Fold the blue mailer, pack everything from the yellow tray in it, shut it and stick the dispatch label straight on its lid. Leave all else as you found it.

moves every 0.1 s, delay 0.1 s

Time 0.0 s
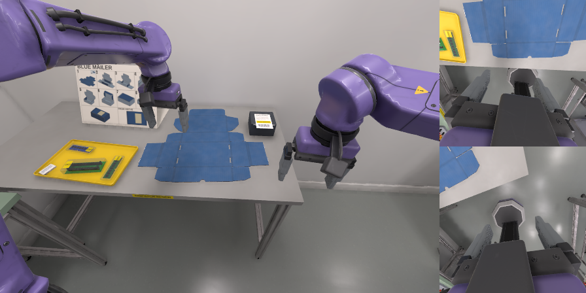C544 R550581312500600500598500481094e611526254 L463579357500600500598500481094e441507278

hold
R500497500 L500497500
R500490500e500491500 L500490500e500491500
R500481500e500482500 L500481500e500482500
R500471500e499473500 L500471500e500474499
R500466499e499469499 L500466499e500470499
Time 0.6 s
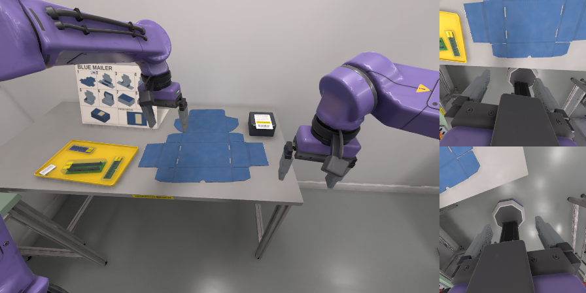C544 R550580312500600500598500481094e611525254 L463578357500600500598500481094e441505278

R500466499e499468499 L500466499e500469499
R500469499e500469500 L500469500e500469500
R500477500e501473501 L500477500e500471501
hold
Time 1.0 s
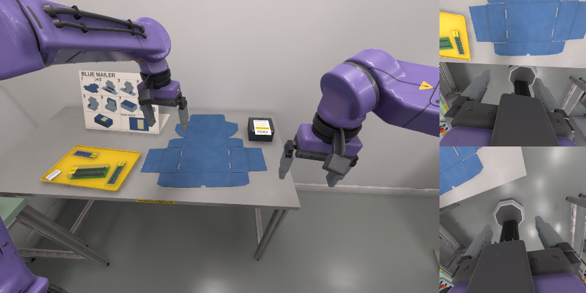C544 R550579312500600500598500481094e611526254 L463577357500600500598500481094e441506278

hold
hold
hold
hold
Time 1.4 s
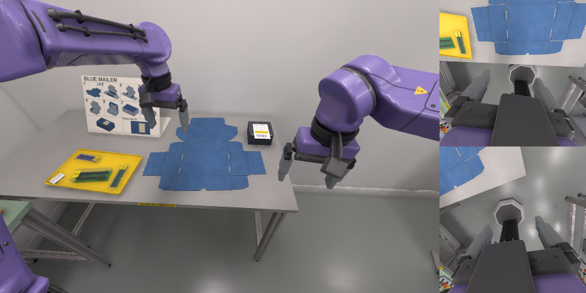C544 R550581312500600500598500481094e611526254 L463579357500600500598500481094e441507278

B503500500
B513500500
B529500500
B544500501
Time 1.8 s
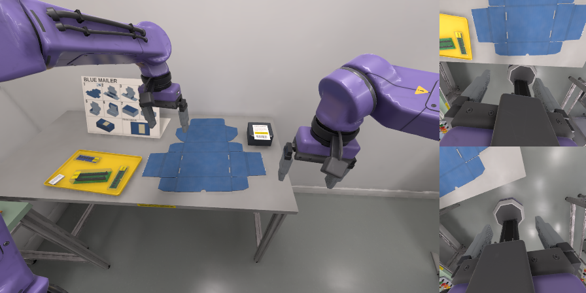C543 R551580312500600501598500481094e611526255 L464578358500600501598500481094e441507279

B552500501
B551500501
B542500500
B527500500
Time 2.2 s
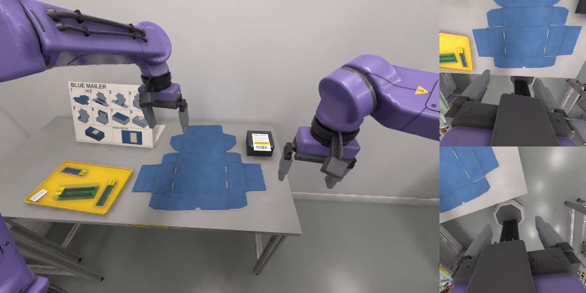C544 R550581311500600499598500481094e611526250 L463580357500600499598500481094e440506274

B512500503
B508500514
B515500531
R498500502 L498500502 B526501548
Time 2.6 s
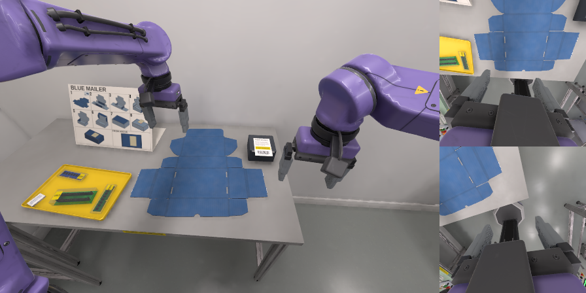C543 R550580312500600501598500481094e611526257 L463578358500600501598500481094e441507281

L498504508 B534502561
B539502570
L497501502 B541503573
B540503573
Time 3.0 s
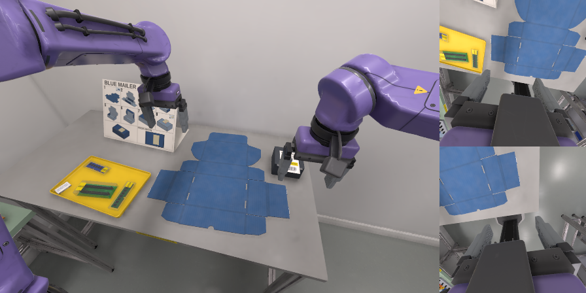C544 R550581312500600500598500481094e611526248 L463579357500600500598500481094e442506276

L498498496 B536502567
B531502554
B523501541
L502499499 B514501524
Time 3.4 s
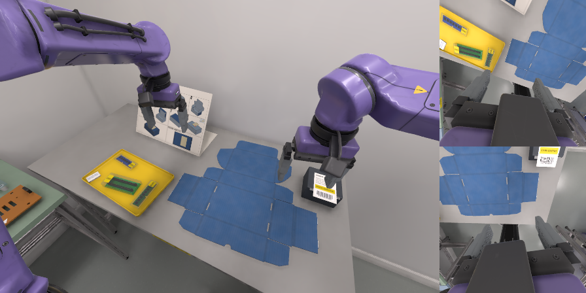C544 R550581312500600500598500481094e611526253 L463579357500600500598500481094e441506277

hold
R501498495 L502497496
hold
hold
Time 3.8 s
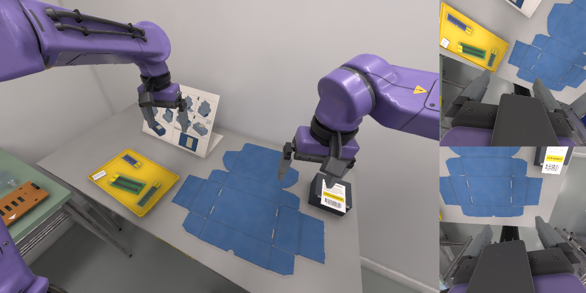C544 R550581312500600500598500481094e611526255 L463579357500600500598500481094e441507278

hold
hold
hold
L500499498
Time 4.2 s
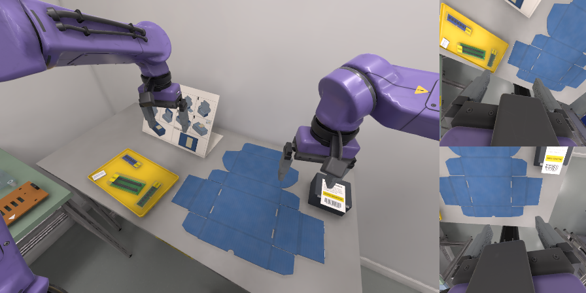C544 R550581312500600500598500481094e611526253 L463579357500600500598500481094e441507278

hold
hold
hold
R511501518506504498500 L511512491497504504500
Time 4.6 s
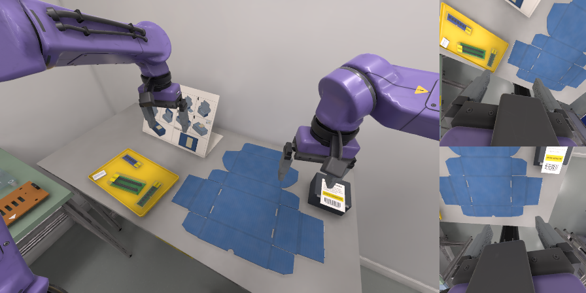C544 R550581312500600500598500481094e611526254 L463579357500600500598500481094e441507278

R522502534513508496500 L520523481494508508500
R532503549518512495500 L519531477493509515500
R538503556521514494500 L511531481495508520500
R540502558522514494500 L499528488498506524500
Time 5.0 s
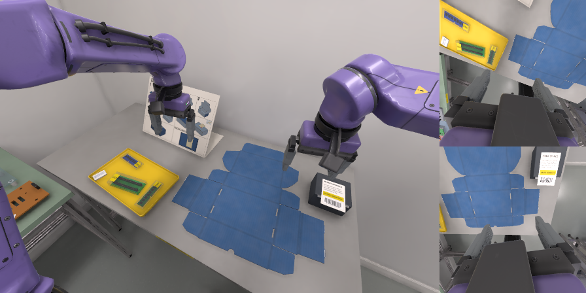C544 R556581321504599511596499474094e612527254 L468585353491599495596507475094e446507279

R539501558522514493500 L491523494501505525500
R538500557523514493500 L485519498503504526500
R537499556523514493500 L483515501504504526500e534509500
R536499556524513494500 L484512504506504526500e525509504
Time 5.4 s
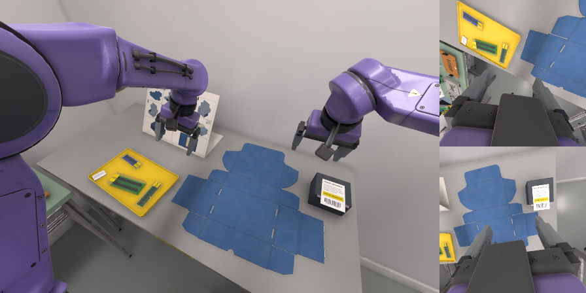C544 R569582341515593534591501458094e612528256 L465593351462593497589535470094e461509279

R534499556524513495500 L485509507507504526500e517509507
R529498556525512495500 L486507509509505526500e512509509
R524498556525511496500 L487505511510506525500e510509510
R516498556526509497500 L489504512511507524500e509510511
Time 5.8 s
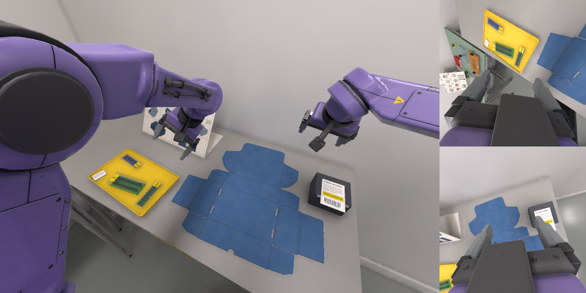C544 R578581357525581553585508448094e611530259 L460595353439579506574559469094e465512281

R508499557527507499496 L492502513512507524500e509510512
R496501557527504501500 L495501515513508523500e509511512
R485502558527501503500 L499501516514509522500e508512513
R472503556526497506500 L502501517515510521500e508513513
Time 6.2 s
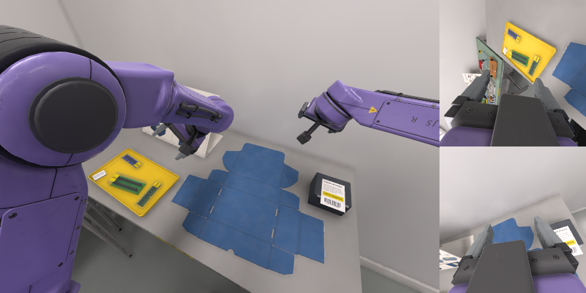C544 R579582374529565571581522446090e609534266 L458596357423561520555579473094e467515285

R461503554526494508500 L506501516515512520500e507513514
R451503549524491510500 L510501516516513518500e506514514
R444503545522488511500 L514502516516515517500e506514515
R439503540521486512500 L519503516517516515500e505515516
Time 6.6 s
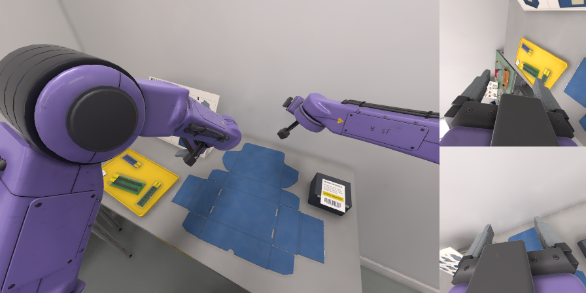C544 R569582388521550584581539457090e605538273 L460596361417542536537591480094e469518288

R437503536519484512500 L523505515517518513500e505516517
R435502531518482511500 L529508513516519511500e503518518
R435501527517480510500 L533511510516521509500e502519518
R436501522516478509500 L537515507515522506500e501521519
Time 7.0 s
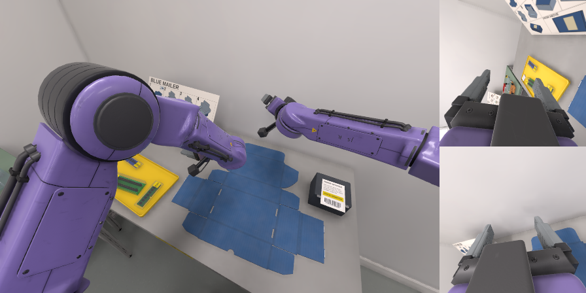C544 R550583399502534594581555479090e601547281 L467598366420523556522597491094e471523293

R437501517514477508500 L540519505514523503500e501522519
R440502512513476506500 L543523501513524499500e503522518
R442504508512475504500 L546526497511525496500e502523518
R445506504511475502500 L548530492509525493500e502522516
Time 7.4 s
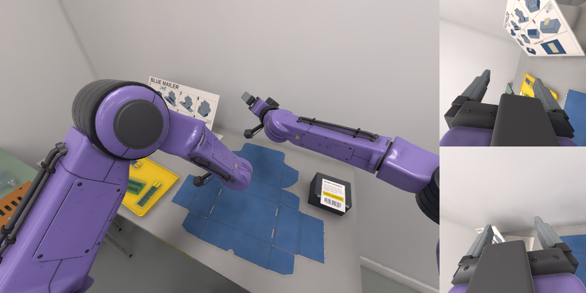C544 R530584405475518595578562509090e596560288 L480604367438510578518598502094e471531300

R448509500510474500500 L548533487506524490500e499524518
R453512497508474498500 L547536483504523487500e501523515
R457516494506474496500 L546537479501522484500e503520511
R463520491505475493500 L544538475498520481500e505516507
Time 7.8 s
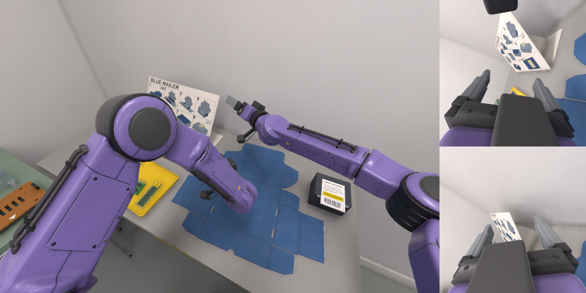C544 R516586405453510588573560532090e594569290 L493613364457510589528596502094e472536303

R468524488504475491500 L541538471495518480500e505514505
R475528485502476489500 L538536469493515478500e503512505
R481532484500477487500 L534534467491513478500e501511505
R487535483499478485500 L532531467489510477500e499509505
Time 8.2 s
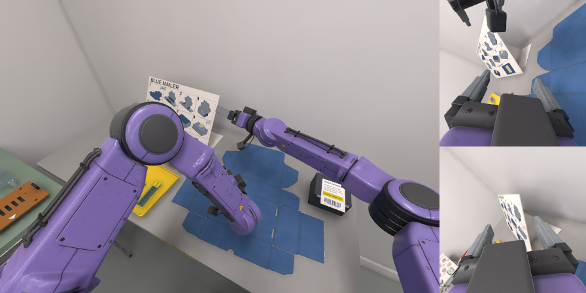C544 R507593401434513574568552552090e591576292 L505624356477521595547588492094e473541305

R493537483498478483500 L530528466488508477500e496508506
R499539482497480482500 L528525466487506477500
R506540482495481481500 L526522466486505477500
R513542482494483480500 L524519466485504477500
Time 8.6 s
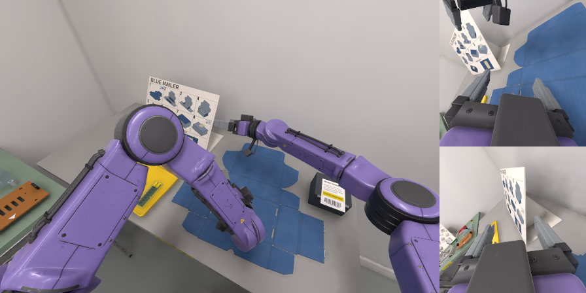C544 R505606396422528556562541567090e588575293 L515633344493538592567571476094e473544307

R519541483493484479500 L523516467485503477500
R525541484493486478500 L522512468484501478500e486505509
R530541484492487478500 L521509468484500478500e484505509
R534539484491488477500 L520506469483499479500e482505510
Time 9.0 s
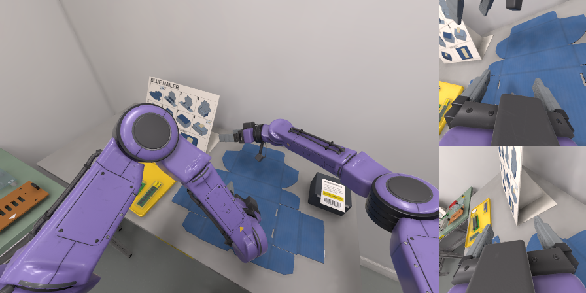C544 R510617391422546543560533573090e587573293 L521637336504550586579551467094e470545309

R538538484491489477500 L519504470483498478500
R544534485491490476500 L518500471483497479500
R550532485490492476500 L518497472482497479500
R554529486490493475500 L517493474482497479500
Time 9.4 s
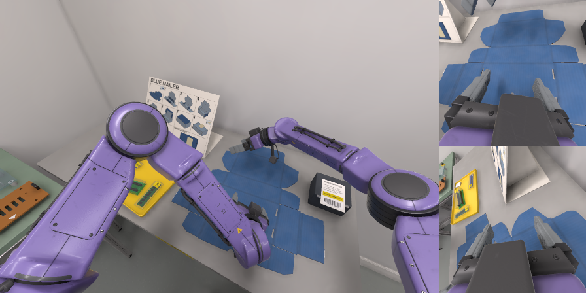C544 R521628387431567529558526577090e585571294 L527639327515562577589526462094e465547311

R557527486490494475500 L517492476483497480500
R559524486490494475500 L512493482487498485500
R561521485489495475500 L507496489
R564514485489497475500
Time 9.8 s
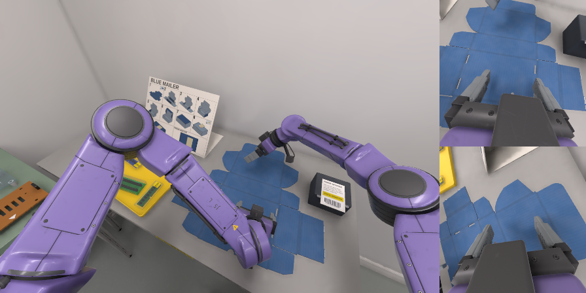C544 R541637382452586516559518579090e584568294 L532636320526570566593501462094e458547314

R567509485489498475500
R569505485490499475500
R570503485490500475500
R570502485490500475500
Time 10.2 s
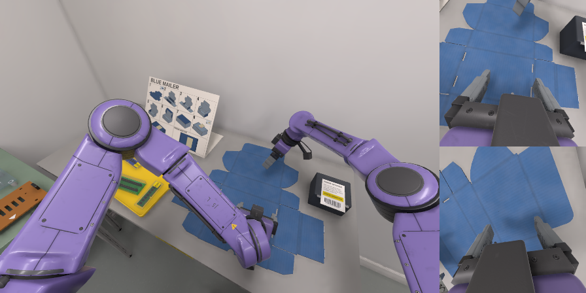C544 R558639378472596507561512579090e584566294 L532636319527571565593500462094e458547314

R567501485490500475500
R550500489492500481500
R530500493
hold
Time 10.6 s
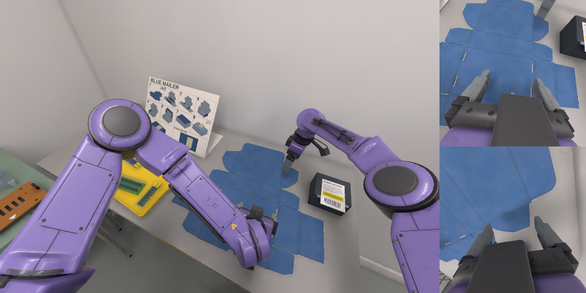C544 R578640374496600498563505578090e583565294 L532636319527571565593500462094e457547314

R504500499
hold
hold
R503511499500501499500e503508500 L501518500e507514503
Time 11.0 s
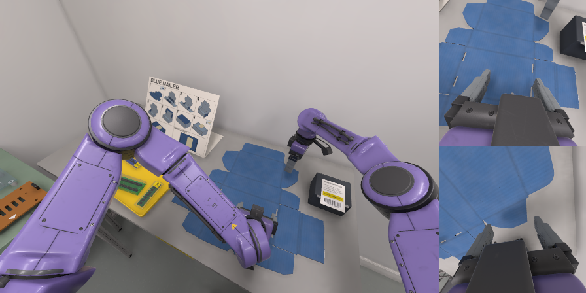C544 R579640374497600497563504578090e582566294 L532636319527571565593500462094e458547314

R506522499501501499500 L501534501e512525505
R504533501 L501543501e516531505
R501536503500499500500 L501540502e514528504
R497528503 L501532501e512522502
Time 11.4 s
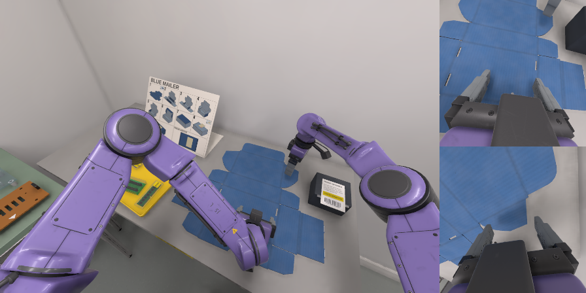C544 R580647374498600497564504577090e582571295 L533646320527571565593500462094e461554315

L500526500500500500500e509519502
L500522499
R500502500500500500500 L499520499
L500514499
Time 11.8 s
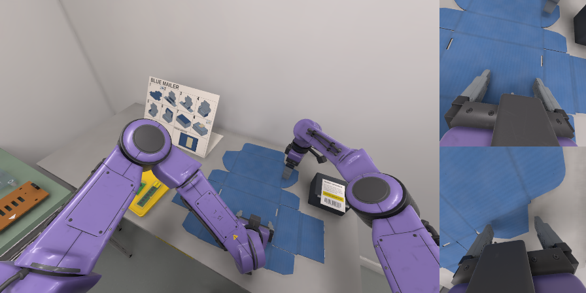C544 R579651375498600497563504578090e580575295 L533652320527570566593500462094e464558316

hold
hold
hold
hold
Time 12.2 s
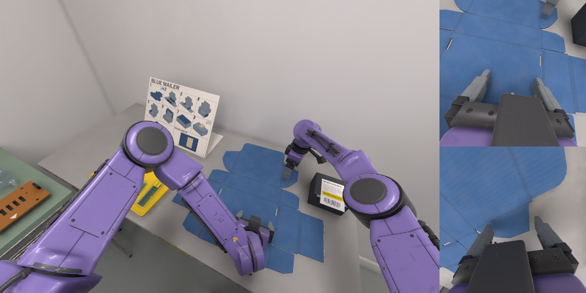C544 R579652375498600497563504578090e580576296 L533653320528569567593500462094e465559317

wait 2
R500507502
R499513501
R498515500
R498513499
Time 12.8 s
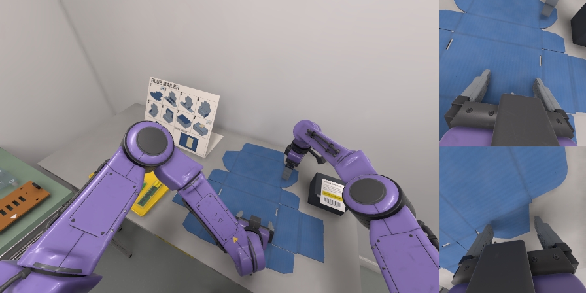C544 R579652375498600497563504578090e579577296 L534653321528568568593500462094e465559317

R499509499
R500505500500500501500
R498504498
R497503496
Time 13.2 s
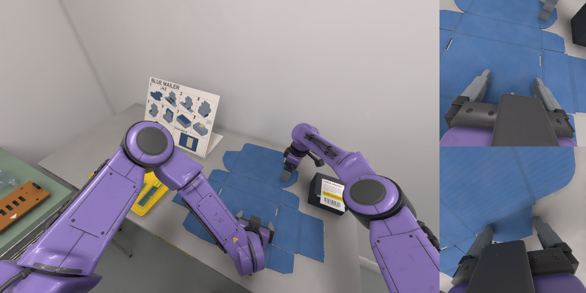C544 R579655375498600497563503578091e580577296 L534653321528568568593500462094e465560317

R496503495
R496503495
R497503497
R497502497
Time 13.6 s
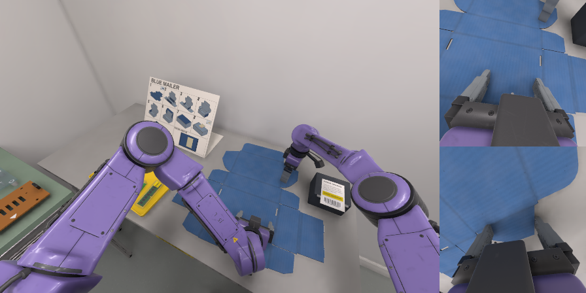C544 R578655373498600498563503578092e583574295 L533653320528568567593500462094e465559316

R497500498500500503500 L498514501
R497499498501500505500
R498497498503500507500
R498496498504500508500
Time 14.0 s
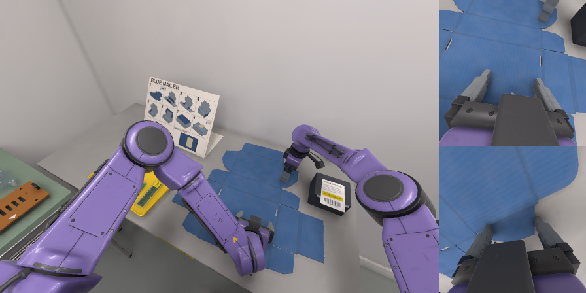C544 R578655373496600499563503578092e584572295 L533653320528569567592500462094e465559316

R498495497505499509500
R497495497506499510500
R497494497506499510500
R497493498506500510500
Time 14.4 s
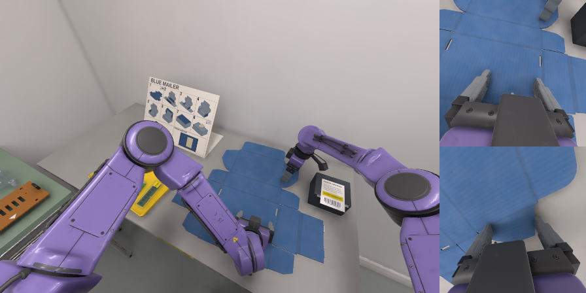C544 R578653373489599505562503578093e590568292 L533653320528569567592500462094e464559316

R496492498504502507500
R495491498501505505500
R494490498499507503500
R494489499498508502500
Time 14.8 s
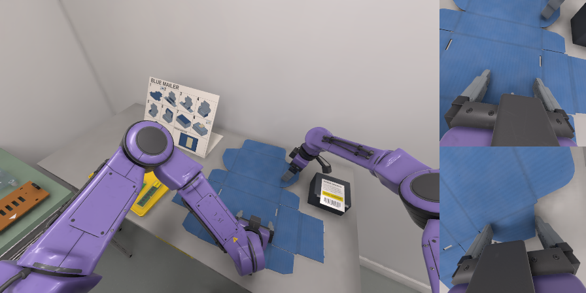C544 R577650373481597512564503577092e596565290 L533653320528568567592500462094e464559316

R494488499498509502500
R494486499498509502500
R494485499497510502500
R495484498497509502500
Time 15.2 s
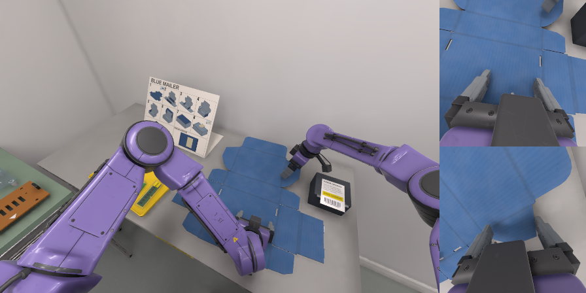C544 R577646373481597514570504571093e597561289 L533653320528568567592500462094e464559316

R495489498497507502500
hold
hold
R498501499
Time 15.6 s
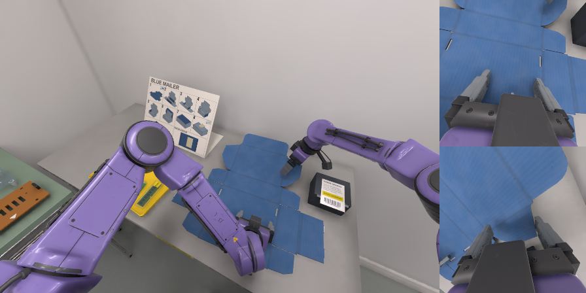C544 R576642373481597514575505565092e596558288 L534653320528568567592500462094e465559316

hold
hold
R497495498499503501500
R496488496499505501500
R495480493
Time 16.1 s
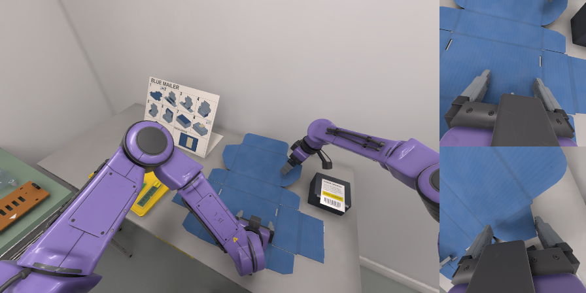C544 R576641372481597514576505565092e597557288 L533653320528568567592500462094e464559316

R495475490
R494471486497502501500
R493468482496501500500
R491465475494498498500e505472485
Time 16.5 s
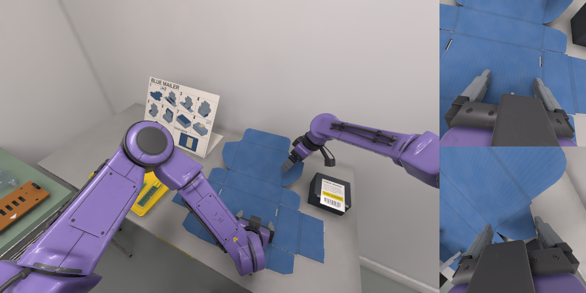C544 R574633370482597515578505562091e598551285 L534653320528568567592500462094e465559316

R489462469493495496500e505469482
R487460461492491495500
R485460455492488494500
R482463447492486494500
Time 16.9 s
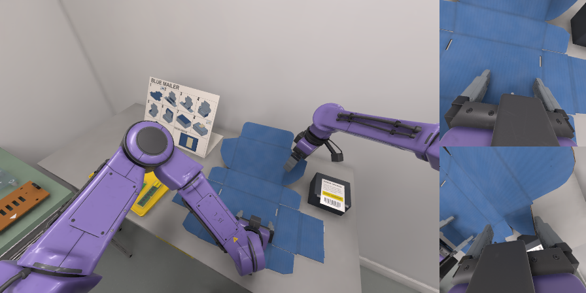C544 R571621360485599508575506566091e600542280 L534653321528568567592500462094e465559316

R480467441493485495500
R479473437495484497500
R478480434497485499500e516475460
R477489434498488500500e517480460
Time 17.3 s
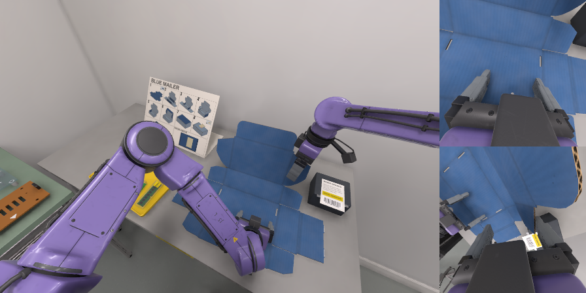C544 R566611343490600501565506576091e601531271 L534653321528568568592500462094e465560317

R476496435e515484462
R475503438e511486467
R475509440e508488471
R477515444e506490477
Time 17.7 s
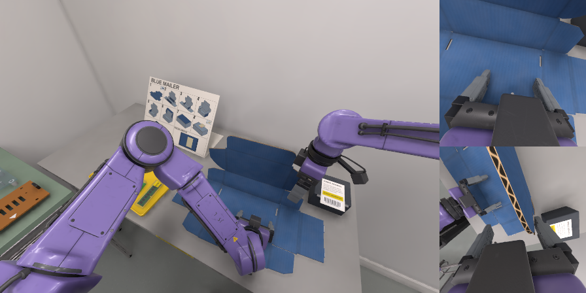C544 R559609323491600500558505581090e606524259 L534652321528568568592500462094e465559317

R479520448e504493482
R481524454
R483526460
R486525467
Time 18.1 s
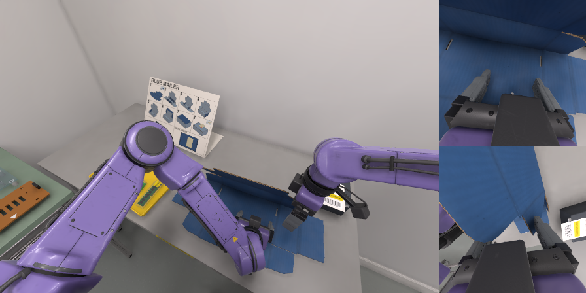C543 R552614307491600500558506581090e608521253 L534652321528568568593500462094e465559317

R489523474
R493517483
hold
hold
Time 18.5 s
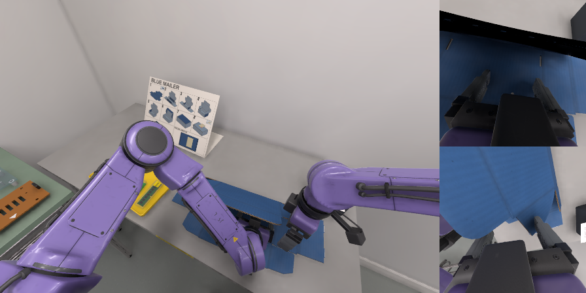C544 R549620298491600499558506581090e606520252 L534652321528568567593500462094e465559317

R501501502
R504493511
R508485521
R513478534
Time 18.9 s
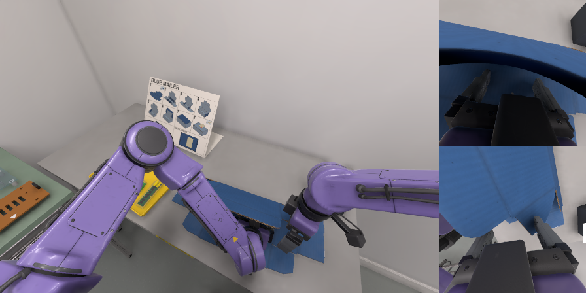C544 R549620299490600499558507581090e606520252 L534652321528568567593500462094e465559317

R517475544e505506505
R521475552e503508512
R523478558e500510518
R525484562e496511523
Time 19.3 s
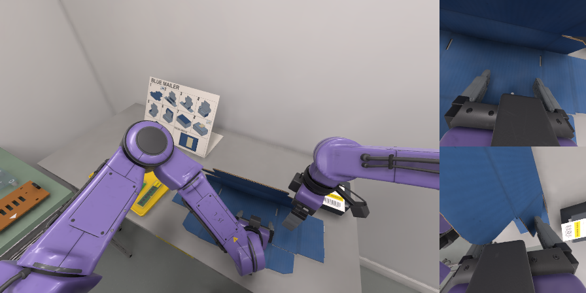C544 R554612311490600499558507581090e607521253 L534653321528568567593500462094e465559317

R526490564e493513528
R525497565500503500500e490515532
R525503565500505500500e488517535
R523510564500508500500e485519537
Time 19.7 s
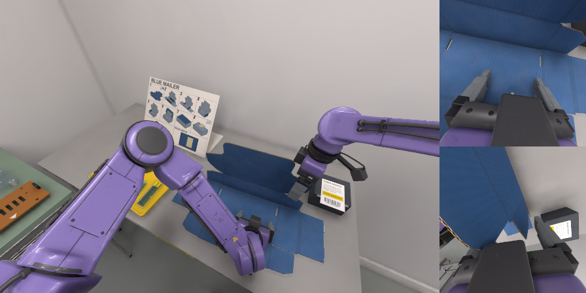C544 R562609331490599498559508580090e605526263 L533652321528568567593500462094e465559317

R522515562501510500500e484521536
R523515556502511501500e488521530
R526511547503510501500e495520521
R539500529
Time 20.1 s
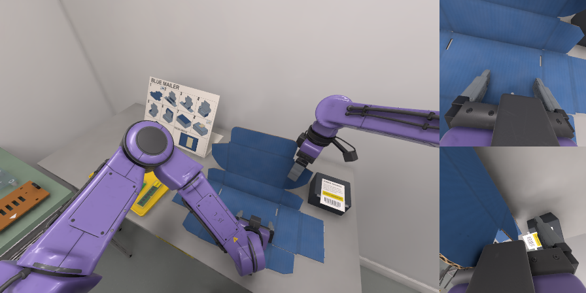C544 R568612348489599500567508574090e601532273 L534652320528568567593500462094e465559316

R549491513502504501500
R543489503
R528492500
hold
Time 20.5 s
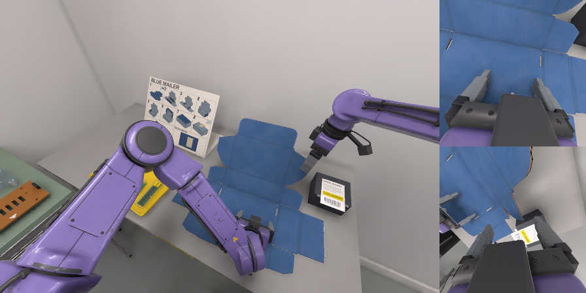C544 R580609351488599502569507572090e604534272 L533652321528568567593500462094e464559317

hold
hold
R501502502
L498513501497500502500
L497506501496505504500
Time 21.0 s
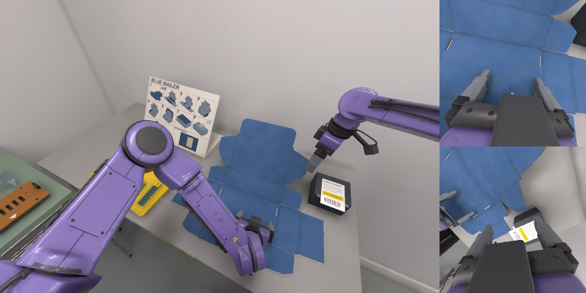C544 R581609350488599502570507572090e606534271 L534652321528568567592500462094e465559317

R500503502499501500500 L497499500495510507500
R495507500499508499500 L496497500494516511500
R489512496498515498500 L495495499494520513500
R483516491498521498500 L494495497494522514500
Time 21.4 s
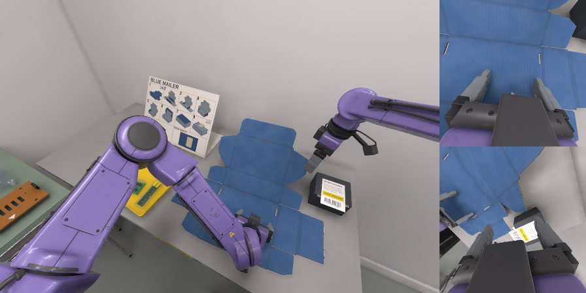C544 R581610350488599502572507569090e605534269 L533652320530573562588503453094e461556316

R480519488498524498500 L493494495495523514500
R478522487498525498500 L494494495495524513500
R478526487498525498500e486491505 L495494495495524513496
R476529486498525498500e484492507 L494495496494523513500
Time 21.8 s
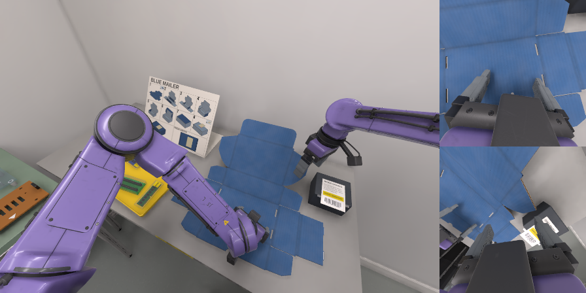C544 R575615346491600502587507550090e602531270 L531650319532580550573512433094e457550315

R474532485498526498504e481493509 L493495495494523513500
R472535483498526498500e477494510 L491495494494523513500
R471538481498526498500e473496513 L490494494495523512500
R469540480498526498500e470497514 L488494493495523512500e489483493
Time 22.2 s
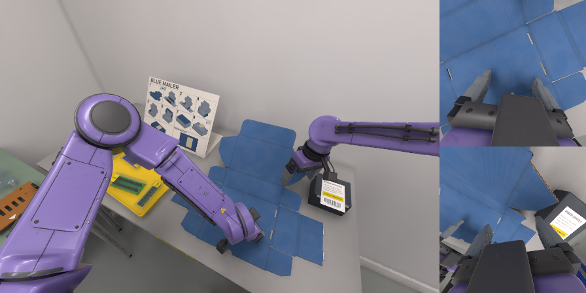C544 R566626341494600502598505521094e594528273 L528649317531588536551516415090e452542313

R467542480498525498500 L487494493495523513500e490485494
R466541480498525498500 L485495492494524513500
R465540480498525498500 L483495492494524513500
R465537481499526498500 L479497491494524513500
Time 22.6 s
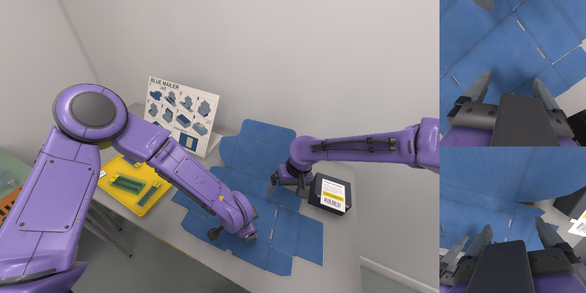C544 R558637336497600501600503498094e586528277 L525647315527593525530517406090e450539311

R466534482499526498500 L476498491495523513500
R467530484499524498500 L472501490495523514500
R471527486499522498500 L469504490495523514500e482505503
R480525490499515499500 L465508491496523514500e482507504
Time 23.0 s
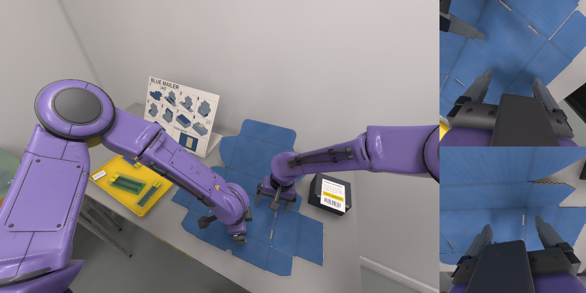C544 R548648331499600500596501472094e573529281 L517646312519597514504514401090e446537311

R488525494500509499500 L463511491496524514500e481510505
R495525498 L460514493496524514500
R498524499 L461515494496522513500
R500517500 L471512496497516510500
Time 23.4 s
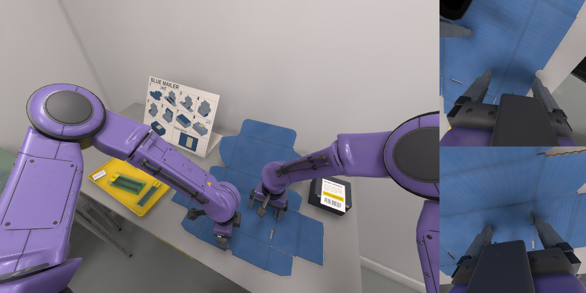C544 R543654329500600500593500462093e566532284 L506649310507599507478509403090e440539312

L482508498498510506500
hold
hold
hold
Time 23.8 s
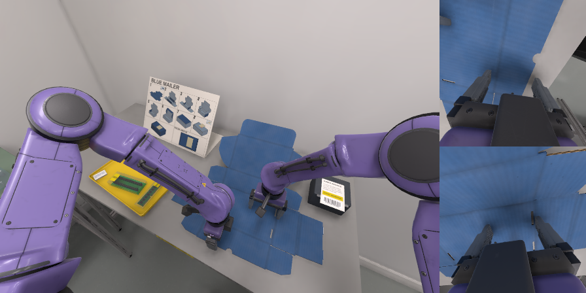C543 R544655330500600501593500462094e566533286 L501652309502600505467505406090e438541314

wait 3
L501501504
L502501505
L502502506
hold
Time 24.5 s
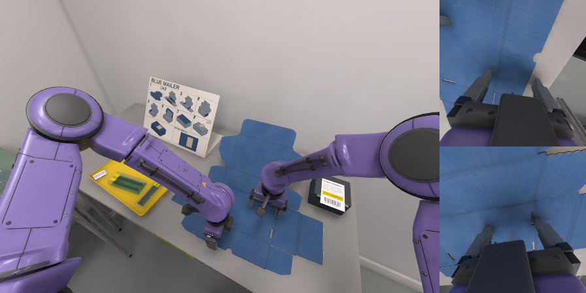C543 R544655330500600501593500462094e566532286 L501652310501600505467505406090e438541314

hold
hold
L497505504499501500500
L494509506499502500500
L494511507
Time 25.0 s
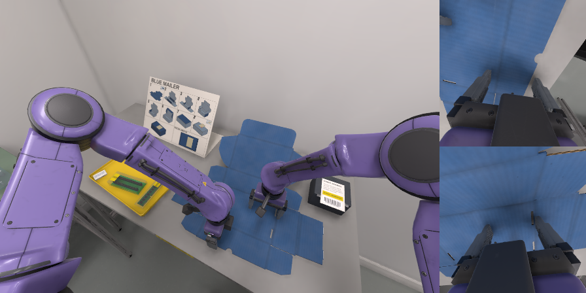C543 R544655330500600501593500462094e566532286 L501652310501600505467505406090e438541314

L497510507
L500507506
L501504505
L502502506
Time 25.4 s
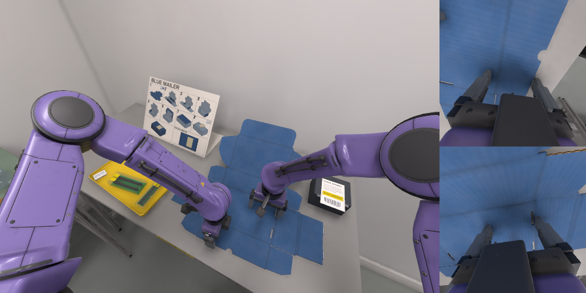C543 R544655330500600501593500462094e566532286 L499655311501600504465504406090e437543315

L503502508
L503502510
L504501510
hold
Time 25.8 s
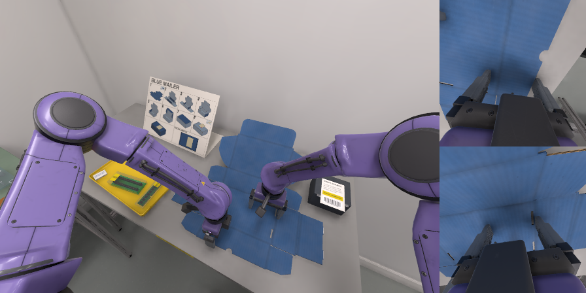C543 R544655331500600501593500462094e566533286 L499655312501600503465503406092e437544315

hold
L503500508501499497500
L503499508500499495500
R500515499 L503499508499499493500
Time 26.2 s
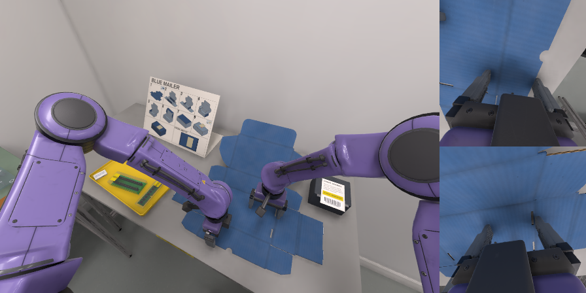C543 R544655331500600501592500462094e566533286 L500655313501600503464503407092e437544315

L503499508498499492500
L503499507498499491500e477509500
L503499507498499491500
L504499507498499491500
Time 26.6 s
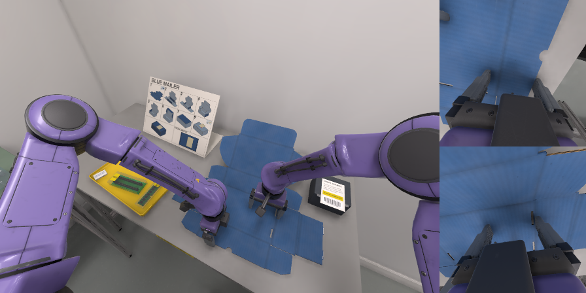C543 R544655331500600501592500461094e566533286 L499655313509600500465503406092e430546315

L504499507498499492500
L504499507498499492500
L503499507498499492500
L504499507499501494500
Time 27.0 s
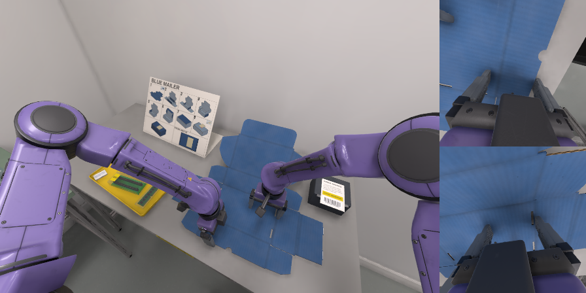C543 R544655331500600501592500461094e566533286 L500655313516599498465503406092e426548315

L505499507500505496500
L506499506500508498500
L507499505500509499500
L506498505501507499500
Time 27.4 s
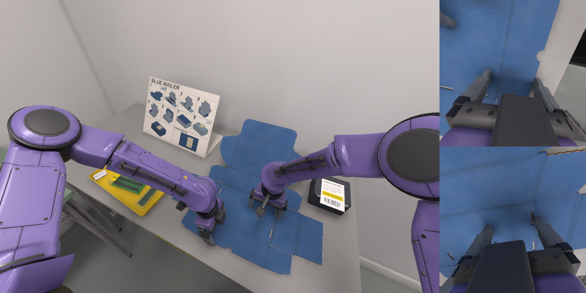C543 R544655331500600501592500461094e566533286 L500654313520598495461503408092e423550315

L505497505
L504495506
L504494507
L504493508
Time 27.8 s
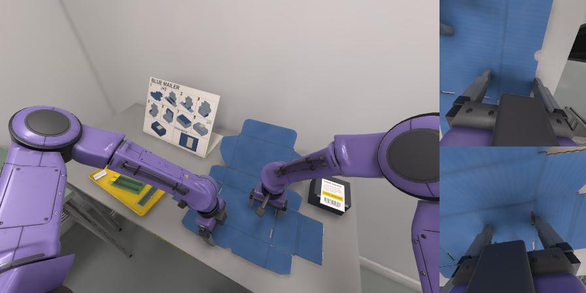C543 R544655331500600501592500461094e566533286 L501654312520598494456503410092e423550315

L504492508
L504491509
L504491509
L504493509
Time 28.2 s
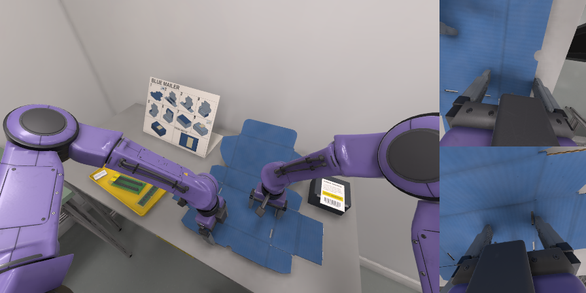C543 R544655331500600501592500461094e566533286 L501651313520598494456503410092e422549314

L504495508
hold
hold
hold
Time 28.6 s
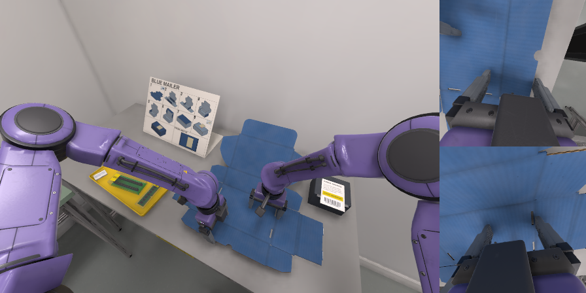C543 R544655331500600501592500461094e566533286 L501650313520598494456503410092e422548314

hold
L504496509501499499500
L505491511e497499498
L506486514501498500500e496498498
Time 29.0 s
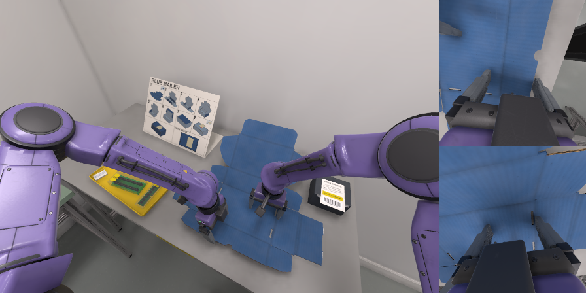C543 R544655331500600501592500460094e566533286 L501649313520598494456503410092e422548314

L508484516e498496498
L509483519502498502500
L510484522503499504500
L512485525505499505500
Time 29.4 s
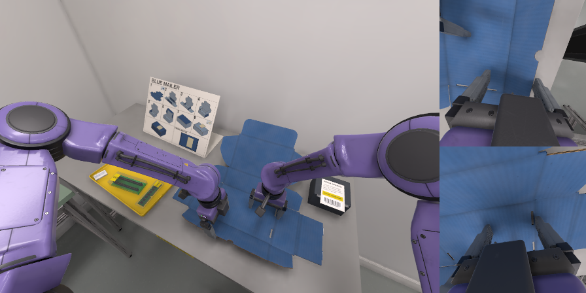C543 R544655331501600501592500460094e566533287 L502644317518598494457502410093e422546313

L513487529506499506500
L514490532506499507507
L514492533506500508500
L514495533505500509500
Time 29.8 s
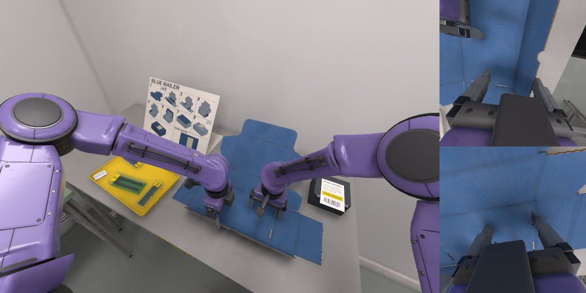C543 R544655331500600501592500460094e565533286 L505640323511599498458503409091e427543313

L514498532505500509500
L513502530504500507500
L512505528e520508505
L511508526
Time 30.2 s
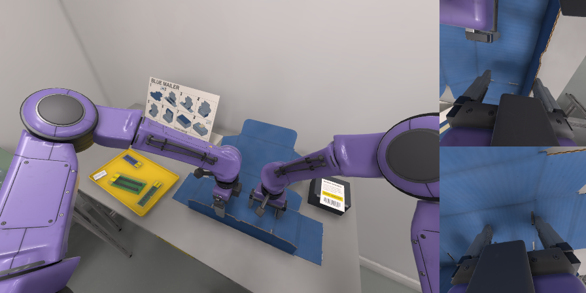C543 R544655331500600501592500460094e565533286 L509639332502600503457503410091e437542314

L510510523
L508511520
L507511517
L505511514
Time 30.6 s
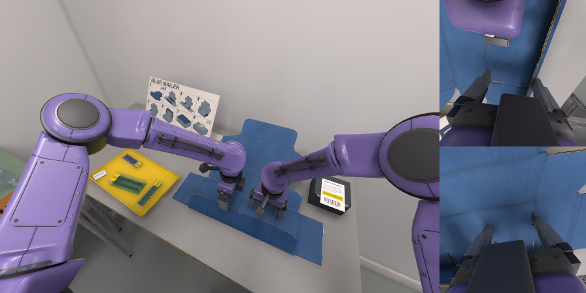C543 R544655331500600501592500460094e565532286 L511641337501600503457504410090e440545316

L504509511
L503507508
L502505505500500500514
L501504504
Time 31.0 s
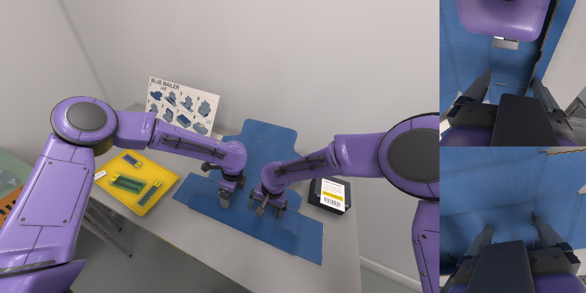C543 R544655331500600501592500460094e565532286 L512643339502600503457504410091e442547316

L501504503500500500496
hold
L500502502
L498498498
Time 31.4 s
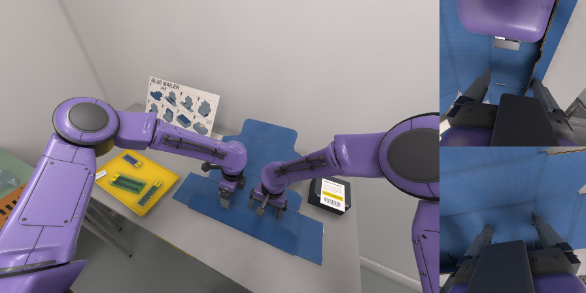C543 R544655331500600501592500460094e565532286 L512643339501600503458504409090e442547317

L496493492
L493490485
L491489479500501499500
L489491475499500497500e478488493
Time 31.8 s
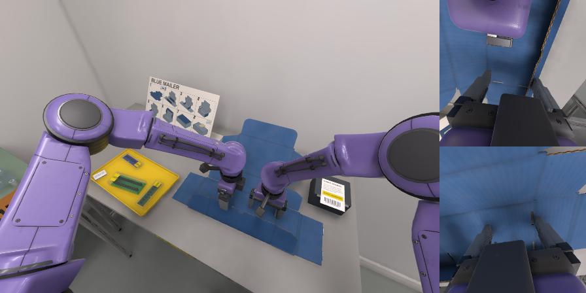C543 R544655331500600501592500460094e565532286 L511641336502600504458504410090e441545316

L488494472498500495500e473492494
L488499473496500493500
L489502474496500492500
L489503476495500492500
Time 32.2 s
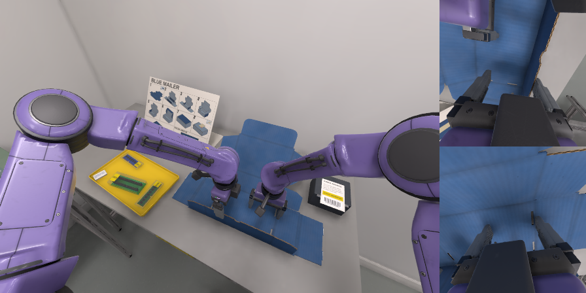C544 R544655330500600501592500460094e565533286 L507639328507600502458505410090e434542314

L490503478496500493500
L493502484
L497502491498500497500
L499501497
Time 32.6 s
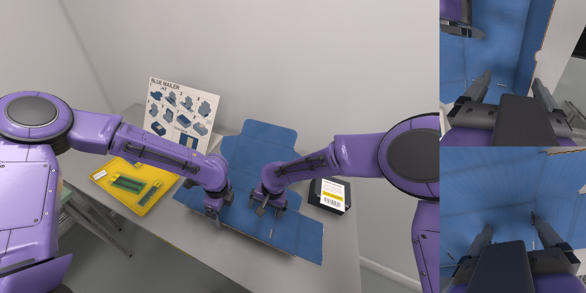C544 R544655330500600501592500460094e565533286 L504639321514599499458505409090e426542312

hold
hold
hold
L498506500507499500460
L496510497515498499500e507486495
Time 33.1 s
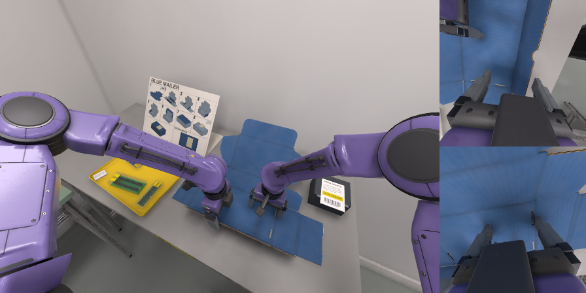C544 R544655330500600501592500460094e565533286 L504639320515599498458505409090e425542312

L494513494521498499500
L493513492524498498480
L493514492524498498500
L494517493523498497500
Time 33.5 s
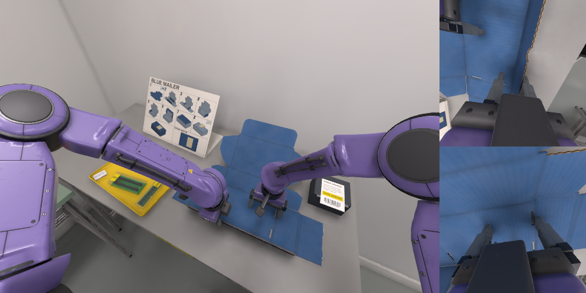C543 R544655331500600501592500460094e565533286 L502643318515597519460524411030e430536310

L498521498517498497500
R500513498 L502523504511499498500
R500503498 L504518507
R500491499 L503512506502500500470
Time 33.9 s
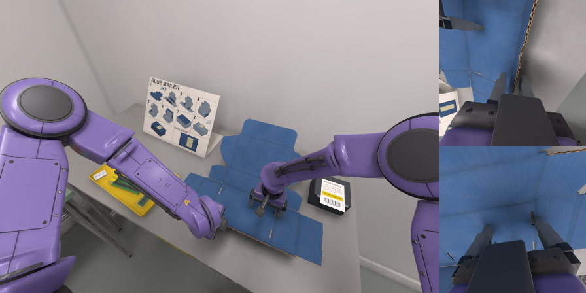C544 R544655330500600501592500460094e565533286 L501648317517592536462539416030e435537311

R500479499
R500469499
R500471499
R500482499
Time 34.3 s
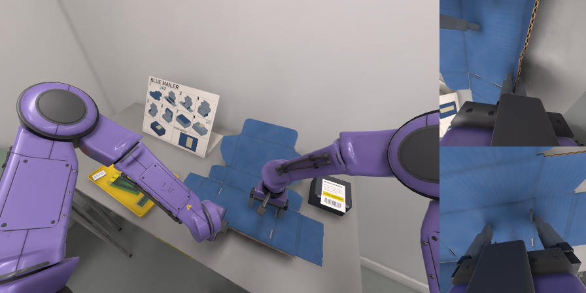C544 R543651329500600500592500461094e566529282 L501650317517591537462541417007e437538311

hold
hold
hold
hold
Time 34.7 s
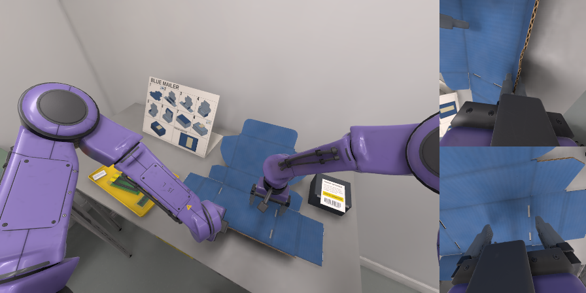C544 R543646329500600500592500462094e567527280 L501650317517591537462541417007e437538311

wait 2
L500501499
L499500498
L499500497
hold
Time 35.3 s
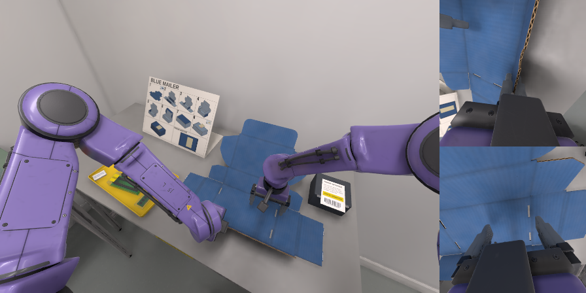C544 R543646329500600500593500462094e567527281 L501650317517591537463541417007e437539311

hold
L500501499500500500500
hold
hold
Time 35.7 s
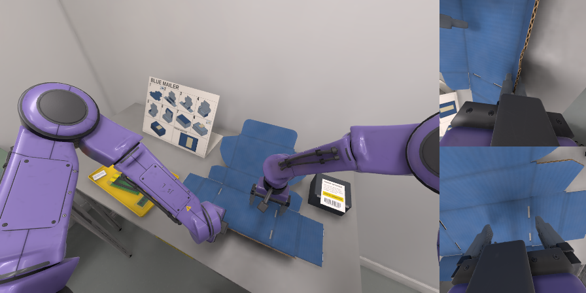C544 R543646329500600500593500462094e567527281 L501650316517591538463541417007e437538311

R500500500 L500500500
R499500501 L500500501 B499500499
R499500503 L500500503 B498500498
R499500505 L500500505 B496500496
R499500508500499500500e505506504 L499500507500499500500 B494500495
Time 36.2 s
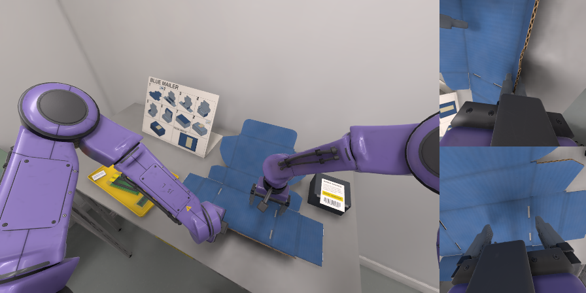C544 R543646329500600500593500462094e567527281 L501650316517591538463541417007e437538311

R499500511e505508505 L499500509 B492500494
R497500514500498500500e504509506 L498500511500498500500 B490500494
R495500516e500510507 L496500514 B488500492
R494500519500498500500e498511508 L495500516500498500500 B487500491
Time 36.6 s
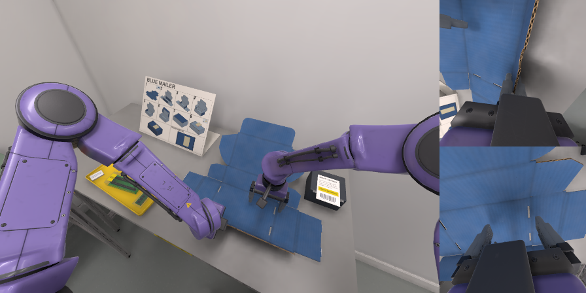C544 R543646332500600500593500463094e567529282 L500650319516591538464541416007e436538311

R493500521500498500500 L494500517500498500500 B486500490
R492500523500497500500 L493500519500497500500 B485500489
R492500525500497500500 L493500520500497500500 B484500487
R491500526500496500500 L493500521500497500500 B484500487
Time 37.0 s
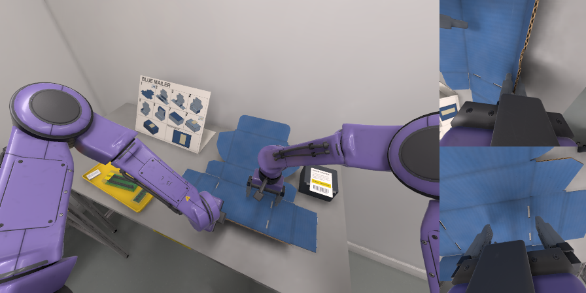C544 R541646338500600500594500465094e567532284 L499650324515591538466541415007e434538311

R490500527 L492500522500497500500 B483500486
R489500528500496500500 L491500523500496500500 B483500486
R488500528500496500500 L490500522500496500500 B482500485
R486500528501496500500 L489500522500496500500 B483500486
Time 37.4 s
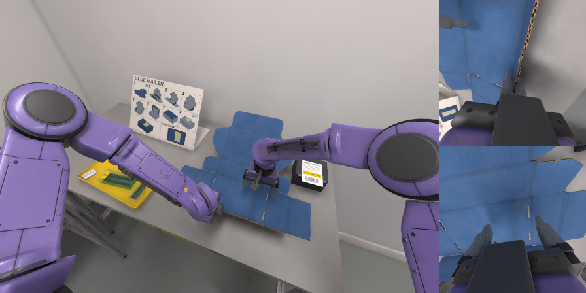C544 R538646346500600499595499468094e565538288 L496650330514591538468541414007e432538310

R486500528501496501500 L488500522500496500500 B483500486
R485500527501496500500 L488500521500496500500 B484500486
R486501526500496500500 L487500521500496500500 B484500486
R485500525500496500500 L488500519500496500500e490504500 B485500487
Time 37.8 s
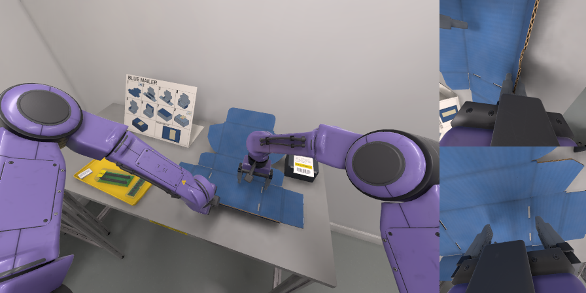C544 R533646356500600500596500473094e561546291 L493650338512591539472541413007e429538310

R485500523500496500500 L488500518500496500500 B486500488
R486500521501496500500 L488500516500496500500 B488500489
R486500519 L488500515500496500500 B489500490
R488501517500497500500 L489501512500496500500 B491500490
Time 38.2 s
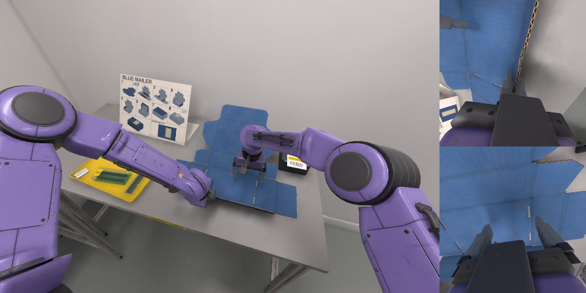C544 R529646362500600499597500477094e558552294 L489650343511591539475541412007e427539310

R489501514500497500500 L491500510 B492500491
R490500512 L492500508500497500500 B494500493
R491500509500498500500 L492500506 B496500495
R491500506 L492500504500498500500 B498500497
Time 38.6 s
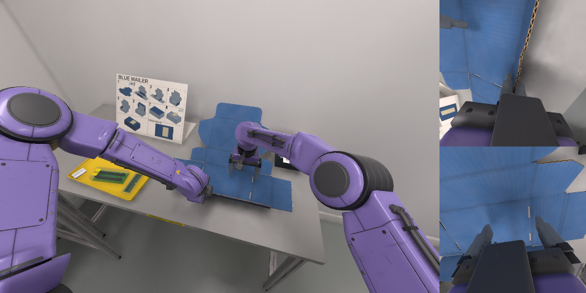C544 R526646366500600499598500480094e555559295 L486650346510591540478541411007e425539310

R493501504500498500500 L493500502500498500500
R494500502 L495500501
R495500501 L496500500
L497500500500499500500
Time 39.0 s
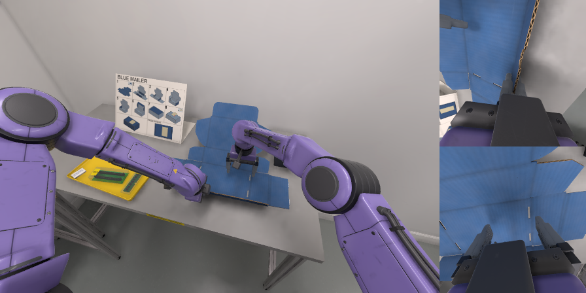C544 R524646368500600499598500481094e553562295 L484650347509591540480541411007e424539309

hold
R498500501 L498500499
hold
hold
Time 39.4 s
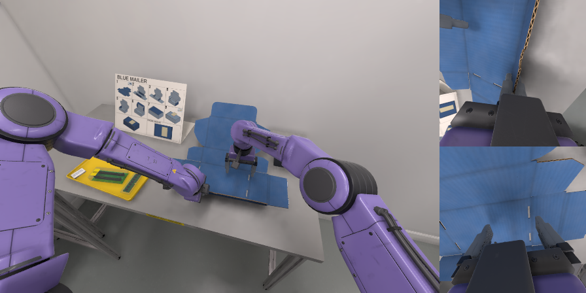C544 R523646368500600499598500482094e552562295 L484650347509591540480541411007e423539309

hold
L500500500
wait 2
R512496490503496500500
R523492479505491501500
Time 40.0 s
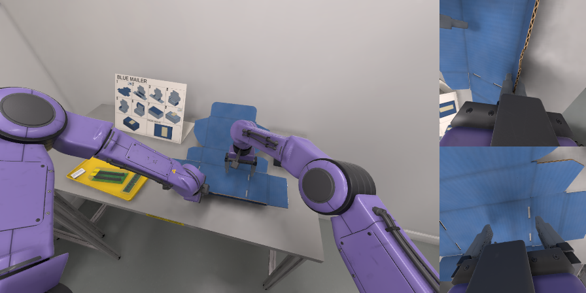C544 R522646368500600500598500482094e552563295 L483650347509591540481541411007e423539309

R536487468508487502460
R543484459510484502460
R548482455511482502460
R550481452511480502460
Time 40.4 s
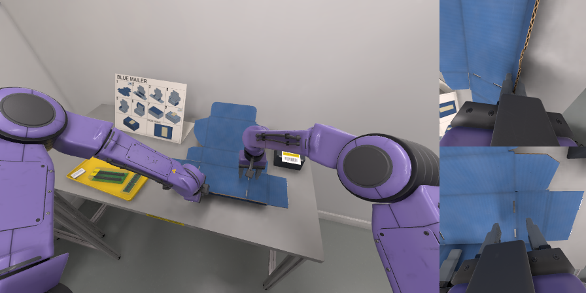C544 R533643360499600508600502494047e561546292 L483650347509591540481541411007e423539309

R550481451511480503460e554448460 L501498493499500500500
R550481450511480503482e556456456 L503495479497500501500
R550481450511480503500 L507494466496501501500
R550481450511480502500 L511495456
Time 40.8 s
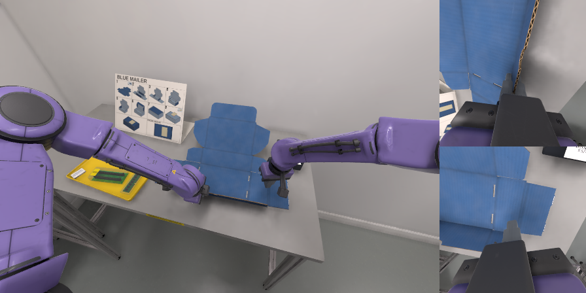C544 R548637346494598519599504515000e576528280 L484650344508592539481540410007e423539308

R549481450511480502500 L515497453
R549481451511480502500 L519498453
R549481451511480502500 L523500456499501500500
R550482451511480502500 L528500458e530499505
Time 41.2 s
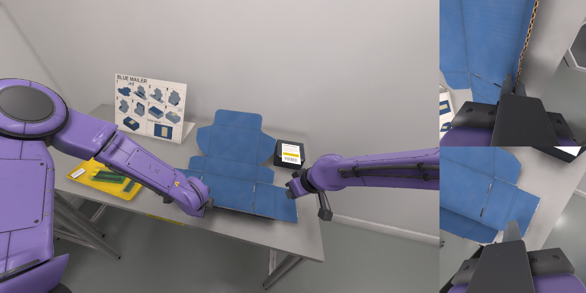C544 R563631331486595529594503535000e593519265 L488649330508592537480538410007e427536308

R542485457510482502500 L533500461e535501506
R528491470 L537500464
R514496484 L539501469501502500500
L540505474502502499500
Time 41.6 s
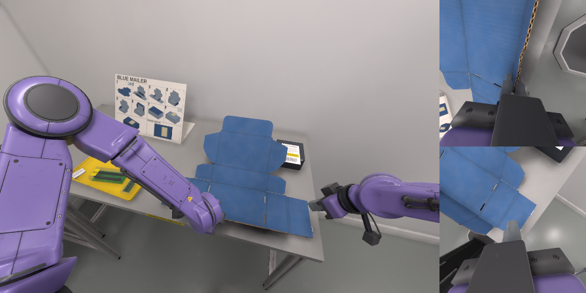C544 R575627319478591536586500551000e611521244 L498649319508593537480538410007e436535310

L535507481500502500500
L525506489492501502500
L515504496484501504500e499510505
L507502502478500505500e484513508
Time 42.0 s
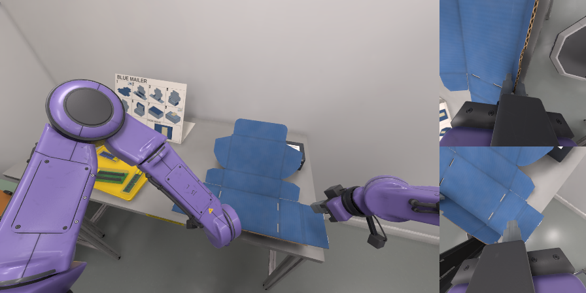C544 R576627318478591536586500552000e613522241 L508650313507594533478533408007e449537311

L503501505476500506500e480518511
L502501506475500506500
L502501506477500505500
hold
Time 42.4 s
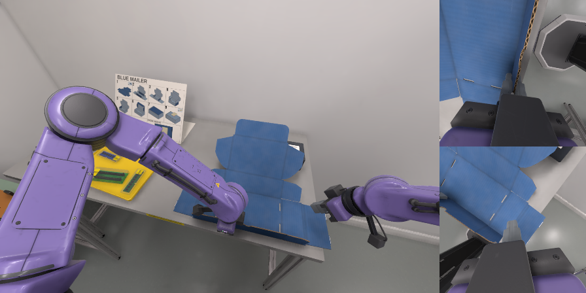C544 R576627318479591536586500552000e613522241 L509650315501600509477509403007e444542314

L501502502491500501500
hold
hold
hold
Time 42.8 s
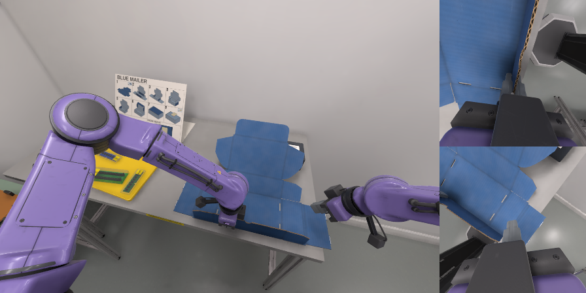C544 R576627318479591536586500552000e613522241 L509650315500600501477501403007e443544315

hold
R499500502 L500502501 B499500499
R499500506500499500500 L499502504 B497500497
R499500510e504507506 L499502508 B493500493
R499500514 L499502512500499499500 B490500489
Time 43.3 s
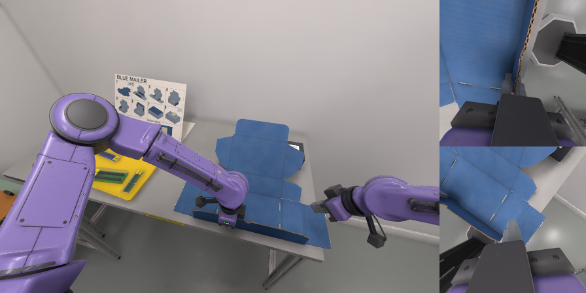C544 R576627319478591535586500552000e613522241 L509650315500600501477501403007e443544314

R499500517500499500500 L499502514 B487500488
R499500520500498500500 L498502516500498500500 B487500488
R496499521 L496502516 B488500489
R495500519500498500500 L494502514499498500500 B492500492
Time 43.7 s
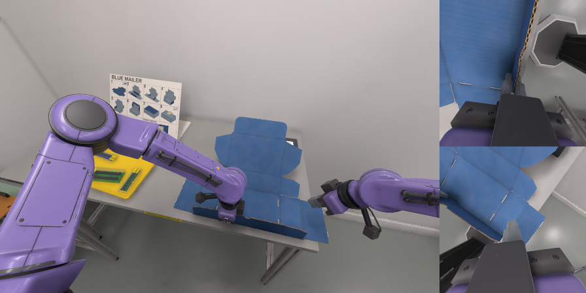C544 R576627324478591535585500553000e614524245 L509650319500600501478501403007e441545315

R493500515500498500500 L494502510499498500500 B496500496
R493500511500498500500 L493502507500498500500
R493500508500498500500 L493502504500498500500
R494500505 L493502502
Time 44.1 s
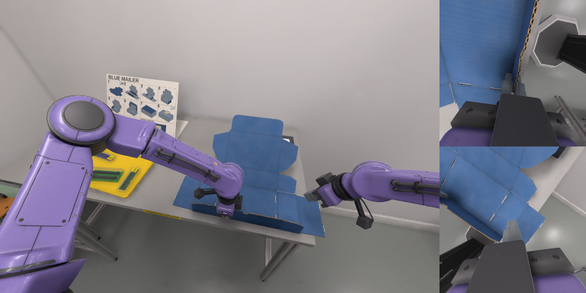C544 R574627328477591535584500555000e614526249 L508650323500600500480500402007e440546315

hold
R497500502501499500500 L496502500500499500500
hold
hold
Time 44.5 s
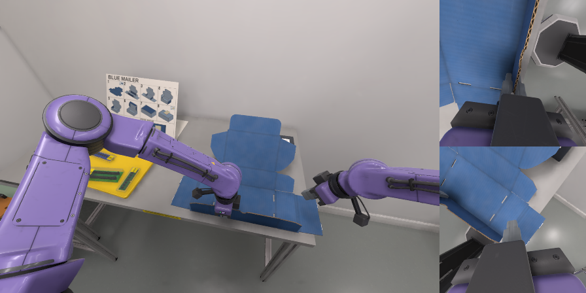C544 R572627330477591534583500556000e613526250 L506650323500600501480501402007e439545315

hold
hold
R504509517501493502500 L500500500500500500500
R510518533502486504500
R516525548502480506500
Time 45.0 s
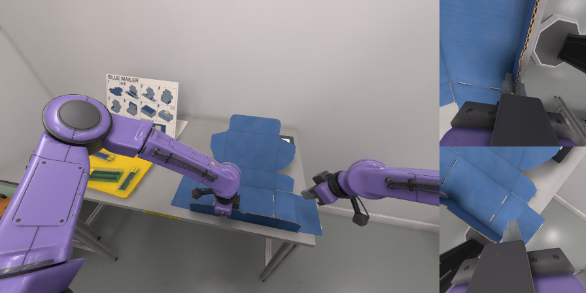C544 R572627330476591535582500557000e614527251 L506650323500600501481501402007e439545315

R522527554503477507500 L501500501
R524527554504476506500
R522526551505476506500
R518527547505476506500
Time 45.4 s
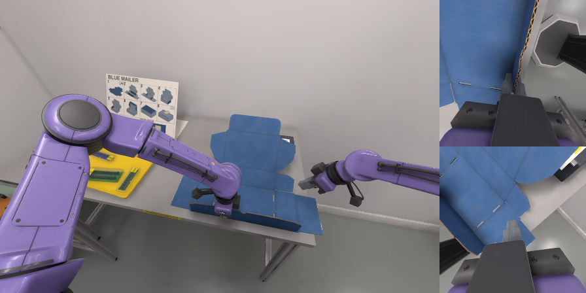C544 R577634345464588530567503574000e621546259 L506650323500600501481501402007e438545314

R513530544505476506500
R510535541506476505500
R504537536506477505500
R488530523505483504500
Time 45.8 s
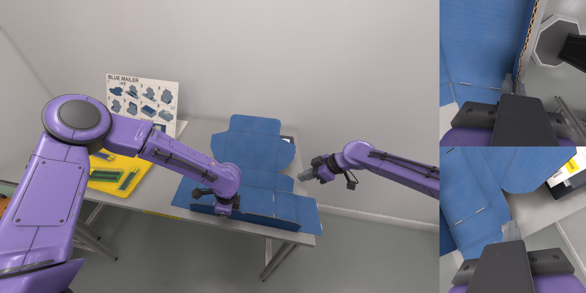C544 R582643359452585523547503588000e619562270 L506650323500600501480501402007e439545315

R474518507
R471502488502497499500
R477489473500502496500
R481481465498506494500
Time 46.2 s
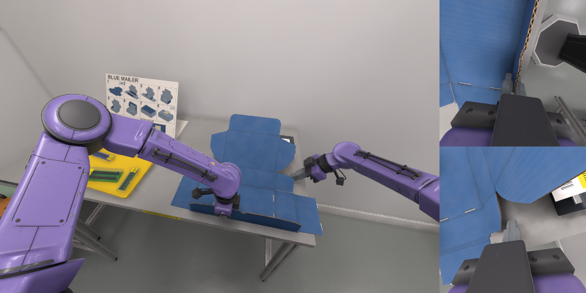C544 R577650363447583518533501594000e614570276 L506650323500600501480501402007e439545314

R478479462497508493500e513460478
R470479467496509491500e502458486
R464478476495509490500
R459481487494510490500
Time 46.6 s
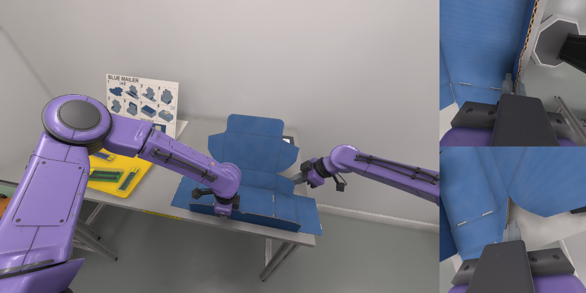C544 R571644354454586521540499592000e618559271 L506650323500600501481501402007e439545315

R457486497494510490500
R456494507494510491500
R458502515495509491500
R462512522496507494500
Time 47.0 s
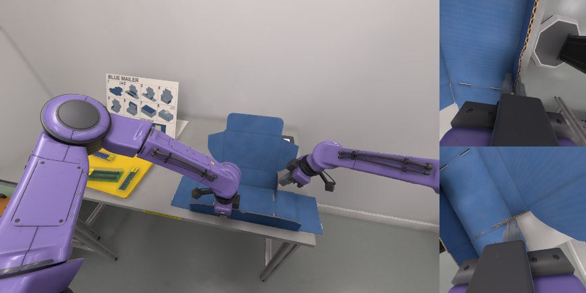C544 R557639351467592519550500586000e606546277 L506650323500600501481501402007e439545315

R467519525
R476518520
R488510511
R506495495501499501500
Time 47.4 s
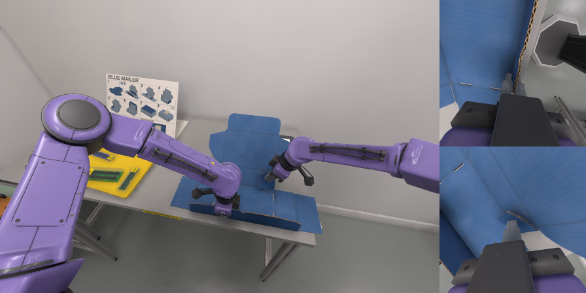C544 R549643357472594518554500584000e597547284 L506650323500600501481501402007e439545314

R522481480502498502500
R536470471503496504500
R543463467504494506500
R538460463503494505500e550488448
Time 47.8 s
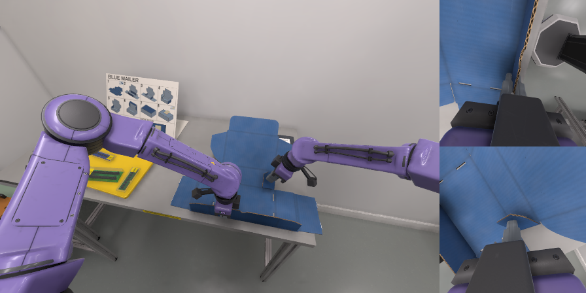C544 R552640354470594519553500585000e602545280 L506650323500600501481501402007e439545314

R528463457503495503500
R513476446502495501500
R502492435501494499500
R497504426499491497500
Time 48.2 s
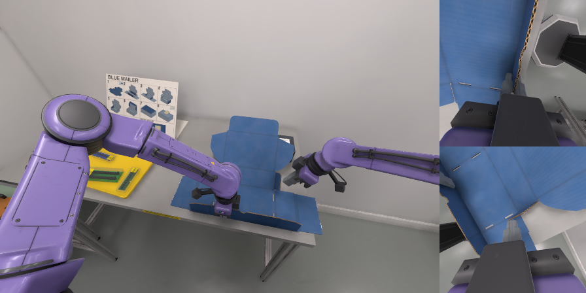C544 R562629342465591521549498587000e615540264 L506650323500600501481501402007e438545315

R497511422498489495500
R500518421497487494500e515494463
R501526425496486494500
R499537443495488495500
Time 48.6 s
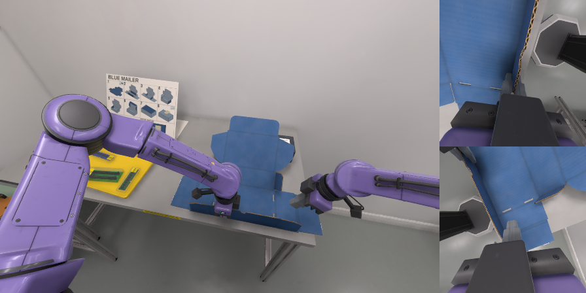C544 R562631321467593518540497592000e621536252 L506650323500600501480501402007e439545315

R498545466495491495500
R502537498496495495500
R506524523496497495500
R504509541497499495500
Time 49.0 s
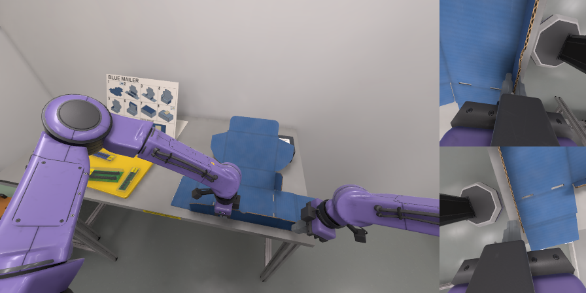C544 R562643307471595510530499595000e621537253 L506650323500600501481501402007e439545315

R497503548498499494500e478506539
R484500547498500494500e469502543
R471499541499500493500e462499543
R459498530499500494500
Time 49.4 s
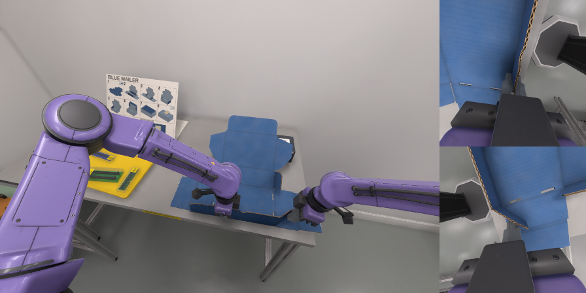C544 R561645321477597506529501596000e612539267 L506650323500600501482501402007e439545315

R451498517499500494500
R449499501
R452499488500500497500
R465500486
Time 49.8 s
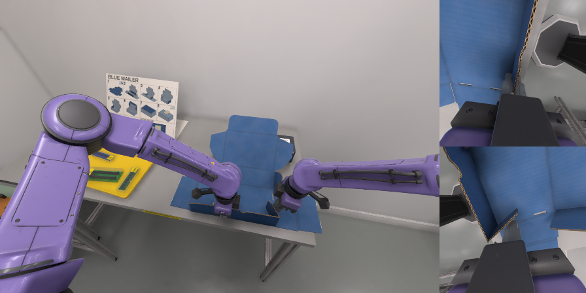C544 R548645326483598505529500596000e599536276 L506650323500600501481501402007e439545314

R482500491
R507500503500500501500
R529498513
R546488513500501503500
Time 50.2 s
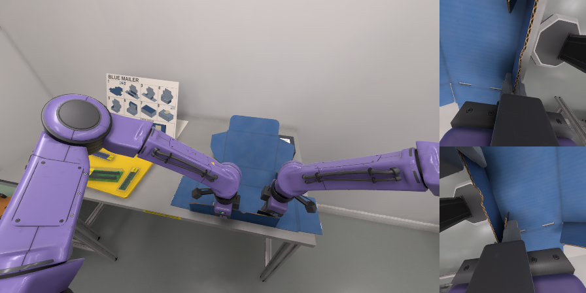C544 R543644324484599505529500596000e597535277 L506650323500600501480501402007e439545315

R551477507501500503500e545505468
R539467499501499501500
R519464492500498498500
R489472484499496492500
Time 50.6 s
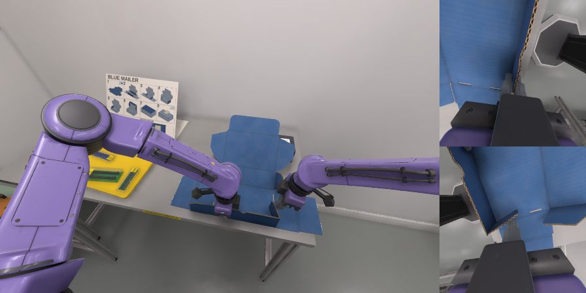C544 R556638327481598506529500596000e608535268 L506650323500600501481501402007e438545315

R463484479499494488540
R445494474498493484500
R440499473499492484500
R454501478499494488500
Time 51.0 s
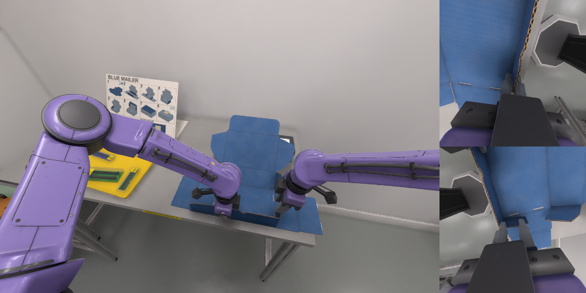C544 R549633322490599505524498597040e599528270 L506650323500600501480501402007e439545315

R472501485
R488501493499499497500
hold
hold
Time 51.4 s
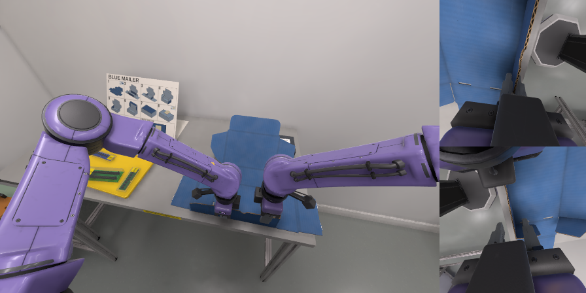C544 R537633316501600504519496598040e585523273 L506650323500600501481501402007e439545315

R500500500500500500500
R500502500500500500490
R500513500e499507507
R500527500e495513514
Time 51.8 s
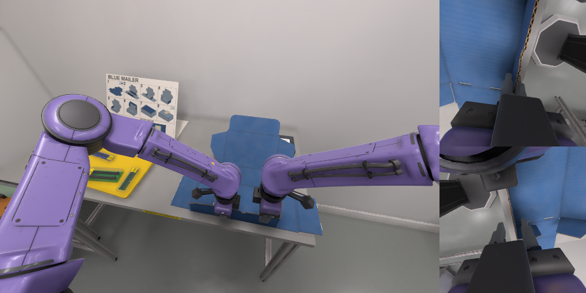C544 R537633316501600503519497598030e585523274 L506650323500600501480501402007e439545315

R499538500e490518520
R499543501
R499537501
R499528500
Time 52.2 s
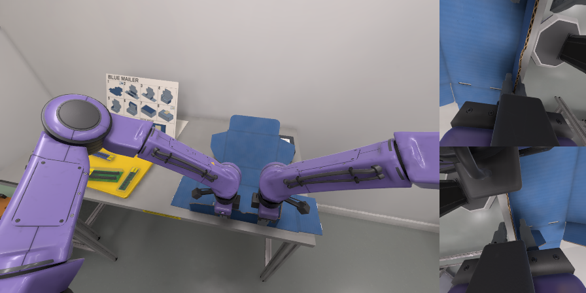C544 R537642316501600503519497598030e582527278 L506650323500600501480501402007e439545315

R500516500
R500508500
hold
hold
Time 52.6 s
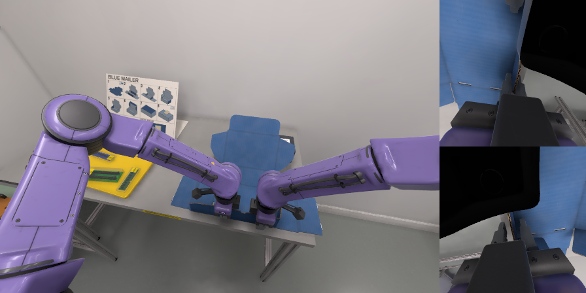C544 R537649316501600503519497598030e580531281 L506650323500600501480501402007e439545315

hold
hold
R500500500500500500470
hold
hold
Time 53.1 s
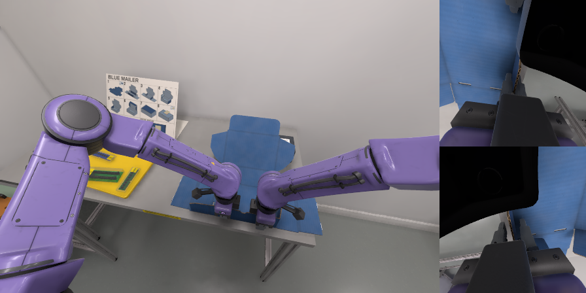C544 R537649316501600503519497598014e580531282 L506650323500600501480501402007e439545315

hold
hold
hold
L500500501500500500523
hold
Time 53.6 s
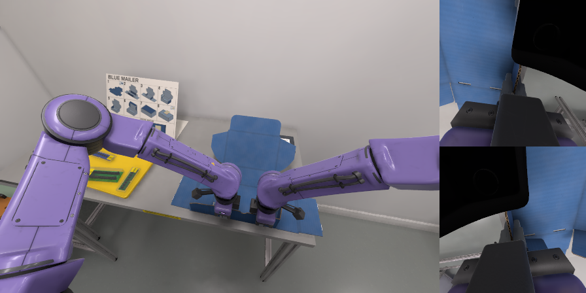C544 R537649317501600503520497598007e580531282 L506650323500600501480501402008e439545315

L500500500
R500500499500500500500
R500501499501500500500 L500488500
R500502499502500500500 L500467500
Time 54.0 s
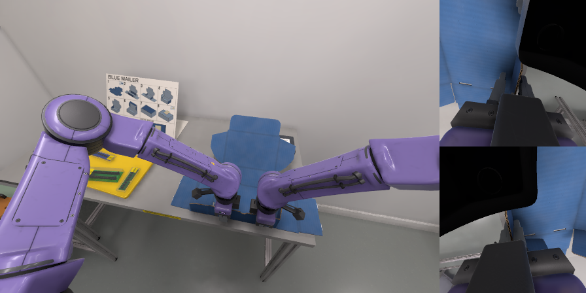C544 R537649316501600503520496598007e580531282 L506650323500600501480501402030e439545315

R500503499503500500500 L497449505499499499500e478478488
R500503499502500500500 L491442515497499496500
L484449529496499493470
L476463545495499489500
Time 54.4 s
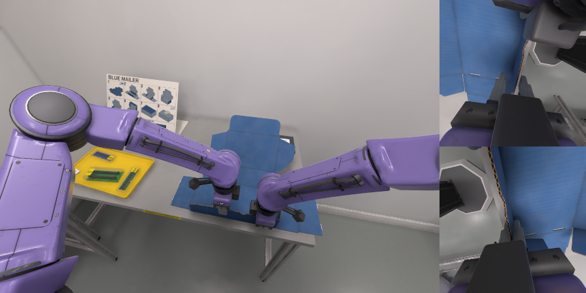C544 R537650317502600507520493598007e578530282 L505636325502600500481501402030e434540312

L472478556495499487500
L469491562495498485500
L469502564496498485500e461536500
L470510566497497484500
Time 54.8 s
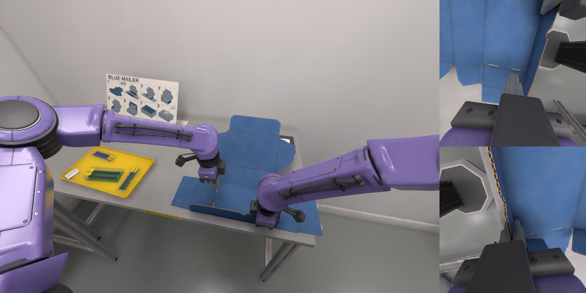C544 R537650316501600506520493598007e578529281 L496629343518598495482498402000e417546310

L471517566497497484500
L472522566498497484500
L475527565498496484500
L478531564499495483500
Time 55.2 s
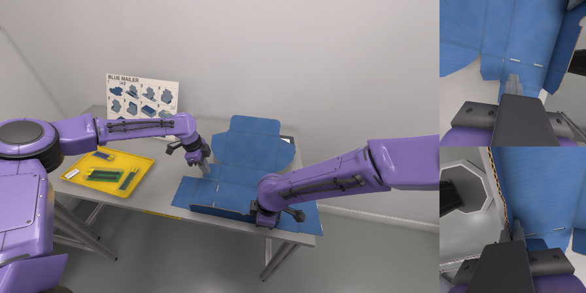C544 R537650316501600506520493598007e578529281 L489634360532595492484497401000e412555311

L483536563499494482500
L489540561500494481500
L502538548501494483500
L519532525501494487500
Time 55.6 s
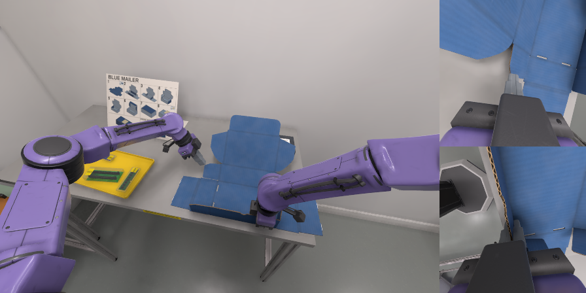C544 R537650316501600506520493598007e578529281 L483644379549587493489498401000e414568314

L525517500502495493500e503516501
L517501479501495498500e483494494
L507488466501494503500e471478488
L502480460501492506500e468467485
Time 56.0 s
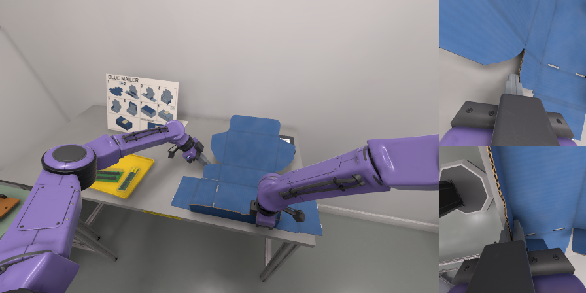C544 R537649316501600506520494598007e578529281 L488648379555583498495500400000e414573314

L508479456500492509500e477464487
L517478459500491510500
L527478466499490511500
L536482474499490512500
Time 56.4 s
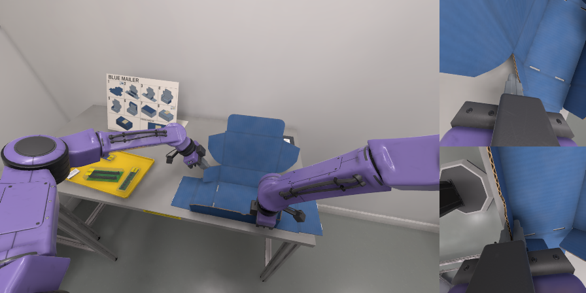C544 R537650316501600506520493598007e578529281 L491642367547588503504501400000e409563311

L543488483498490512500
L547497492498490511500
L547507501499491509500
L545517508499494506500
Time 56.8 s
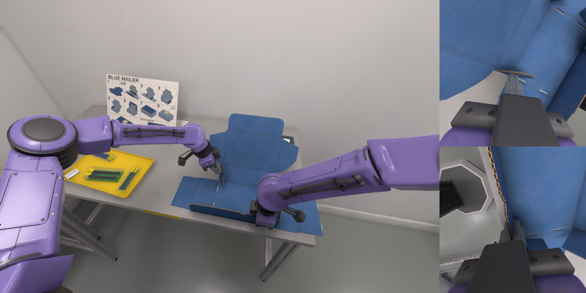C544 R537650316501600506520493598007e578529281 L503639363538593505514500401000e418555314

L536520510
L524516508
L505503502
L483488494501501498500e478494495
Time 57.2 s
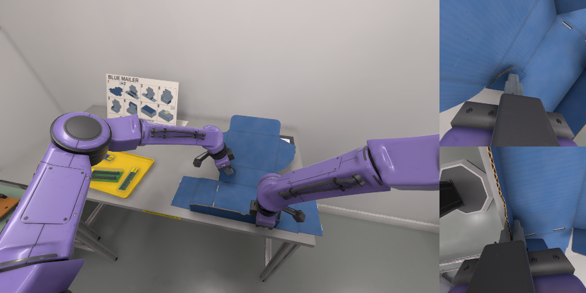C544 R537650316501600506520494598007e578529281 L513644365533594506517500402000e432556318

L463474490501503496500e453488487
L450466489501506494500e436491480
L447462486501507494500
L451461479501506496500
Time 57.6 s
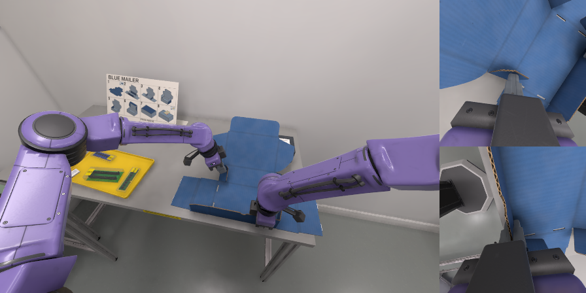C544 R537650316501600506520493598007e578530281 L501636362538592506514500401000e418553313

L459470465500506499500
L466486449500507502500
L470501436500508505500e461493471
L471510429500509506500e462497470
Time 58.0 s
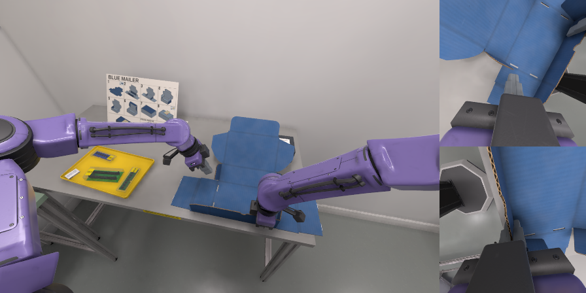C544 R537650316501600506520493598007e578530281 L491629352539592505508501400000e406550306

L471515427500510506500e465502471
L471521428499511506500e466507472
L476531438498511505500e476511482
L485542456498511504500e491514497
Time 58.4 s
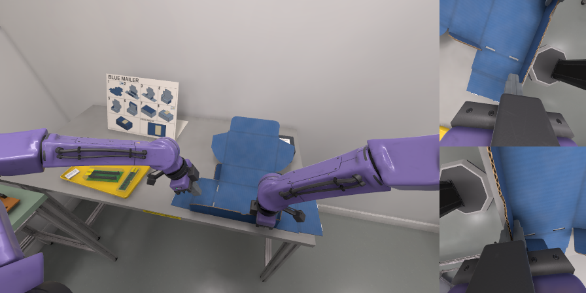C544 R537650316501600506520493598007e578529281 L482633331534594502498502400000e395549297

L494542483498508504500e506511511
L501530512499505504500e519506520
L508522531499503506500e531500528
L518507543500501506500e539495530
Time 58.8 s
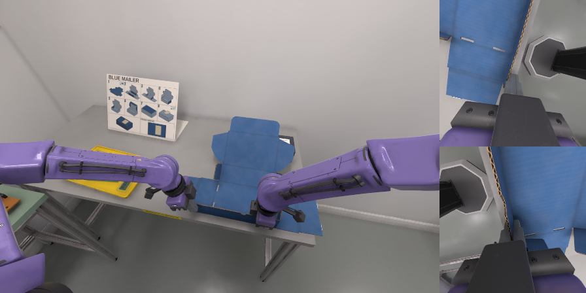C544 R537650317501600507520493598007e578529282 L480644326530595498490500400000e394553298

L529501541500501507500e548492532
L539499532501500507500e554492531
L547498519501500507500
L551498504502500506500
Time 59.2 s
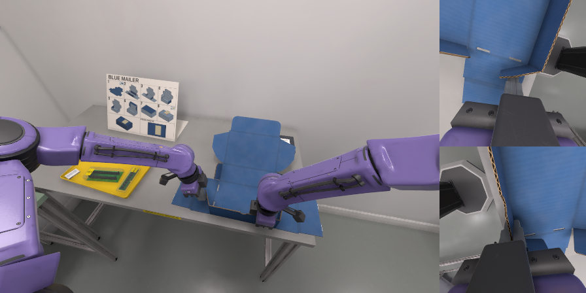C544 R537650317501600506521493598007e578529281 L488645337523597497489499401000e407551307

L549498488501500505500
L544499474
L534500471
hold
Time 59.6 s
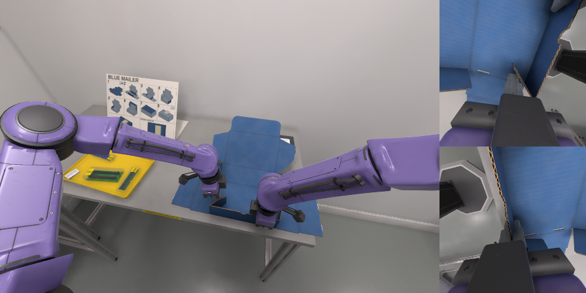C544 R537649316501600506521493598007e578529281 L503644333517598498489500401000e425546313

L505501495e502500501
L488500515e485506499
L473495527500500498500e471509495
L461487529500500497500e458508489
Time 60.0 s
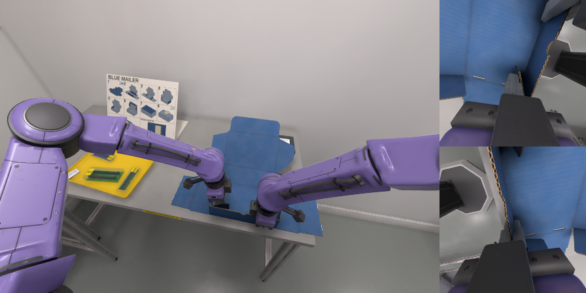C544 R537650316501600506520493598007e578529281 L502644334518598498489500401000e424547313

L458475526500500497500
L463462524
L478459528501501502500
L499464538503503508500
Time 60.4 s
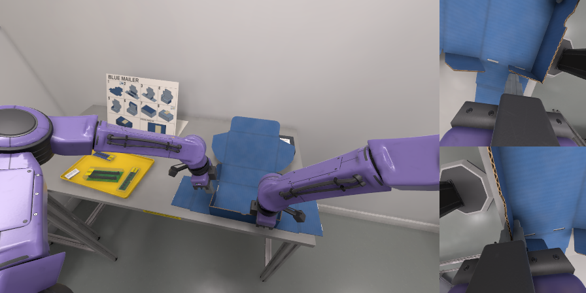C544 R537650316501600506520493598007e579529281 L492637341521598498490501401000e414547309

L516477548505506514540
L527492555505509518540e568499522
L527501548504508516540
L520504532502506511540
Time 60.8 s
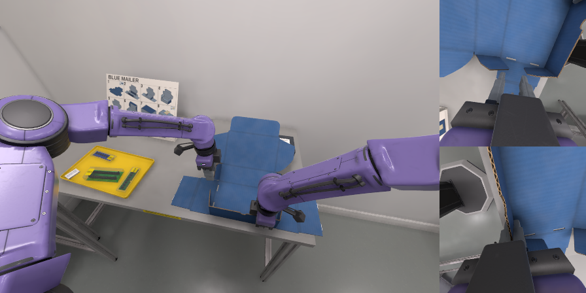C544 R537650316501600506520493598007e578529281 L495630355508600501483503401042e422544311

L511504516501503506540
L505502506501501502524
hold
hold
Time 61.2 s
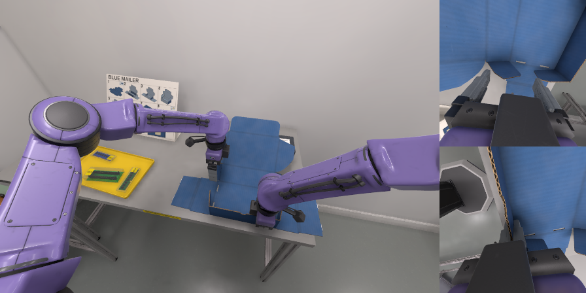C544 R537650316501600506520494598007e578530281 L499631360500600502480502402094e434546315

hold
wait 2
Re507506503
Re517513504
Re528521505
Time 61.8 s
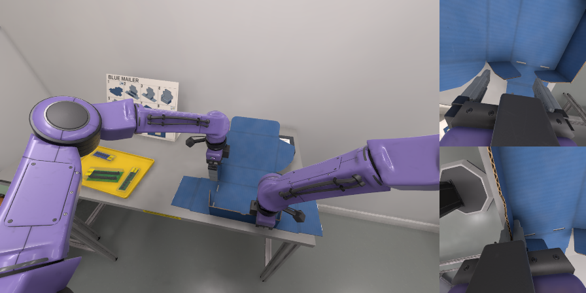C544 R537650316501600506520494598007e578530281 L499631360501600503480503402094e434546315

Re535526505
Re529522504
hold
hold
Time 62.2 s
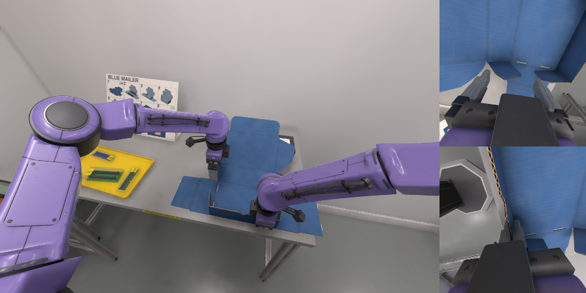C544 R537650316502600506520494598007e586535282 L499631360501600503480503402094e434546314

hold
hold
hold
L501509499
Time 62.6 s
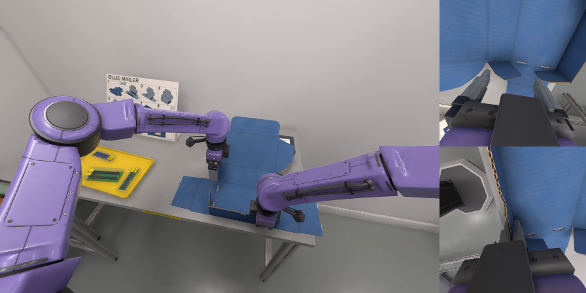C544 R537650316502600506520494598007e588537283 L499631360501600503480503402094e434546315

L501517497500501500500
L499519492
L498514487
L496506483
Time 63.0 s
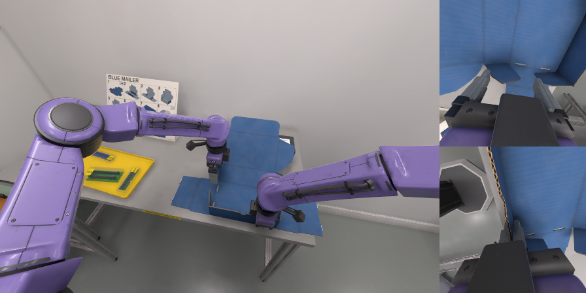C544 R537650316502600506520494598007e588537283 L499636359501600503479503402094e434547315

L496501481
L495503478
L495504478e490497497
L495506478
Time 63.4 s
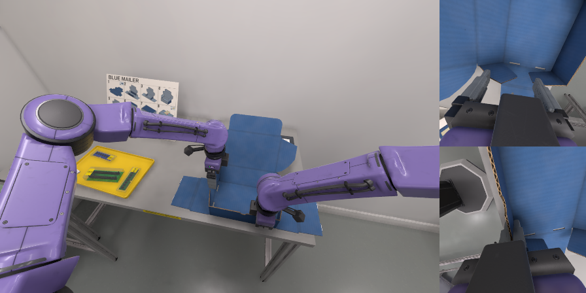C544 R537650317502600506520493598007e588537283 L498635354501600505479505402094e432545314

L496509478497500501489
L497512479
L498515481497500501488
L499515487
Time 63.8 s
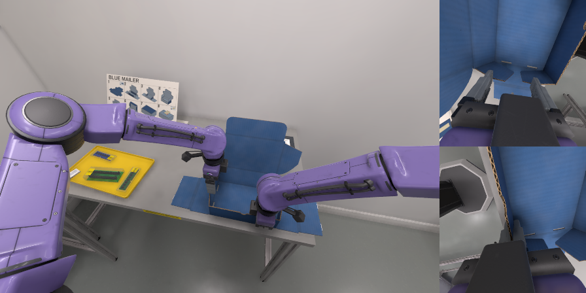C544 R537650317502600507520493598007e588537283 L497636348501600505479505402072e429543313

R500502501499500500523 L499512493
hold
hold
hold
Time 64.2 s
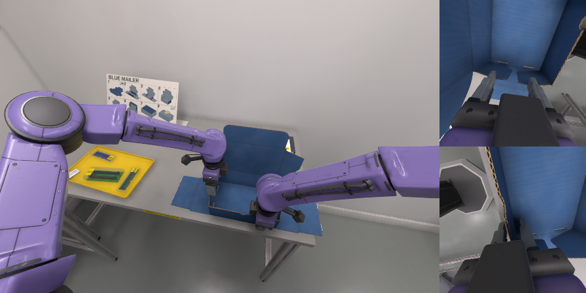C544 R537650316502600506520494598030e588537283 L497637346500600504479504402070e429543313

R500497501
R500478501e509491490
R500458501500501501514e514481481
R502448503502505502500e517475474 L500510498
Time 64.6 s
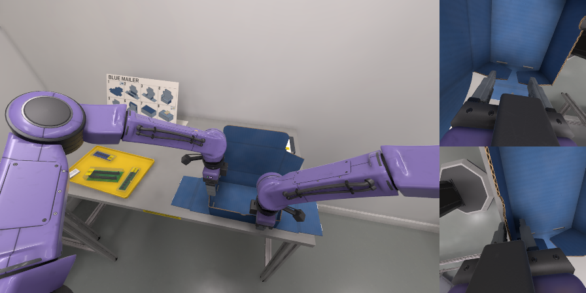C544 R537646316502600506520494598031e590535281 L497637346500600503479503402070e430543313

R504452504504511503500e515475473
R506468505505517505500e511480477
R508483507506521506500e507484481
R509493507507523506500e503487486
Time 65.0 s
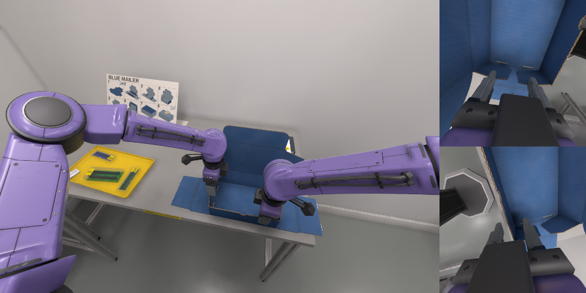C544 R538634317499599510531491595044e593529275 L497637346500600503479503402070e430543313

R510498508508524506500
R510500508508524506500
R510501508508524507500
R510501507508524507500
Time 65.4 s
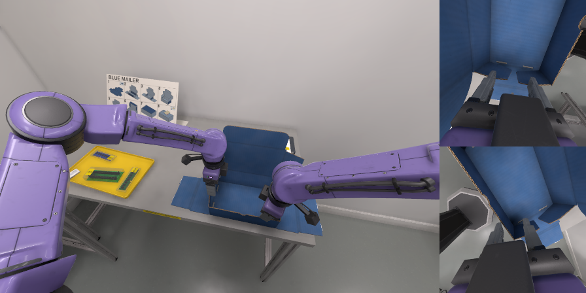C544 R541633319496598519554486583044e594525271 L497637346500600503479503402070e430543313

R510501508508525507500
R511501507508525507500e485485491
R511501508508525507500
R511501507508524506500
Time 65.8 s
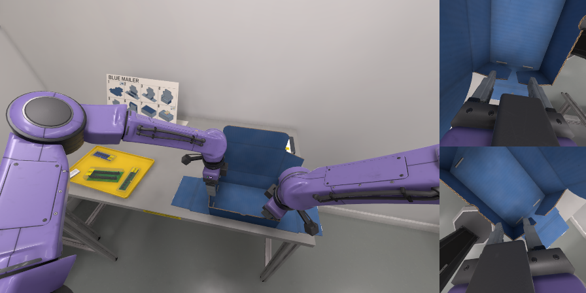C544 R544633321495596528574484565044e591521268 L497637346500600503479503402070e430543313

R511501508508524506500
R511501507508524506500
R511501507508525507500
R512501507508525507500
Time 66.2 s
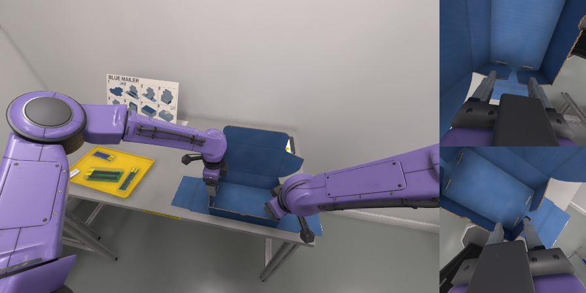C544 R547633324498592538590485540044e580515266 L497637346500600503479503402070e430543313

R512501507507525507500
R512501507508525507500
R512500508508525507500
R512501508508525507500
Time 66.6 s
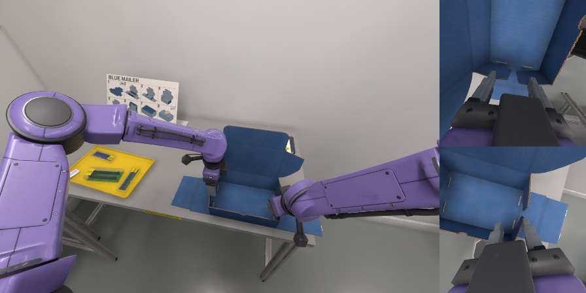C544 R551634325501589545598489518044e577514265 L497637346500600503479503402070e430543313

R512500508508525507500
R512501507508525506500
R512501506508524506500
R509501505506517504500
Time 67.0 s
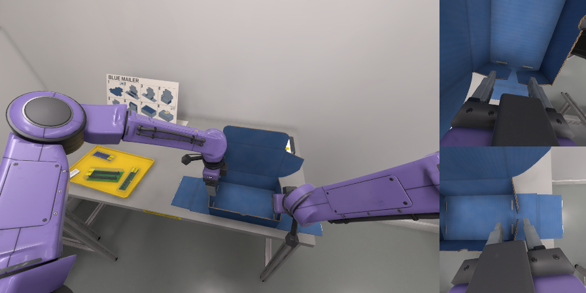C544 R554634327509585551599497489044e582516267 L497637346500600503479503402070e430543313

R505500504504510503500
hold
hold
hold
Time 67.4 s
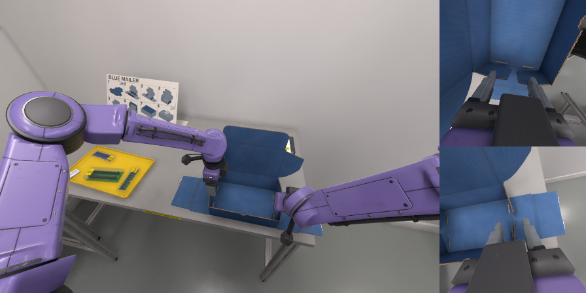C544 R556634328511584553598500480044e583517268 L497637346500600503479503402070e430543313

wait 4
R501501502
hold
hold
R500501502
hold
hold
R501512508500500500503 L499511498500500499494
R503522514 L499512498
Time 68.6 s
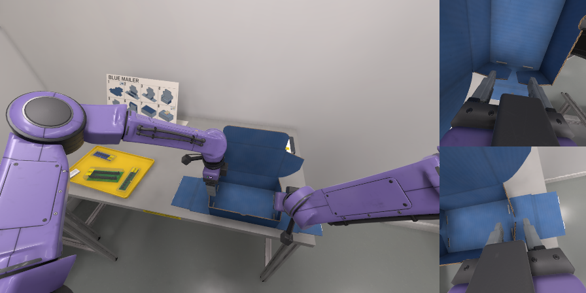C544 R556634328511584554598500480047e583518268 L497637345500600503479503402064e430543313

R504531520500500500495
R505534522
R505534522
R504533521 L499510498
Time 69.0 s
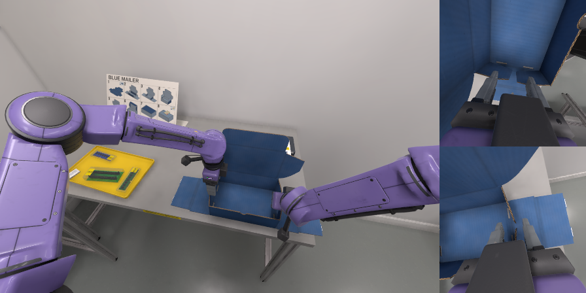C544 R557643334511584554598500480042e584526277 L497637345500600504479504402062e429543313

R500527517
R496520514
hold
R496506505
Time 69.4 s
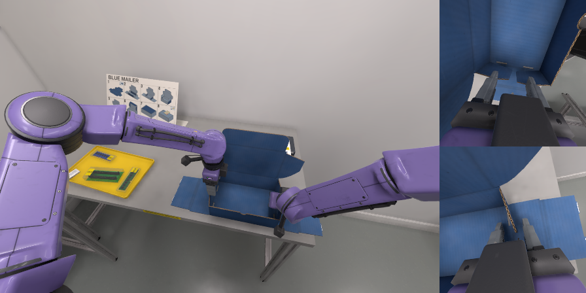C544 R557650338511584554598500480042e584532281 L497637345500600504479504402062e429543313

hold
hold
hold
R500500501499500500476
hold
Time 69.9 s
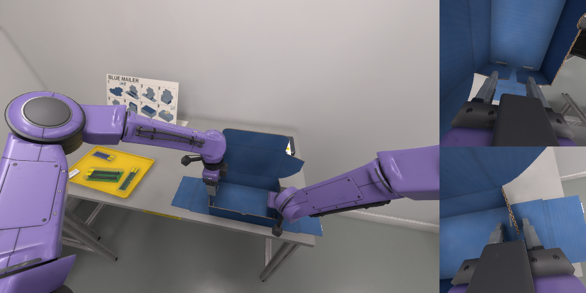C544 R556651339511584554598500480042e583533282 L497637345500600504479504402062e429543313

hold
hold
R500501501500500500482
R499501501
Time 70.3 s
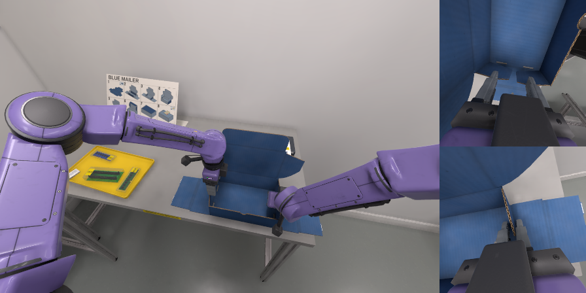C544 R556651339511584553598500480018e583533282 L497637345500600503478504402062e429543313

R499501501
hold
R499501501 L499508498499499500500
R499502501 L495496498499496500500
R499503501 L489484497499492500500
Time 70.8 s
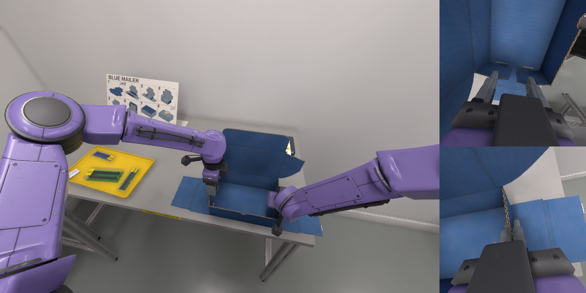C544 R556651339511584553598500480007e583533282 L497637345500600503479503402062e429543313

R500504501 L480483496499486499500
R500505500 L472487498499480498460e474490488
L464499499498476498460e470495488
L460508503498474499460e470500490
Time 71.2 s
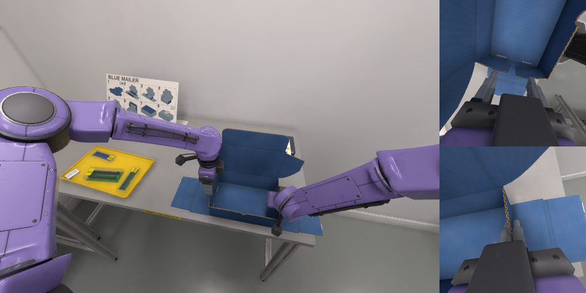C544 R556651339511584553598500480007e583533282 L492633344501600503490503401054e425539310

L456515508498474499476
L456520513499474499500
L458523515499474500500
L463524516499474500500
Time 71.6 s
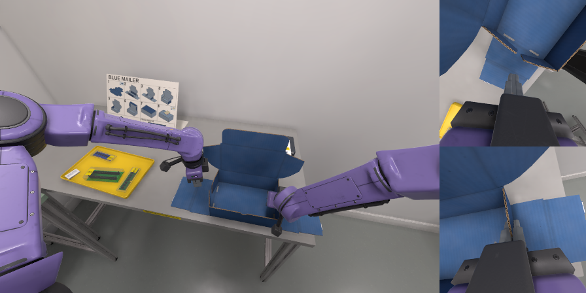C544 R556651339511584553598500480007e583533282 L480636345502600501516501401000e416540307

L468522515499473500500
L474520514499473500500e493507500
L477517511499473500500e495506500
L480515509499474500500e496505500
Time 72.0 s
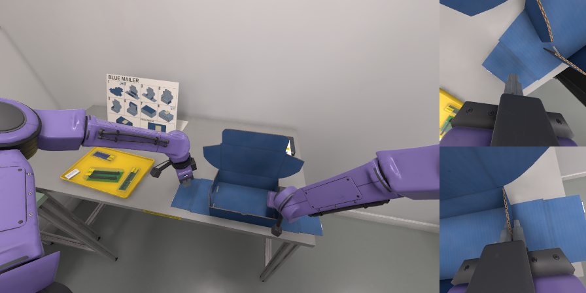C544 R556651339511584553598500480007e583533282 L469643350502600501543500410000e413542306

L482513508500474500500e498502500
L484512506499474500500e499501500
L485510505499474500500
L486510504499474500500
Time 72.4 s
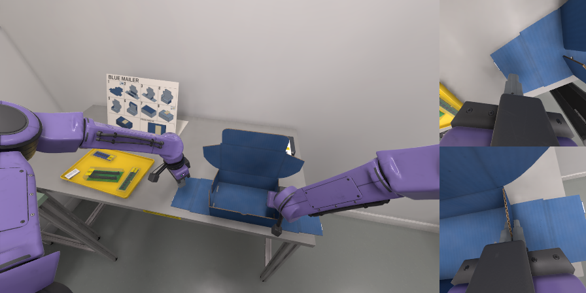C544 R556651339511584553598500480007e583533282 L463647352502600501566499425000e412543306

L486508504499474500500
L487508503499474500500
L487508503499473500500e500499499
L488507502499473500500
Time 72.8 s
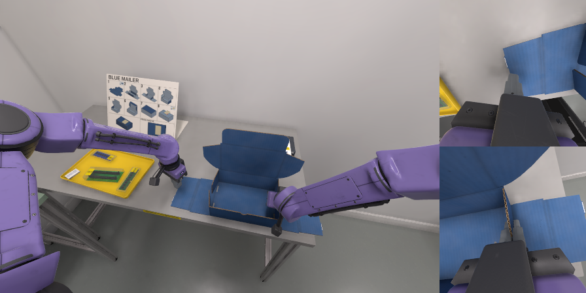C544 R556651339511584553598500480007e583533282 L458650353502600500585498448000e412542306

L487507502499473500500
L488506501499475500500
L491505501499482500500
hold
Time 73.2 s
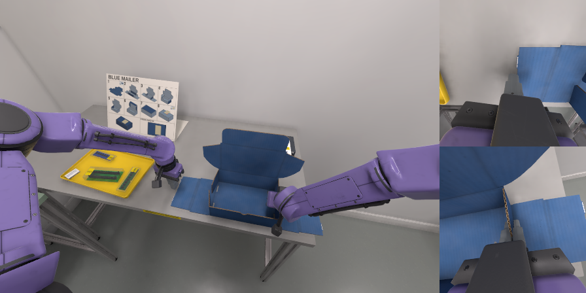C544 R556650339511584553598500480007e583533282 L455652353502600500595498470000e412542306

L498501501500495500500
hold
hold
hold
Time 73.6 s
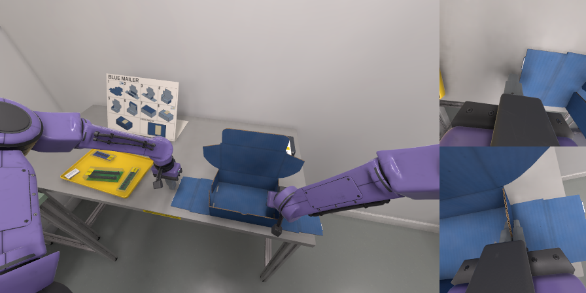C544 R556650339511584553598500480007e583533282 L454652353503600500598497479000e413541306

L503506498
L505511496
L506512496
L506510497
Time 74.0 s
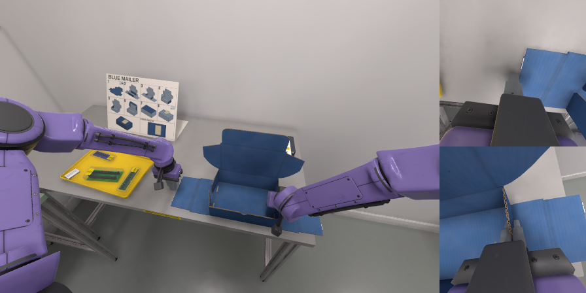C544 R556650339511584553598500480007e583533282 L454654353503600500598497480000e413541306

L504506499
hold
L504502500
L506502499
L507502499
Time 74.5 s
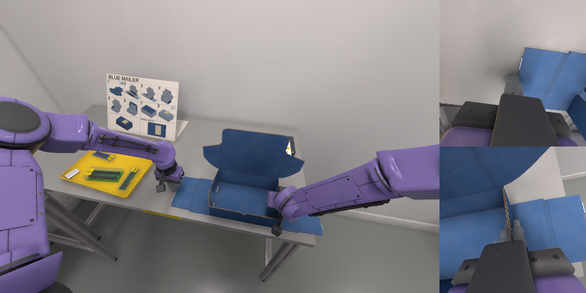C544 R556651339511584553598500480007e583533282 L455655352502600500598498480000e415542307

L507502499
L507501499
L507501499499499499500
L507499499
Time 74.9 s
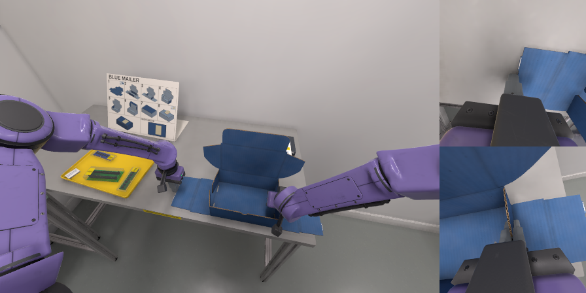C544 R556651339511584553598500480007e584533282 L457655352501600500598499480000e417541308

L506498499
L505496500
L504494500e495500498
L504493500
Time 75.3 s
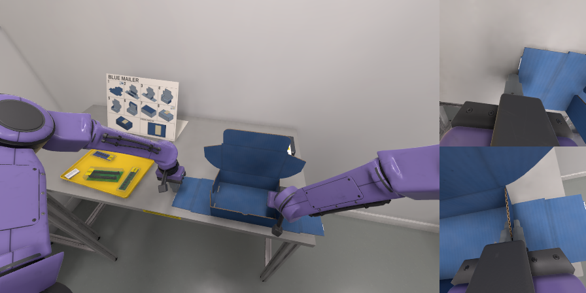C544 R556651339511584553598500480007e584533282 L457655352502600499598498480000e416541308

L504492500
L505490500
L506489500
L507487499
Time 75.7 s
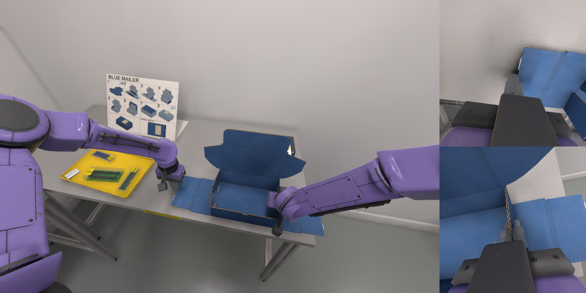C544 R556651339511584553598500480007e584533282 L457653352502600499598498481000e415541307

L509485499
L511483498500500497500
L513481498499500494500
L516479498498500490500
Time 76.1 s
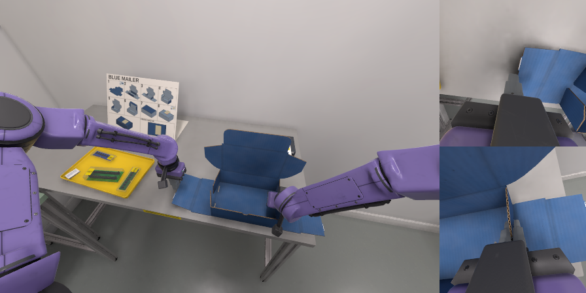C544 R556651339511584553598500480007e584533282 L459648352502600499598498481000e415538305

L519479497497500486500
L523481496496500482500
L526485495496500479500
L529492495495500476500
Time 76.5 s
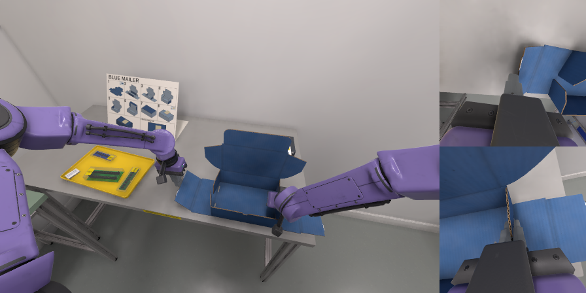C544 R556651339511584553598500480007e584533282 L463642351515599497597484481000e408539302

L531500494495500475500e472533498
L526511495495500479500e478534501
L517517498497500485500
L508523499499500496500
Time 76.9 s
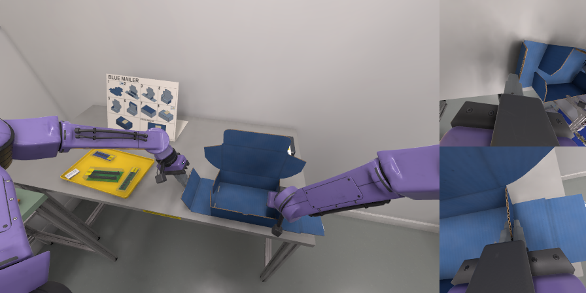C544 R556651339511584553598500480007e584533282 L471641349537592492591462482000e401548302

L503528500502500506500
L502529500503500515500
L501527500504500520500
L501523501504500520500
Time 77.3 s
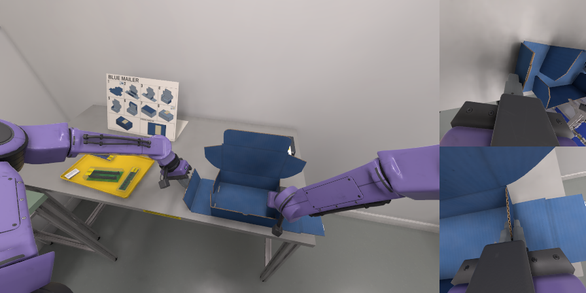C544 R556651339511584553598500480007e584533282 L473648349535593493591464482000e405549305

L501519501504500519500
L503513501503500513500
L505507500
L505502500
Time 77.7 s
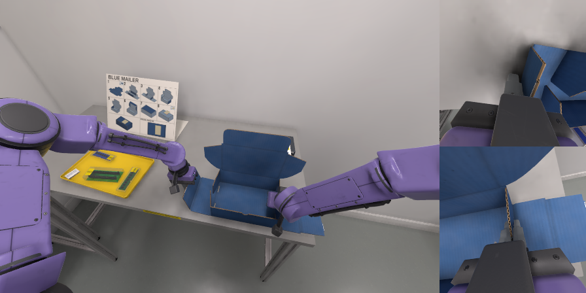C544 R556651339511584553598500480007e583533282 L473655349516599496597484481000e420543310

L504500500
L503498500500500499500
L503495500499500497500
L503492500499500493500
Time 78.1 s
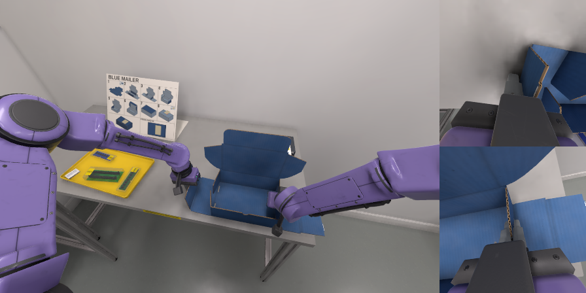C544 R556651339511584553598500480007e584533282 L474655348515599497597485481000e421542310

L504489500498500490500e473509493
L505486499497500485500
L507483499496500481500
L509481499496500479500
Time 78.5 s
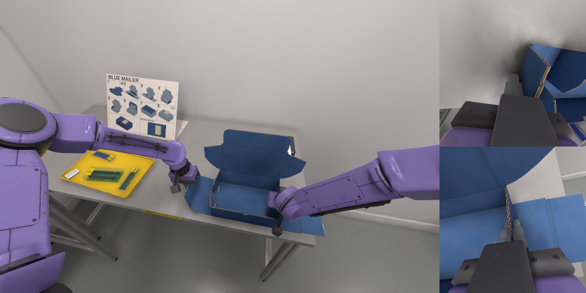C544 R556651339510584553598500480007e584533282 L475651348525597495595475481000e411546308

L511480499495500477500
L515479498495500478500
L518479497496500479500
L522480497497500482500
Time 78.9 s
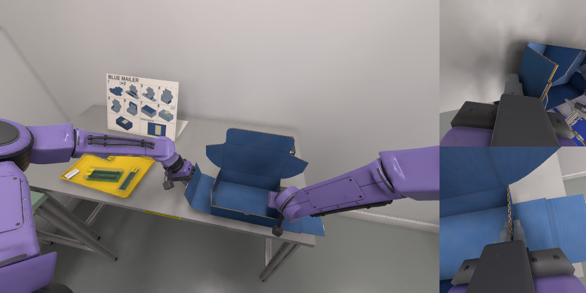C544 R556651339510584553598501481008e585533282 L478646348543590491588456483000e403551304

L522483497497500485500
L516489498
hold
hold
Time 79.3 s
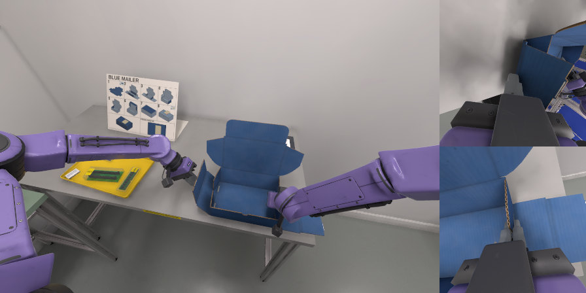C544 R555650339510584554598501481007e584533282 L483641347557581489580442484000e399555303

L502499501
hold
hold
hold
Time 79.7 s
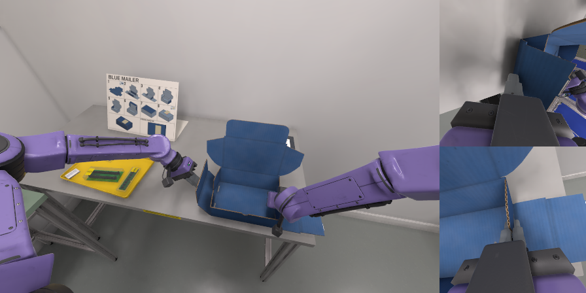C544 R556650339510584553598501481007e584533282 L484640347559580488579440485000e399556303

L488503504
L475504506
L463501509
L458494510500501500500e477507481
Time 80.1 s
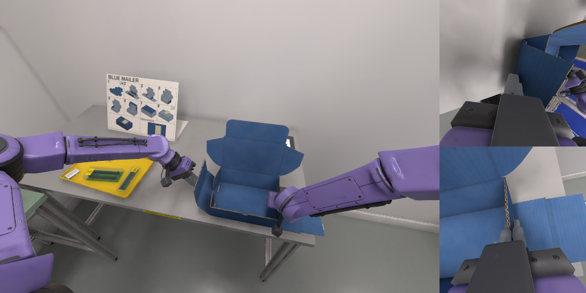C544 R555650339510584553598501481007e584533282 L482641347559580488579440485000e397556302

L457482510500502500500
L461471509501504501500
L473469506504510503500
L486474502506516506500
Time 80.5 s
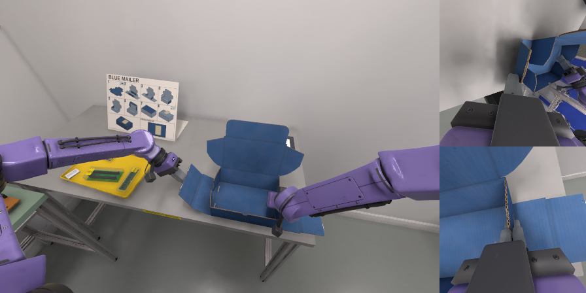C544 R556651339510584553598501481007e584533282 L469637350559580488578440483000e391558296

L498482500508520508500
L504486499509523509500
L507488499509523509500
L508488499509524508500
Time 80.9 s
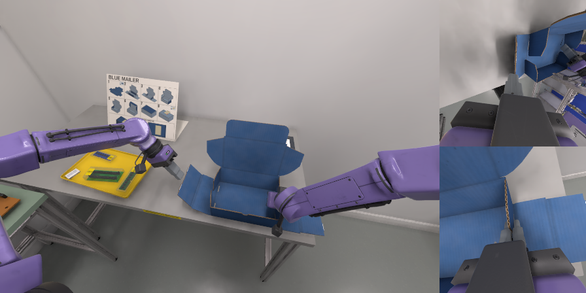C544 R556651339510584553598501481007e584533282 L466630350551584484577447466000e391554296

L510489499509523508500
L511489499509523508500
L513490499510523508500e517489510
L514490500510523508500e517489510
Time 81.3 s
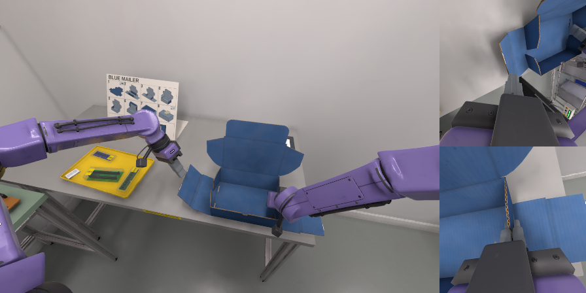C544 R556651339510584553598501481007e584533282 L469626349540590482570458443000e396550298

L517491500510523508500e519490511
L519493500510524508540
L522494500510524508540
L525496500510524507540
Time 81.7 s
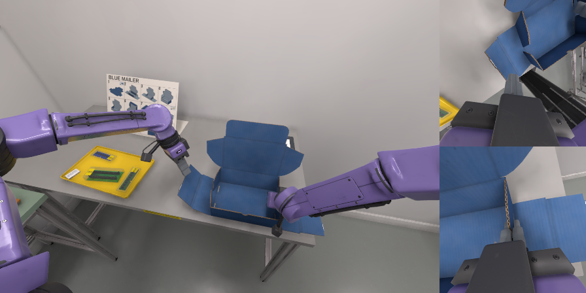C544 R556651339510584553598500481007e584533282 L473623349528595483557470423005e401547302

L528498500510523507540
L531501500510523506540
L533505500509524506520
L533509500509524505500
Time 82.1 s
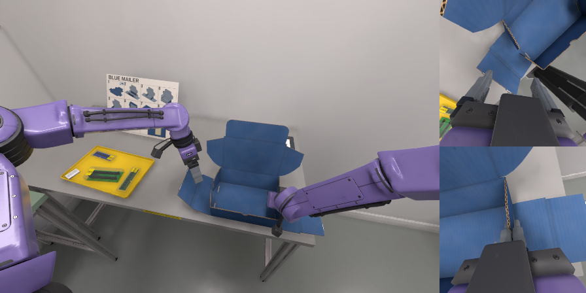C544 R556651339510584553598500481007e584533282 L482622348515598489535484408094e412543306

L532512500508525505500
L530514499508525505500e528504513
L526516499508525505500
L523517498508525505500
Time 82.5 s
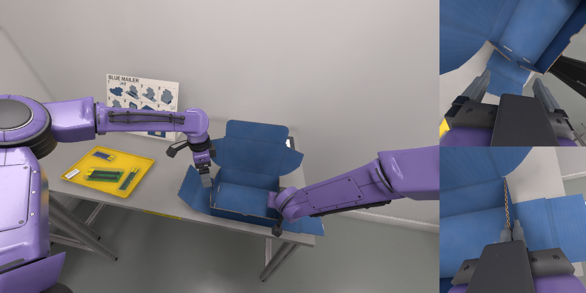C544 R556651339510584553598500481007e584533282 L491625348508600494511494401094e421543310

L519517498507524505500
L517516498507523505500
L512512499505517503500
L507508500503511502500
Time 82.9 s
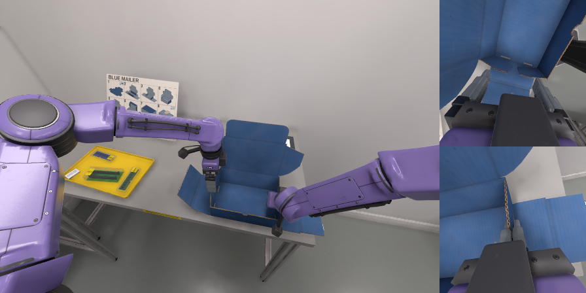C544 R556651339510584553598500481007e584533282 L497629347502600500489500401094e426544312

hold
hold
hold
hold
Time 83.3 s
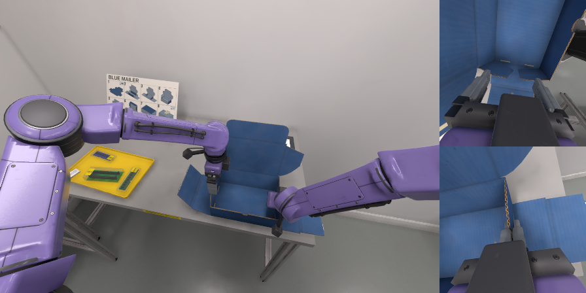C544 R556651339510584553598501481007e584533282 L498631347500600503479503402094e428544313

hold
hold
L500501502
L500501503
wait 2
R501505502
hold
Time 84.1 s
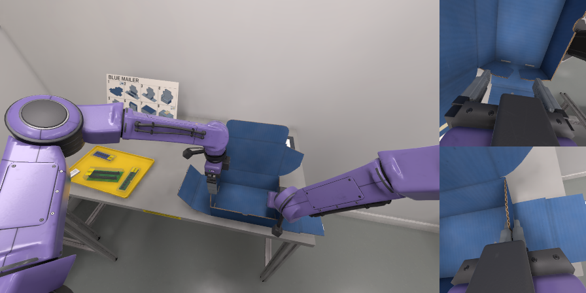C544 R556651339510584553598501481007e584533282 L498631347500600503479503402094e428545313

hold
L499507502
L499513503
L498516502500499500500e500509504
R501505502500501499515 L499515501
R501505502500501499513 L499512498
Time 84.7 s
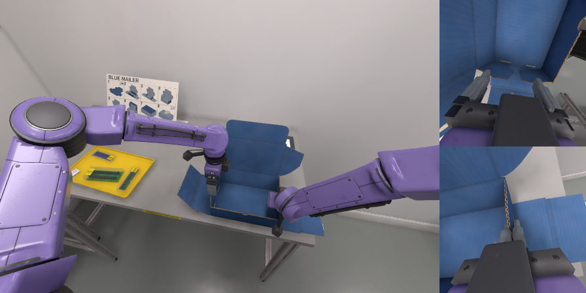C544 R556651339510584553598500481020e584533282 L498635347500600503480503402094e428547314

L499509496500500500488
R501500499 L499510493
R503498497 L499511492499500500483
R504496497 L500511493
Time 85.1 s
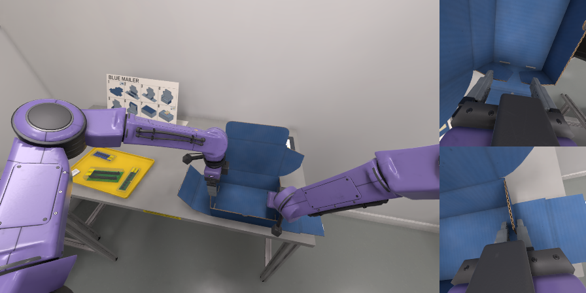C544 R556651339511584553598500480020e583533283 L498636346500600504480504402075e428547314

R505495497 L501511493
hold
L501511495
L501511495499500500500
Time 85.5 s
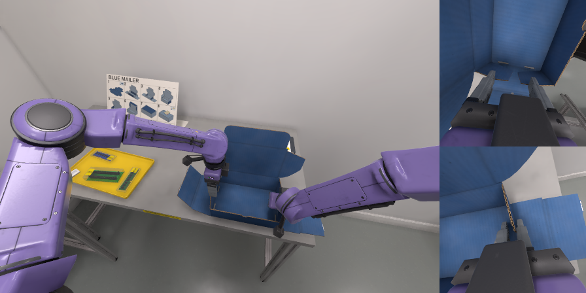C544 R557650338511584553598500480020e584532281 L498637345500600503480503402073e427547314

L501511496499500500496
hold
hold
hold
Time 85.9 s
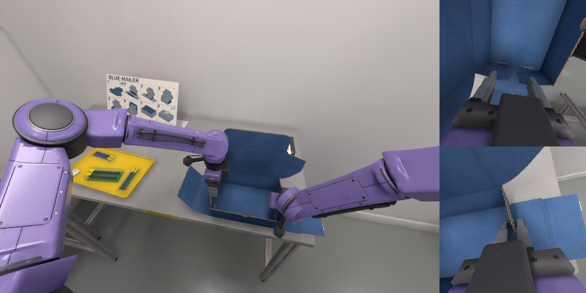C544 R557650338511584553598500480020e584532281 L498637345500600503480503402067e428547314

L500509498
hold
hold
L500510497500499499495
L500511497
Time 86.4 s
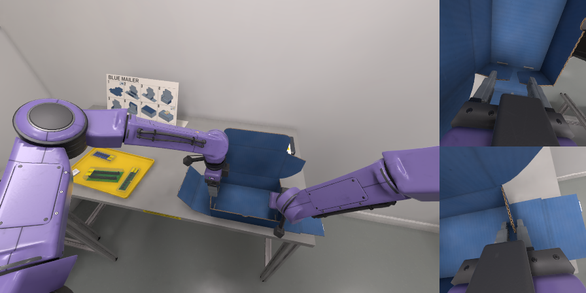C544 R557650338511584553598500480020e584532281 L498637345500600503480502402064e428547314

hold
R500500501500500500494 L500510498499500500500
hold
R501501501500499500486
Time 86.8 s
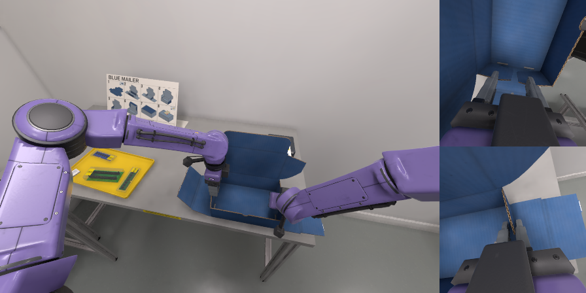C544 R557650338511584553598500480014e584532281 L498637345500600503480503402060e428547314

hold
R501501501
hold
hold
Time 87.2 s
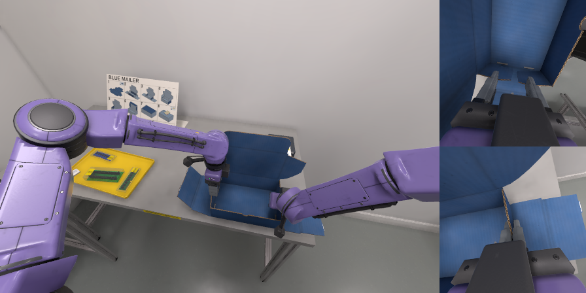C544 R557650338511584554598500481007e585532281 L498637345500600503480503402060e428547314

hold
L500506498
R500502501 L500489498
R500503501 L497472497499498499460e490488492
L485467494498492498460e477485487
R500504500 L471471490497485497460e464487483
R500505500 L460484490495479497479
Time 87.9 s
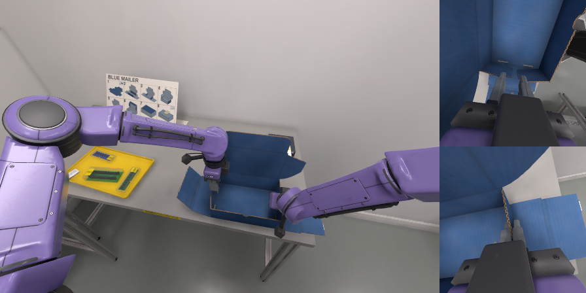C544 R557649338510584554598500481007e585532281 L497632343501600502482502402021e426544312

L456492492494476496500
L458495497493475496500
R501505500 L463496501493475496500
L467497505492475496500
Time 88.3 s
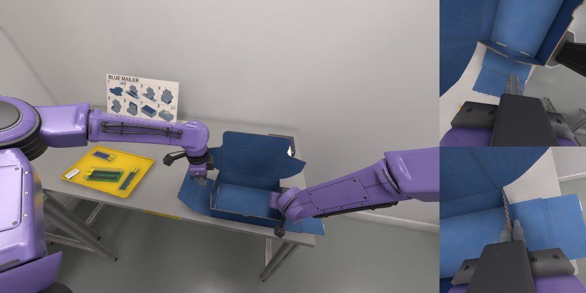C544 R557649338510584554598500481007e585532281 L485628341505600498504498400000e413542307

L470497508492475496500
L474498509492474496500e477508489
L477498510493474496500
L479499511493474496500
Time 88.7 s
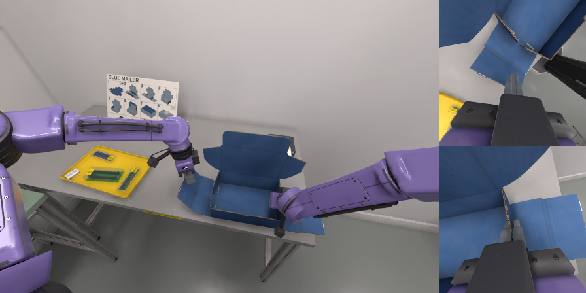C544 R557649338510584554598500481007e585532281 L476626342511599492529489405000e405543302

L481500511493475496500
L483500511493475496500
L484500510493475496500
L485500510493475496500
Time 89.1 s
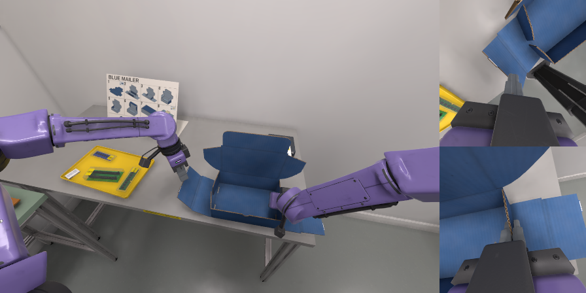C544 R557650338510584554598500481007e585532281 L469626346519598489555480419000e399545299

L486500509493475496500
L487501509493475495500
L488501508493474495500
L489501508493474495500e487507491
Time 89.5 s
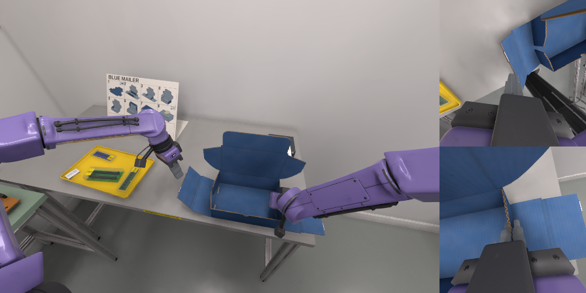C544 R557650338510584554598500481007e585532281 L465626348525596488571473435000e397546297

L489501508493474496500e488506491
L490501507493475496500e488507491
L490503506493475495500
L493512505493477494500
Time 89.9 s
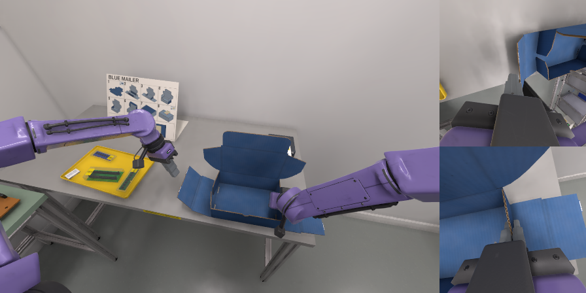C544 R557649338510584554598500481007e585532281 L461626350534593489585464461000e392548294

L498524504493480491500
L507539501494486489500
L515550498495492487500
L526547495497497487500
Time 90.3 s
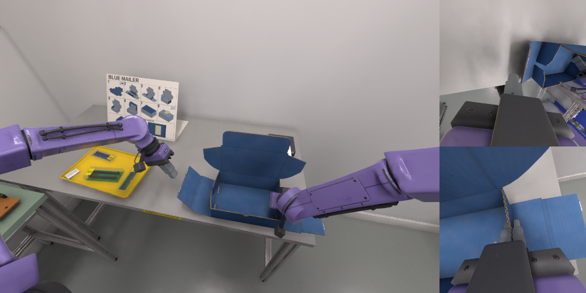C544 R557649338510584554598500481007e585532281 L461633351544589490587455481000e391553294

L532537494498499489500
L528522495
L518512497
L509505499500500498500
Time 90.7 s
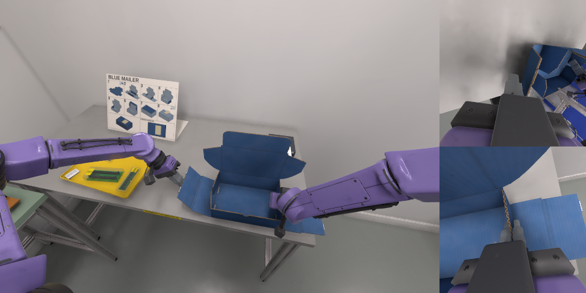C544 R557649338510584554598500481007e585532281 L468644349553584489582446484000e393557298

hold
hold
hold
hold
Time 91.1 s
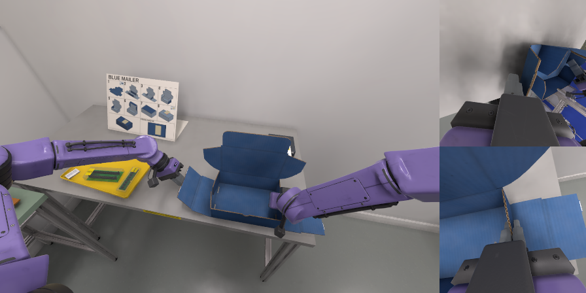C544 R557649338510584554598500481007e585532281 L470645349555583489581444484000e394558299

hold
L501500500
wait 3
L506504499500500501500
L511509497500499502500
L516513495e508501508
L517513494501499503500e510500509
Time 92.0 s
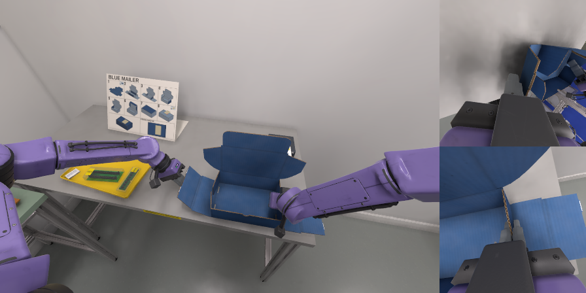C544 R557649338510584554598500481007e585532281 L472646348554583489582445484000e394558299

L518508495
L517502495
L517493496500499500500
L516487497500500498500
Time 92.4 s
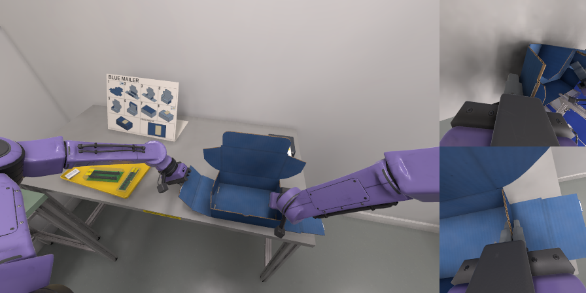C544 R557650338510584554598500481007e585532281 L477648347552585490583447485000e397558302

L516483498499500497500
L518482498499500495500
L520482497499500494500
L520484497499500494500
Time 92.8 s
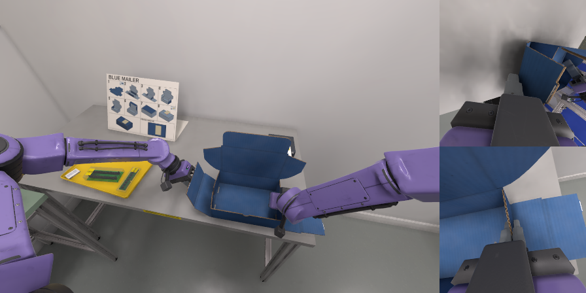C544 R557650338510584554598500481007e585532281 L482643346556582490581443485000e398556302

L515489498499500495500
L509494499
hold
hold
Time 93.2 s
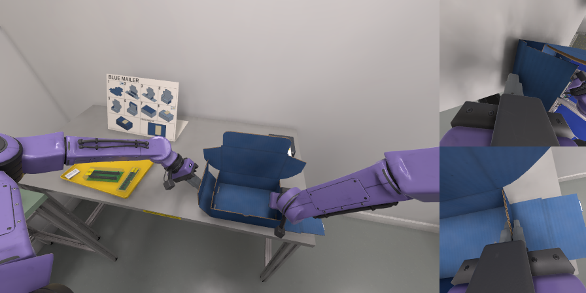C544 R557650338510584554598500481007e585532281 L486640345559580490579440486000e398556302

hold
hold
Le496508499
Le492518498
Le490523497
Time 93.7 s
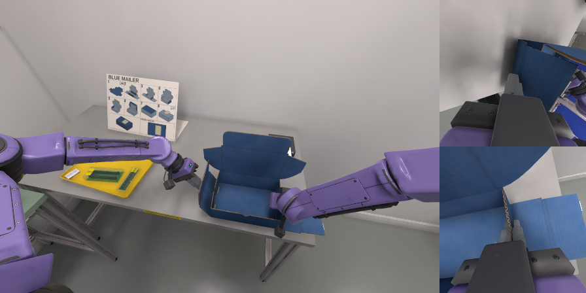C544 R557650338510584554598500481007e585532281 L486640345559580489579440486000e397557302

Le489525496
hold
hold
hold
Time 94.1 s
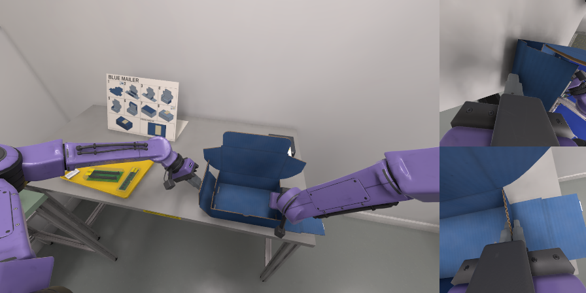C544 R557650338510584554598500481007e585532281 L486640345559580489579440486000e395563301

hold
hold
hold
R501506500 L499497502502500497540
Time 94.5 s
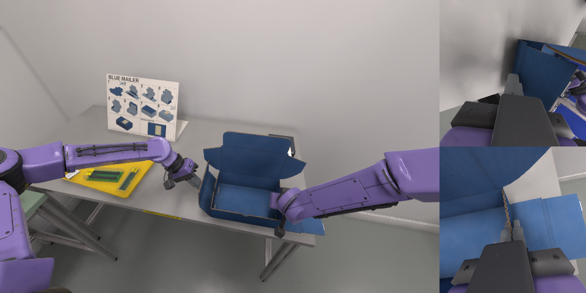C544 R557650338510584554598500481007e585532281 L486640345559580489579440486000e394564301

R501507500 L499495503505500494540
R501508500 L511493501506500495540
R500509500 L527493498506500498518
L538495495506500505500
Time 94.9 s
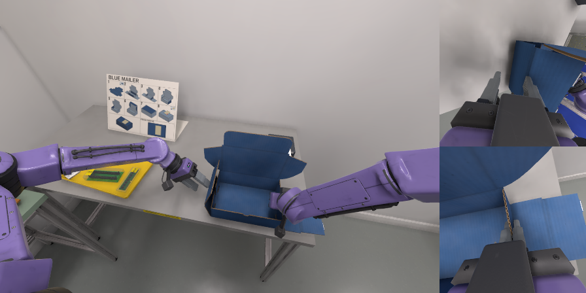C544 R557650338510584554598500481007e586532281 L486639345563578493576437483058e393564300

L542496495506499511500e534474522
R502509500 L538497496507499517500
L532498497507498520500
L525501499507498523500
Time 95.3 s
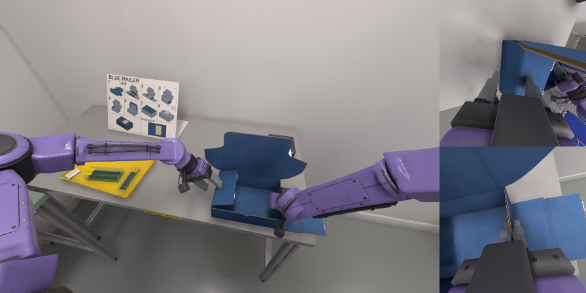C544 R557650338510584554598500481007e586533282 L499637344552586499584449479057e405555307

L517503500508497524500
L511504501509496524500
L506505502510496524500
L504506503511496523500e559465499
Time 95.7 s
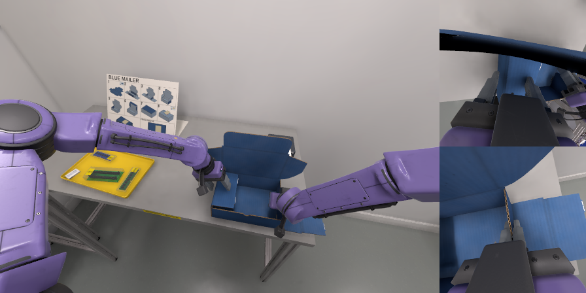C544 R557650338510584554598500481007e585532282 L503637343533594507593469479058e417545310

L502507504512496522500e559470496
L500509505514496519500e555474493
L499512506517496514500e552476490
L499516508520497508500e550479488
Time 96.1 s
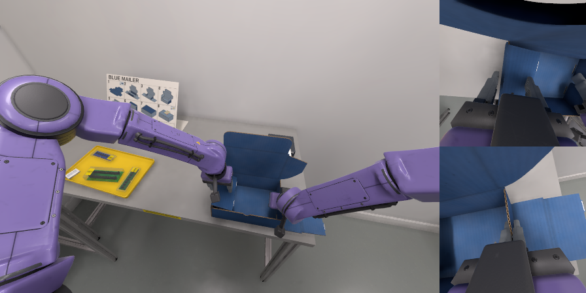C544 R557650338510584554598500481007e585532282 L503639344511597520598493481058e434535309

L498521510522498502503e550483487
L498525511523499499500e547492491
L497527511521500497491e538502497
L494522509515500497500e521507502
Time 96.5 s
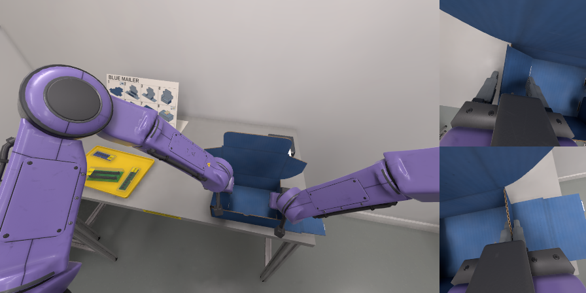C544 R557650338510584554598500481007e585533282 L503645347507591541598501482061e449529306

L490515507509501497500e505506504
Le497503503
L493504503
hold
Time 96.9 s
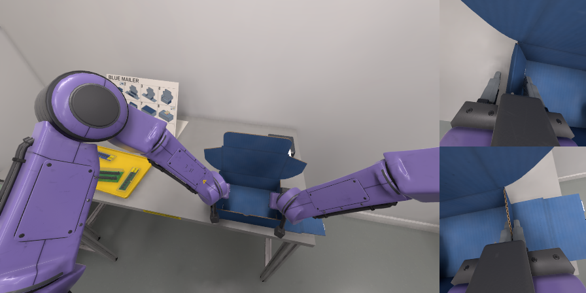C544 R557650338510584554598500481007e585533282 L500649348510586551598500482051e453531307

L498501502500500501479
hold
hold
hold
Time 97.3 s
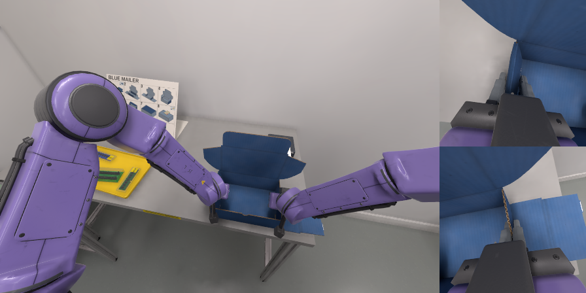C544 R557650338510584554598500481007e585533282 L500649348510586551598500481031e453531307

hold
L498501502500499500469
hold
hold
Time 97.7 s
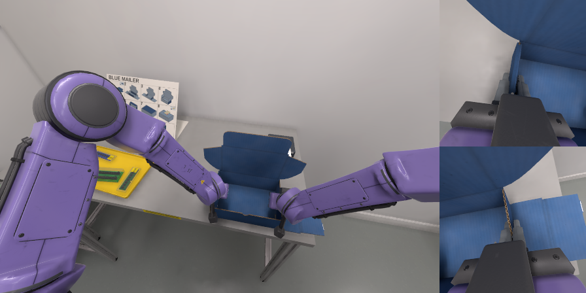C544 R557650338510584554598500481007e586533282 L500650348510586551598499482015e453531307

hold
L503500500500500501500
hold
hold
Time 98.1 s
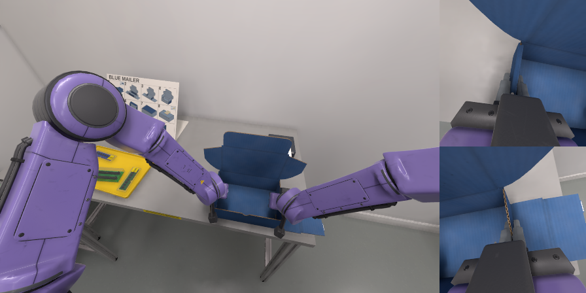C544 R557650338510584554598500481007e586533282 L500650348509586551598500482015e453531307

hold
hold
hold
hold
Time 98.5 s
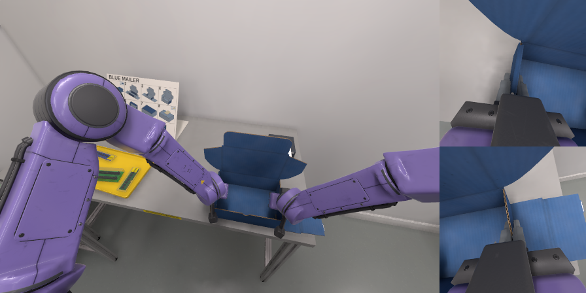C544 R557650338510584554598500481007e586533282 L500650348509586551598500482014e453531307

hold
hold
L504505500500500500505
L504510500
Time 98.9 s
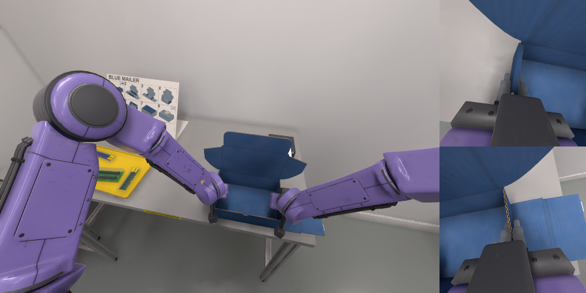C544 R557650338510584554598500481007e586533282 L500650348509586551598500482014e453531307

L503513500
L503514501
L503517501
L503518501
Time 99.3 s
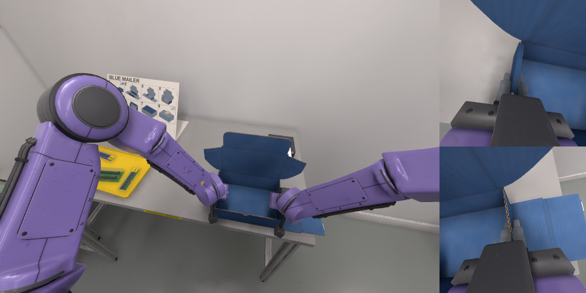C543 R557650339511584554598500481007e586533282 L500651349509585551598500482014e453532308

L503517501
hold
hold
hold
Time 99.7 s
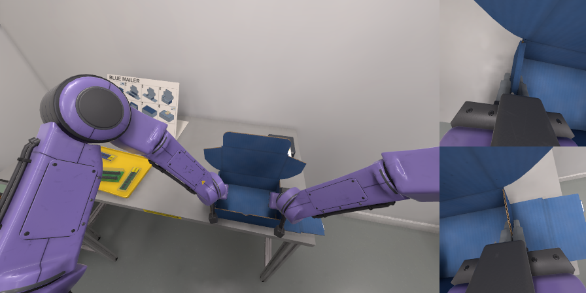C543 R557650339511584554598500481007e586533283 L499652349508586550599500483014e454533309

L504514502
hold
hold
L504514502
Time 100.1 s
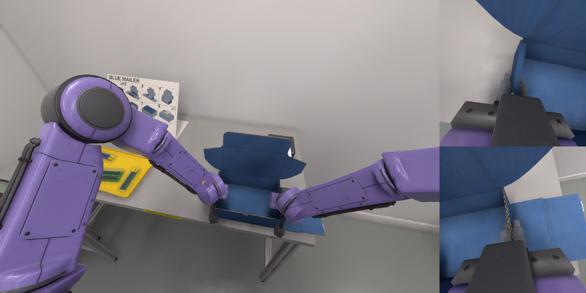C543 R557650339511584554598500481007e586533283 L499652349509586549599500483014e454533309

L504515502
hold
hold
hold
R502502503
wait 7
R501502503500500500533 L504514502502501500490
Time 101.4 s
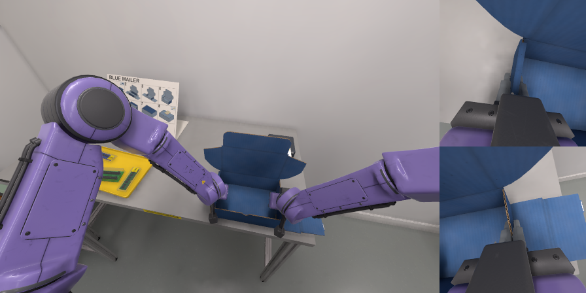C543 R557650339511584554598500481007e586533283 L499652349509587549598500483014e454533309

L504511502
L504508502
L503507502
R501499499
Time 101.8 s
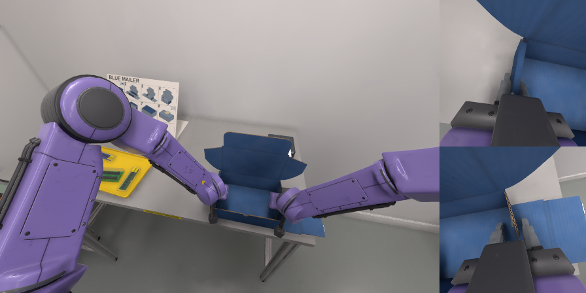C544 R557650339511583554598500481040e585533282 L499652348509587549598500482013e454533308

R499485488499500500500
R498470478
R504457475497500500500
R515454479494500500460
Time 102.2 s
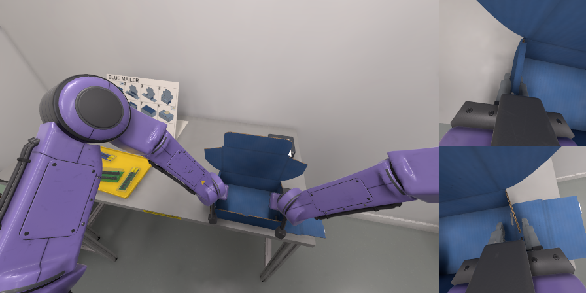C544 R557647336511584554598500481040e585529279 L499652348509587549598500481013e453533308

R534468486488500501500
R551485493482500503500e514480469
R561507495478500505500e540505481
R564522494477500507500e564528489
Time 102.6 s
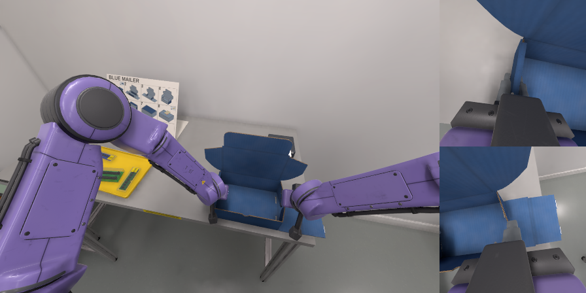C544 R567636330511590543598498481000e589518266 L500652348509587549598500481013e454533308

R565534490476499508500e575546492
R565539488475499508500e572555493
R566540488474499508500e562559494
R563537488475499508500e547556497
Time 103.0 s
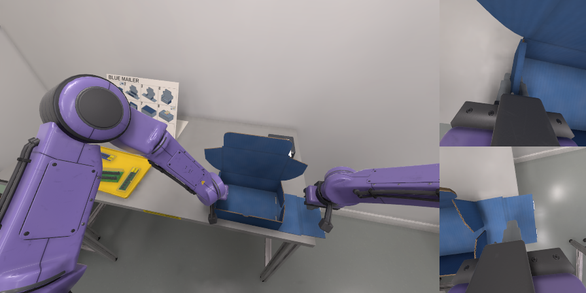C544 R583643328505597524598500481000e605528264 L499652348509587548598500481013e453533308

R548528491481499506500e530541499
hold
hold
R504503500
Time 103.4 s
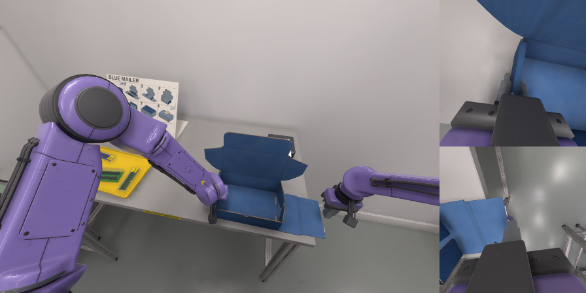C544 R599652325498600502598503482000e617542263 L499652348509587548598500481013e453533308

hold
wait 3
R500501502
R501501503
hold
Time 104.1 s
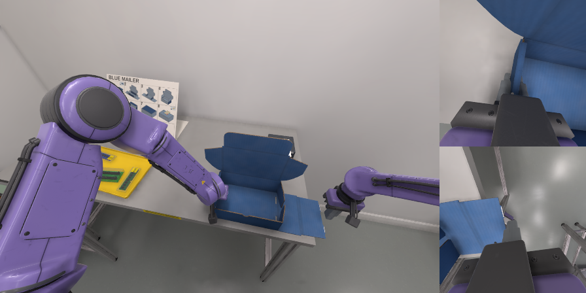C544 R600653324498600501598503482000e618542264 L500652348509587548598500481013e454533308

hold
hold
hold
R497507496500501500500
R494511492500502500500
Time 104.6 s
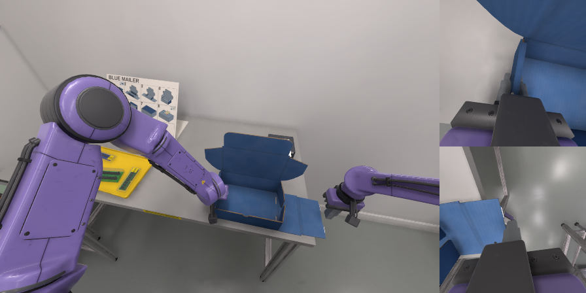C544 R600653325498600501598503482000e618543264 L500652348509587548598500481013e454533308

R492513492
R493511495
hold
R497504500499501500500
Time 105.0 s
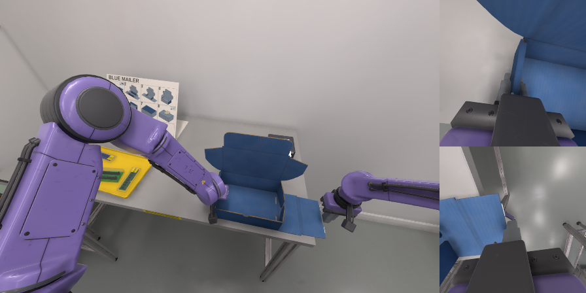C544 R598656323498600501598502480000e617543265 L500652348509587548598500481013e454533308

R497502501
R495501502
R495501503
R495501503
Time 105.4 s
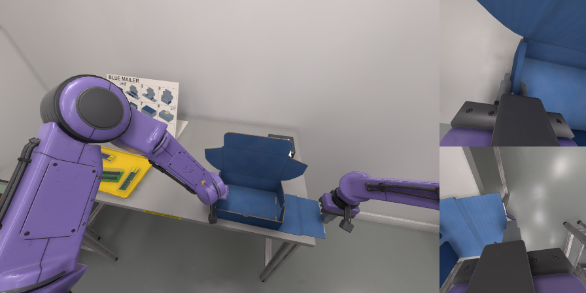C544 R597656322498600500598502480000e616542266 L500652348509587548598500481013e453533308

hold
R495500502
R495498502
R495497502
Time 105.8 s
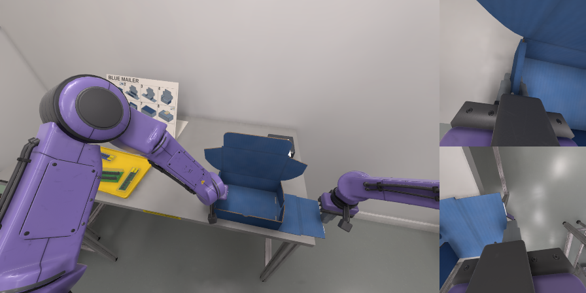C544 R597656323499600500598501480000e615542266 L499652348509587548598500481013e453533308

R495496502
R495495502
R495493502
R494492503
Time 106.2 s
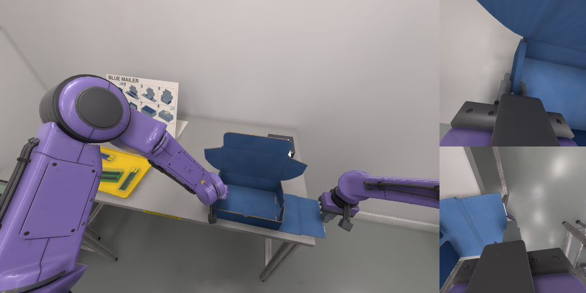C544 R596655323499600500598501479000e615541266 L499652348509587548598500481013e453533308

R493490503
R493489503
R492487503
R491486503
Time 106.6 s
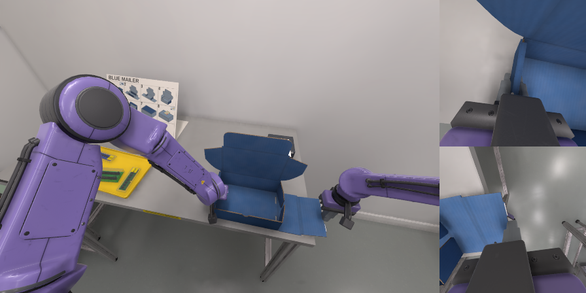C544 R596651323499600500598501480000e615539265 L499652348509587548598500481013e453533308

R489484504501500504500e505497490
R487482504502500506500e509499486
R484480505502500511500
R481480505503500514500
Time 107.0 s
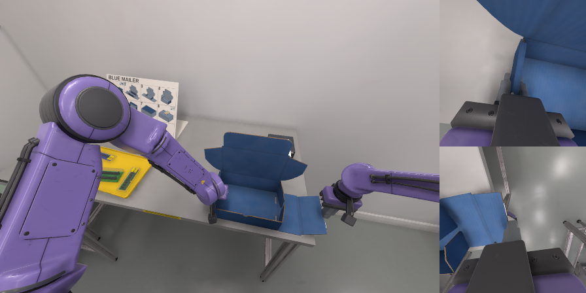C544 R593646323495600501598505480000e616538262 L499652348509587548598500481013e453533308

R477483506504500518500
R474486507504500521500
R470493508505500524500
R471500508505500525500
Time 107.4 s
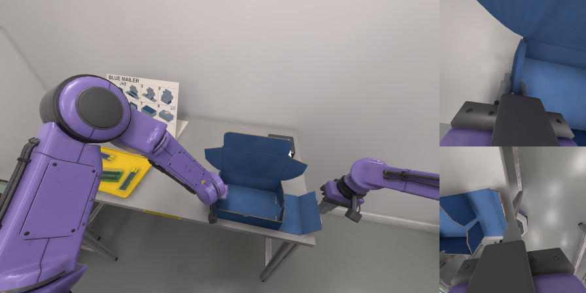C544 R588641324479598504596521480000e621540257 L500652348509587548598500481013e453533308

R477509507505500521500
R484517505503500514500
R492524503501500503500
R496528502498500493500
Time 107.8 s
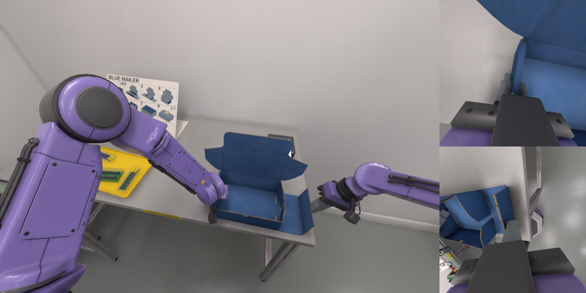C544 R581643326460591508590541482000e626548254 L499652348509587548598500481013e453533308

R499529502497500485500e480490529
R500527502496500481500
R500524501496500480500
R499520502496500482500
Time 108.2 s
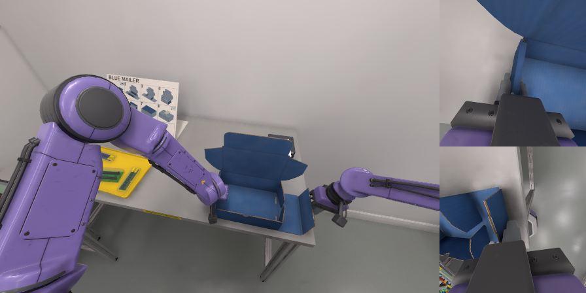C544 R580651326473596505594528480000e622547261 L500652348509587548598500481013e453533308

R497514502497500487500
R495508503
R495504503
R496501502
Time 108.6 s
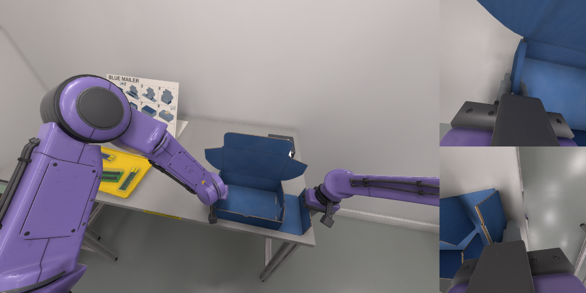C544 R580655326486599503597515480000e613543270 L500652348509587548598500481013e454533308

R497498502500500501500
R497496502501500504500
R496492502502500507500
R495489503502500511500
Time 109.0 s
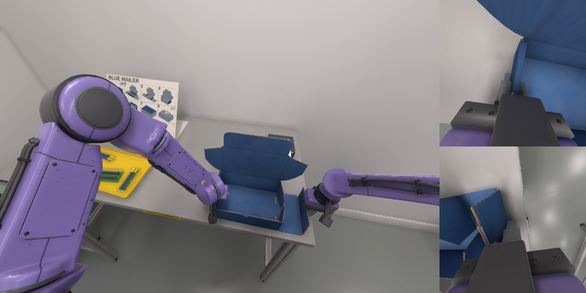C544 R579654326484599503597517480000e613543269 L499652348509587548598500481013e453533308

R494486503503500515500
R492483503504500519500
R489481504505500522500
R486480505505500523500
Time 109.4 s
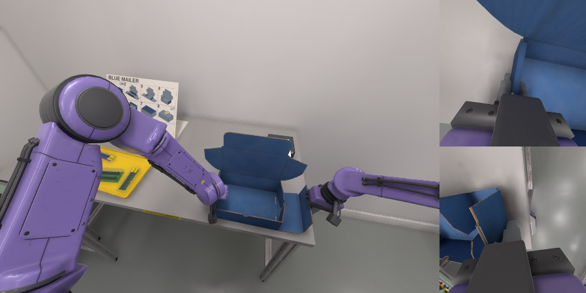C544 R578650326471595506593530481000e619546264 L499652348509587548598500481013e453533308

R482480505505500523500
R479480506505500521500
R477482507504500518500 L502507503
R477486506503500515500
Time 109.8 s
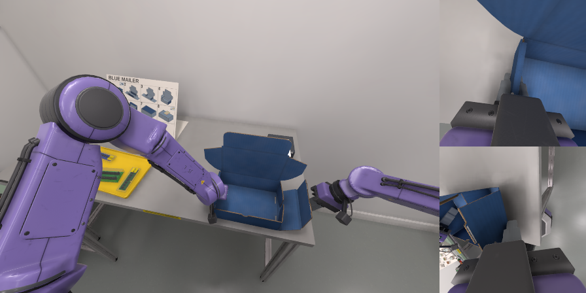C544 R574644328450586510584551483000e626553256 L499652348509587548598500481013e453533308

R482492505
hold
R493501503
hold
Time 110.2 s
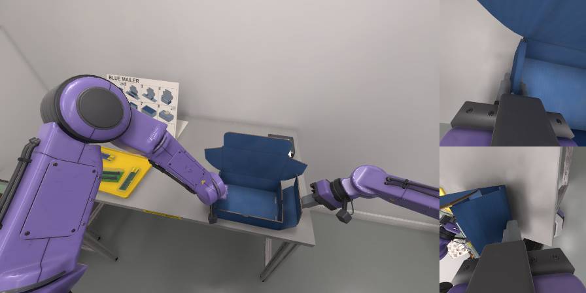C544 R570640328442580512579560484000e628555254 L499652348509587548598500481013e453533308

hold
hold
hold
Re502507499
Re505514496
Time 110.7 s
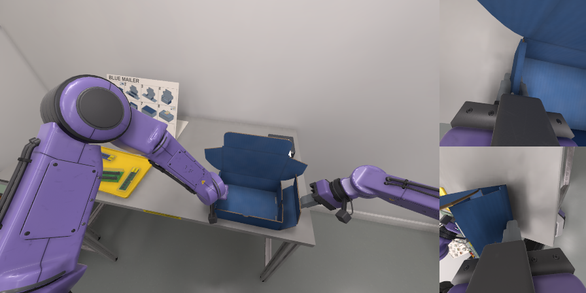C544 R569640328441580512578560484000e629556254 L499652348509587548598500481013e453533308

Re507519493
Re507521493
Re507520491
hold
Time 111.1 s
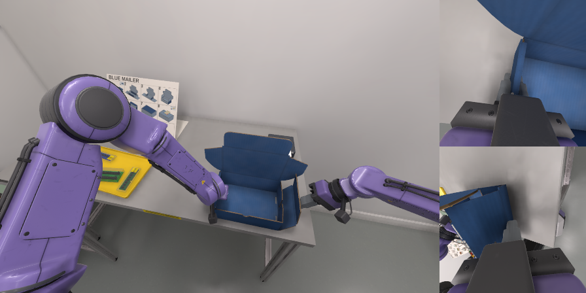C544 R569640328441580512578560484000e630560252 L500652348509587548598500481013e453532308

hold
hold
hold
hold
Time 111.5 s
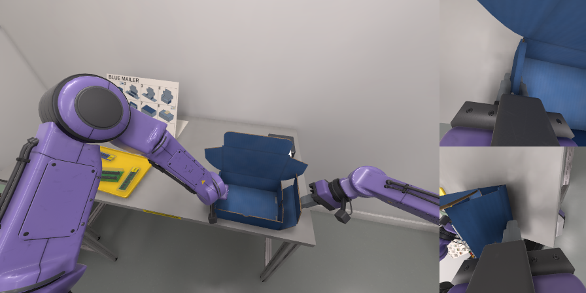C544 R569640328441580512579560484000e631563251 L500652348509587548598500481013e453532308

R505498501504500502540
R506496502507500504540
R494494505508500503540
R477494508506500500526
R464495511503501494500
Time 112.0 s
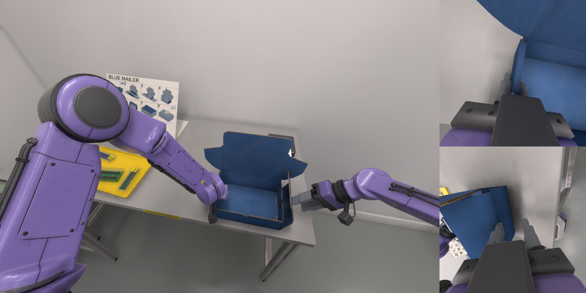C544 R570639328440578516577562487041e633564248 L500652348510587548598500481013e453532308

R460496512501501488500
R463497511499502482500e475465538
R470498510499502479500
R476502508498503476500
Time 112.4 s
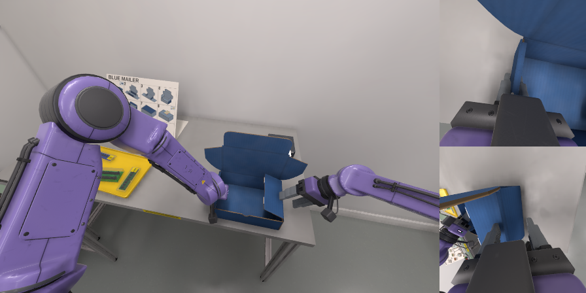C544 R558637332449584519584553488058e626555259 L499652348509587548598500481013e453533308

R484504507498503475500
R491504505499503474500
R495505505500504474500
R498506504501504474500
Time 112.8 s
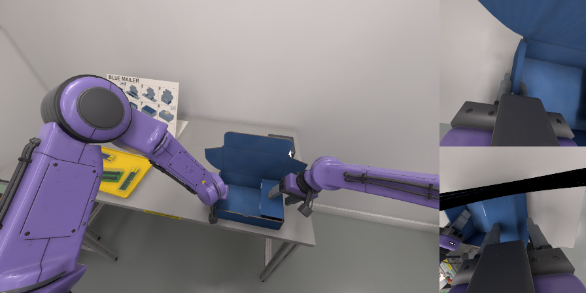C544 R553638333472594518594531484058e613542269 L500652348509587548598500481013e454533308

R500507504502504475500e446466524
R502509504506504478500e449471519
R504512505510504481500e451476515
R505517507516503485500e452479513
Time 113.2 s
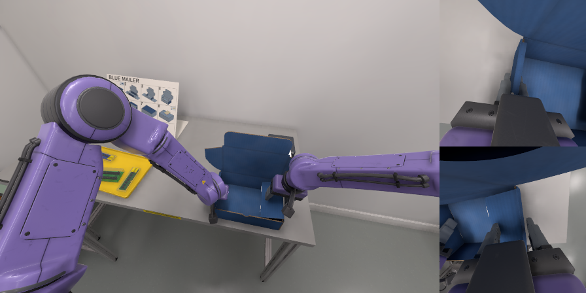C544 R552639333495598521598509481059e601534274 L500652348509587548598500481013e454533308

R506521508519502489503
R506526509521501492500
R506527509520500495488
R509522506515499498500
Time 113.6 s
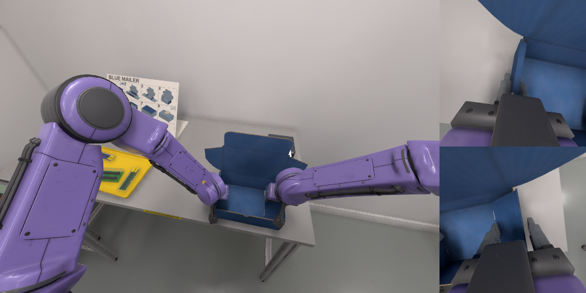C544 R554644335509592538598499479062e588529278 L500652348509587548598500481013e454533308

R512515503
R511508501
R508504500502500500500
hold
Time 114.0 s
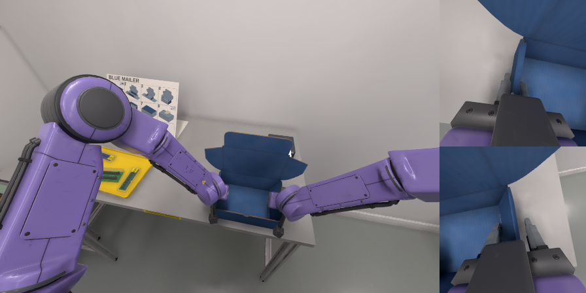C544 R556650336510586550598500480051e588533281 L500652348509587548598500481013e454533308

R504502501500501499479
hold
hold
hold
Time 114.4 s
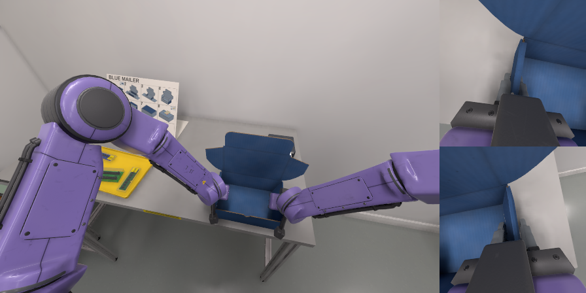C544 R557650336510586550598501480031e588533281 L500652348510587548598500481013e454533308

hold
R503501501500500499469
hold
hold
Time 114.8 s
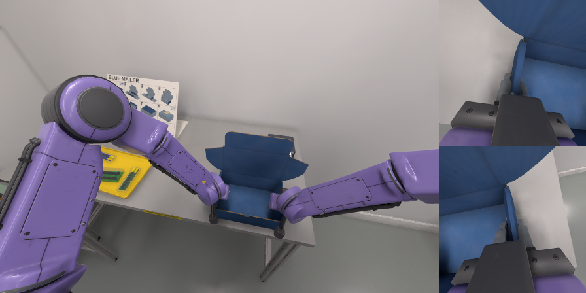C544 R557650336510586550598501479016e588533281 L500652348510587548598500481013e453533308

R500501502
hold
hold
hold
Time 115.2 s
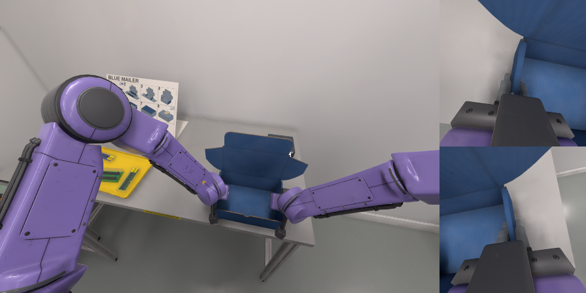C544 R557650336510586551598500480015e588533281 L500652348509587548598500481013e453533308

hold
hold
hold
hold
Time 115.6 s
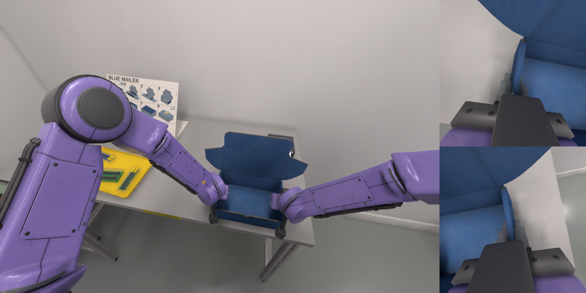C544 R557650336510586551598500480014e588533281 L500652348509587548598500481013e453533308

hold
hold
R499505502500500500505
R499510502
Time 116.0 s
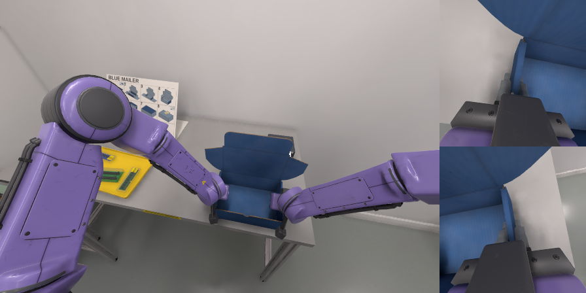C544 R557650336510586551598500480013e588533281 L500652348509587548598500481013e453533308

R499513502
R499516502
R499518501
R499520501
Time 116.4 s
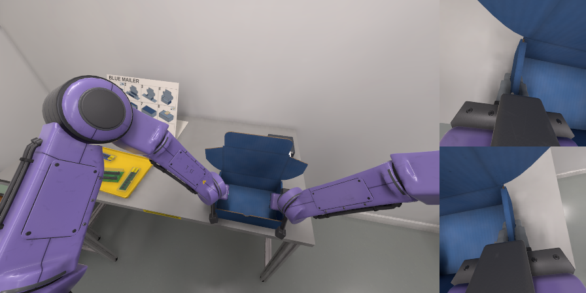C543 R558651337510585551598500480014e588534282 L500652348509587548598500481013e454533309

hold
hold
hold
R499515503
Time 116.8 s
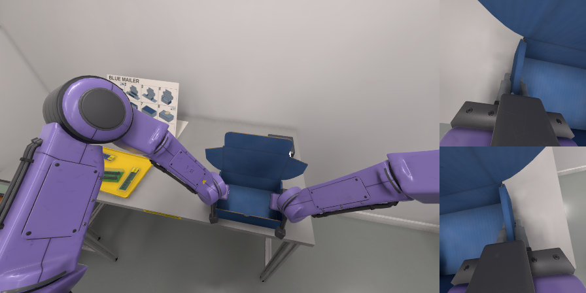C543 R558652337510587549598500479014e588534283 L500652348509587548598500481013e454533309

hold
hold
R499512503502500499490
R499511503502500499516
R499510503
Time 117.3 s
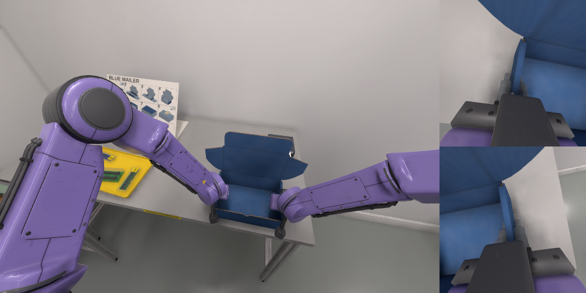C543 R558652337510587549598500480017e587534283 L500652348509587548598500481013e454533309

hold
hold
R499506502
R498488496e498489493
R496467489e496471479
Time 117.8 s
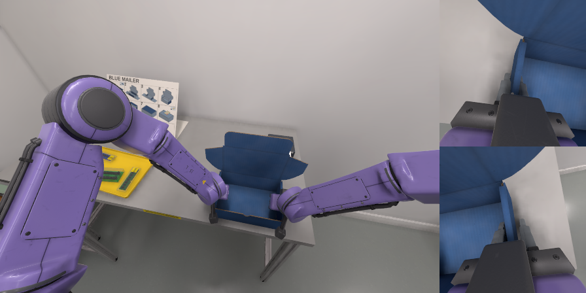C544 R557652336509587548598501480030e588534282 L500652348509587548598500481013e454533308

R495448485501498499500
R494438485499494499500
R494444491495488500500
R493453499492482500500e506470462 L498506505
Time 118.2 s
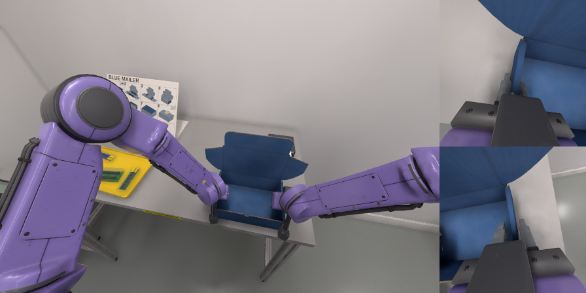C544 R556638331509587549599500483030e587520270 L500652348509587548598500481013e454533308

R489461508490478501500e520489474 L492500515
R484467514489475501510e533506486 L485494527503499500500
R481470518489474501500e537518496 L478493541
R480473519490475500500e534523504 L473494547
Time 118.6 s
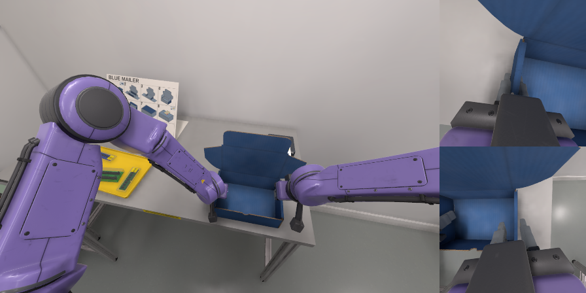C544 R554627332501590543600499501040e591518264 L498652350509586549598500482013e452533308

R485480513493481500500e523519505 L471495549
Re513512504 L470497549
L469499550
L469499551
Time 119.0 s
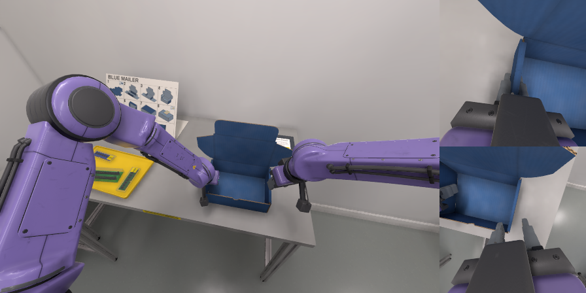C544 R549620336493594534597500523040e599523264 L490650364509586550598501482013e448533308

L469500551
L470499551501499499500
L470499551
L470499551
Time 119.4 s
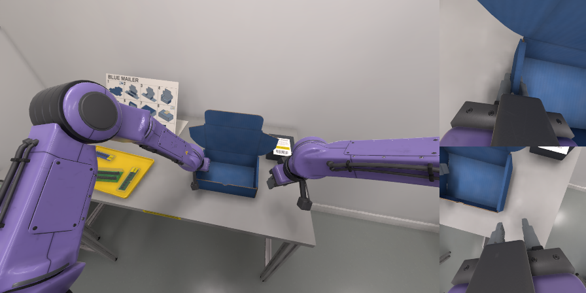C544 R548620336492594533597500524040e600524264 L481650379509586550598500482013e447536310

L470498552
L469500551
L468502551500500500500
L469504548
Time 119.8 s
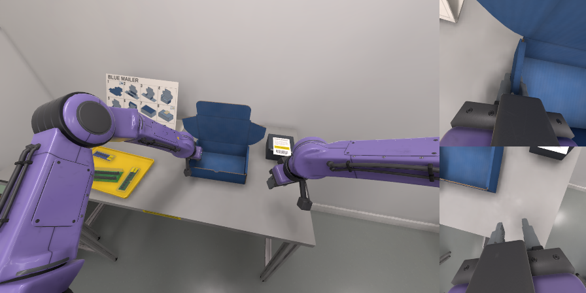C544 R548620336492594533597500524040e600524264 L471650396509586551599500483013e435547315

L477504535
L485502520
R500500500
L498500503
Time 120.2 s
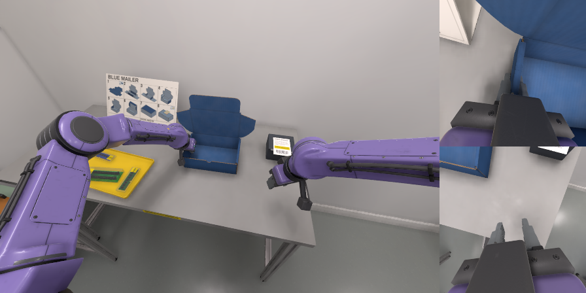C544 R549620336492594533597500524040e600524264 L464651406509586550599500483013e430555317

hold
hold
hold
hold
R500500499
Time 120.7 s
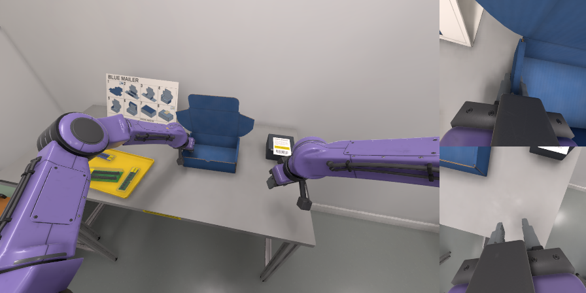C544 R548620336492594533597500524040e600524264 L464651406509586550599500483013e430556317

L499501500
hold
R499500499
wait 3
R500500500
L500501500
L501501499 B501500501
R499500501 L501501497 B503500502
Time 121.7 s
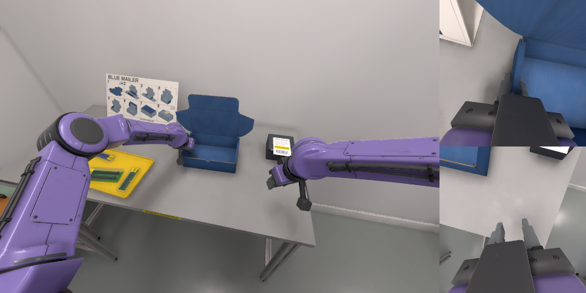C544 R548620336492594533597500524040e599523264 L464651406508586550599500483013e429556317

R498500501 L501501495 B505500504
R497500502500499500500 L501501494 B507500505
R497500502 L502501493 B508500506
R497500502 L503501491501501500500 B510500506
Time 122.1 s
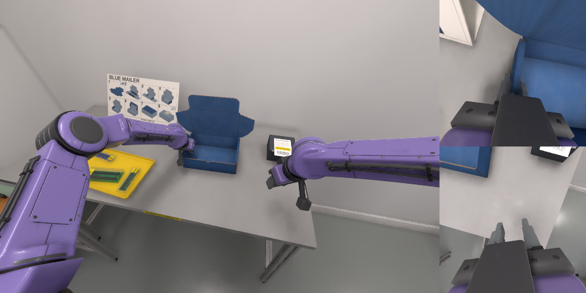C544 R548620336492594533597500524040e599523265 L464651405508586550599500483013e430554317

R497500501 L505501489 B511500507
L506501487501502500500e503489497 B512500508
R497501502500499500500 L507501486 B513500510
R497500502 L507501484501502500500 B515500510
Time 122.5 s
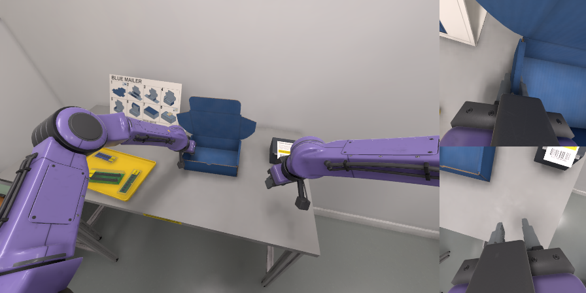C544 R547620336492594533597500525040e599523265 L466651402509586550598500483013e431551316

R497500502 L509501483501503500500 B516500511
L511501483 B517500511
R499500501 L512501482501503500500 B517500512
L512501481501503500500 B517500511
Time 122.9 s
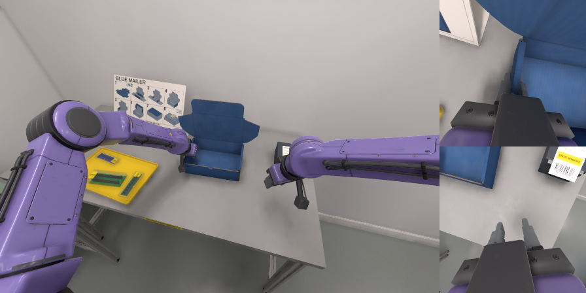C544 R546620337491594533597500526040e598524267 L469651396510586550598500480013e434546315

R498500501 L513501481501503500500 B517500512
L513501480501504500500 B518500512
L514501480e524484494 B518500512
L514501481501504500500e526485493 B518500511
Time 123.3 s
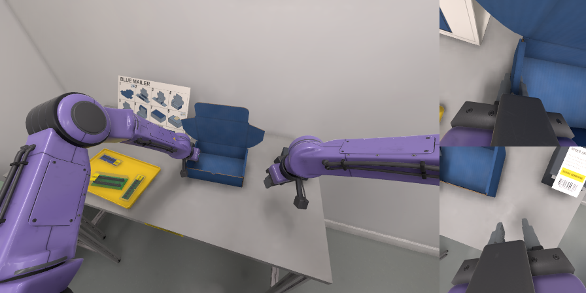C544 R546620337491594533597500526040e598523267 L473651390512586550597500477013e440541314

L514501481e526486493 B517500511
L514501482501503500500e523488493 B517500511
L514501483501503500500e514492495 B516500511
R501500500 L514501484501503500500 B515500510
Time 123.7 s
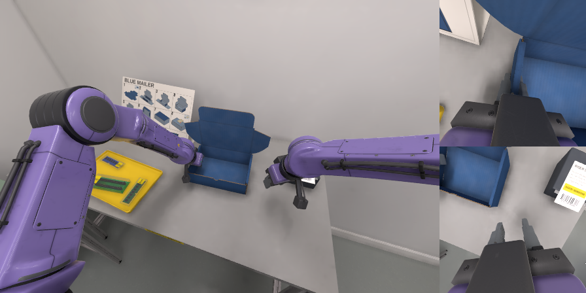C544 R546620337491594533597500526040e598524266 L476651384513586549597500475013e445538311

R501500500 L514501486501503500500 B514500509
R501500499 L514500487501503499500 B513500509
R501500499 L514500488501503499500 B512500508
R502500499 L513500490501503499500 B510500507
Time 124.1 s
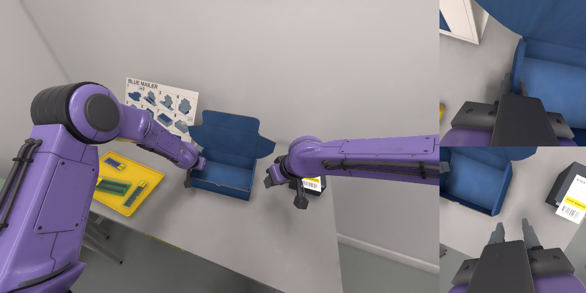C544 R546620337491594533597500526040e598524266 L480651378514587548596501471013e447536310

R503500499 L513500491 B509500505
R503500499500501500500 L511500492502502499500 B507500504
R503500498 L511500494502502499500 B506500503
L509500496 B504500503
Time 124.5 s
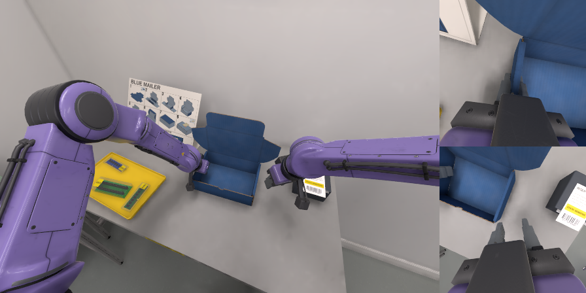C544 R547620336491594533597500526040e599523265 L483651375515586548595500469013e445535310

R502500498 L508500498
R503500499 L507500499
R504500498500501500500 L507500500501501499500
hold
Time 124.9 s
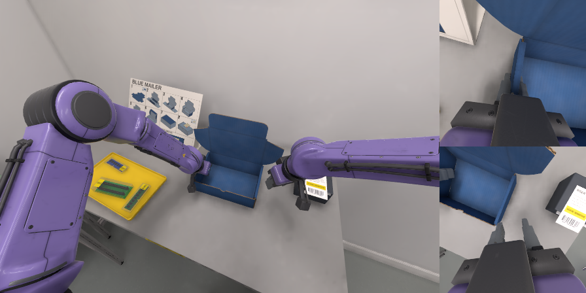C544 R548620336492594533597500525040e599523264 L486651374516586548595500467013e445536310

R502500499 L504501502
L502501502501500500500
R500500501
hold
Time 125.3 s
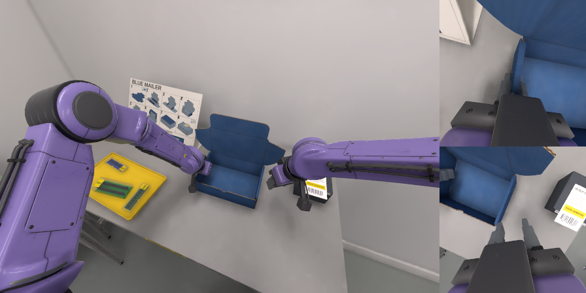C544 R548620336492594533597500524040e599523264 L486651374517586547594500467013e445536310

hold
hold
L500498500500500500500
L500497500500500500517
L500496501
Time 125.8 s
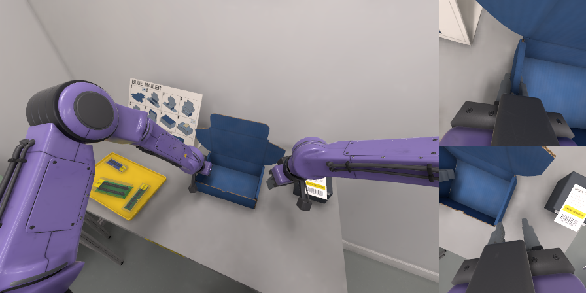C544 R548620336492594533597500524040e599523264 L486651374517586548594500467013e446536310

hold
hold
L500495499
L498478493
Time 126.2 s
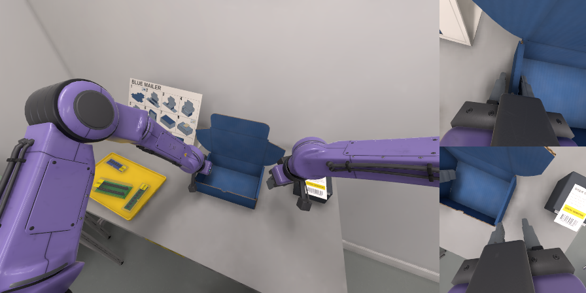C544 R548620336492594533597500524040e599523264 L486651374517586547594500466030e446535309

L495458487e499463474
L488441482500502501500e480456466
L481435479499505502500e450461465
L470438478497511504500e417479468
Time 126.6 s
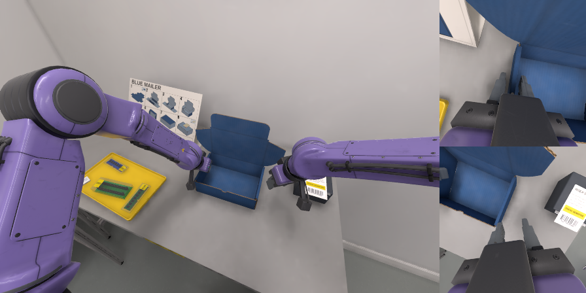C544 R548620336492594533597500524040e599523264 L485641371517586548594500466030e445527304

L460444479494517506500
L454452480492522507500
L452459482491525508500
L453467483491526508500
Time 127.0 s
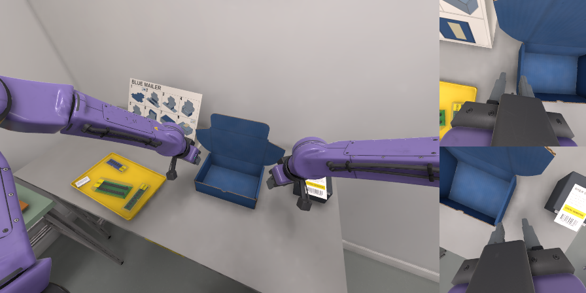C544 R548620336492594533597500524040e599523264 L475623365518589543589504455030e420522294

L455474485492526509500
L457483488492525509500
L457492491492525510540
L458503494493525510540e473525494
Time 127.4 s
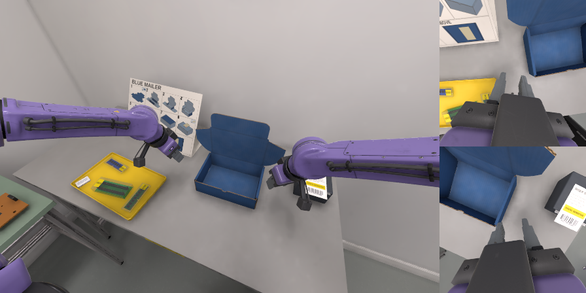C544 R548620336492594533597500524040e599523264 L460614360520594529572507431032e397531285

L459513496493525510529
L459523498494525509500
L459530499494525509500
L457536499495525509500
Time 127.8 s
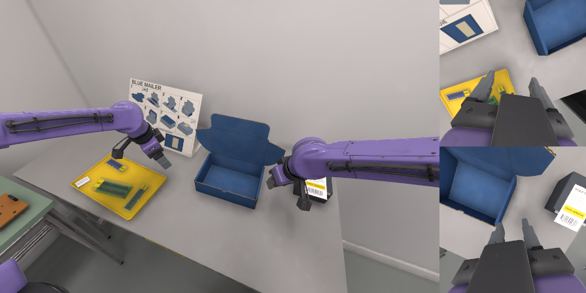C544 R548620336492594533597500524040e599523264 L449616359517597519554507416076e392537285

L455538498495525509500
L451537497496525509500
L448534495496525508500e484527495
L443529493497525508500e481528490
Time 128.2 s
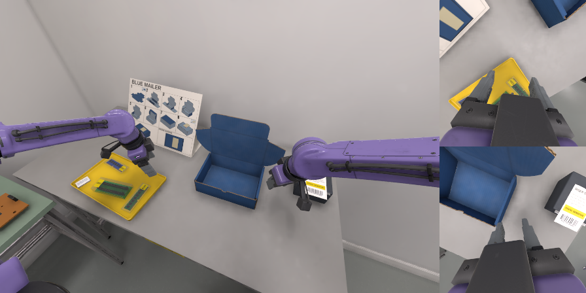C544 R548620336492594533597500524040e599523264 L436627359512599510529506405076e388544286

L440524491497525507500e479529485
L436516488497525507500e478528479
L432509486496525507500e478529475
L429501484496525507500e477534470
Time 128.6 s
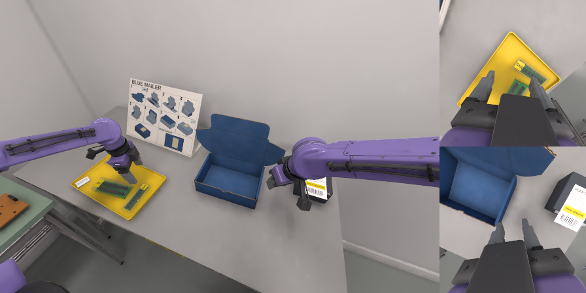C544 R548620336492594533597500524040e599523264 L416635356506600504500504400076e380555279

L431497484496524507500e478544470
L449496487497518505500
L469498491
L486499496499505502500
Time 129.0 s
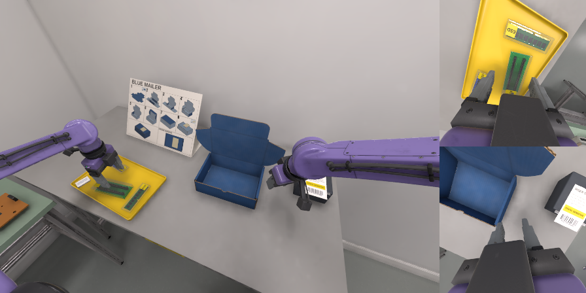C544 R548620336492594533597500524040e599523264 L397635352501600500476500403076e375566272

hold
hold
hold
L499519498
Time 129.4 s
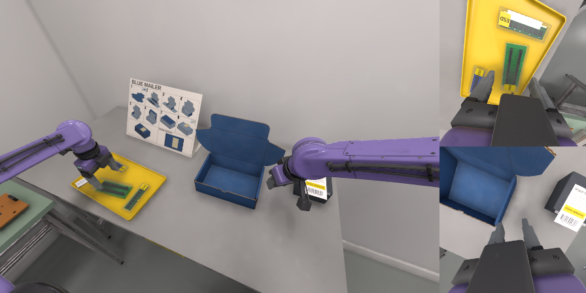C544 R548620336492594533597500524040e599523264 L395635351500600499474499403076e374567271

L499538496
L500550496
L500548498
L500538499
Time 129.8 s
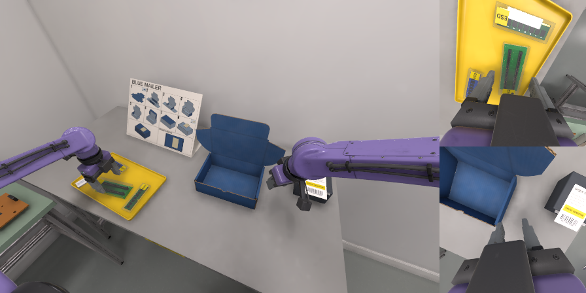C544 R548620336492594533597500524040e599523264 L395645350499600499474498403076e375566273

L500528500
hold
L500508500
hold
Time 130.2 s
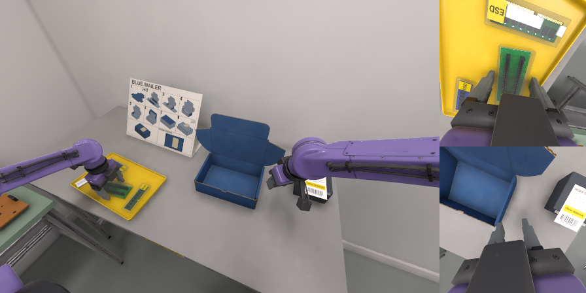C544 R548620336492594533597500524040e599523264 L395653350499600499474498403076e376565276

hold
hold
L500500500500500500494
hold
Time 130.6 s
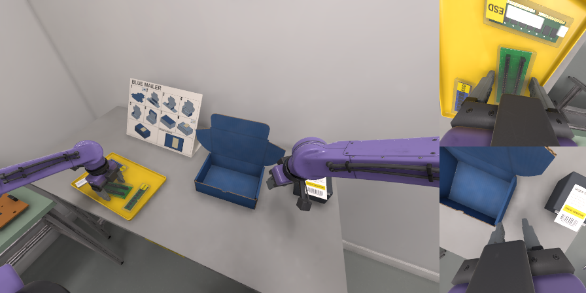C544 R548620336492594533597500524040e599523264 L395654350500600499474499403076e376565276

L500500500500500500494
L500500500500500500494
L500500500500500500494
L500500500500500500494
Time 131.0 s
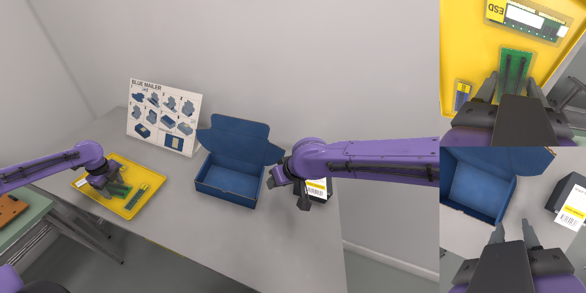C544 R548620336492594533597500524040e599523264 L395654350500600499474499403064e376565276

L500500500500500500494
hold
L500500500500500500494
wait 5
L501498500
L501489500
L501478500
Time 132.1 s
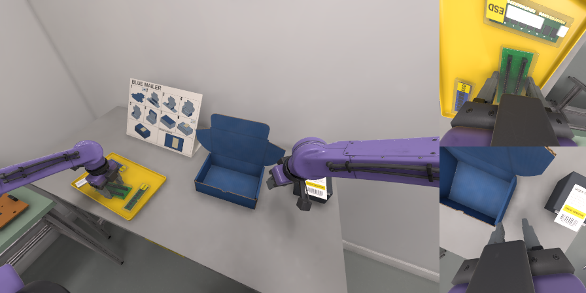C544 R548620336492594533597500524040e599523264 L395654350500600499474499403059e376565276

L500469500
L500466499
L500474499
hold
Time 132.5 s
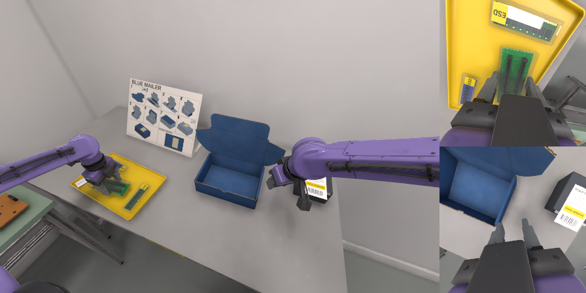C544 R548620336492594533597500524040e599523264 L395645350500600499474499403059e375567272

L500493500
hold
hold
hold
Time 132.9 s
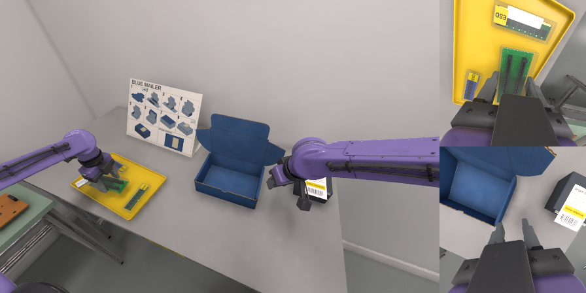C544 R548620336492594533597500524040e599523264 L395643350500600499474499403059e375567271

hold
hold
L500499500
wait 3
L522492499501501500500e502494504
L543484500e506482510
L563479500501502500500
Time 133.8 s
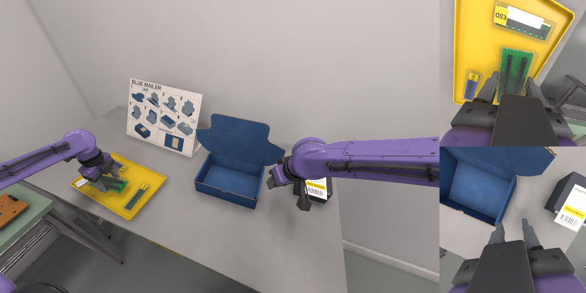C544 R548620336492594533597500524040e599523264 L397642350500600499474499404059e375566272

L572478501501502500500
L576480501501502499500
L577483501502502499500
L578485502e532466534
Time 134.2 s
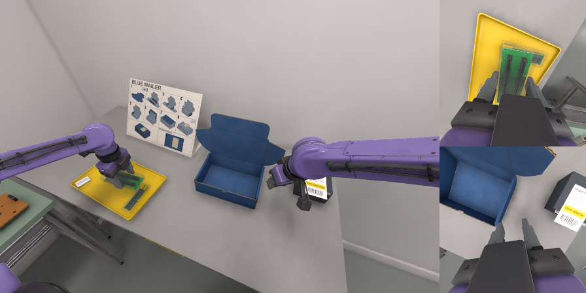C544 R548620336492594533597500524040e599523264 L414636350499600501472500404059e379556278

L578488502502502499500
L579491503502502498500
L580494503503502498500
L580496504503502498500
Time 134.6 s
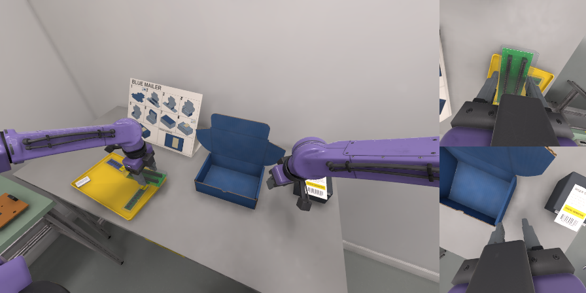C544 R548620336492594533597499524040e599523264 L437632351499600502470502404059e390546289

L580498505503501498500e550483534
L580499506503501498500e553488533
L580500506504501498500e555492531
L580501506504502498500
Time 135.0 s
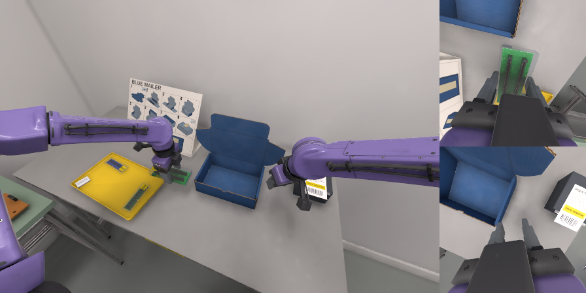C544 R548620336492594533597500524040e599523264 L464631353500600505469505405059e409539302

L581501505504502497500
L581500505504501497500
L580499505505501497500e560501518
L577500505e558505515
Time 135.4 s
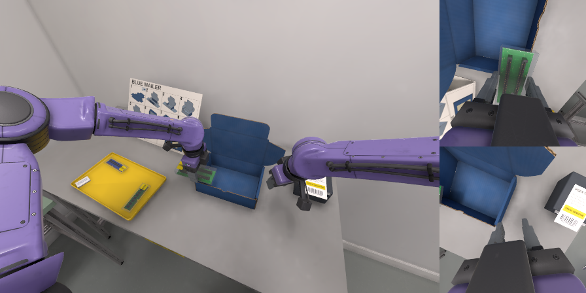C544 R548620336492594533597500524040e599523264 L487631355502600509468509406059e427538309

L570504504503501498500
L551520503499501500500
L530538502494500501500
L513553501490500503500
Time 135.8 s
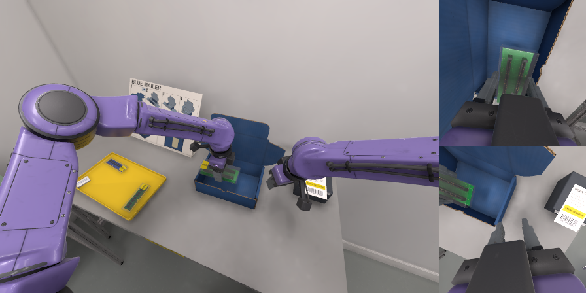C544 R548620336492594533597500524040e599523264 L505633356503599511467512406059e439540312

L504558501489500503500
L500550501492500503500e516539512
L500537500
L500522500
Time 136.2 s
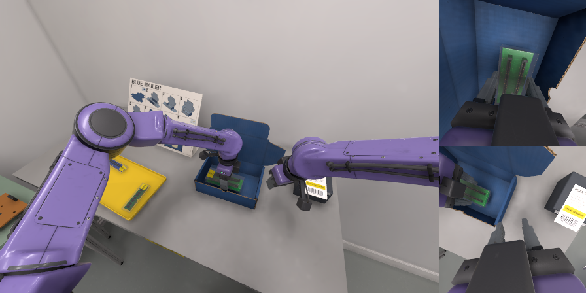C544 R548620336492594533597500524040e599523264 L509648356500600501467501406059e447551317

L500511499500500500514
L500504499500500500512
hold
hold
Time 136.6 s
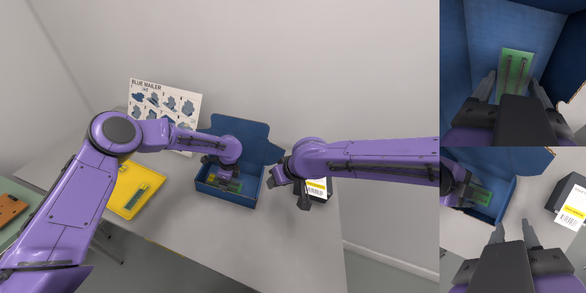C544 R548620336492594533597500524040e599523264 L509654356499600500467499406071e448556318

hold
hold
L500478501503500498500
L499456501507500497500
L498437502511500496500
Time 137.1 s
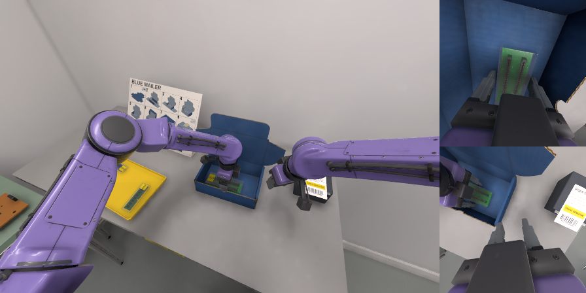C544 R548620336492594533597500524040e599523264 L509652356500600501467501406071e448555318

L492434501513500496500e472452482
L474448504509501497500
L454466508
L438482512500502500500
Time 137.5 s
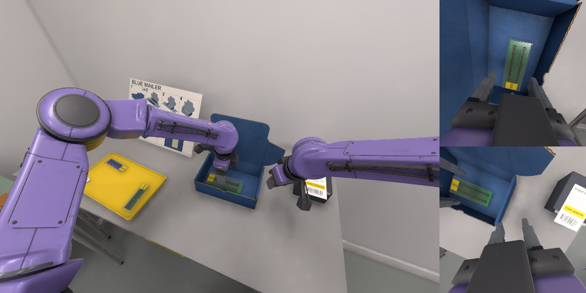C544 R548620336492594533597500524040e599523265 L505634357504599512467513407071e440542313

L429491514498503500500e443500489
L426496514497503501500e444506488
L425498514497502501494e445509486
L425500514498502501500e449511485
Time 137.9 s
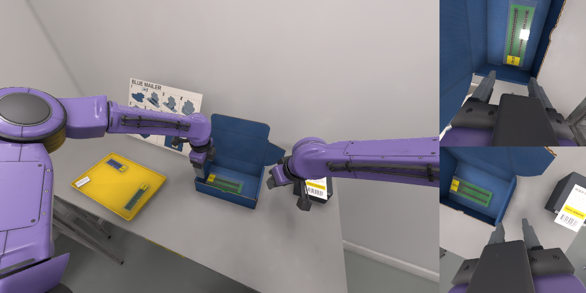C544 R548620336492594533597500524040e599523264 L485630361505599511464512407071e424540309

L425501515498502501493e453512484
L425502515498502501500e456514483
L425503515498502502500e460515483
L425504515498502502500
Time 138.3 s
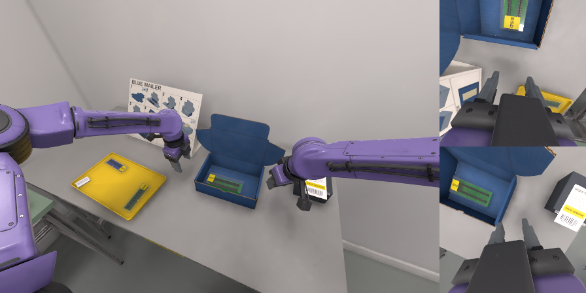C544 R548620336492594533597500524040e599523264 L462630366504600509462510408058e409543304

L425504515498502502500
L426505515498502501500
L425505515497502501500
L425506515e479517488
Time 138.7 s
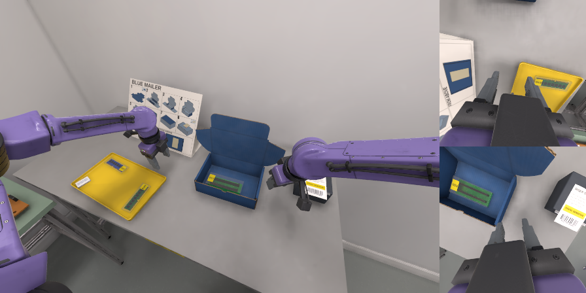C544 R548620336492594533597500524040e599523264 L440632370503600507460508409058e399548299

L425506515497502502500e483518491
L425506515498502502500
L425505515498503502500
L425504515498503502500
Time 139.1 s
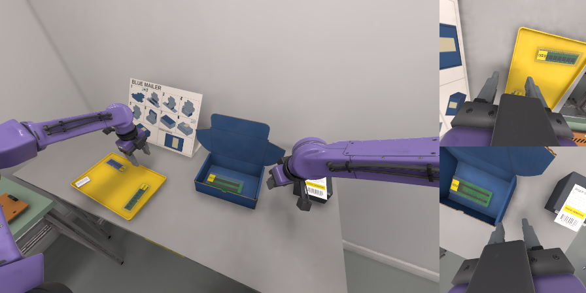C544 R548620336492594533597500524040e599523264 L418633375502600504458505409058e393553296

L426504515497503502500
L425503515497503502500
L429502514497503502500
L447501511
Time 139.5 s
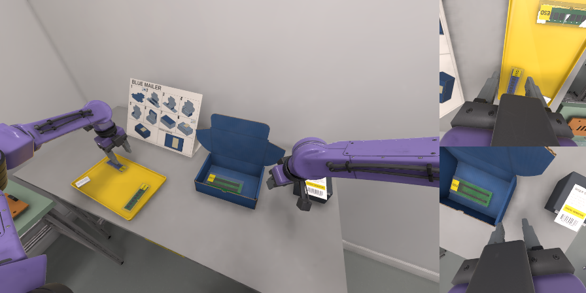C544 R548620336492594533597500524040e599523264 L392635380501600500455501411058e393558298

hold
hold
L497499501
hold
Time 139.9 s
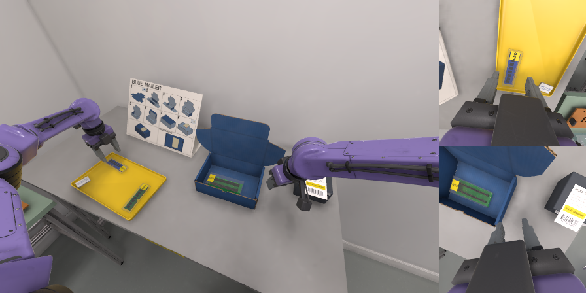C544 R548620336492594533597500524040e599523264 L385635381500600499454499411058e395560300

hold
L500520500500502501500
L499539500500503500500
L499550500
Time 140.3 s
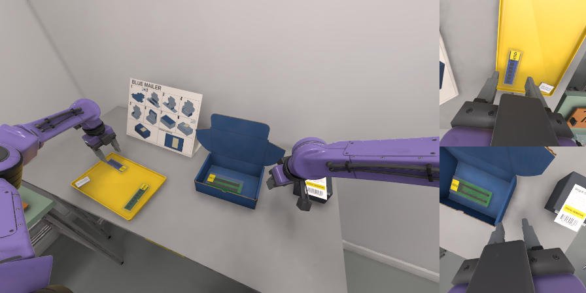C544 R548620336492594533597500524040e599523264 L385639381500600499452499412058e395562301

L499548500
L499538500e504519504
L500527499
L500516499
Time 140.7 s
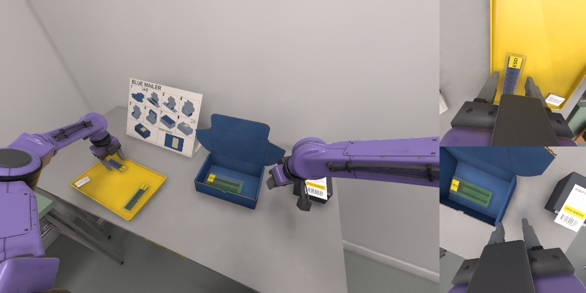C544 R548620336492594533597500524040e599523264 L384651381500600499451499413058e397567303

hold
hold
hold
hold
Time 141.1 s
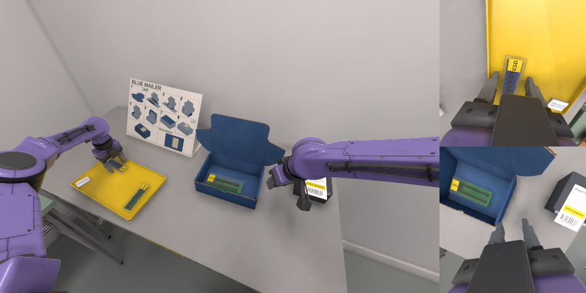C544 R548620336492594533597500524040e599523264 L384654381500600499451499413058e397569304

L500500500500500501494
hold
L500500500500500500494
hold
L500500500500500500494
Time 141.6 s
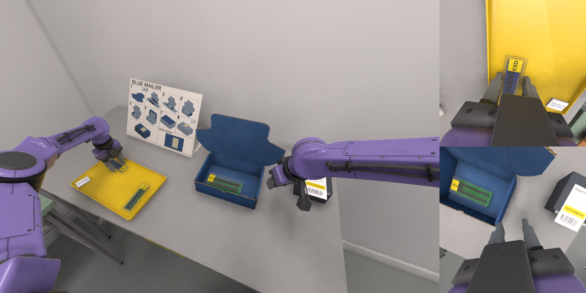C544 R548620336492594533597500524040e599523264 L384654381499600499451499413045e397569304

hold
L500500500500500500494
hold
hold
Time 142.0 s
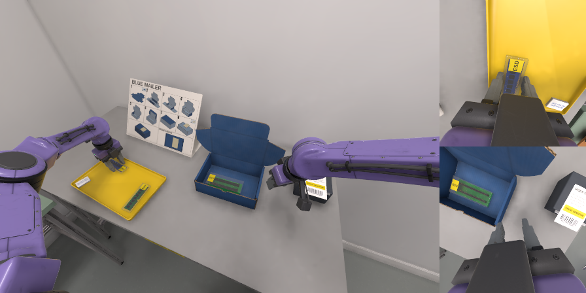C544 R548620336492594533597500524040e599523264 L384654381500600499451499413041e397569304

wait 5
L500494500
L500484500
L500473500
L501466500
L501469499
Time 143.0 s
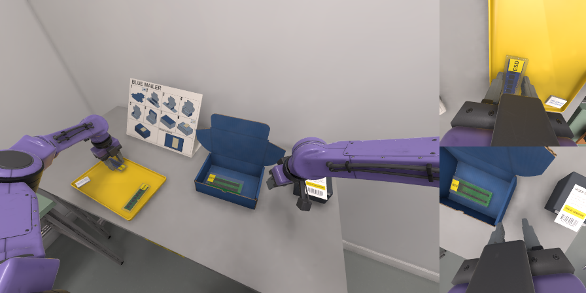C544 R548620336492594533597500524040e599523264 L384651381500600499451499413041e397568303

L500478499
hold
L500496500
hold
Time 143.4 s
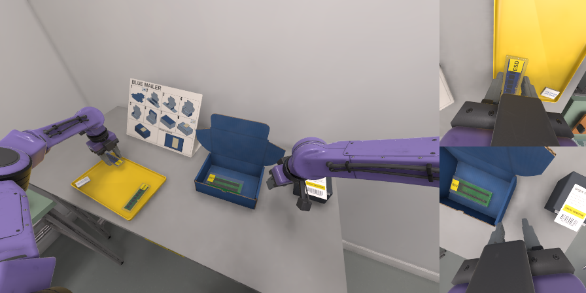C544 R548620336492594533597500524040e599523264 L384643381500600499451499413041e395564302

hold
hold
L520493496
L540486491
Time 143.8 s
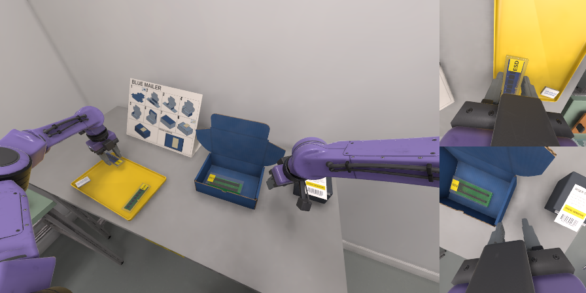C544 R548620336492594533597500524040e599523264 L385643381500600499451499413041e395564301

L559481487501500500500e490479487
L568479484e493479488
L571480483501499499500e496481491
L572483484e502482496
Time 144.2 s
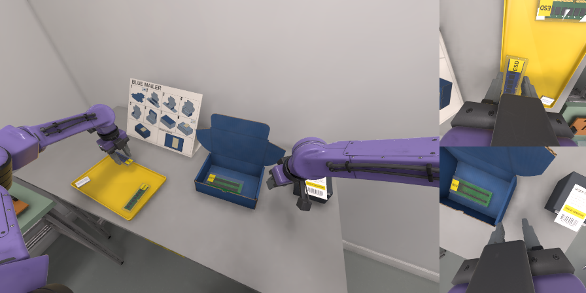C544 R548620336492594533597500524040e599523264 L403637377499600501451500413041e393557298

L572486484500498499500e507482500
L573488484500498499500e511483504
L573490484501498499500
L574491484
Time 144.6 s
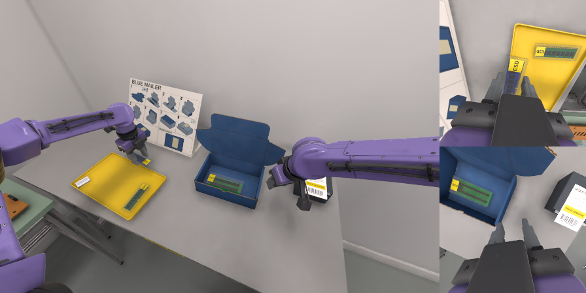C544 R548620336492594533597500524040e599523264 L422633373500600501453501412041e394553297

L573494484501498499500
L574496485502498498500
L573497485502497498500e527486514
L574499485502497498500e530488515
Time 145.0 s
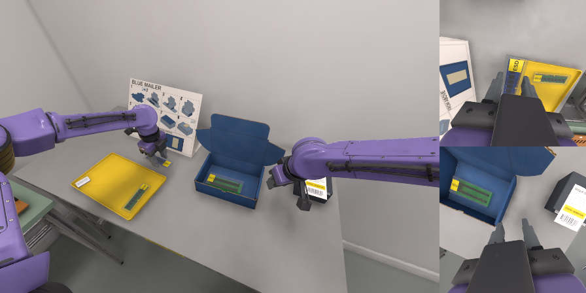C544 R548620336492594533597500524040e599523264 L444632369501600503455503411041e400547301

L573500484502497498500e534489516
L574501484503497498500e538489516
L574501485503497498500e541489515
L574501485504496498500e544490514
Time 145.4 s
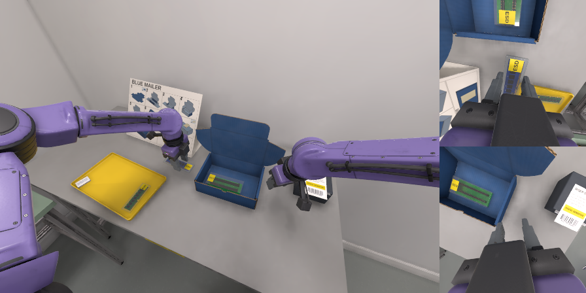C544 R548620336492594533597500524040e599523264 L469631364502600506458506409041e413543307

L574501485504496498500e547491513
L574500485504495498500e549491511
L573499485504495498500e552492509
L571499486504495498500e553494507
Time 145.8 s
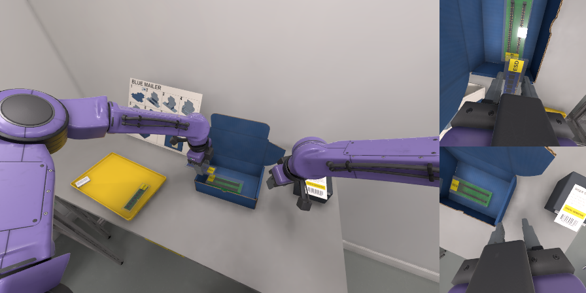C544 R548620336492594533597500524040e599523264 L488632361503600509462510408041e424540310

L561507488501496499500e549502508
L549518490498497500500e544512509
L531533494493498502500e535526513
L516544497490499503500
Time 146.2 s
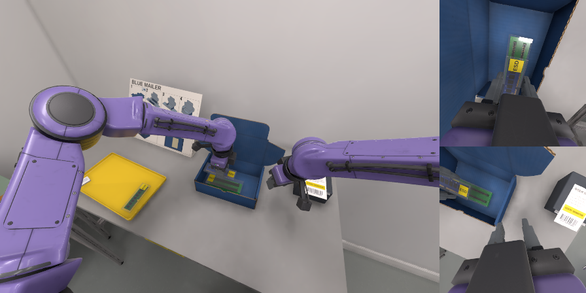C544 R548620336492594533597500524040e599523264 L506634357503599510466511406041e439540313

L506542499
L501534499
L500520499498500501500
L499509499499500500514
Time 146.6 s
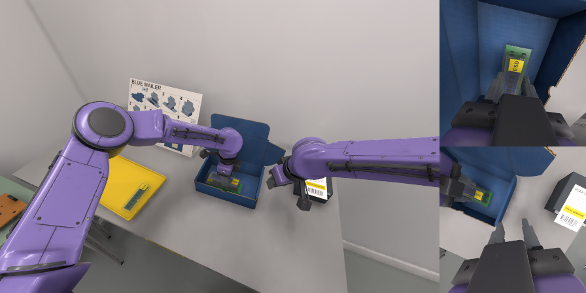C544 R548620336492594533597500524040e599523264 L509647357500600502467502406041e447550316

L500503499500500500512
L500501500
hold
hold
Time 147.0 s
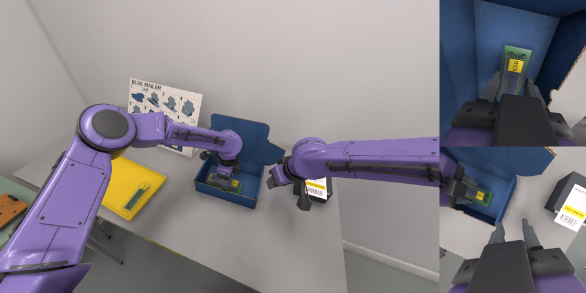C544 R548620336492594533597500524040e599523264 L509648357500600502467502406053e447551317

hold
L500478500505500498500
L499458500509499497500
L494450500511495496500
L487456498509489497500e478464484
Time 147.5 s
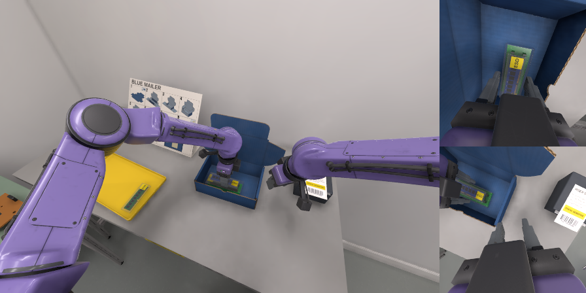C544 R548620336492594533597500524040e599523264 L509641357502600507467507406053e446547315

L478470497505483498500e479472486
L471482497501479499500
L466490497499476499500
L462494496498475499500
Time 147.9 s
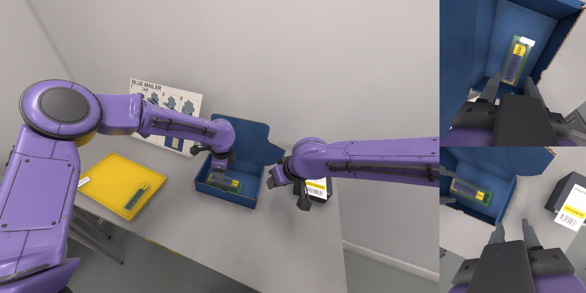C544 R548620336492594533597500524040e599523264 L503632356503599513483514402053e440537311

L458496495498474499500
L455497494497474500500
L451498493497474500500e472489487
L448500493497475500505
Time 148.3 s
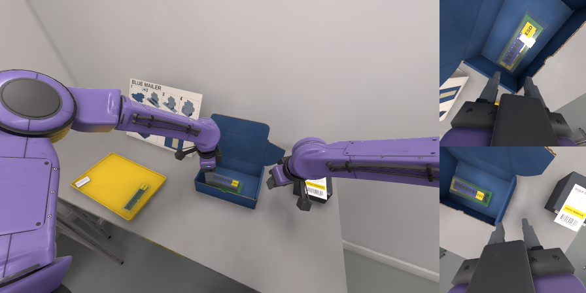C544 R548620336492594533597500524040e599523264 L490631355500599512510512401053e433532307

L444501492497474499500
L441502491497474499500
L438503490497474499500
L436504489497474500500
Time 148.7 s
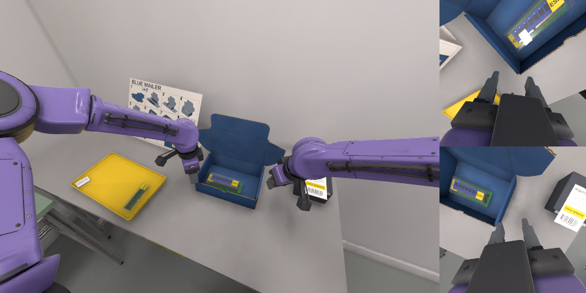C544 R548620336492594533597500524040e599523264 L474631352499600509536509407058e424529302

L435506489497475500500e464497479
L436506488497475499500e464499478
L437507488497475499500e465501477
L439506488497474499500e468501477
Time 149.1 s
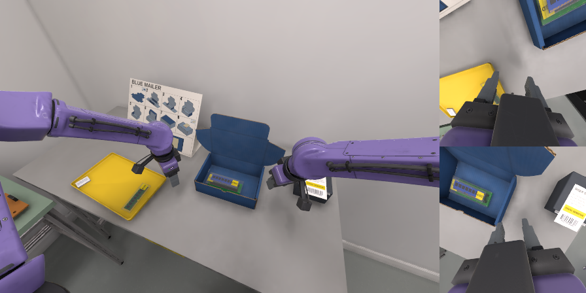C544 R548620336492594533597500524040e599523264 L454632349498600506559506420058e413527296

L442506488497474499500e472501477
L446505488498474499500e475500478
L449505488498474500500e479500479
L452504489498474500500e482499481
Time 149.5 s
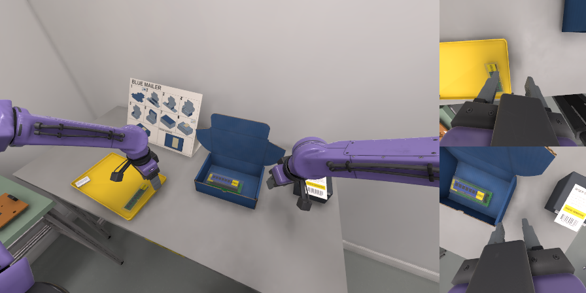C544 R548620336492594533597500524040e599523264 L436634345499600503581502441058e402528287

L455503489498474500500
L459502490498476499500
L471501492498482499500
L483501495
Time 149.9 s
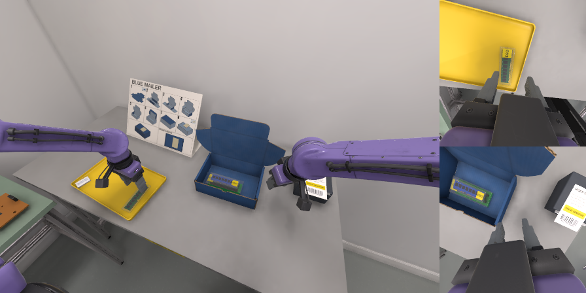C544 R548620336492594533597500524040e599523264 L423635342500600500593500463058e397527282

L493501498499495500500
hold
hold
hold
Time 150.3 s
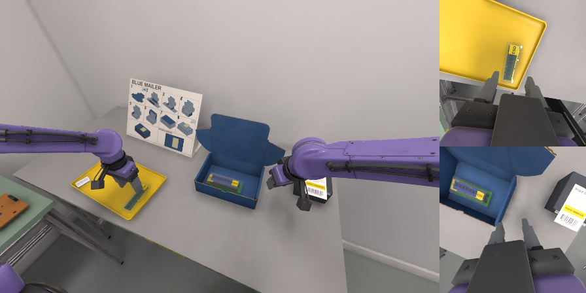C544 R548620336492594533597500524040e599523264 L421635341500600499594500467058e397527281

L497519501
L495537502
L495549502e500523525
L497547501e501523524
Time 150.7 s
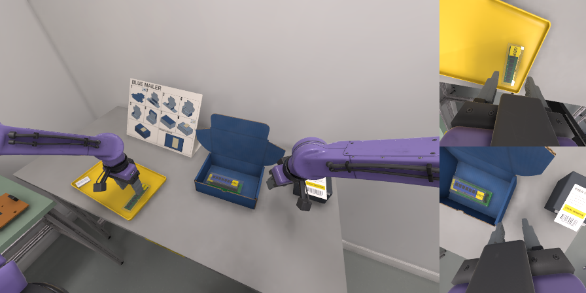C544 R548620336492594533597500524040e599523265 L420641342500600499594500467058e397529284

L498537501e500519518
L500527499e501513513
L500516499501499500500e501508508
hold
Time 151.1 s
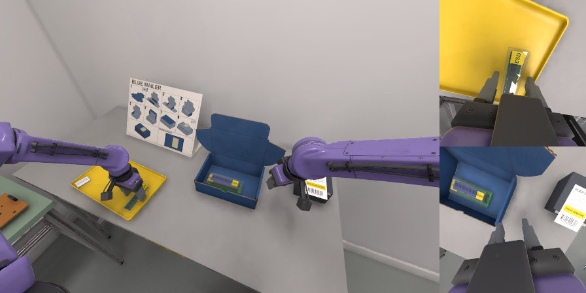C544 R548620336492594533597500524040e599523264 L420652342500600499594500467058e397535290

hold
hold
hold
L500500500500500500494
hold
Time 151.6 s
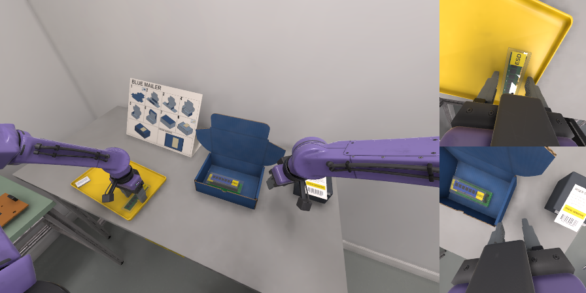C544 R548620336492594533597500524040e599523264 L420654342500600500595500468058e398536291

L500500500500500500494
hold
L500500500500500500494
hold
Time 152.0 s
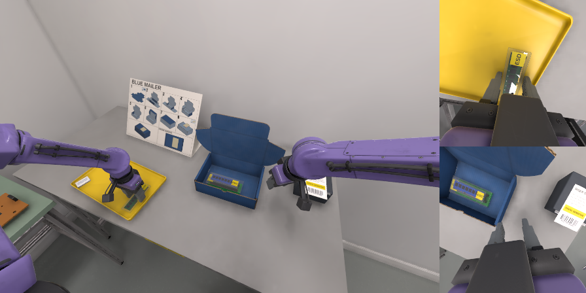C544 R548620336492594533597500524040e599523264 L420654342500600500595500468042e398536291

L500500500500500500494
hold
L500500500500500500494
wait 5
L500498500
L500489500
L500478500
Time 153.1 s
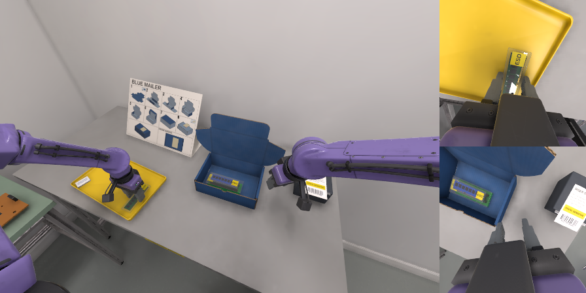C544 R548620336492594533597500524040e599523264 L420654342500600500595500468042e398536291

L501469500
L501466499
L501474499
hold
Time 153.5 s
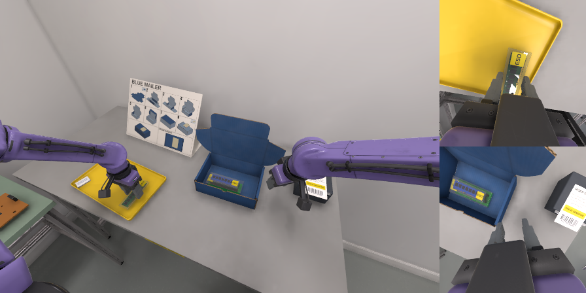C544 R548620336492594533597500524040e599523264 L420646342500600500595500468042e397532287

hold
L499498500
hold
hold
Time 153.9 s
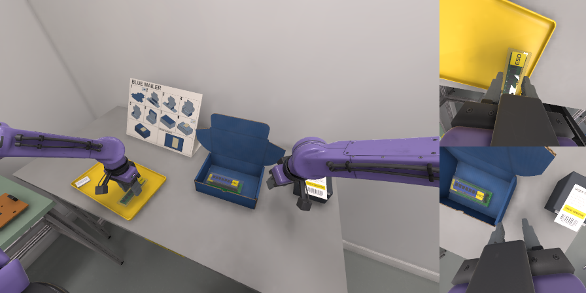C544 R548620336492594533597500524040e599523264 L420643342500600500595500468042e398530285

L513493502501508501500e501499501
L527486505501515501500
L540481508502522501500
L546479509502525501500
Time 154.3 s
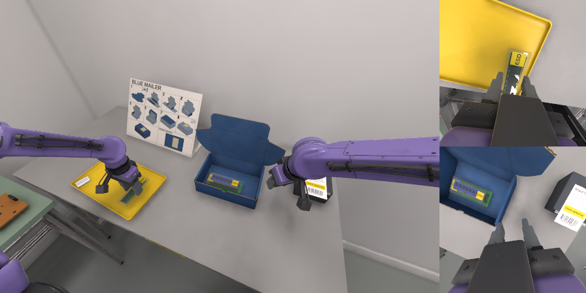C544 R548620336492594533597500524040e599523264 L424641343499600500592501460042e399529286

L550481509502525501500
L552482509502526501500
L555485509502526501500e522497516
L557487509502526501500e523499518
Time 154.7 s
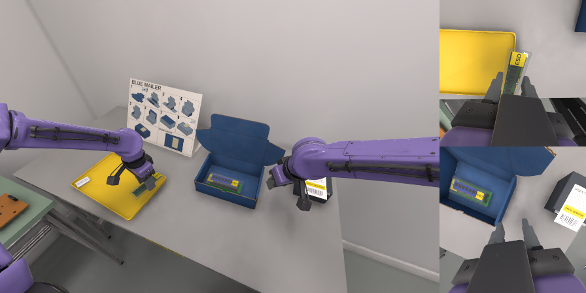C544 R548620336492594533597500524040e599523264 L438635346498600503578504438042e405527290

L559490509503526501500e526500520
L561492508503526501500e529501521
L562495508503526501500
L562497508502525501500
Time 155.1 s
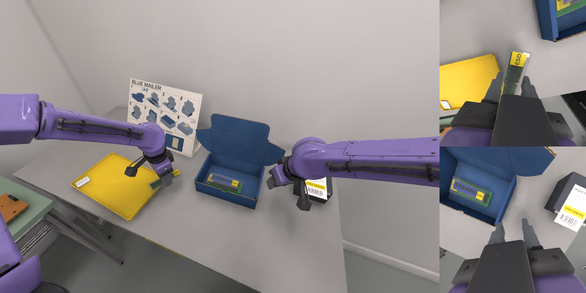C544 R548620336492594533597500524040e599523264 L456632348497600506558507419042e413527296

L561499508502526500500
L560501507502526500500
L558501507503526500500e530510519
L555501507503526500500
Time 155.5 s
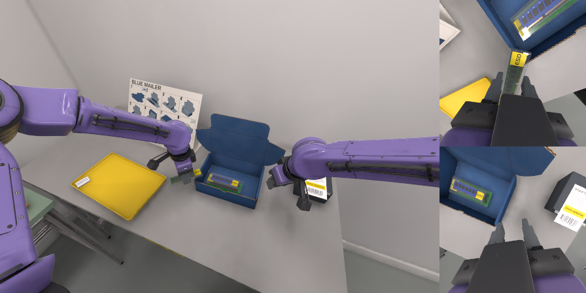C544 R548620336492594533597500524040e599523264 L472631351498600508538508408042e421528301

L552501507503526500500
L550501507503526500500
L547500508503526500500
L545499508503526500500
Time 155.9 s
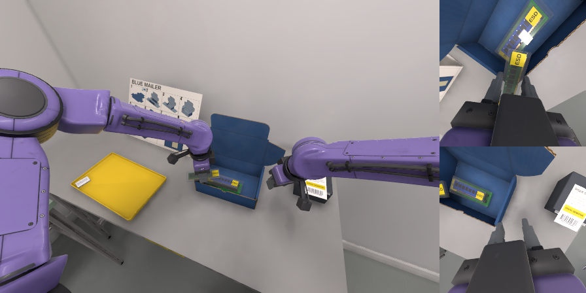C544 R548620336492594533597500524040e599523264 L488632353500599511512511401042e430532306

L543498508502526500500
L540498507502525500500
L536503507501523501500e518519512
L530510506499520501500e518523513
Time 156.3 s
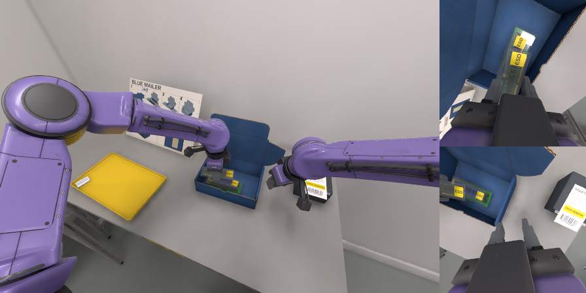C544 R548620336492594533597500524040e599523264 L501631355503599513485513402042e437535310

L520525504494514502500
L511538502491508503500
L505540501491503503500
L501533500
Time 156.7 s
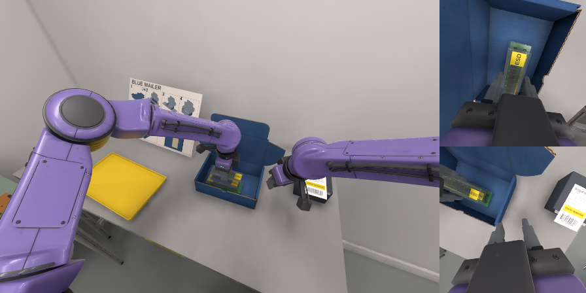C544 R548620336492594533597500524040e599523264 L509638357502600507468507406042e445546315

L500520500
L500510499500500500515
L500503499500500500512
L500501500
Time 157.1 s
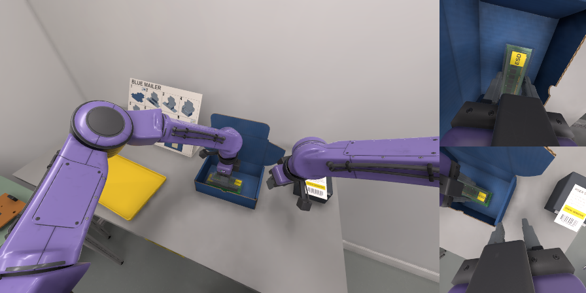C544 R548620336492594533597500524040e599523264 L509645357501600503467503406056e446549316

hold
hold
hold
hold
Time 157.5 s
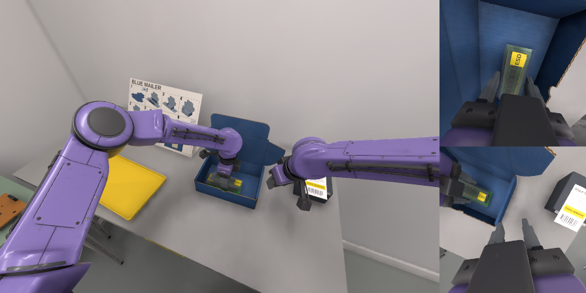C544 R548620336492594533597500524040e599523264 L509645357501600503467503406054e447549316

L500478500505500498500
L497459500510499496500e481469488
L481453501510495496500
L461462500507490496500
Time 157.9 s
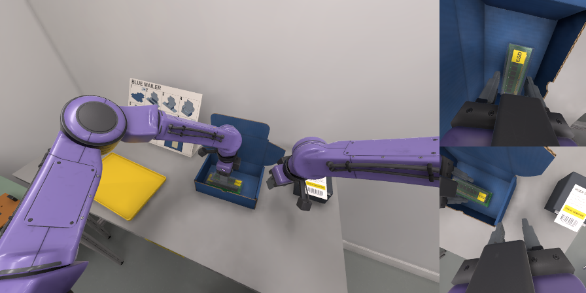C544 R548620336492594533597500524040e599523264 L508639357503600509468509406054e445546315

L442476500502485497500
L430487501499482498500e445484483
L424493501497480499500e444490482
L422497501496480499497
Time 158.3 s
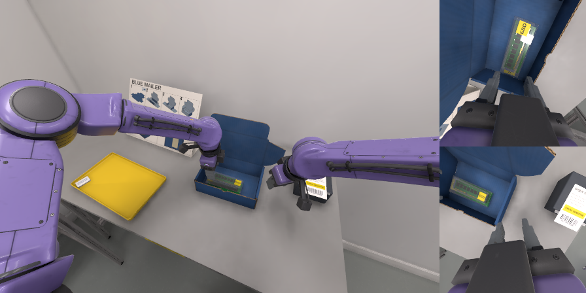C544 R548620336492594533597500524040e599523264 L493631358504599513482514403054e431537310

L421499501496479499507
L421500500496479499500
L421501500496478499500e450504475
L421502500496478499500e452507474
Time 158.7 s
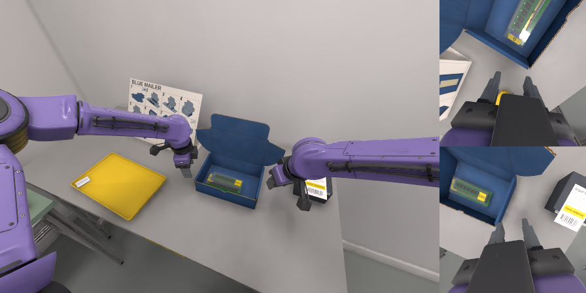C544 R548620336492594533597500524040e599523264 L469630358504599511503510401051e415535303

L421503500497478499500e454510473
L421504501497479500500e458511473
L420505501497479500500
L420505501497479500500
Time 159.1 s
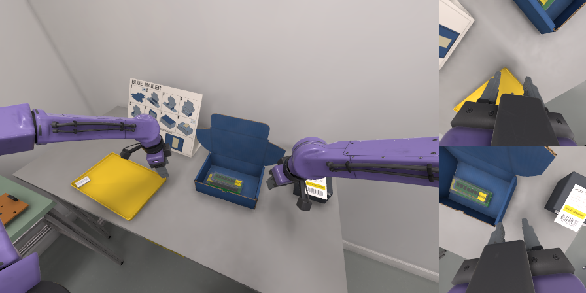C544 R548620336492594533597500524040e599523264 L443631358503600508528507404051e398538293

L420506500497479500500
L421506500497480500500e471516475
L420507500497481501500e474517477
L420506500497481501500e477519480
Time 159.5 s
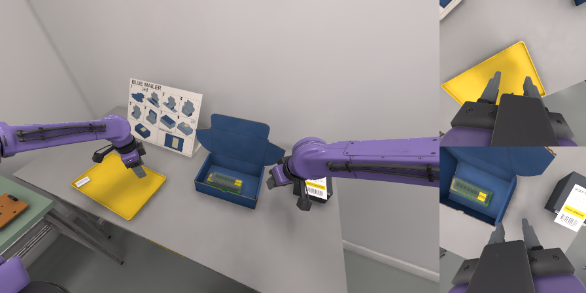C544 R548620336492594533597500524040e599523264 L423632358503600506545505411051e390541287

L420506501497482501500e480518482
L420506501497482501500e484517486
L420505501497483501500e487517489
L420504501497484501500e490516493
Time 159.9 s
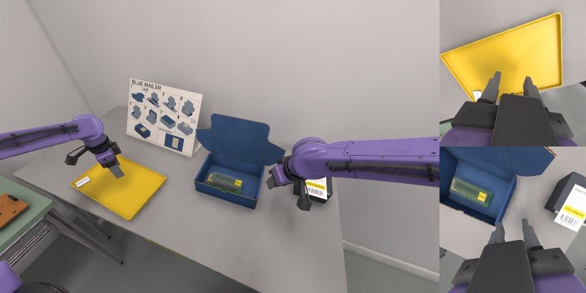C544 R548620336492594533597500524040e599523264 L400634359502600504561502421051e383547281

L420504500497485501500e493515497
L419503500497486501500e496514502
L419502500497487502500e499514507
L423501501498488502500
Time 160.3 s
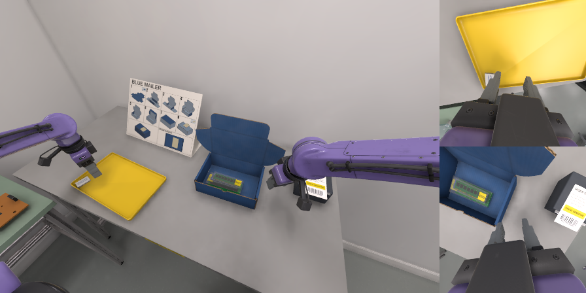C544 R548620336492594533597500524040e599523264 L376635359501600501572500431051e381552279

L442500501
hold
L484499500500498501500
hold
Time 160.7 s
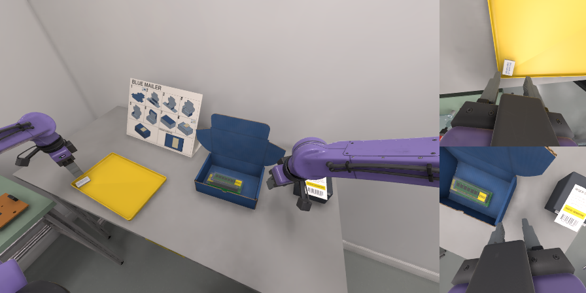C544 R548620336492594533597500524040e599523264 L360635359500600500578500437051e381555282

hold
hold
L501518506500500501494
L502534511500501500500
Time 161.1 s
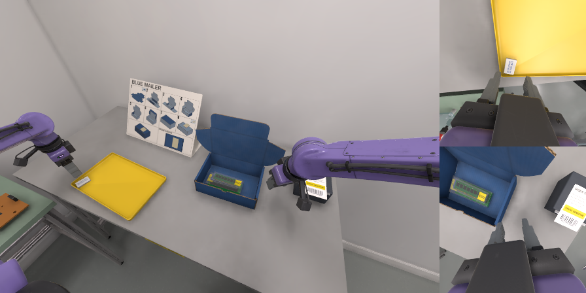C544 R548620336492594533597500524040e599523264 L359635359500600500578500438051e381556282

L503544512500501500495
L502543510500501500500
L501534506
L500524502
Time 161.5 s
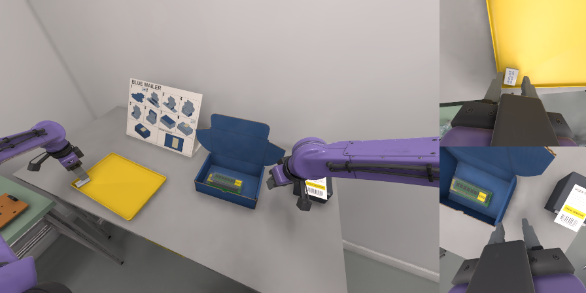C544 R548620336492594533597500524040e599523264 L359647362500600499578500437042e384559288

L501517500
L500512500
L500508500
L500505500
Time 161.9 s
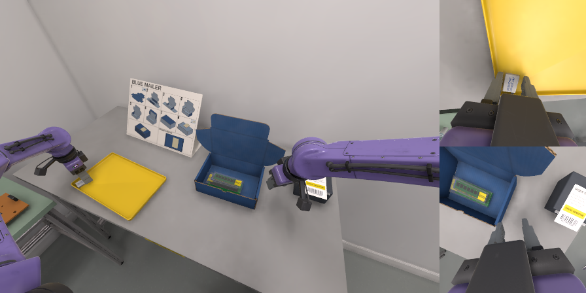C544 R548620336492594533597500524040e599523264 L359652363500600500577500437042e386562291

hold
hold
hold
L500502500
L500503500500500500494
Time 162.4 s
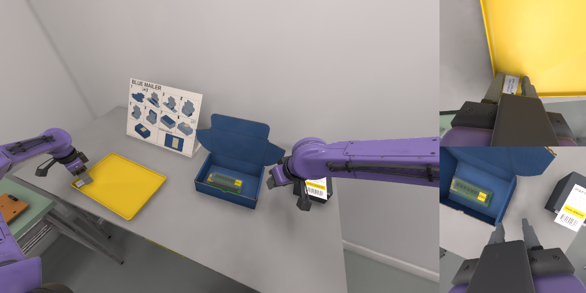C544 R548620336492594533597500524040e599523264 L359653363500600500578500437042e386562291

L500503500
L500502500500500500494
hold
L500500500500500500494
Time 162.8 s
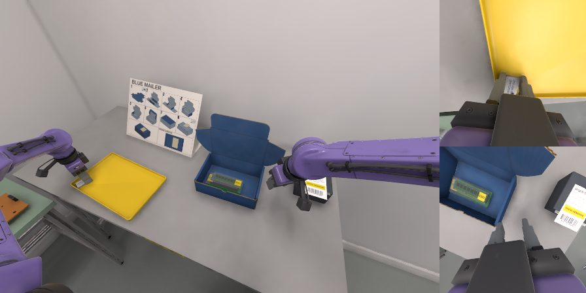C544 R548620336492594533597500524040e599523264 L359654363500600500578500437031e386563292

hold
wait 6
L500499500
L500490500
L500479500
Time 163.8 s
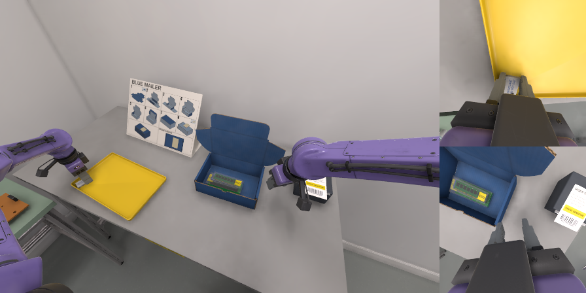C544 R548620336492594533597500524040e599523264 L359654363500600500578500437031e386563292

L500469500
L501466499
L501473499
hold
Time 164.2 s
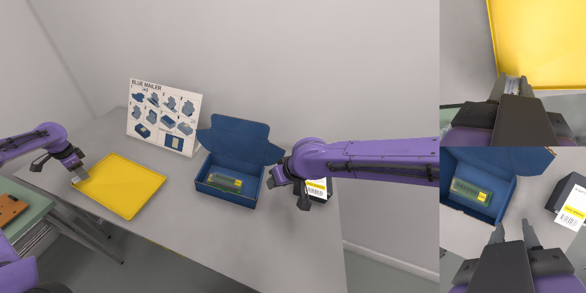C544 R548620336492594533597500524040e599523264 L359644363500600500578500437031e385558289

hold
hold
hold
L500499500
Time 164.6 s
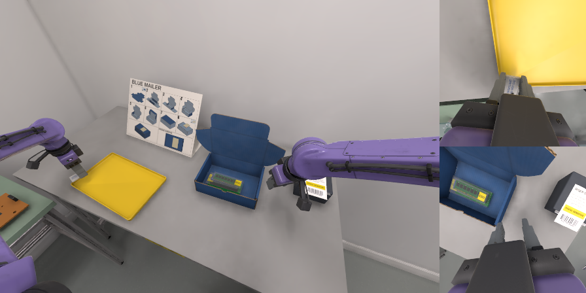C544 R548620336492594533597500524040e599523264 L359643362500600500578500437031e385558288

L504498500500501500500
L522493499500505500500e495495489
L543487498501509501500e493487484
L562482496501513501500e493482481
L572479495502515501500
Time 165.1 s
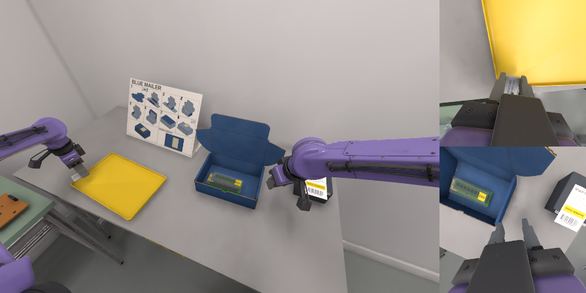C544 R548620336492594533597500524040e599523264 L366641362499600500574501433031e383555285

L576479494501516501500
L577481495501516501500
L578483495501516501500e509478500
L578485495502517501500e512479504
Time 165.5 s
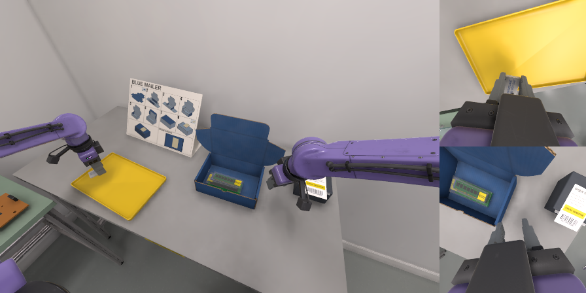C544 R548620336492594533597500524040e599523264 L388635361497600502562503422031e384548283

L579486495502517501500e514481507
L579488495502517501500
L579490495502518501500
L580493496502518500500
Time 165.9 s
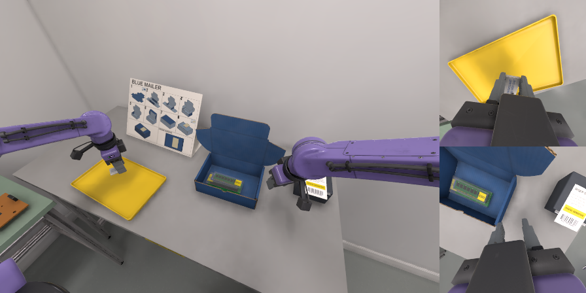C544 R548620336492594533597500524040e599523264 L409631361496600505550506414031e388543284

L580495496502519500500e529484522
L581497497502519500500e532486524
L581500497502519500500e535489526
L581502497502519500500e538491527
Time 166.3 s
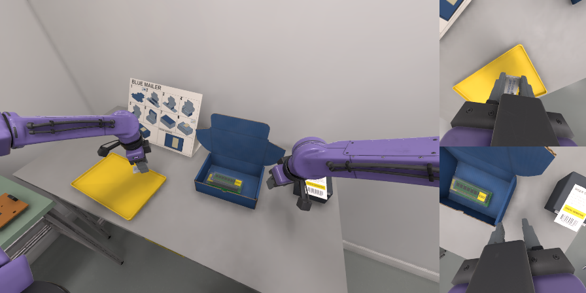C544 R548620336492594533597500524040e599523264 L432629360496600508533508406031e396537290

L581504497502519500500e541493528
L581505496502520500500e543496527
L581506496502520499500
L581507496502520499500
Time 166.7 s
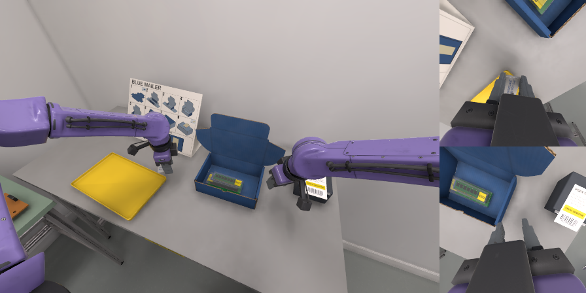C544 R548620336492594533597500524040e599523264 L459630359497599511511511401031e412534301

L581507496502520499500
L582506496502520499500e551506522
L582504495502520499500e550508520
L582501495502519498500e550510517
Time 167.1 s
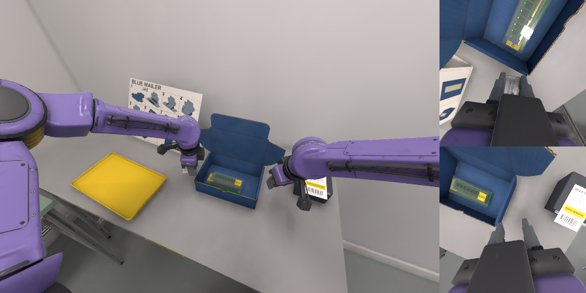C544 R548620336492594533597500524040e599523264 L483631358500599513490513401031e427535308

L582498494502518498500e551511514
L578499493501517498500
L560515494496513500500
L537532496491509502500
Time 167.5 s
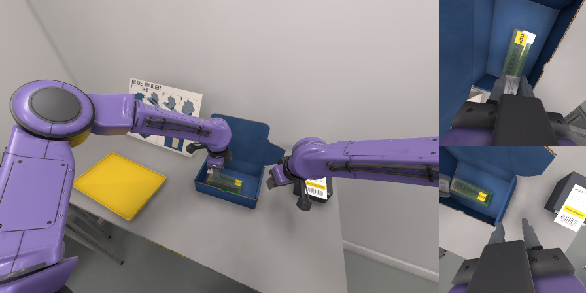C544 R548620336492594533597500524040e599523264 L504631357503599514475514404031e438538311

L518538499491504502500
L506533500
L502521500
L500511500499500500514
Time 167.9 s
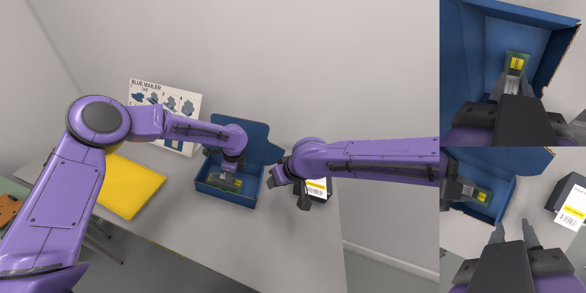C544 R548620336492594533597500524040e599523264 L513641356502600505467506406031e448547315

L500504500500500500512
hold
hold
hold
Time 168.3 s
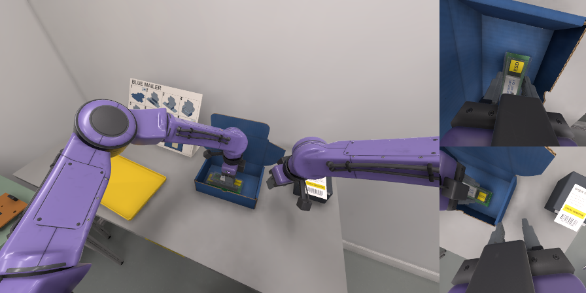C544 R548620336492594533597500524040e599523264 L513643356502600505467505406043e449548316

hold
hold
L500479499505500498500e491485495
L500463500509500497500e485472489
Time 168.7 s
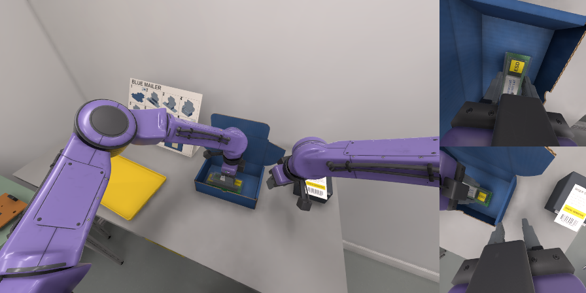C544 R548620336492594533597500524040e599523264 L513643356502600505467505406043e449548316

L500461500510500497500e485471489
L500474499e491481492
L500488499e496491496
hold
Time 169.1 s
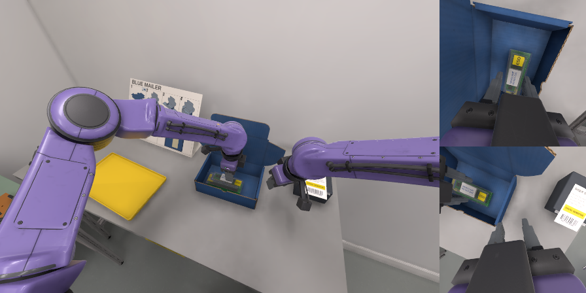C544 R548620336492594533597500524040e599523265 L513633356504599514468515407043e445541313

hold
hold
R507495511503493500500 L486487510501501494500
R514490523506486500500 L472475521501502488500
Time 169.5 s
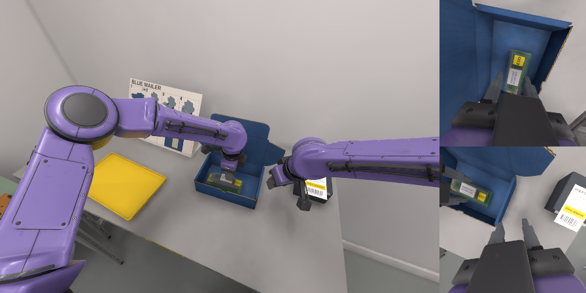C544 R548620336492594534597500525040e599523264 L513633356505599514467515407043e444540312

R523485535509480500500 L460462529501502483500
R527482542510478500506 L454456531500503481500
R529481543510477500500e535534497 L453452530498503480500
R529479542510477500500e532536498 L453451529497503480503
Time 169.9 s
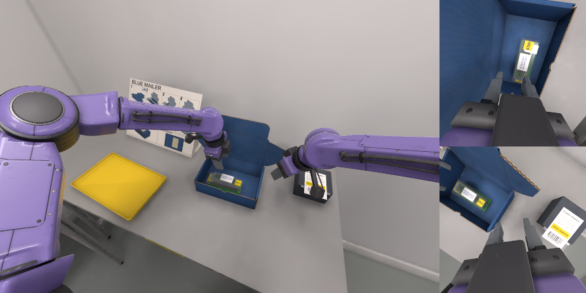C544 R554616346485591539591497542046e606528263 L502622364521597515468521408043e429540311

R524481535510477501500 L453452530496503480500
R517485528510476501500 L453455533495504479500
R509489520510476502500 L454462537493505478500
R504493515510476502500 L458473542491506478500
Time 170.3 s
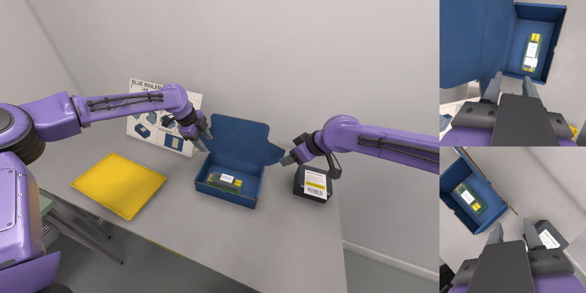C544 R561610356474587542578493563046e615539263 L488608373541591510470524408046e411544306

R500495511509476502500 L469493547490506479500
R499497509509476502500 L481512548490506481500
R498498507509476502500 L491519537493505486500
R497499507509476502500
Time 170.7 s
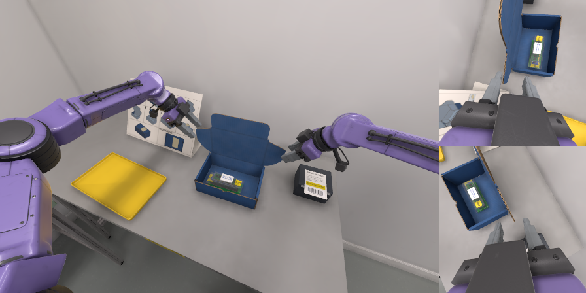C544 R561609360462582542560488579046e620546263 L479605386559580498469521407046e411554310

R496499506509476502500
R495498504509477502500 L500502502
R496498502507482501500
hold
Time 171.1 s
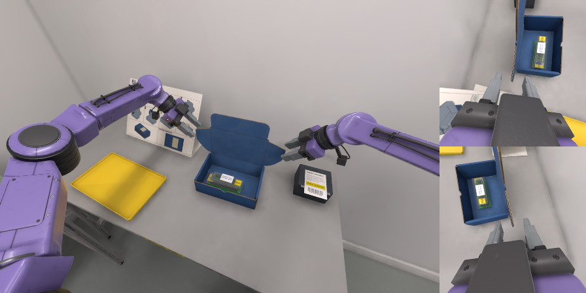C544 R559608362449578538537480591046e621554265 L478608390564577495468521408046e416560314

hold
hold
hold
hold
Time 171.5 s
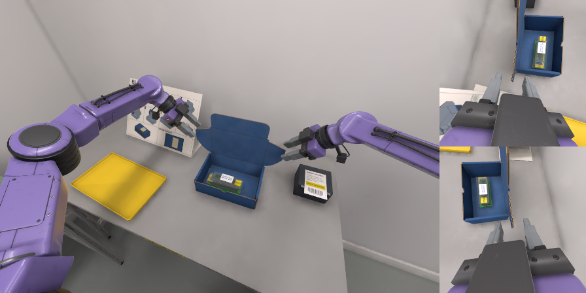C544 R559608362448577537533478592046e621555265 L478608390563577495468521408046e416560313

hold
hold
R495507502499500500500 L507507499500502500500
R490514504 L513513498500503500500
R486520506 L517519497
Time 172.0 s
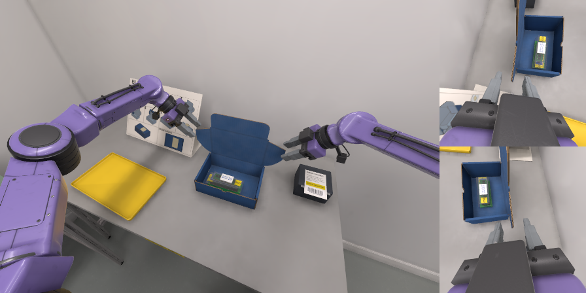C544 R559608362448577537533479592046e621555265 L478608390563577495468521408046e416560314

R485521506500500500480 L517520497500502500480
R487516499 L511516492
R490510492e502504499 L504510487500501500500e489503496
R493504489 L499505487
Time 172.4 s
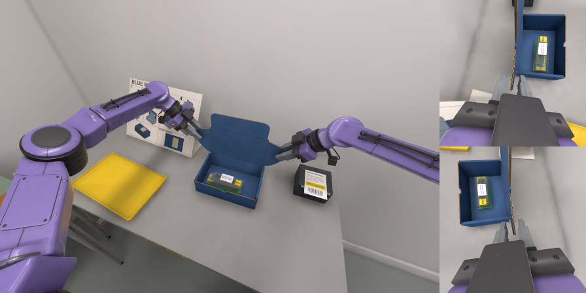C544 R555614363448577536533479592026e619557268 L483614389563577494465521409026e418562315

R496501492500500500500
hold
hold
hold
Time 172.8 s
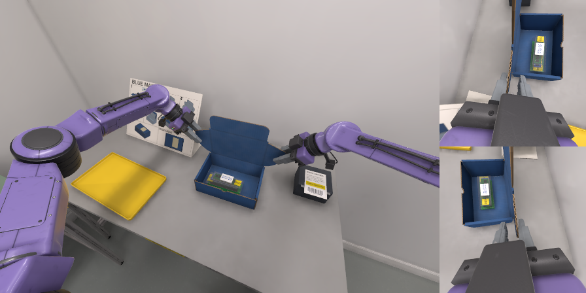C544 R553615361448577536533479592026e620557268 L483615386563577493465521409026e415562314

R500500500500500500474 L500500500500500500474
hold
hold
hold
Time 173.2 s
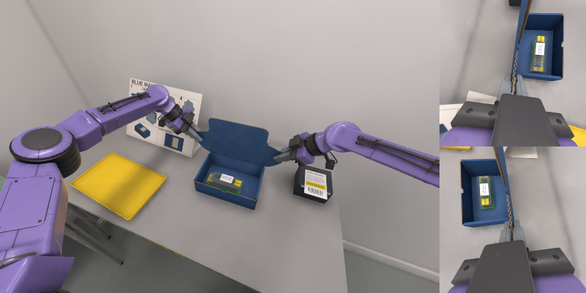C544 R553615361448577536533479592007e620557268 L483615386563577493465521409007e415562314

hold
hold
R500500499500501500500 L500500499500499500500
R500500497501507501500 L499500497500493499500
R498501495501515502500 L498501495499485497500
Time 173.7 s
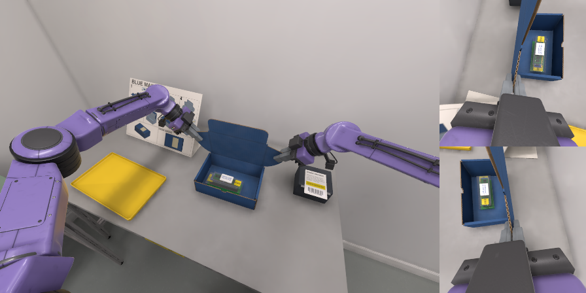C544 R553615361448577537534479592006e620557267 L483615386563577494466520408006e414562313

R497501493502521504500 L497501492499479496500
R495502491502524504500 L497501491499476495500
R494502492502525505500 L498502490499475495500
R494502492502525505500e486460495 L499502491498474494500
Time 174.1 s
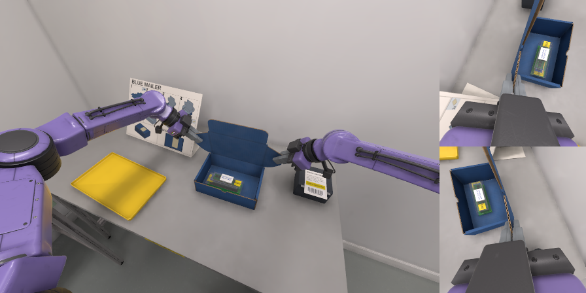C544 R552616359455574550555479581006e620550264 L482616384566574508489521403006e405559308

R494502492502525505500e478454499 L500502490498474494500
R493502491502525505500e478461501 L500502490498474494500
R492503492502525505500 L501502490499474494500
R492503493503525505500 L502502490499474494500e486484483
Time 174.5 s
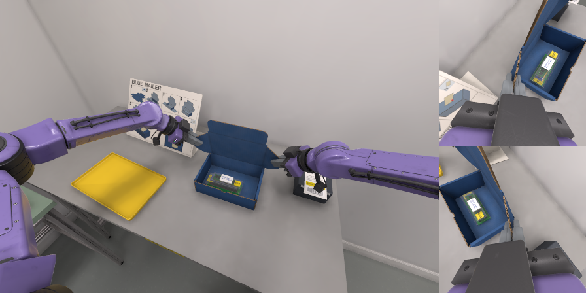C544 R551617356465571562575481564006e615539264 L482617381566571525517519403006e398556302

R492503494503526505500 L503502490499474494500
R492502496504526505500 L505502490498474494500
R492502497504527505500 L506502490498475494500
R491502498505526505500 L507503489499475494500
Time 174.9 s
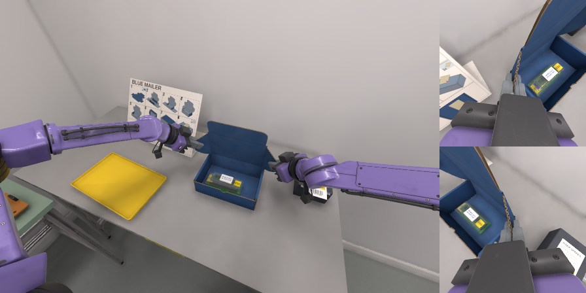C544 R548617354480567571590483541006e616543266 L483617378561566543544516412006e397548298

R491502498505526506500 L507503489499475494500
R490502498505526506500 L505503490499475494500
R490501499505526506500 L503502492500475495500
R489501499505525506500 L502502494500475495500
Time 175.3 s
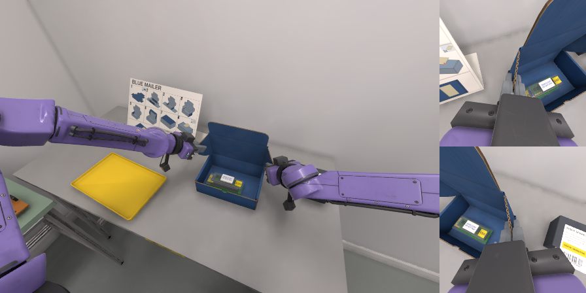C544 R546618354494564577598487518006e613545270 L485618375556562555564511424007e411530297

R488502499506525505500 L502502494501474495500
R488503499507525505500 L503503494501474494500
R488503499507525505500 L505504493502474493500
R489503499508525505500e467512527 L506504493502474493500
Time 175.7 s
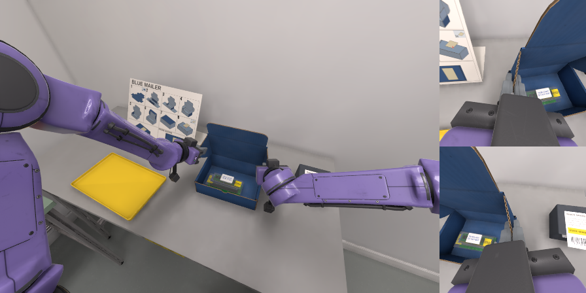C544 R543618353511559580599493491006e605545278 L486618373543559569582506443006e439517294

R489504499508525505500e466514526 L507504494502474492500
R490504499508524505500 L507504494502476492500
R491504498507518504500 L505504494502482493500e535505492
R494504498507512502500 L503505495503489495500e517505499
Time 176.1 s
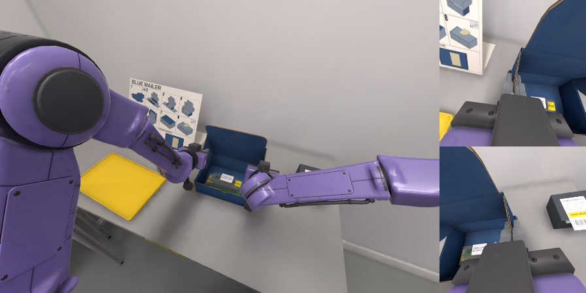C544 R540619353530553579593501464006e593549287 L488619371527553581595499469006e463516288

R496504497506506500500 L501505495504495496500e505505505
R497504497506503499500 L500505496504498497500e503506506
R498504497505502498500 L500505496504499497500e501506507
R498504497505501498500 L500505496505499498500e499506509
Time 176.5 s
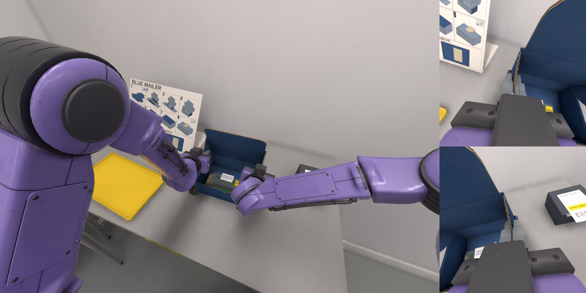C544 R539620352534549581591504460006e590550288 L488620370525548584596497473006e465517289

R498505496506501497500 L500506496505499497500e496508512
R498506496507500497500 L499507496506500497500e496510513
R498506496508500497500 L499507496507500497500e500512513
R499507496508500497500 L498507496507501497500
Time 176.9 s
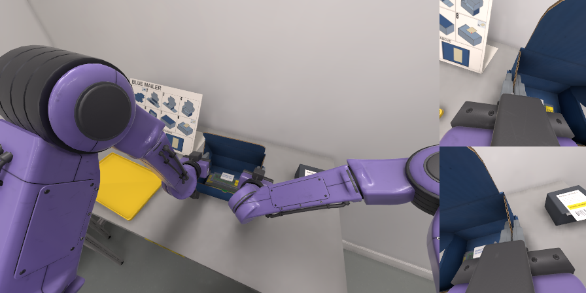C544 R538622351535542584591504459006e587551290 L488621369526542587596496474006e465519292

R499507496508500497500e495516506 L499508496507500498500e505514513
R499507496508500496500e502526506 L499508496507501498500e504515514
R498507496508499496500e511540505 L499508496508500497500e502516515
R499507497508499496500e516549503 L499508497508501497500e500517516
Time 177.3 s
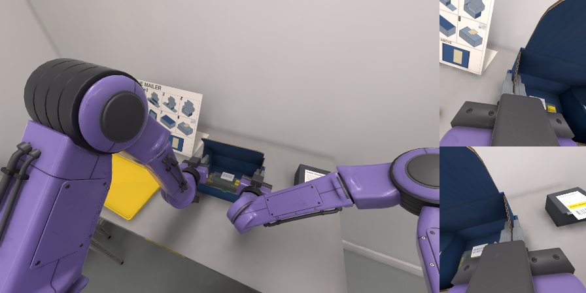C544 R538624350536532587592504460006e586558292 L488623367527532591596496473006e466525297

R499507497508500497500e517552500 L499508497508501497500e500518516
R500507498508500497500e515550498 L499508497508501497500e501519515
R500507498508500497500e511546497 L499508497508500497500e502519515
R500507497508500496500e508540496 L499508497507500497500e502519514
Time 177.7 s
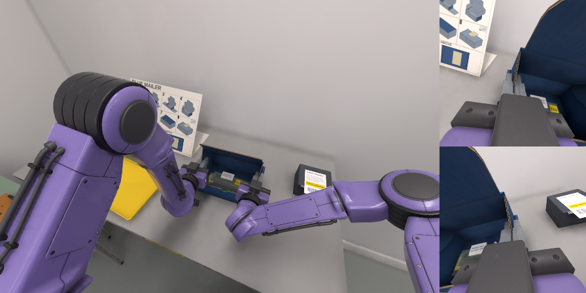C544 R537626349537524590592505461006e589569292 L487625367529524593596496472006e467529300

R500505498506500497500e505529496 L499506498505500498500e501514510
hold
hold
L500502500
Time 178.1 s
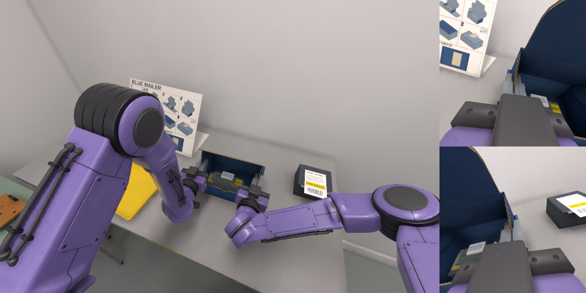C544 R537627348537518591592504462006e591579291 L487627366529517594596495471006e468534304

hold
hold
R500500500500500500516
hold
hold
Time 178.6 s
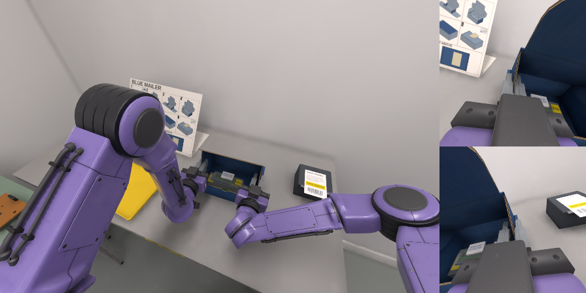C544 R537627348537518591592504462023e591579291 L487627366529517594596495471006e468534304

hold
R499498498
R494490487e505513496
R489480475e510525492
R482472468497498499500e511531490
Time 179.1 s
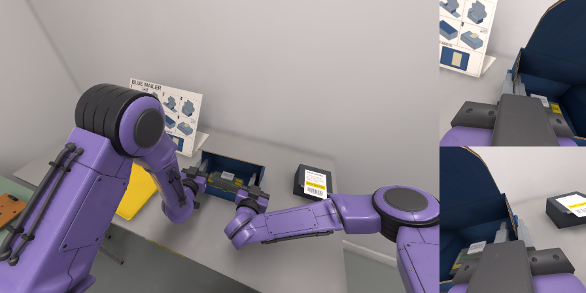C544 R536625345537518591592504462022e593582290 L487627366529517594596495471006e468534304

R478468468494494497500e509532489
R475469474489490495500e505518493
R472470481486487493500e503500499
R471472486483484492500e500481504
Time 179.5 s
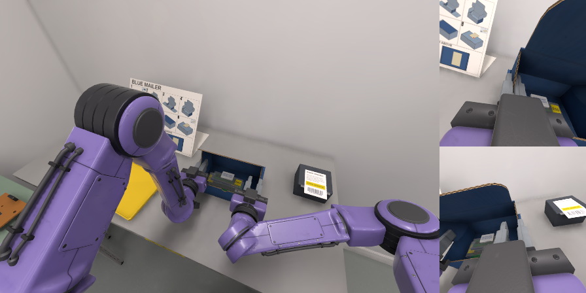C544 R530617337532524592594499467022e595588288 L487627366529517594596495471006e467534304

R471472490482483492500e498466507
R472472492481482491500
R473472494481482491500
R475472496480482491500
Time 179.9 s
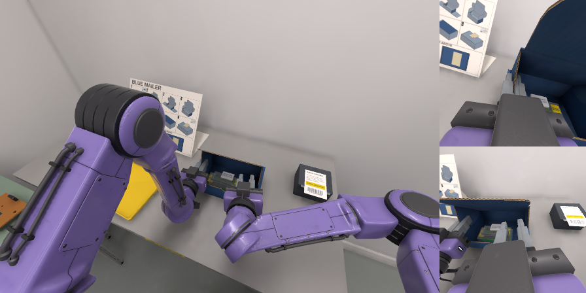C544 R521608334518540590598485488022e595579290 L487627366529517594596495471006e468534304

R477471499480482491538
R479471502480482492500e501479500 Le499499500
R482472506481482492500e501485499
R485473510481482492500e499491500
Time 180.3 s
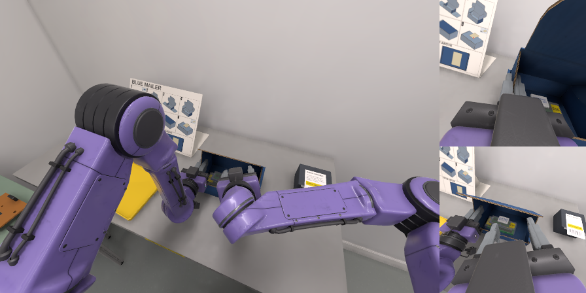C544 R514599334507557582596475510060e595571290 L487626366529517594596495471006e468534304

R489475514481482492500
R492477517481482492500
R494481519481481492500
R497484521482481492500
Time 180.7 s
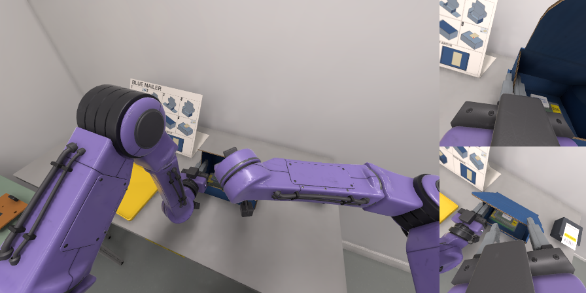C544 R511594337499570571591471529060e594570290 L487627366529517594596495471006e468535304

R498487522482481492500e490499504
R500491522482481492500e488501505
R501494522481481492500e485501506
R502497521481481492500e482499507
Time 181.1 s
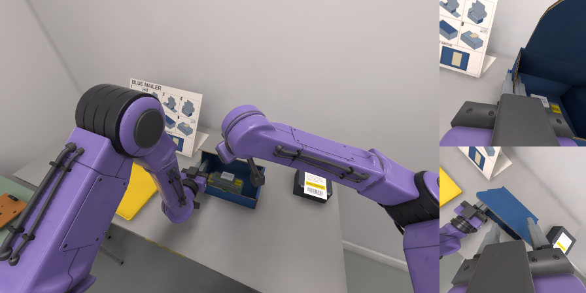C544 R511589344494583556581471552060e592568291 L487627366529517594596495471006e468534304

R503500520482481492500e481498507
R502502518482481492500e479498507
R502503517482481492500e476496507
R502504515481482493500e473495507
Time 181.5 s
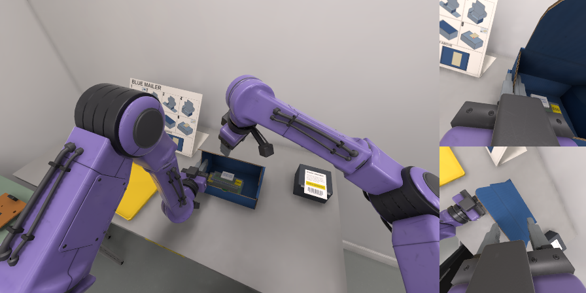C544 R511589350492594535564478574060e585568294 L487627366529517594596495471006e468534304

R501505514481482493500e469493507
R501506513481482493500e465491507
R501506512482482493500e461491507
R501509511483483493500
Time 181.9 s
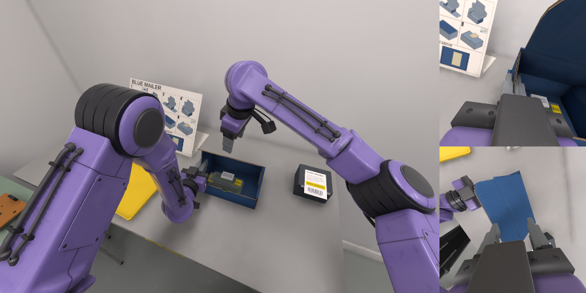C544 R512591354495599514547490587060e575565296 L487627366529517594596495472006e468534304

R501513509485485494505
R501521507490489495500
R501528504495494497515
R499532498
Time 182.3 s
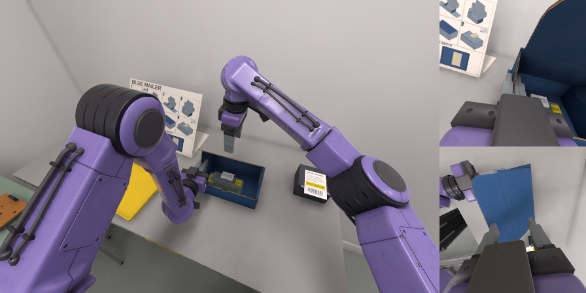C544 R512596356500600500535500594075e566565297 L487627366529517594596495471006e468534304

R497533492499500500503e509521501
R497533490500500500500e511524501
R498535493500500500496e509524500
R500538499e505527500
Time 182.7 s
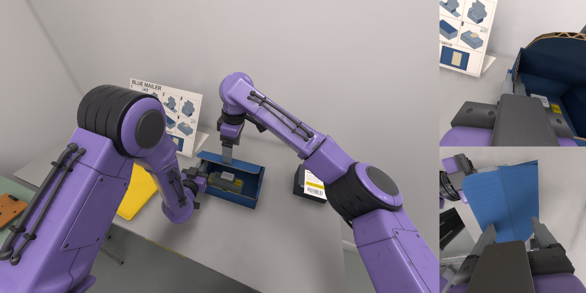C544 R511605354500600499534501594075e569571297 L487627366529517594596495471006e468535305

R502537505
R503529506
R502517504501501499505
R501504501
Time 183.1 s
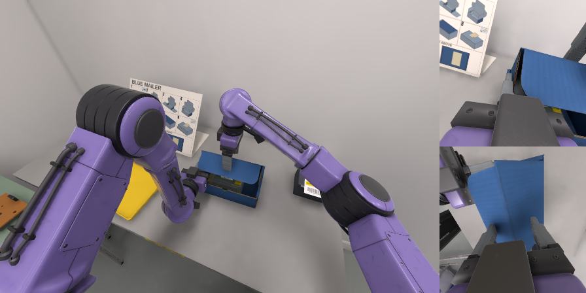C544 R511613355500600499534501594078e569577297 L487627366529517594596495471006e468534304

R500494498
R499488496
R499485495
R499488496501500500500
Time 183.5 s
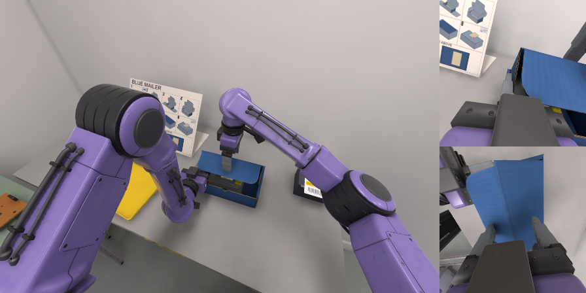C544 R511611354500600499534501594080e569575297 L487627366529517594596495471006e468534304

hold
hold
hold
hold
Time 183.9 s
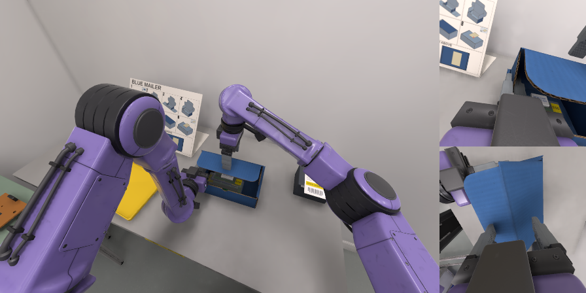C544 R511609353500600500535500594080e570574297 L487627366529517594596495471006e468534304

hold
L500500500500500500515
hold
hold
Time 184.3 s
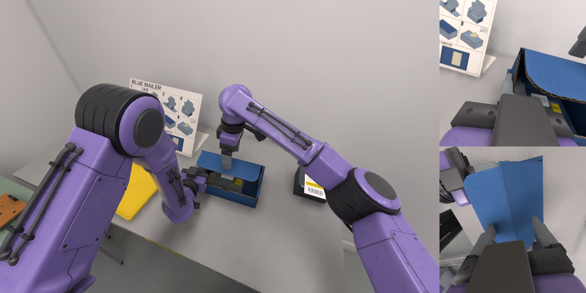C544 R511609353500600500534500594080e570574297 L487627366529517594596495471019e468534304

hold
L497498491e494497501
L492495476e488493500
L480493470e487490499
L465492477
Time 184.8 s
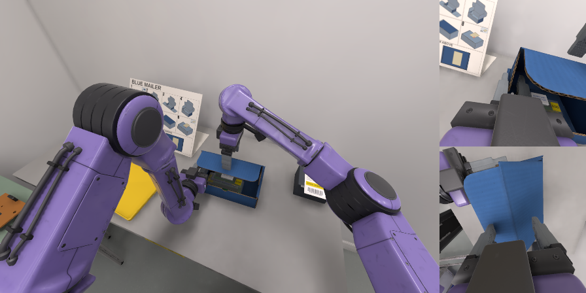C544 R511609353500600500534500594080e570574297 L486627364529517594596496472021e466533304

L452493492499500500500
L444496507497501500500
L450499513492502501500
L466504513485503502500
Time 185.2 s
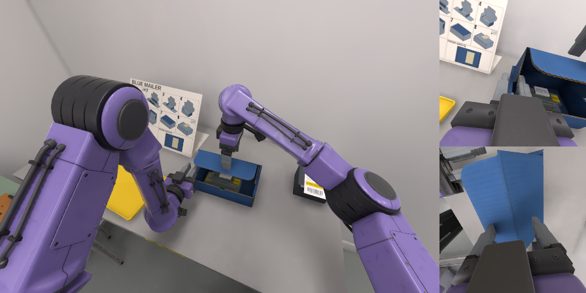C544 R511609353500600500535500594080e570574297 L472624360529519594596495471021e459530304

L484507510479504503500
L496508508476504504500
L501508508474504505500
L502508508473504505500
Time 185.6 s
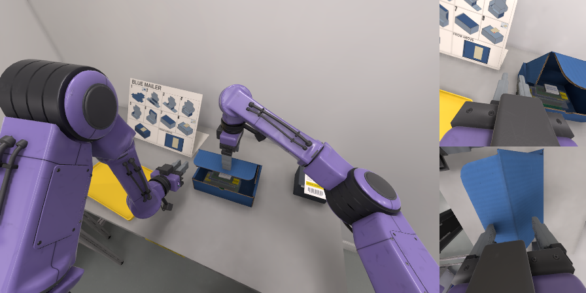C544 R511609353500600500534500594080e570574297 L467626363532534588595492468021e453524301

L502508508473504506500
L502507508473504506500
L503506508473504507540
L503505509473504507540
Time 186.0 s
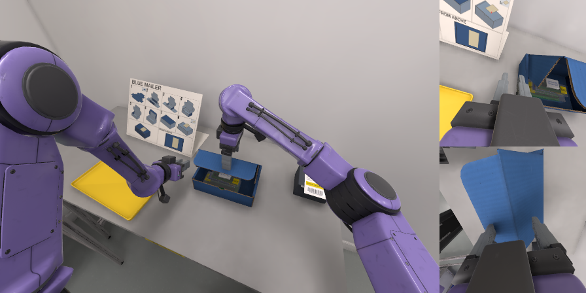C544 R511609353500600500535500594080e570574297 L468629365533558574594488467021e446518295

L502505510473503507540
L502505510474503507540
L501504510474503508500
L501503510474504508500
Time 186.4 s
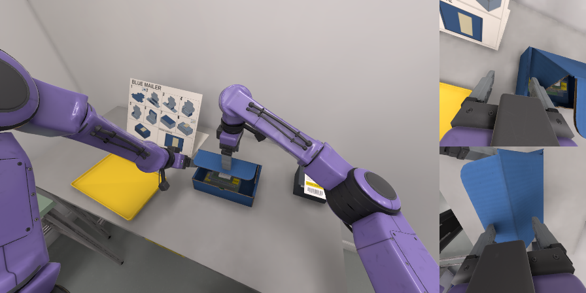C544 R511609353500600500535500594080e570574297 L469631369531580551593485467093e428520296

L502503510474504508500
L502503510474504507500
L502503508478504506500
L502502505485503504500
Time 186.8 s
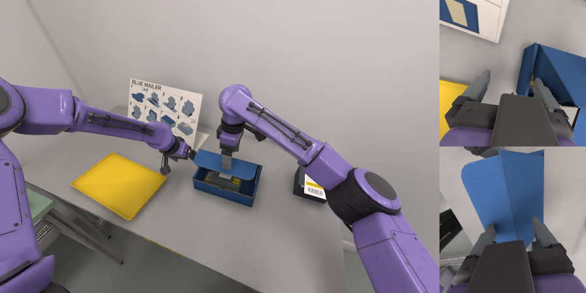C544 R511609353500600500534500594080e570574297 L470632372526593527593484468093e420530302

hold
hold
R500500500
hold
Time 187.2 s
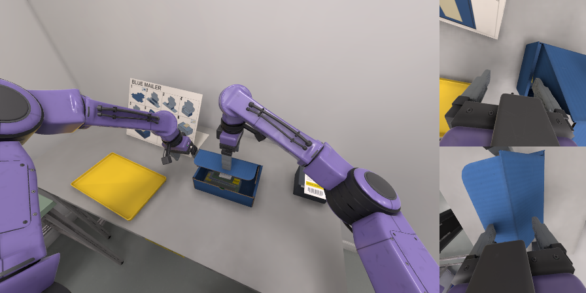C544 R511609353500600500534500594080e570574297 L470632373524596517593483468093e420533304

hold
R492499503 L500507503500501500500
R484498506 L500514506
R477497510e469496501 L499519506500502500500
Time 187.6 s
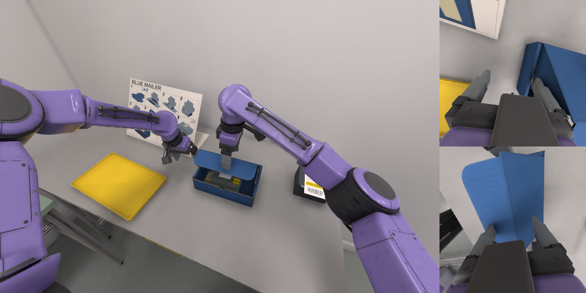C544 R510609354500600500534500594080e569573297 L470632373524596517593483468093e420533304

R474497511e465496500 L499519505
R473498512 L499517503
R474497511 L500515501
R481498508 L501511499
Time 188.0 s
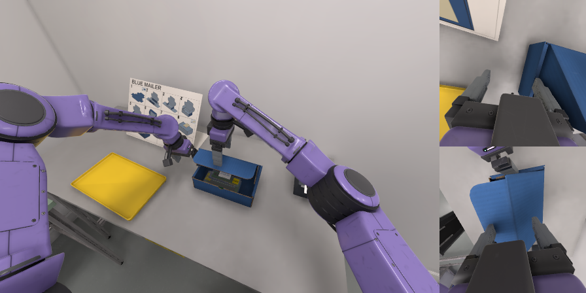C544 R503608357500600499534501594080e560572297 L470637374524596517592482466093e421536306

hold
hold
R499501503
hold
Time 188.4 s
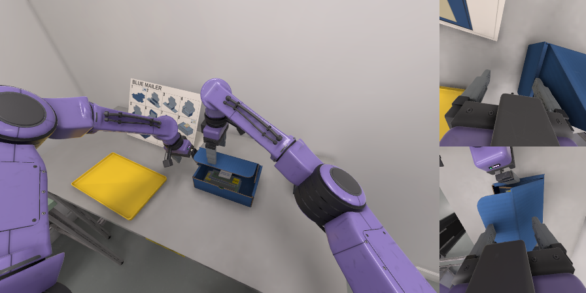C544 R499607358500600500534500594080e553570297 L470638375526595517592481466093e420538308

hold
hold
L499509500500500503500
R501501503
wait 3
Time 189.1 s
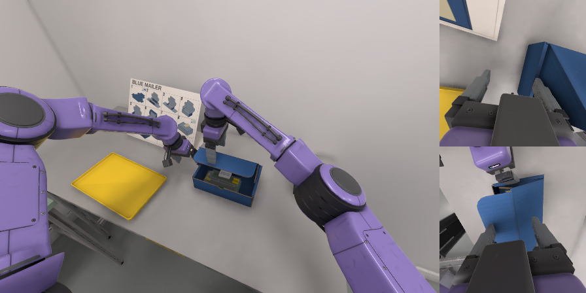C544 R499607359500600500534500594081e552570297 L470638375527595517592480466093e420538308

hold
L500512500
L500514500
hold
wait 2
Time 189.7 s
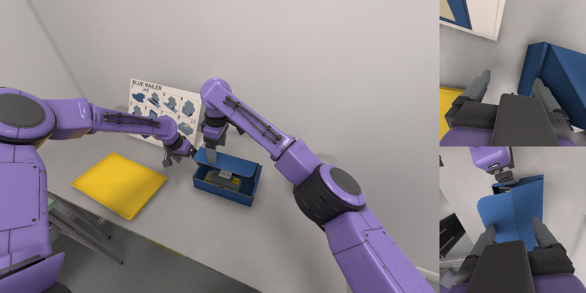C544 R499607359500600500535500594080e552570297 L470638375528595517592479466093e420538308

R500510502501500499503
R500517502502500499483
R500523501504500498500
R500525500505500498500
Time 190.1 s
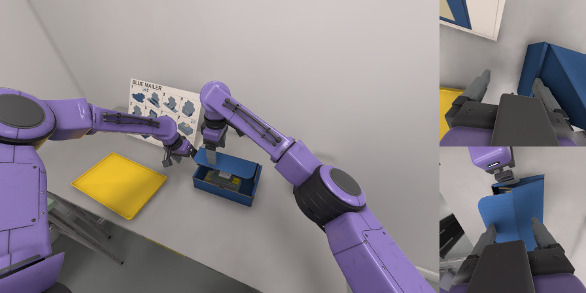C543 R499609359501600501534499594064e553571297 L470638376528595516592479467093e419539308

R500526499507500498500e516520502
R499526497508500497500
R499525498509500497500
R500525500509500496500
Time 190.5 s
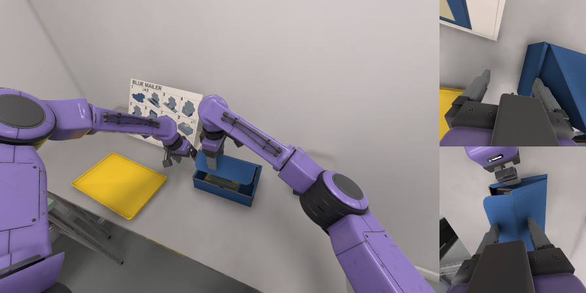C543 R498616357503600508534492594064e557576298 L470638375528595517592479467093e419539308

R502526504510500496505
R503526508510500496500
R503526509511500496496
R503525508513500495496e508514499
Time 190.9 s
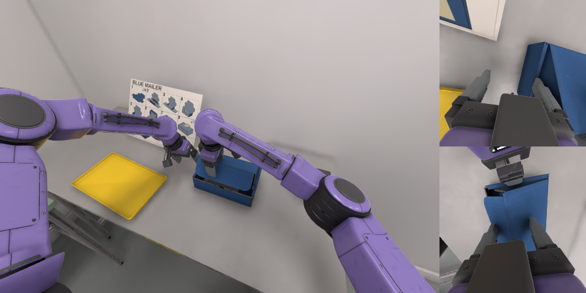C543 R498624358507598519534480592065e561580298 L470638376528595517592479467093e419539308

R502525504515500494500e510516498
R500523500516499494500
hold
R500511501
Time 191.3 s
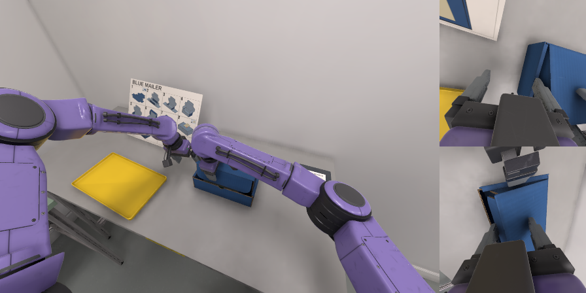C543 R498630357512594533532465588066e564584297 L470638376528595517592479467093e419539308

R501506502503500499500
hold
hold
hold
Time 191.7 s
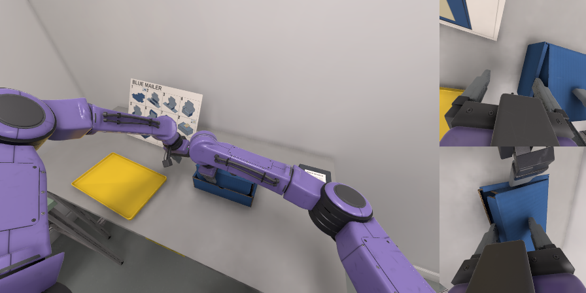C544 R498631357513593536532462587066e564585297 L470638375528595516592479467093e419539308

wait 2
R498501496498501501505
R494500490494502502510
R492501486489502504500
R492502485483501506506
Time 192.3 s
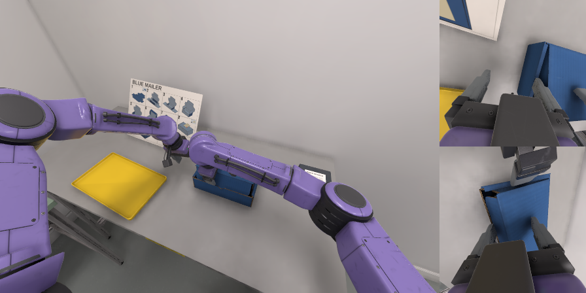C544 R498631356513593534533464587076e564585297 L470638375528595516592479467093e419539308

R493505486478500508500e491504499
R494508488476500509500e488506499
R495515491478500509500e488510498
R496520493482500508500e490512498
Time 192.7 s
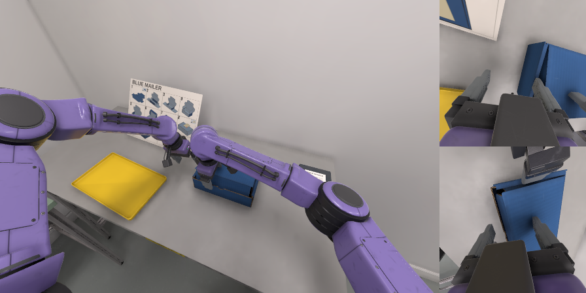C544 R496631351507598517536482592083e562585297 L470638375528595516592479466093e419539308

R497522496488500505500
R498520498
R499515500
hold
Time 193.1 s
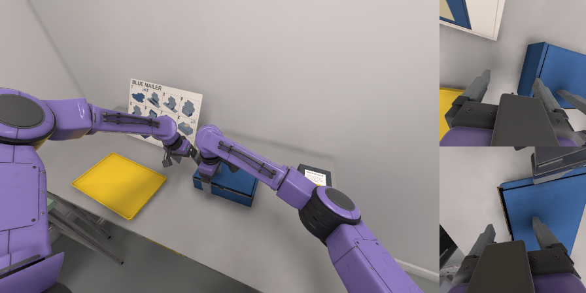C544 R495636349501600502536498593083e559588296 L470638375528595516592479466093e419539308

hold
hold
hold
Le500506503
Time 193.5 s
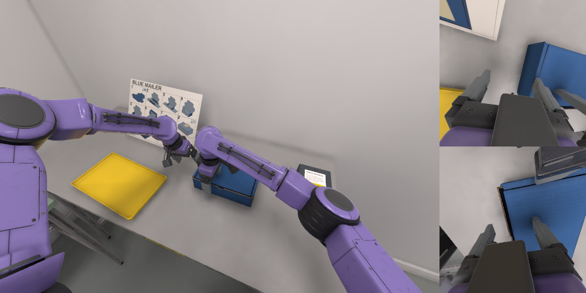C543 R495637349501600502536498593083e559588296 L470638376528595517592479467093e419539308

Le491514504
Le482522503
Le479527503
Le479530503
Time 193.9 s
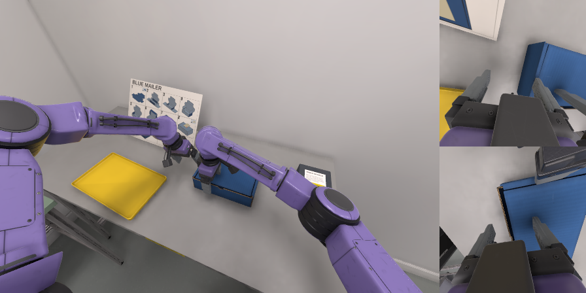C543 R495637349501600502536498593083e559588296 L470638375528595516592479466093e413544308

Le479532502
Le485527502
hold
hold
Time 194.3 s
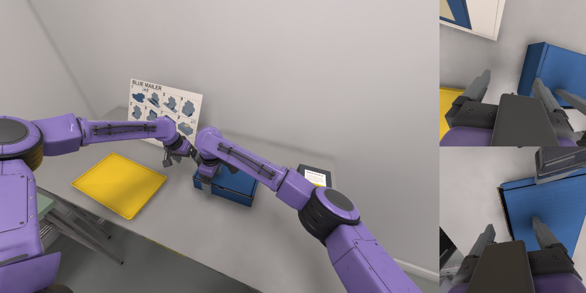C544 R495637349501600502536498593083e560588296 L470638375528595516592479467093e407551308

hold
hold
hold
R500493502 L500500500
R503481501498501501500 L501488500501501505500
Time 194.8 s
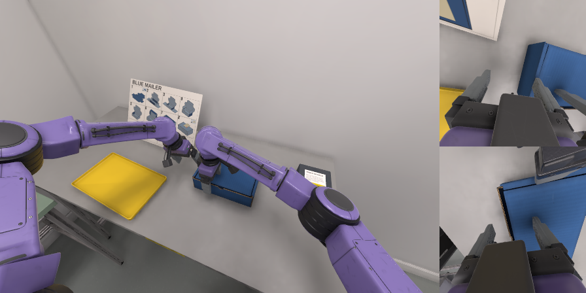C543 R495637349501600502536498593083e559588296 L470638376528595517592479467093e406553308

R515474496499505503500e524491502 L510480501505503509500
R531472488502510504500e547494500 L521474503510506512500
R547478479504515505500e568500494 L531475502513508515500
R558484475505518506500e577503488 L537481503515509517500
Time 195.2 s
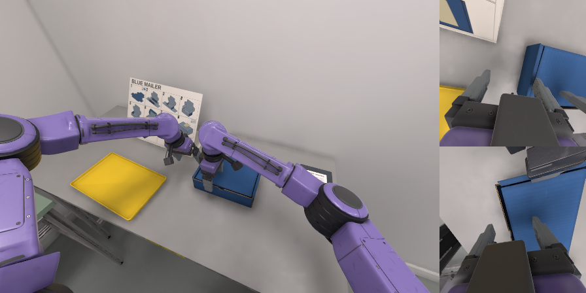C544 R498631347499600501540499592082e565585295 L472634374522596519592485464093e409549306

R564489474506520506500e581504480 L539486505516510517500
R565492474506521506460e579505473 L539488507517510517460
R565493473506521505460e576502467 L537489507517511517460
R564493472505521506460e572501461 L536488506517510517460
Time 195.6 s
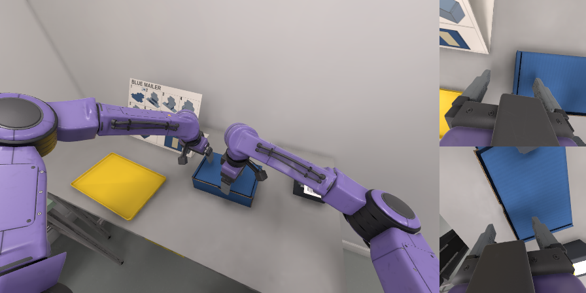C544 R515627341494599509557497582066e588587291 L483629376508594532589508455090e421541309

R565492471505521506460e568499456 L535489506516511517471
R565492472505521506460e563499451 L533489506516510517500
R566493473506521506500e560498445 L530491507516510517500e547492498
R566492473506521505500e555496440 L528491506517510517500e545494497
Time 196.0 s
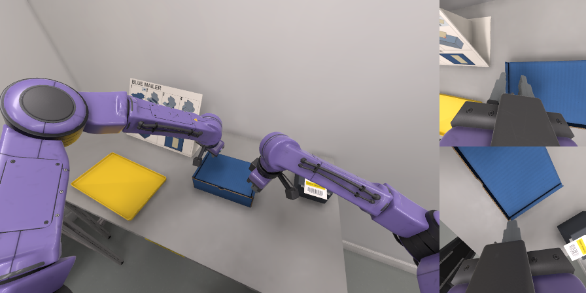C544 R534624333490598516573496568000e609587280 L493625378496588547580531449029e436536310

R566492473506522506500e550494435 L525491506517510518500
R566492473506522506500e546492429 L524491505517510518500
R566492473506521506500 L522492505517510518500
R563493474506520505500 L520492505516511517500
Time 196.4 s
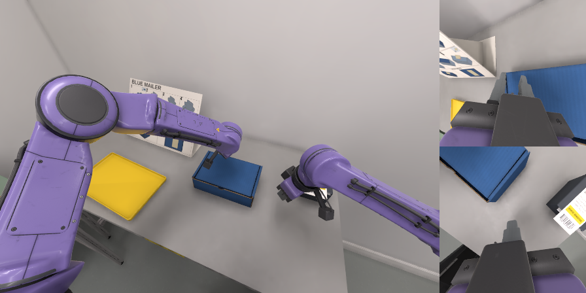C544 R554622325488596525587498550000e625586261 L501623380486577562567554448029e450534309

R547494480504515503500 L518492505516511517500
L517492505516510517500
L516492505517510517500
L515493505517510518500
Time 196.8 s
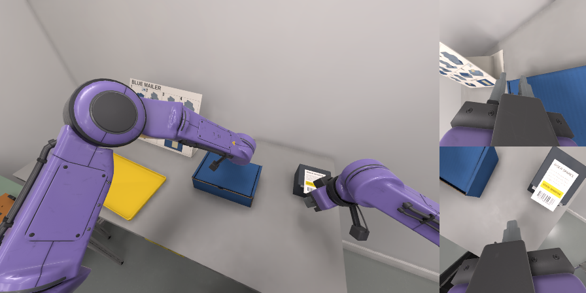C544 R569620319489594532594500534000e634581242 L507620382481563576550572452029e460534307

L515493504517510518500e529508492
L515493503516510518500e523512497
L514492502516510517500e515515502
R500500500 L514493502516510517500e511517505
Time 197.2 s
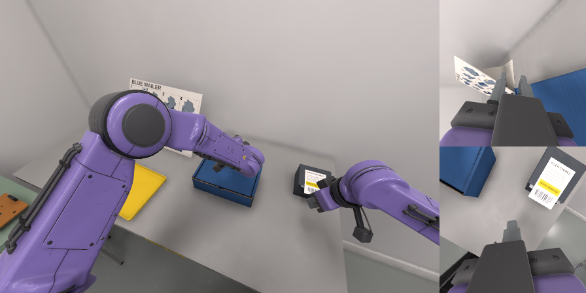C544 R570620318489594532594500533000e634581241 L512618383480543588528589463029e471537304

L513493502517510517500e508519507
L513494502516510516500e507519507
L510495501512507512500e503515506
hold
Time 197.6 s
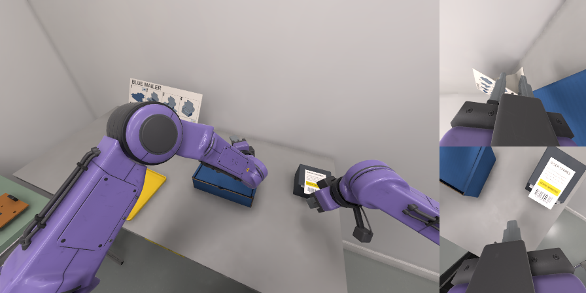C544 R570620319489594532594499533000e634581241 L516616384482527595510596475029e473541306

L503498500
L501498500502501501500
hold
hold
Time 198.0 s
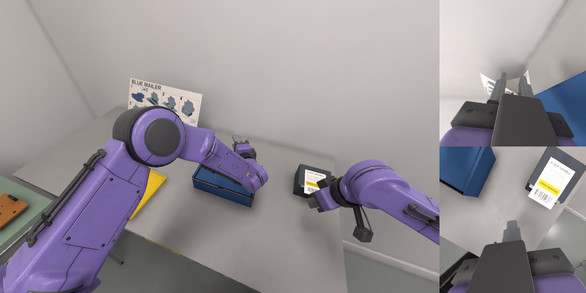C544 R571620319489594532594499533000e634581241 L517615384485519597503598481029e473543307

hold
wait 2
R499500499 L499501500
R499499498 L498501501
hold
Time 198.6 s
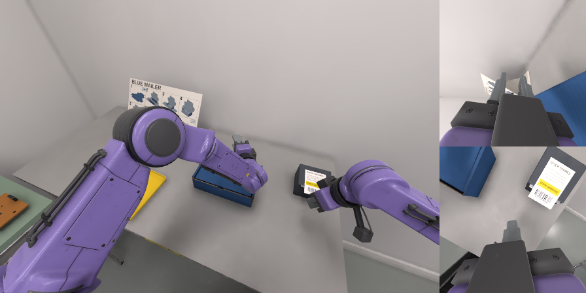C544 R570620318489594532594499533000e634581241 L517615384485519597503598481029e473543306

R500499499
hold
hold
B500500499
B497500492
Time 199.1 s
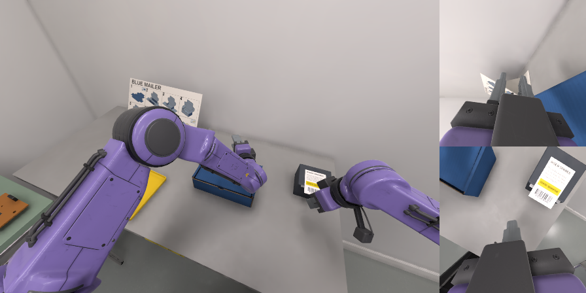C544 R570620318489594532594499533000e634581241 L517615384485519597503598481029e473543307

B491500479
L501499498 B484500463
R501499496 L502498496 B479501449
L503497496 B474501436
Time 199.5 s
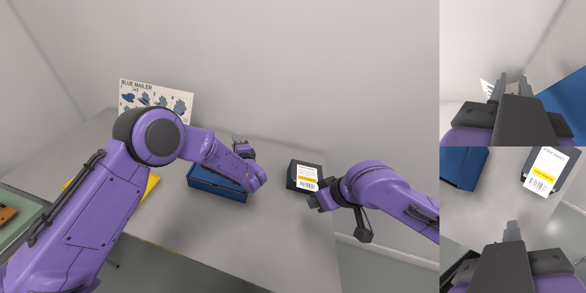C544 R570620318489594532594499533000e634581240 L517615384485519597503598481029e474543306

R502499497 B470502427
L501500499 B468502423
B467502421
L500500499 B468502423
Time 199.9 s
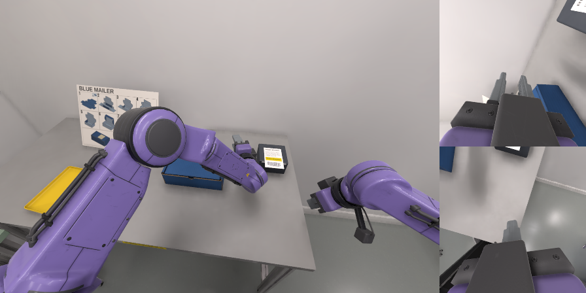C544 R571620318489594532594500533000e634580240 L517615384485519597503598481029e473544306

R499500500500501500500 B470502427
B474502436
L499501501 B478501449
R499501502500500500500 B484501463
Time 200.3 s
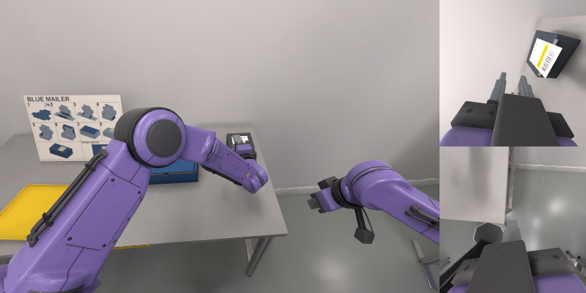C544 R571620318489594533595500532000e634580241 L517615384485519597503598481029e473544307

R498500502 L497501502 B491501479
hold
R498501503 L497501503
hold
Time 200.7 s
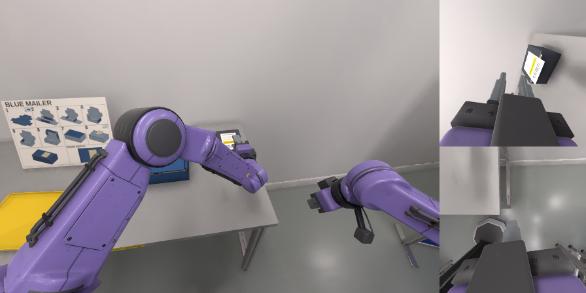C544 R571620318489594533595500532000e634580240 L517615384485519597503598481029e474543307

hold
hold
hold
hold
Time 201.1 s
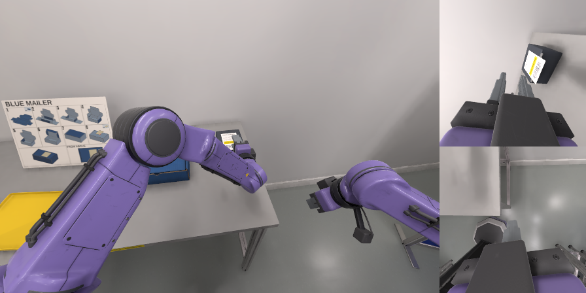C544 R570620318489594533595500532000e634581241 L517615384485519597503598481029e473543307

hold
L500520502e496520511 B500500500
L501539503e500536515
L501557504e503551517
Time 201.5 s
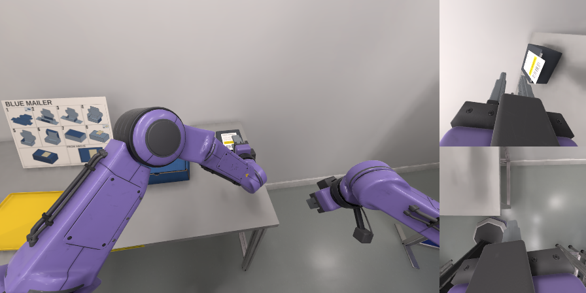C544 R570620318489594533595500532000e634581241 L517617385485519597503598481029e473544307

L502561505500501500500e502557516
L501548504e498545512
hold
hold
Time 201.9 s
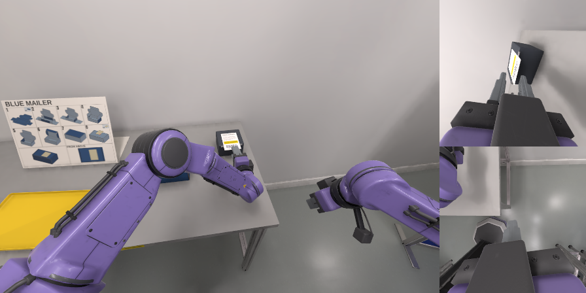C544 R570620318489594533595500532000e634581240 L517635386485519597503598481029e473561312

L500504499
hold
hold
L500502511500499500500
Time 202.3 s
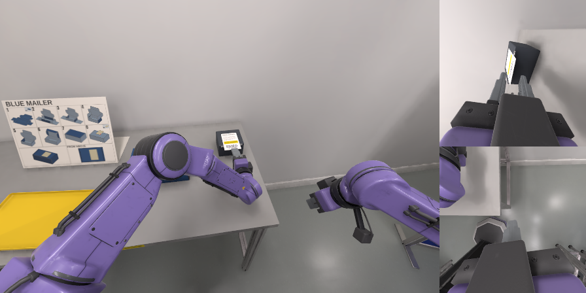C544 R570620318489594533595500532000e634581241 L517636386486519597503598481029e473562313

L499502522
L498503528
L497502526
L498502518
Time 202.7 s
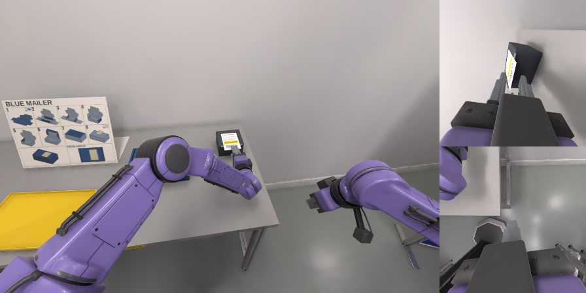C544 R570620318489594533595500532000e634581241 L517636392484519597503598481029e473565313

L498501510
hold
hold
hold
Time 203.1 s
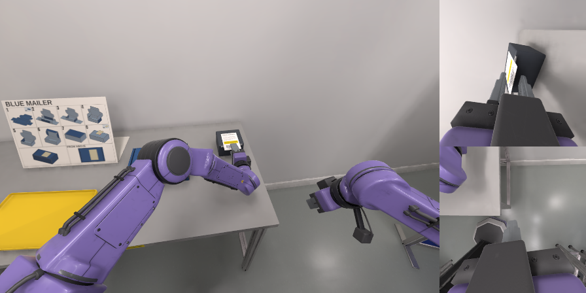C544 R570620318489594533595500532000e634581241 L517637395485519597503598481029e473567313

L500500500500500500492
hold
L500499500500500500492
hold
L500499500500500500494
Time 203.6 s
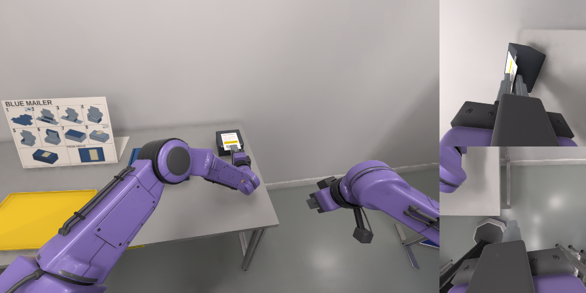C544 R570620318489594533595500532000e634581241 L517637395485519597503598481013e473566313

hold
L500500500500500500497
hold
hold
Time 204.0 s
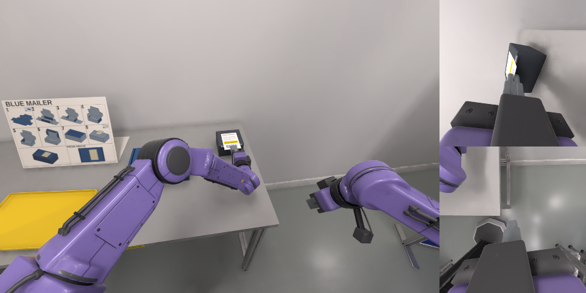C544 R570620318489594533595500532000e634581241 L517636395485519597503598482001e473566313

hold
hold
hold
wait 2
L500502499
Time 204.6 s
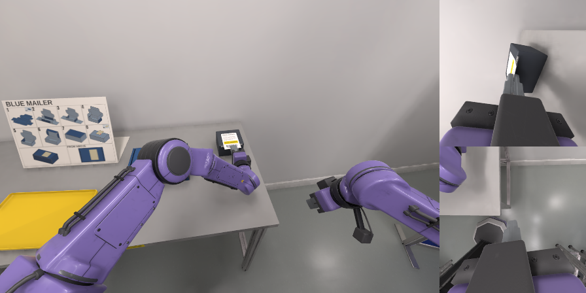C544 R570620318489594533595500532000e634581241 L517636396485518597503598482001e474566313

L500494496
L501484493e494484501
L501470491e491473500
L501457489e489464498
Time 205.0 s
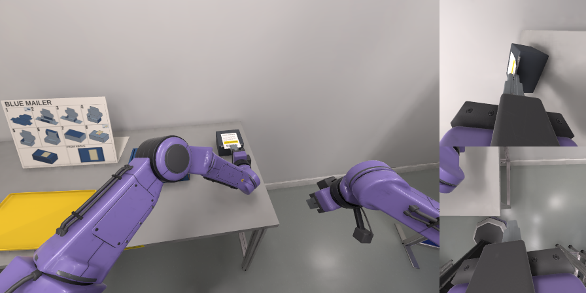C544 R570620318489594532595500532000e634581240 L517633394485519597503598481000e472563313

L500448492e488460496
L501447494e489460494
L501460496e490470495
L500475498
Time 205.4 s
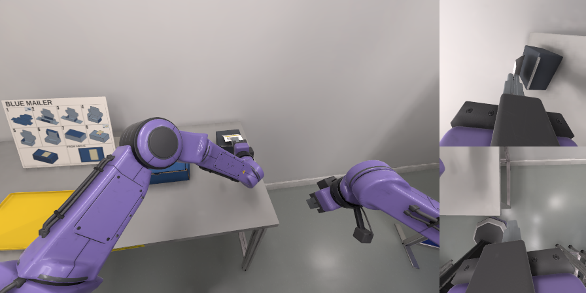C544 R570620318489594533595500532000e634581241 L517619392485519597503598481000e470554312

hold
hold
L500499500
hold
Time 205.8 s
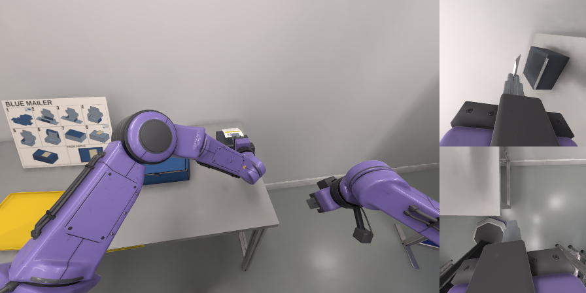C544 R570620318489594533595500532000e634581241 L517615392485519597503598481000e468549311

hold
hold
B501500503
B503500511
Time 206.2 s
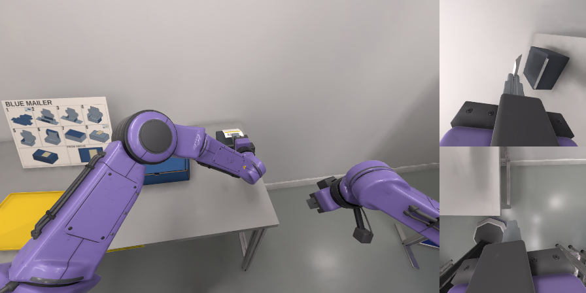C544 R570620318489594533595500532000e634581241 L517615392485519597503598481000e468549312

B506500524
L498501501 B509500538
R498500502 B512501550
B514501560
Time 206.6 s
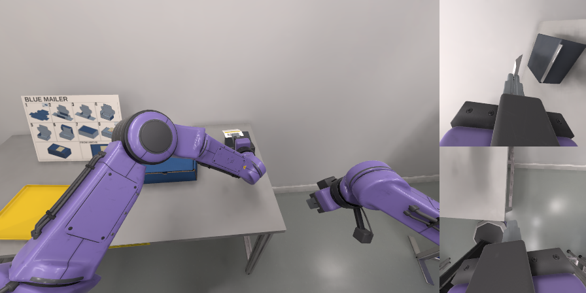C544 R570620318489594533595500532000e634581241 L517615392485519597503598481000e468549312

L498500501 B516501568
R499500501 B518501574
L498499500 B519501580
R499500501 B520502582
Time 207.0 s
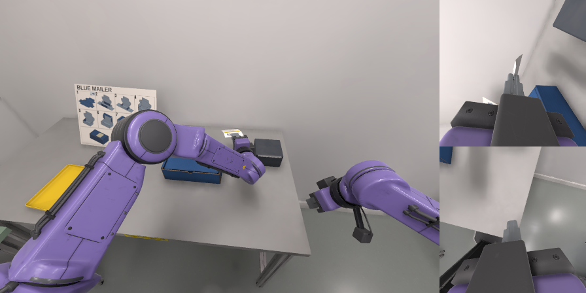C544 R570620318489594533595500532000e634581241 L517615392485519597503598481000e468549312

B520502582
B519502579
B517501574
B516501568
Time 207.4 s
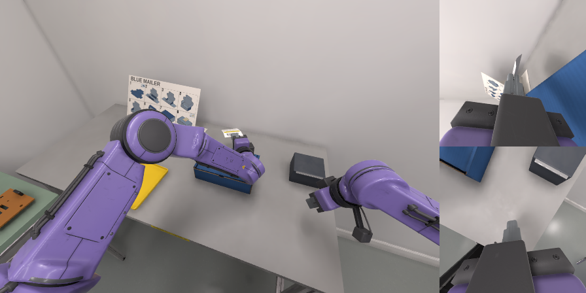C544 R570620318489594532595500532000e634581241 L516615391485519597503598481000e468549311

B514501559
L501500499 B512501550
B509501538
B506501525
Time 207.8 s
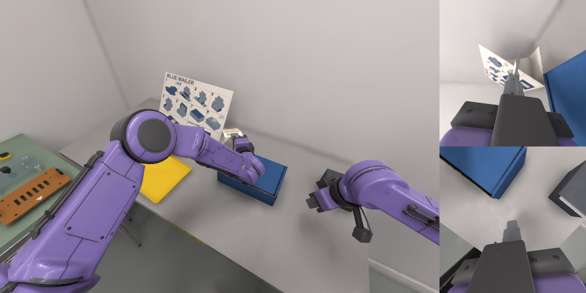C544 R570620318489594532595500532000e634581238 L517615391485519597503598481000e469549311

R501500498 L502499499 B503500511
R502499497 L503499498
hold
hold
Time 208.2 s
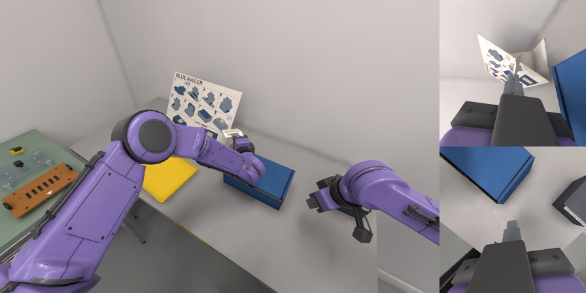C544 R570620318489594533595500532000e634581241 L517615392485519597503598481000e468549312

hold
hold
R496498516498492498500 L511501482501508500500
R494497531496485497500 L523502464503516500500
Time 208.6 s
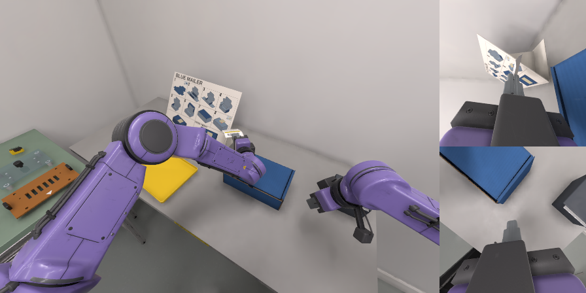C544 R570620318489594533595500532000e634580240 L517615391485519597503598481000e468549311

R491496545495478496500 L533504448504523501500e503484492
R489495551494475495500 L535505442505525501500e504486492
R488495553494474495500 L534507439505526501500e504489493
R488494553494474495500 L532507439505527500500e504490494
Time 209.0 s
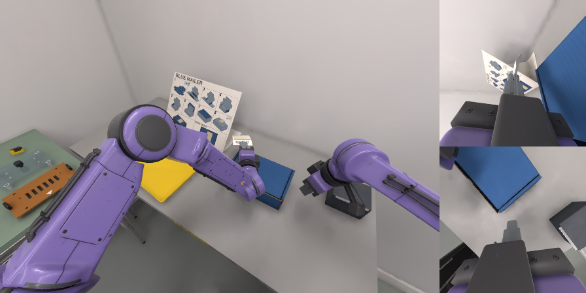C544 R567618333487596523584498555000e628583257 L527616375509515598498599485000e469544309

R489494553494474495500 L529507442504528499500
R490494553494474495500e460499553 L526507446504528498500
R490494554494474495500e455497552 L525507452503528498500
R490494551494475495500e453496547 L524506459503526498500
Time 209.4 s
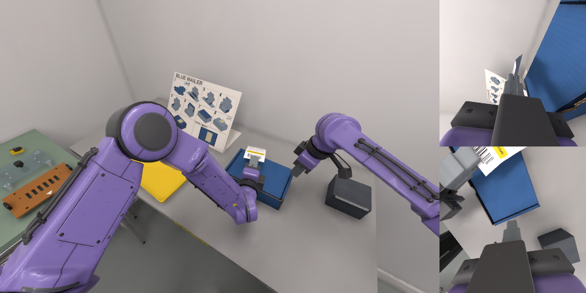C544 R565617347486598514569499573000e620583269 L535618360533511594496599490000e470543308

R492496538496481496500 L518504472502520498500
L511502483501512499500
R498499509
R500499503
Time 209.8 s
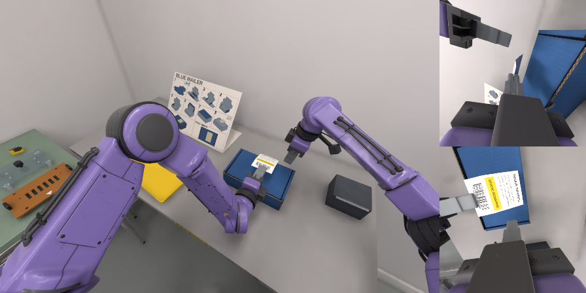C544 R562616358488599507553501585000e607582282 L541620351551509585496600492000e471542307

hold
hold
hold
hold
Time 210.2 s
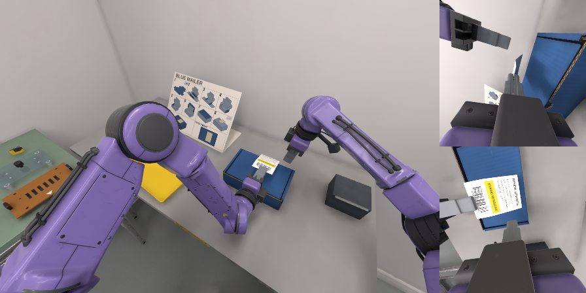C544 R562616358488599507553500585000e607582282 L541620351552509585496600493000e471542307

hold
L500499500
hold
L500499501
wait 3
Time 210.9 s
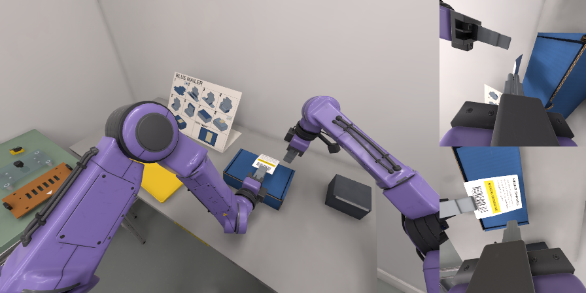C544 R562616358488599507553500585000e607582282 L541620352552508585496600493000e471542307

L500505497
L500511496500501500500
L500517495
R497502500 L499519496499501501500
R485513503 L499521496497500502500
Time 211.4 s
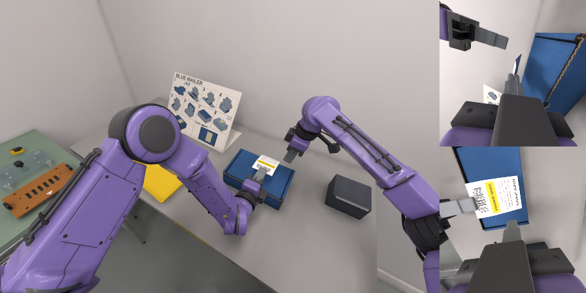C544 R562616358488599507553500585000e607582282 L541622351552508585496600493000e472545308

R470527506 L498521496494500504500
R459539508e476518513 L498522496491500506500
R455543508e473522513 L497521496488500507500
R465541506 L498515497490500506500
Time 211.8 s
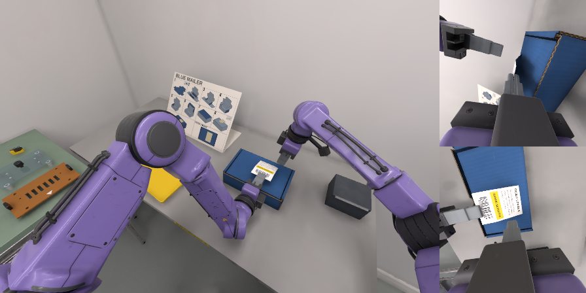C544 R554623360488599507553500585000e601585285 L540629349552516584492599487000e473546308

R478536504
R490528502
R496521500 L500501499
R499513500
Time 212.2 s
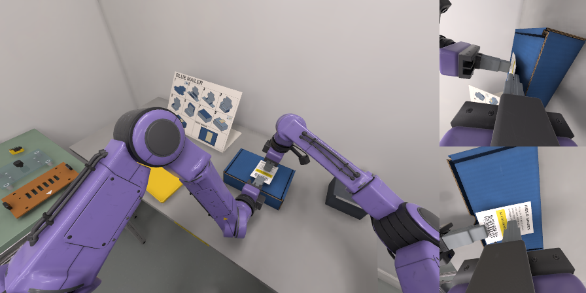C544 R548633361489599507553500585000e598589286 L540631349551523583488597480000e473544307

hold
R500507500
hold
hold
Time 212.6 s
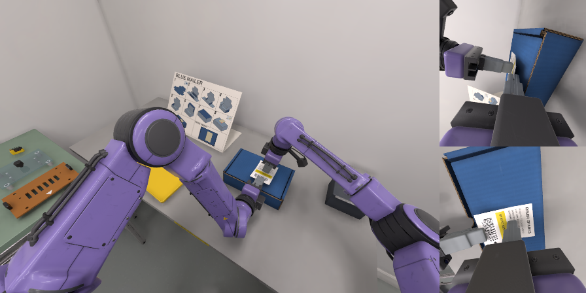C544 R547635361488599507553500585000e598590286 L540632349551525582487597479000e473544307

hold
L500495500500500499511
L500493500
L499495500500500500500
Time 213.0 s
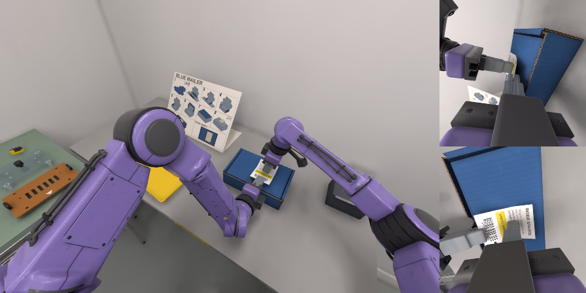C544 R547635361488599507553500585000e598590286 L540631349551524582487597479012e473544307

hold
L497499498
L494499495
L491499492
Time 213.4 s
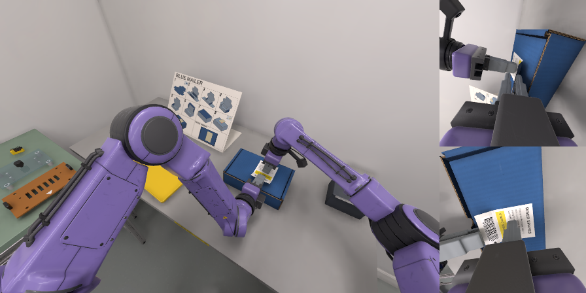C544 R547636361489599507553500585000e598590287 L540630349551524582487597479011e472542307

L489499490
L489499489
L488499489
L482494490
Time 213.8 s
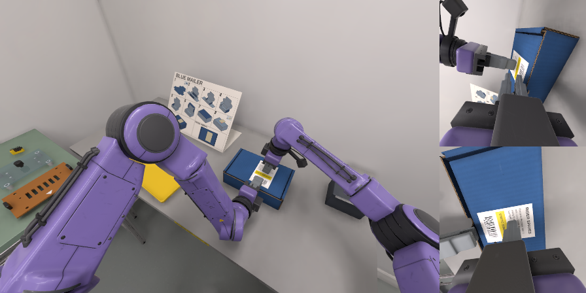C544 R547636361489599507553500585000e598590287 L536630345551524582487597479011e471541307

R500502500 L474488490
R498494497 L468483490
R496486494e503497499 L465481490
R491487487 L464480489
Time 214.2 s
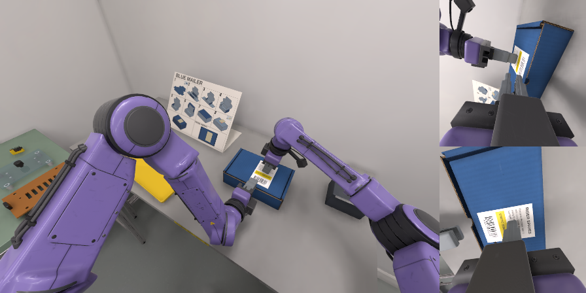C544 R547635361489599507553500585000e598590286 L530627342551524582487597479011e467538307

R489493482 L463479488
R490505483 L463478488
R493511488 L465480489
R495503492 L474486493
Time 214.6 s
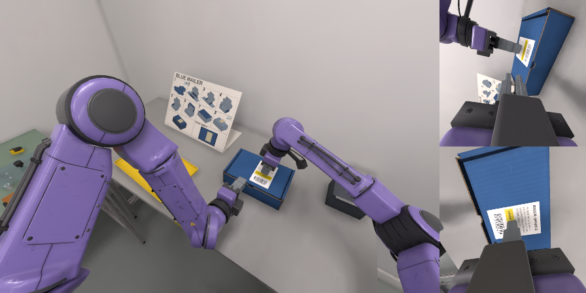C544 R545633357489599508553500585000e600590285 L519621339551524582487597479011e459531305

R494492492e502499499 L485492496500500500528
R491489486
R488496481
R490507482
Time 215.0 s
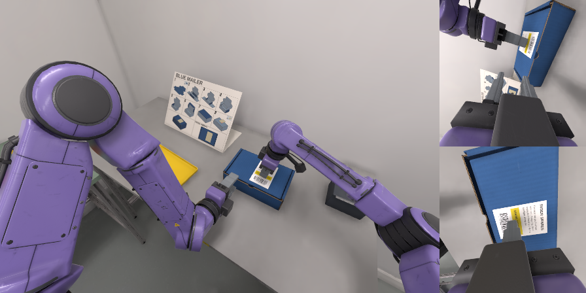C544 R543633354489599507553500585000e601590284 L513617337551525582487597479039e454527303

R494512489
R501503501
R507491511
R516487526e492494506
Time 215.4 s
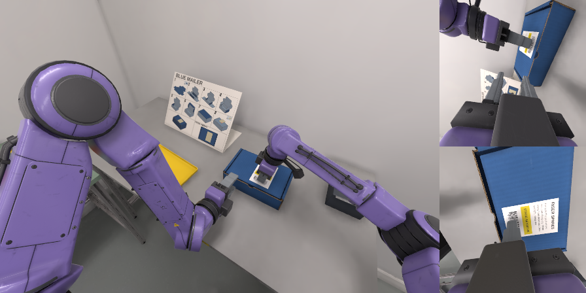C544 R541634350488599507553500585000e602590284 L513617337551525582487597479039e454527303

R523490537e486494510
R528497545e481497511
R528504544e479497512
R522511533e483501509 L500500500
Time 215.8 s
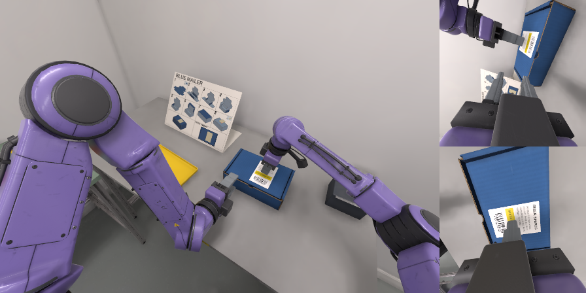C544 R546632359488599507553500585000e599589286 L513617337551524582487597479039e454527303

R513514519
R506501508
R503483501501500500540
R510469492
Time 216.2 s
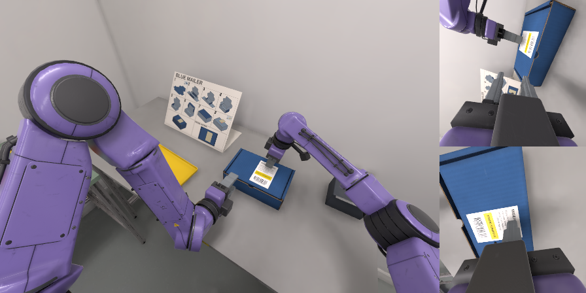C544 R551634367488599507553501585000e594589288 L513617337551525582487597479039e454527303

R521463482e526489488
R533466470
R543469461
R549472455
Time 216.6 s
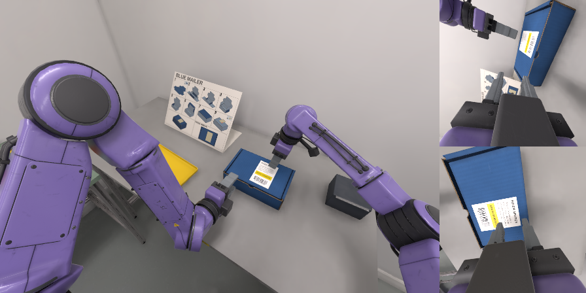C544 R556625363488599508553500585040e601586286 L513617337551525582487597479039e454527303

R549475454e548491461
R536482465
R522490478
hold
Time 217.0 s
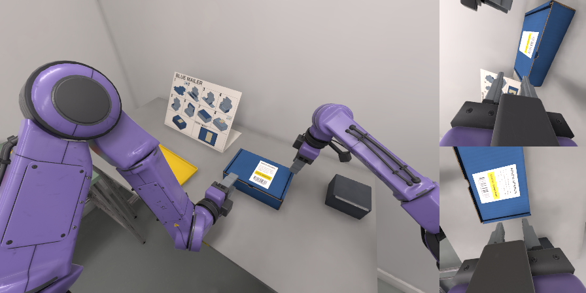C544 R570617350488599508553499585040e616583274 L513617337551524582487597479039e453527303

R503499497
hold
hold
hold
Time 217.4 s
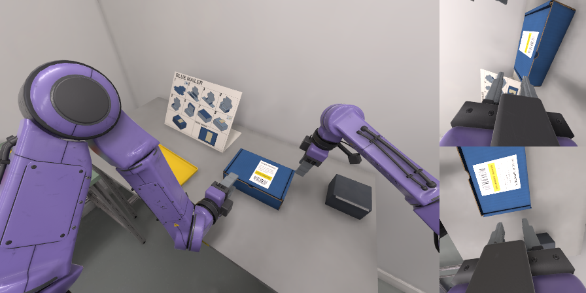C544 R572616349488599507553500585040e617583273 L513617337551525582487597479039e454527303

hold
hold
hold
hold
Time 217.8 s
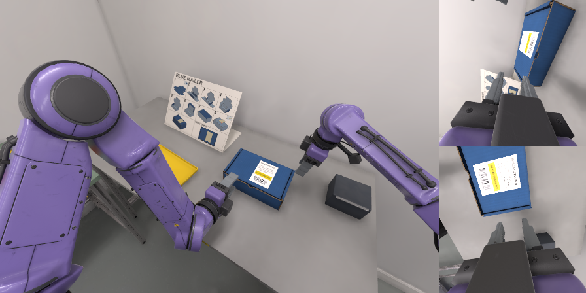C544 R572616349488599507553500585040e617583273 L513617337551525582487597479039e454527303

hold
hold
hold
hold
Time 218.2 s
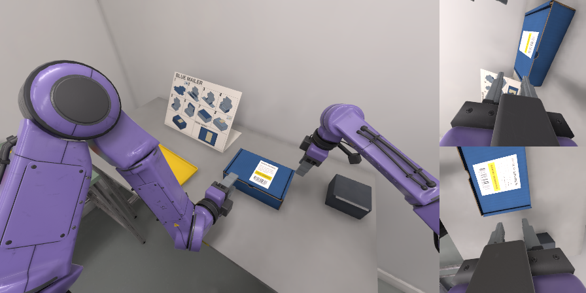C544 R572616349488599507553500585040e617583273 L513617337551525582487597479039e454527303

done
